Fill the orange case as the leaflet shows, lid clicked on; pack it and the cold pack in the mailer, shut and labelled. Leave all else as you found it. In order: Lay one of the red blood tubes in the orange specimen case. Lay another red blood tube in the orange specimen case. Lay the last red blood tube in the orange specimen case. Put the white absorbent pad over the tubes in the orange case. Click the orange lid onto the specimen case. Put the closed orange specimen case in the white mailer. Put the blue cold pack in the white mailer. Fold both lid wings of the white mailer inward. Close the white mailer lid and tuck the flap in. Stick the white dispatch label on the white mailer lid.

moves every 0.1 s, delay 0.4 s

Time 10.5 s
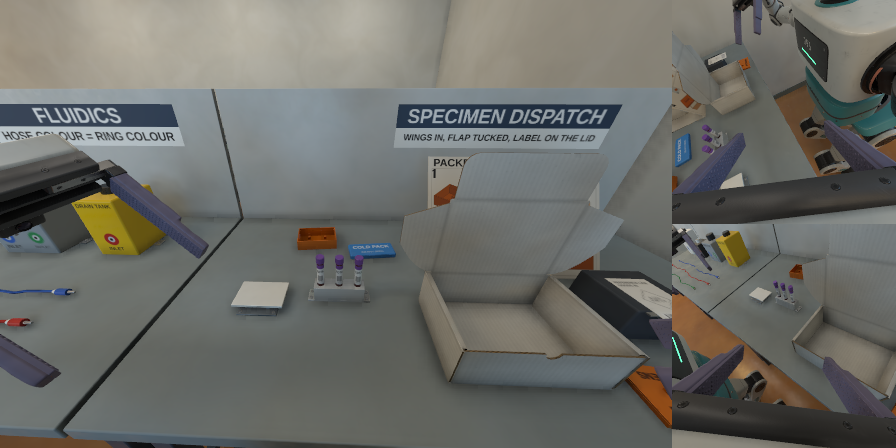C529 R563544276444568547581533549128e635558215 L455542289573565481465511407128e366544257

hold
R500498500 L500498500
R500494500e500494500 L500494500e500494500
R500488500e500489501 L500488500e500486499
R500482500e500483500 L500482500e500482500
R500478500e500477499 L500478500e501481502
R500474500e501471497 L500474500e501479504
R500474500e501472497 L500474500e501479504
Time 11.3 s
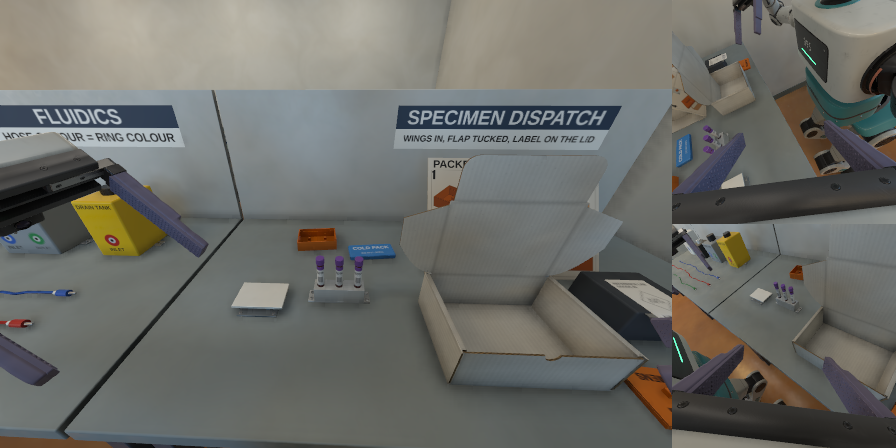C529 R563544276444568547581533549128e635559214 L455542289574565481465511407128e366545257

R500478500e500478500 L500478500e500479501
R500480500e500481501 L500480500e500479499
R500481500e500482500 L500482500e500481499
R500480500e500481500 L500481500e500481500
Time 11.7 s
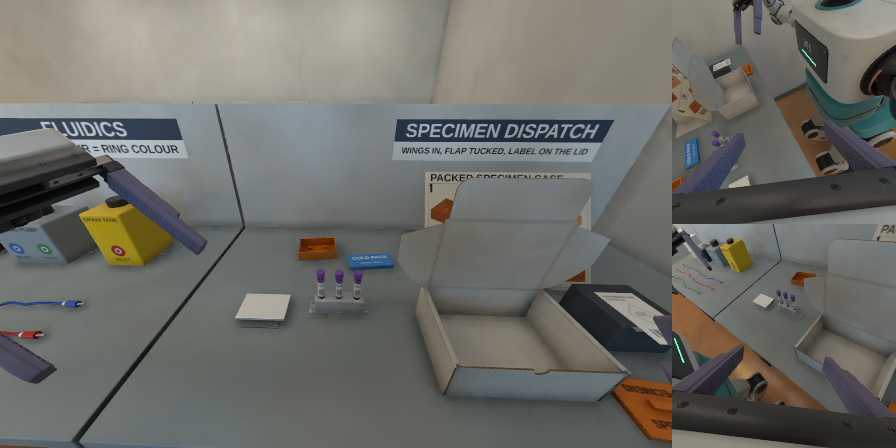C529 R563543276444568547581533549128e635558214 L455541289573565481465511407128e366545258

R500480500e500480501 L500480500e500479500
R500482500e500481500 L500481500e500481500
R500485500e500485500 L500484500e500483499
R499485500e500485500 L500485500e500485500
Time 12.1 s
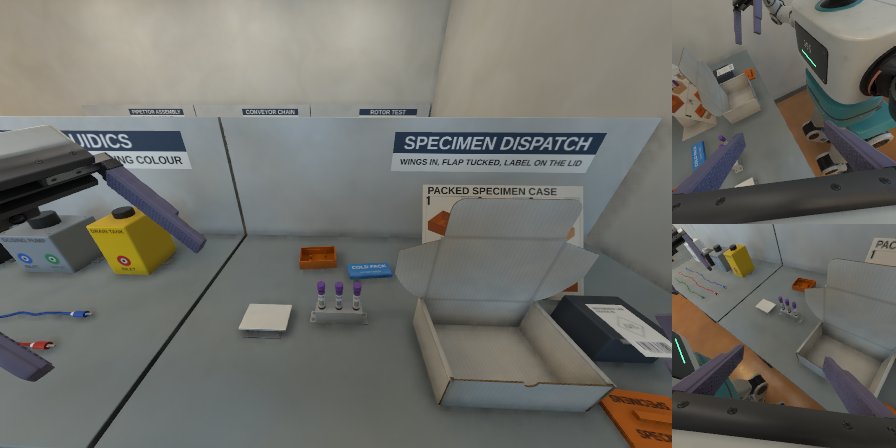C529 R563542276444568547581533549128e635557213 L455541289573565481465511407128e366545258

R500486500e499487501 L500486500e500485499
R500482500e500483501 L500482500e500482500
R500481500e500482500 L501482500e500481500
R500481500e500481500 L500481500e500481500
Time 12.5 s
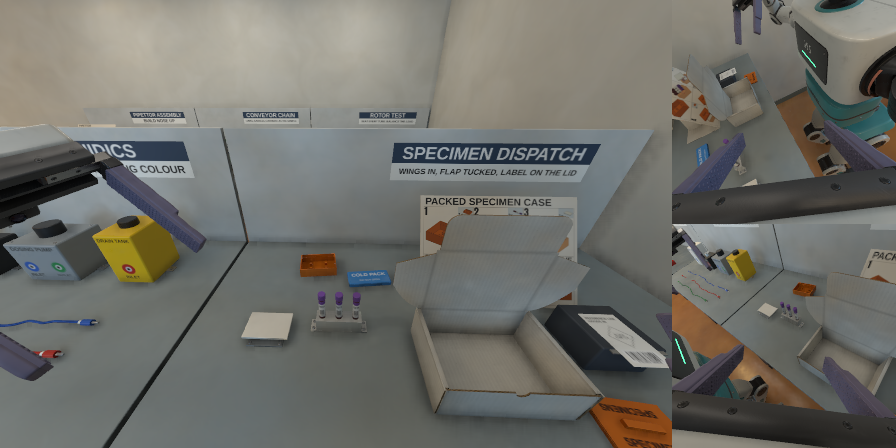C529 R563542276444568547581533549128e635556213 L455540289573565481465511407128e366544258

R500482500e500482500 L500481500e500481499
R500484500e499485502 L500484500e499481497
R500489500e498493504 L500490500e498481493
L500496500
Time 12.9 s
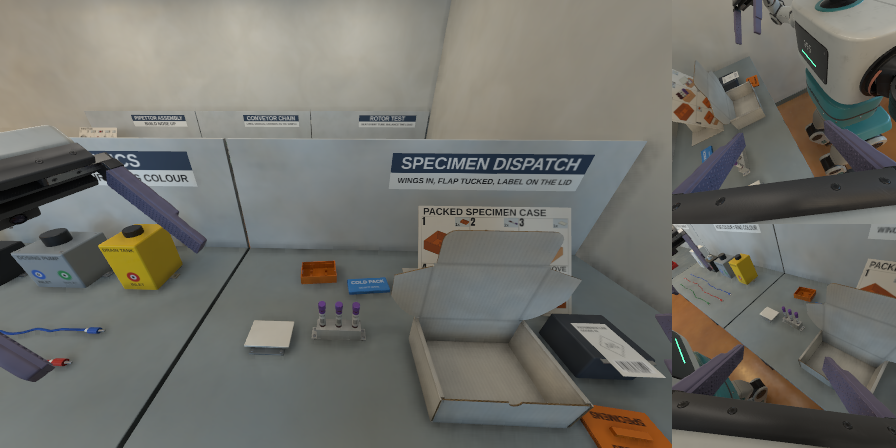C529 R563542276444568547581533549128e635557213 L455541289573565481465511407128e366545258

hold
hold
hold
hold
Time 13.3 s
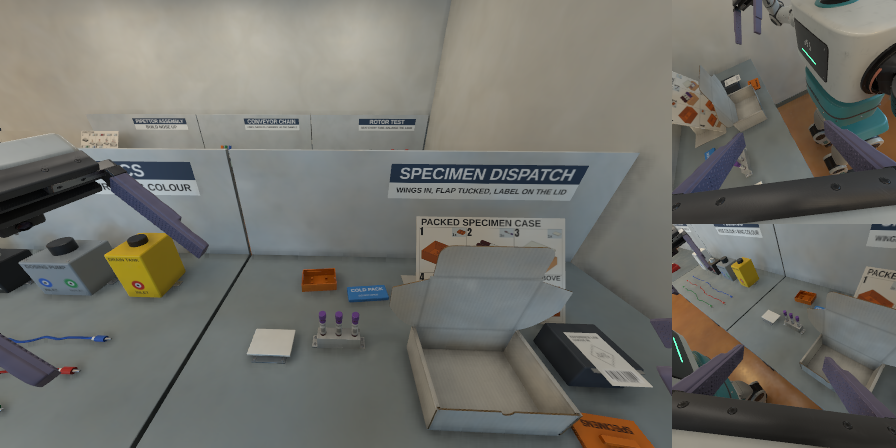C529 R563545276444568547581533549128e635559214 L455543289573565481465511407128e366545257

B499500499
B494500492
B483500480
B470501466
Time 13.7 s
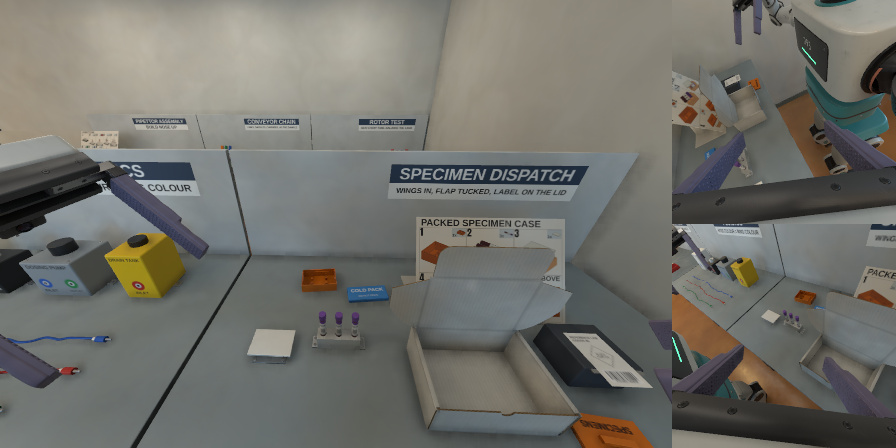C529 R563545276444568547581533549128e635559215 L455543289573565481465511407128e366544257

L501499497 B458502452
R500499497 B449503442
B443503434
B440504430
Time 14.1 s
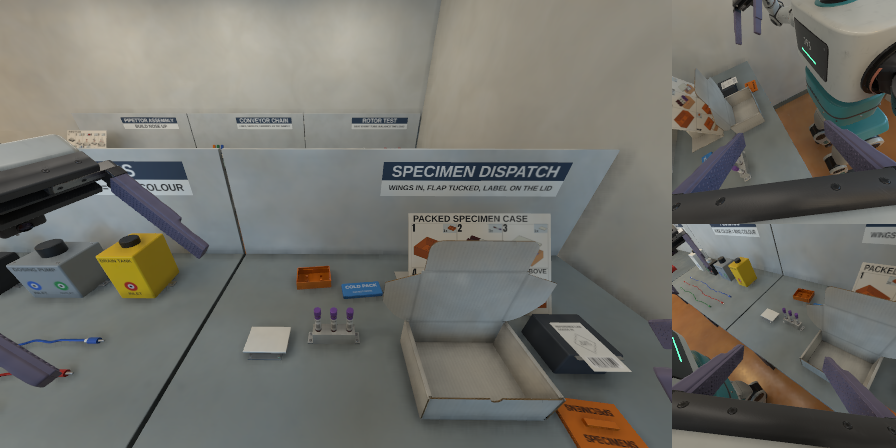C529 R563545276444568546580533549128e635558217 L455543289573565480465511407128e365544256

B439504428
R500500500 B441504430
R500500500 B445503435
B451503443
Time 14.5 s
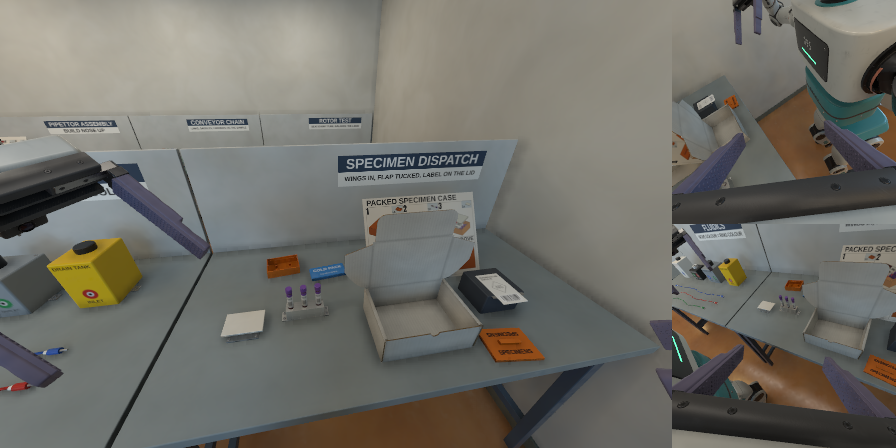C529 R563545276444568547580533550128e635559222 L455543289573565480465511407128e365544257

R499500501 B460502453
B471501466
B483501480
R500501503 B495500493
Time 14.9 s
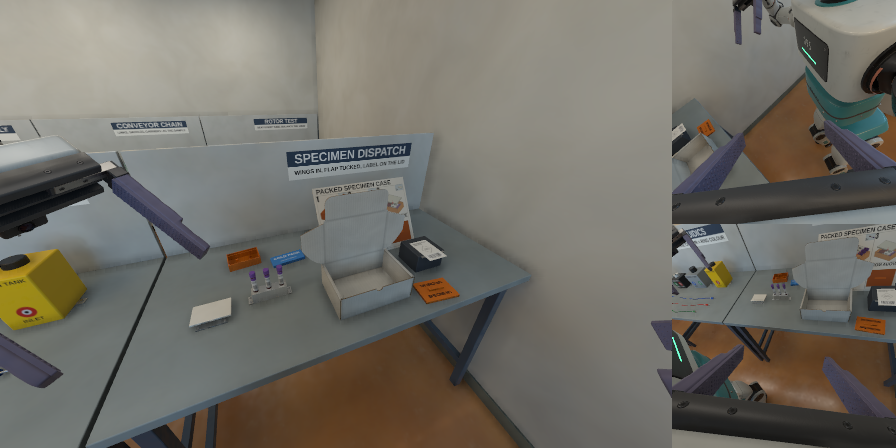C529 R563545276444568547581533549128e635559221 L455543289573565481465511407128e365544257

L499500502 B508500501
B520500504
B530500505
R500500502 L500501502 B540500506
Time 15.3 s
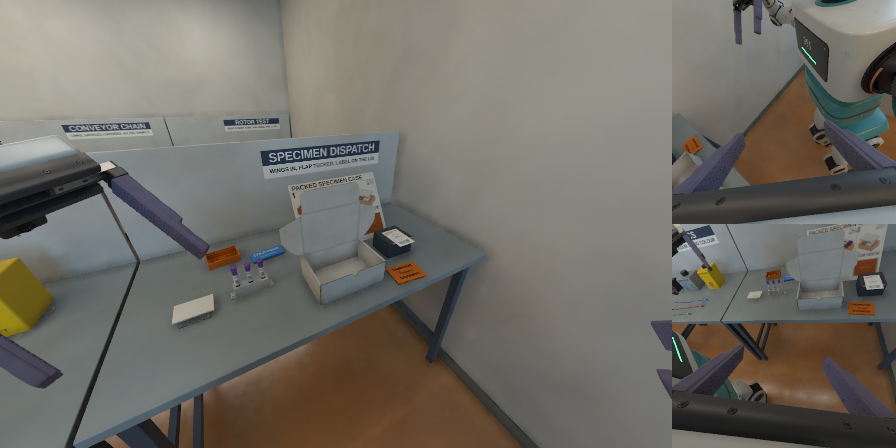C529 R563544276444568547581533549128e635559216 L455543289573565481465512407128e366544257

B549500508
B556500509
B560501510
B563501511
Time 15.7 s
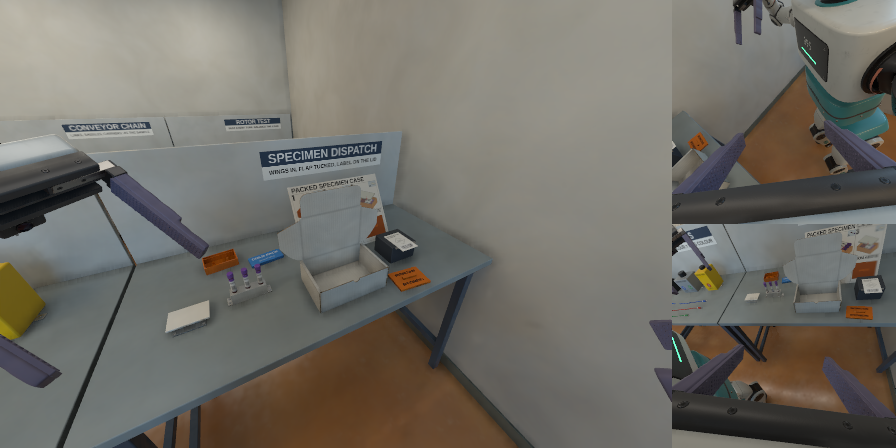C529 R563545276444568547581532549128e634559212 L455543289574565481466512407128e366544255

B564501511
B564500511
B561500510
B555501509
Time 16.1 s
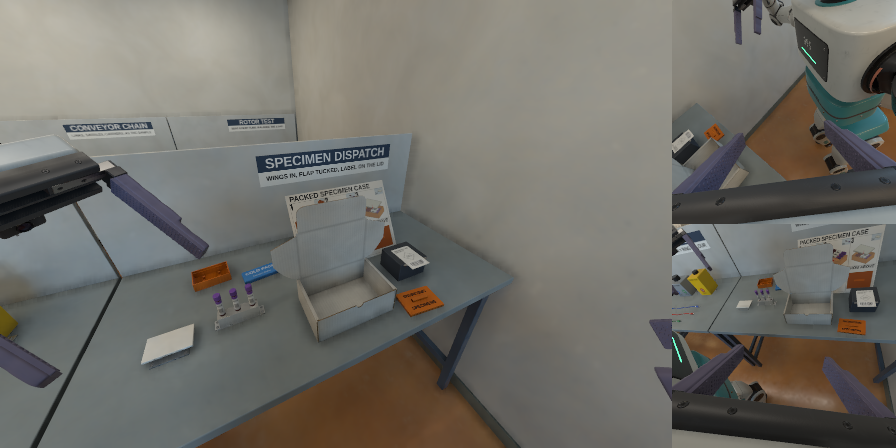C529 R563544276444568547581533549128e634559210 L455543289573565481466511407128e365544254

B547501508
B539500507
B529500505
B518500503
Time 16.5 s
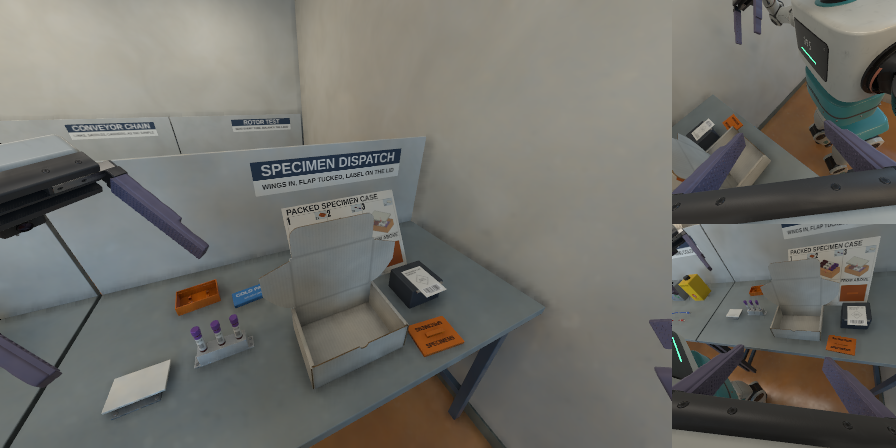C529 R563544276444568547581533549128e634558211 L455543289573565481465511407128e365544254

hold
hold
hold
hold
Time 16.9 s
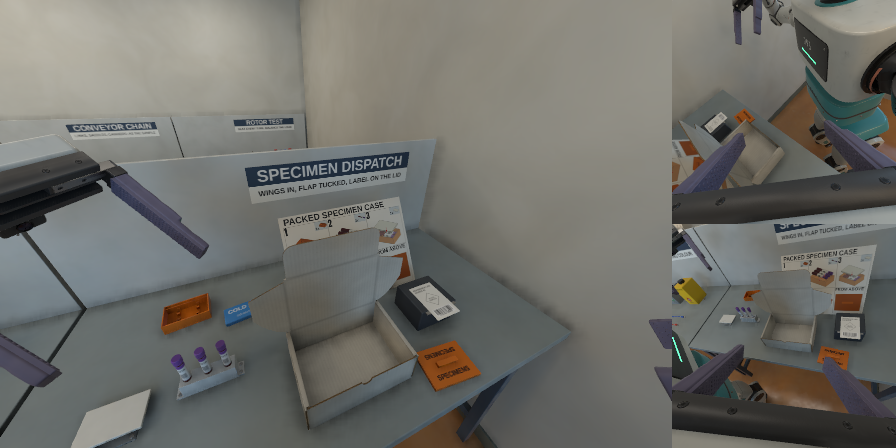C529 R563545276444568547580533549128e635558213 L455543289573565480465511407128e365544255

hold
hold
hold
L492515505499496497460
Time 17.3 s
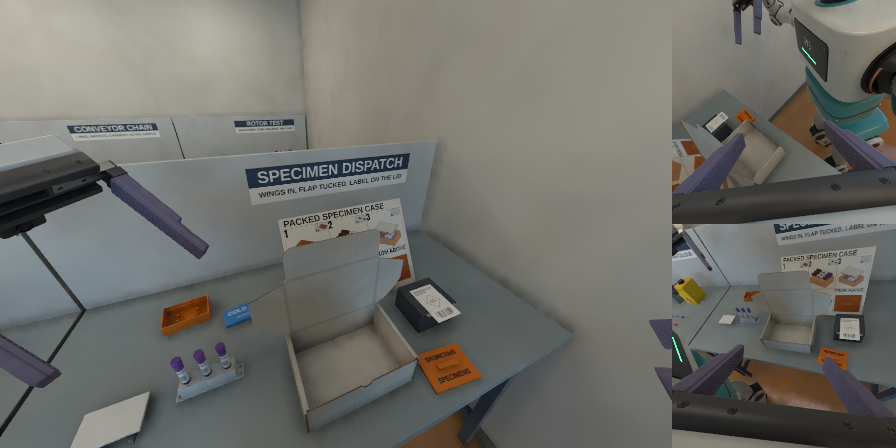C529 R563544276444568547581533550128e635559215 L455543289573565481465512407128e366544257

L484530510499492495460
L478537511499489494460e496460434
L477539512499488493500e502472449
L477540513499488493460
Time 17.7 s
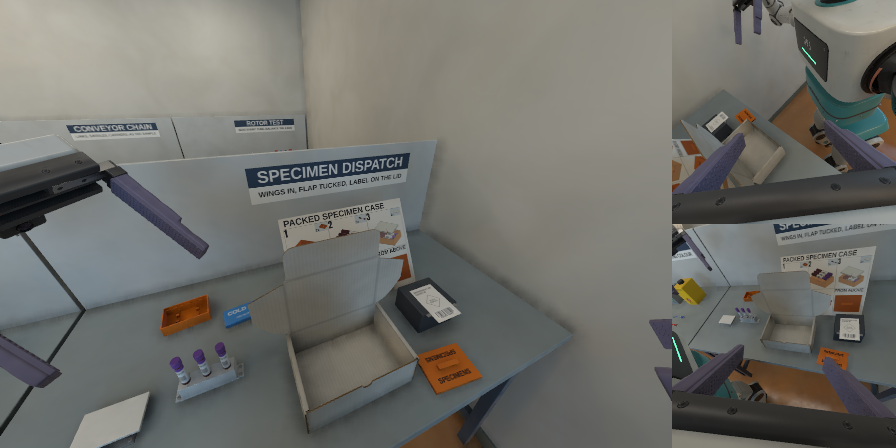C529 R563544276444568547581533549128e635559214 L455543289574564481466512407128e366544257

L476541513498489494460
L476541513498489494469
L476541513498488494500
L476541513498488494500
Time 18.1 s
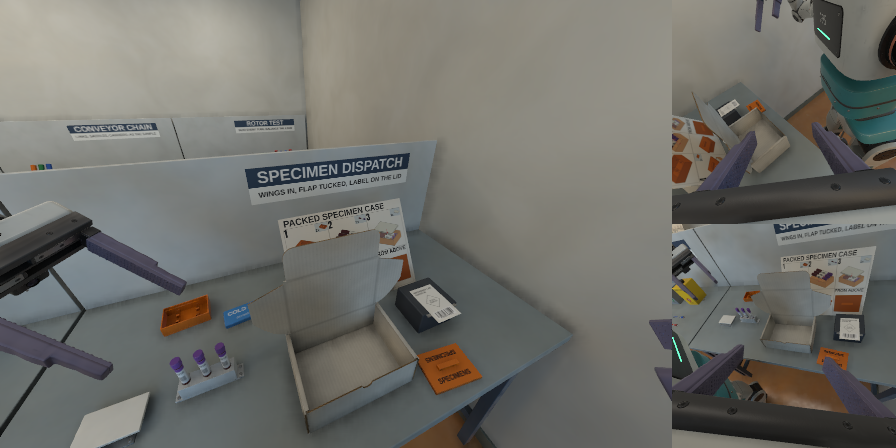C529 R563544276444568547580533550128e635559215 L445560294583556493483512402079e363530231

L476541513499488493500
L477541513499489493500
L476541513498489494500
L476541513498488494500
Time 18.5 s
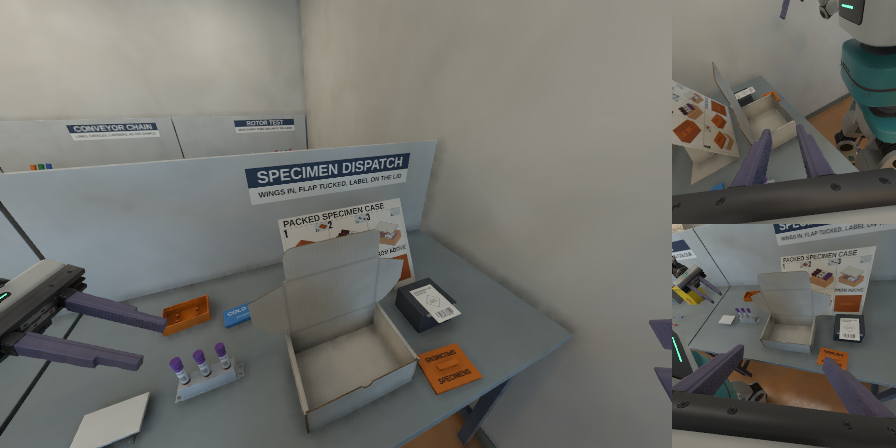C529 R563544276444568547581533549128e635559215 L436576299588547504500510400040e364527224

L476541513498488494500
L476540513498489494500
L476540513498489494500
L483528509499492496500
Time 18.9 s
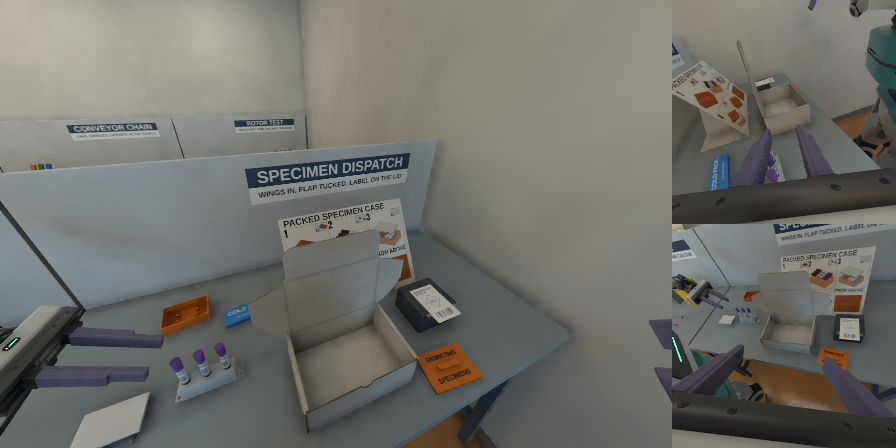C529 R563544276444568547581533549128e635559215 L424596306591536521520506402040e363531227

L493512504499496499500
hold
L500499500500500500500
hold
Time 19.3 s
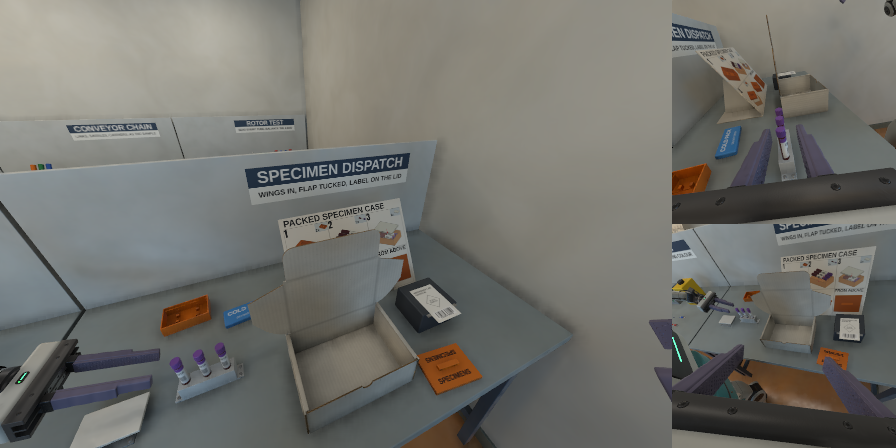C529 R563544276444568547581533549128e635559215 L414613311589528535537500407040e362538236

hold
hold
hold
L512503505
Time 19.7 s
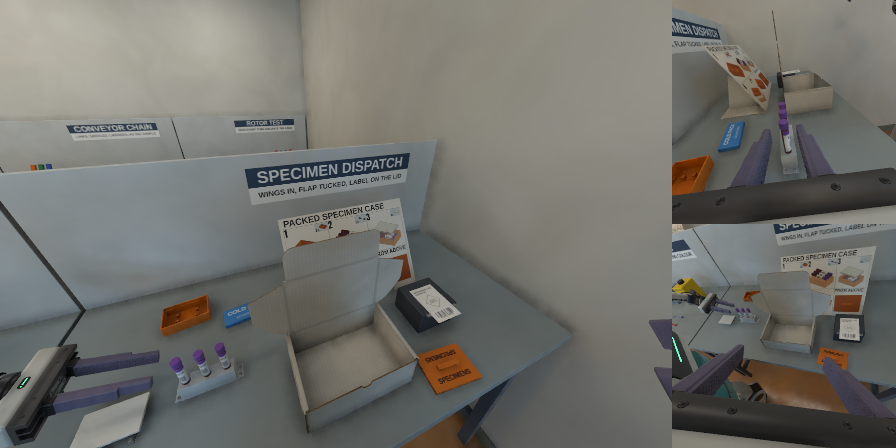C529 R563545276444568547581533549128e635559215 L413615312589528537538500408040e362540238

L524506509
L523507510
L516505507
L508502503
hold
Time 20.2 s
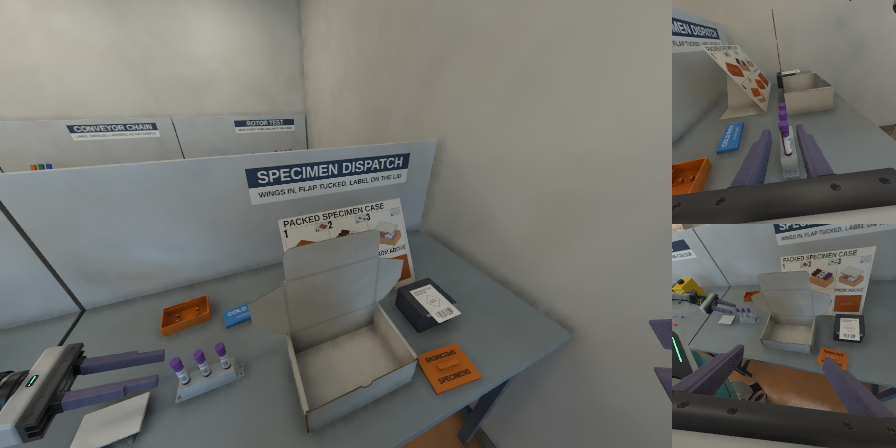C529 R563544276444568547581533549128e635559215 L417615313589527537538500408040e362540239

L500500500
L500500500500500500471
hold
hold
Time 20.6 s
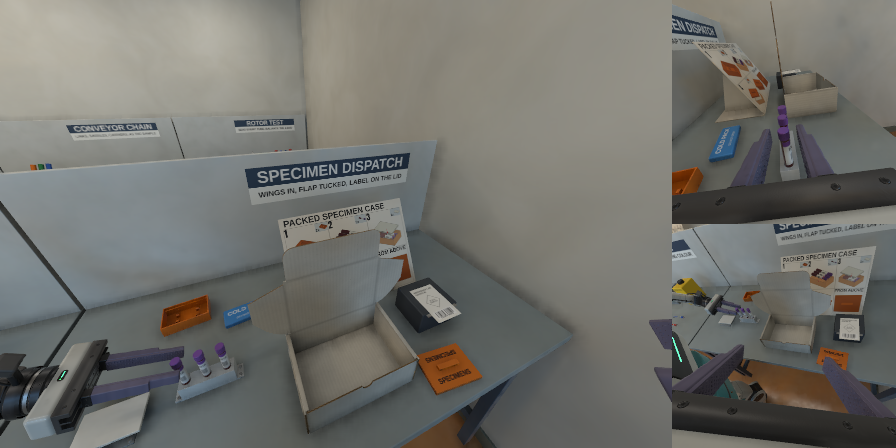C529 R563544276444568547581533549128e635559215 L423617316589527537538500408040e363542241

hold
hold
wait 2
L500501500500500500493
L500501500500500500504
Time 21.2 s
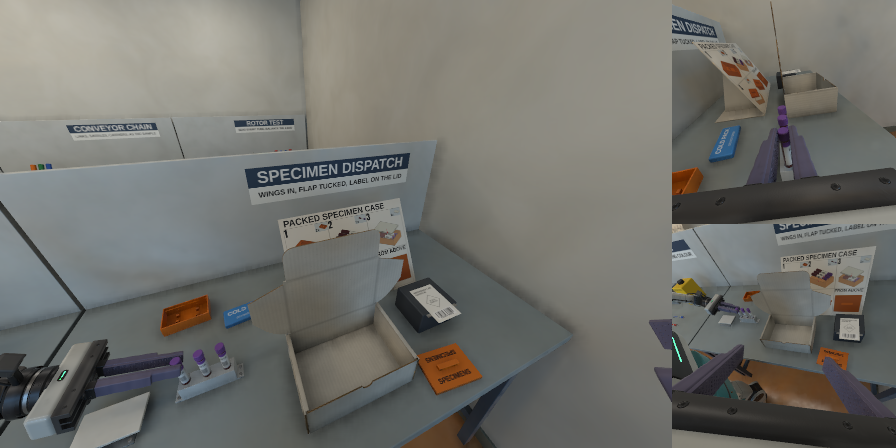C529 R563544276444568547581533549128e635559215 L423617316589528537538500408017e363542241

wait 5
L500477500
L499458501499500501500
L497469510497500507500
L495493520494499513500
L493505525492499516500
L492507526492498517500
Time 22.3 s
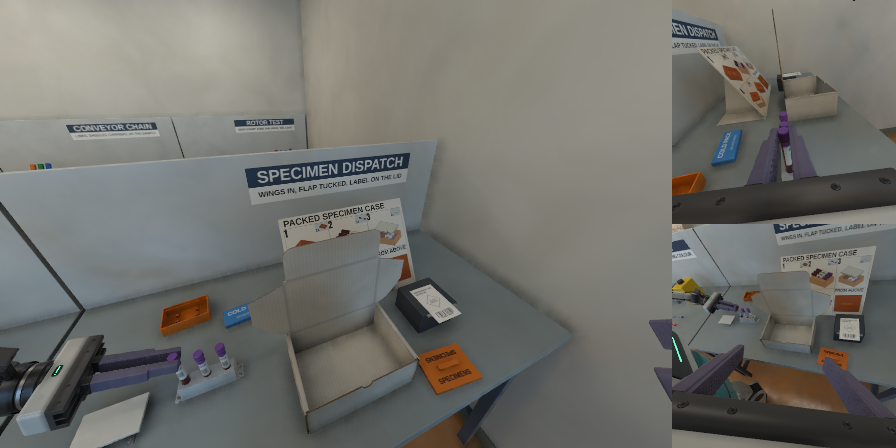C529 R563544276444568547581533549128e635559214 L423610316589528537538500408016e363540239

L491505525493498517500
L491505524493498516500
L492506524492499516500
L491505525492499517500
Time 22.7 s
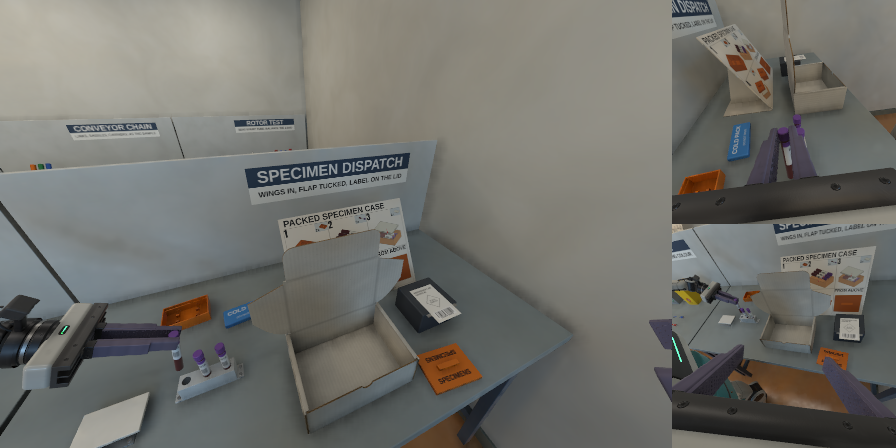C529 R563544276444568547581533549128e635559214 L420607324581548533539499408016e363536236

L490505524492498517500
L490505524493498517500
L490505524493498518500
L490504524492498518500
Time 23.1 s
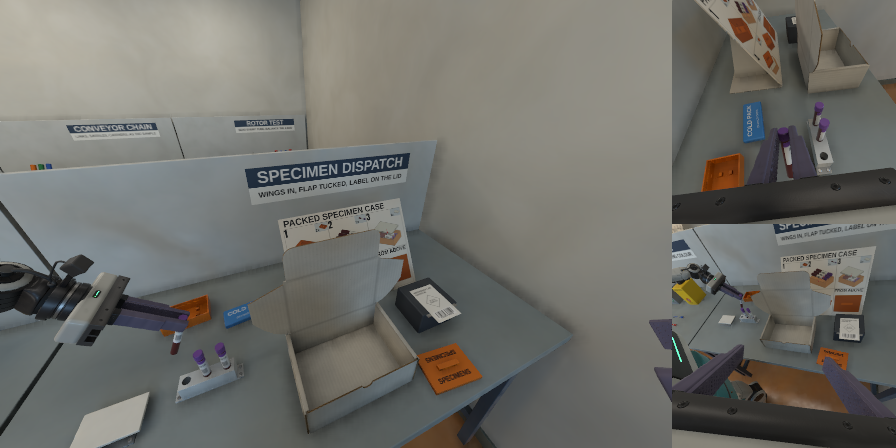C529 R563544276444568547581533549128e635559215 L417609335566570528540498409016e363539244

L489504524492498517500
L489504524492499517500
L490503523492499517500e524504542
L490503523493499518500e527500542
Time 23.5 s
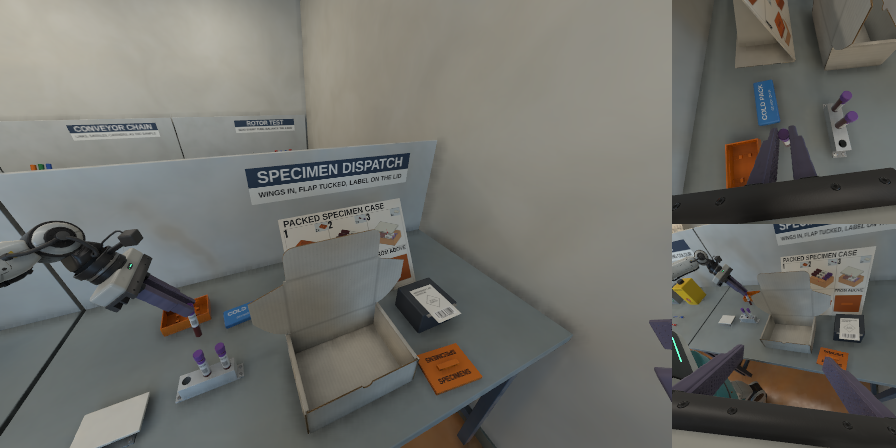C529 R563544276444568547581533549128e635559215 L413611346544587520543499410016e366548257

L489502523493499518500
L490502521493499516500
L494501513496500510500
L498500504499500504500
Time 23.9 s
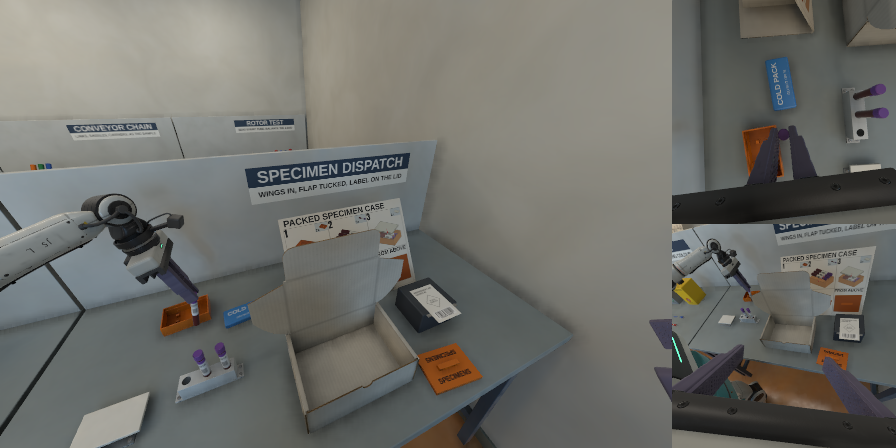C529 R563544276444568547581533549128e635558214 L408612356521597509545498411016e375554275

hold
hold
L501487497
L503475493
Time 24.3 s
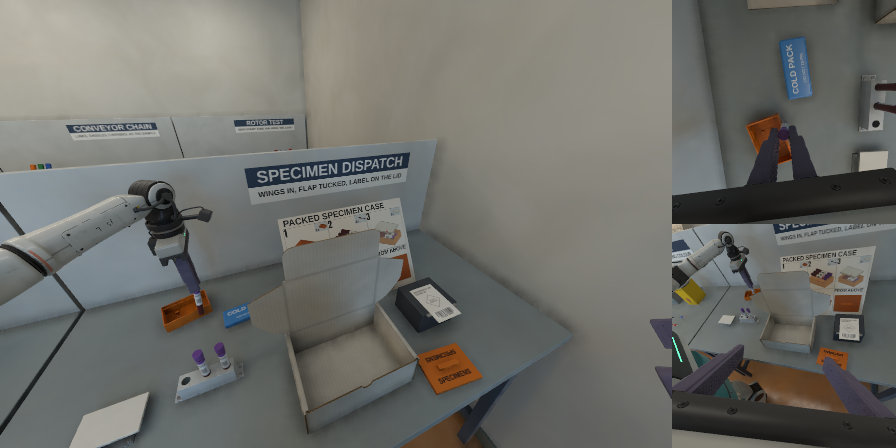C529 R563544276444568547581533549128e635558214 L405613363502600501546500411016e387553289

L507477481
L511488469501500498500
L513496462
L514499457500500497500
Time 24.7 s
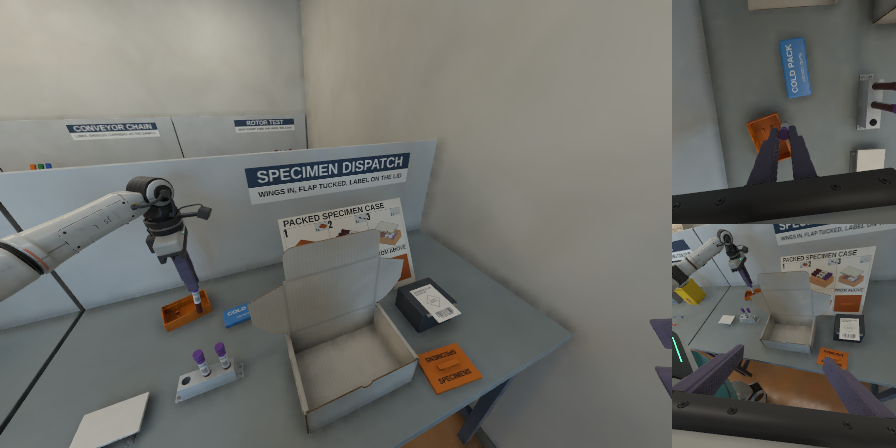C529 R563544276444568547581533549128e635558214 L405609362502600501547500412016e387552289

L516501455500500497500
L516501455500500497500
L516501455500500497500
L515501455500500497500
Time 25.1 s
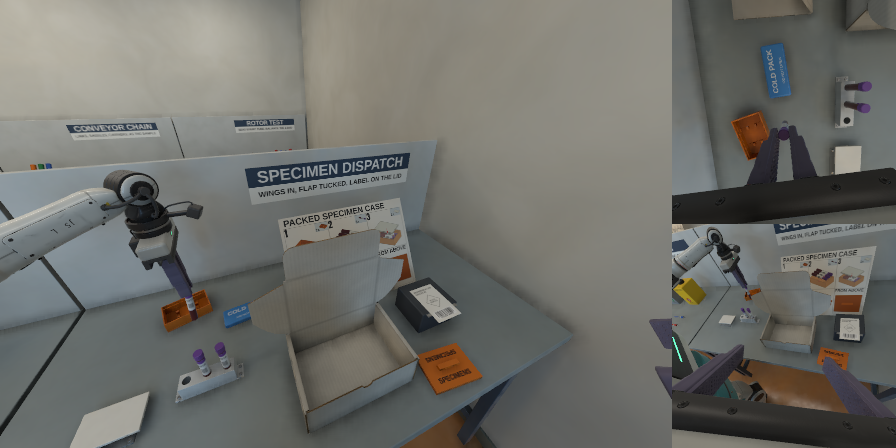C529 R563544276444568547580533550128e635558215 L410604349503600503547501412016e379551281

L515501455500501497500
L515501458500501497500
L510500474500500497500
L504500491
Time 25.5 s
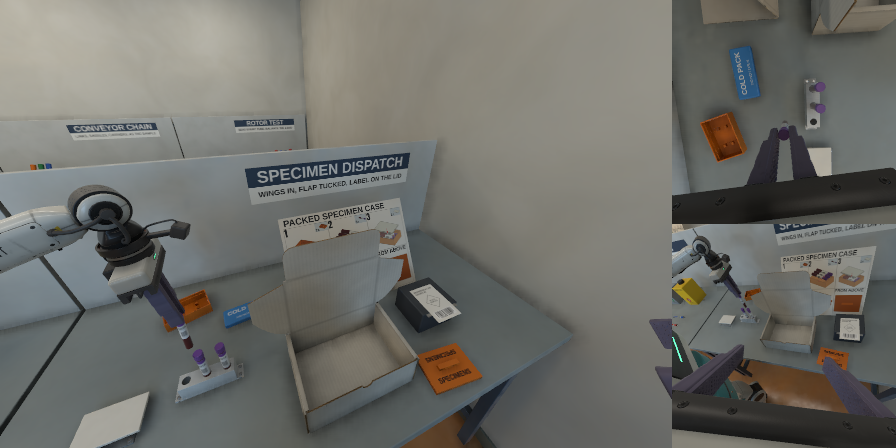C529 R563544276444568547580533550128e635558214 L416604329507600505547501412016e370549267

hold
hold
L499505500
L499511500
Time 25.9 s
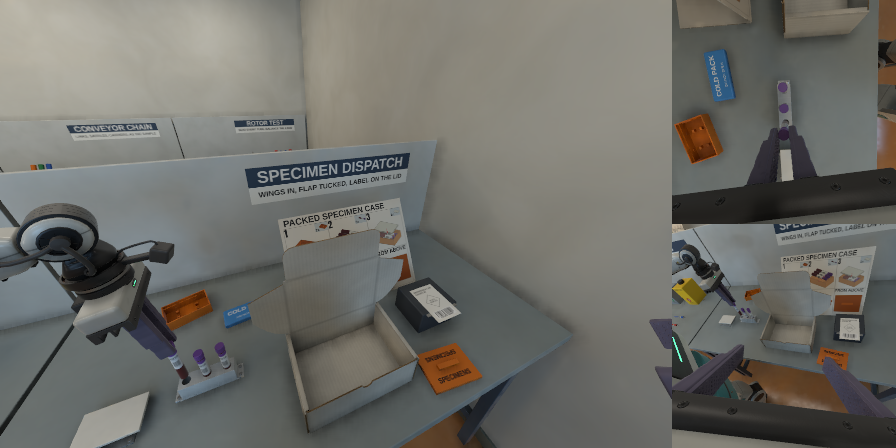C529 R563544276444568547581533550128e635558215 L421604316510599506546501411016e365545255

L500513500
L500514500
L500520500
L500524500500500500523
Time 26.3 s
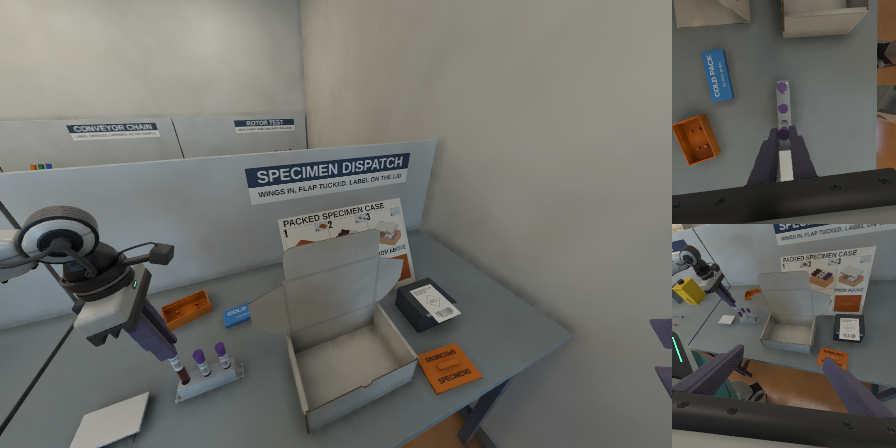C529 R563544276444568547581533549128e635558215 L421606315511599505546500411016e365545255

L500516500
hold
hold
hold
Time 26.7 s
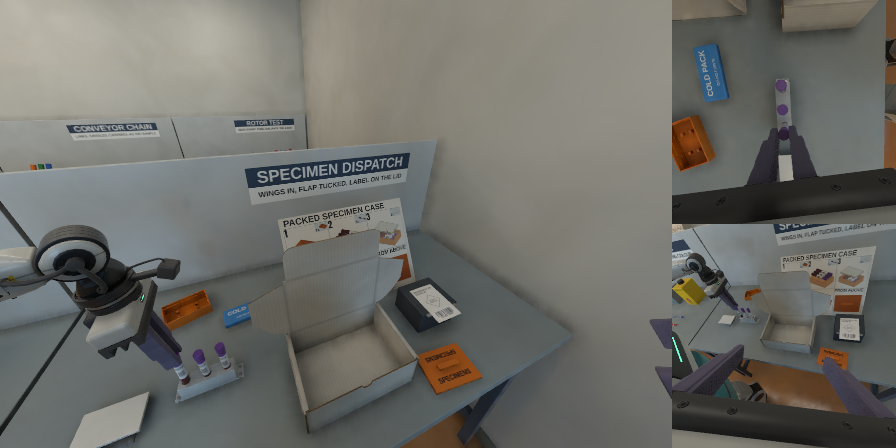C529 R563544276444568547581533549128e635558214 L421613315510599505546500411016e365546254

hold
hold
hold
hold
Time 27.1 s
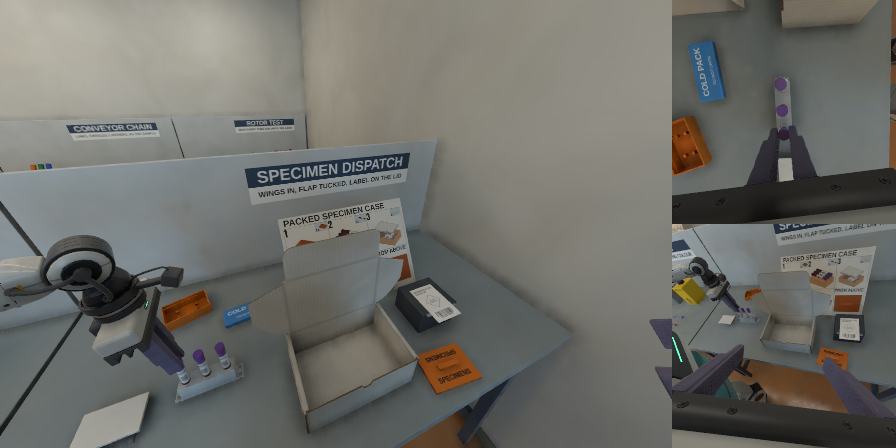C529 R563544276444568547581533549128e635558215 L421616315510599505546500411016e365546254

hold
hold
hold
hold
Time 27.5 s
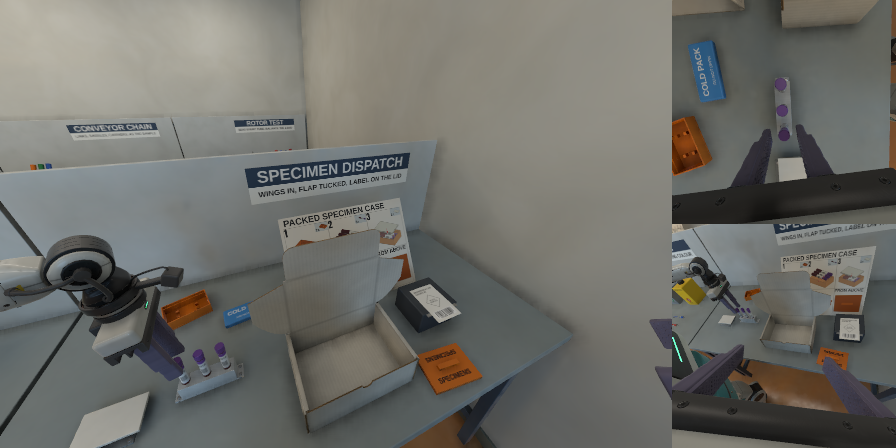C529 R563544276444568547581533549128e635558214 L421616315510599505546500411039e365546254

hold
hold
hold
L497486499501500499500
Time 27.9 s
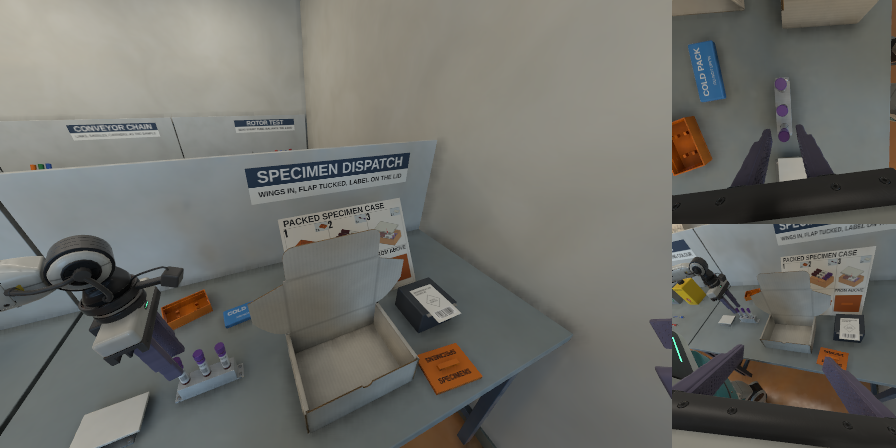C529 R563544276444568547581533549128e635558214 L421616315510599505546500411039e365546254

L495474498502500496500
L496481498504501490500
L498495499507501485500
L498503499508501483500
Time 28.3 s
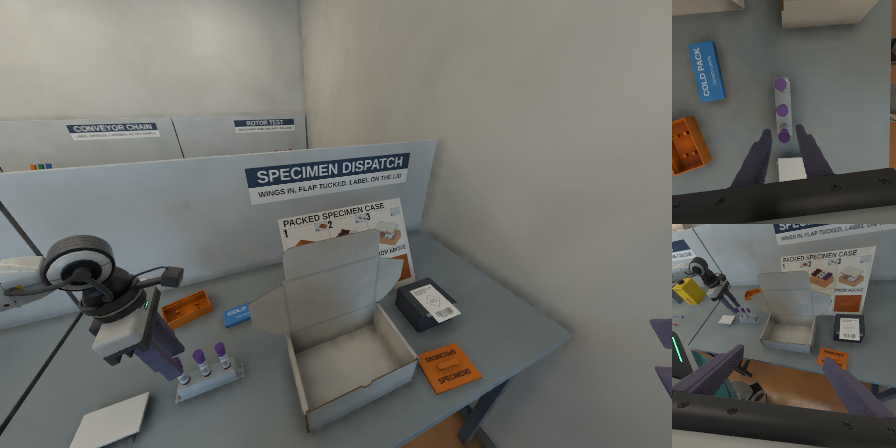C529 R563544276444568547581533549128e635558214 L421615315511599505546500411039e365546254

L498504499508502483500
L498504500508501483500e500492472
L497505499508501483500
L497504499508501483500
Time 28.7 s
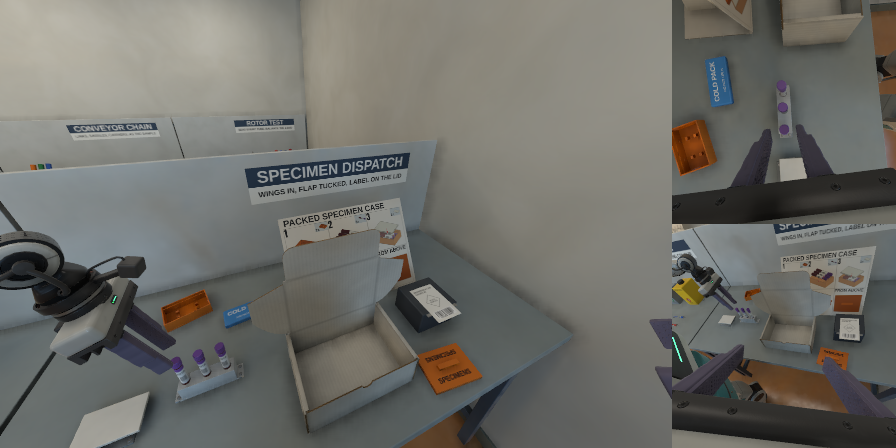C529 R563544276444568547581533549128e635558214 L419609314527595513545499411039e363540243

L497504499508501484500
L497504499508502484500
L497504498508502483500
L497503498508502483500
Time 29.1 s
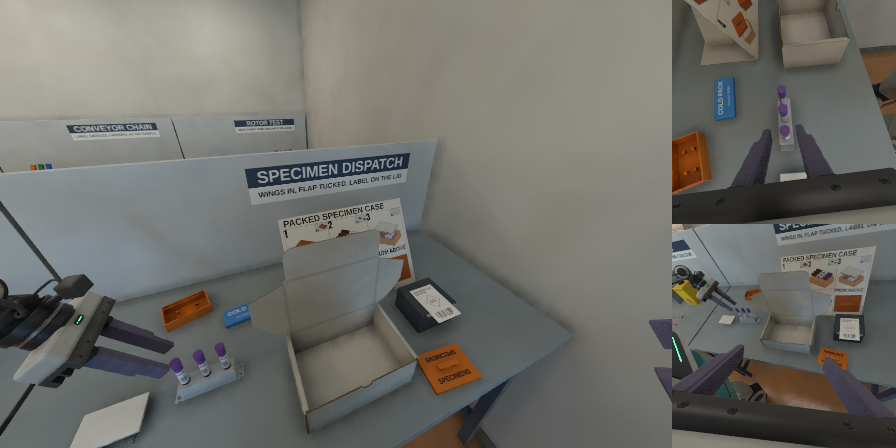C529 R563544276444568547581533549128e635559215 L418612314551583523543498410039e363536230

L497503498508501483500
L496502499508501483500
L496502498509502484500
L496502498509502484500
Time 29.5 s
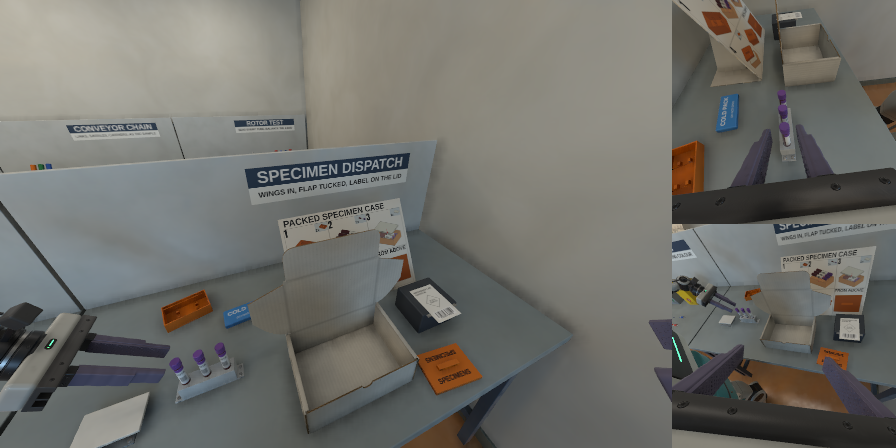C529 R563545276444568547580533550128e635559215 L417613313568567530542498409039e363537225

L496502498507501484500
L497501499504500490500
L499500500502500497500
hold
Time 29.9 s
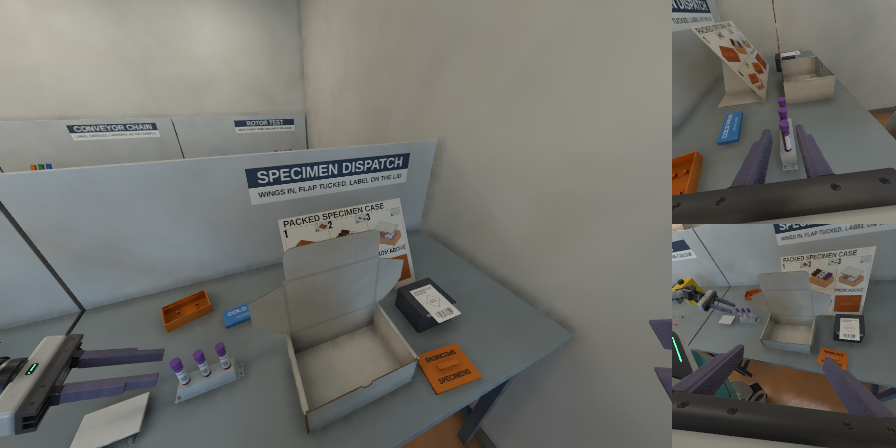C529 R563544276444568547581533549128e635559215 L415614312584540536539500408039e362543227

hold
L512504505
L523507509
L523507509e499499515
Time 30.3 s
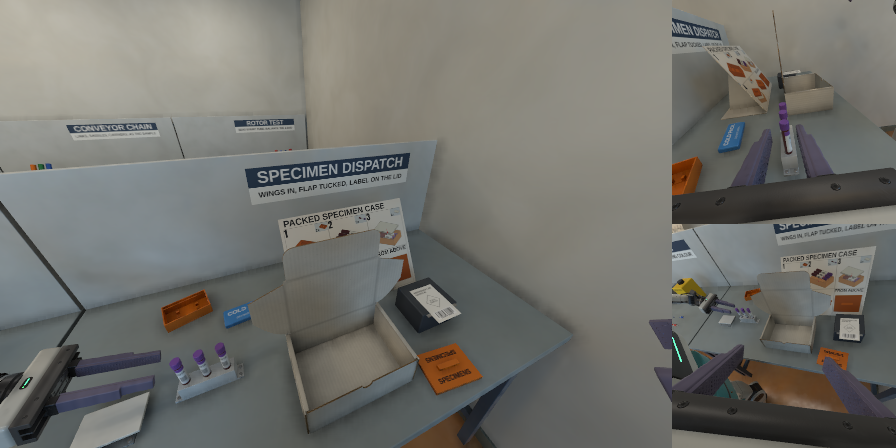C529 R563544276444568547581533549128e635559215 L414615312589527537539500408039e362546232

L516505506
L508503502
hold
hold
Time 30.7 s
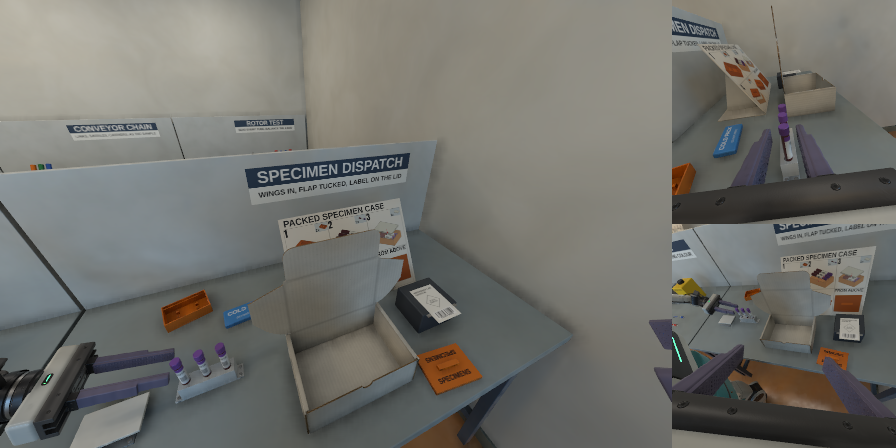C529 R563545276444568547581533549128e635559215 L420616315589527537538500408039e362546235

L500500500500500500471
hold
hold
hold
hold
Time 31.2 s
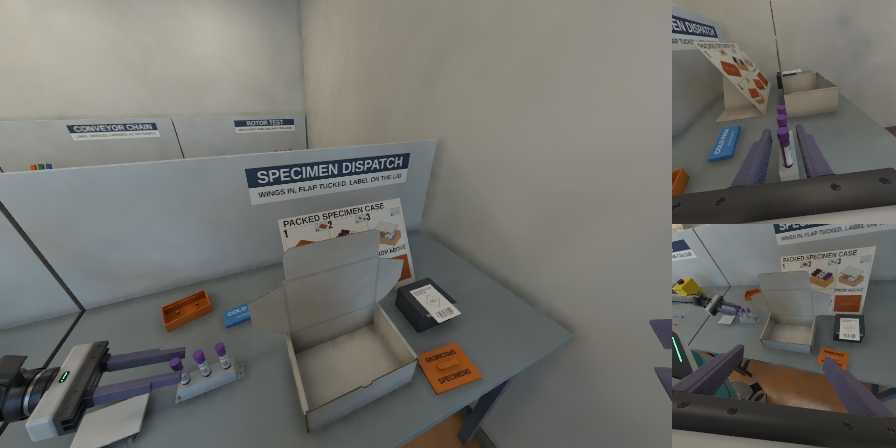C529 R563544276444568547581533549128e635559215 L423617316589527537539500408039e362545238

hold
L499500500500500500493
hold
L500500500
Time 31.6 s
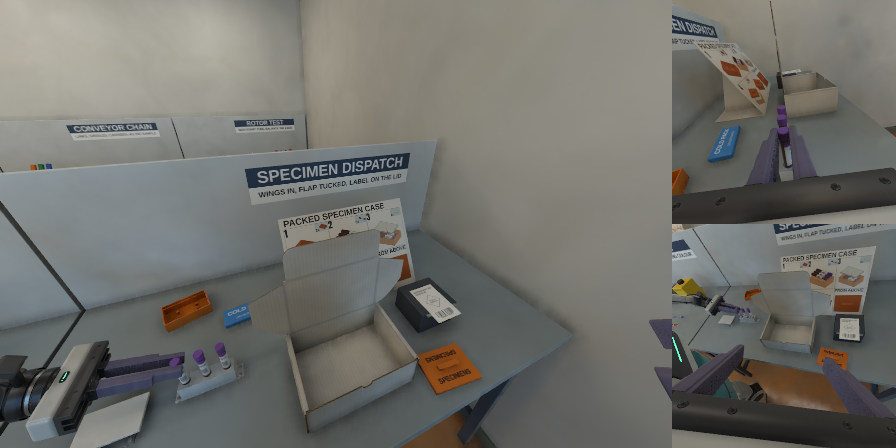C529 R563544276444568547581533549128e635559215 L423617316589527537539500408017e362545238

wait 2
L500482500
L500465501
L499460503
L499465506500500501500
L497479512496499506500
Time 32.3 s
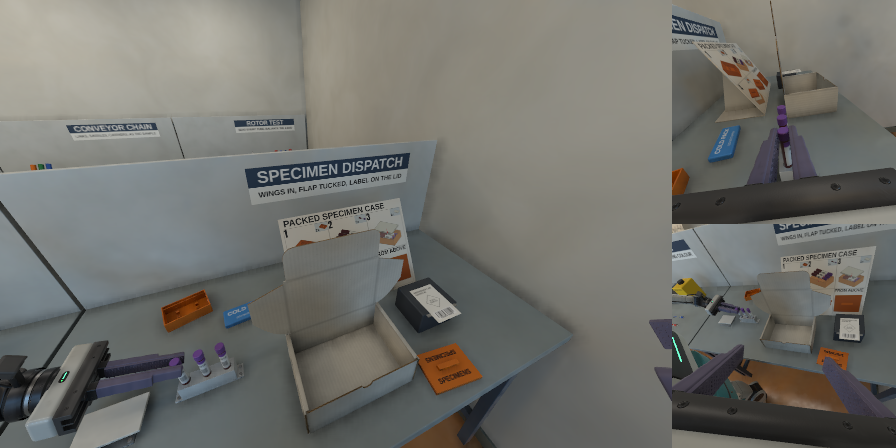C529 R563544276444568547581533549128e635559215 L423617316589527537539500408016e362545238

L494493519493498512500
L491501524491497515500
L491505527491497516500
L490506528491496516500
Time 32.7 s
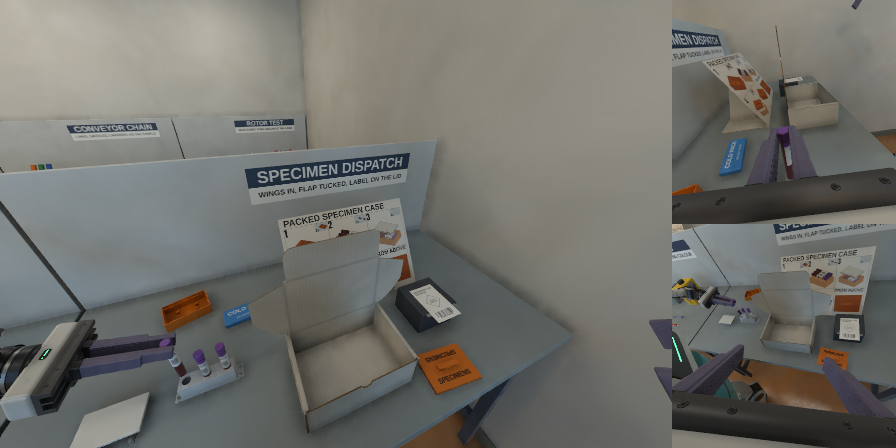C529 R563544276444568547581533549128e635559215 L423602317588529537539500408016e362543229

L490505528491496516500
L490505527491496516500
L489505527491496516500
L488505527491496516500
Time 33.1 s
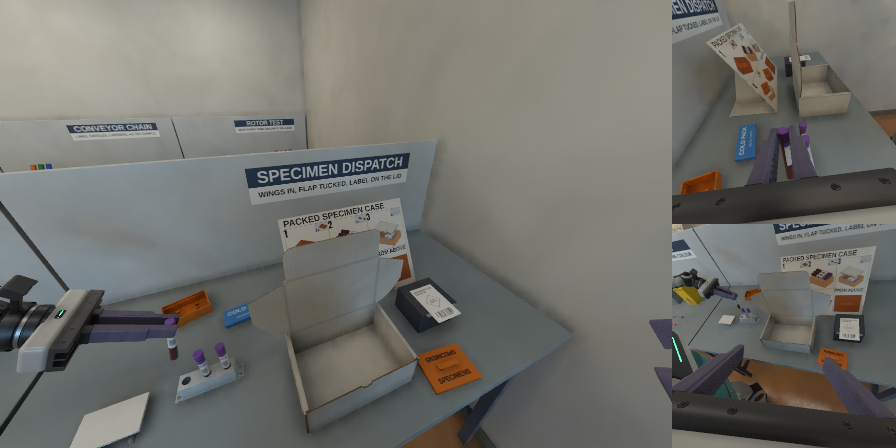C529 R563544276444568547581533549128e635559215 L420601327579551535542498409016e362541233

L488504527491497516500
L488504527491497516500
L489504526491496516500
L489504526492496517500
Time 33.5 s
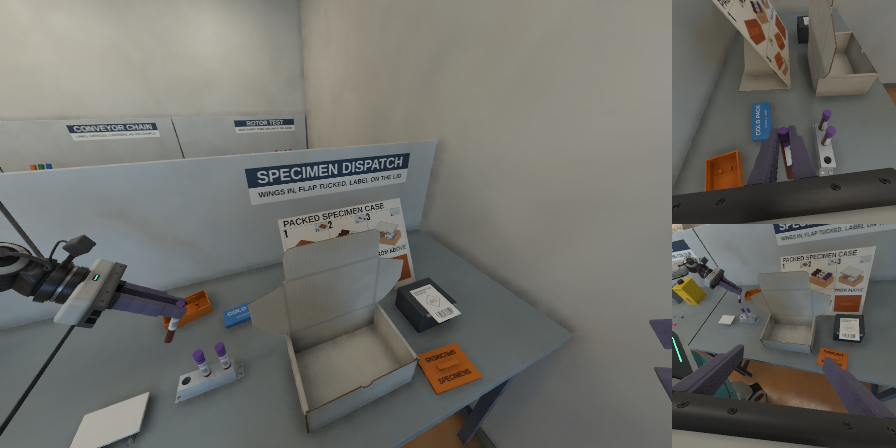C529 R563544276444568547581533549128e635559215 L415603339562573530547496412016e363543245

L488503526492497517500e521499543
L488503526491497516500
L488503526491497516500
L488503525491497517500
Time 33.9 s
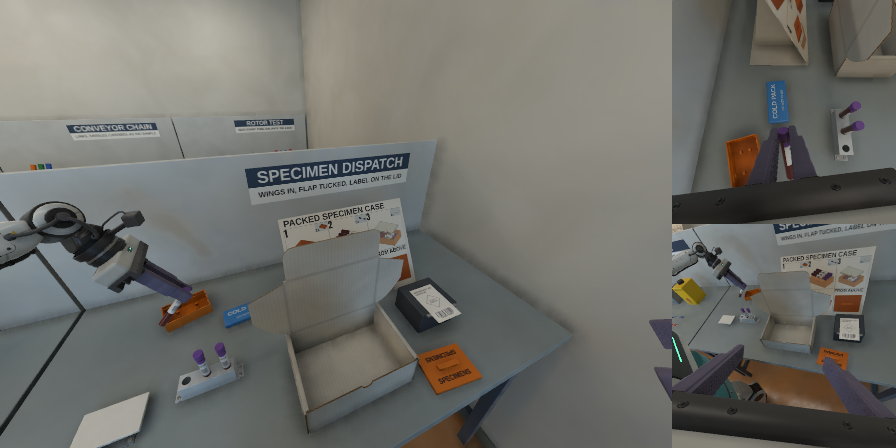C529 R563544276444568547581533549128e635559215 L410605351541589521553495415016e368547263

L489502523492497516500
L494501515495498510500
L497501505499500504500
hold
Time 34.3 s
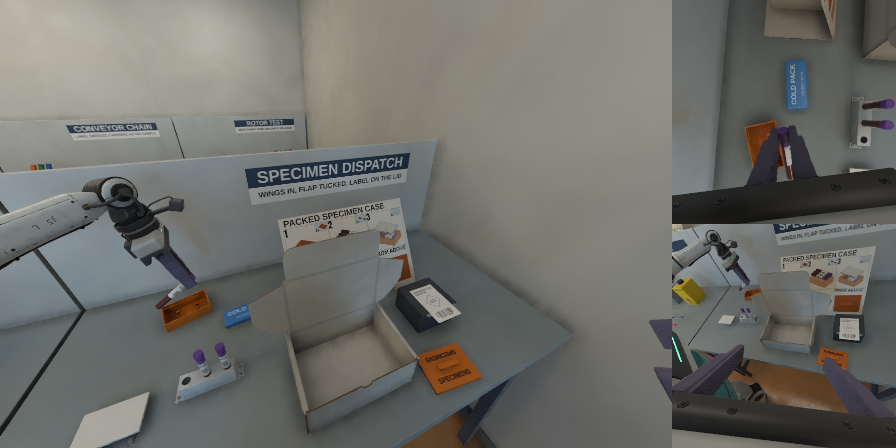C529 R563544276444568547581533549128e635559215 L405606362518598509557497418016e380546282

hold
hold
hold
L500517499
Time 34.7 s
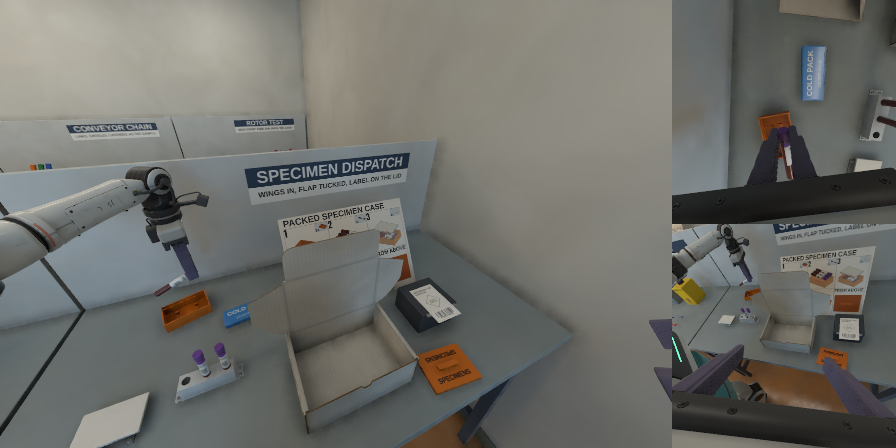C529 R563545276444568547581533549128e635559214 L402607369502600502560500420016e390545293

L500533499
L499540499500499500500
L499538500
L499536500
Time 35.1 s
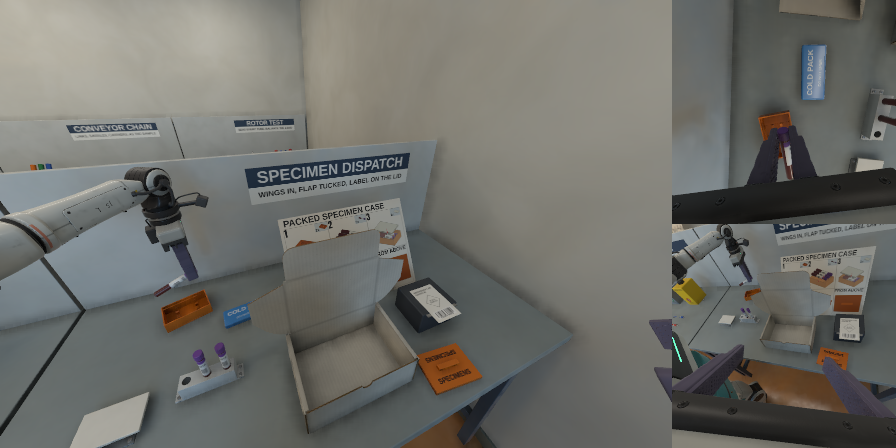C529 R563544276444568547581533549128e635559215 L402607369502600502560500420016e390545293

L499532499
L499523499
L498512499
L497506498
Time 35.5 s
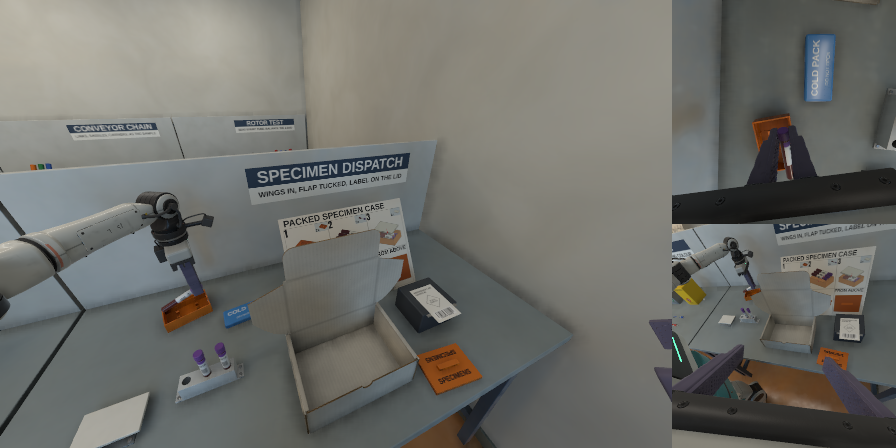C529 R563544276444568547581533549128e635559215 L402623368502600502561500420016e390551293

L497503499500500500511
hold
hold
hold
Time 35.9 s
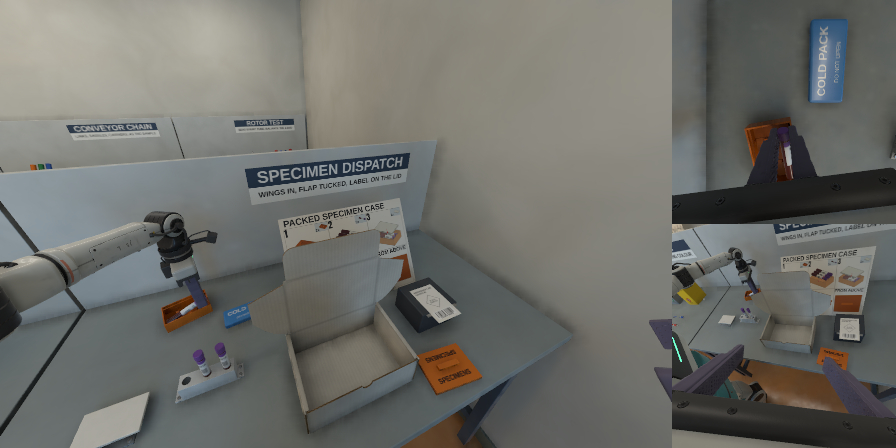C529 R563544276444568547581533549128e635559215 L401633368503600502560500420016e391555292

hold
hold
hold
hold
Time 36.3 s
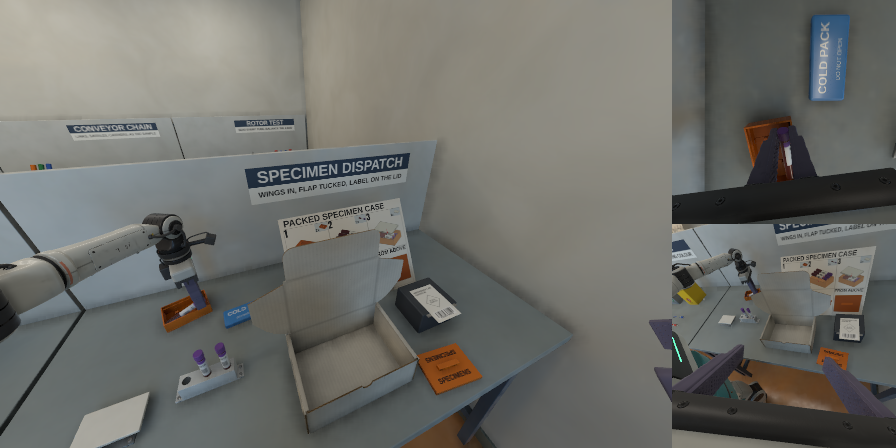C529 R563544276444568547581533549128e635559215 L400634368503600502560500420025e391555292

L502485496501500498513
L504472493503501495500
L505476489505502490500
L508488486507503486500
L509493485508503484500
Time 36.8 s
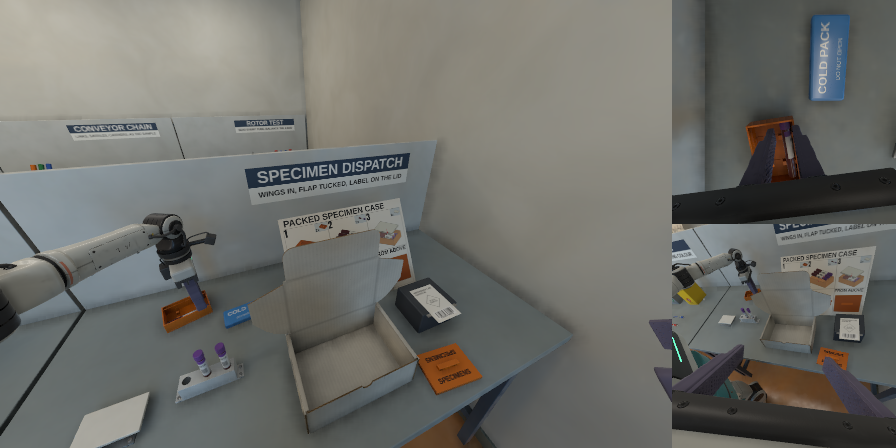C529 R563544276444568547581533549128e635559215 L400634368503600502560500420027e391555292

L509492484509503484500
L510491484509503484500
L510491483509503484500
L509492483508503484500
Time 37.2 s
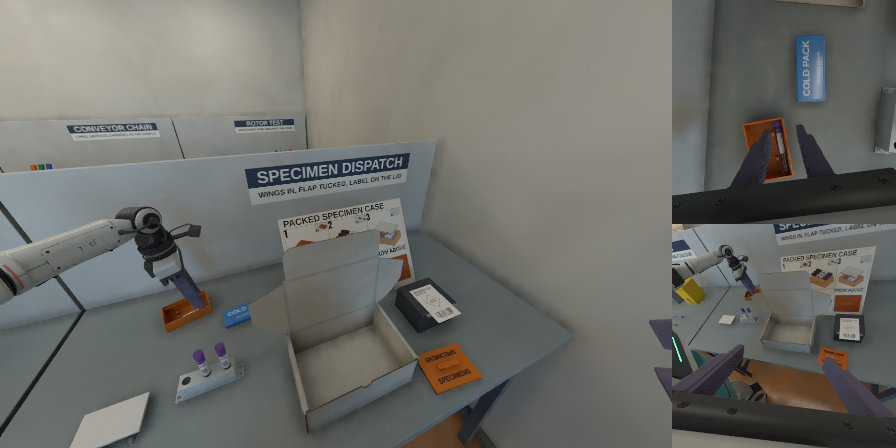C529 R563544276444568547581533550128e635559215 L403625363516598509558498419040e381553283

L509492483508503485500
L510492483509504485500
L509492483509504484500
L509493483508503484500
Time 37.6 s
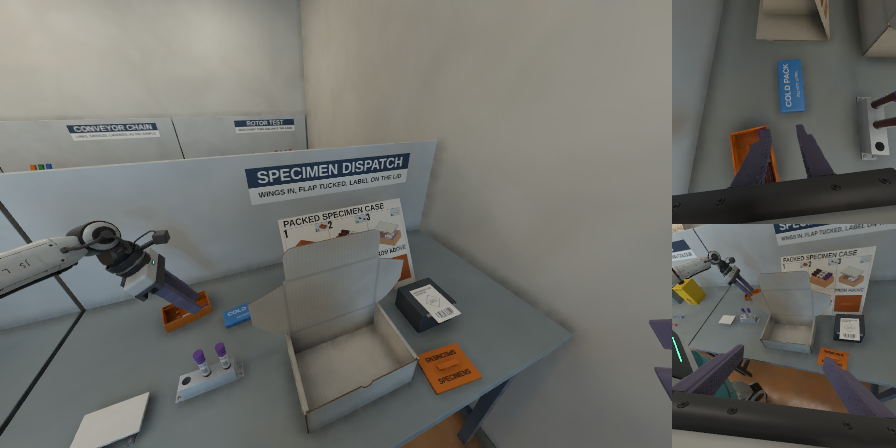C529 R563544276444568547580533550128e635559215 L407621356539590521554497416040e371552268

L509493482508503484500
L511493475509504484500
L513494467509504485500
L514496460509503485500
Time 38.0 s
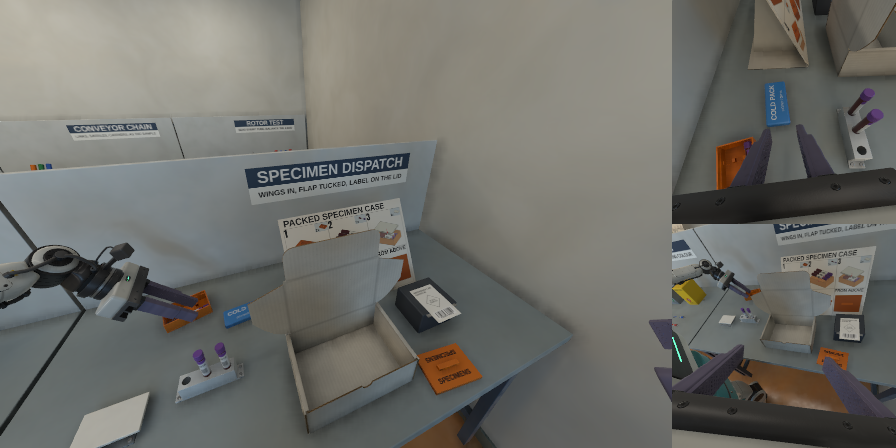C529 R563544276444568547580533550128e635559215 L411618348560575530548496412040e366548256

L516498456509503484500
L516500455509504484500
L514500458508504485500
L508499474505502491500
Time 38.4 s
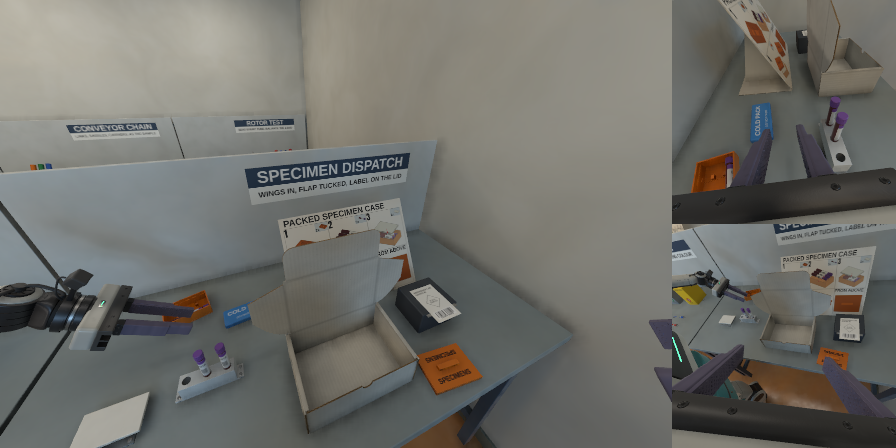C529 R563544276444568547581533549128e635559215 L416615337576555535543497410040e363543247

L503499491502501497500
hold
hold
L512503506
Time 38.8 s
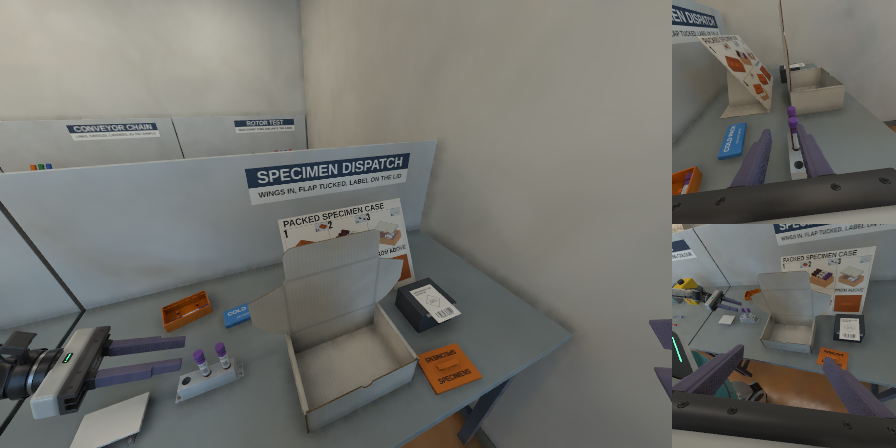C529 R563544276444568547581533549128e635559215 L422615318588531537539499408040e363539242

L523506510
L523506510
L516505507
L508503503
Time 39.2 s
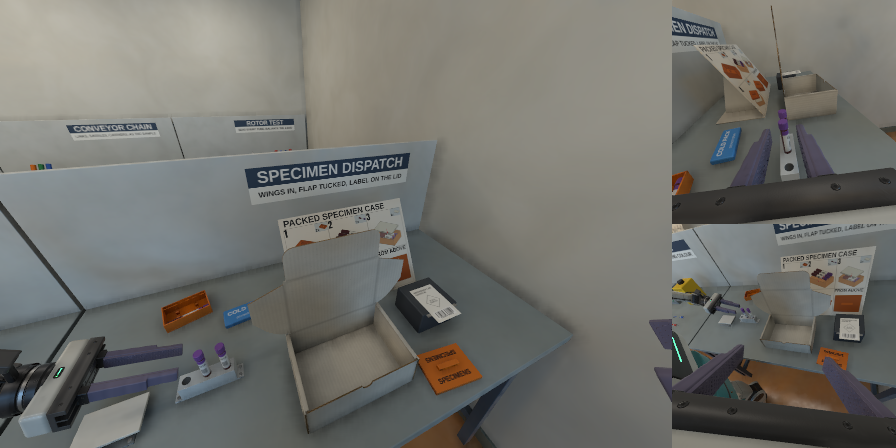C529 R563544276444568547581533549128e635559215 L423615316589528537538500408040e363539241

L502501501
hold
L500500500500500500470
hold
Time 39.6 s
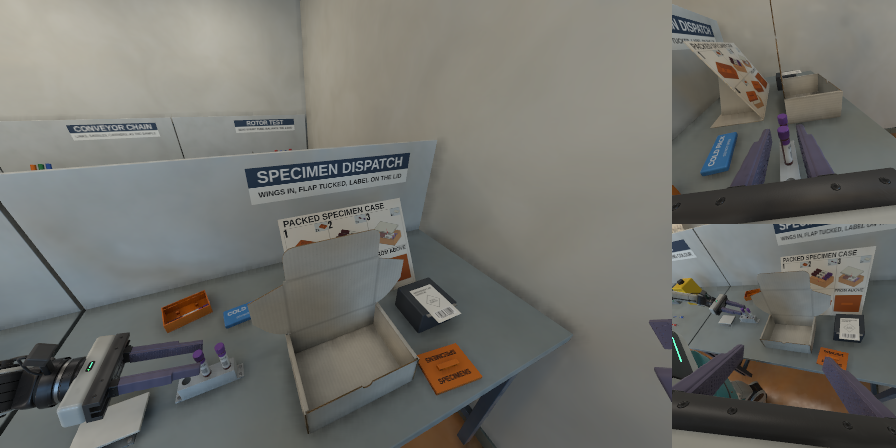C529 R563544276444568547581533549128e635559215 L432617319589528536538500407040e363543245

hold
hold
hold
hold
L500500500500500500493
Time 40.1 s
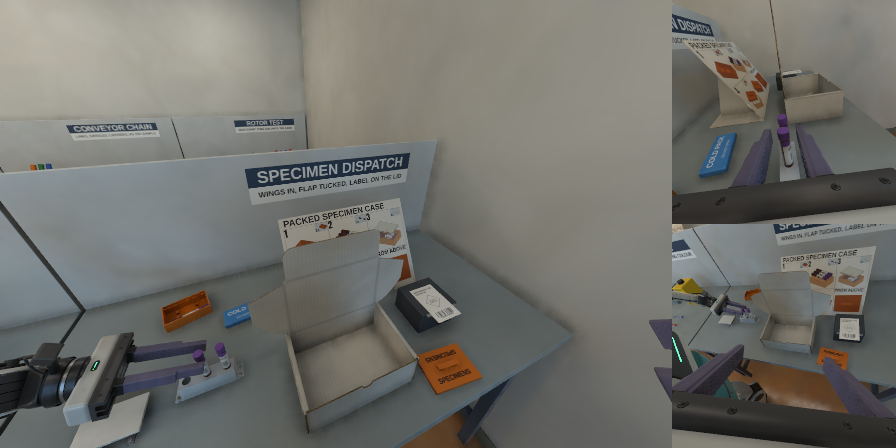C529 R563544276444568547581533549128e635559215 L432617320589528536538500407028e363543245

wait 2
L500482500
L499464500e498484480
L499460502e498485477
L498465506500500501500e500488485
L493480513496498506500e501490493
L489495519493497512500e501493499
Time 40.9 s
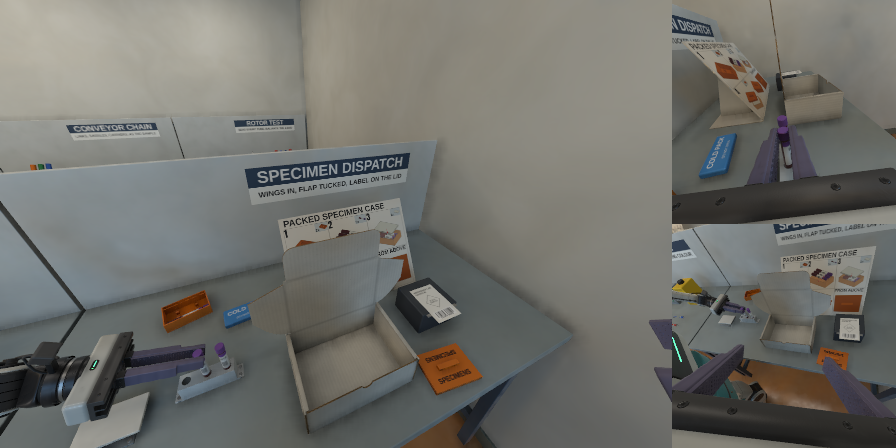C529 R563544276444568547581533549128e635559214 L432614320589528537538500408016e363542243

L487502525492496515500e500499504
L485505528492495516500e500503510
L484506528492495516500e501505515
L484507528491495516500
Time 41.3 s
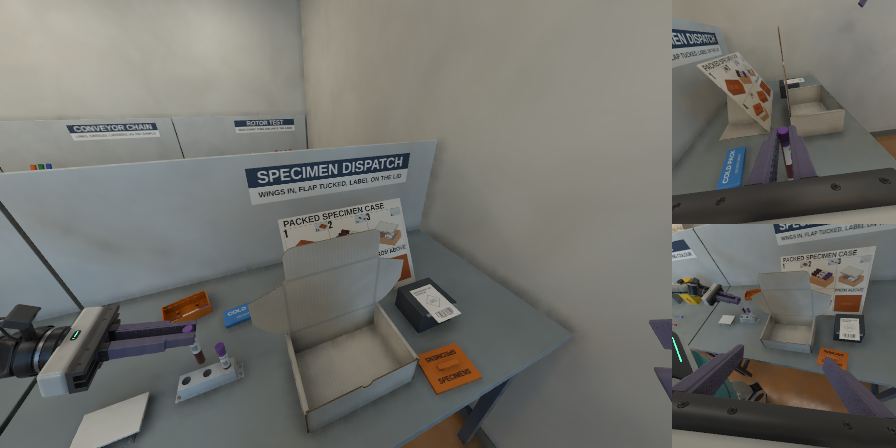C529 R563544276444568547581533549128e635558214 L431600323587533537539499408016e363535237

L484507527491495516500
L483506527491495516500
L482506527491495517500
L482505528492495517500
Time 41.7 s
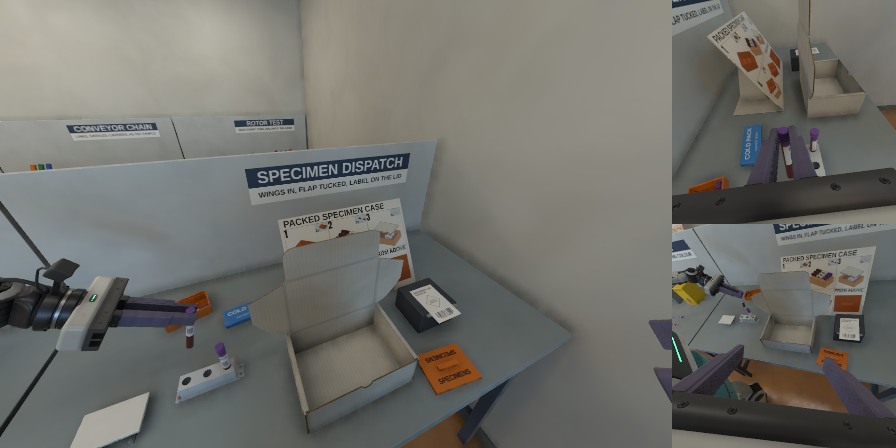C529 R563544276444568547581533549128e635559215 L424602334574557536545498411016e363536241

L482505528492495517500
L481505527492495517500
L482505526491496517500
L482505526491496517500
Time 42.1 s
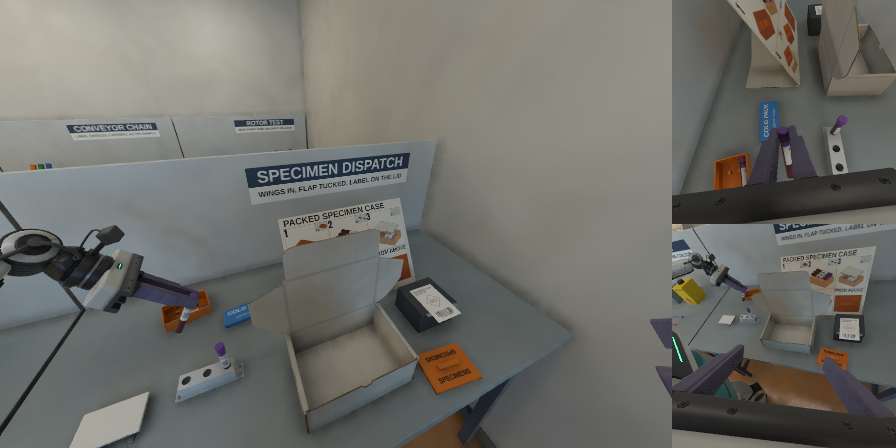C529 R563544276444568547581533549128e635558214 L417604346556577531551498414016e364545252

L482505526492496517500
L482504526492496517500
L482503526492496517500
L483502524492496517500
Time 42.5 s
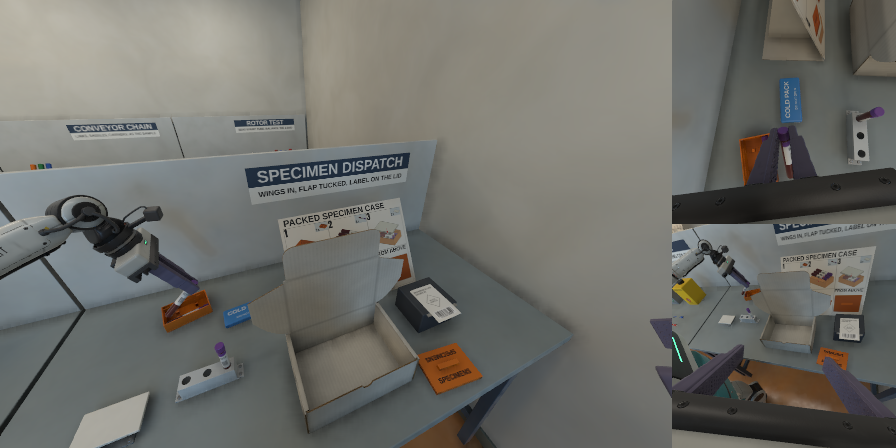C529 R563544276444568547581533549128e635558214 L409606358533592523557500418016e372556270

L490501514495498511500
L496500505
hold
hold
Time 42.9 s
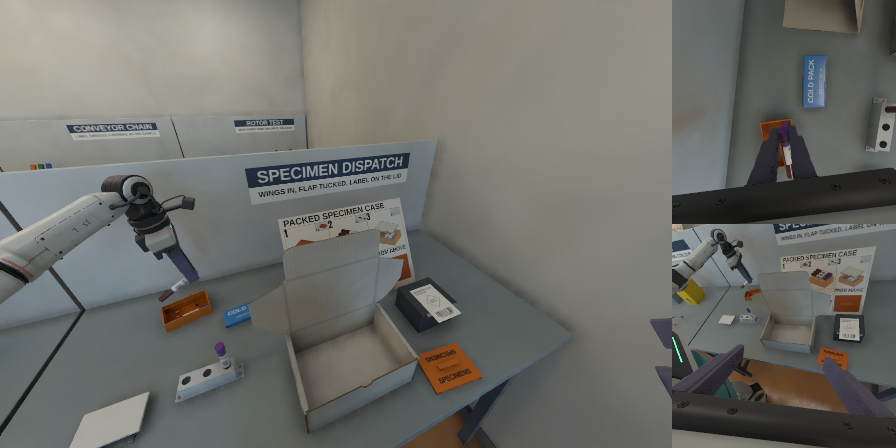C529 R563544276444568547581533549128e635558214 L402608369509599512562504422016e387556289

L499515499
L498530498
L497536498
L497534499
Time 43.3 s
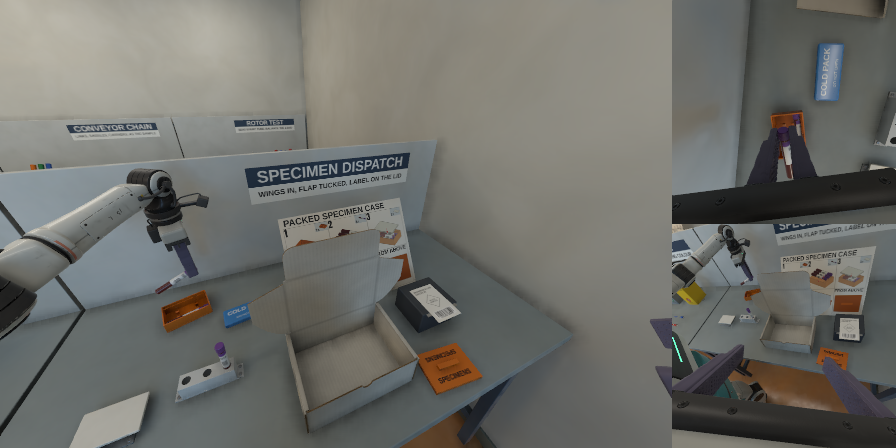C529 R563544276444568547581533549128e635558215 L399608373499600507563506423016e393554295

L497534498
L497533498
L497524499
L497513499
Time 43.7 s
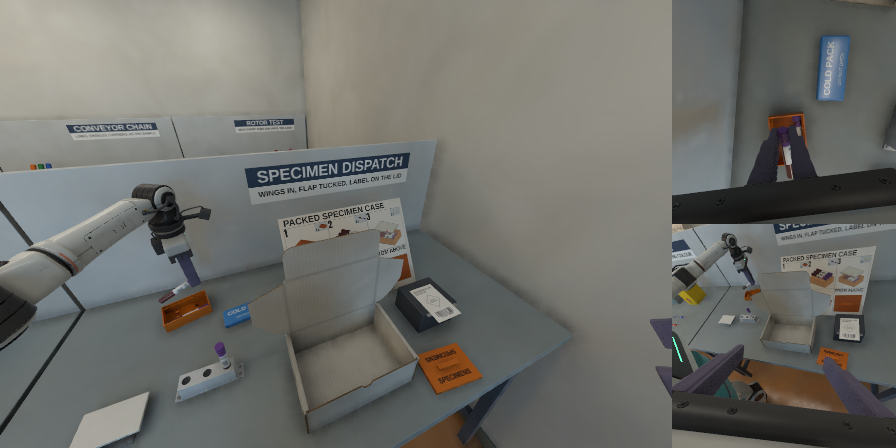C529 R563544276444568547581533549128e635558214 L398618373499600507563506422016e393558293

L497506498
L497504498500499501511
hold
L500500500500500500500
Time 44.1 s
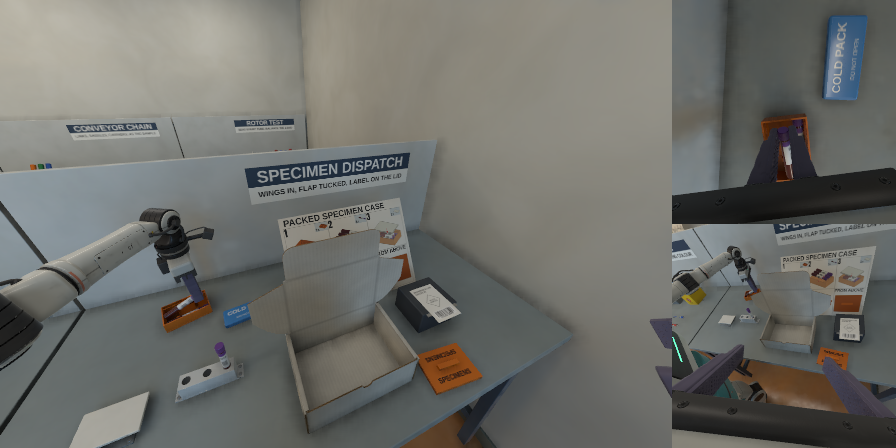C529 R563544276444568547581533549128e635558214 L397632372499600507563506422016e393563292

hold
hold
hold
hold
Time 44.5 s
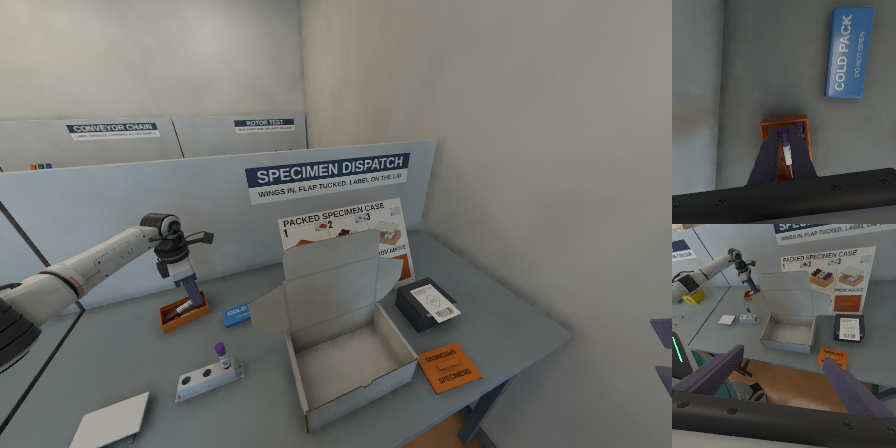C529 R563544276444568547581533549128e635558214 L396634371498600507563507423016e392563291

hold
L503485496501501498512
L506473491503502495500
L511478485506502490500
L516491479507503486500
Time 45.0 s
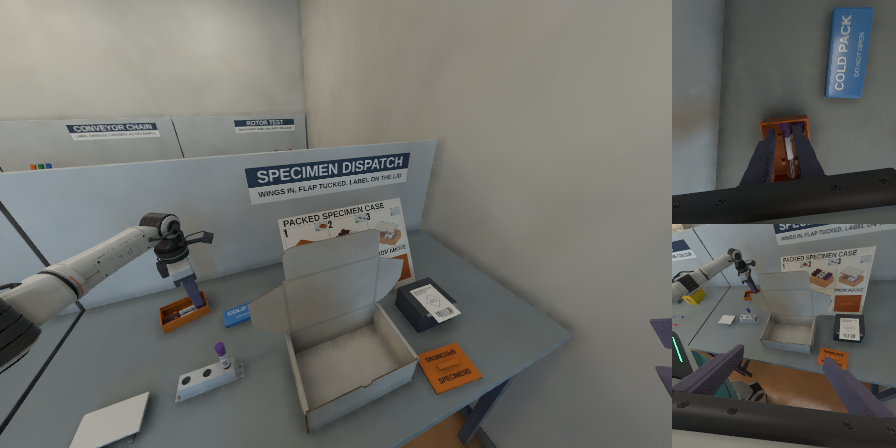C529 R563544276444568547581533549128e635558214 L396633371498600507563507423027e392563291

L518496477508504484500
L519496476508505483500
L519496475508505483500
L519495476508504483500
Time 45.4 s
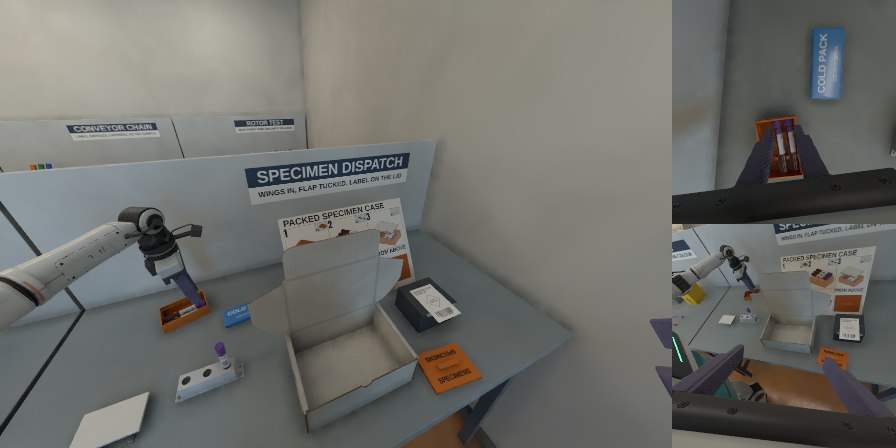C529 R563544276444568547581533550128e635558215 L399625366509599514562505421039e385562285

L519495476508504484500
L519495475508505484500
L519494475508505483500
L518494475508504483500
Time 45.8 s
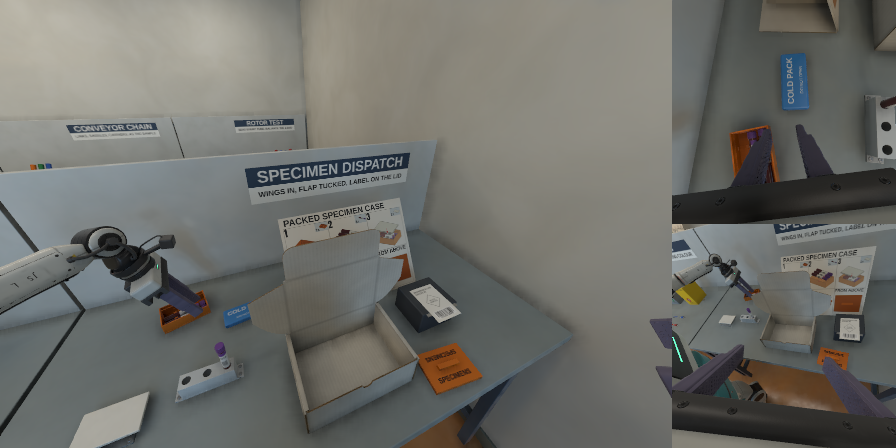C529 R563544276444568547580533550128e635558215 L407624356533591524557501418039e372559268

L517494475508504484500
L517494475508504484500
L518493475508504484500
L517493475509504484500
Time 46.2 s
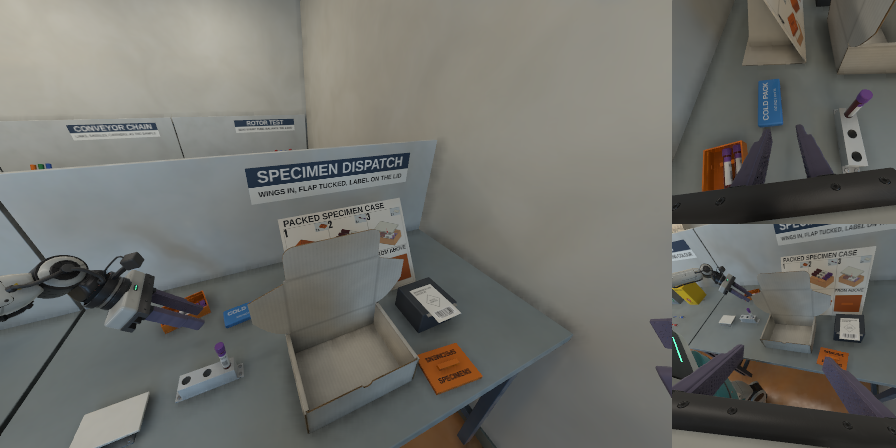C529 R563544276444568547580533550128e635558215 L416621345556577532551498414039e365550254

L517492475509505484500
L517491475509505484500
L517492475509504484500
L515493476508504485500
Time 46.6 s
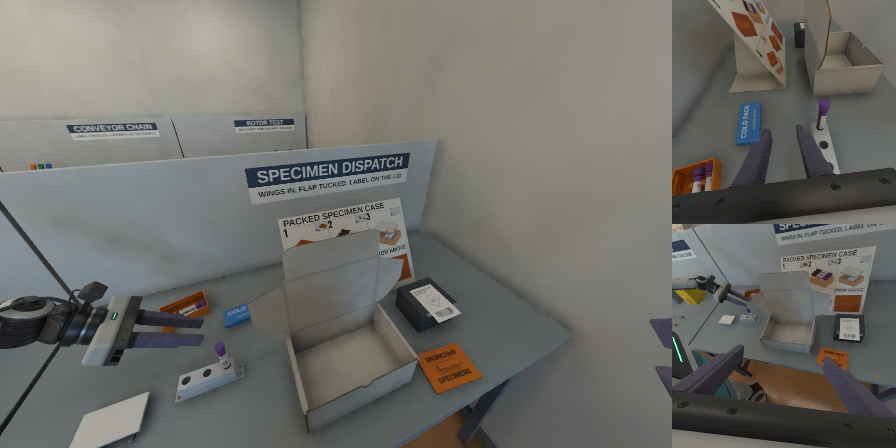C529 R563544276444568547581533549128e635558214 L423618333573558536546498411039e363540247

L509495486505503491500
L503498496
hold
hold
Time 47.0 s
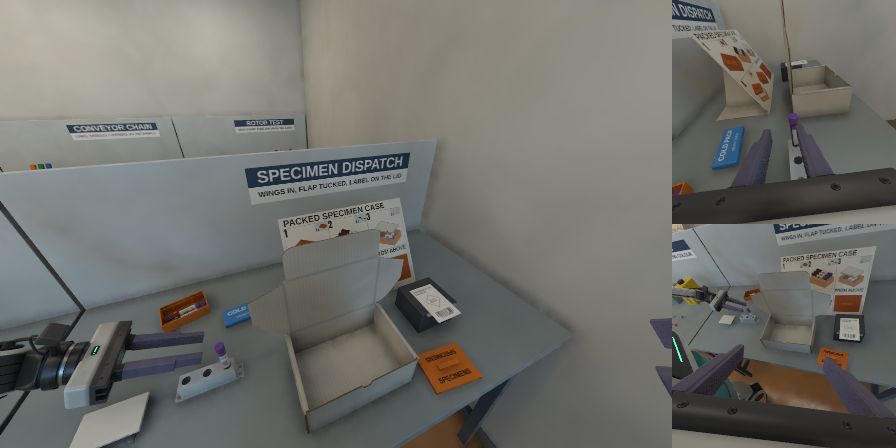C529 R563544276444568547581533549128e635558215 L430615322586534538540500408039e363538245

L513503505
L524506509500500499500
L524506509
L517505507
L508503504
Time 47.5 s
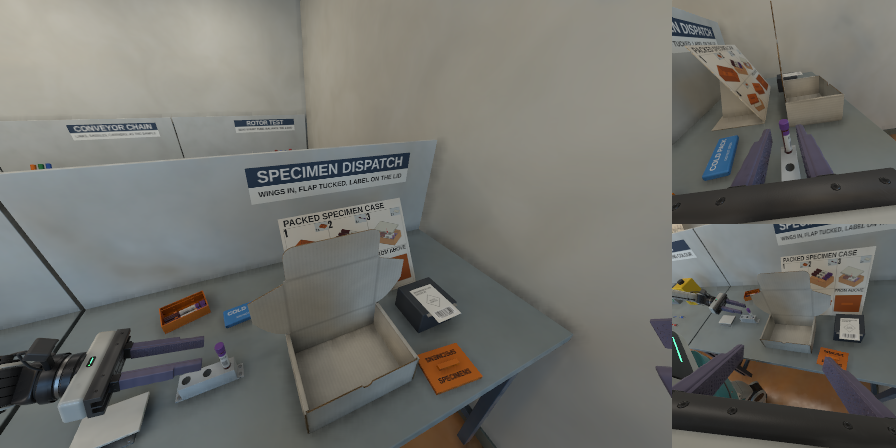C529 R563544276444568547581533549128e635558214 L432614320589528537538500408039e363540246

hold
hold
L500500500500500500471
hold
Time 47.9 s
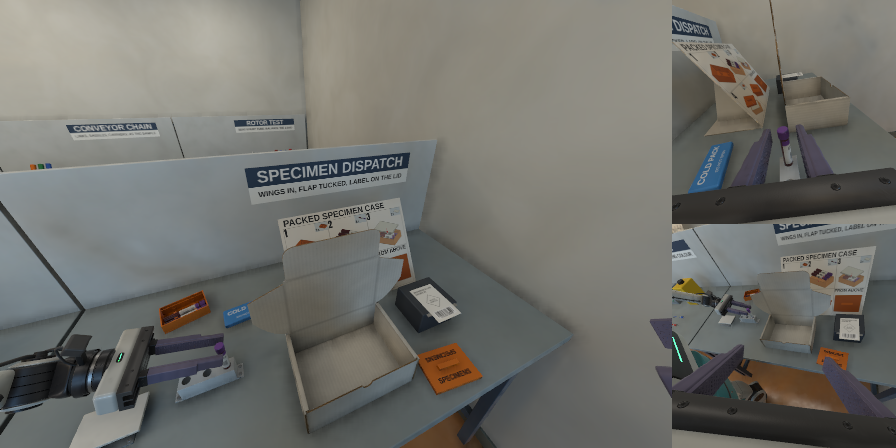C529 R563544276444568547581533549128e635558214 L441617323589527537538500408039e364545248

hold
hold
hold
hold
hold
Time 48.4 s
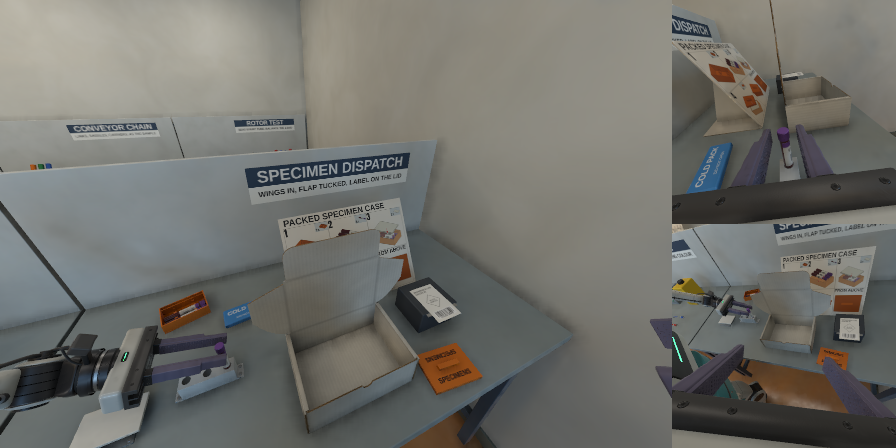C529 R563544276444568547581533549128e635558214 L442617324589527537538500408039e364546249

L500500500500500500493
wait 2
L500482500
L500464501
L499459503500500501500
L497465508499500502500
L491480524496498507500
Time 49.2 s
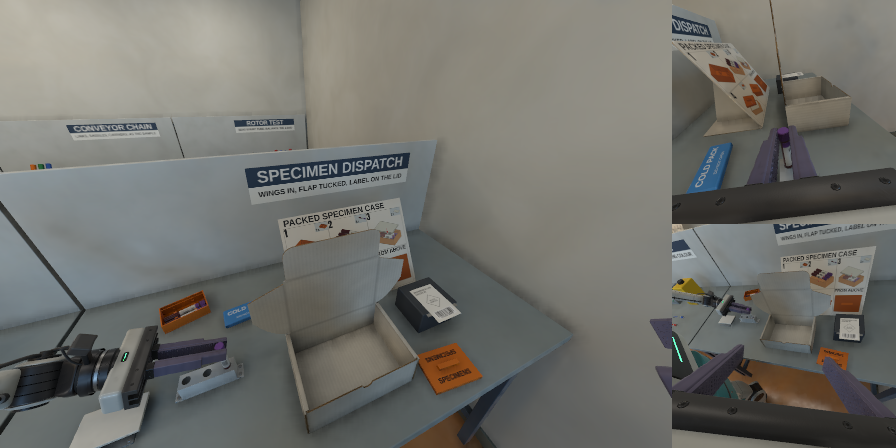C529 R563544276444568547581533549128e635558214 L442616323589527537538500408016e364546249

L485495539494497512500
L482503548493496514500
L480506551492494515500
L478506551492493516500
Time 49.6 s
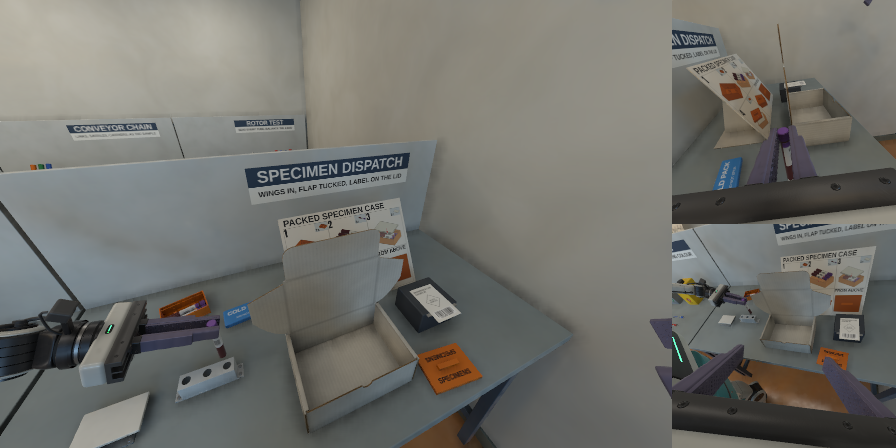C529 R563544276444568547581533549128e635558215 L441600327588531537539500408016e363536244

L477506552492493517500e513538535
L474508550492494517500
L472507546492494517500
L473508532491494518500
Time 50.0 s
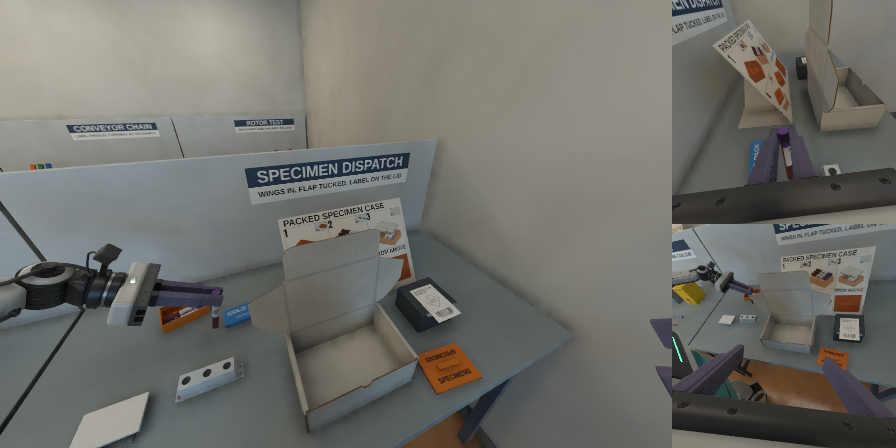C529 R563544276444568547581533549128e635558214 L433601347577553537544499410016e364545250

L476507519491494518500
L477505512492495518500
L477505509492495517500
L476505507492495517500
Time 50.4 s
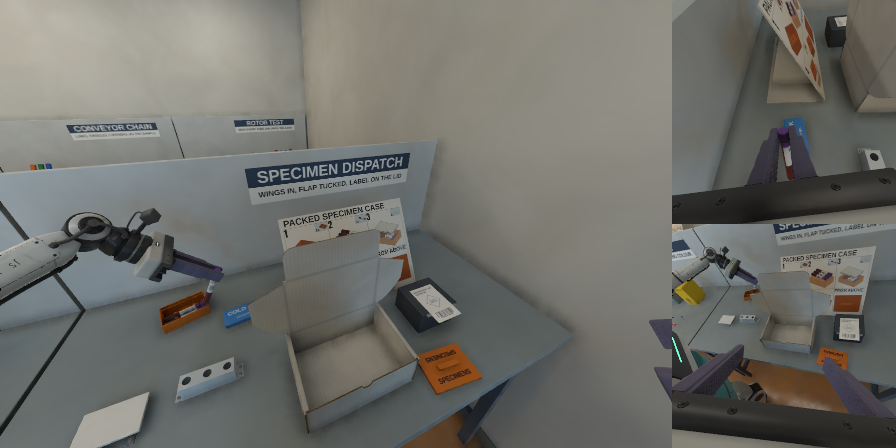C529 R563544276444568547581533549128e635559215 L421604368558574535552499415016e372559268

L475504506492495517500
L474503506491495517500
L473503505491495517500
L474503505492495517500
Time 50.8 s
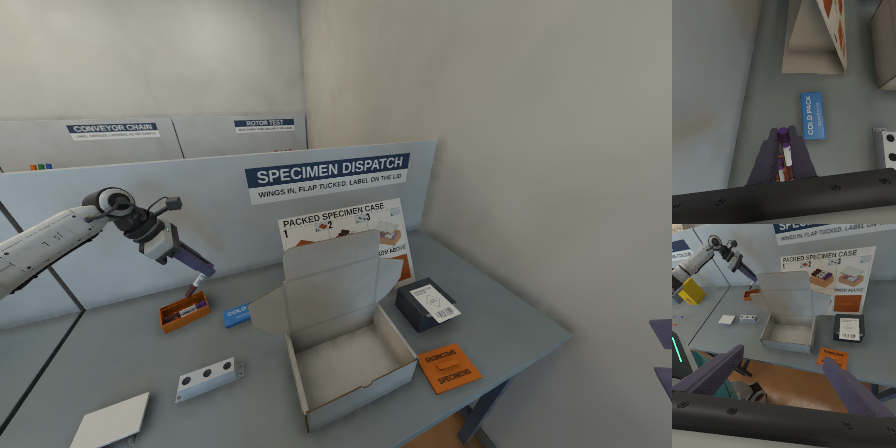C529 R563544276444568547581533549128e635559215 L411607373534590528559503419016e379558280

L475503505493495516500
L484501503495497511500
hold
L499500500
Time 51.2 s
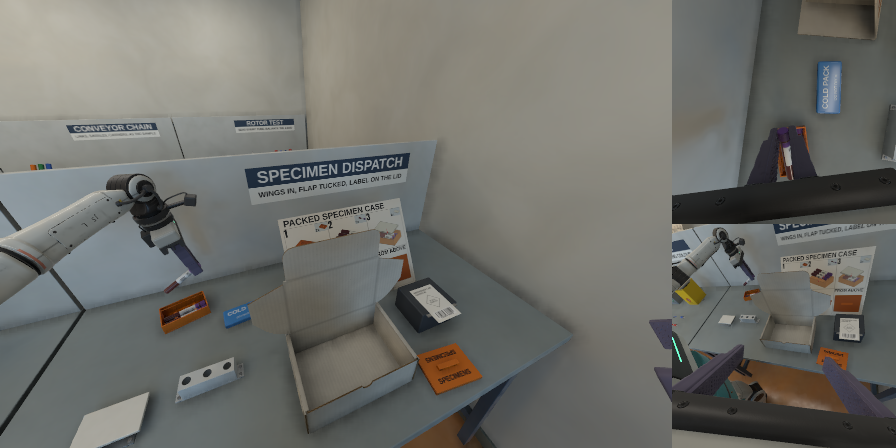C529 R563544276444568547581533549128e635559215 L400608376508598517563508423016e387554289

hold
L500502500
L500515500
L499530499
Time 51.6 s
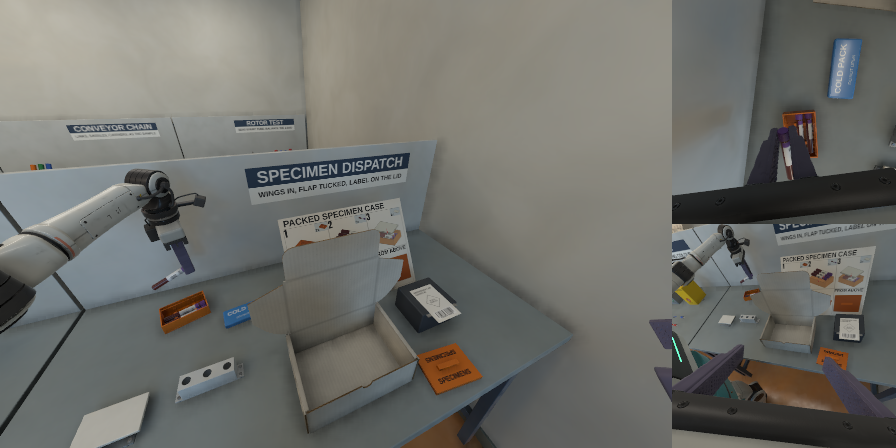C529 R563544276444568547581533549128e635559215 L394608377495599511565512425016e394552295

L499537499
L499537499
L499534499
L498530499
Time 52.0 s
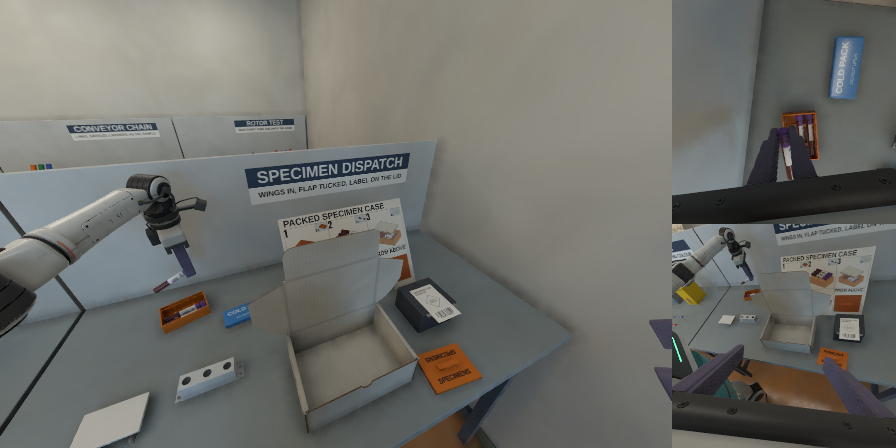C529 R563544276444568547581533549128e635559215 L394613377495599511565512425016e393553295

L498521499
L498512498
L498506498
L498503499500500500511
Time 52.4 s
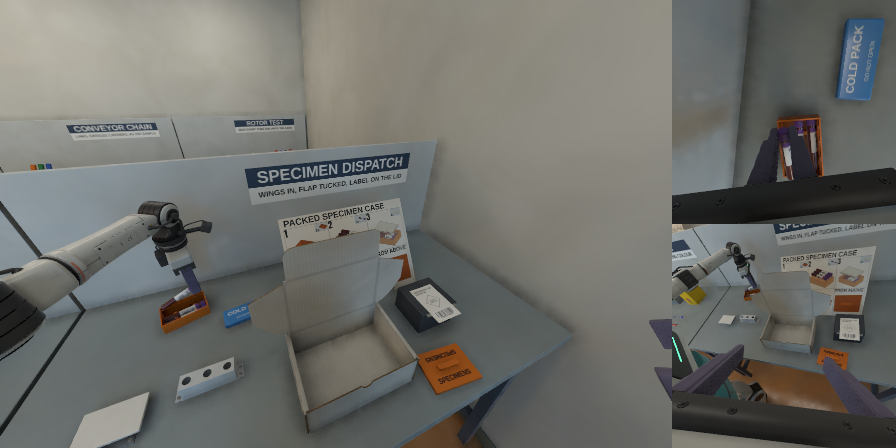C529 R563544276444568547581533549128e635559215 L393628376495599511565511425016e394559294

L498501499
hold
L500500500
hold
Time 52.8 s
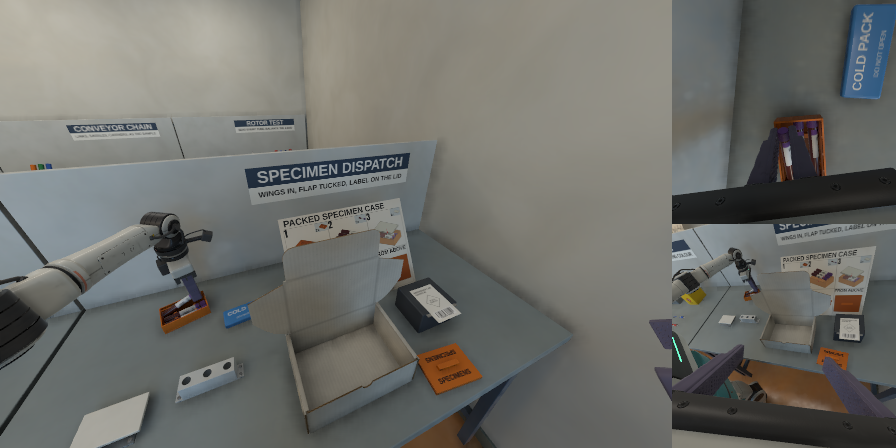C529 R563544276444568547581533549128e635559215 L392634376495599511565512425016e394562293

hold
hold
hold
L500486491500501500540
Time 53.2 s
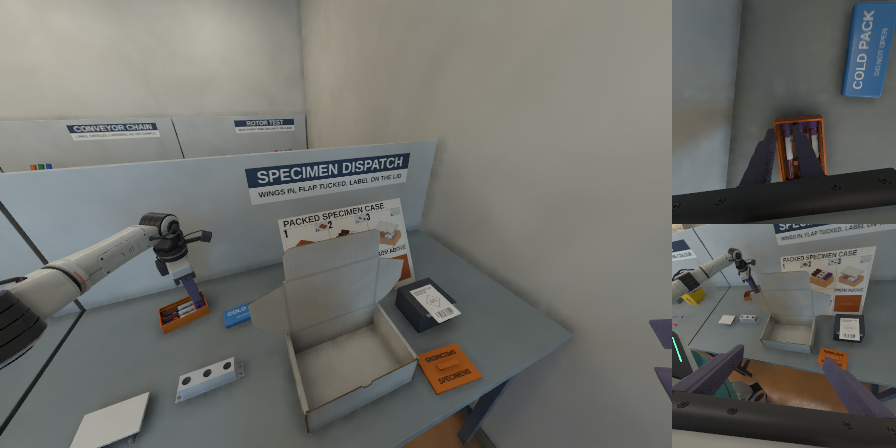C529 R563544276444568547581533549128e635559215 L392634376495599511565512425027e394562293

L500474480499502500540
L499481465498504499540
L500496452498506499540
L499502446497506499540
L499502444497506499540
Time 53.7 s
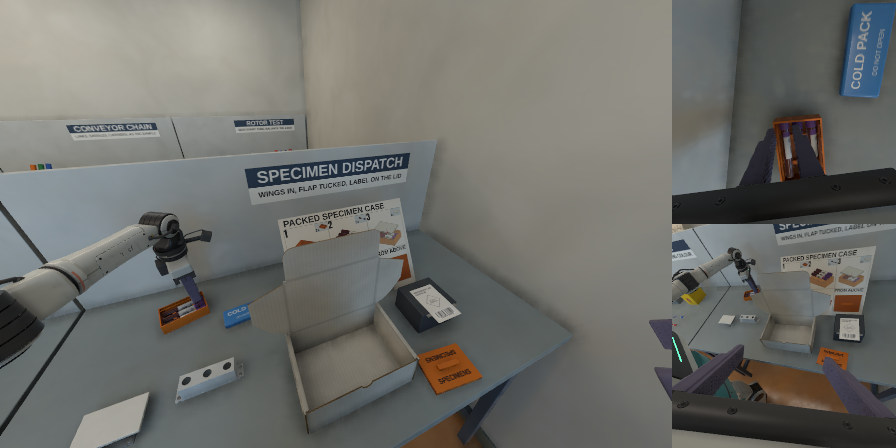C529 R563544276444568547581533549128e635559214 L392632374495599511564512424027e392561291

L500503444497506499526
L500503445496506499500
L500503445496506498500
L500503445497506498500
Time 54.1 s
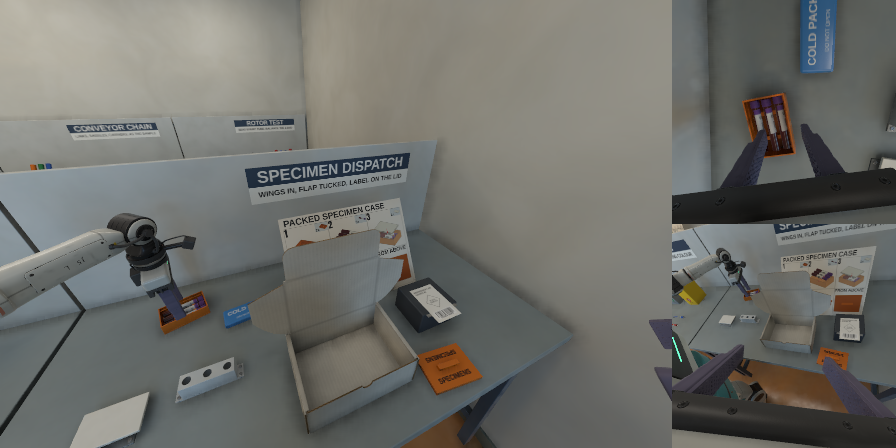C529 R563544276444568547580533550128e635559215 L392627356496600509558510419066e377558276

L500502445497506499500
L500502445496506499500
L500503445496506499500
L500503448497506499500e499474466
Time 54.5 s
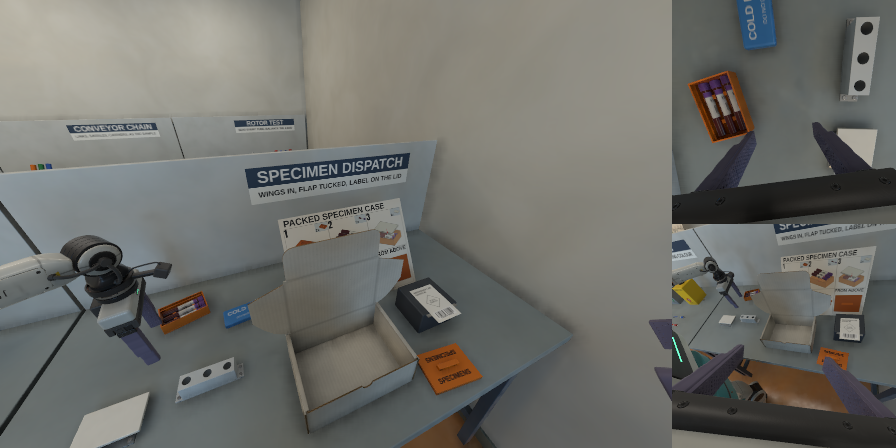C529 R563544276444568547580533550128e635559215 L392628331498600506551506414092e367550258

L500501468498504499500
L500500490
hold
hold
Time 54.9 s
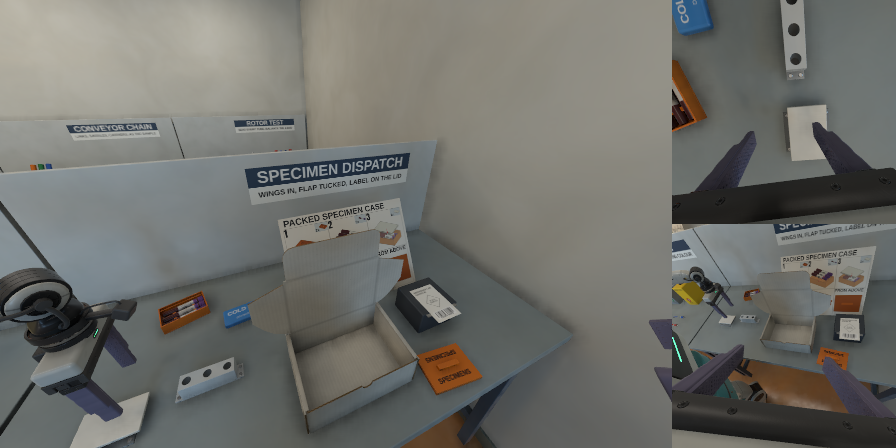C529 R563544276444568547581533549128e635559215 L392629307499600502542502409092e363537242

L500511500
L500521499500501500500
L500521499
L500514500
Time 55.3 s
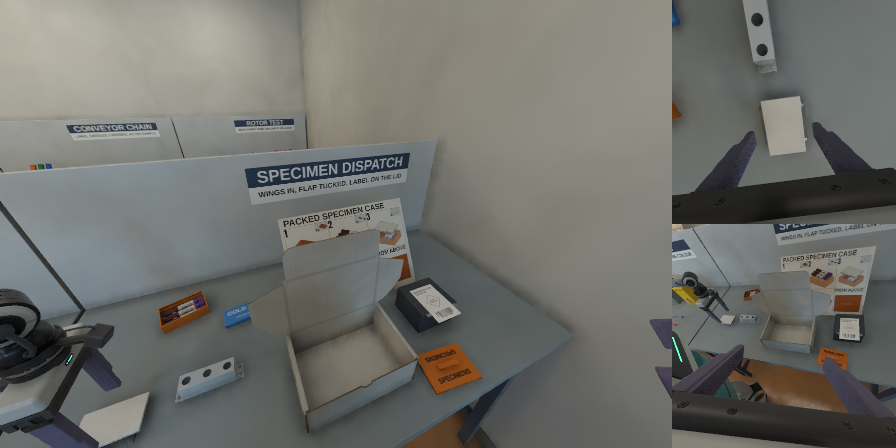C529 R563544276444568547581533549128e635558214 L392629299500600500539500408092e363533236

L500507500
L500502500
hold
L500500500500500500474
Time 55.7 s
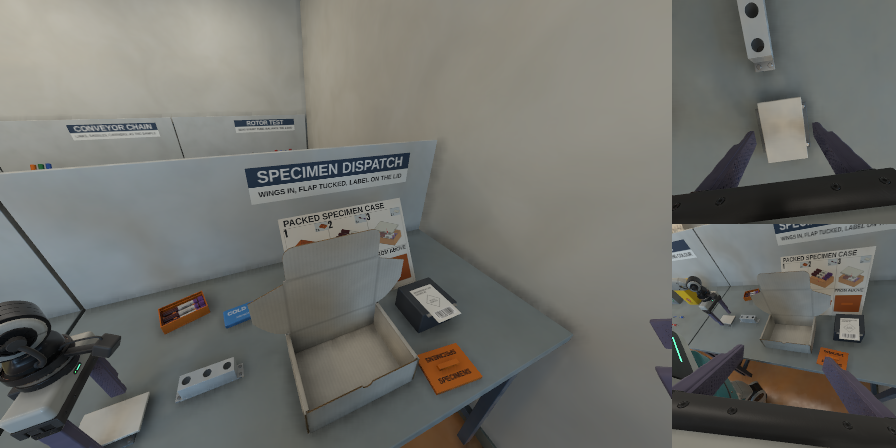C529 R563544276444568547581533549128e635558215 L392636299500600500538500408092e363535238

hold
hold
hold
hold
hold
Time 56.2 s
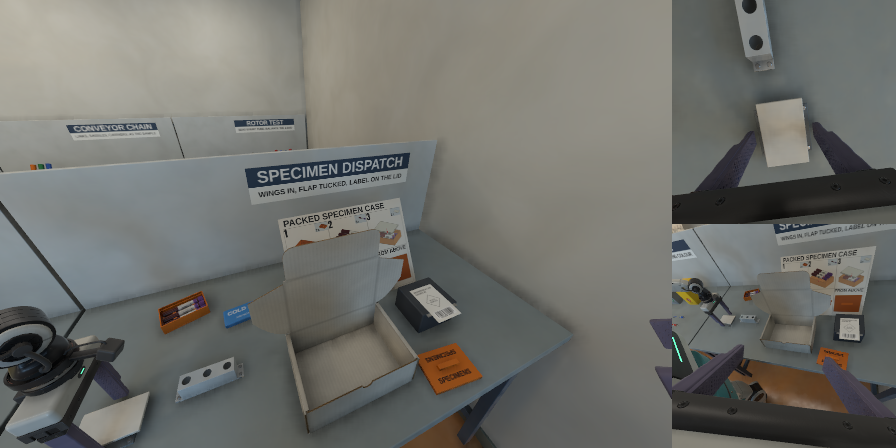C529 R563544276444568547581533549128e635559215 L392638299500600500538500408092e363535239

L499482507500499500495
L497468516500498500500
L495475531500496500500
L493490546500494500500
L491498553499493500500
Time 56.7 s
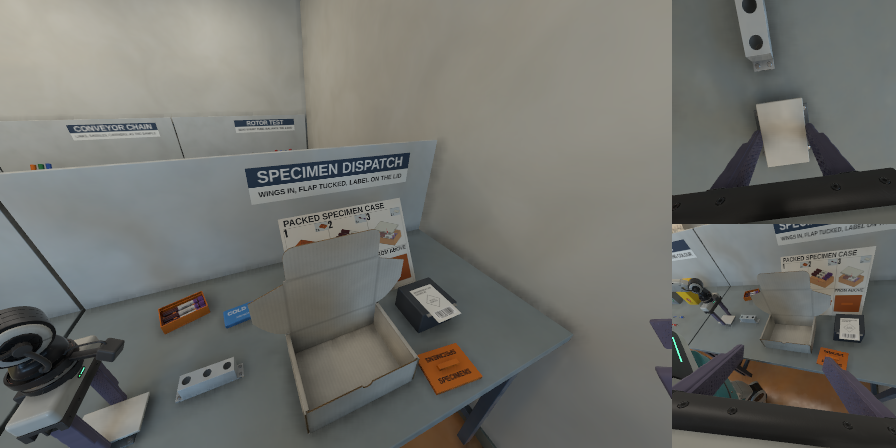C529 R563544276444568547581533549128e635559215 L392638299500600500538500408069e363535239

L490498554500493500500
L491497554501493501500
L490497554501493501500
L490498555501494501500e521518543
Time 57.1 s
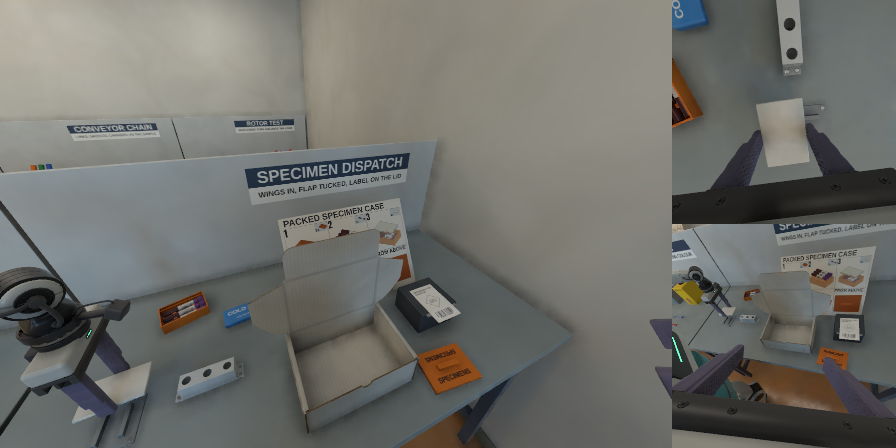C529 R563544276444568547581533549128e635559215 L390628312500600500544500410069e363540245

L490498555501494501500e526513544
L490497553501493502500
L490499549501493502500
L493499533
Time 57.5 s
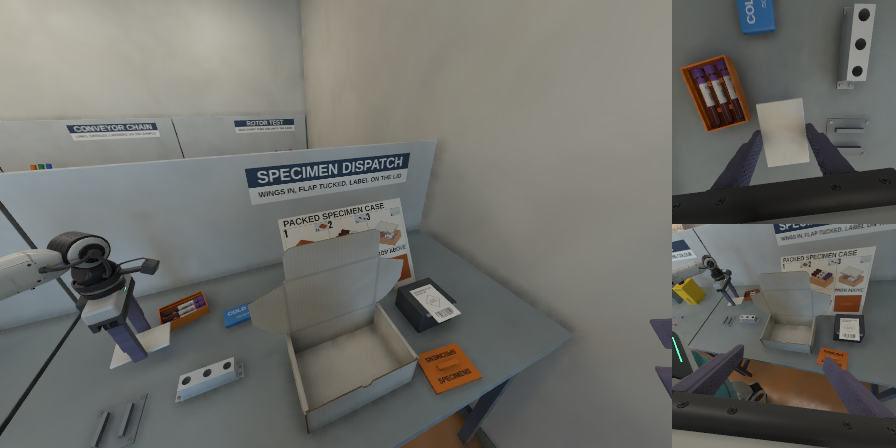C529 R563544276444568547581533549128e635559215 L386627335501600499553498415069e369553263

hold
hold
L498500500
hold
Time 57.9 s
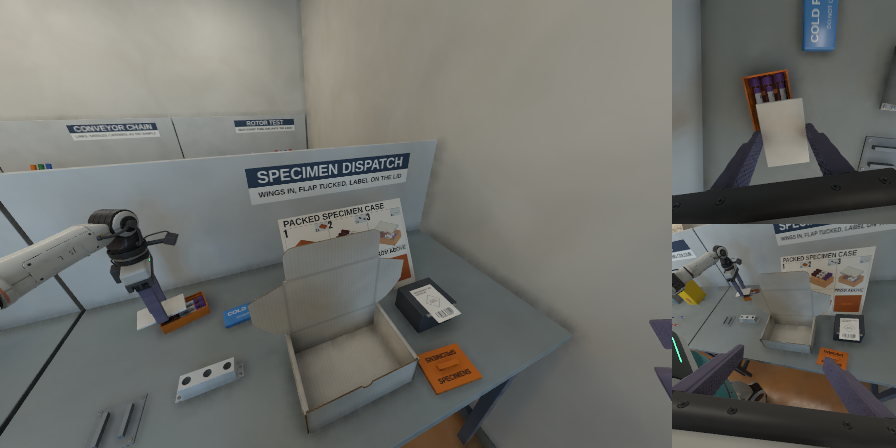C529 R563544276444568547581533549128e635559215 L382626358501600498561498421069e383558284

L501500501
L509505505500499500500
L519511510
L518515510
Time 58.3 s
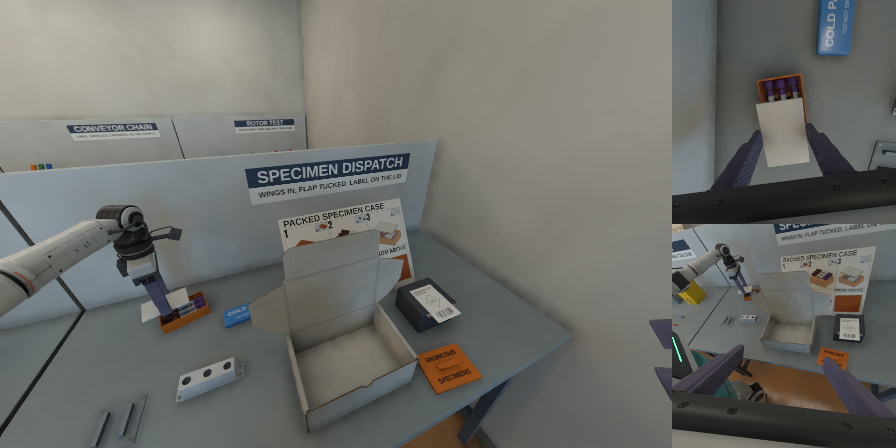C529 R563544276444568547581533549128e635559215 L381626361500600500562500421069e385558286

L511515506
L505512502
L501509500500500500510
hold
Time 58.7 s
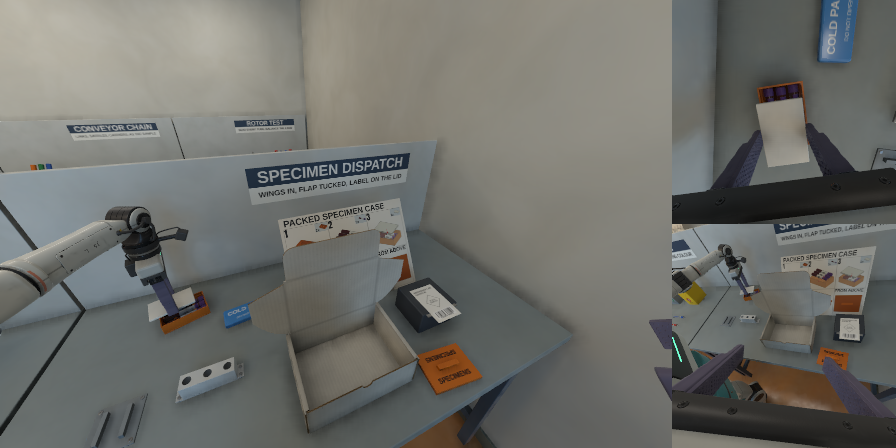C529 R563544276444568547581533549128e635559215 L385628363500600500563500422069e388559289

hold
hold
hold
hold
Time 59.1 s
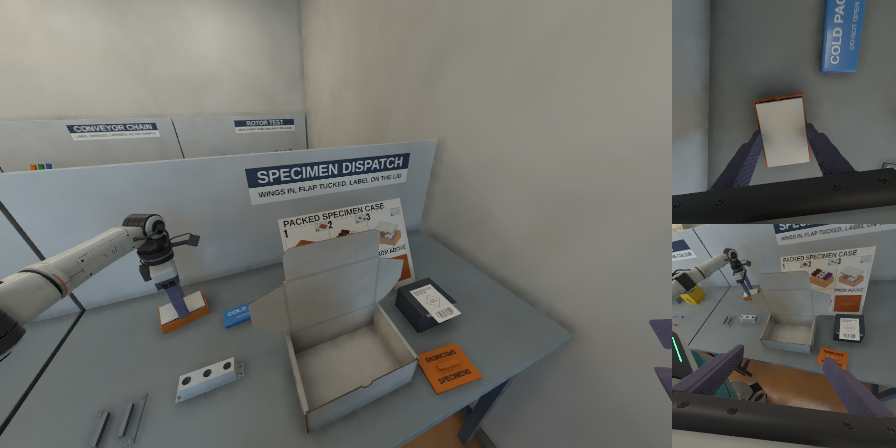C529 R563544276444568547581533549128e635559215 L388634365500600499563500422069e390561290

hold
L507486495500500499460
L516471488501501499460
L527472479501502498460
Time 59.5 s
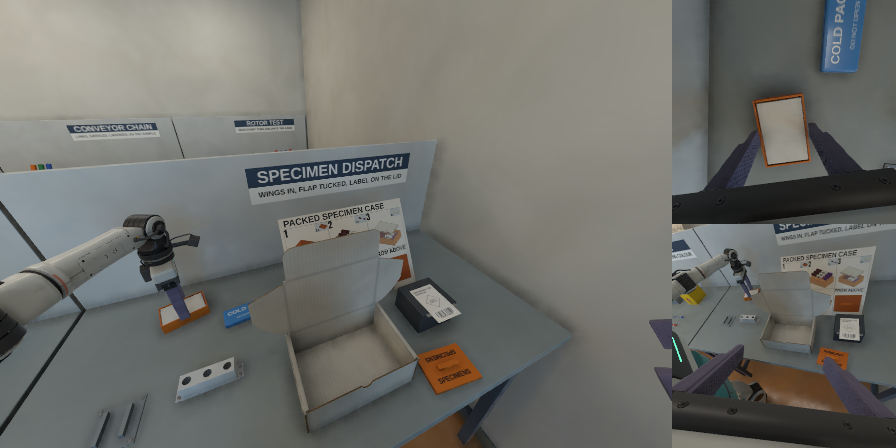C529 R563544276444568547581533549128e635559215 L388634365500600500563500422079e390561290

L536482470501502498500
L540487467500502497467
L541487467500503497500
L541487467500503497500
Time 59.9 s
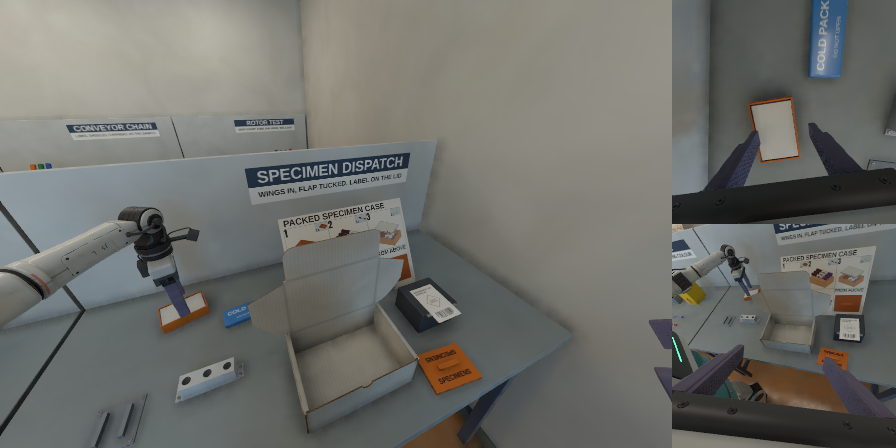C529 R563544276444568547581533549128e635559215 L393626361500600501562501421077e386559287

L541487467500502496500
L541487467500502496500
L541487467500503497500
L542487467500503497500
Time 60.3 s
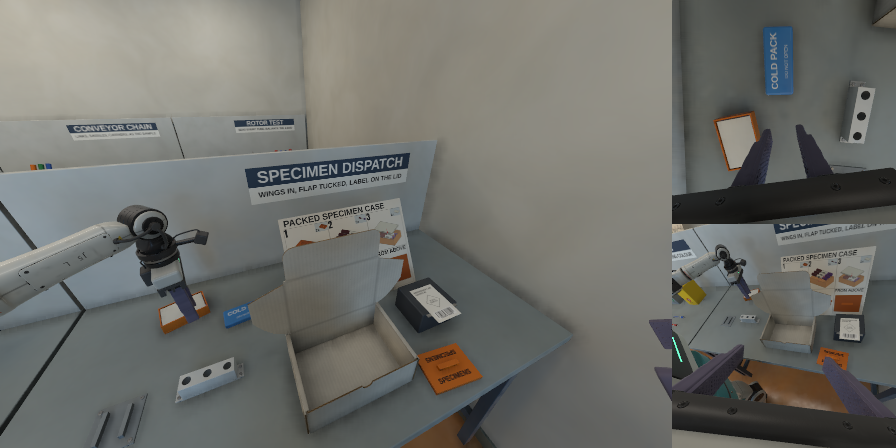C529 R563544276444568547581533550128e635559215 L410620347503600503559500419039e378558278

L542487468501503497500
L542487469501503497500
L542488470500503497500
L544491473500503497500
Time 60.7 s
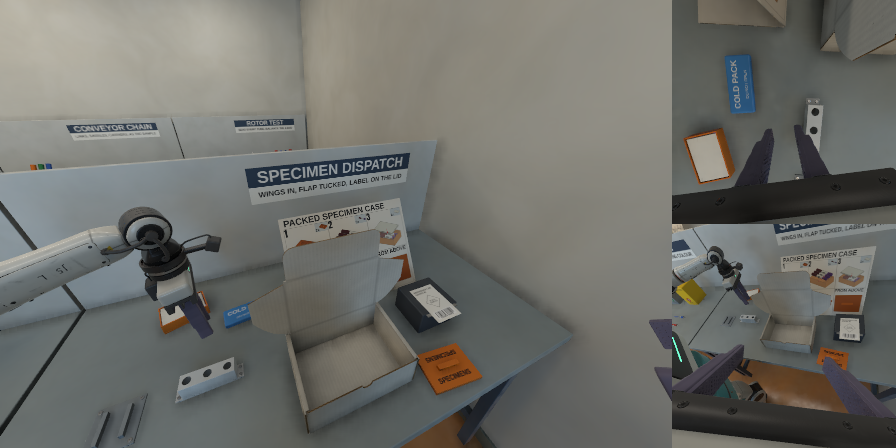C529 R563544276444568547581533549128e635559215 L428614333507600504556499417034e375556274

L546493476500503497500
L547494478500503497500
L548496481501502497500e526507527
L550498484501502497500e533507530
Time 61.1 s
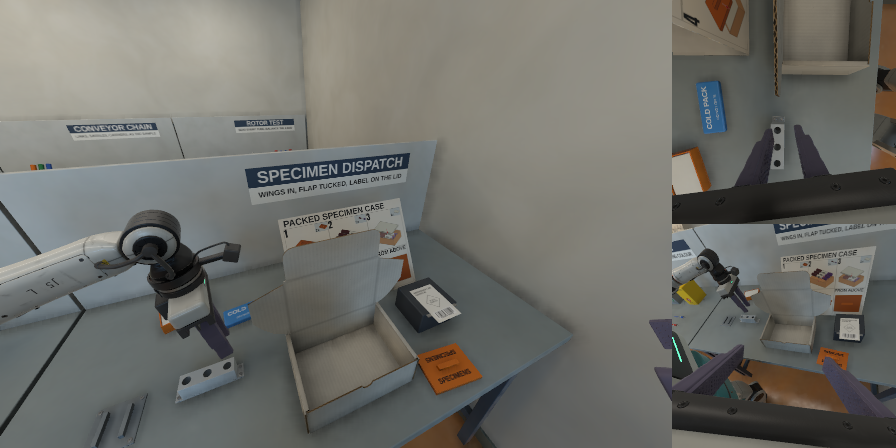C529 R563544276444568547581533549128e635559215 L444609321511599505552499415034e376557275

L552499486501503497500
L552500488501503497500
L552501489501503497500
L553500489501503497500
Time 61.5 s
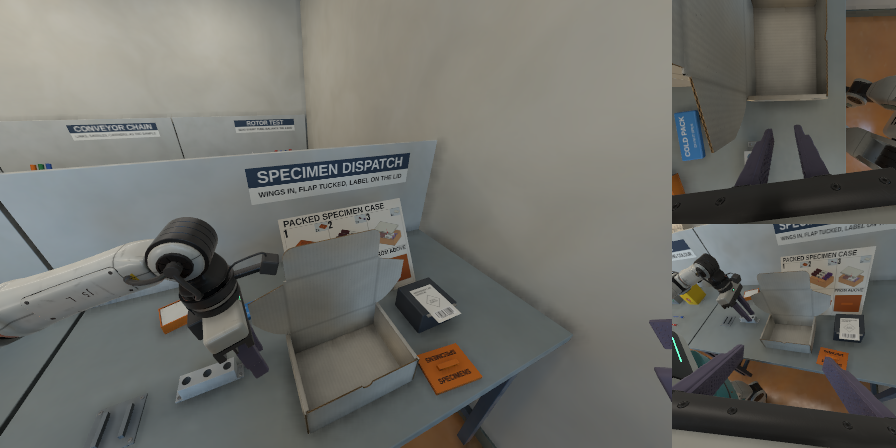C529 R563544276444568547581533549128e635559215 L467607310515599507549498413034e385560286

L553500488501503497500
L553501488501503497500
L552501489501502497500
L552501489501502497500
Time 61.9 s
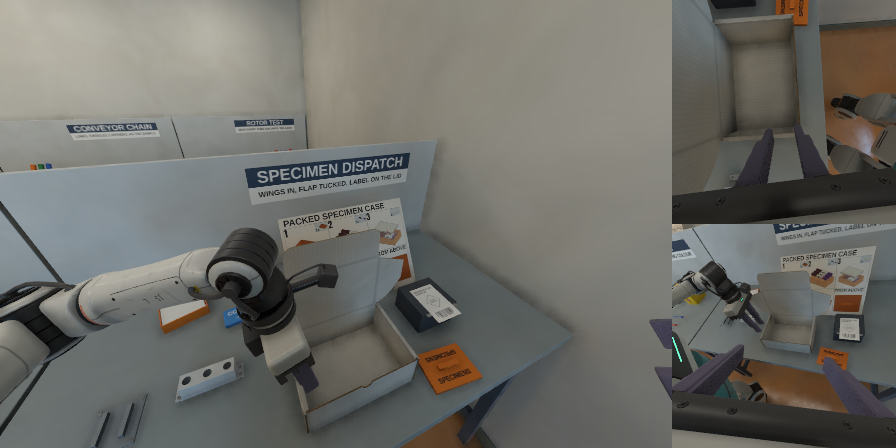C529 R563544276444568547581533549128e635558215 L490607304519598507545498411034e404564299

L553501488502503497500
L552501489502503497500
L550502492501503496500
L547505498501503496500
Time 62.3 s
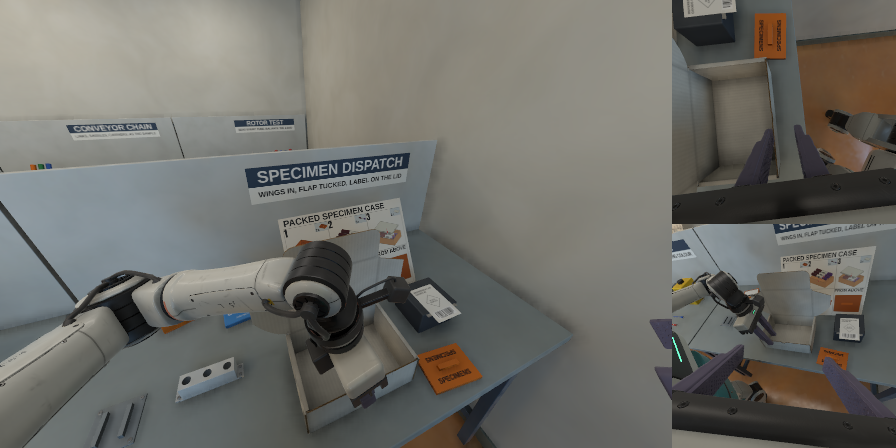C529 R563544276444568547581533549128e635558215 L514607299522597508541498409034e426566306

L543507504501503497500
L538511512502502497500
L534515519502502497500
L529519526501503497500
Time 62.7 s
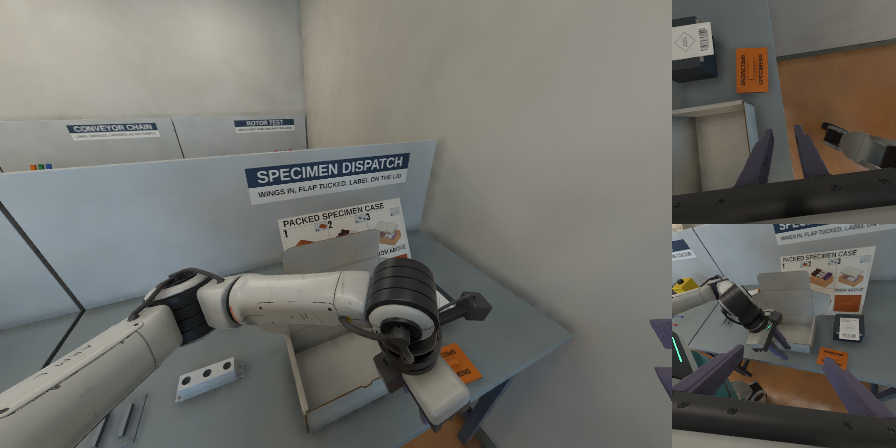C529 R563544276444568547581533549128e635558215 L536608295527596509537498407034e447566307

L524522533501503496500
L520525539502503496500
L519526542502503497500
L518527544502503497500
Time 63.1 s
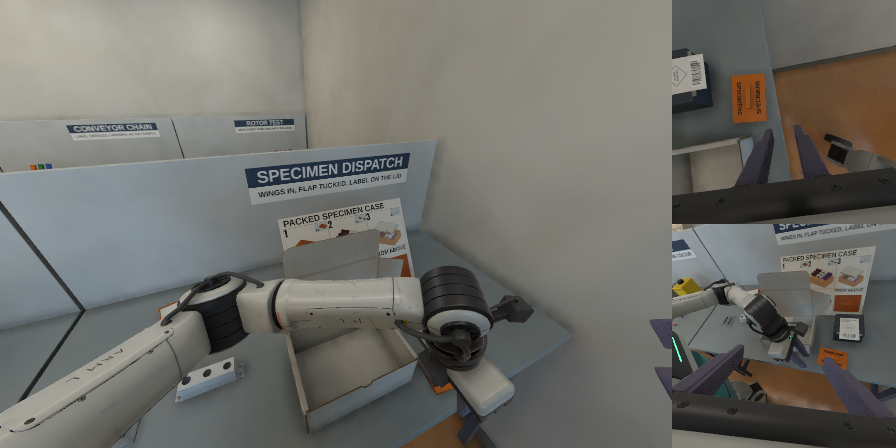C529 R563544276444568547581533549128e635558215 L553613301530595509534499406034e459566305

L516526541502502497500
L509517526501501498500
hold
L499500503
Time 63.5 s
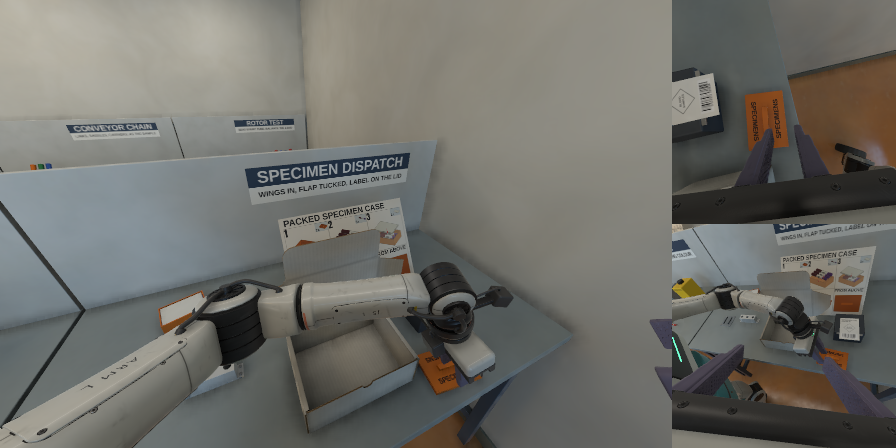C529 R563544276444568547581533549128e635558215 L563624317534594509529499404034e464568303

hold
L499502502
L503511502
L506520502
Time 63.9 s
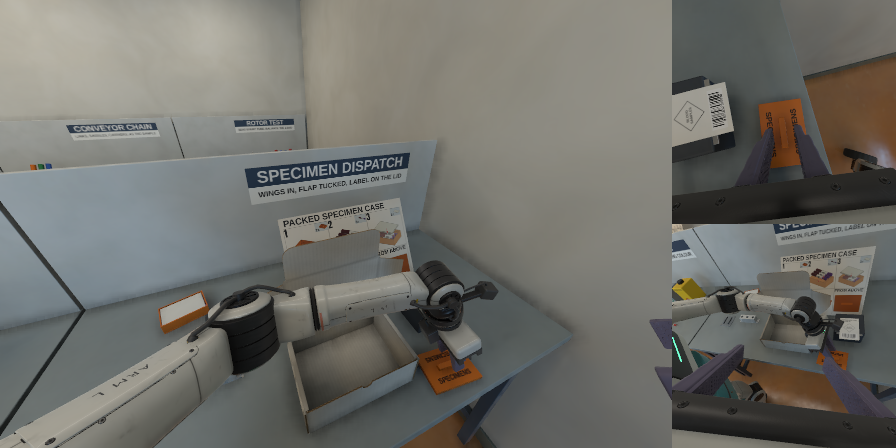C529 R563544276444568547581533549128e635558215 L566630326536593510527499404034e469569300

L507520501
L505514501
L502506501
L501502500
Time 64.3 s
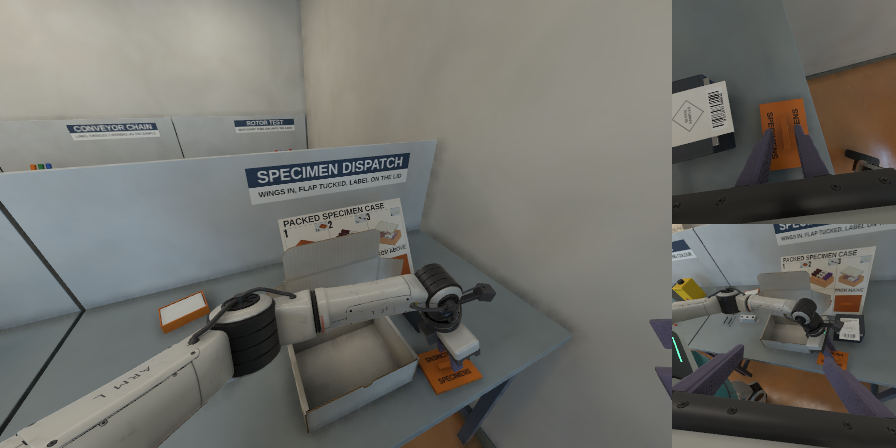C529 R563544276444568547581533549128e635559215 L567633327536593510528500404034e470570300

hold
L500500500500500500466
hold
hold
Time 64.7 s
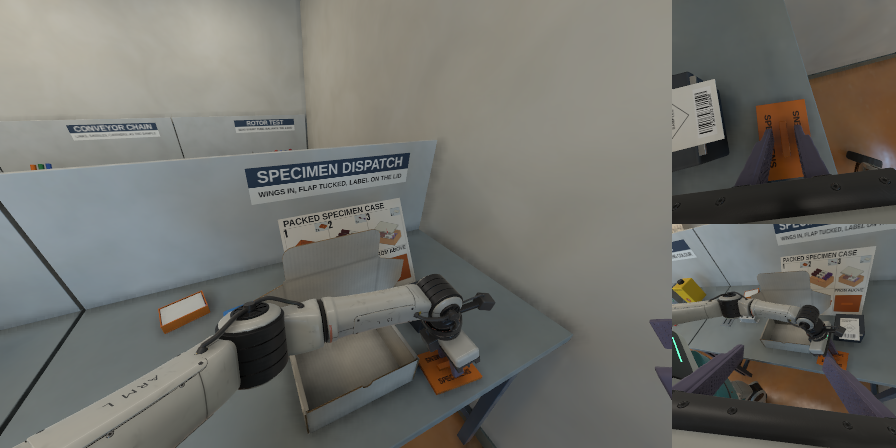C529 R563544276444568547581533549128e635559215 L569638327536593510528500404034e473572298

hold
hold
hold
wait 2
L499477498
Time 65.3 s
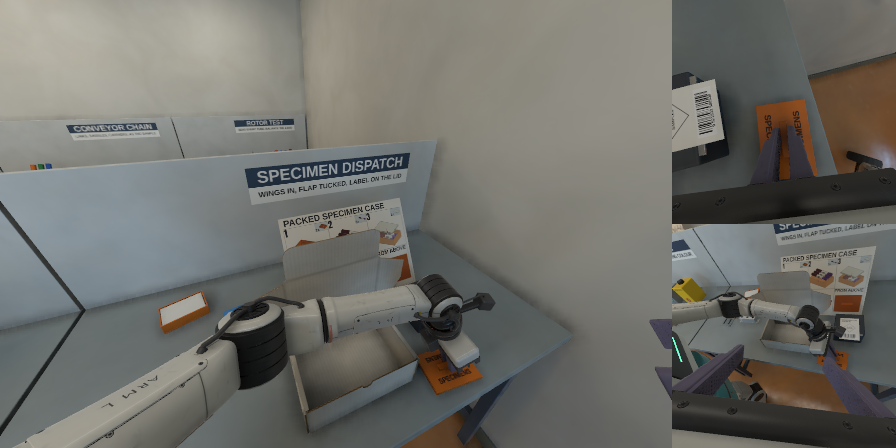C529 R563544276444568547581533549128e635559215 L569638327536593510527500404011e473572298

L498454496
L495445490
L491448484500499500500
L490449481e489484509
L489450481
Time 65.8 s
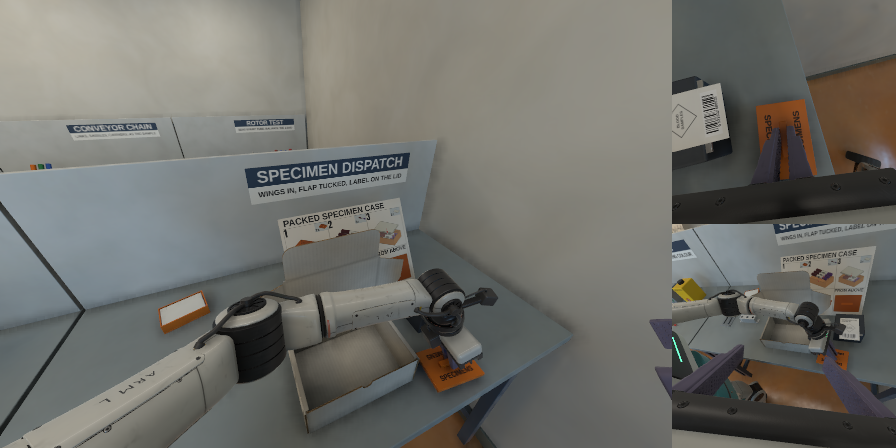C529 R563544276444568547581533549128e635559215 L568631326536593510528500404011e472571298

L489450481
L490449481
L490449481499499501500
L489450481
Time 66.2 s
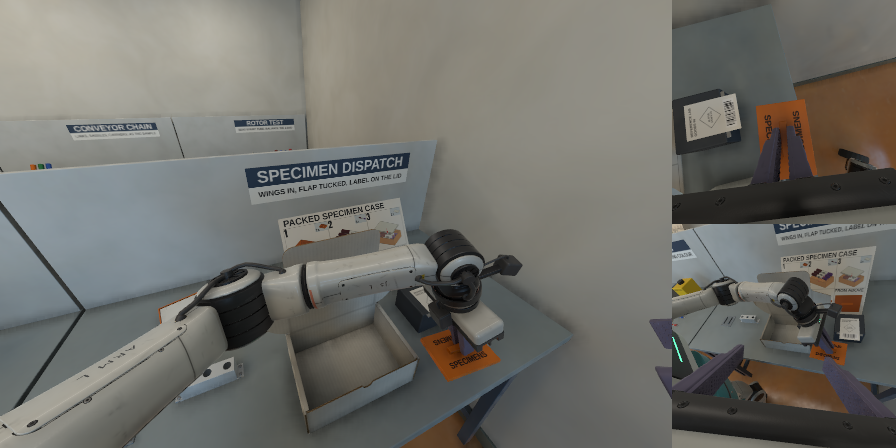C529 R563544276444568547580533550128e635559215 L565608320537592511529500404011e467562304

L487452482
L484455485500500500500
L479461488500499500500
L474467492e483479504
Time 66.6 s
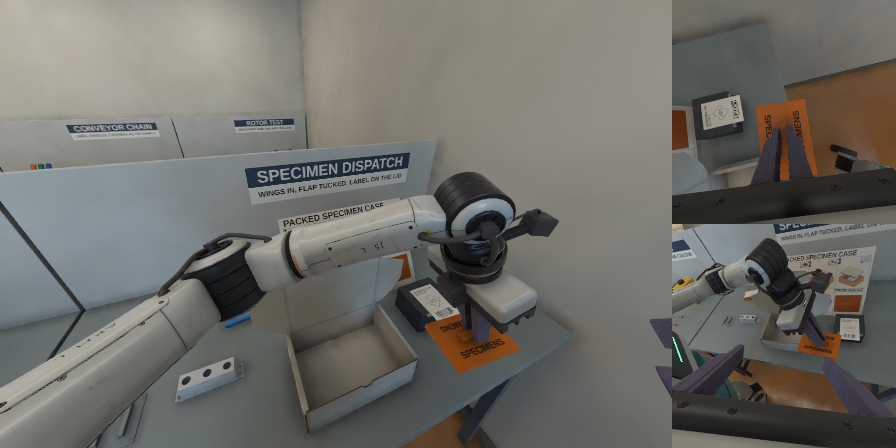C529 R563544276444568547581533550128e635558215 L560586311536593511529500404011e465552306

L468474496499499500500e472481506
L462481499499498500500e463479506
L455487503e457485505
L450493507500498501500e451487502
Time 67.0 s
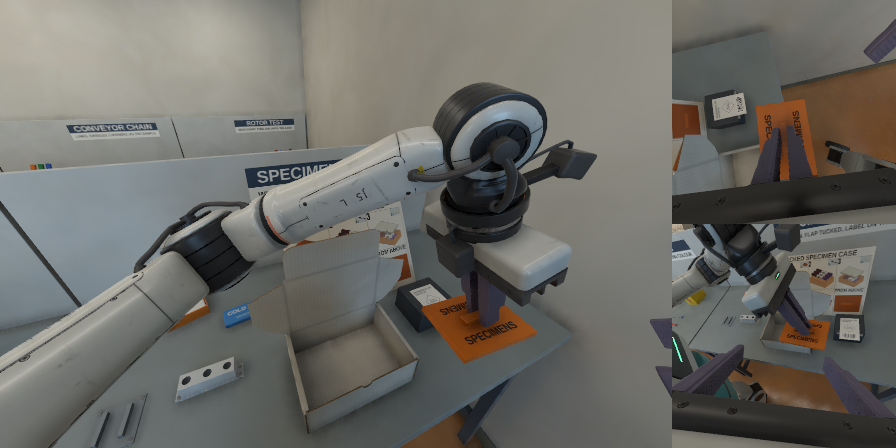C529 R563544276444568547580533550128e635558215 L552567305536593512530500405011e463541307

L448496509e449495500
L446497509499498501500e449502497
L446499510499498500500e451507494
L446499510500498501500e447503489
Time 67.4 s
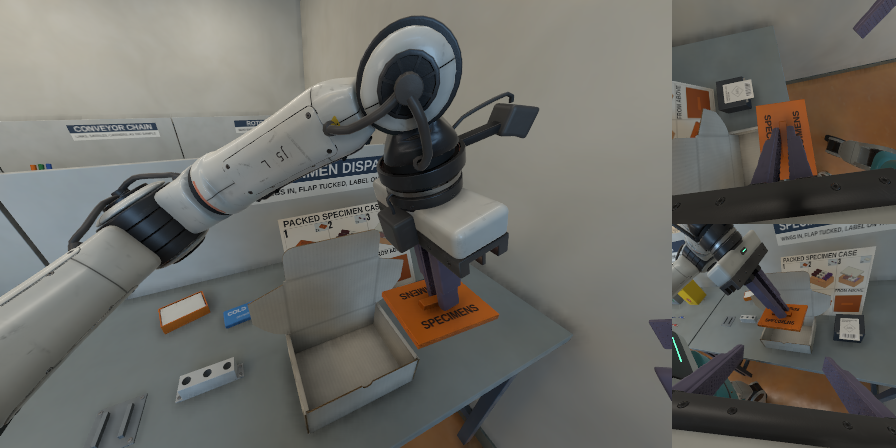C529 R563544276444568547580533550128e635559215 L534559305536592512533500405011e447534310

L445498510500498501500e447499484
L445497510500498501500e450503481
L446498510500498501500e454507479
L446499510499498501500
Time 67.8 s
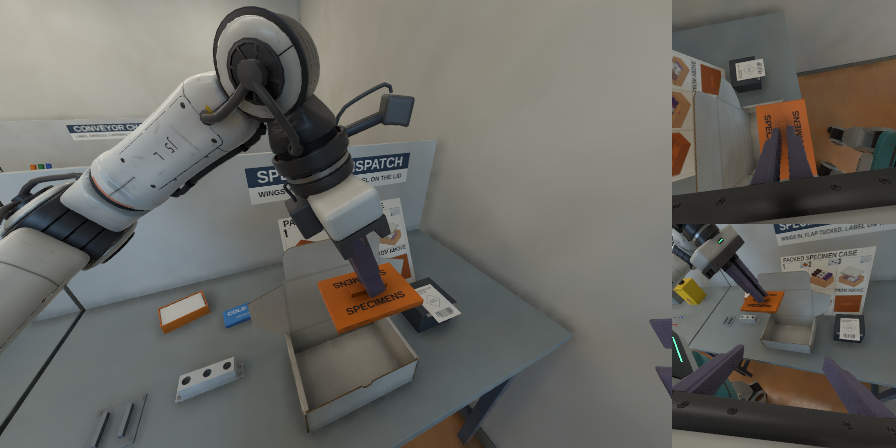C529 R563544276444568547580533550128e635559215 L510558310536592513536500407011e424534308

L446498510499498500500
L446499510500498500500
L448502511500498501500
L450505513500498501500
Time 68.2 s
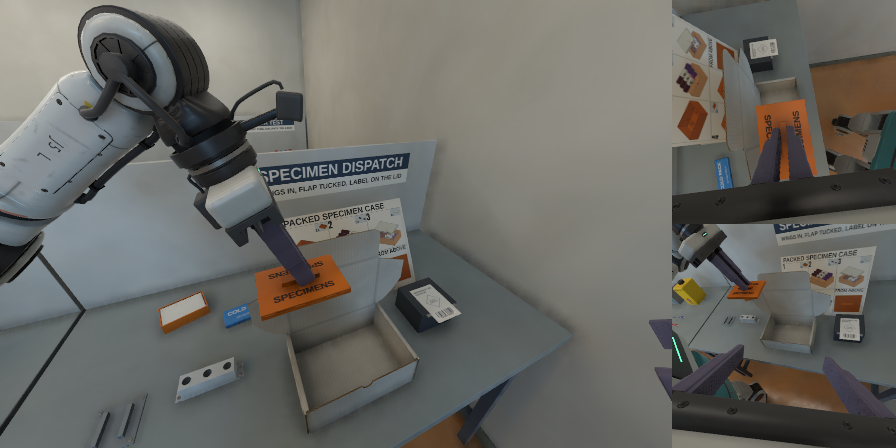C529 R563544276444568547580533550128e635559215 L486557314535592515538500408011e402535300

L451510514500497501500
L453515515500497501500
L456520517500497501500
L458524519500496501500
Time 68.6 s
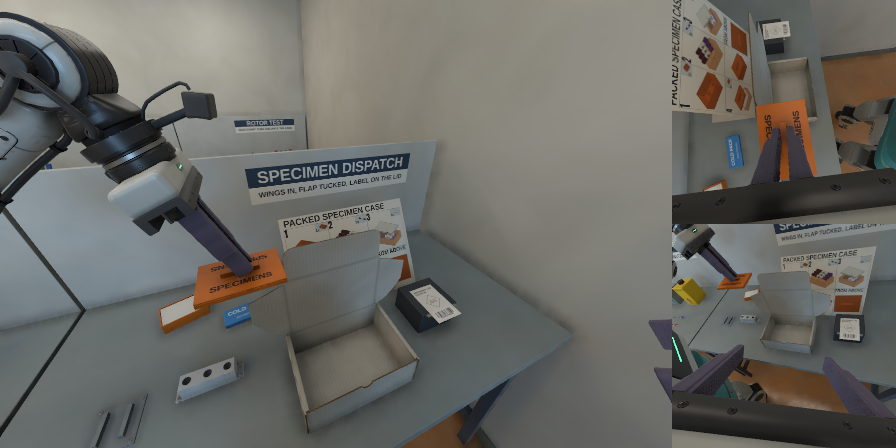C529 R563545276444568547580533550128e635559215 L463558319535592515541499409011e385540288

L460529521500496500500
L462532521501496500500
L462533522501496501500
L462533522500496501500
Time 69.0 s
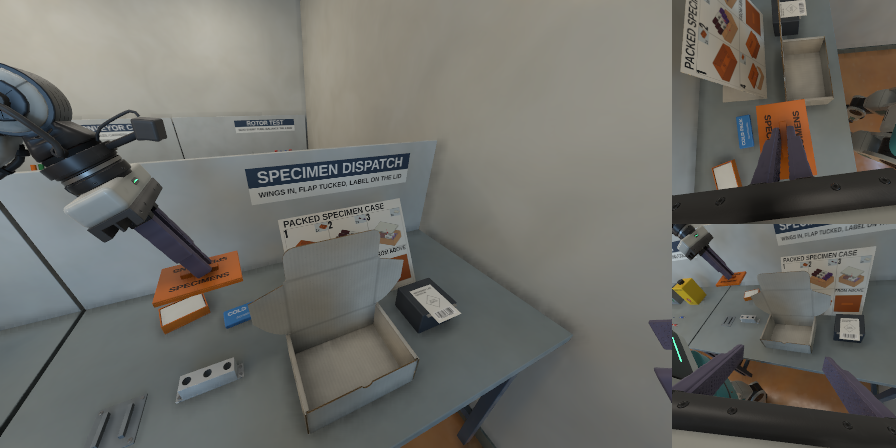C529 R563545276444568547580533550128e635559215 L442565326534593516545499411011e374544274

L462534522500496500500
L462534522501496500500
L462534521501496501500
L463534522500496501500
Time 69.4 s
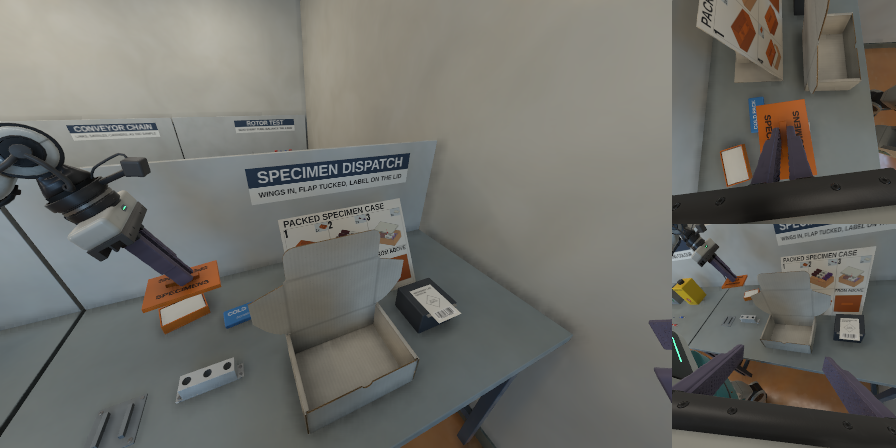C529 R563545276444568547581533550128e635559215 L425579335533593518550499413011e368546264

L463534522500496501500
L463534522501496501500
L462533522501496500500
L462534522500496500500
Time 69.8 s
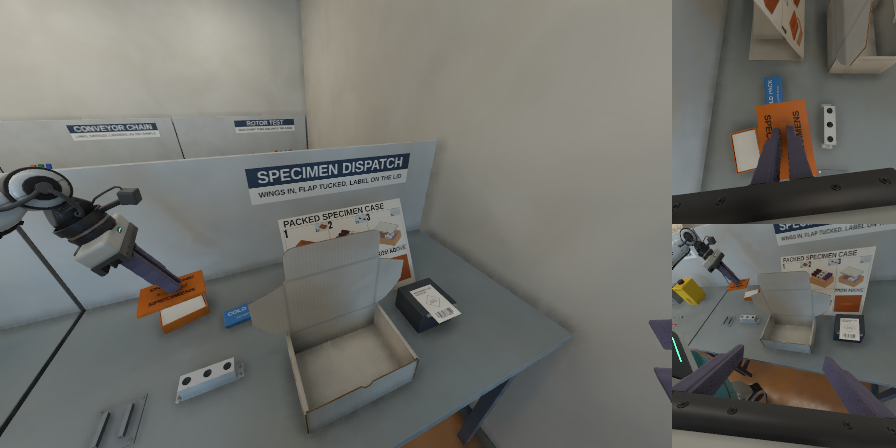C529 R563545276444568547581533549128e635559215 L409594345532593520555499416011e367547260

L463534522500496501500
L466531521500496501500
L479519513
L494506505501499501500
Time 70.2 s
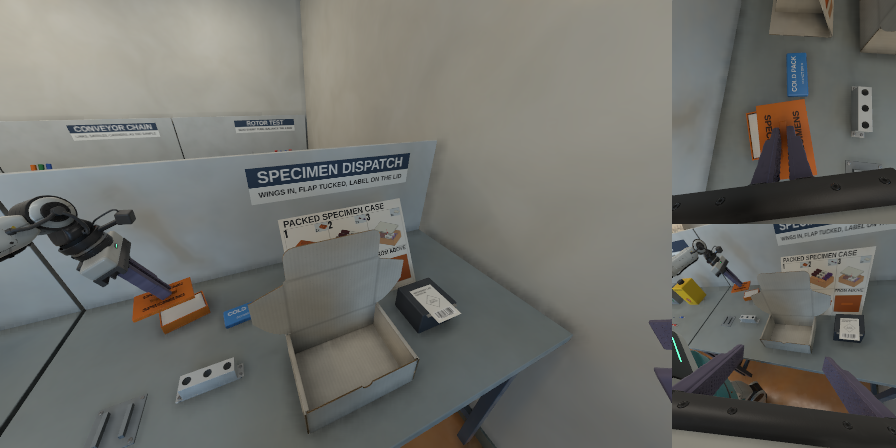C529 R563545276444568547581533549128e635559215 L392609354531592522559499420011e369551264

hold
hold
hold
hold
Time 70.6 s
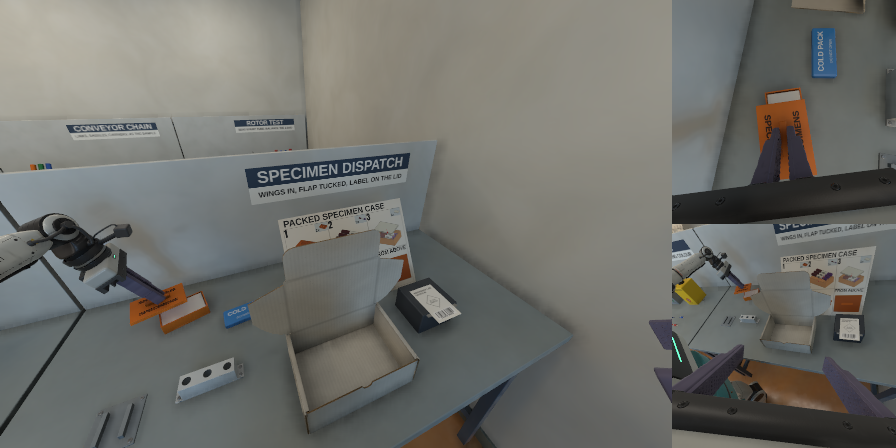C529 R563545276444568547581533549128e635559215 L380620361530593523563499422011e374556272

L511506505
L521513511
L523516512
L519515510
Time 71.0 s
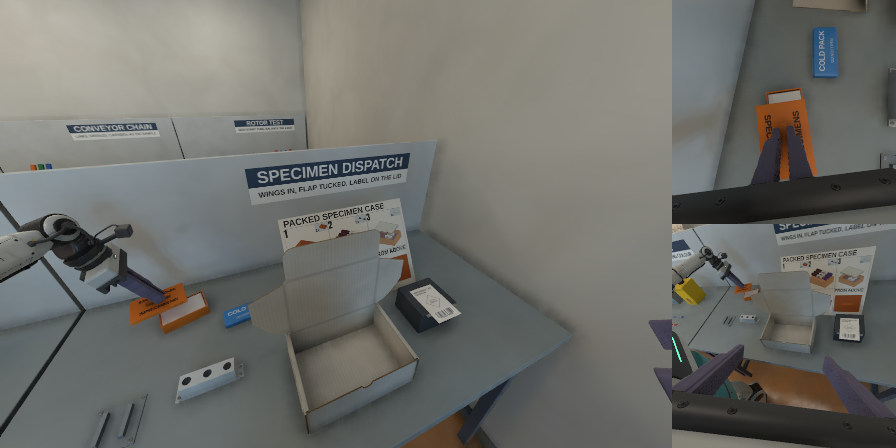C529 R563545276444568547581533549128e635559215 L380620361529593523563500422011e373556271

L511514506
L504513502
L500510500
L500507500
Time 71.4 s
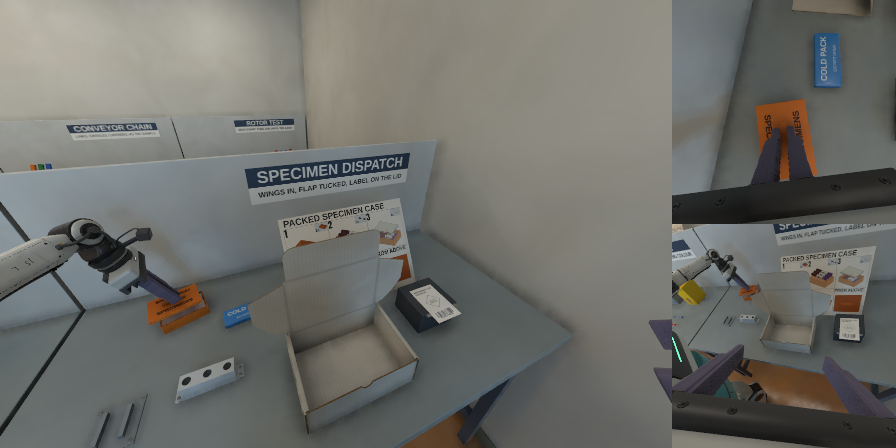C529 R563545276444568547581533549128e635559215 L388626365529593523563500422011e376558274

L500507500
L501507501
L501507501
L501510501
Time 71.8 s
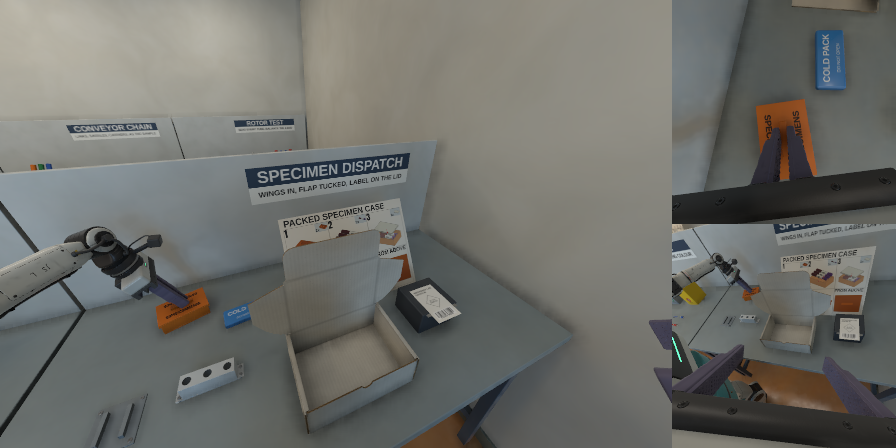C529 R563545276444568547581533549128e635559215 L390631366529593523563500422011e377561276

L501513501
L502516501
hold
hold
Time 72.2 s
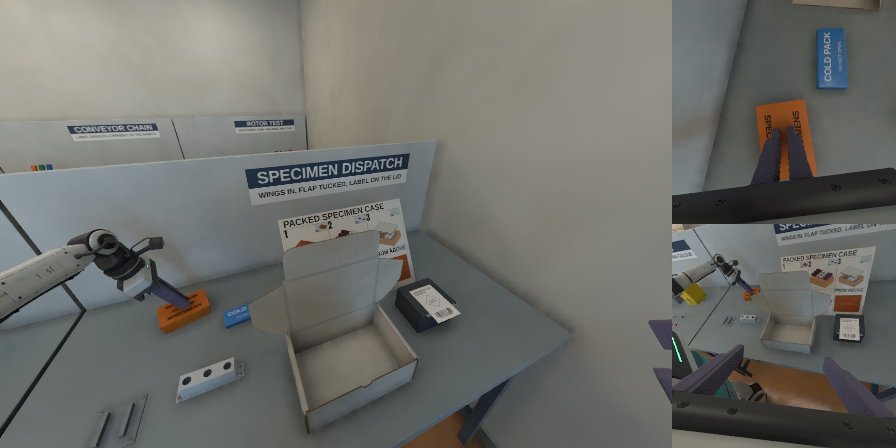C529 R563545276444568547581533550128e635559215 L390632367529593524563500422011e378561277

hold
L501511501
L501507500
L500502500
L500497499
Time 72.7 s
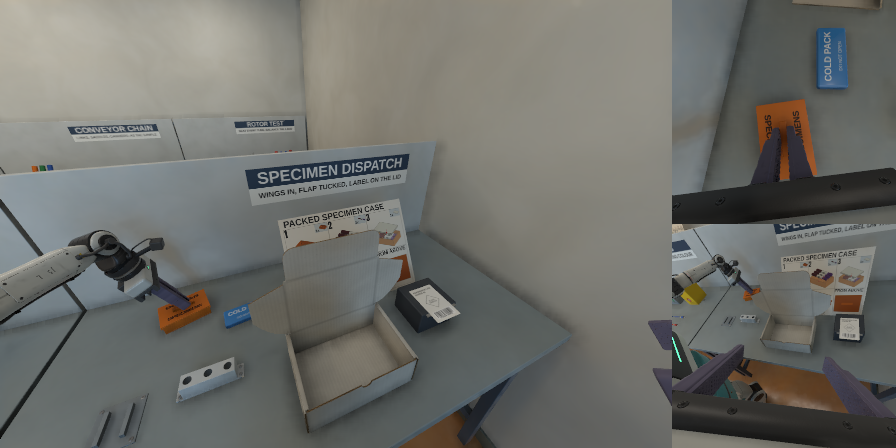C529 R563545276444568547580533550128e634559216 L390632367529593524563500422011e378562278

L500489500
L500478500
L500464500
L500456500
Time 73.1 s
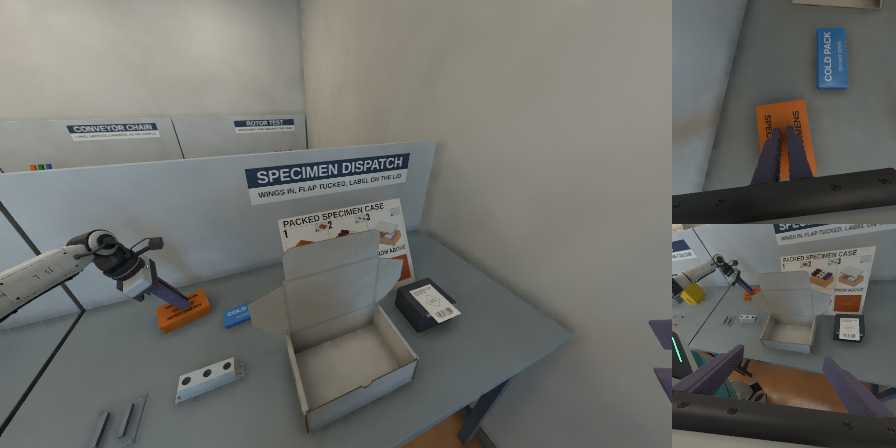C529 R563545276444568547581533549128e635559215 L390632367529593524563500422011e378561276

L500469500
L500489500
hold
hold
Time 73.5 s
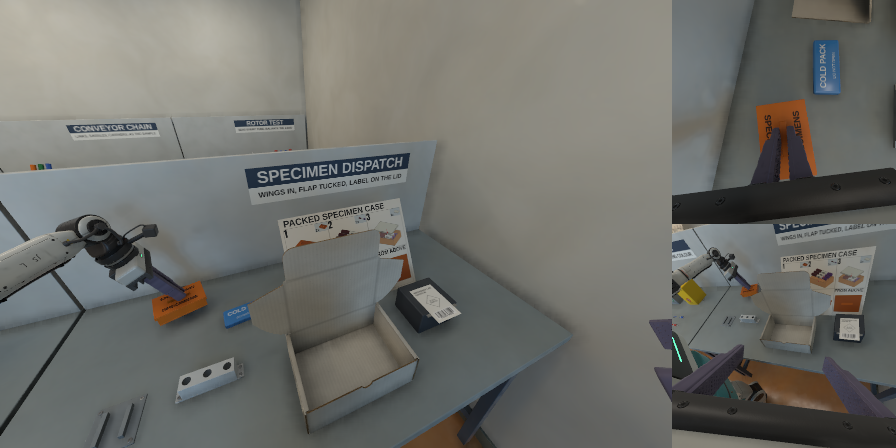C529 R563544276444568547581533549128e635559215 L390621366529593523563500422011e377558276

hold
L514488486500498500500
L527477470500497500500
L532472462500497500500
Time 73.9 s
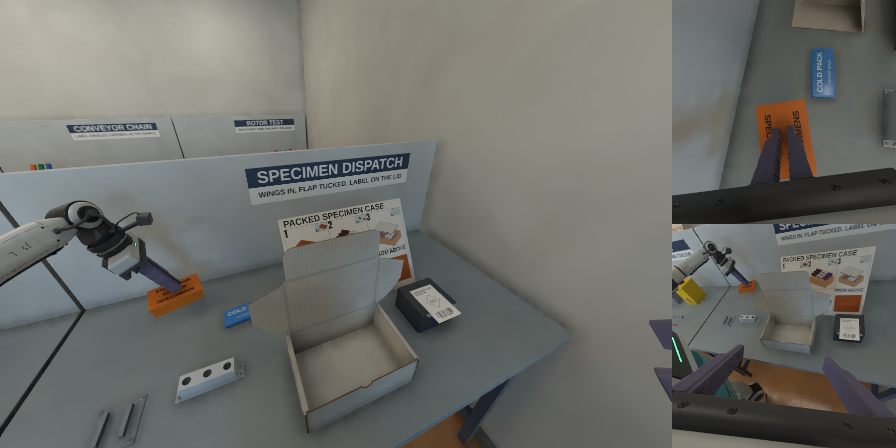C529 R563545276444568547581533549128e635559215 L390615366529593523563500422011e376556276

L533472463500496499500
L533473464499496499500
L532473464499497499500
L532472464499497499500
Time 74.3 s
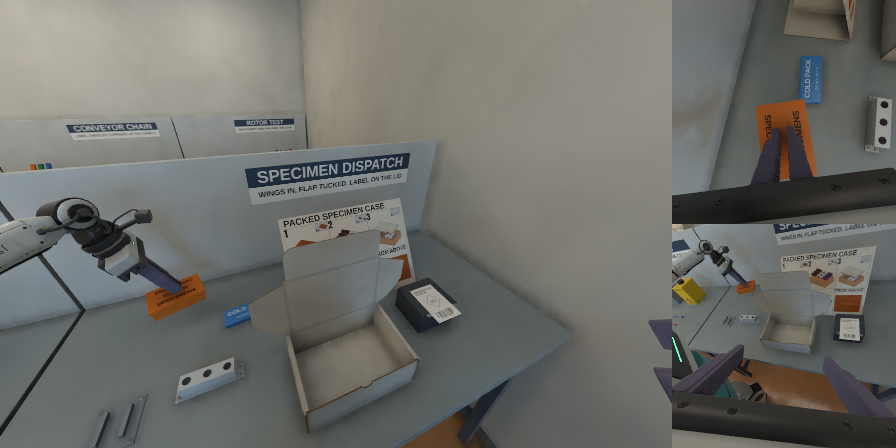C529 R563545276444568547581533550128e635559215 L397609358528593525565501424011e372553269

L532472464499496499500
L532472465499496499500
L533473465500497499500
L534475466500497499500
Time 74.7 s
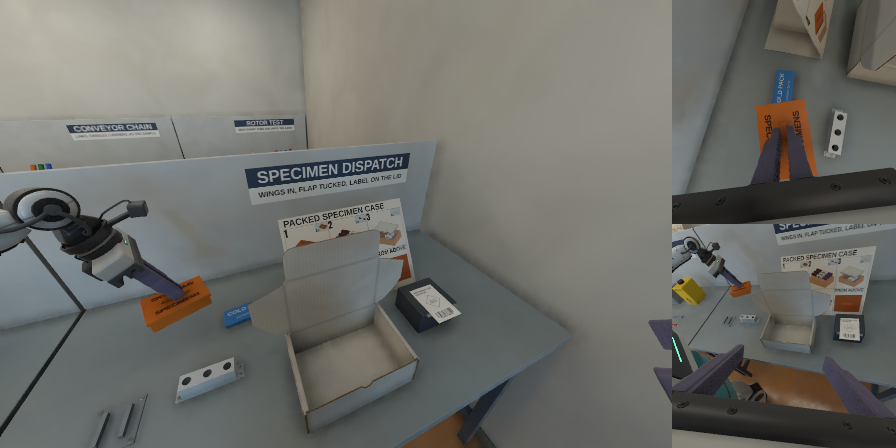C529 R563545276444568547581533549128e635559215 L411597343527593527570501428011e366547257

L536477468499496500500
L539480472499495500500
Re500499500 L542483475499494499500e509505530
L545486477499492499500
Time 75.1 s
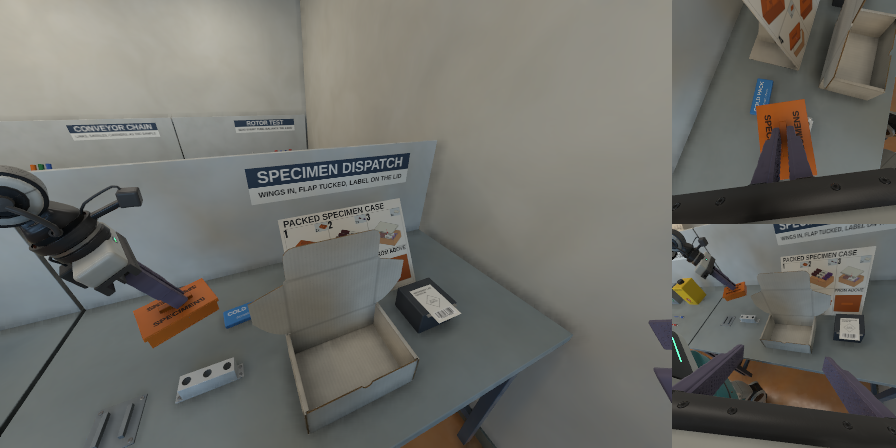C529 R563545276444568547581533549128e635559215 L426586327525592528574500432011e364543251

L546489480500490500500
L549493483500489499500
L551494485500489499500e544495563
L552495486499489499500e550481556
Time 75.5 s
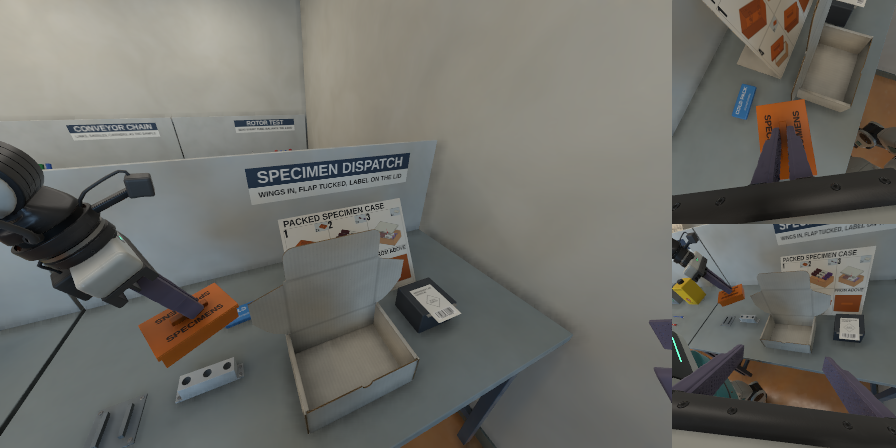C529 R563544276444568547581533549128e635559215 L443577315523593530579500439011e366544258

L553495486499489499500e551465545
L552496485500489499500e555457535
L551496485500489499500e558455526
L549498489500488499500e558463520
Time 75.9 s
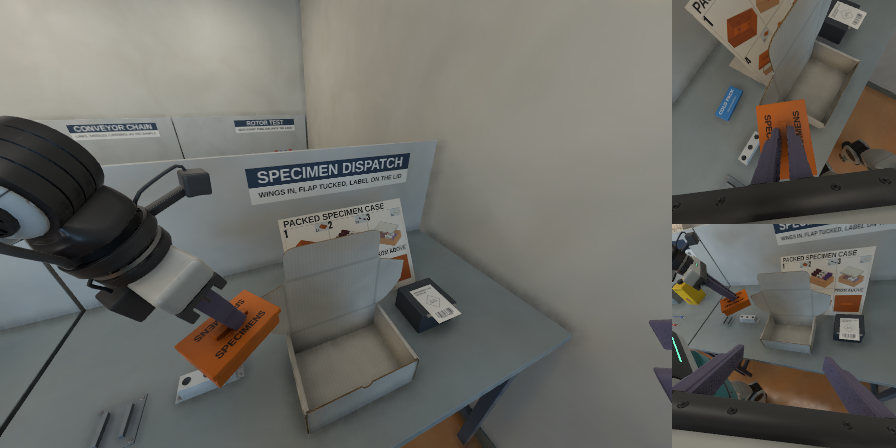C529 R563545276444568547581533549128e635559215 L464574308518593533588500453011e381544284

L546501493499488499500e558476515
L542507500499489499500e552486510
L537512506500488499500e544496508
L530517514500486499500
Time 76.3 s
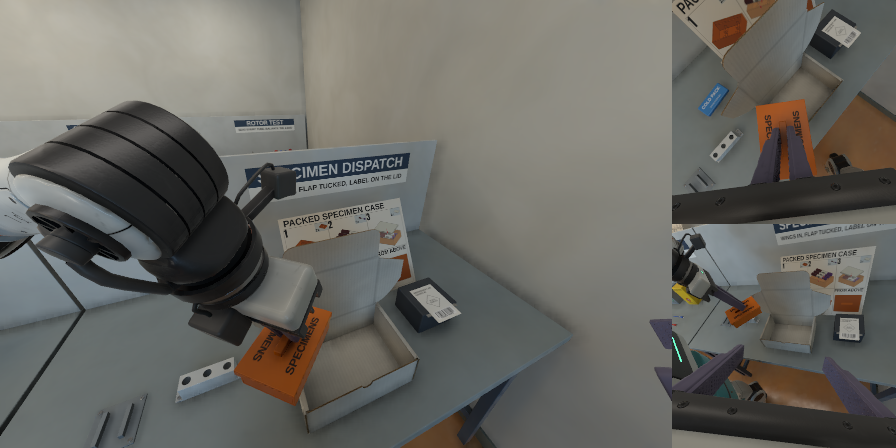C529 R563544276444568547581532549128e635558215 L487573302511593536595500469011e406526301

L525522520500484499500
L520529527500483499500
L516533533500483499500
L513535537500483499500
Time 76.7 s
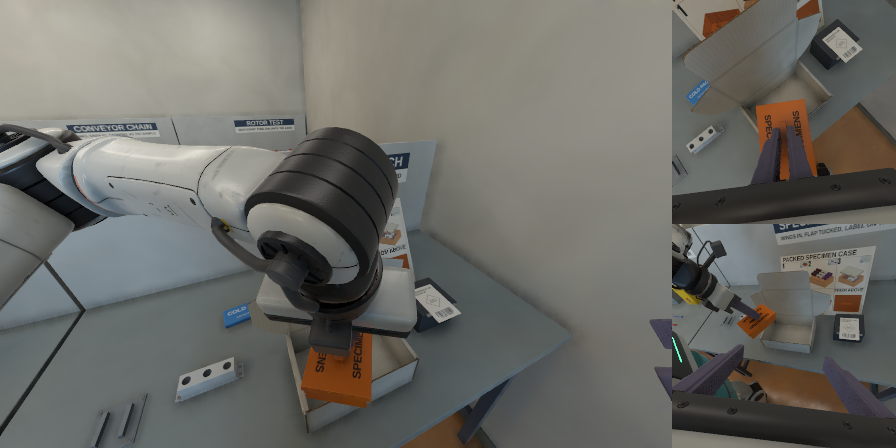C529 R563544276444568547581533549128e635558215 L504576303504593537599501488011e430519306

L511537538501483499500
L511538538501483499500
L511535535500484499500
L506521522500490499500
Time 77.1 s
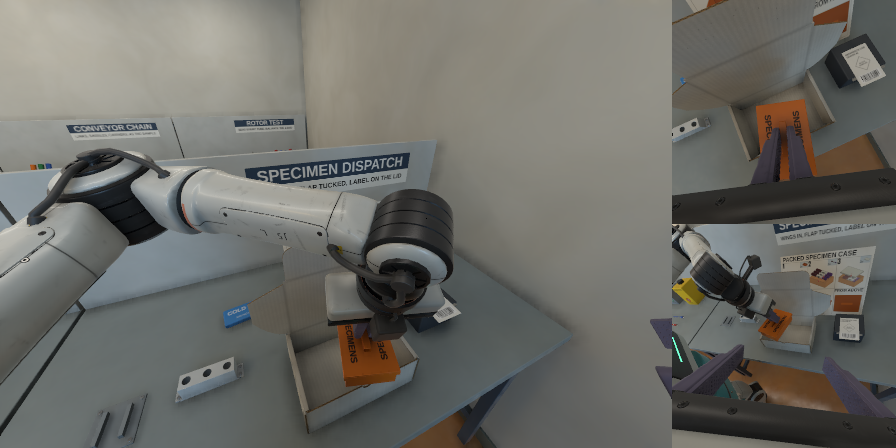C529 R563544276444568547581533549128e635558215 L512589315495593537599500514011e442524308

L501507508
hold
hold
hold
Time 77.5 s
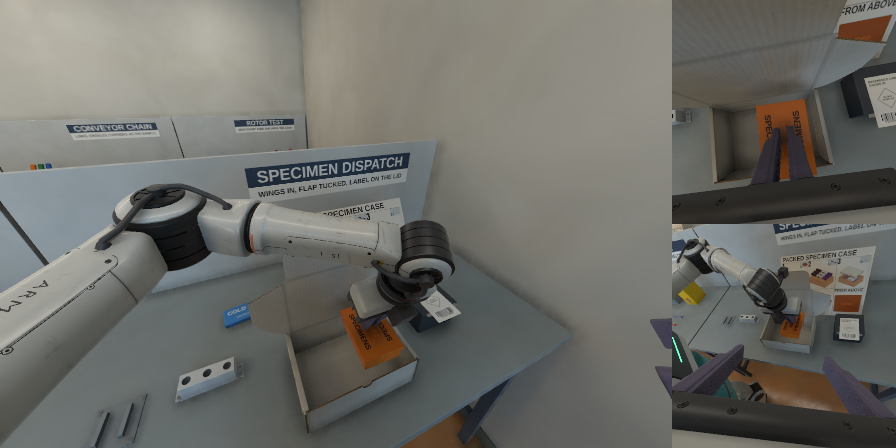C529 R563544276444568547581533549128e635558215 L517605330486593535593500537011e451534309

L497515506
L494530511
L495537509
L499536503500500500500
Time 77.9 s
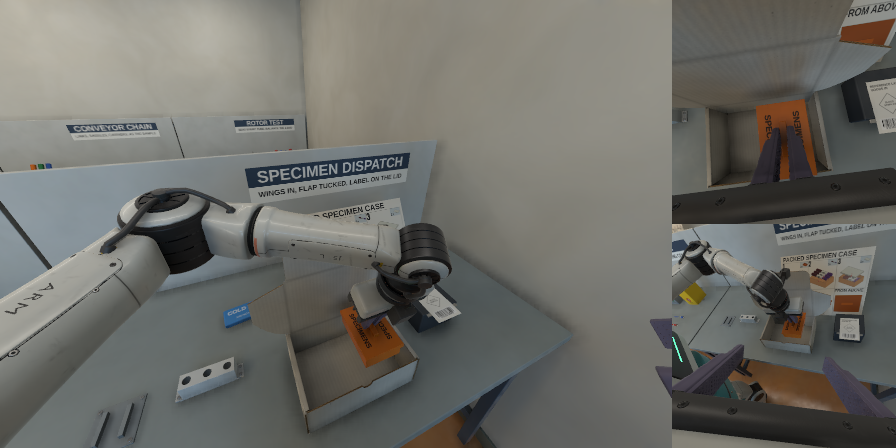C529 R563544276444568547581533549128e635558215 L517605331486593535593499538011e452535309

L501534499
L500530499
L500522500
L500514500500500500521
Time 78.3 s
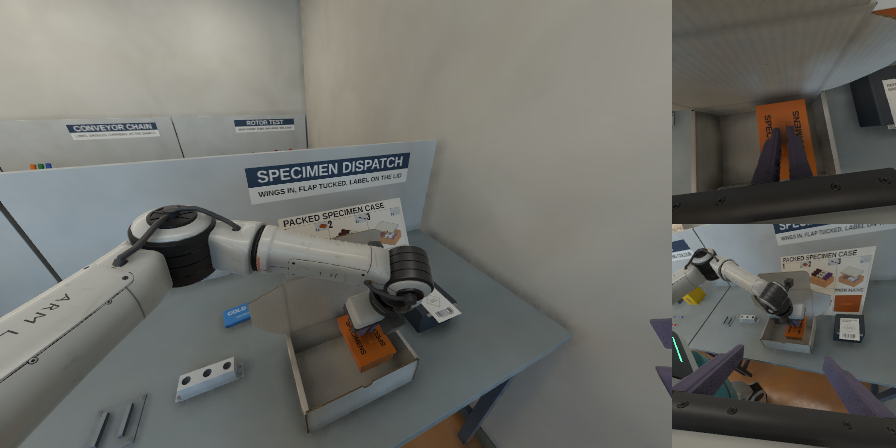C529 R563544276444568547581533549128e635558215 L516618334486593535592499538011e451541310

L500506499
hold
L500500500
hold
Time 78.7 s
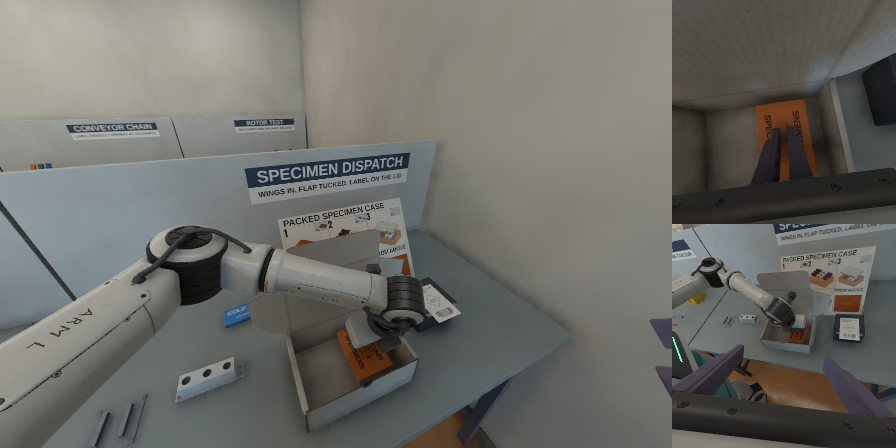C529 R563544276444568547581533549128e635558215 L516630334486593535592500538011e452548309

hold
hold
hold
L502478495
L502457490500501500540
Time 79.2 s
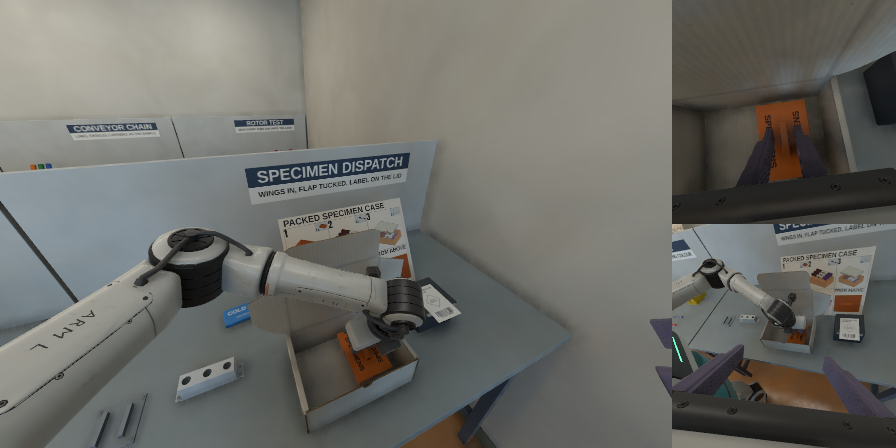C529 R563544276444568547581533549128e635558215 L516631334486593535592500538032e453549309

L494459487500505500540
L484474485499510500540e478479502
L476486485499515501540e466485502
L472492484499518501540e462490500
L470495483499518500522
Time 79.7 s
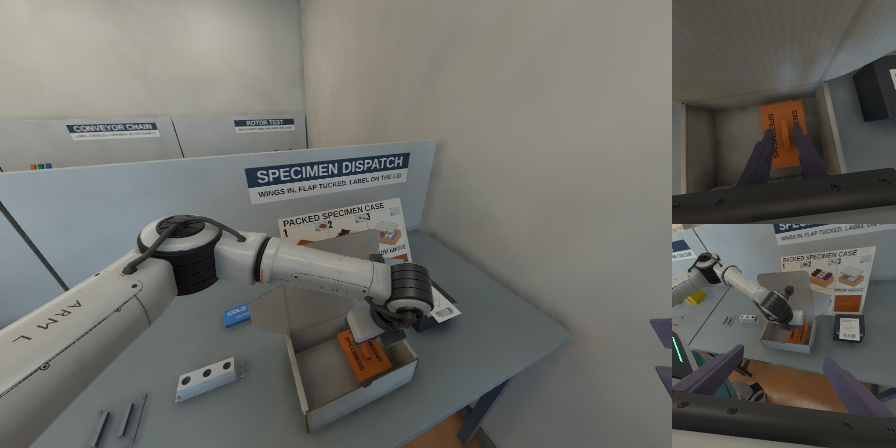C529 R563544276444568547581533550128e635559215 L516619331487593535593499536032e452544310

L469495482499518501500
L469496483499519501500
L470496484499519501500
L469497485499518501500
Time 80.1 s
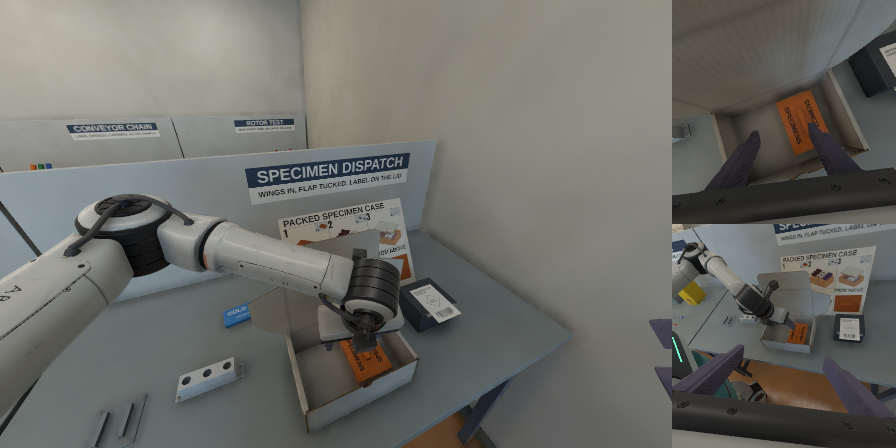C529 R563544276444568547580533550128e635558215 L505613324495593537599500514085e438537310

L469497488499518500500
L469498491499518500500
L468499494500518501500e453499473
L463501497500516501500e450500465
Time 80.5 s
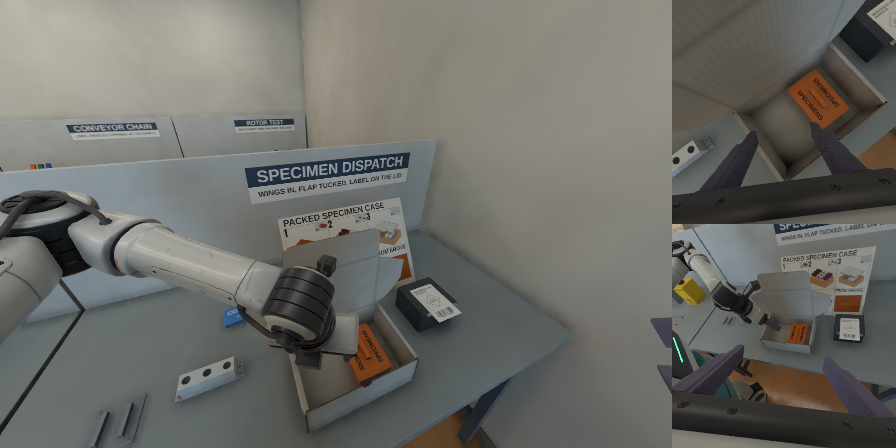C529 R563544276444568547580533550128e635558215 L494611318504593536599500488086e418535307

L457502501499513501500
L453504506499512501500
L452505512500511500500
L451507516500511500500
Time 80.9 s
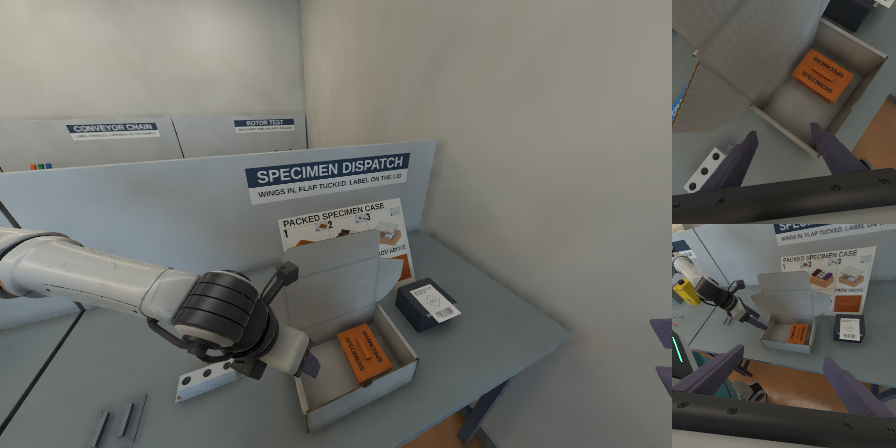C529 R563544276444568547580533550128e635559215 L478611313515593533591500458086e396536297

L451508519500511501500
L454509522500511501500
L459510525499511501500
L466512530500511501500
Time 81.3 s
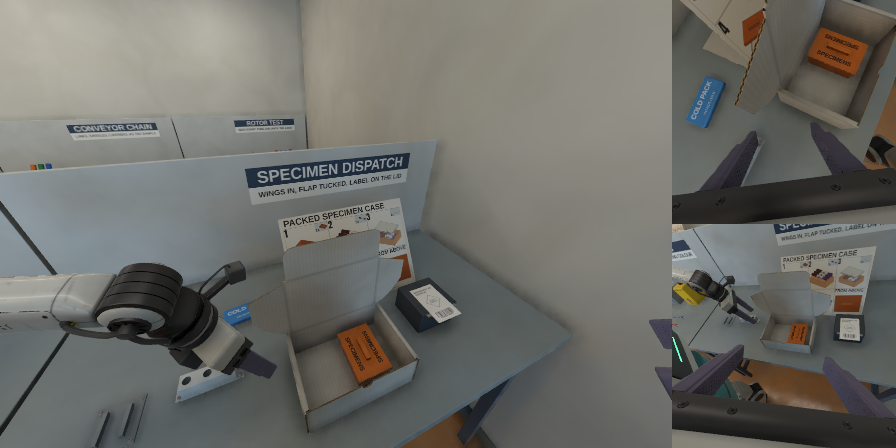C529 R563544276444568547580533550128e635559215 L457612317521593529582500443086e375539276

L474513534500511501500
L482514538500510501500
L489514543501509501500e515496529
L495516546501509501500e519496536
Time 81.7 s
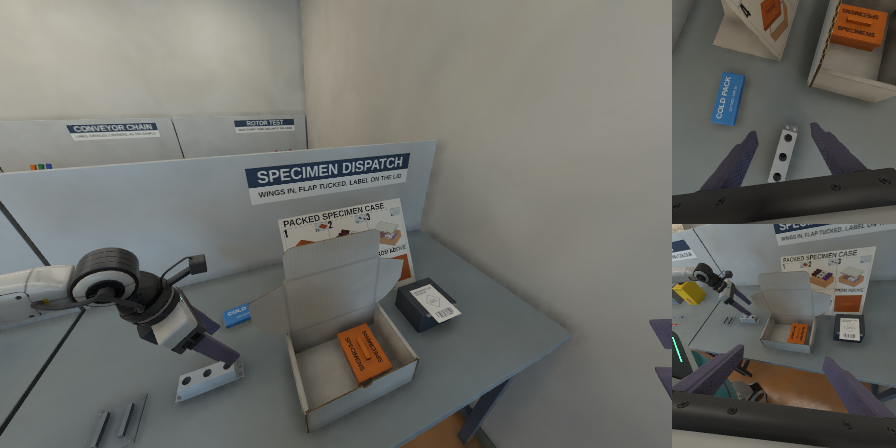C529 R563544276444568547581533550128e635559215 L438617327525594524571499430086e367543260

L500516550501509501500
L502518551500508501500
L503516547500507500500
L502510529501505500500
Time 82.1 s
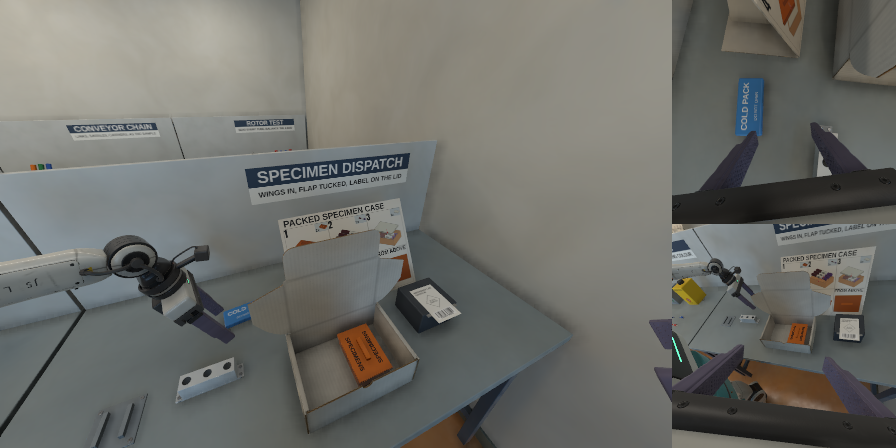C529 R563545276444568547581533549128e635559215 L431623345528594520560499420086e370543268

hold
hold
L500499500
L501502501
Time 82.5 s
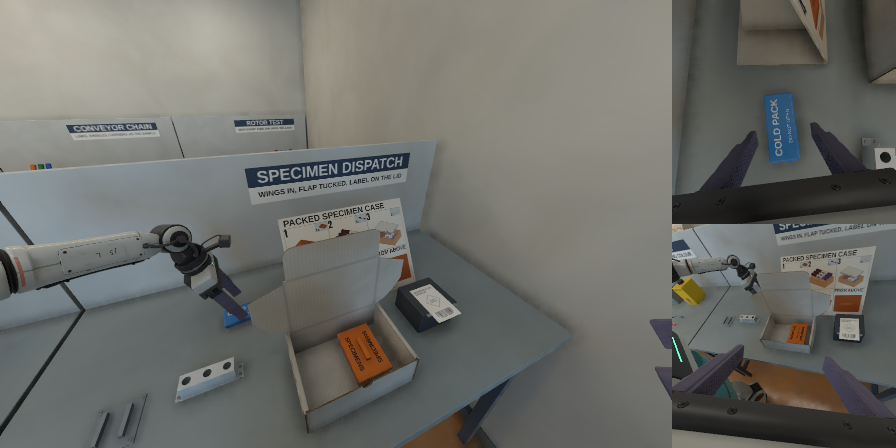C529 R563544276444568547581533549128e635559215 L432630365530594516550499413086e383545286

L504514501
L506525500
L506524501500501500500
L505515502
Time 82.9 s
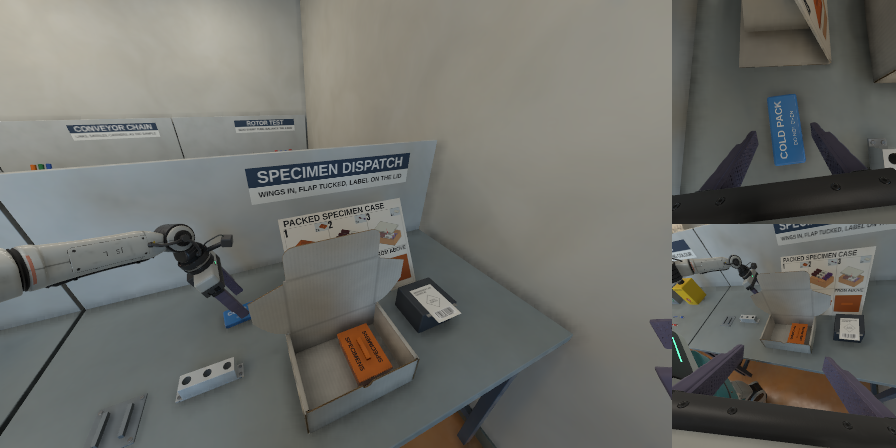C529 R563544276444568547581533549128e635559215 L432630366530594517549500413086e385545288

L503507501
hold
hold
L500500500500500500465
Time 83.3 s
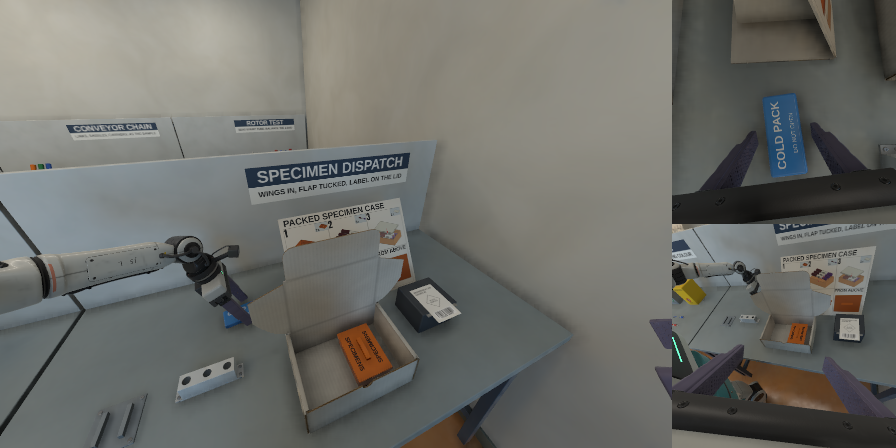C529 R563544276444568547581533549128e635559215 L434639366530594516549500413086e387549290

hold
hold
hold
hold
hold
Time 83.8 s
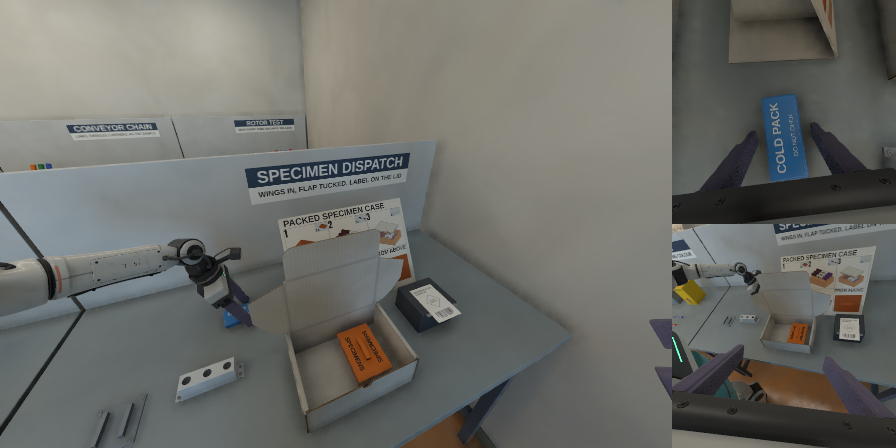C529 R563544276444568547581533549128e635559215 L435640366530594517549500413086e388550290

hold
L500500500500500500491
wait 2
L500482500
L500463500
L500455500e493480495
L500460500e496483496
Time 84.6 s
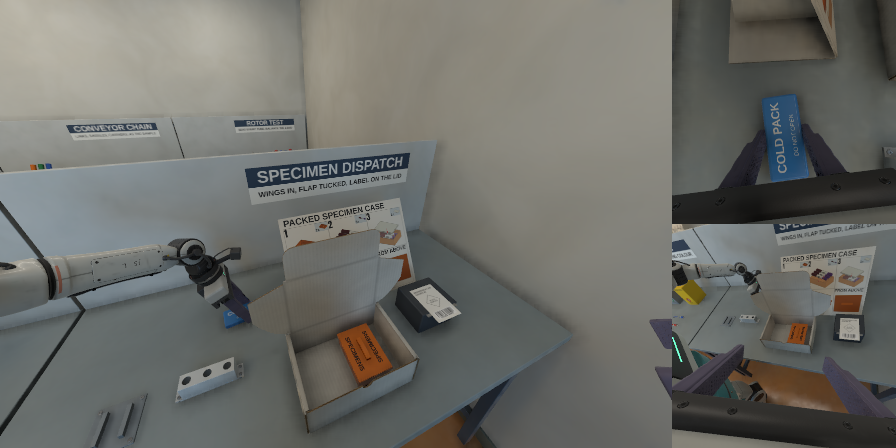C529 R563544276444568547581533549128e635559215 L435640366530594517549500413057e388550290

L500476500e498491498
L500492500e500496500
Le500499500
hold
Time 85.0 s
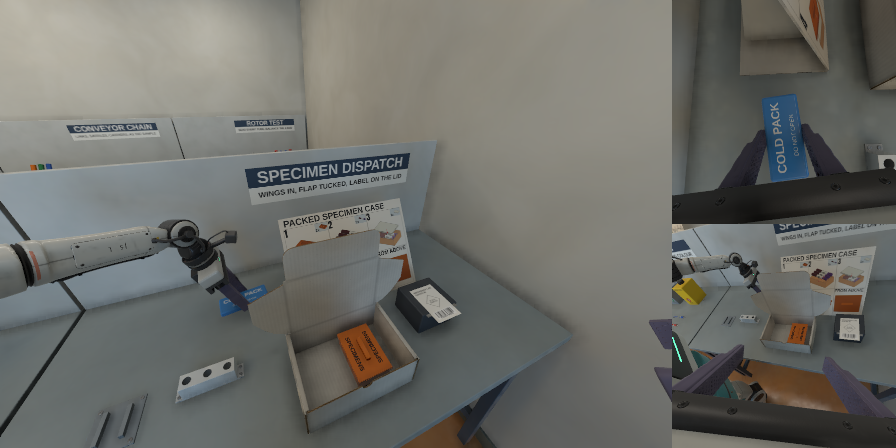C529 R563545276444568547581533549128e635559215 L435626366530594517549500413057e385545289

hold
B500500504
B500500512
B500500521
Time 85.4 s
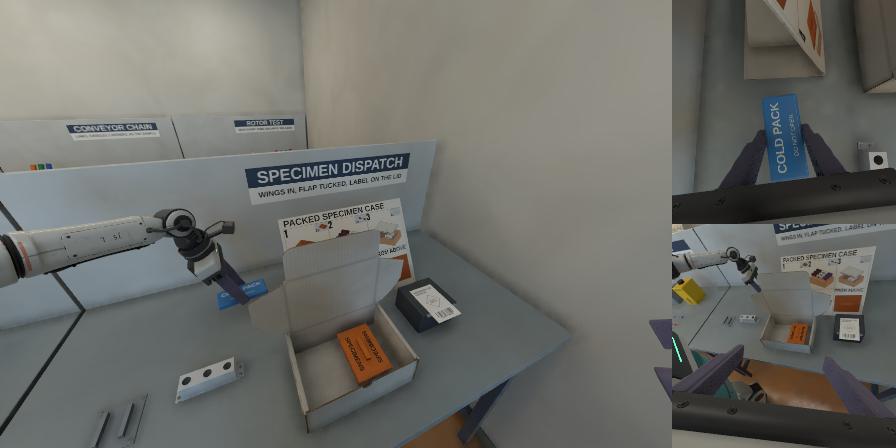C529 R563544276444568547581533549128e635559215 L435622366530594517549500413057e385542288

L499500500 B500500530
B500500538
L499500499 B500500546
R499500501 B500500552
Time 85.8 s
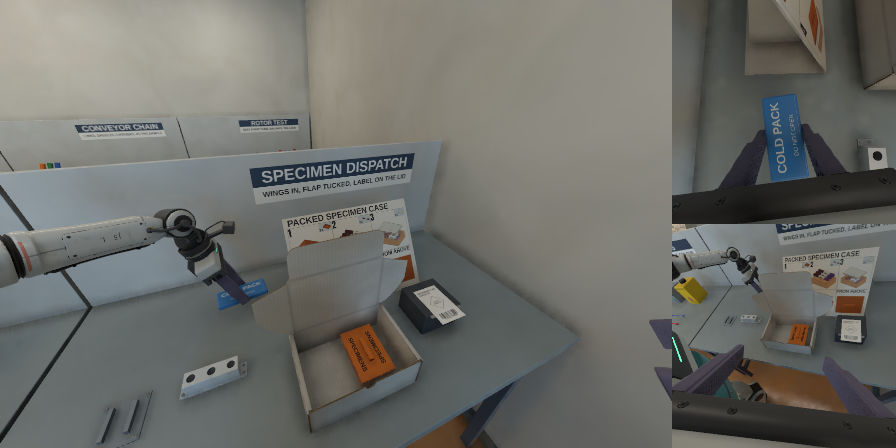C529 R563544276444568547581533549128e635559214 L435621366530594517549500413057e386542289

L499499500 B500500559
L499499500 B500500564
L499499500500499500500 B500500569
B500500574
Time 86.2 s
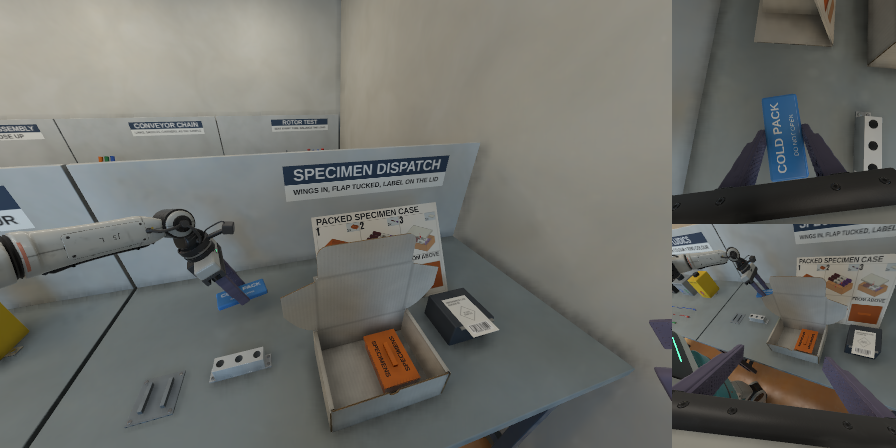C529 R563544276444568547581533549128e635559212 L435622366530594517549500413057e386542290

B500500577
B500500579
B500500580
L500500499 B500500581
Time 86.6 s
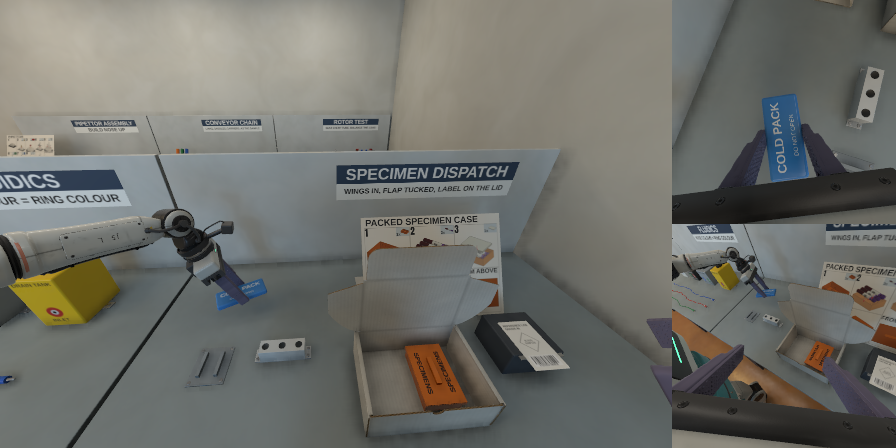C529 R563544276444568547581533549128e635558211 L434621366530594517549500413057e387542291

B500500580
B500500579
B500500576
B500500573
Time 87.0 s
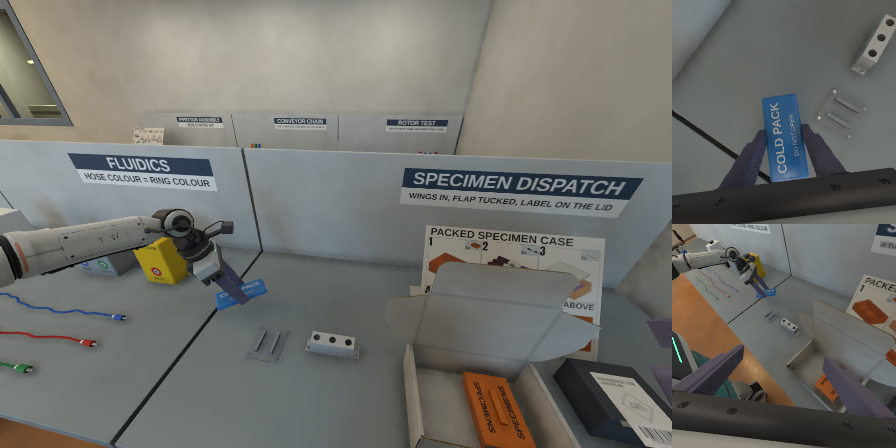C529 R563544276444568547580533550128e635558210 L434621366530594517549500413057e387542291

B500500569
B500500564
B500500558
B500500551
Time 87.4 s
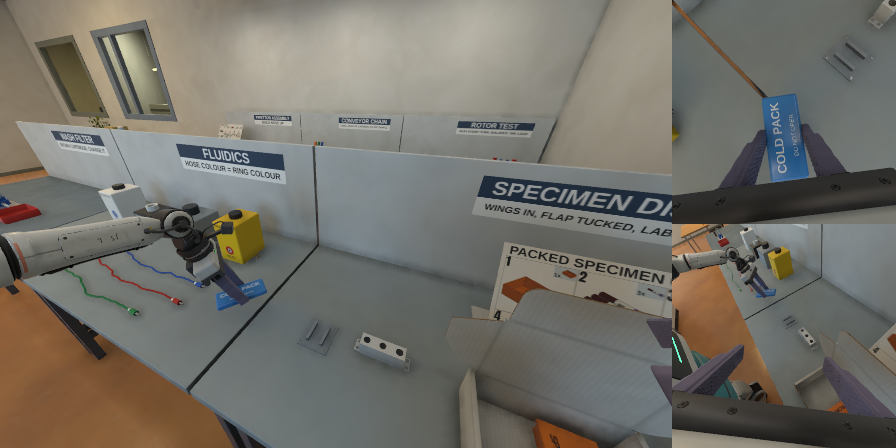C529 R563544276444568547580533550128e635558211 L434622366530594517549500413057e387542291

L501500501 B500500544
B500500536
L501499500 B500500528
R501500499 L501499500 B500500520
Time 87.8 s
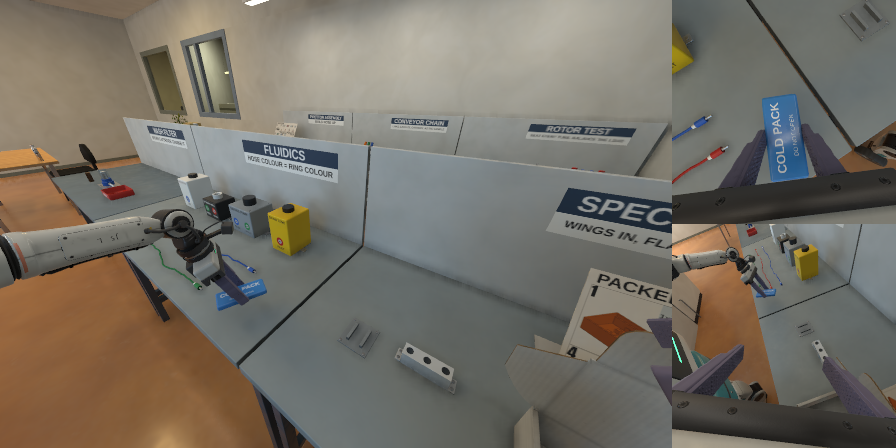C529 R563544276444568547581533549128e635558215 L434622366530594517549500413057e384542287

L501499500500501501500 B500500512
B498500503
B491500494
B481501486
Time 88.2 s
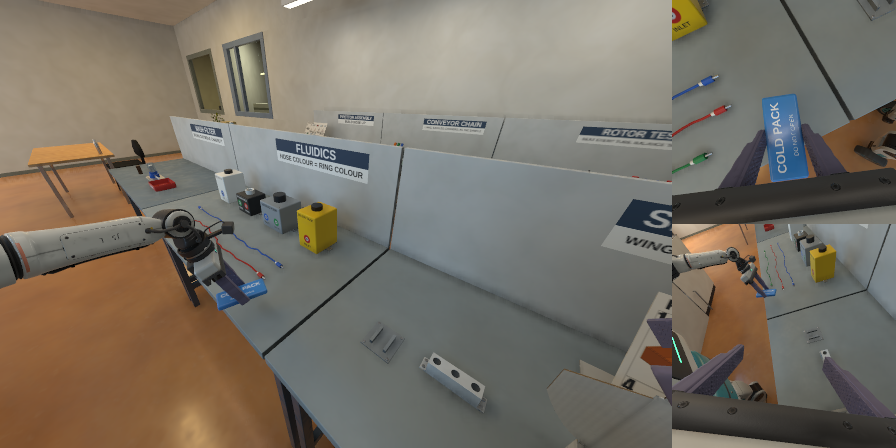C529 R563544276444568547581533549128e635558214 L435622366530594517549500413057e385542289

B469501480
L500498499 B459501474
L501499500 B450501468
R501499498 B444502463
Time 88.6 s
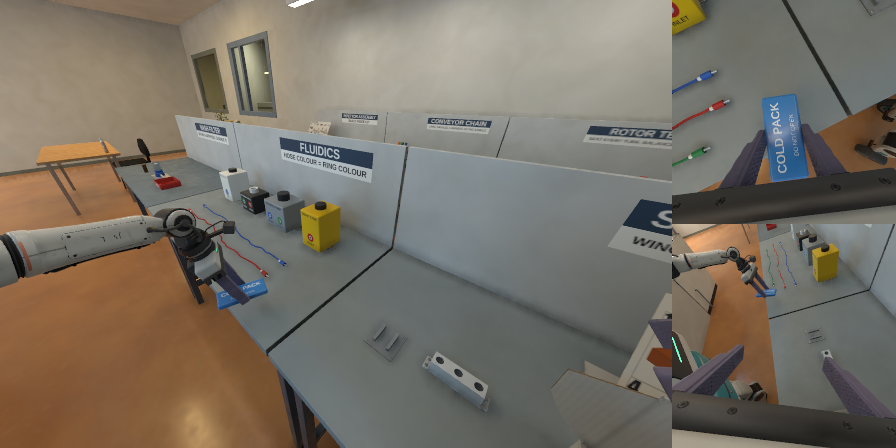C529 R563545276444568547581533549128e635559216 L435622366529594516549500413057e385542288

B439502460
L500499499 B436502459
B435503458
B437503459
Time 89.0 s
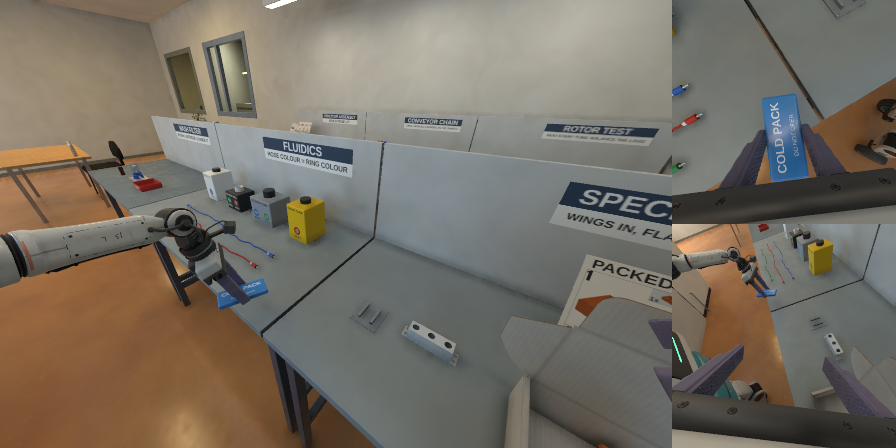C529 R563545276444568547581533549128e635559220 L435622366529594516549500413057e385542290

B440502461
B446502464
B453502469
L499500501500500499500 B462501475
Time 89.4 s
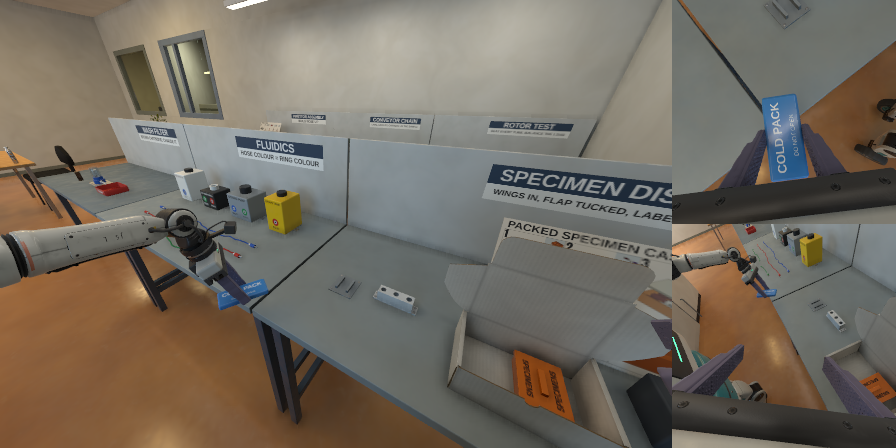C529 R563544276444568547580533550128e635559221 L435621367529594517549500413057e385542290

B472500482
R500501502 L499501501 B484500489
B496500494
B509500490
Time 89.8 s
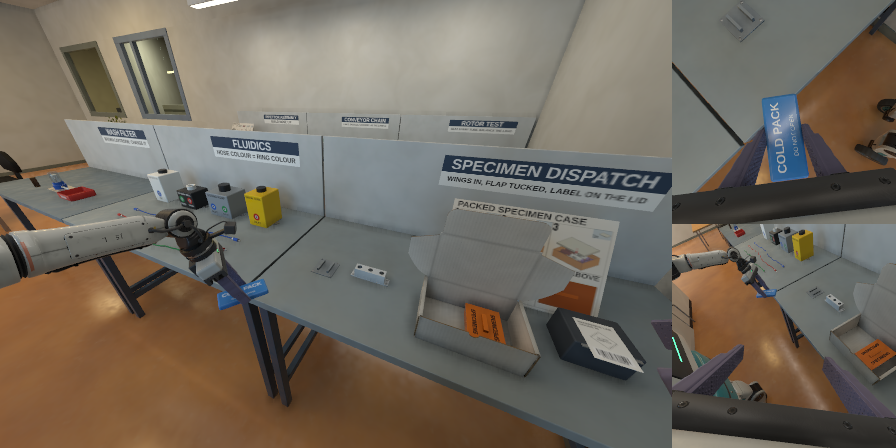C529 R563544276444568547581533549128e635559219 L435621367529594517549500413057e385542290

B524500476
L502500501 B538499460
B548497448
R501501501 B554497442
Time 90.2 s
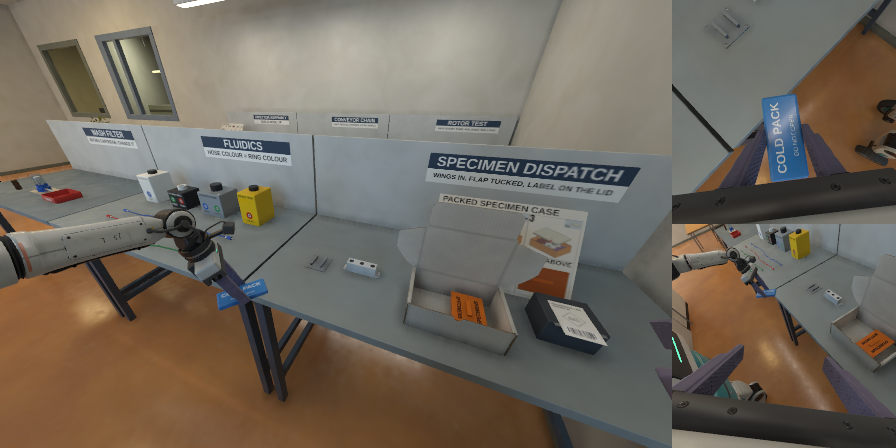C529 R563544276444568547581532549128e635559216 L435621367530594517549500413057e385542289

L501500501 B556497440
B553497443
B545497451
B534498463
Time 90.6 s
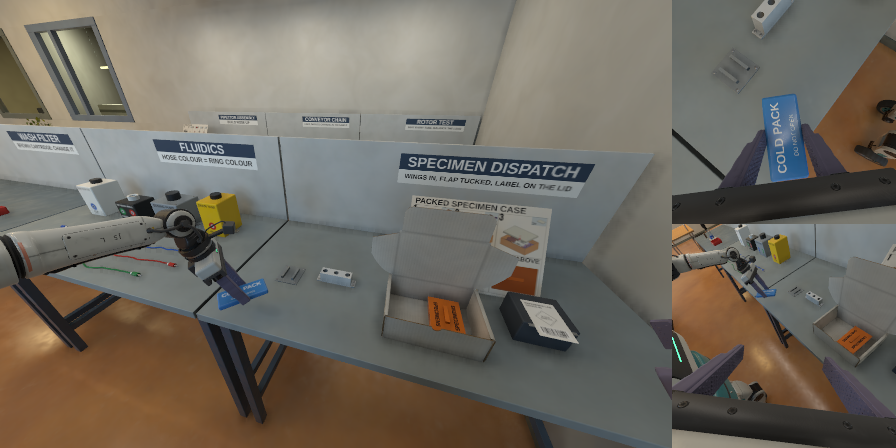C529 R563544276444568547581532549128e634559215 L435622366530594517549500413057e383542282

B520500478
R499499498 L498498498
L497498497
hold
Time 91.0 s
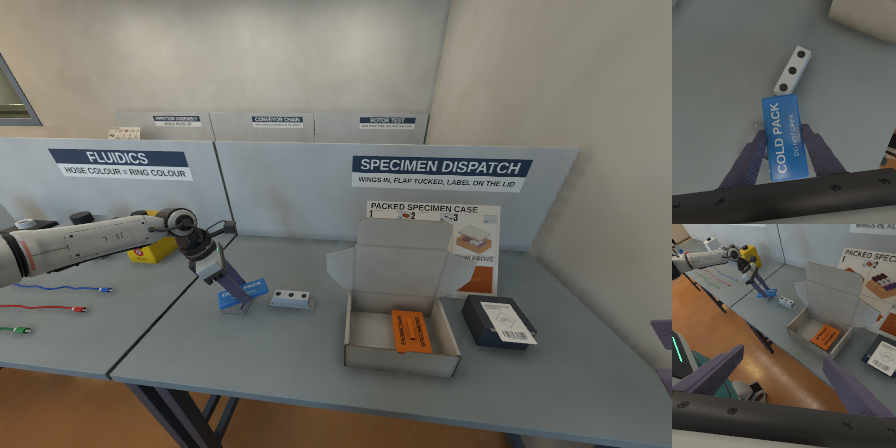C529 R563545276444568547581533549128e634559214 L435622366530594516549500413057e384542284

hold
hold
hold
hold
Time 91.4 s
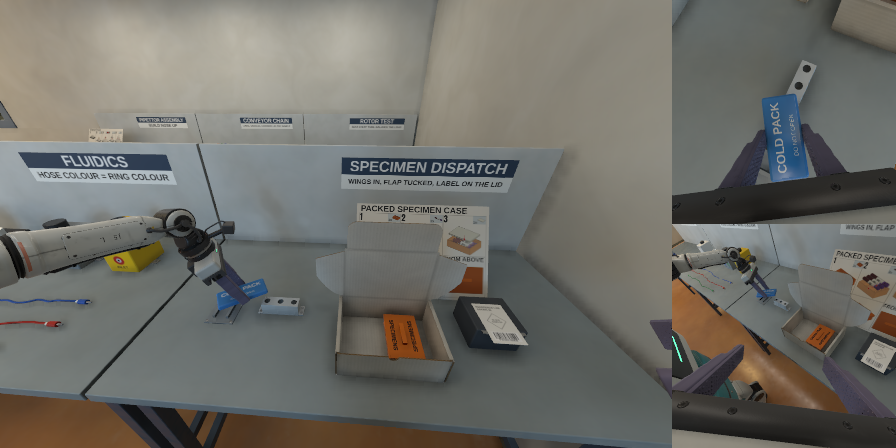C529 R563544276444568547581533550128e635559215 L435621366530594517549500413057e385542289

L518495488500493500500
L537490477500486500500
L544487473500484500500
L544488473500484500500
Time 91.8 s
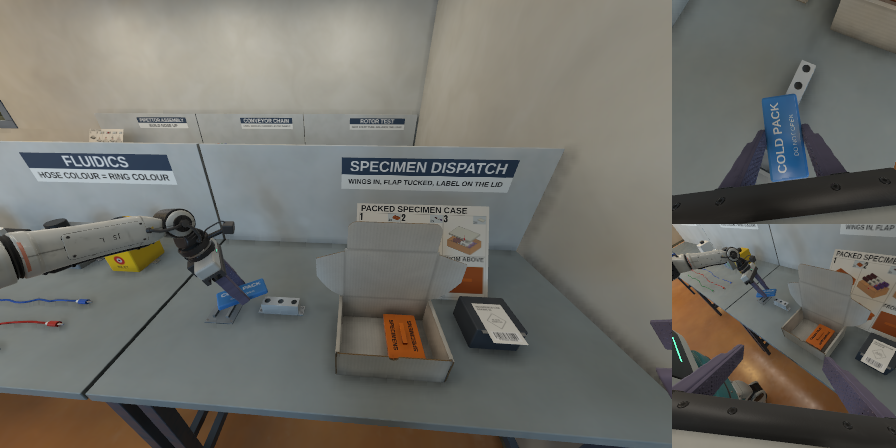C529 R563544276444568547581533549128e635559215 L435621366530594517549500413057e385542288

L544490474499484499500
L543490475499484499500e514488512
L544491478499484499500e521486517
L546493481499484500500
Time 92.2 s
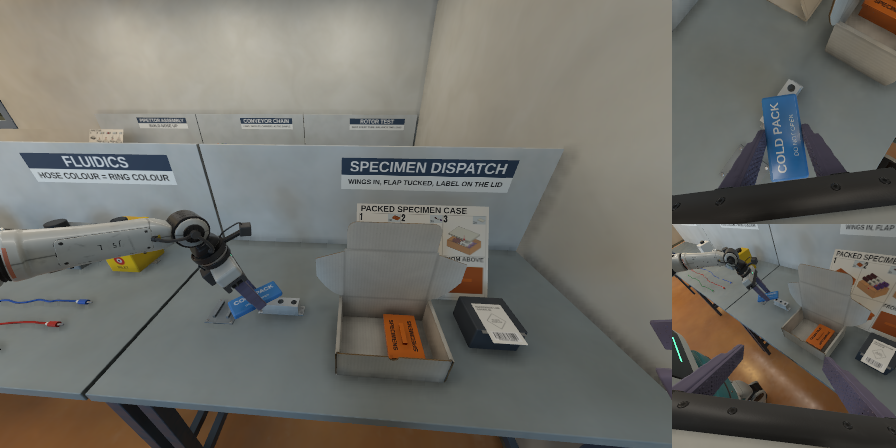C529 R563544276444568547581533550128e635559215 L450617357526594523565501424057e383539287

L547496485499483500500
L548497489500483499500
L549499491500484499500
L550500494500484499500
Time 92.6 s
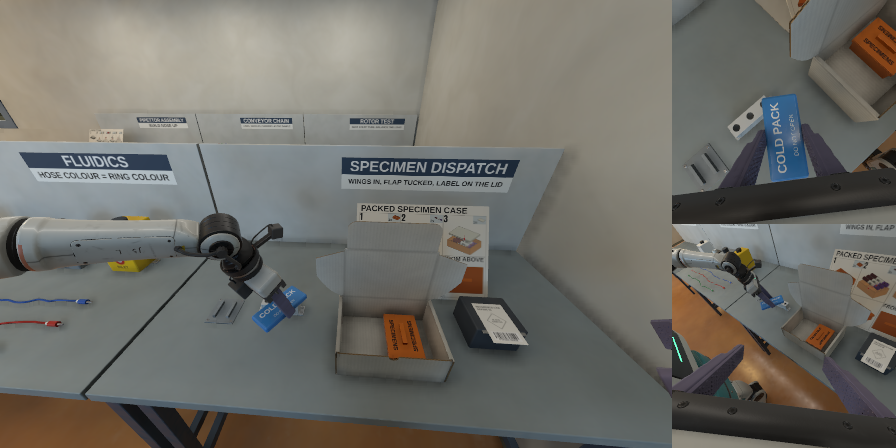C529 R563544276444568547581533549128e635559215 L469613347520594528581500441057e390534292

L551502497500484499500e559496519
L552502499500484499500e562499515
L552501499500484500500
L548502498501485499500
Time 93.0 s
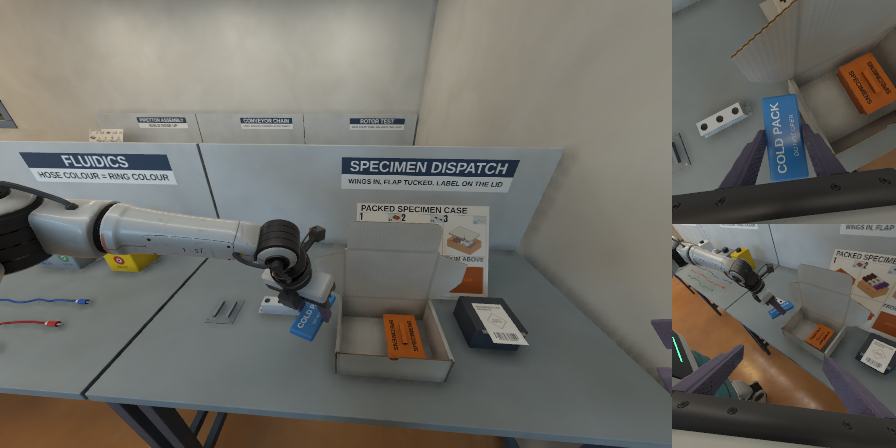C529 R563544276444568547581533549128e635559215 L490612342512594532593500463057e408531303

L530502498501491499500
hold
hold
L498500501500500500500
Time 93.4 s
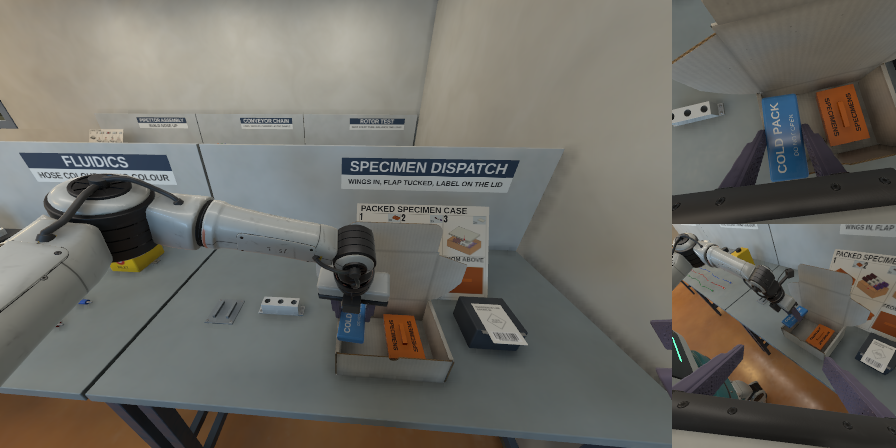C529 R563544276444568547581533549128e635559215 L513614341504594533599500487057e435531310

hold
hold
L500515505
L501530510
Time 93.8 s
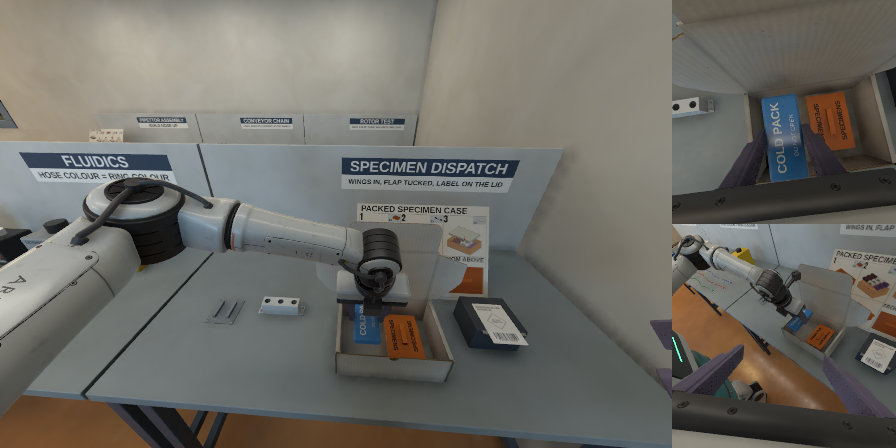C529 R563544276444568547581533549128e635559215 L518614341503594534600500492057e444532310

L501537508
L500536503
L500533500
L500529500
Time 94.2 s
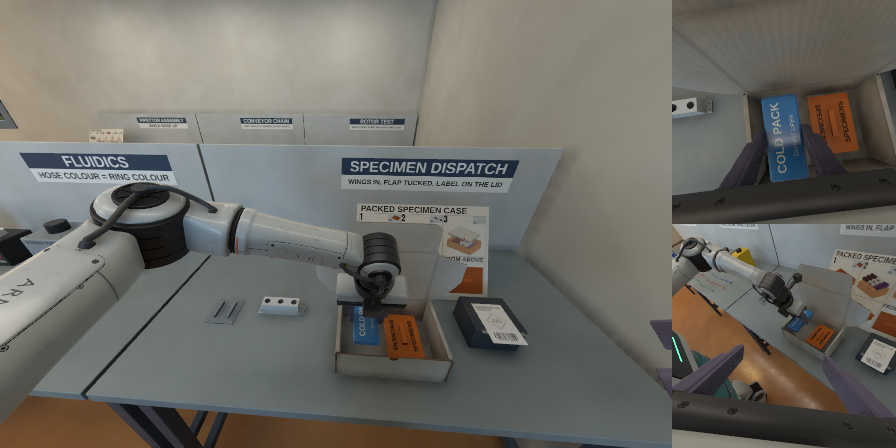C529 R563544276444568547581533549128e635559215 L518619343502594534600500493057e444534310

L500522500
L500514500500499500512
L500507499
L500502500500500500500
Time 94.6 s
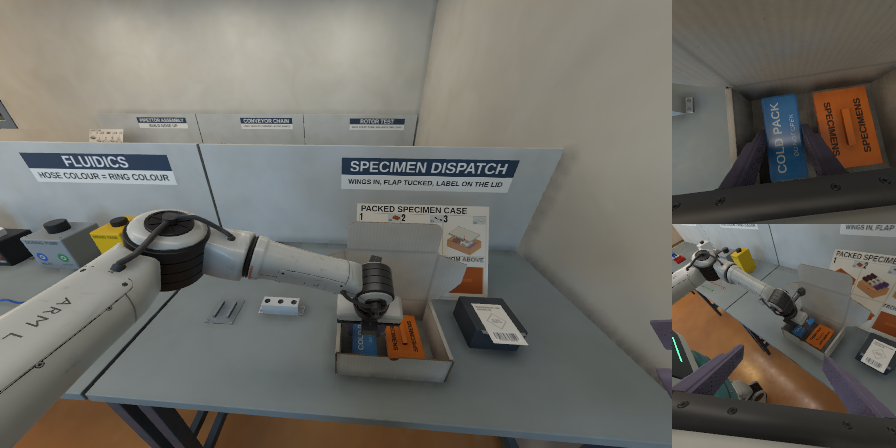C529 R563544276444568547581533549128e635559215 L518634344502594534600500493057e447543310

L500500500
hold
hold
hold
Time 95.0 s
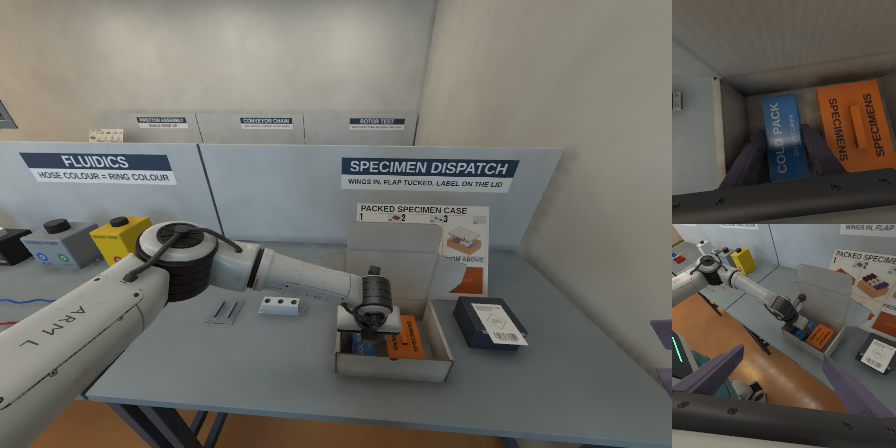C529 R563544276444568547581533549128e635559215 L518640344502594534600500493057e448547310

hold
R500508510499496496460 L500483498e497486501
R500516521499491493460e504471487 L500466495e494476500
R502518523499491493460e505468484 L499462495500500500475
R503514518500494495500e501492508 L498473495
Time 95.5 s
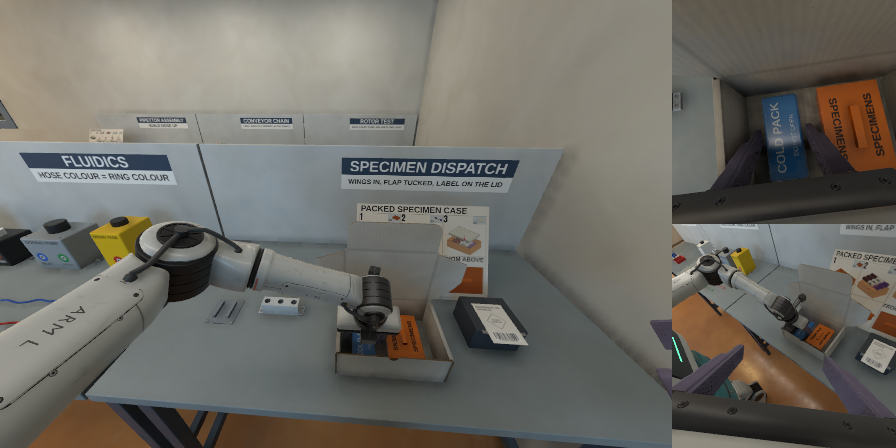C529 R563544276444568547581533549128e635559215 L518640344502594534600500493069e448547310

R501510514500495495460e499510528 L498479497
R500509514500495495460 L499482498
R500509513500495496460 L498482498500501500500
R501510512500495496468 L498481498
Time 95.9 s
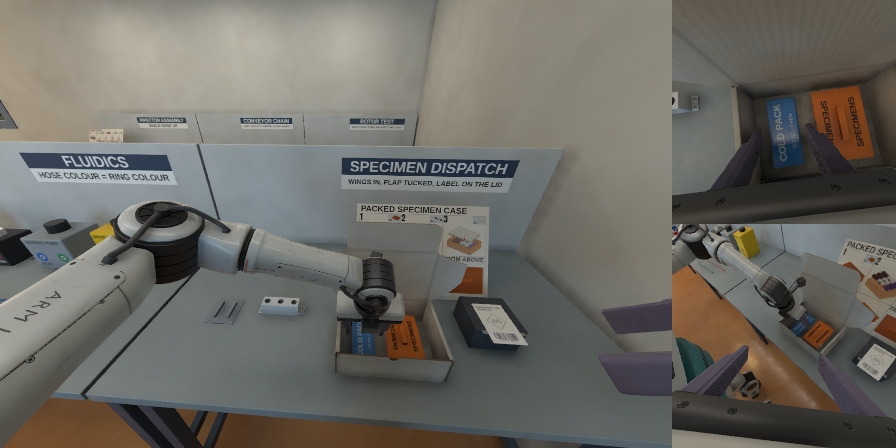C529 R564550283445573540578528557113e636549211 L518628343503594534600500493069e446540310

R502514519499493493500 L494479499500506500500
R503519529499490490500 L490477501501514499500
R502521535498487489500e486505545 L487476502501518498500
R503520536498487489500e487494538 L485475502501518498500
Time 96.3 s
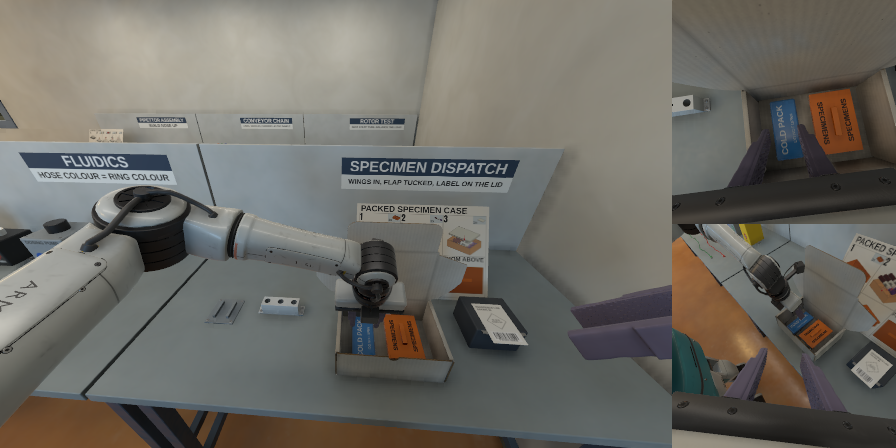C529 R564555289447577535574522564044e635554223 L517618341503594534600500492044e444535310

R505518537499487489500e489484531 L485475502502519499500
R507516538499487488500e489480528 L485475502502519499500
R507515539499487488500e486480529 L484476502501518498500
R507514540500487489500e483478530 L484476502501518498500
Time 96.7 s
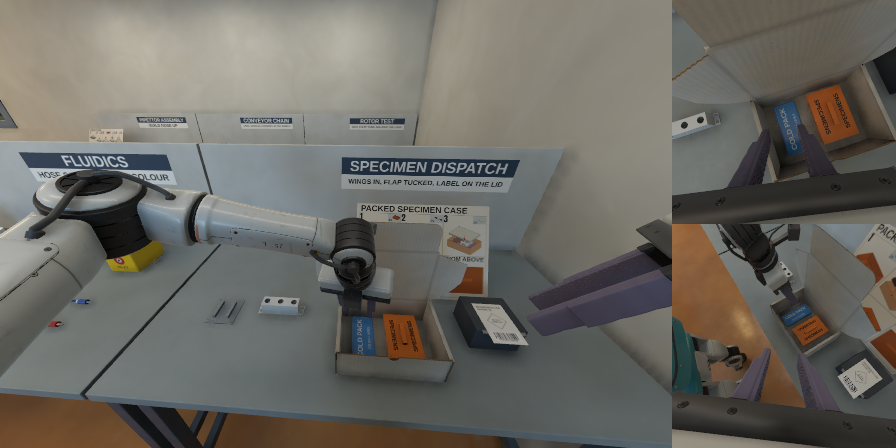C529 R565563302453585524565514575043e631557239 L513608341512593534596498472044e434530309

R507513540500487489500e481479529 L484476501501518499500
R508512540499487489500e477477529 L484476501501518499500e486498493
R508513540499487489500e473480530 L484478503501519498500e476501489
R508513541500488489500 L484482505501519498500
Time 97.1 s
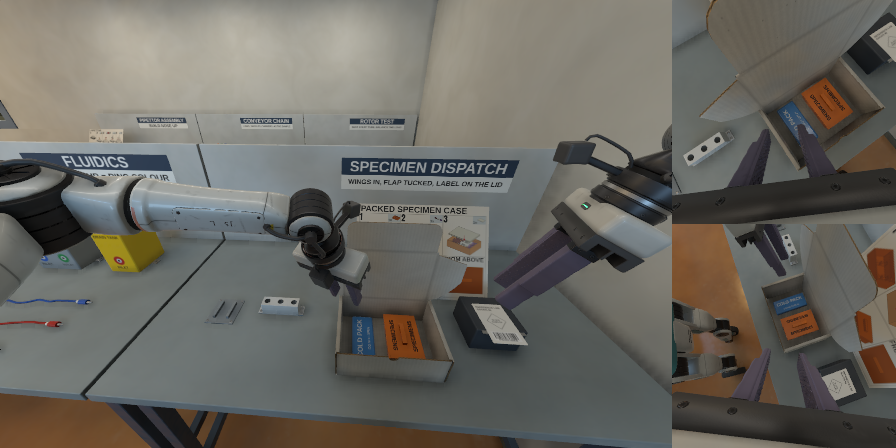C529 R568570319465593513549507587043e625549254 L506597342524592532584497446044e418526306

R507512541500487489500 L485485508502519498500
R508512541500487489500 L486488510502518498500
R507512538500488489500 L486493511501517499500
R506511535500489490500 L488497512501516499500
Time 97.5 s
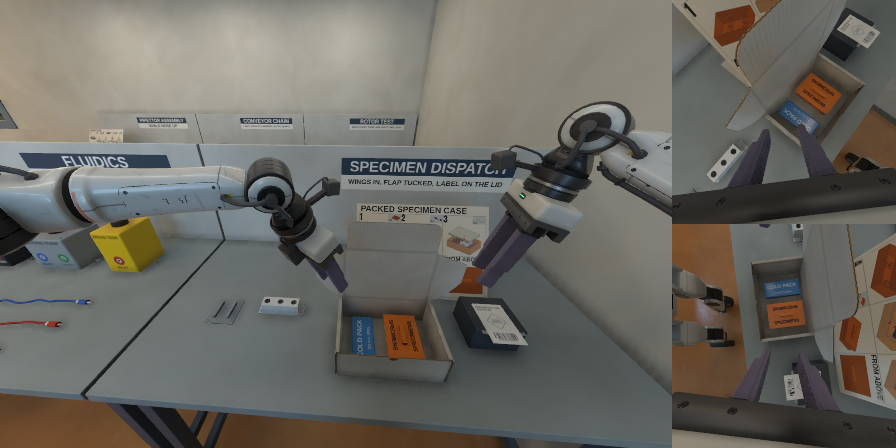C529 R571576336479598504532502595043e614540267 L498587343534591525566496425044e406526301

R505509529500491492500 L489500514501515499500
R503505516 L488503517502516499500
R502502506501499499500 L488505520502518498500
L488507522502518498500
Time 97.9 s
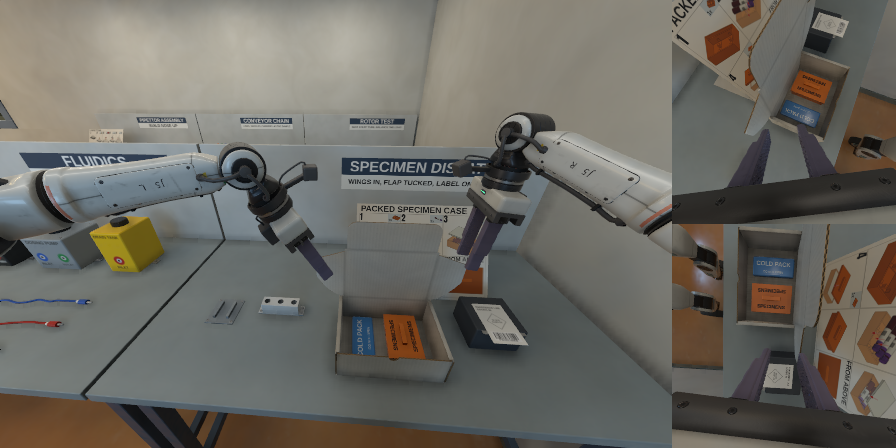C529 R574581353495600500513501599043e596535281 L492583348542589517543497410044e400529298

L487508523502518499500
L486509524502519499500
L489508521502517499500
L494505512
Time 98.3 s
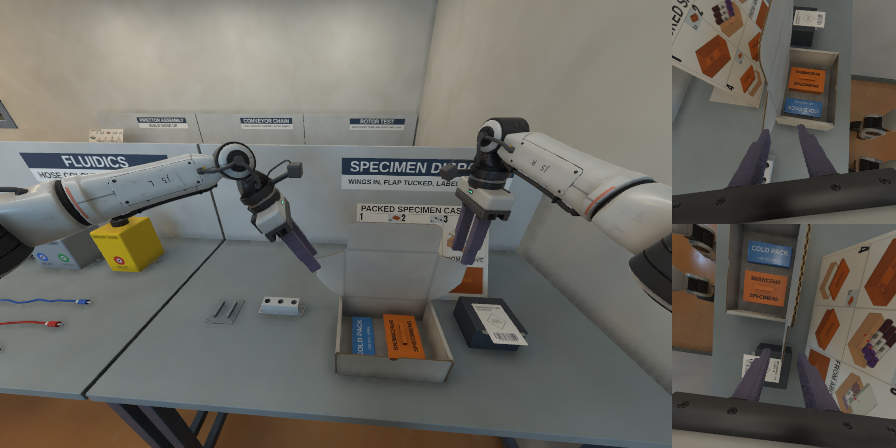C529 R576583359500600499507501600043e583532286 L487584356548588507519498402044e400533299

L498501504501502500500
hold
hold
R500512499 L508513499
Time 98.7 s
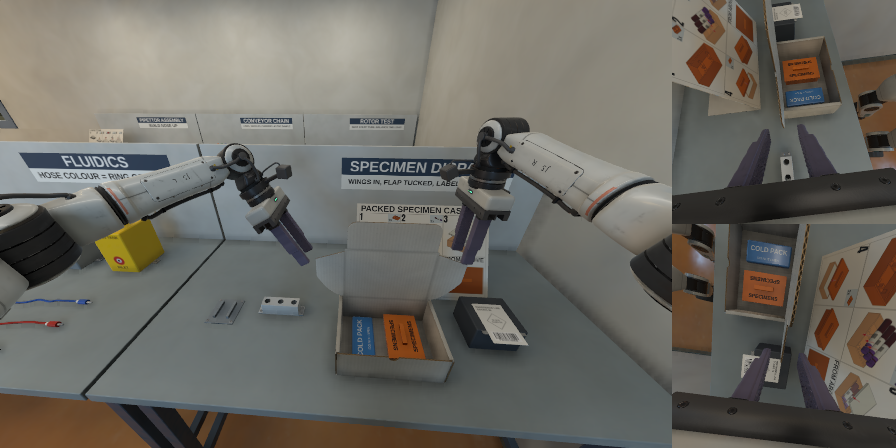C529 R576583359500600500507500600043e583532286 L482588365550587496494499400044e408538304

R500524498 L515525497
R500527499 L518530498
R500522500 L516526499
R500512500 L508516499
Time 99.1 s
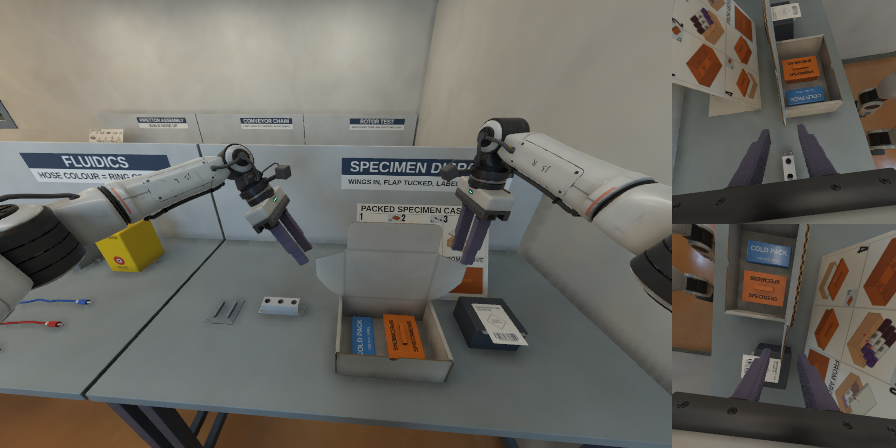C529 R576583359500600500507500600043e583532286 L482588365550587497493500400044e409538304

hold
L500500500
R500499500500500500460 L500500500500500500460
R500500500500500500460 L500500500500500500460
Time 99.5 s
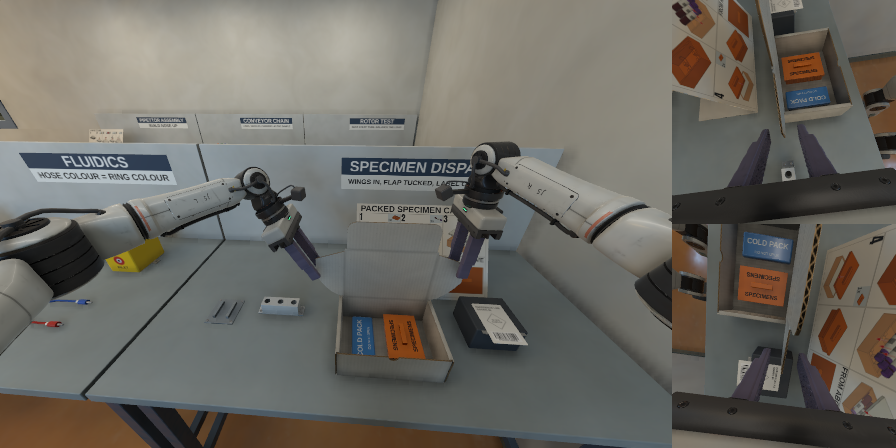C529 R575594358500600500507500600043e587538285 L489600364550587497493500400044e411543305

R500500500500499500460 L500500500500500500460
hold
L500500500500500500477
R499500500500500500475
hold
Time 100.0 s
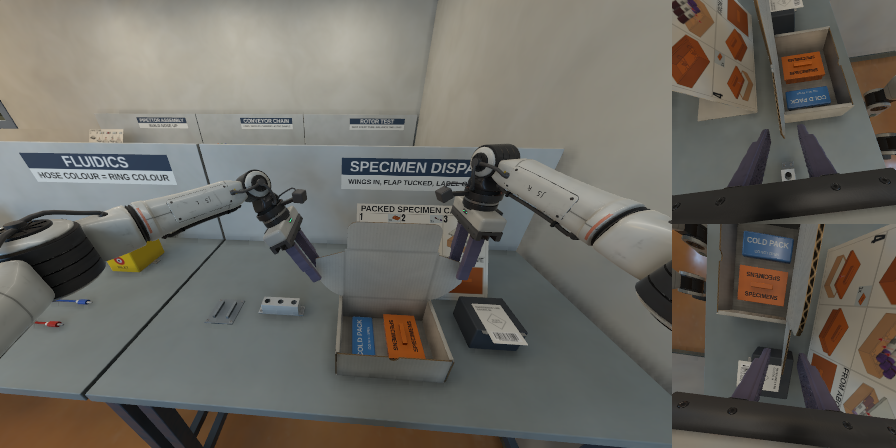C529 R575594358500600500507500600043e587539285 L489600364550587497493500400044e412544305

hold
hold
hold
hold
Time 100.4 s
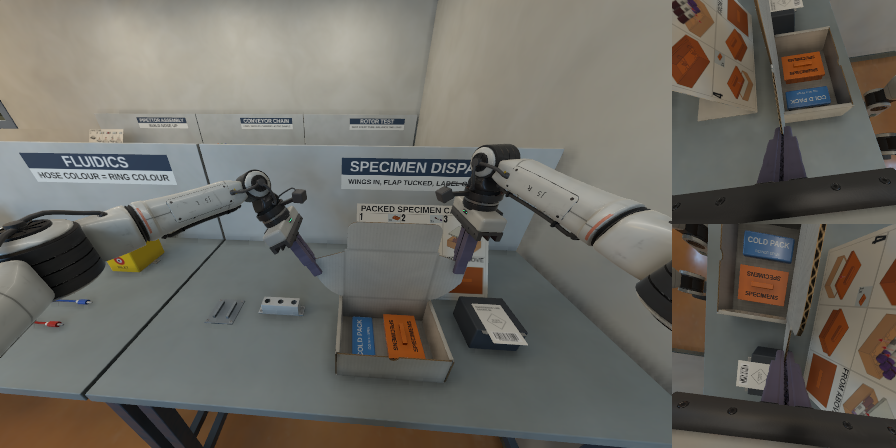C529 R576594358500600500506500600002e587539285 L489600364550587497494500400002e412544305

hold
R499500497500508500500 L500500496500493500500
R498500493500516500500 L500500491500485500500
R498500491501518500500 L501500489501482500500e477490489
R497500490500518500500 L502500489501482500500e481490490
R497500490500519500500 L503500489500482500500
R496500490500519500500 L503500488500482500500
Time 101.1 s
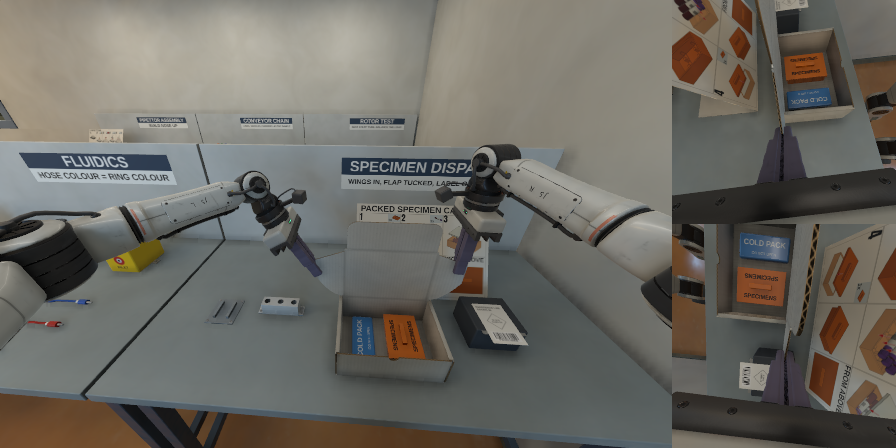C529 R575594357500600500515500599002e588539285 L489600363550587501501500400002e410543305

R495500491501518500500 L504500488501482499500
R495500491501518500500 L505500489501482499500
R495500491501519500500 L506500490501482499500
R494501491501519501500 L506500490502483499500
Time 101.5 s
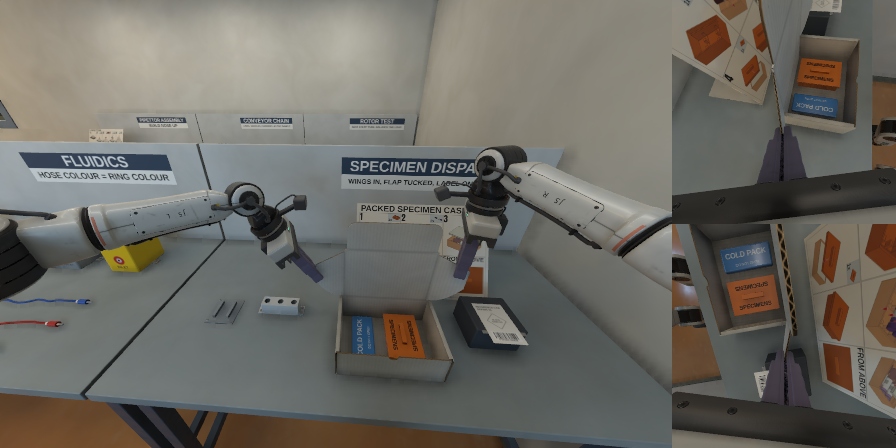C529 R574594353500600502542498591002e595541282 L490600358548586516529502404002e400540300

R493501491502518501500 L507501490502483499500
R493501491502518501500 L508501490502482499500
R493501492502518501500 L508501490502482499500
R492501493503518501500 L508502491503483498500
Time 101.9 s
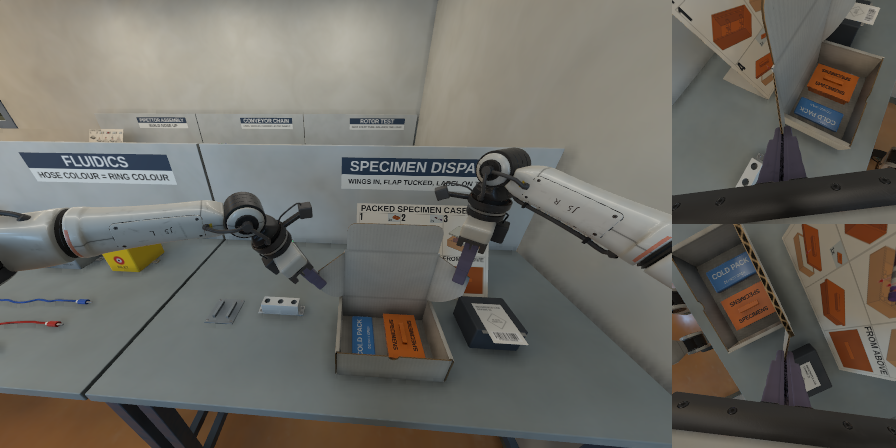C529 R572594349500600504565497576002e600542279 L492600353542585531555503416002e397537297

R492502493503518501500 L509502492503483498500
R492502493503518502500 L510502492503482498500e523500512
R492503493504518502500 L510503493503482498500e524498512
R491503494504518502500 L510503493503483498500
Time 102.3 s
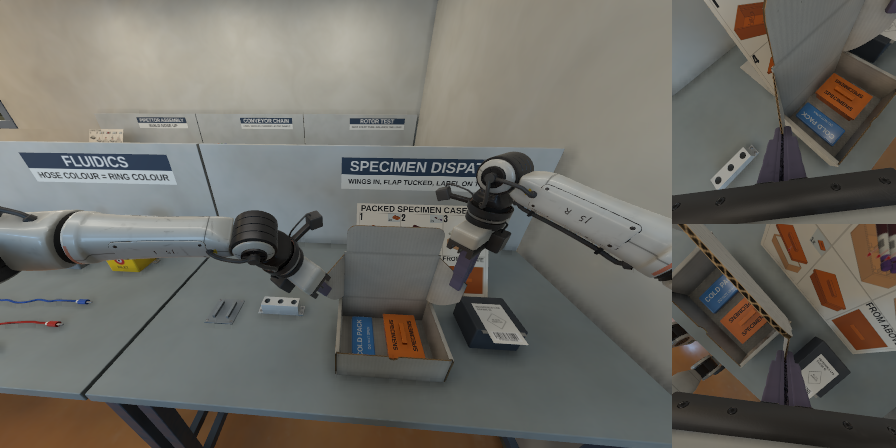C529 R569595346501600508583495555002e604544276 L495601349533583545576505435002e400535299

R491503495504518503500 L510503494503483497500
R491503495505518503500 L511504494504482497500
R491503495505518503500 L511504495504482497500
R491503495505518504500 L511504496504483496500
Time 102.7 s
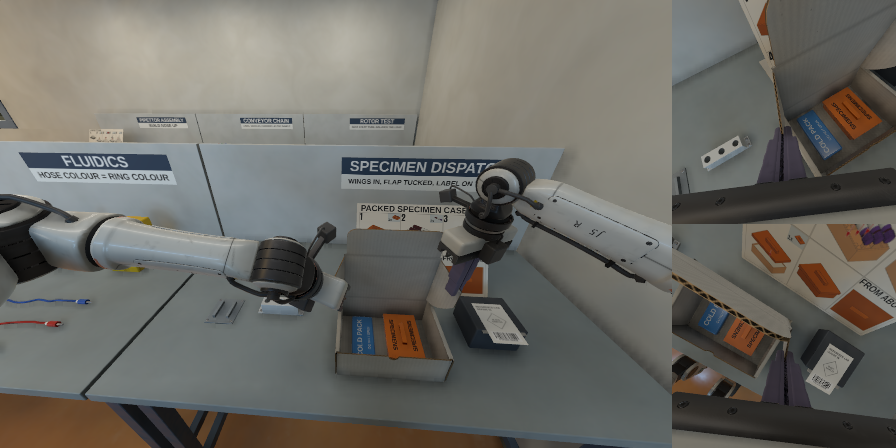C529 R566595343501599514595495530002e607546274 L498602345522579557591505458002e408535304

R490503496505518504500 L511504496504483496500
R491504496506516504500 L510505496505484496500
R495507494510509502500 L506508495509490497500
R498511491514503500500 L501512493513497498500e519510502
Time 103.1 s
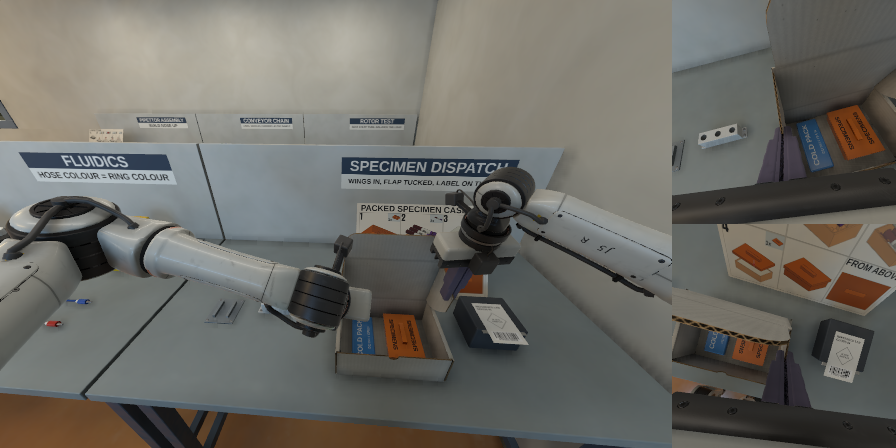C529 R562597340502598520600498502002e609548272 L503603343509574566599502485002e422537309

R499513489516501499500 L500514492515500499500e520506501
R499513489515500499500 L500514492514500500500
R499513491514500499500 L499513494513501500500
R499512492513500499518 L498513495513503501500
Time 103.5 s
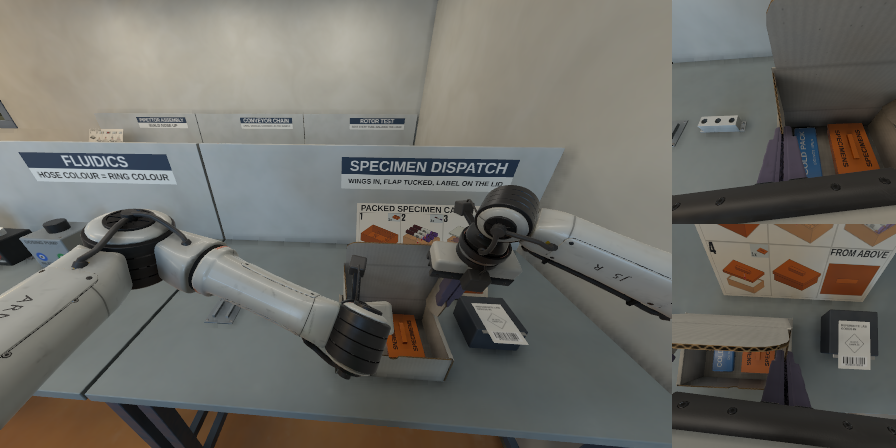C529 R559600338502594533599503484002e612551269 L506606341500565576600496504002e436543311

R500512493512499499500 L497512496512503502500e532489497
R500510495510498498500 L498510497510503502500
R501506497505498499500 L499506498505502502500e519492497
hold
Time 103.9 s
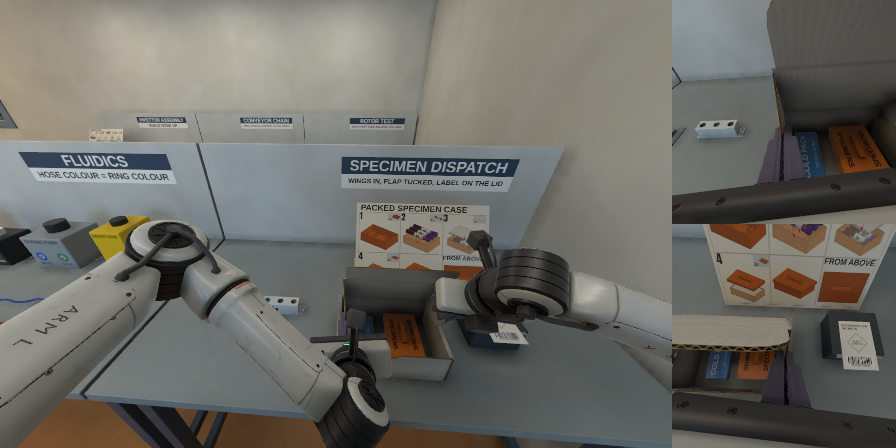C529 R558605333504584554599506484002e619556260 L506611338501546589600495501002e444547311

hold
L500501501500500500500
hold
hold
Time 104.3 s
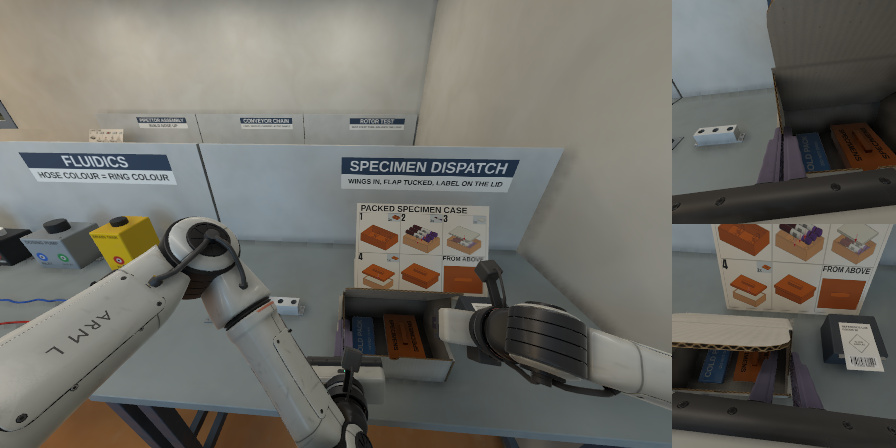C529 R559609332504576564599506487020e623561254 L505615337504534594600497496002e455546309

R501487489500501500500 L500501501
R505476480499502501500
R517478484498508503500
R528487492495514505540
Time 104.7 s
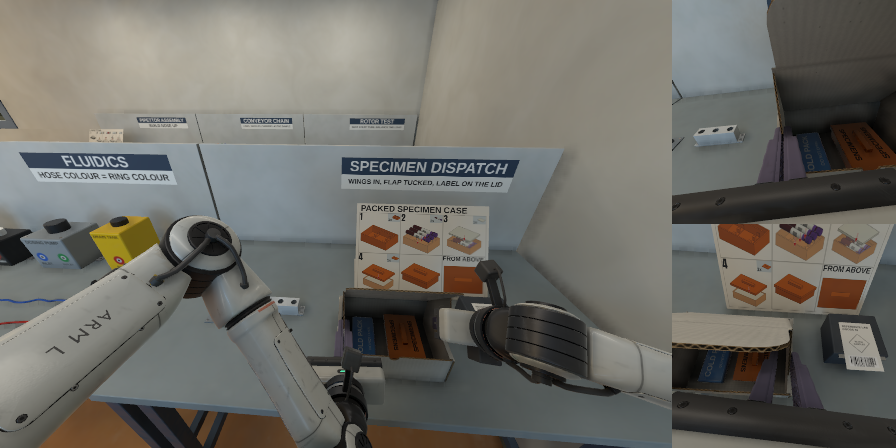C529 R559609332504577564599506487020e623561254 L505615337504534594600497496002e456545309

R527489498494516507540
R521486502494517507540e502488501
R511481505494517507540
R502477508494516507540
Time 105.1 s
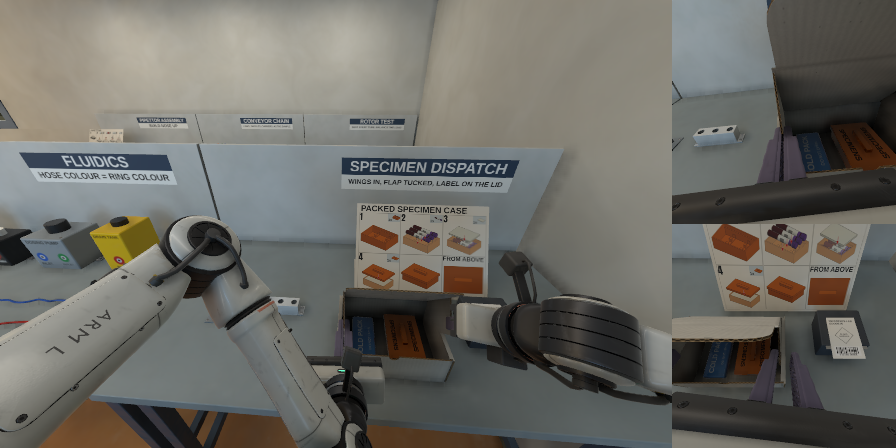C529 R564601325507578562597509478020e625557251 L505615337505534594600497496002e456545309

R497475510495516506534
R495474511495517506500
R492472511495517507500e482484526
R492472511495516507500e484474522
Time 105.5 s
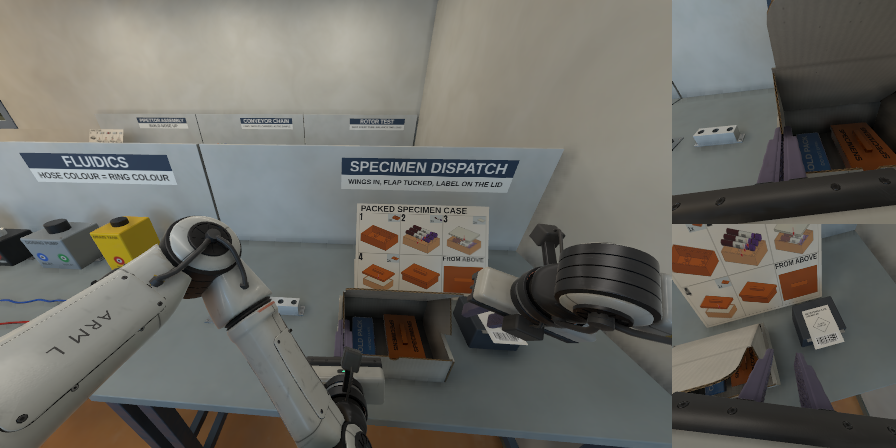C529 R571594326512585552587516454045e626553251 L505615337504534594600497496002e456545309

R491472511495516507500e484467518 Le503498500
R490476510494516507500e483465515
R487481509495516507500e482468513
R482484508495517507500e481471512
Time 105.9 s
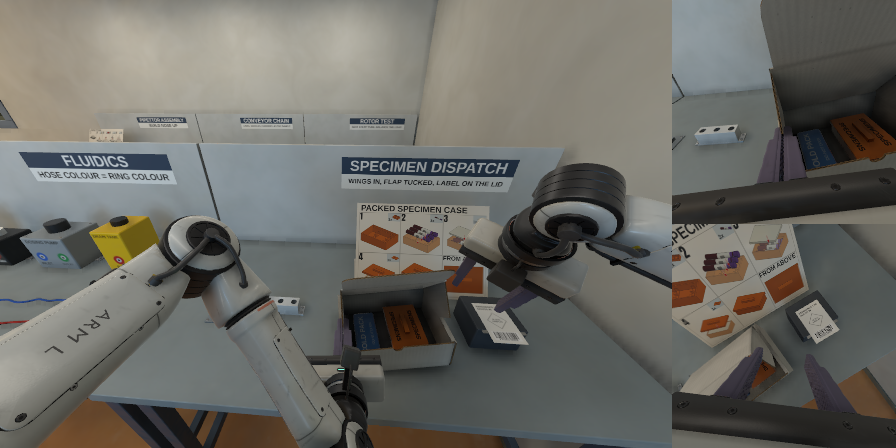C529 R569582330515590541571519432068e619547262 L504615337503534594600496498002e455545309

R475489505495517507500e477475514
R469495503495516507500e475482515
R464500502495516507500e473489516
R461504502495516507500e472493516
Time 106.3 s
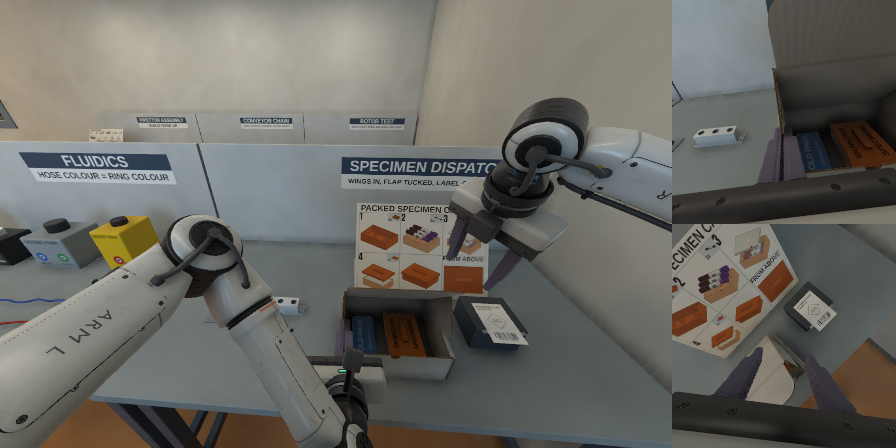C529 R564572335514595529549519415068e611533269 L505615337504534594600498496002e456545309

R460505501495516507500e471490514
R460505500495516507500
R461505500495516507500
R465509499495515507500
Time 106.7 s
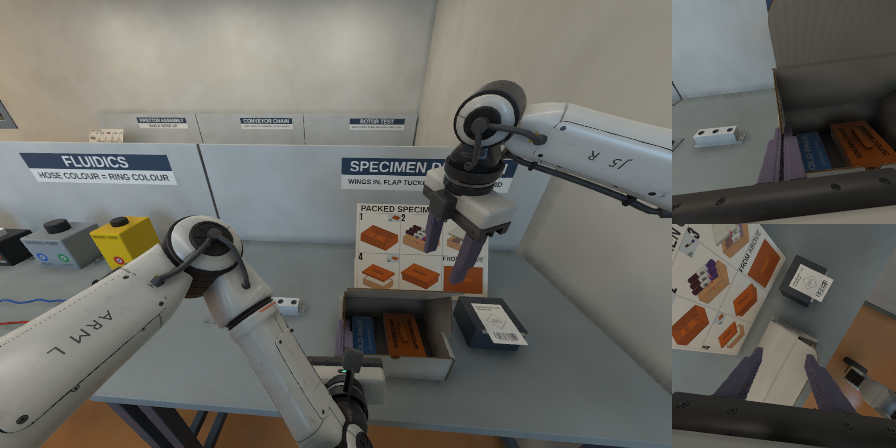C529 R549571336510598518524515404068e600525276 L505615337504534594600498496002e456545309

R478515496498509504500
R491522492502502502500
R498526489505500501500
R499527489506500500500
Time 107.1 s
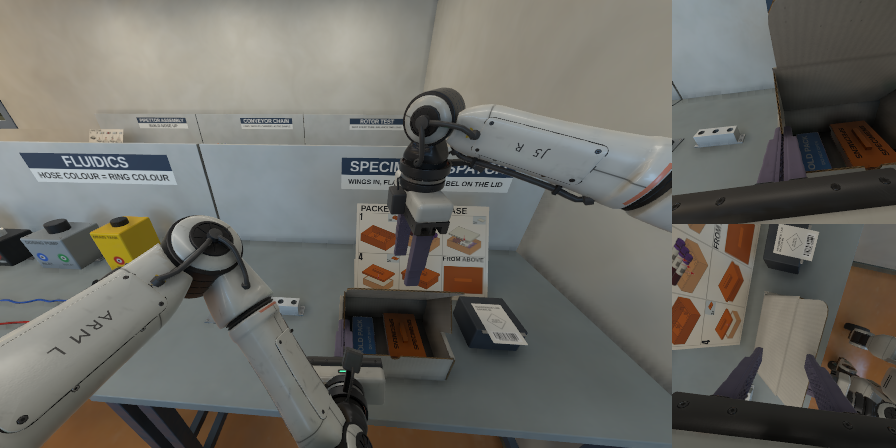C529 R534573336504599510501510400068e587523282 L505615337504534594600498496002e456545309

R500530493508499499500
R500531498509499499500
R501530505
R501528511501500500500
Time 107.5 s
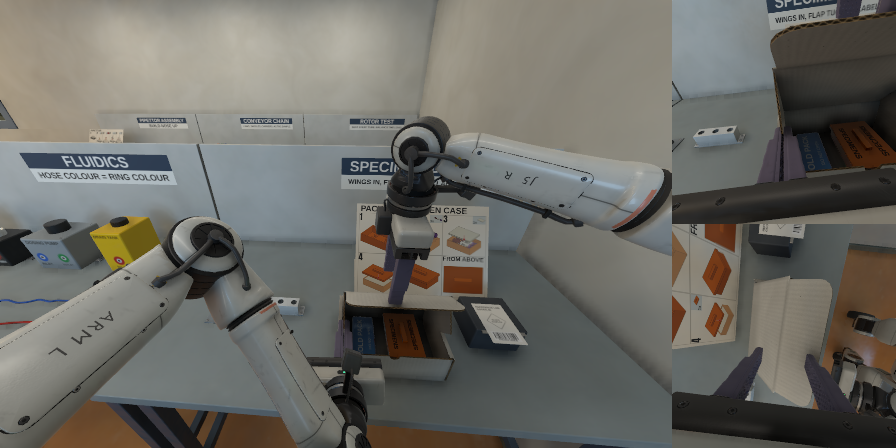C529 R528582332501599512493512401068e588527283 L505616337504533594600498496002e456545309

R502525514494500500500
R502520514488499501500
R502516513485499501500
R502513511486500501500 L500501500499500500514
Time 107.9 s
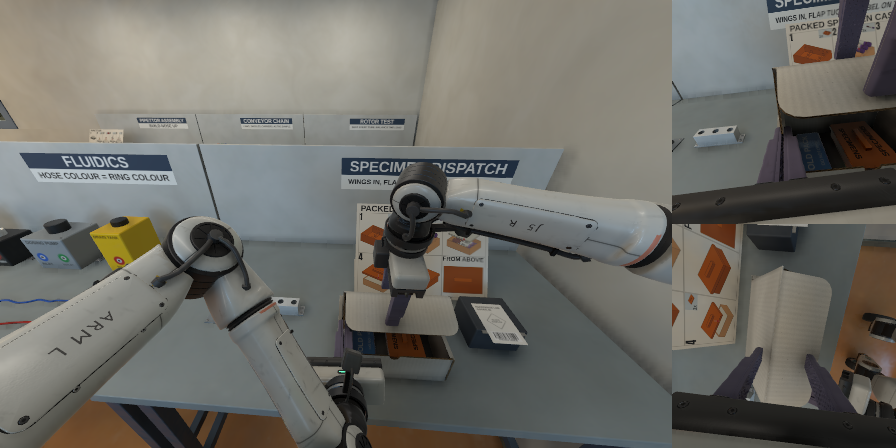C529 R528594332501598520493520402068e592532282 L505615337504533594600498496002e456545309

R501509507492500500500
L500500500
hold
R501504501500500500497 L500500500499500499500
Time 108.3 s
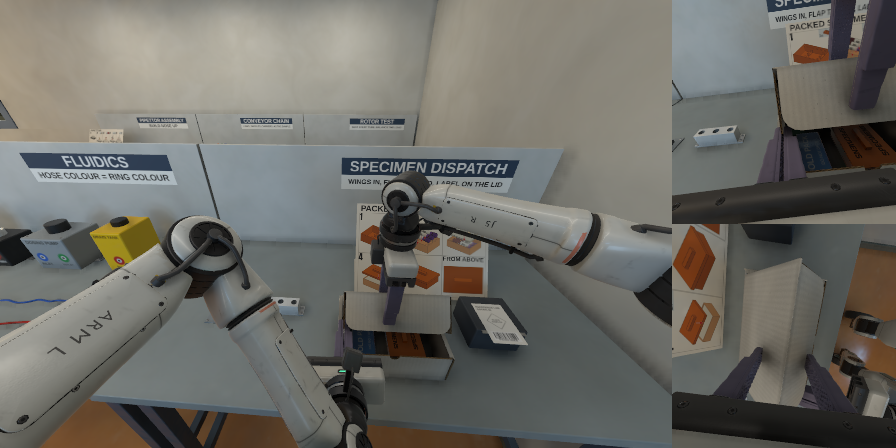C529 R528601337500600502493502400069e586537286 L505615337504534594600498496002e456545309

R501503501500500500509 L500500500
hold
hold
hold
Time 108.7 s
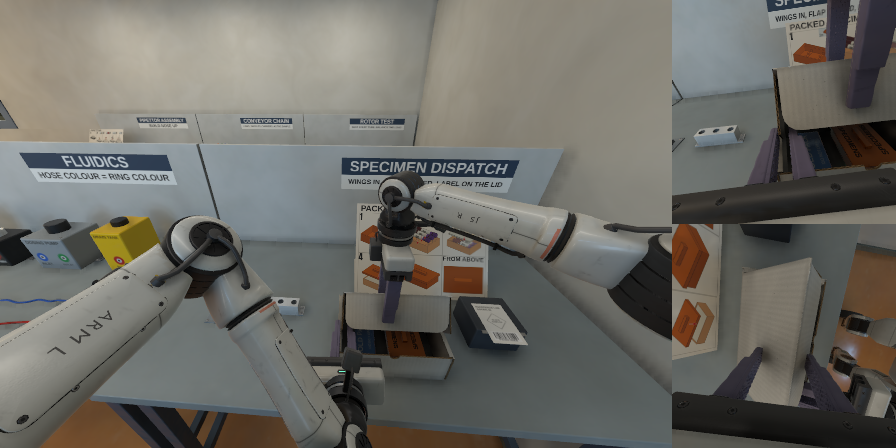C529 R528602338500600497493497400069e581538287 L505615337504534594600498496016e456545309

hold
hold
hold
R501502500500500500495 L499497489
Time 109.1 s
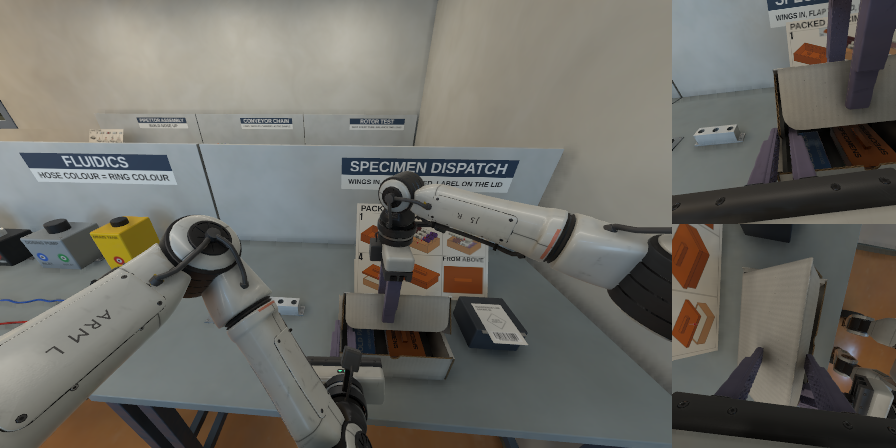C529 R528602339500600497493497400067e581538287 L505615337504534594600497496016e456545309

L497493478e510497498
L496492474e516493497
Re500500500 L491491477500498500500e518489495
R501504499504500500500 L473491484500494500500e506488498
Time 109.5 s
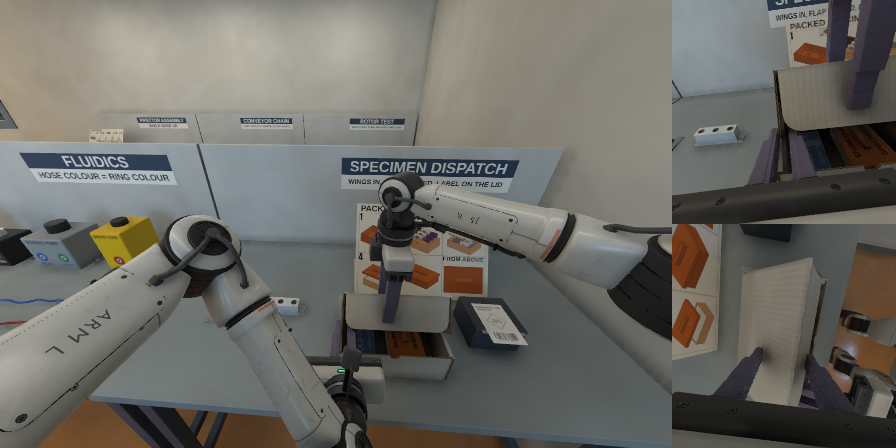C529 R528603338500600497493497400068e581538287 L505615337504534594600497497016e456545309

R501507498508500499500 L455491494499491500500e492482501
R501511496513500499500 L452489508494492500500e469468504
R501514494516500499500 L461489517488495500500e449459503
R501510495510499499500 L479493513491498500500
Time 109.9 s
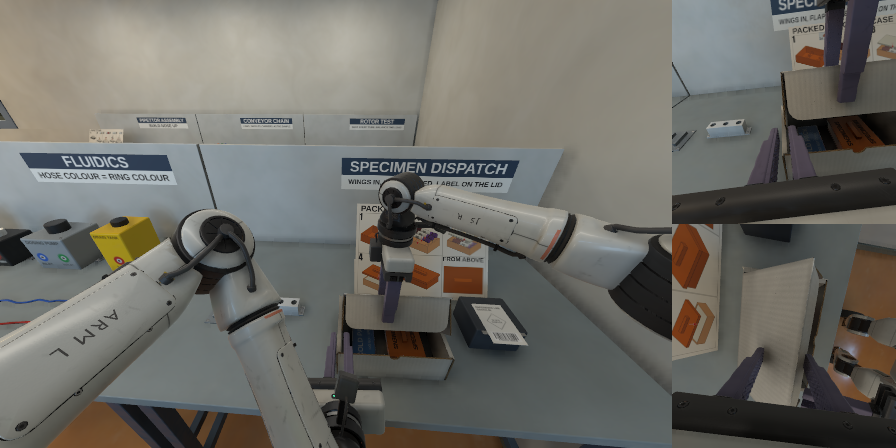C529 R528603338500600498493498400064e581538287 L501611326503535594600497498016e461542308

L494498505
L500501501
R500500500500500500500 L500500500500500500500
L500500500
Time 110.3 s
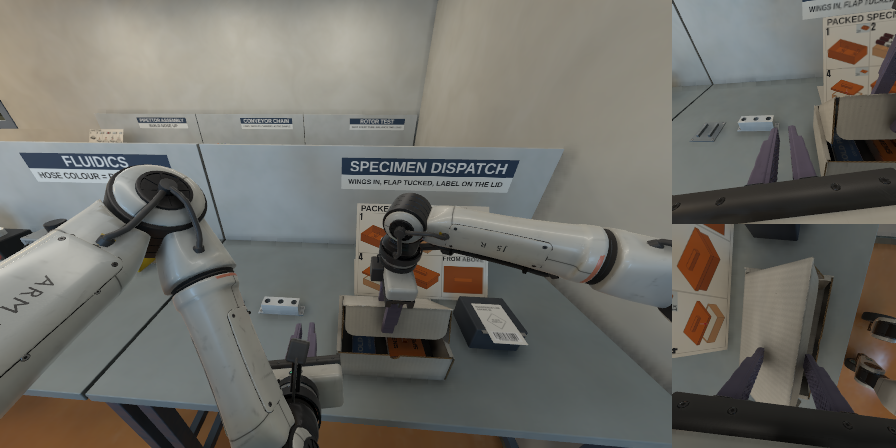C529 R528607336501598518493518402064e590538284 L483607330494544589600497508016e449529309

hold
hold
R501501501
hold
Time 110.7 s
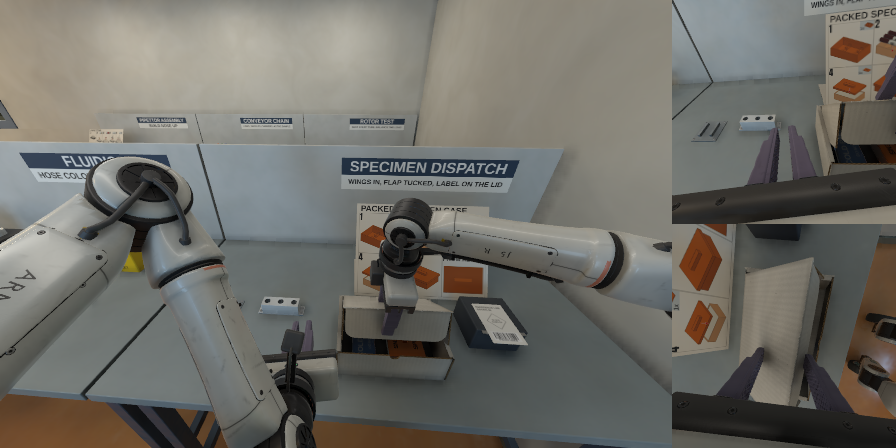C529 R528607336501598519494519402064e591538284 L482607330495545589600498507016e445527309

R502508500506500499500 L497499504493500500500
R503516499514499499506 L494498509486499499500
R503519497515499499500 L492497510482499499500
R501518495512500500500 L492497510481499499500
R500513495501500500497 L493496511481500499500e458479484
R500509494488500500515 L493495510481500498500e463482483
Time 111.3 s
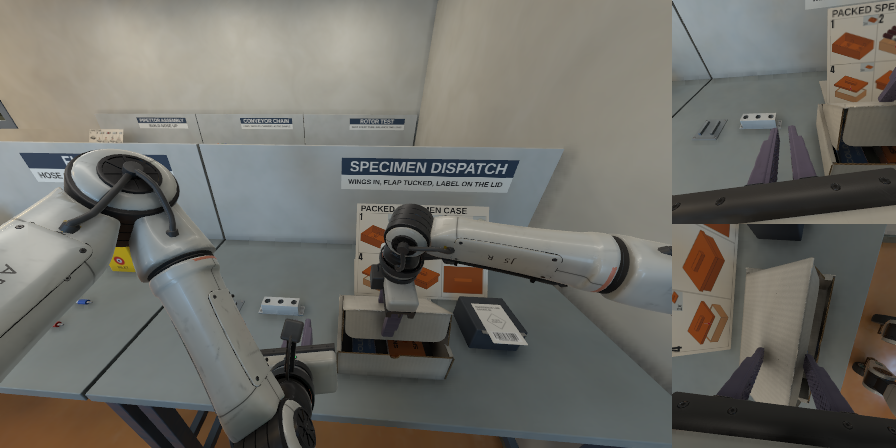C529 R528609336502597525494525403064e592539283 L481607331494551586600498508016e442525308

R500507493481500501500 L492495510481499498500e468489485
R500508491480500501500 L492495510481499499500
R500509491480500501500 L493495509482499499500
R499511491480500501500 L493495508482500499500
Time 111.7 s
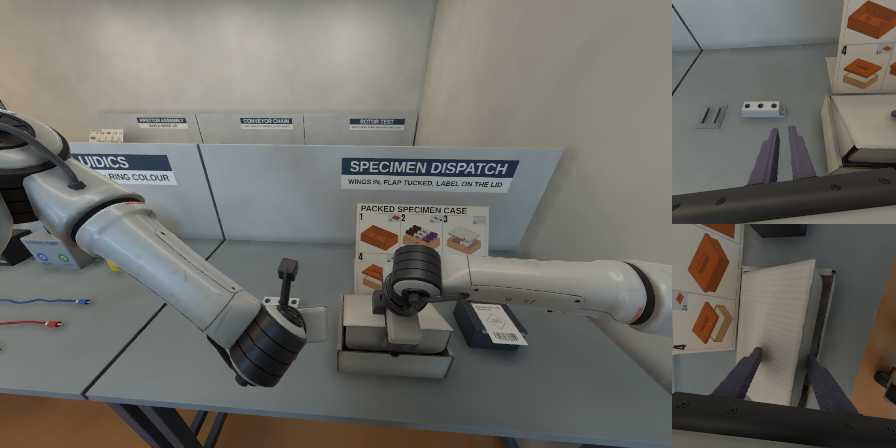C529 R529614334502594535495535407071e596542281 L478605336494573568600499510016e423515303

R499512492485500501500 L495497505488500499500
R499512495492500501500 L498499502495500499500
R500508497
hold
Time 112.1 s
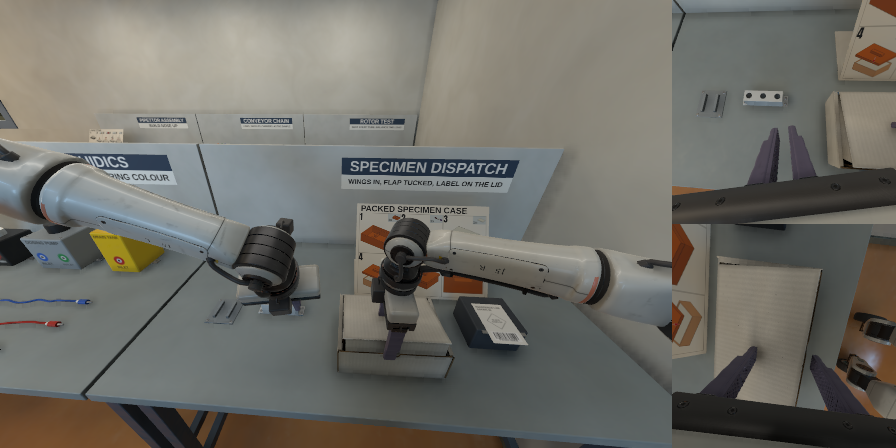C529 R529617331500600507494507400086e591543284 L475602339495589544599500512016e411511298

R504492498
R508479498
R511469499499500500500
R511469499
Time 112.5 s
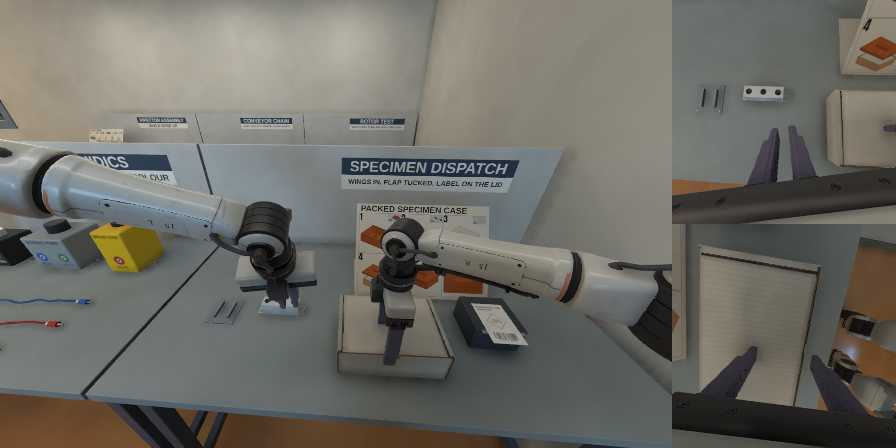C529 R528620330499600498494498400086e588546285 L474602340496593537599499511016e409512297

R507479499
hold
hold
hold
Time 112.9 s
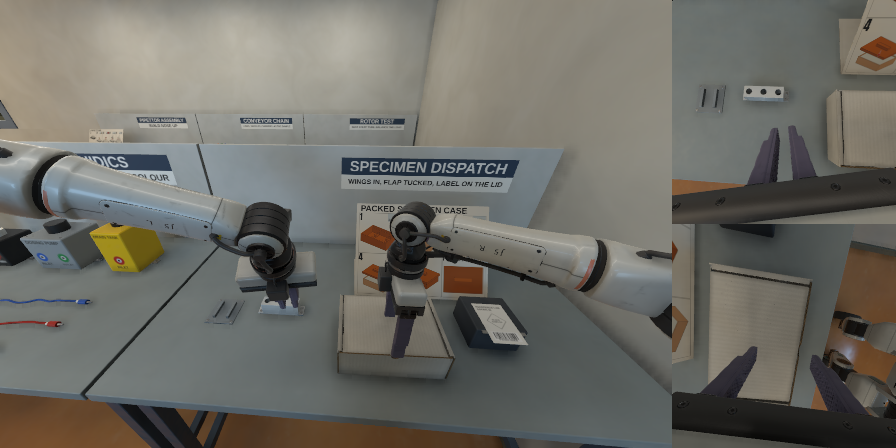C529 R532611329499600497494497400086e590542284 L474602340496593537599500511016e409512297

hold
R511505496507501499460 L520500502500502500493
R522509491515501499460 L540499505499505500500
R527510489518500499460 L548498505499506501500e541499514
R526509489518500499500 L547499505499505500500e541499511
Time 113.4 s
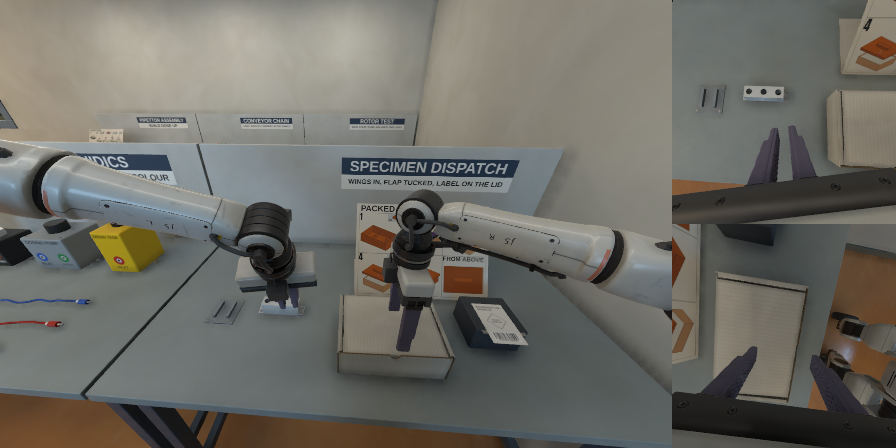C529 R533607329499600496494496400086e592540283 L474602340496593537599500511016e409512297

R525509488517500499500 L546499506499505499500
R524509488517500499477 L546499506499506500500
R525509488517500499500 L547498505499506500500
R525508489517500499500 L543499505500505499500
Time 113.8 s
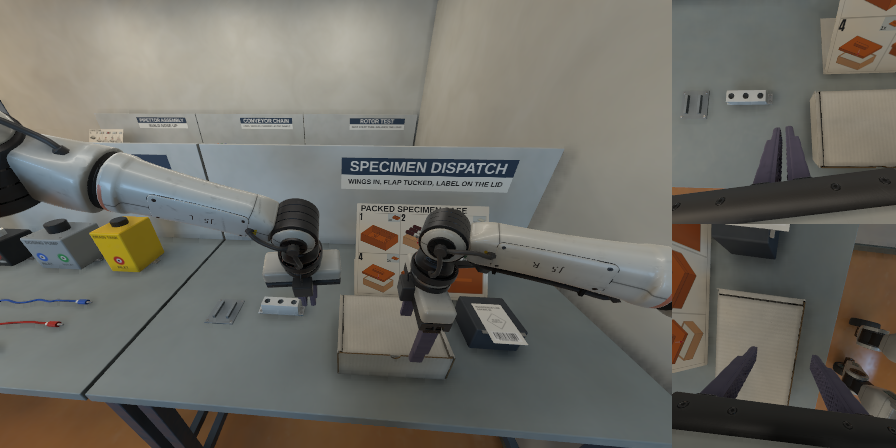C529 R541611326501599515494515401086e604540276 L487602342497593536600501506007e420512302

R525507491517500499500e524519465 L526499503500503499500
R525506494517501499500e522530461 L508500501
R528505496517501498500e521529456
R531504497516501498500e518523452
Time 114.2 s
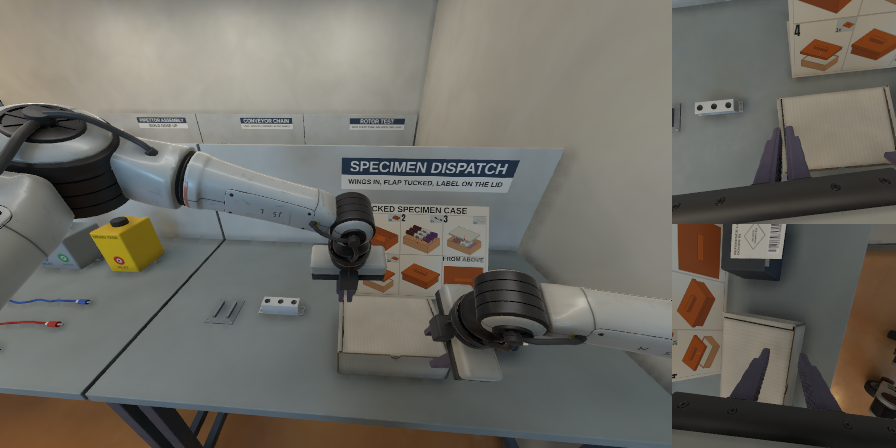C529 R552614320503591541494541409046e618543263 L508601344500594534600501498007e438515305

R537505499513500499500e517516444
R541505502510500499500e514507445
R531504504506500499500e507510459
R518502504503500500500e501516472
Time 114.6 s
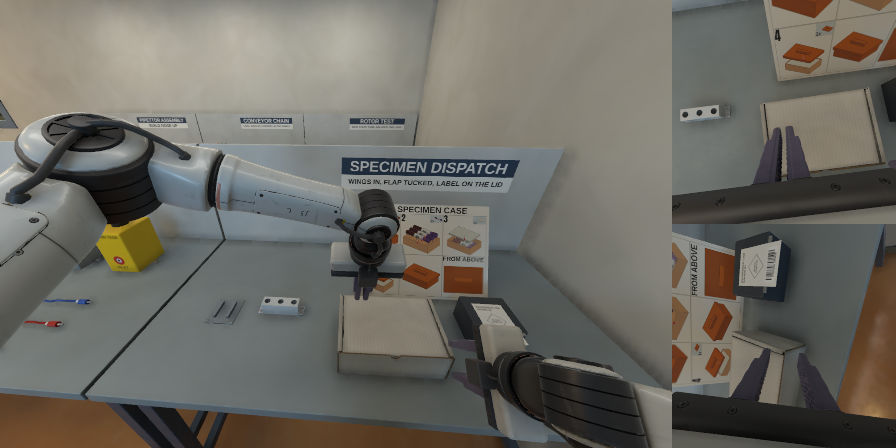C529 R564617317505578563494563423044e629554245 L515601345502594534600500495007e444516305

R513502504502500500500e498519477
R513501503502500500500e497518478
R513501503503500500500e496515481
R514501503e496513483
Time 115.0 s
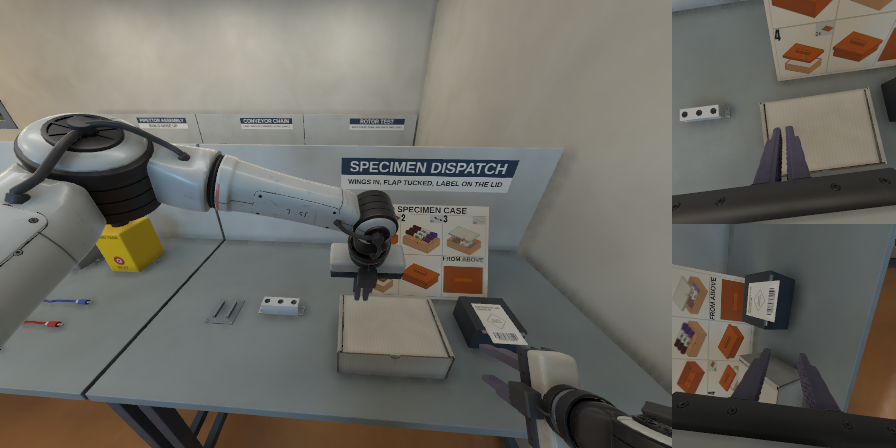C529 R578619318505567574495574433044e634559224 L515601345502594534600500495007e443516306

R513501503502501499500e497511485
R515501504503501499500e497509485
R526501508505500500500e496507479
R536502510506500500500e496505476
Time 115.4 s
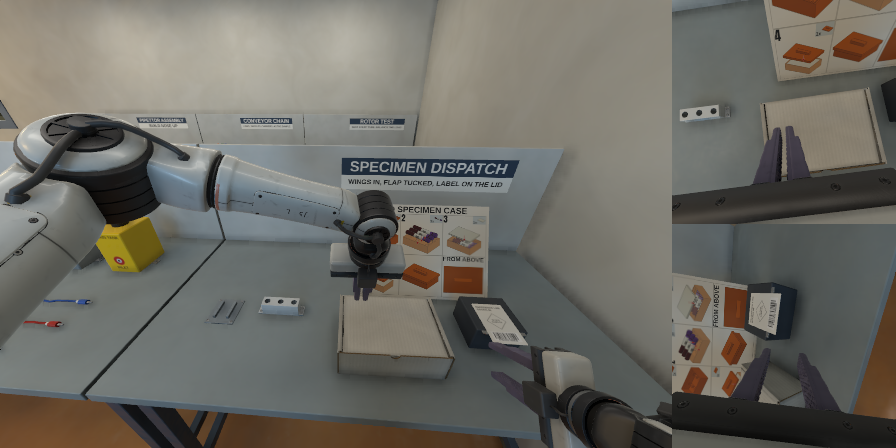C529 R584620319505565576495576435044e633566214 L515601345502594534600500495007e443516306

R530502507505501499500e497503483
R513500503e499501493
Re500500499
R500500500500500500500
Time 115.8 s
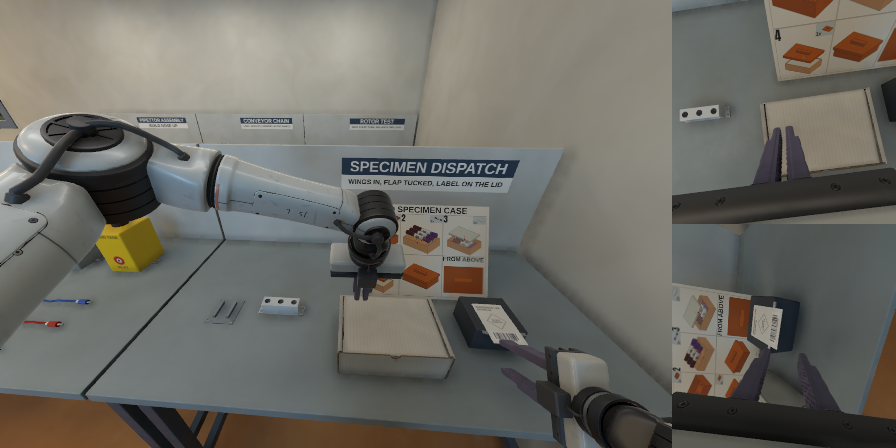C529 R593620321506561579495579439044e631570206 L515601345502594534600500495007e444516306

hold
hold
R500500507e497510503
R500500516e492522509
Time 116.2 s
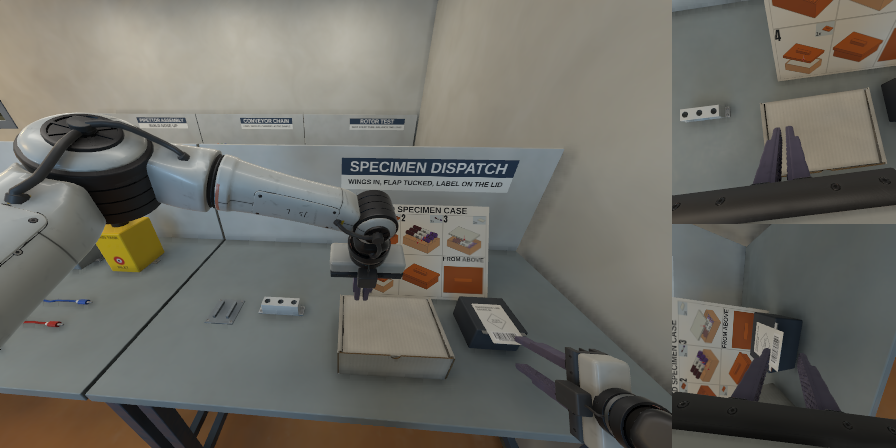C529 R600621323507557582496582443044e631570202 L515601345502594534600500495007e444516306

R500500520500499500500e491523512
R500500518e494516512
R501500515
R501499514
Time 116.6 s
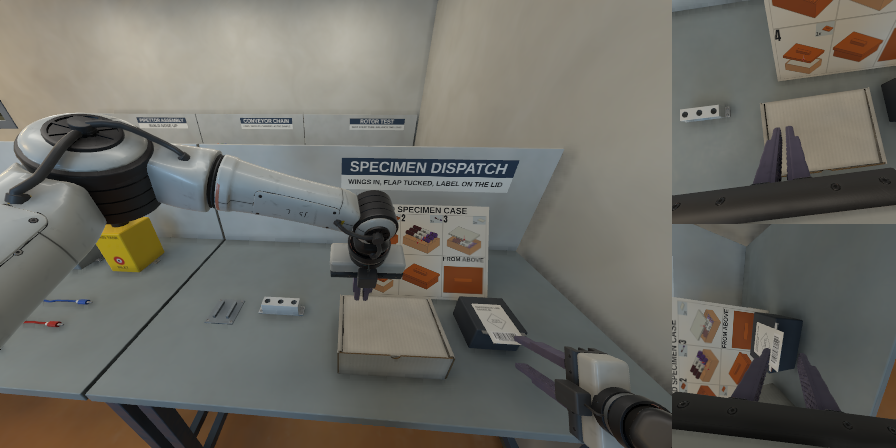C529 R600621323506557582496582443044e630572203 L515601345502594534600500495007e444516306

R501500510
hold
hold
R500500499500500500460
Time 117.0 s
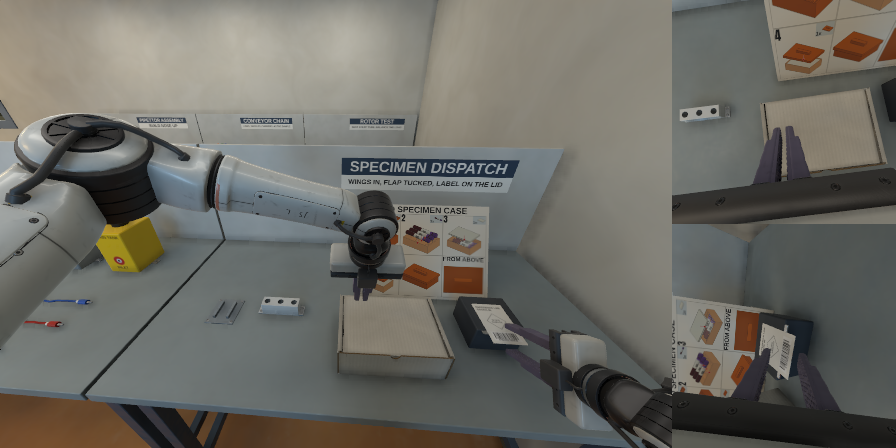C529 R601621332506558582496582443044e627580208 L515601345502594534600500495007e444516306

R500500500500500500460
R500500500500500500460
hold
hold
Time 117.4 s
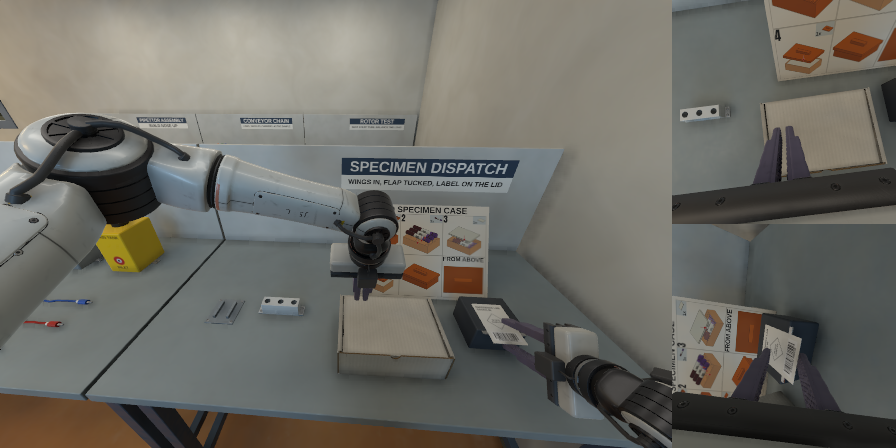C529 R601621335506558582496582443044e627581210 L515601345502594534600500495007e444516306

hold
R500500500500500500472
R500500500
hold
hold
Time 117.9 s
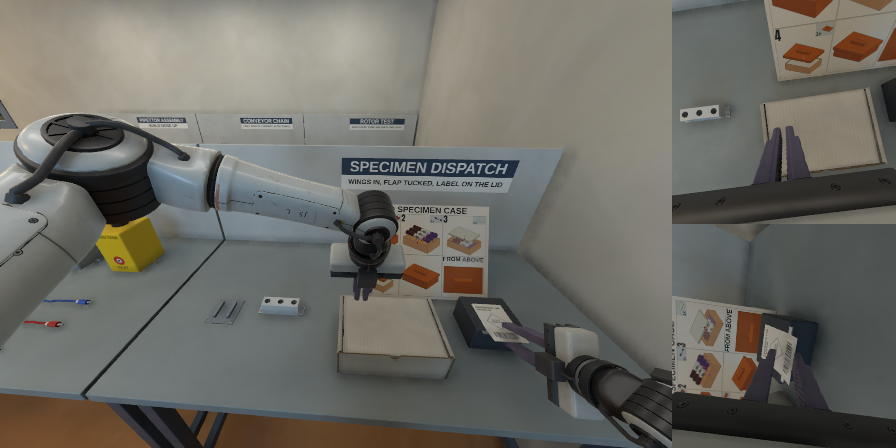C529 R601621334506558582496582443017e627581210 L515601345502594534600500495007e444516306

R499483494
R499465490e512475497
R496458490e512474499
R491465494500498500500e509480501
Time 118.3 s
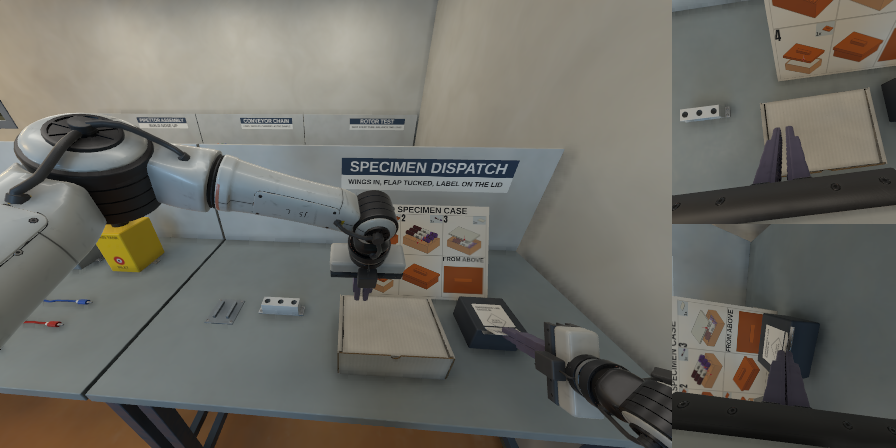C529 R601620335506557582496582443000e627581210 L515601345502594534600500495007e444516306

R486476499500492500500
R482487503500485500500
R477494505500481500500
R474497506500481501500
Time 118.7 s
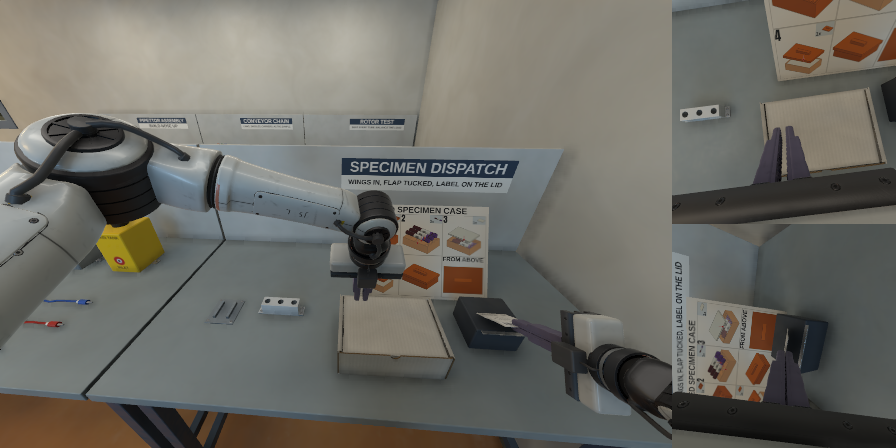C529 R599607331505558582496582443000e630574210 L515601345502594534600500495007e444516306

R473498507500481501500
R473498507500481500500
R473498506501481500500
R472499506501481500500
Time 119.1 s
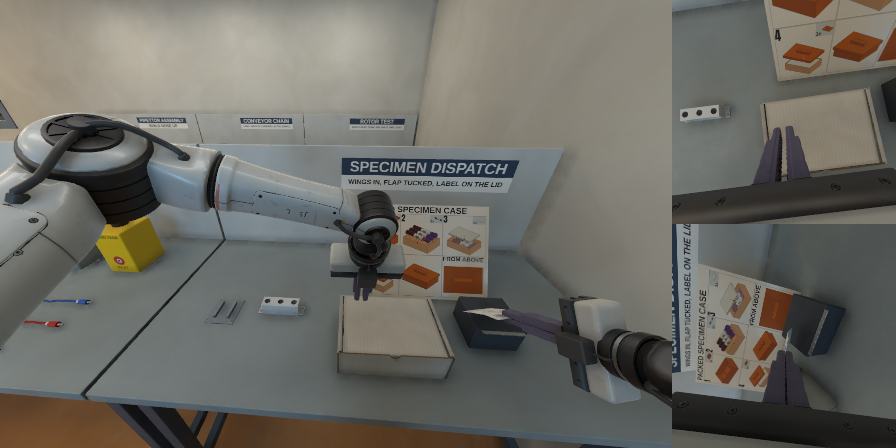C529 R591602332487558581509582443000e633567210 L515601345502594534600500495007e444516306

R473499506500481500500
R473499505500481500500
R473499505500481500500
R473498504500481500500
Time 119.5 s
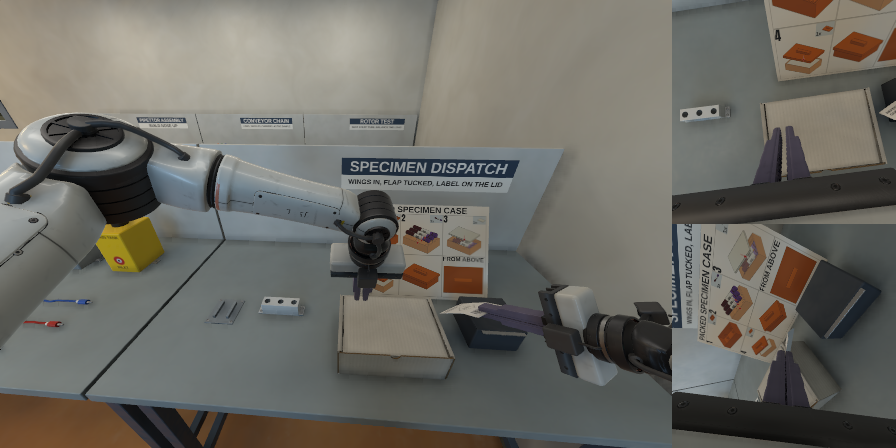C529 R579601335465557574525582448000e632568216 L515601345502594534600500495007e444516306

R474498504500481500500
R474499504500481500500
R474499504500481500500
R474498504500481500500
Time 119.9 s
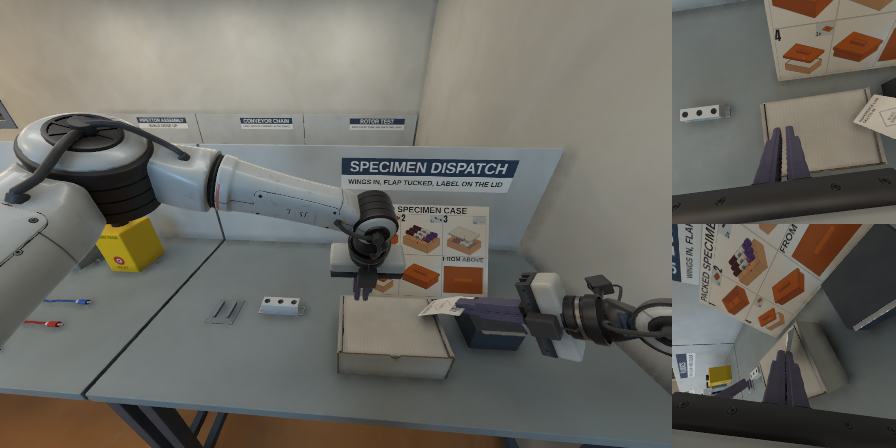C529 R567600338445558561538582457000e629575225 L515601345502594534600500495007e444516306

R475498504501482500500
R475499504501482500500
R476499503500481500500
R476498503500481499500
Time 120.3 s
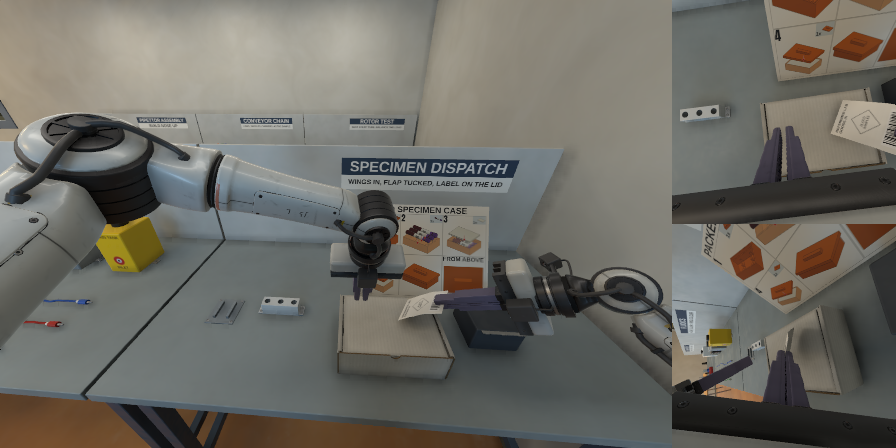C529 R555599339430557542549582470000e623579239 L515601345502594534600500495007e444516306

R476498504500482499500
R478499503500483500500
R487499501500490500500
R496500501500497500500
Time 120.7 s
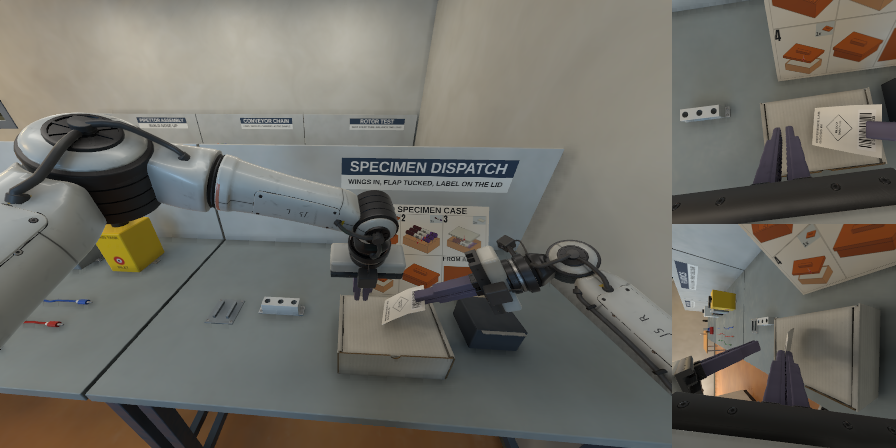C529 R544599341420557520555582486000e614580254 L515601345502594534600500495007e444516306

hold
hold
hold
hold
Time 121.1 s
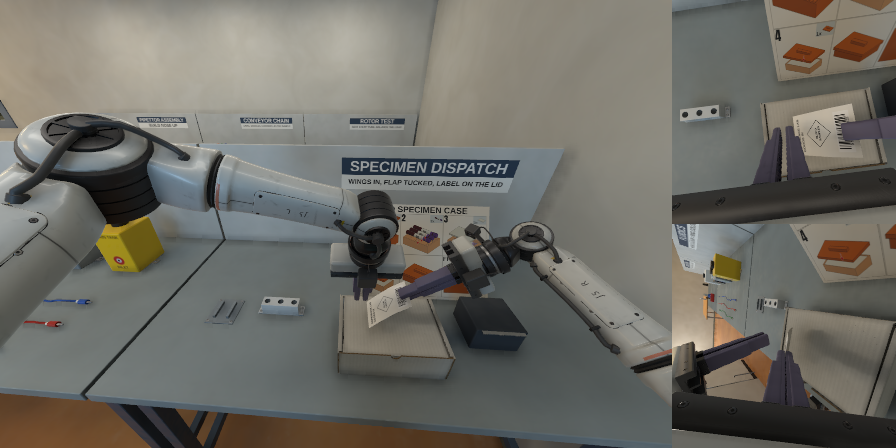C529 R537598342418557504557582497000e604576267 L515601345502594534600500495007e444516305

R501512500
R503524500
R506527500
R510525500
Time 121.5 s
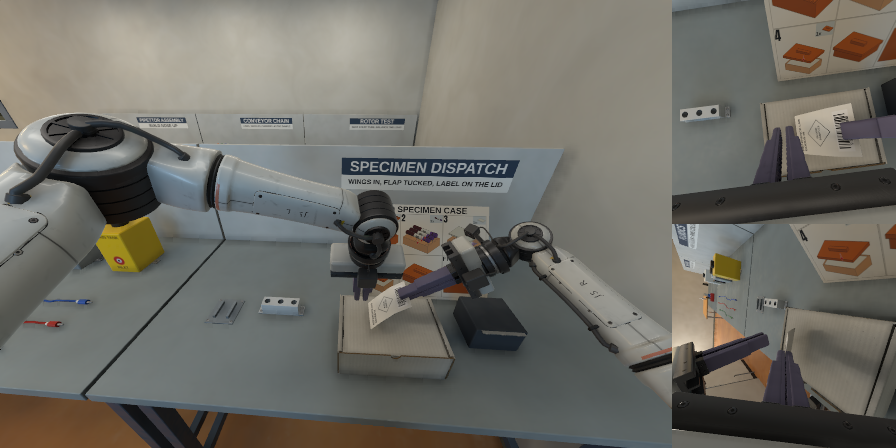C529 R537598342418557504557582497000e604576267 L515601345502594534600500495007e444516306

R510523499
R509521499
R506518500
R504514500500500499513
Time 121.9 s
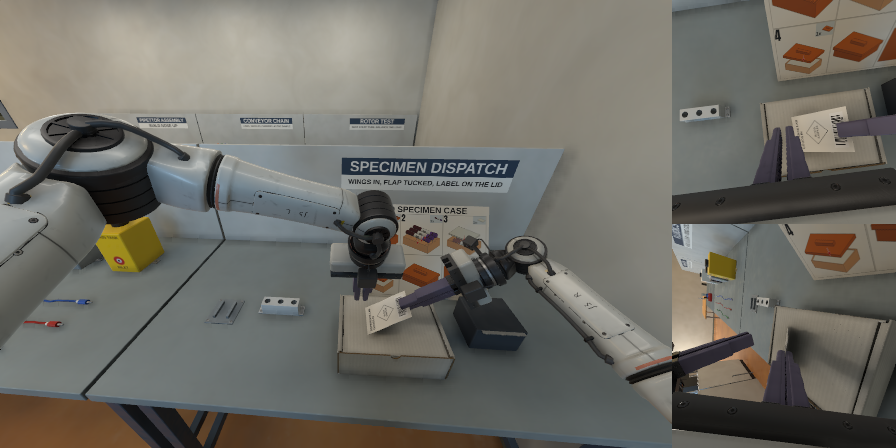C529 R539608342418557504557582497000e604579266 L515601345502594534600500495007e444516305

hold
R500499500
hold
hold
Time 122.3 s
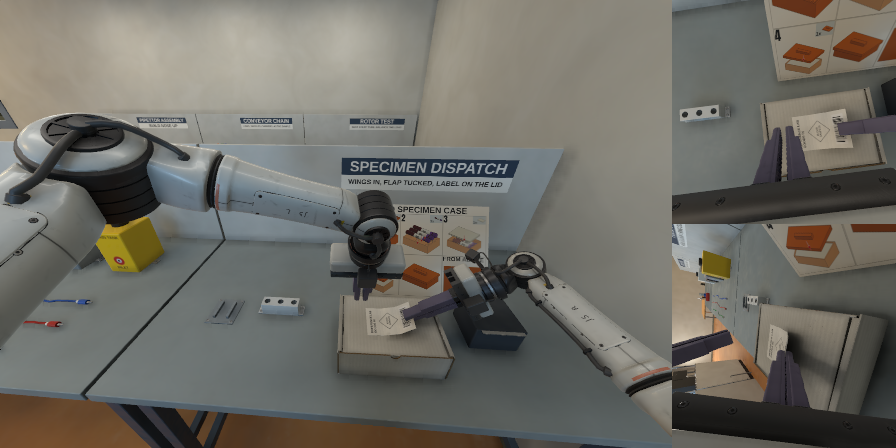C529 R542616342418557504557582497000e603582264 L515601345502594534600500495007e444516306

hold
hold
hold
R503499500 L507505500
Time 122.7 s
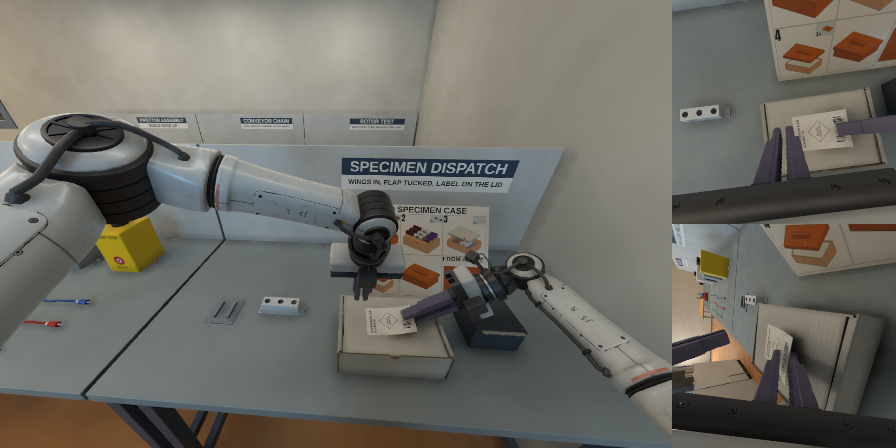C529 R542617342418558504558582497013e603582264 L515601345502594534600500495007e444516306

R505499500 L514511500
R506499500 L517514499
R507498499 L517513499
R517494499 L519514499
R528490499 L521515499
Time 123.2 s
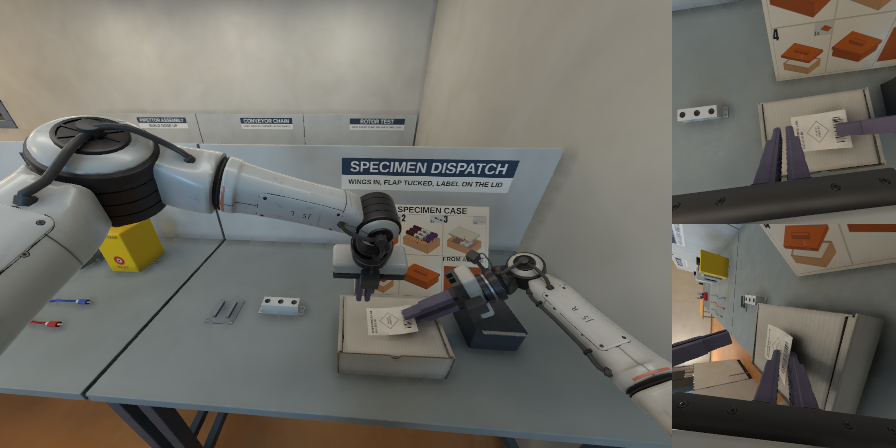C529 R543616342419558504558582497013e604582264 L517603345502594534600500495007e445517306

R535482499 L523515499
R536474498 L523515499
R536468497 L516518499
R535467498500500500540 L509519500
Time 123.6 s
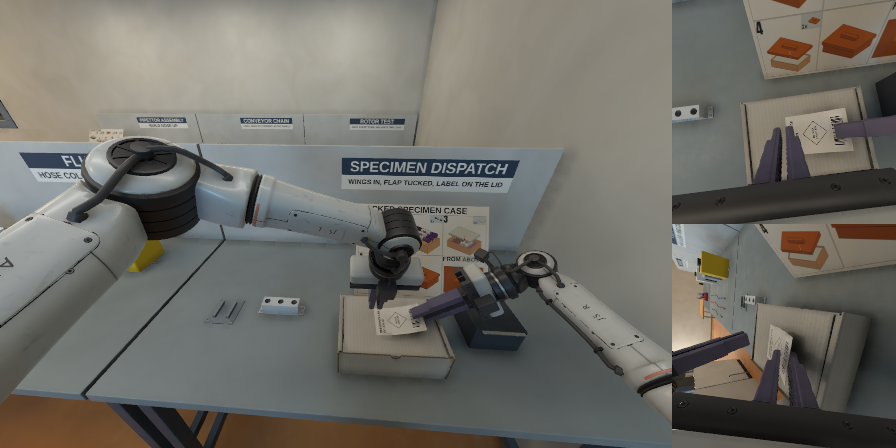C529 R549615341418558504558582497013e605580264 L525609345501594534600500495007e453521306

R530472499500500500540 L504516500
R523481499500500500540 L501510500
R513490499500500500540 L500499500
R504497500500500500540 L500491500500501500540
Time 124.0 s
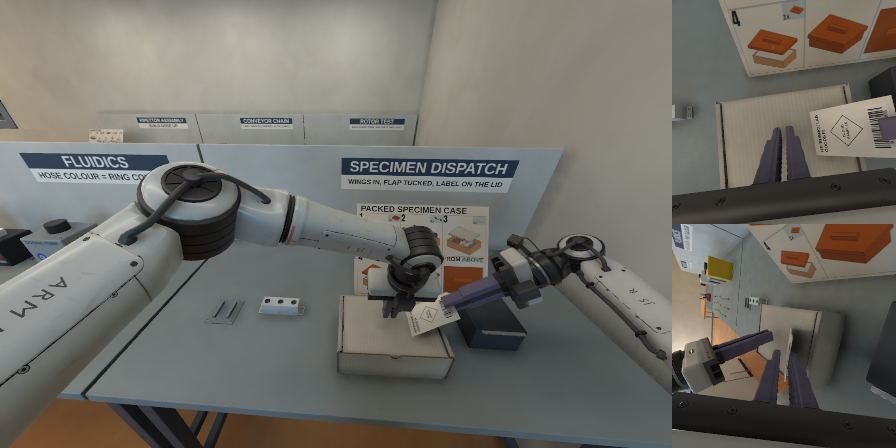C529 R565603341418558504558582497013e610573263 L533616344501594534600500495007e462527306

R500501500499500500533 L500491500500501500540
L500495500500500500540
R499500500500500500500 L500498500500499500540
L500499500500500500540
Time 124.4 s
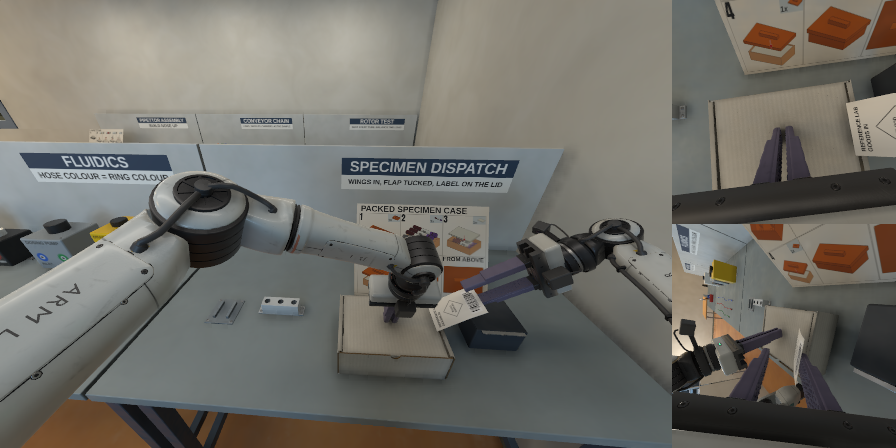C529 R573595340418558505557582497053e612567264 L533619344502594534600500495007e464530306

L500503500500500500532
L500508500
L500510500
L500508500
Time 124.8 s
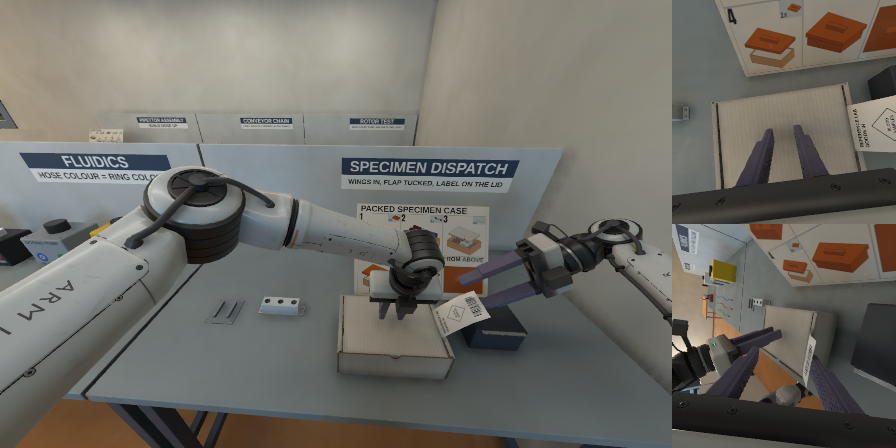C529 R573596340418558504557582497080e612567265 L534617344502594534600500495043e463528305

L500504500
hold
hold
L499490499
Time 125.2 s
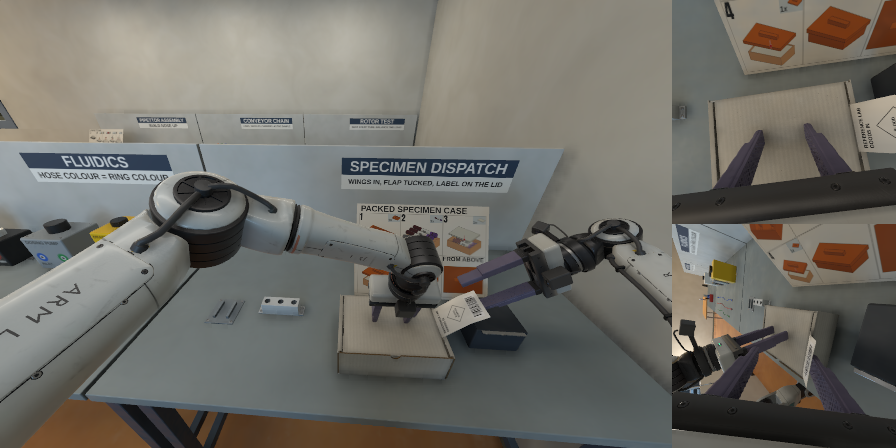C529 R573596340418557504557582497080e612567264 L533620344502594534600500495065e464530306

L496477498500500500525
L487467492e484473498
L477465485
L472465482
L471466481
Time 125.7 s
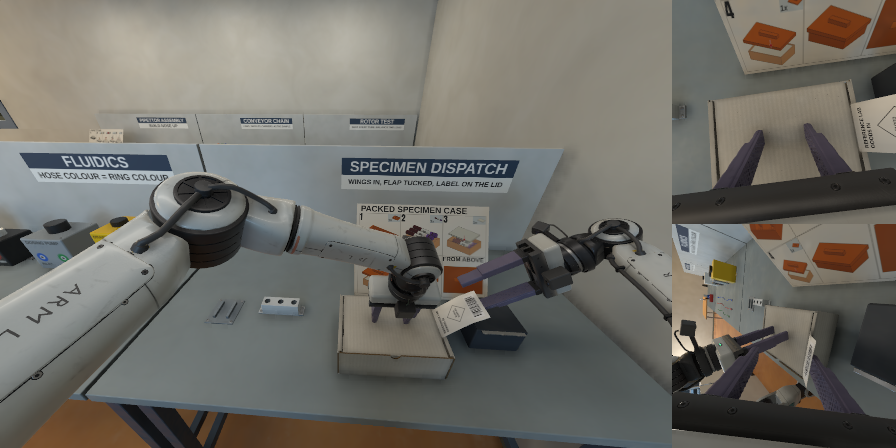C529 R573596340418557504557582497080e612567264 L533618344502594534600500495065e463529306

L470466481
L472468481
L482481488
L494494496
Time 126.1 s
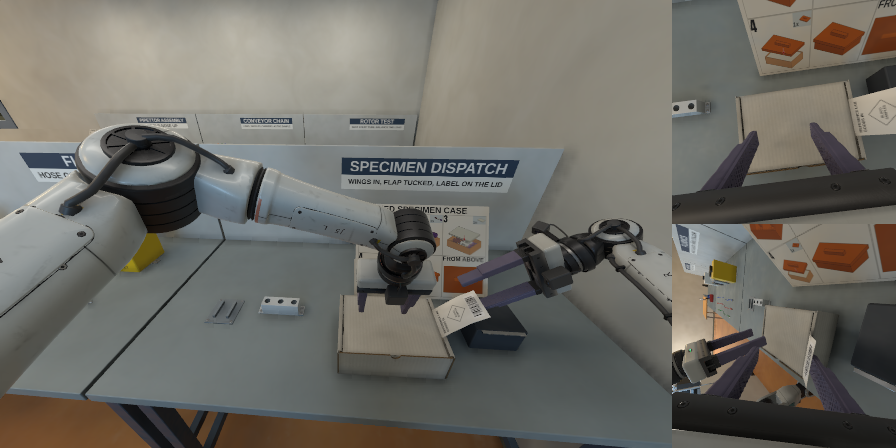C529 R573596340418557504557582497080e612567265 L525603339502594535600500495090e453517305

hold
hold
hold
R496490500500500500460 L500504505500500500460
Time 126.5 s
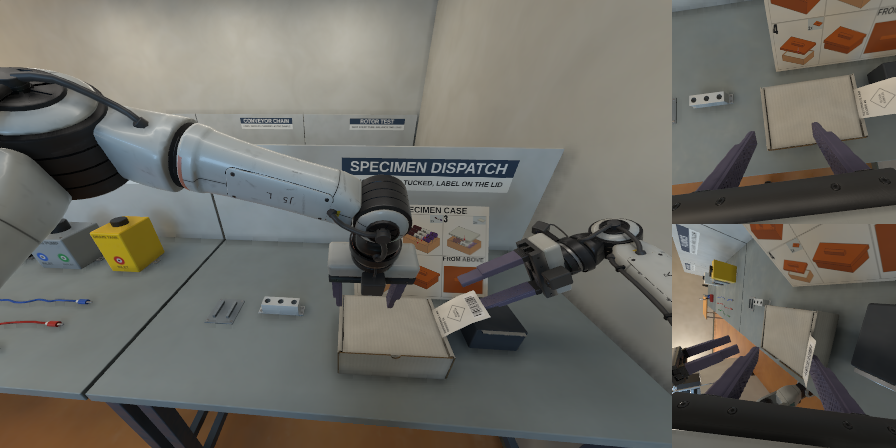C529 R573595340418557504557582497080e612567265 L514591332502594535600499495090e441508302

R490482501500500500460 L501508511500500500460
R480486501500500500460 L501509513500500500460
R472494501 L501509513
R469500501 L500509513
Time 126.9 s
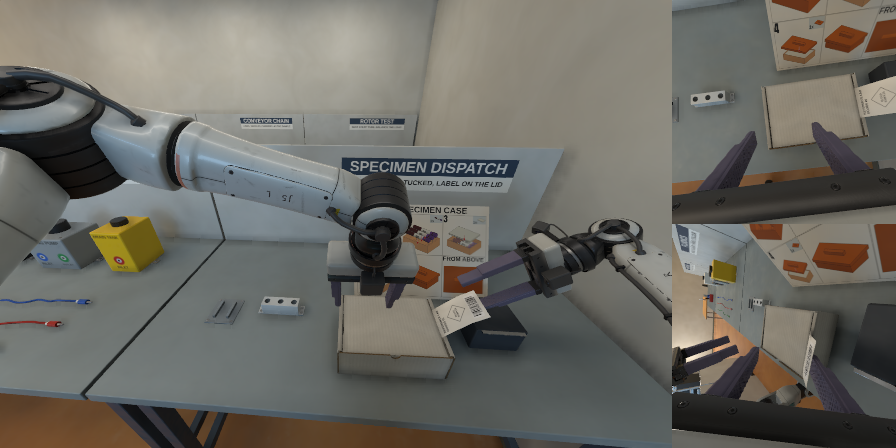C529 R573596340418558504557582497080e612567265 L514591332502594534600500495090e441508302

R468502502500500501460 L500509513500500500460
R468504502500500501460 L501509512500500500460
R468506502 L501509512500500500460
R469510501 L501509513500500500460
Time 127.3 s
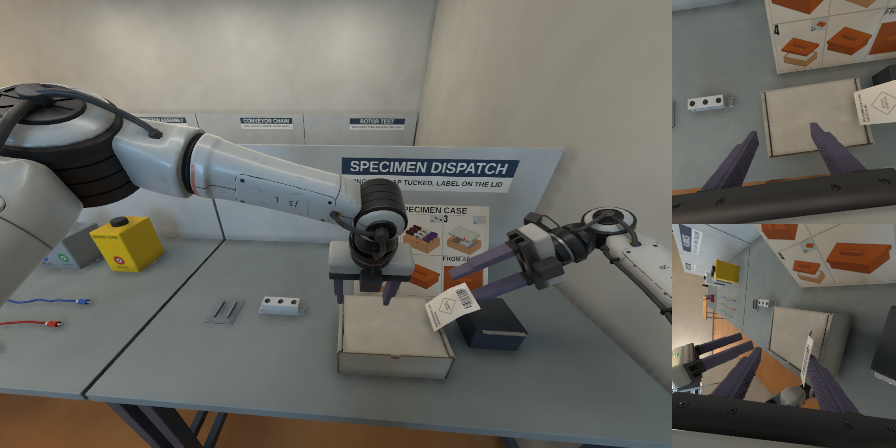C529 R565590340419558504558582497061e612567265 L514595337502594534600500495073e442511304

R470512501 L500508512500500500465
R471513502 L500505507
R473513502e488511504
R483508500
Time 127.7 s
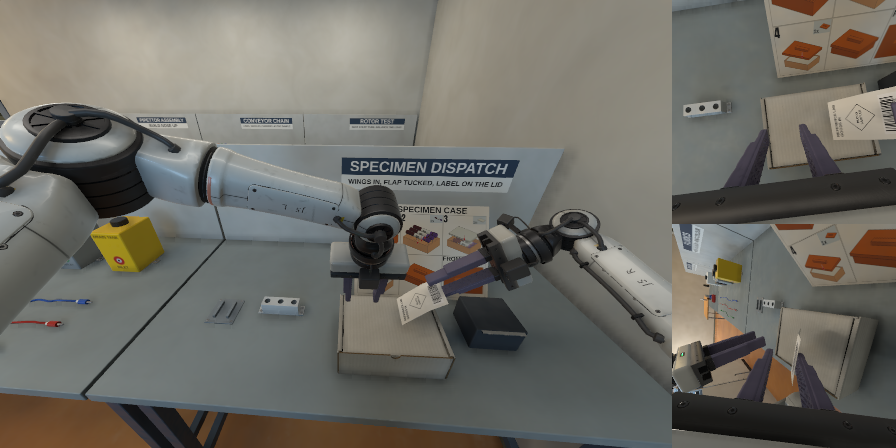C529 R551592341418557504557582497025e609571265 L515599342501594534600500495044e443514305

hold
hold
hold
hold
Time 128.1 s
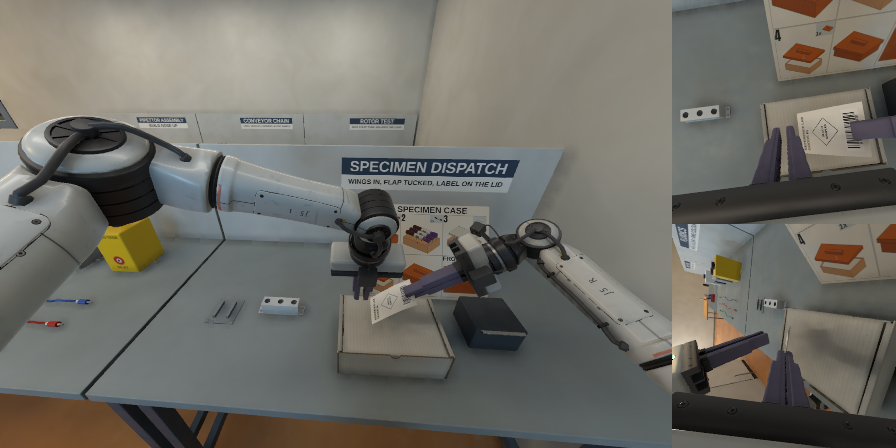C529 R538598342418557504557582497000e605576267 L515601345501594534600500495009e444517306

hold
R501512500 L506504500
R502524500 L511508499
R506528500 L514510499
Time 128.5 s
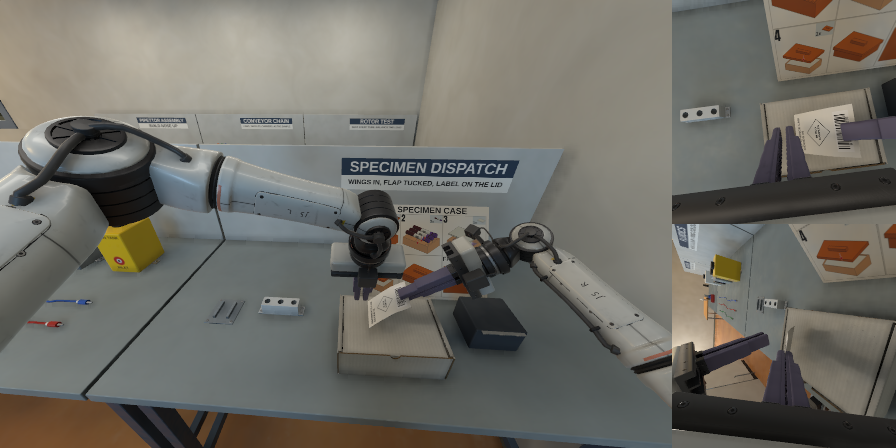C529 R537598342418557504557582497000e604577267 L515601345501594534600500495008e444517306

R510525500 L513509500
R510523500 L512509499
R509521500500500499500 L512510499
R506518500 L512512500
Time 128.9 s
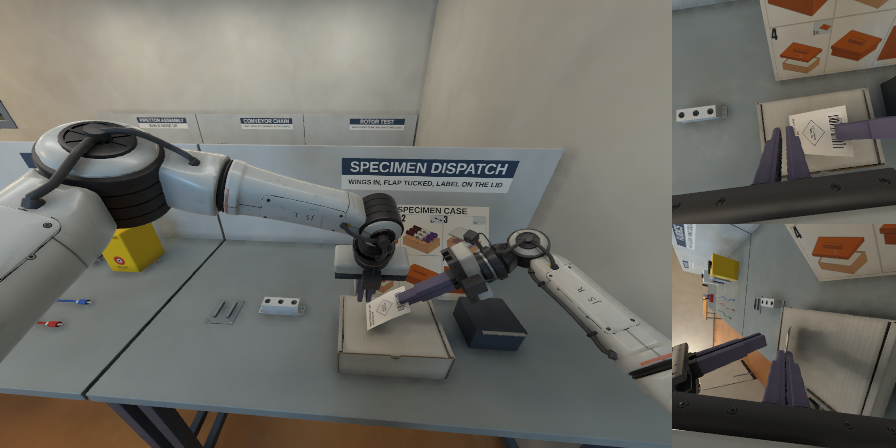C529 R537604342418557504557582497000e604578266 L517603345501594534600500495008e446518306

R504514499 L513514499
R502508499 L512514499
L510515500
L507517500
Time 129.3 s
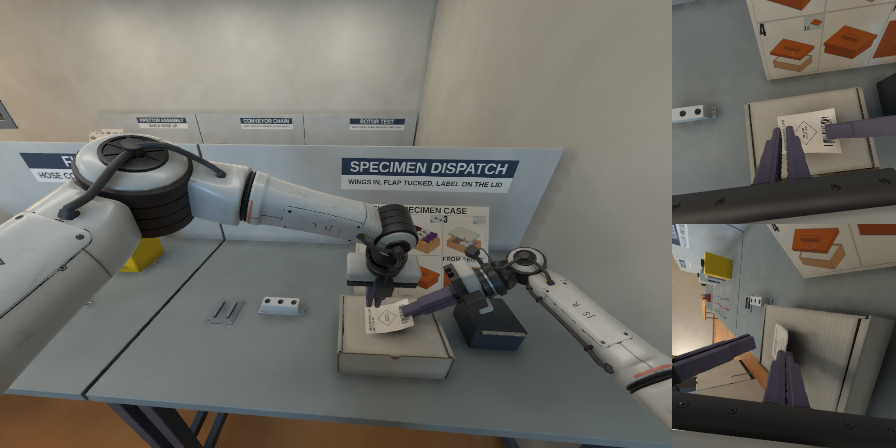C529 R541614342418557504557582497000e604581264 L523607345501594534600501495008e452521306

L505517500
R500500500 L502516499
L501512500
L500507500
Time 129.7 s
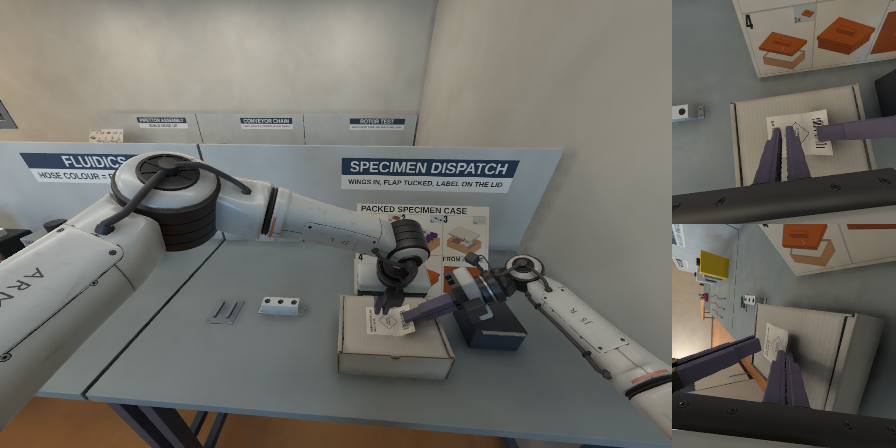C529 R542618342418557504557582497000e603582264 L528614345501594534600501495008e458526306

hold
hold
R500497500499500501513
R500496500
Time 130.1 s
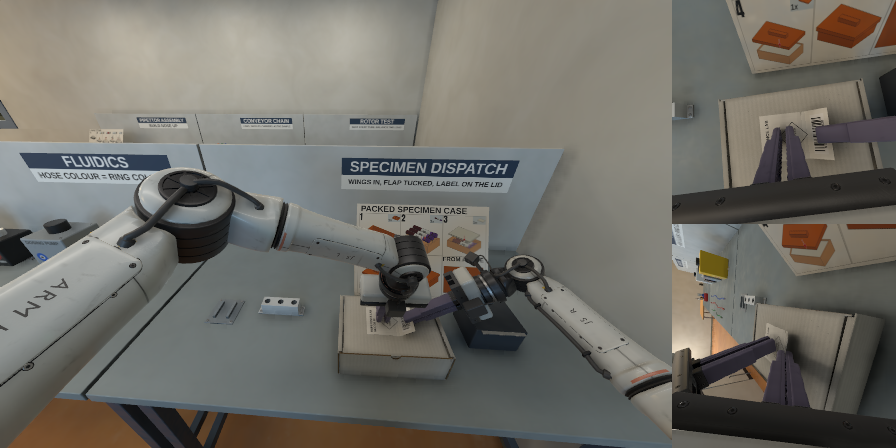C529 R542618342418558504558582497000e603582264 L529620345501594534600501495008e460529307

hold
L499504500500500500500
R504500500
R505500500
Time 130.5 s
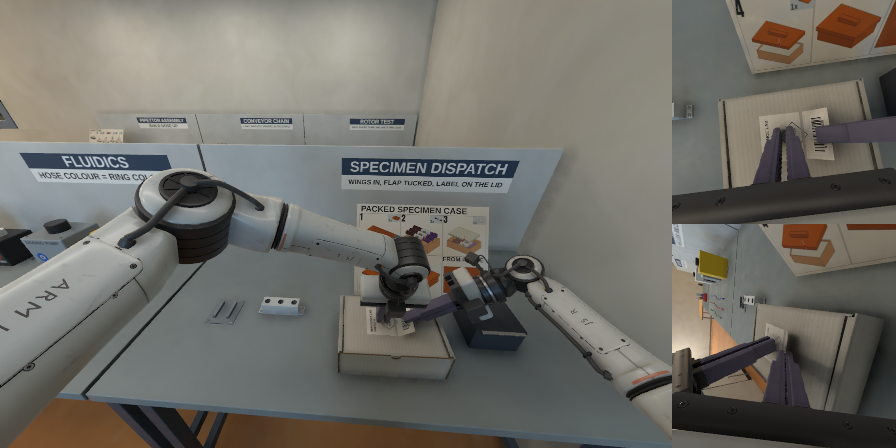C529 R542618342419558505558582497002e604582264 L529620345501594534600500495007e460529307

R506500501
R506500501
R508500500
R509500500
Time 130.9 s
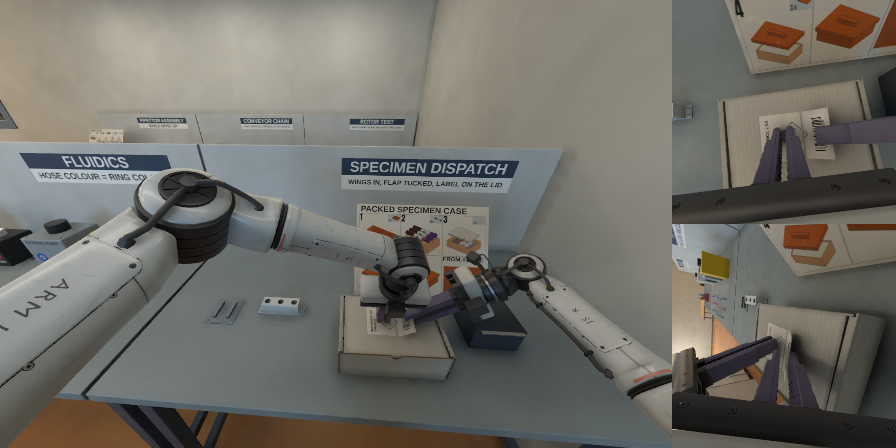C529 R543617342418557504557582497013e604582264 L529620345502594534600500495008e460529307

R510499500
R514497500
R519493499
R524488499
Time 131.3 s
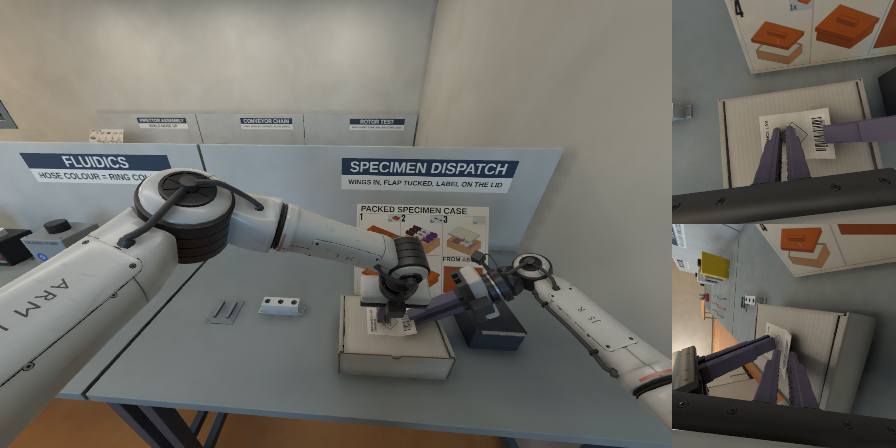C529 R546616342418557504557582497013e604581264 L529620345502594534600500495007e460529307

R528480499
R529474499
R529471499
R528471499500499500540
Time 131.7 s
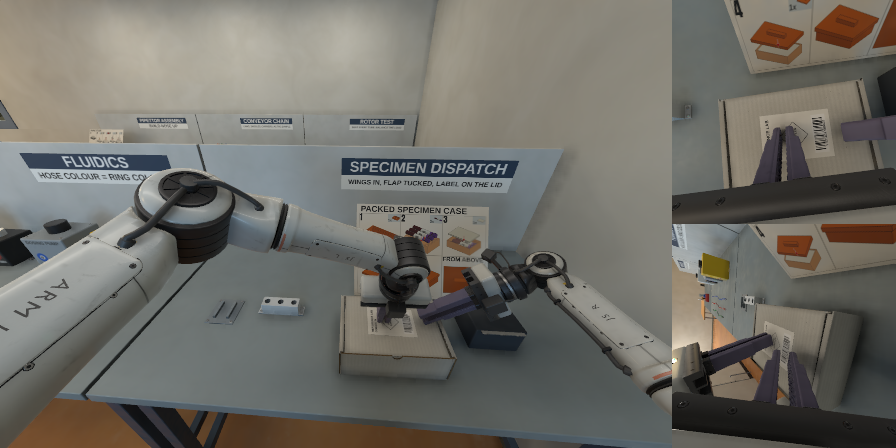C529 R553614341418557504557582496013e606580263 L529620345502594534600500495007e460529307

R527475499500499500540
R522482499500500500540
R513491500500500500540
R504497501500500500540
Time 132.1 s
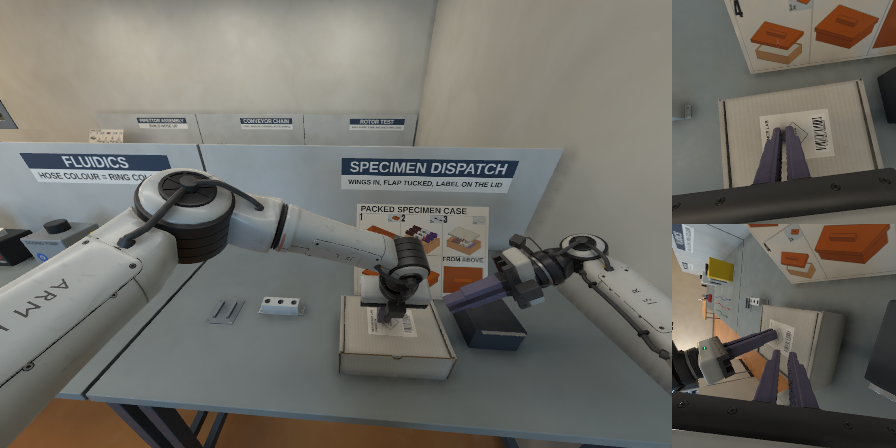C529 R566602341418557504557582497013e610573263 L529620345502594534600500495007e460529307

R499501501500500500535
hold
hold
hold
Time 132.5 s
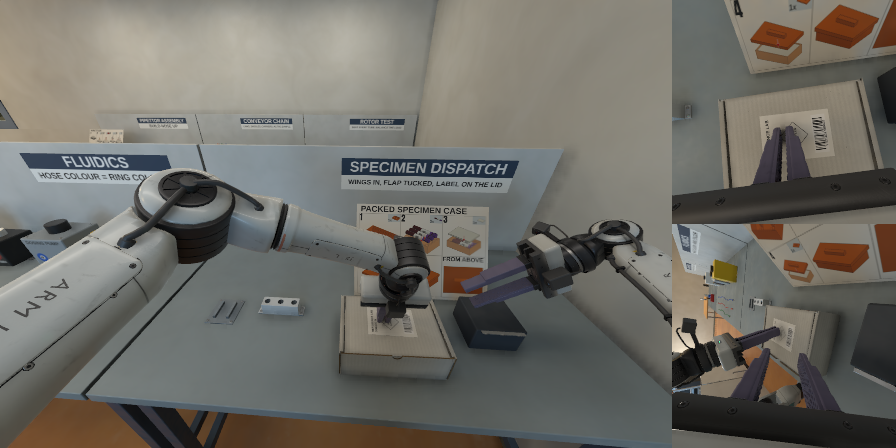C529 R573596340418557504557582497053e612567265 L529620345502594534600500495007e460529307

R500500500
hold
hold
hold
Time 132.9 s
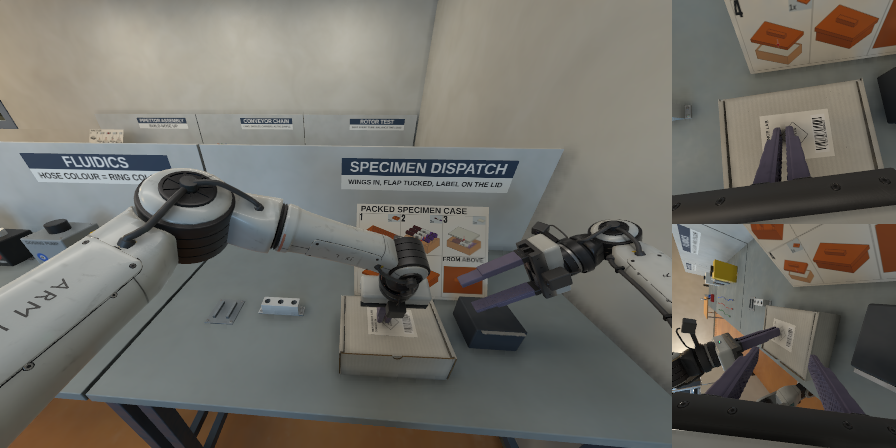C529 R573596340418557504557582497080e612567265 L529620345502594534600500495007e460529307

hold
hold
R500501501
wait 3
L499498500
L500492500500500501540e501493498
L503490500500500500540e503491497
L505494499500500500540e504497498
L506497500500500500540e505501499
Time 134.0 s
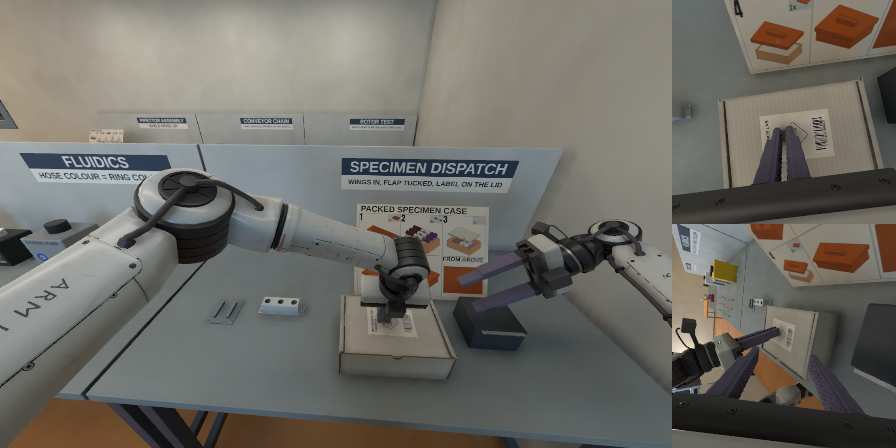C529 R573596340418557504557582497080e612567265 L529620345502594534600500495007e460529307

L506498500500500500540
L505499500500500500528
L504502500
L503505500
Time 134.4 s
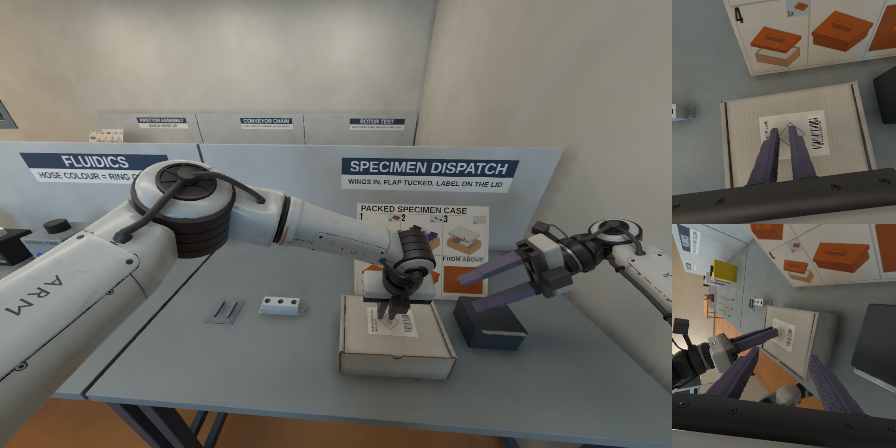C529 R573596340418557504557582497080e612567265 L531617344502594534600500495027e461527306

L501507500
L500509500
L500509500
L500505500
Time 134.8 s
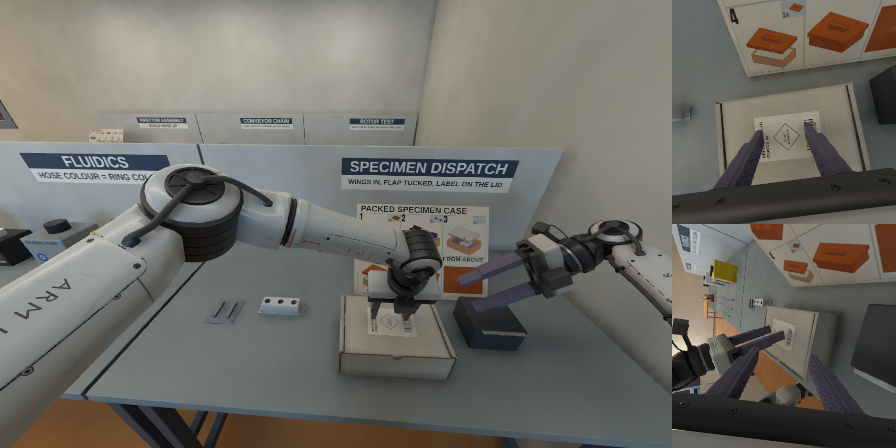C529 R573596340418557504557582497080e612567265 L533617344501594534600500495065e463528306

hold
hold
L499491499
L497478498500500500525
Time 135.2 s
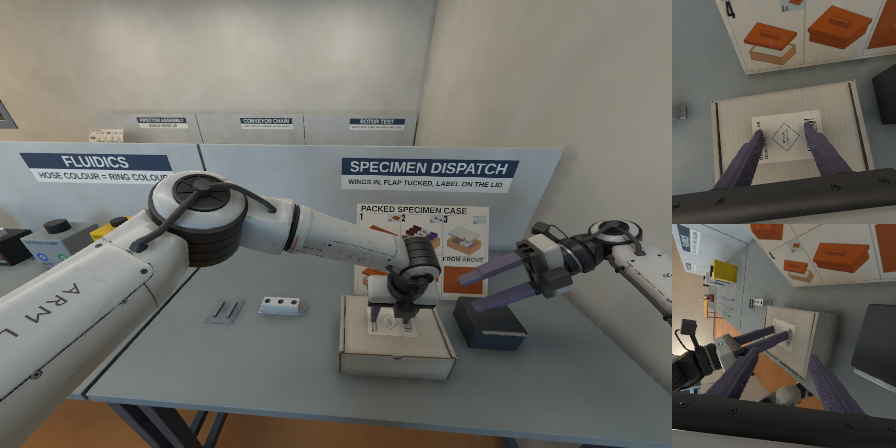C529 R573596340418557504557582497080e612567265 L533620345502594534600500495065e464530306

L488468493
L478465485
L473464482
L471465481
L471466480
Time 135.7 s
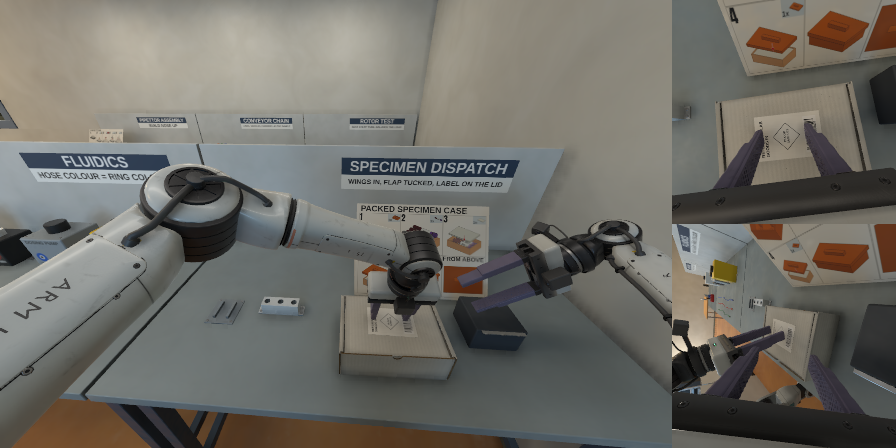C529 R573596340418557504557582497080e612567264 L532615344502594534600500495065e462527305

L472468481
L483480488e482484493
L494494496
R501501501
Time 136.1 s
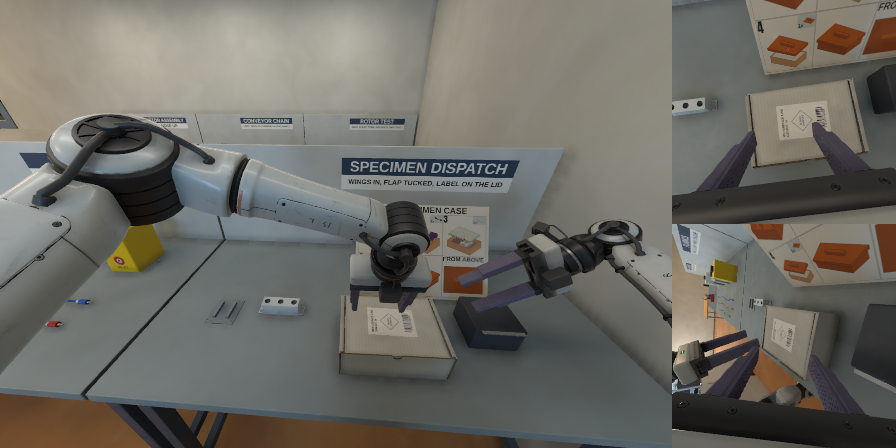C529 R573596340418557504557582497080e612567265 L522600337502594535600500495090e449515305

hold
hold
hold
hold
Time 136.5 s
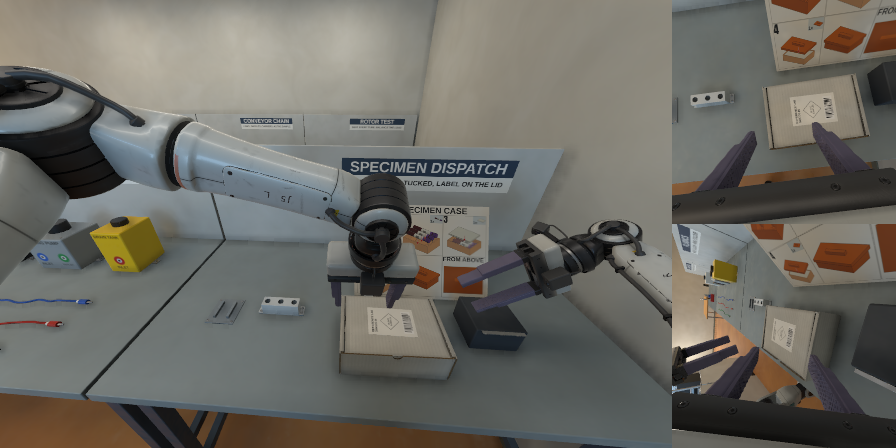C529 R573596340418557504557582497080e612567265 L514591332502594535600500495090e441508302

hold
hold
hold
hold
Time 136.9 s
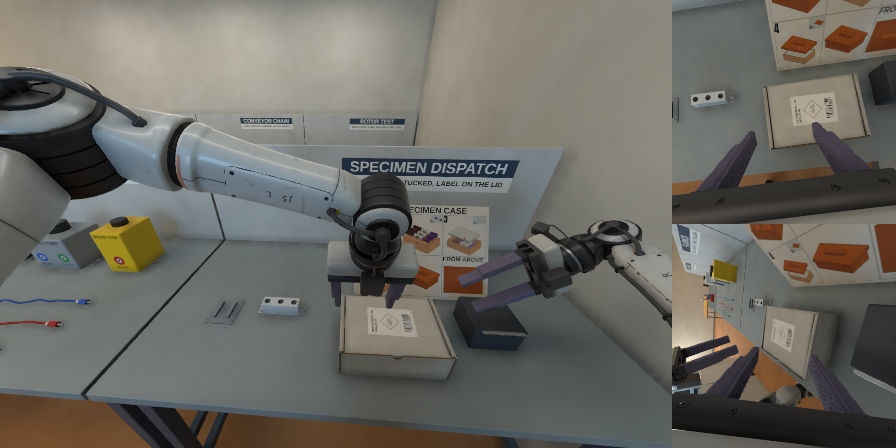C529 R573596340418557504557582497080e612567265 L514591332502594534600500495090e441508302

hold
hold
hold
hold
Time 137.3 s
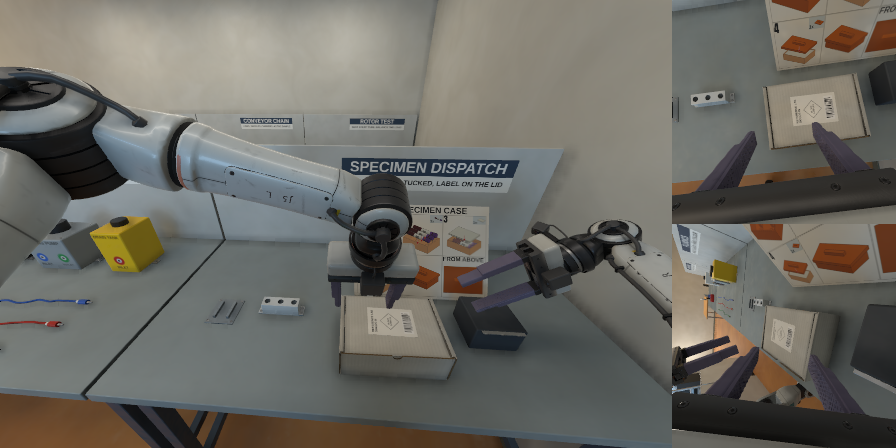C529 R573596340418557504557582497080e612567265 L514591332502594534600500495090e441508302

done
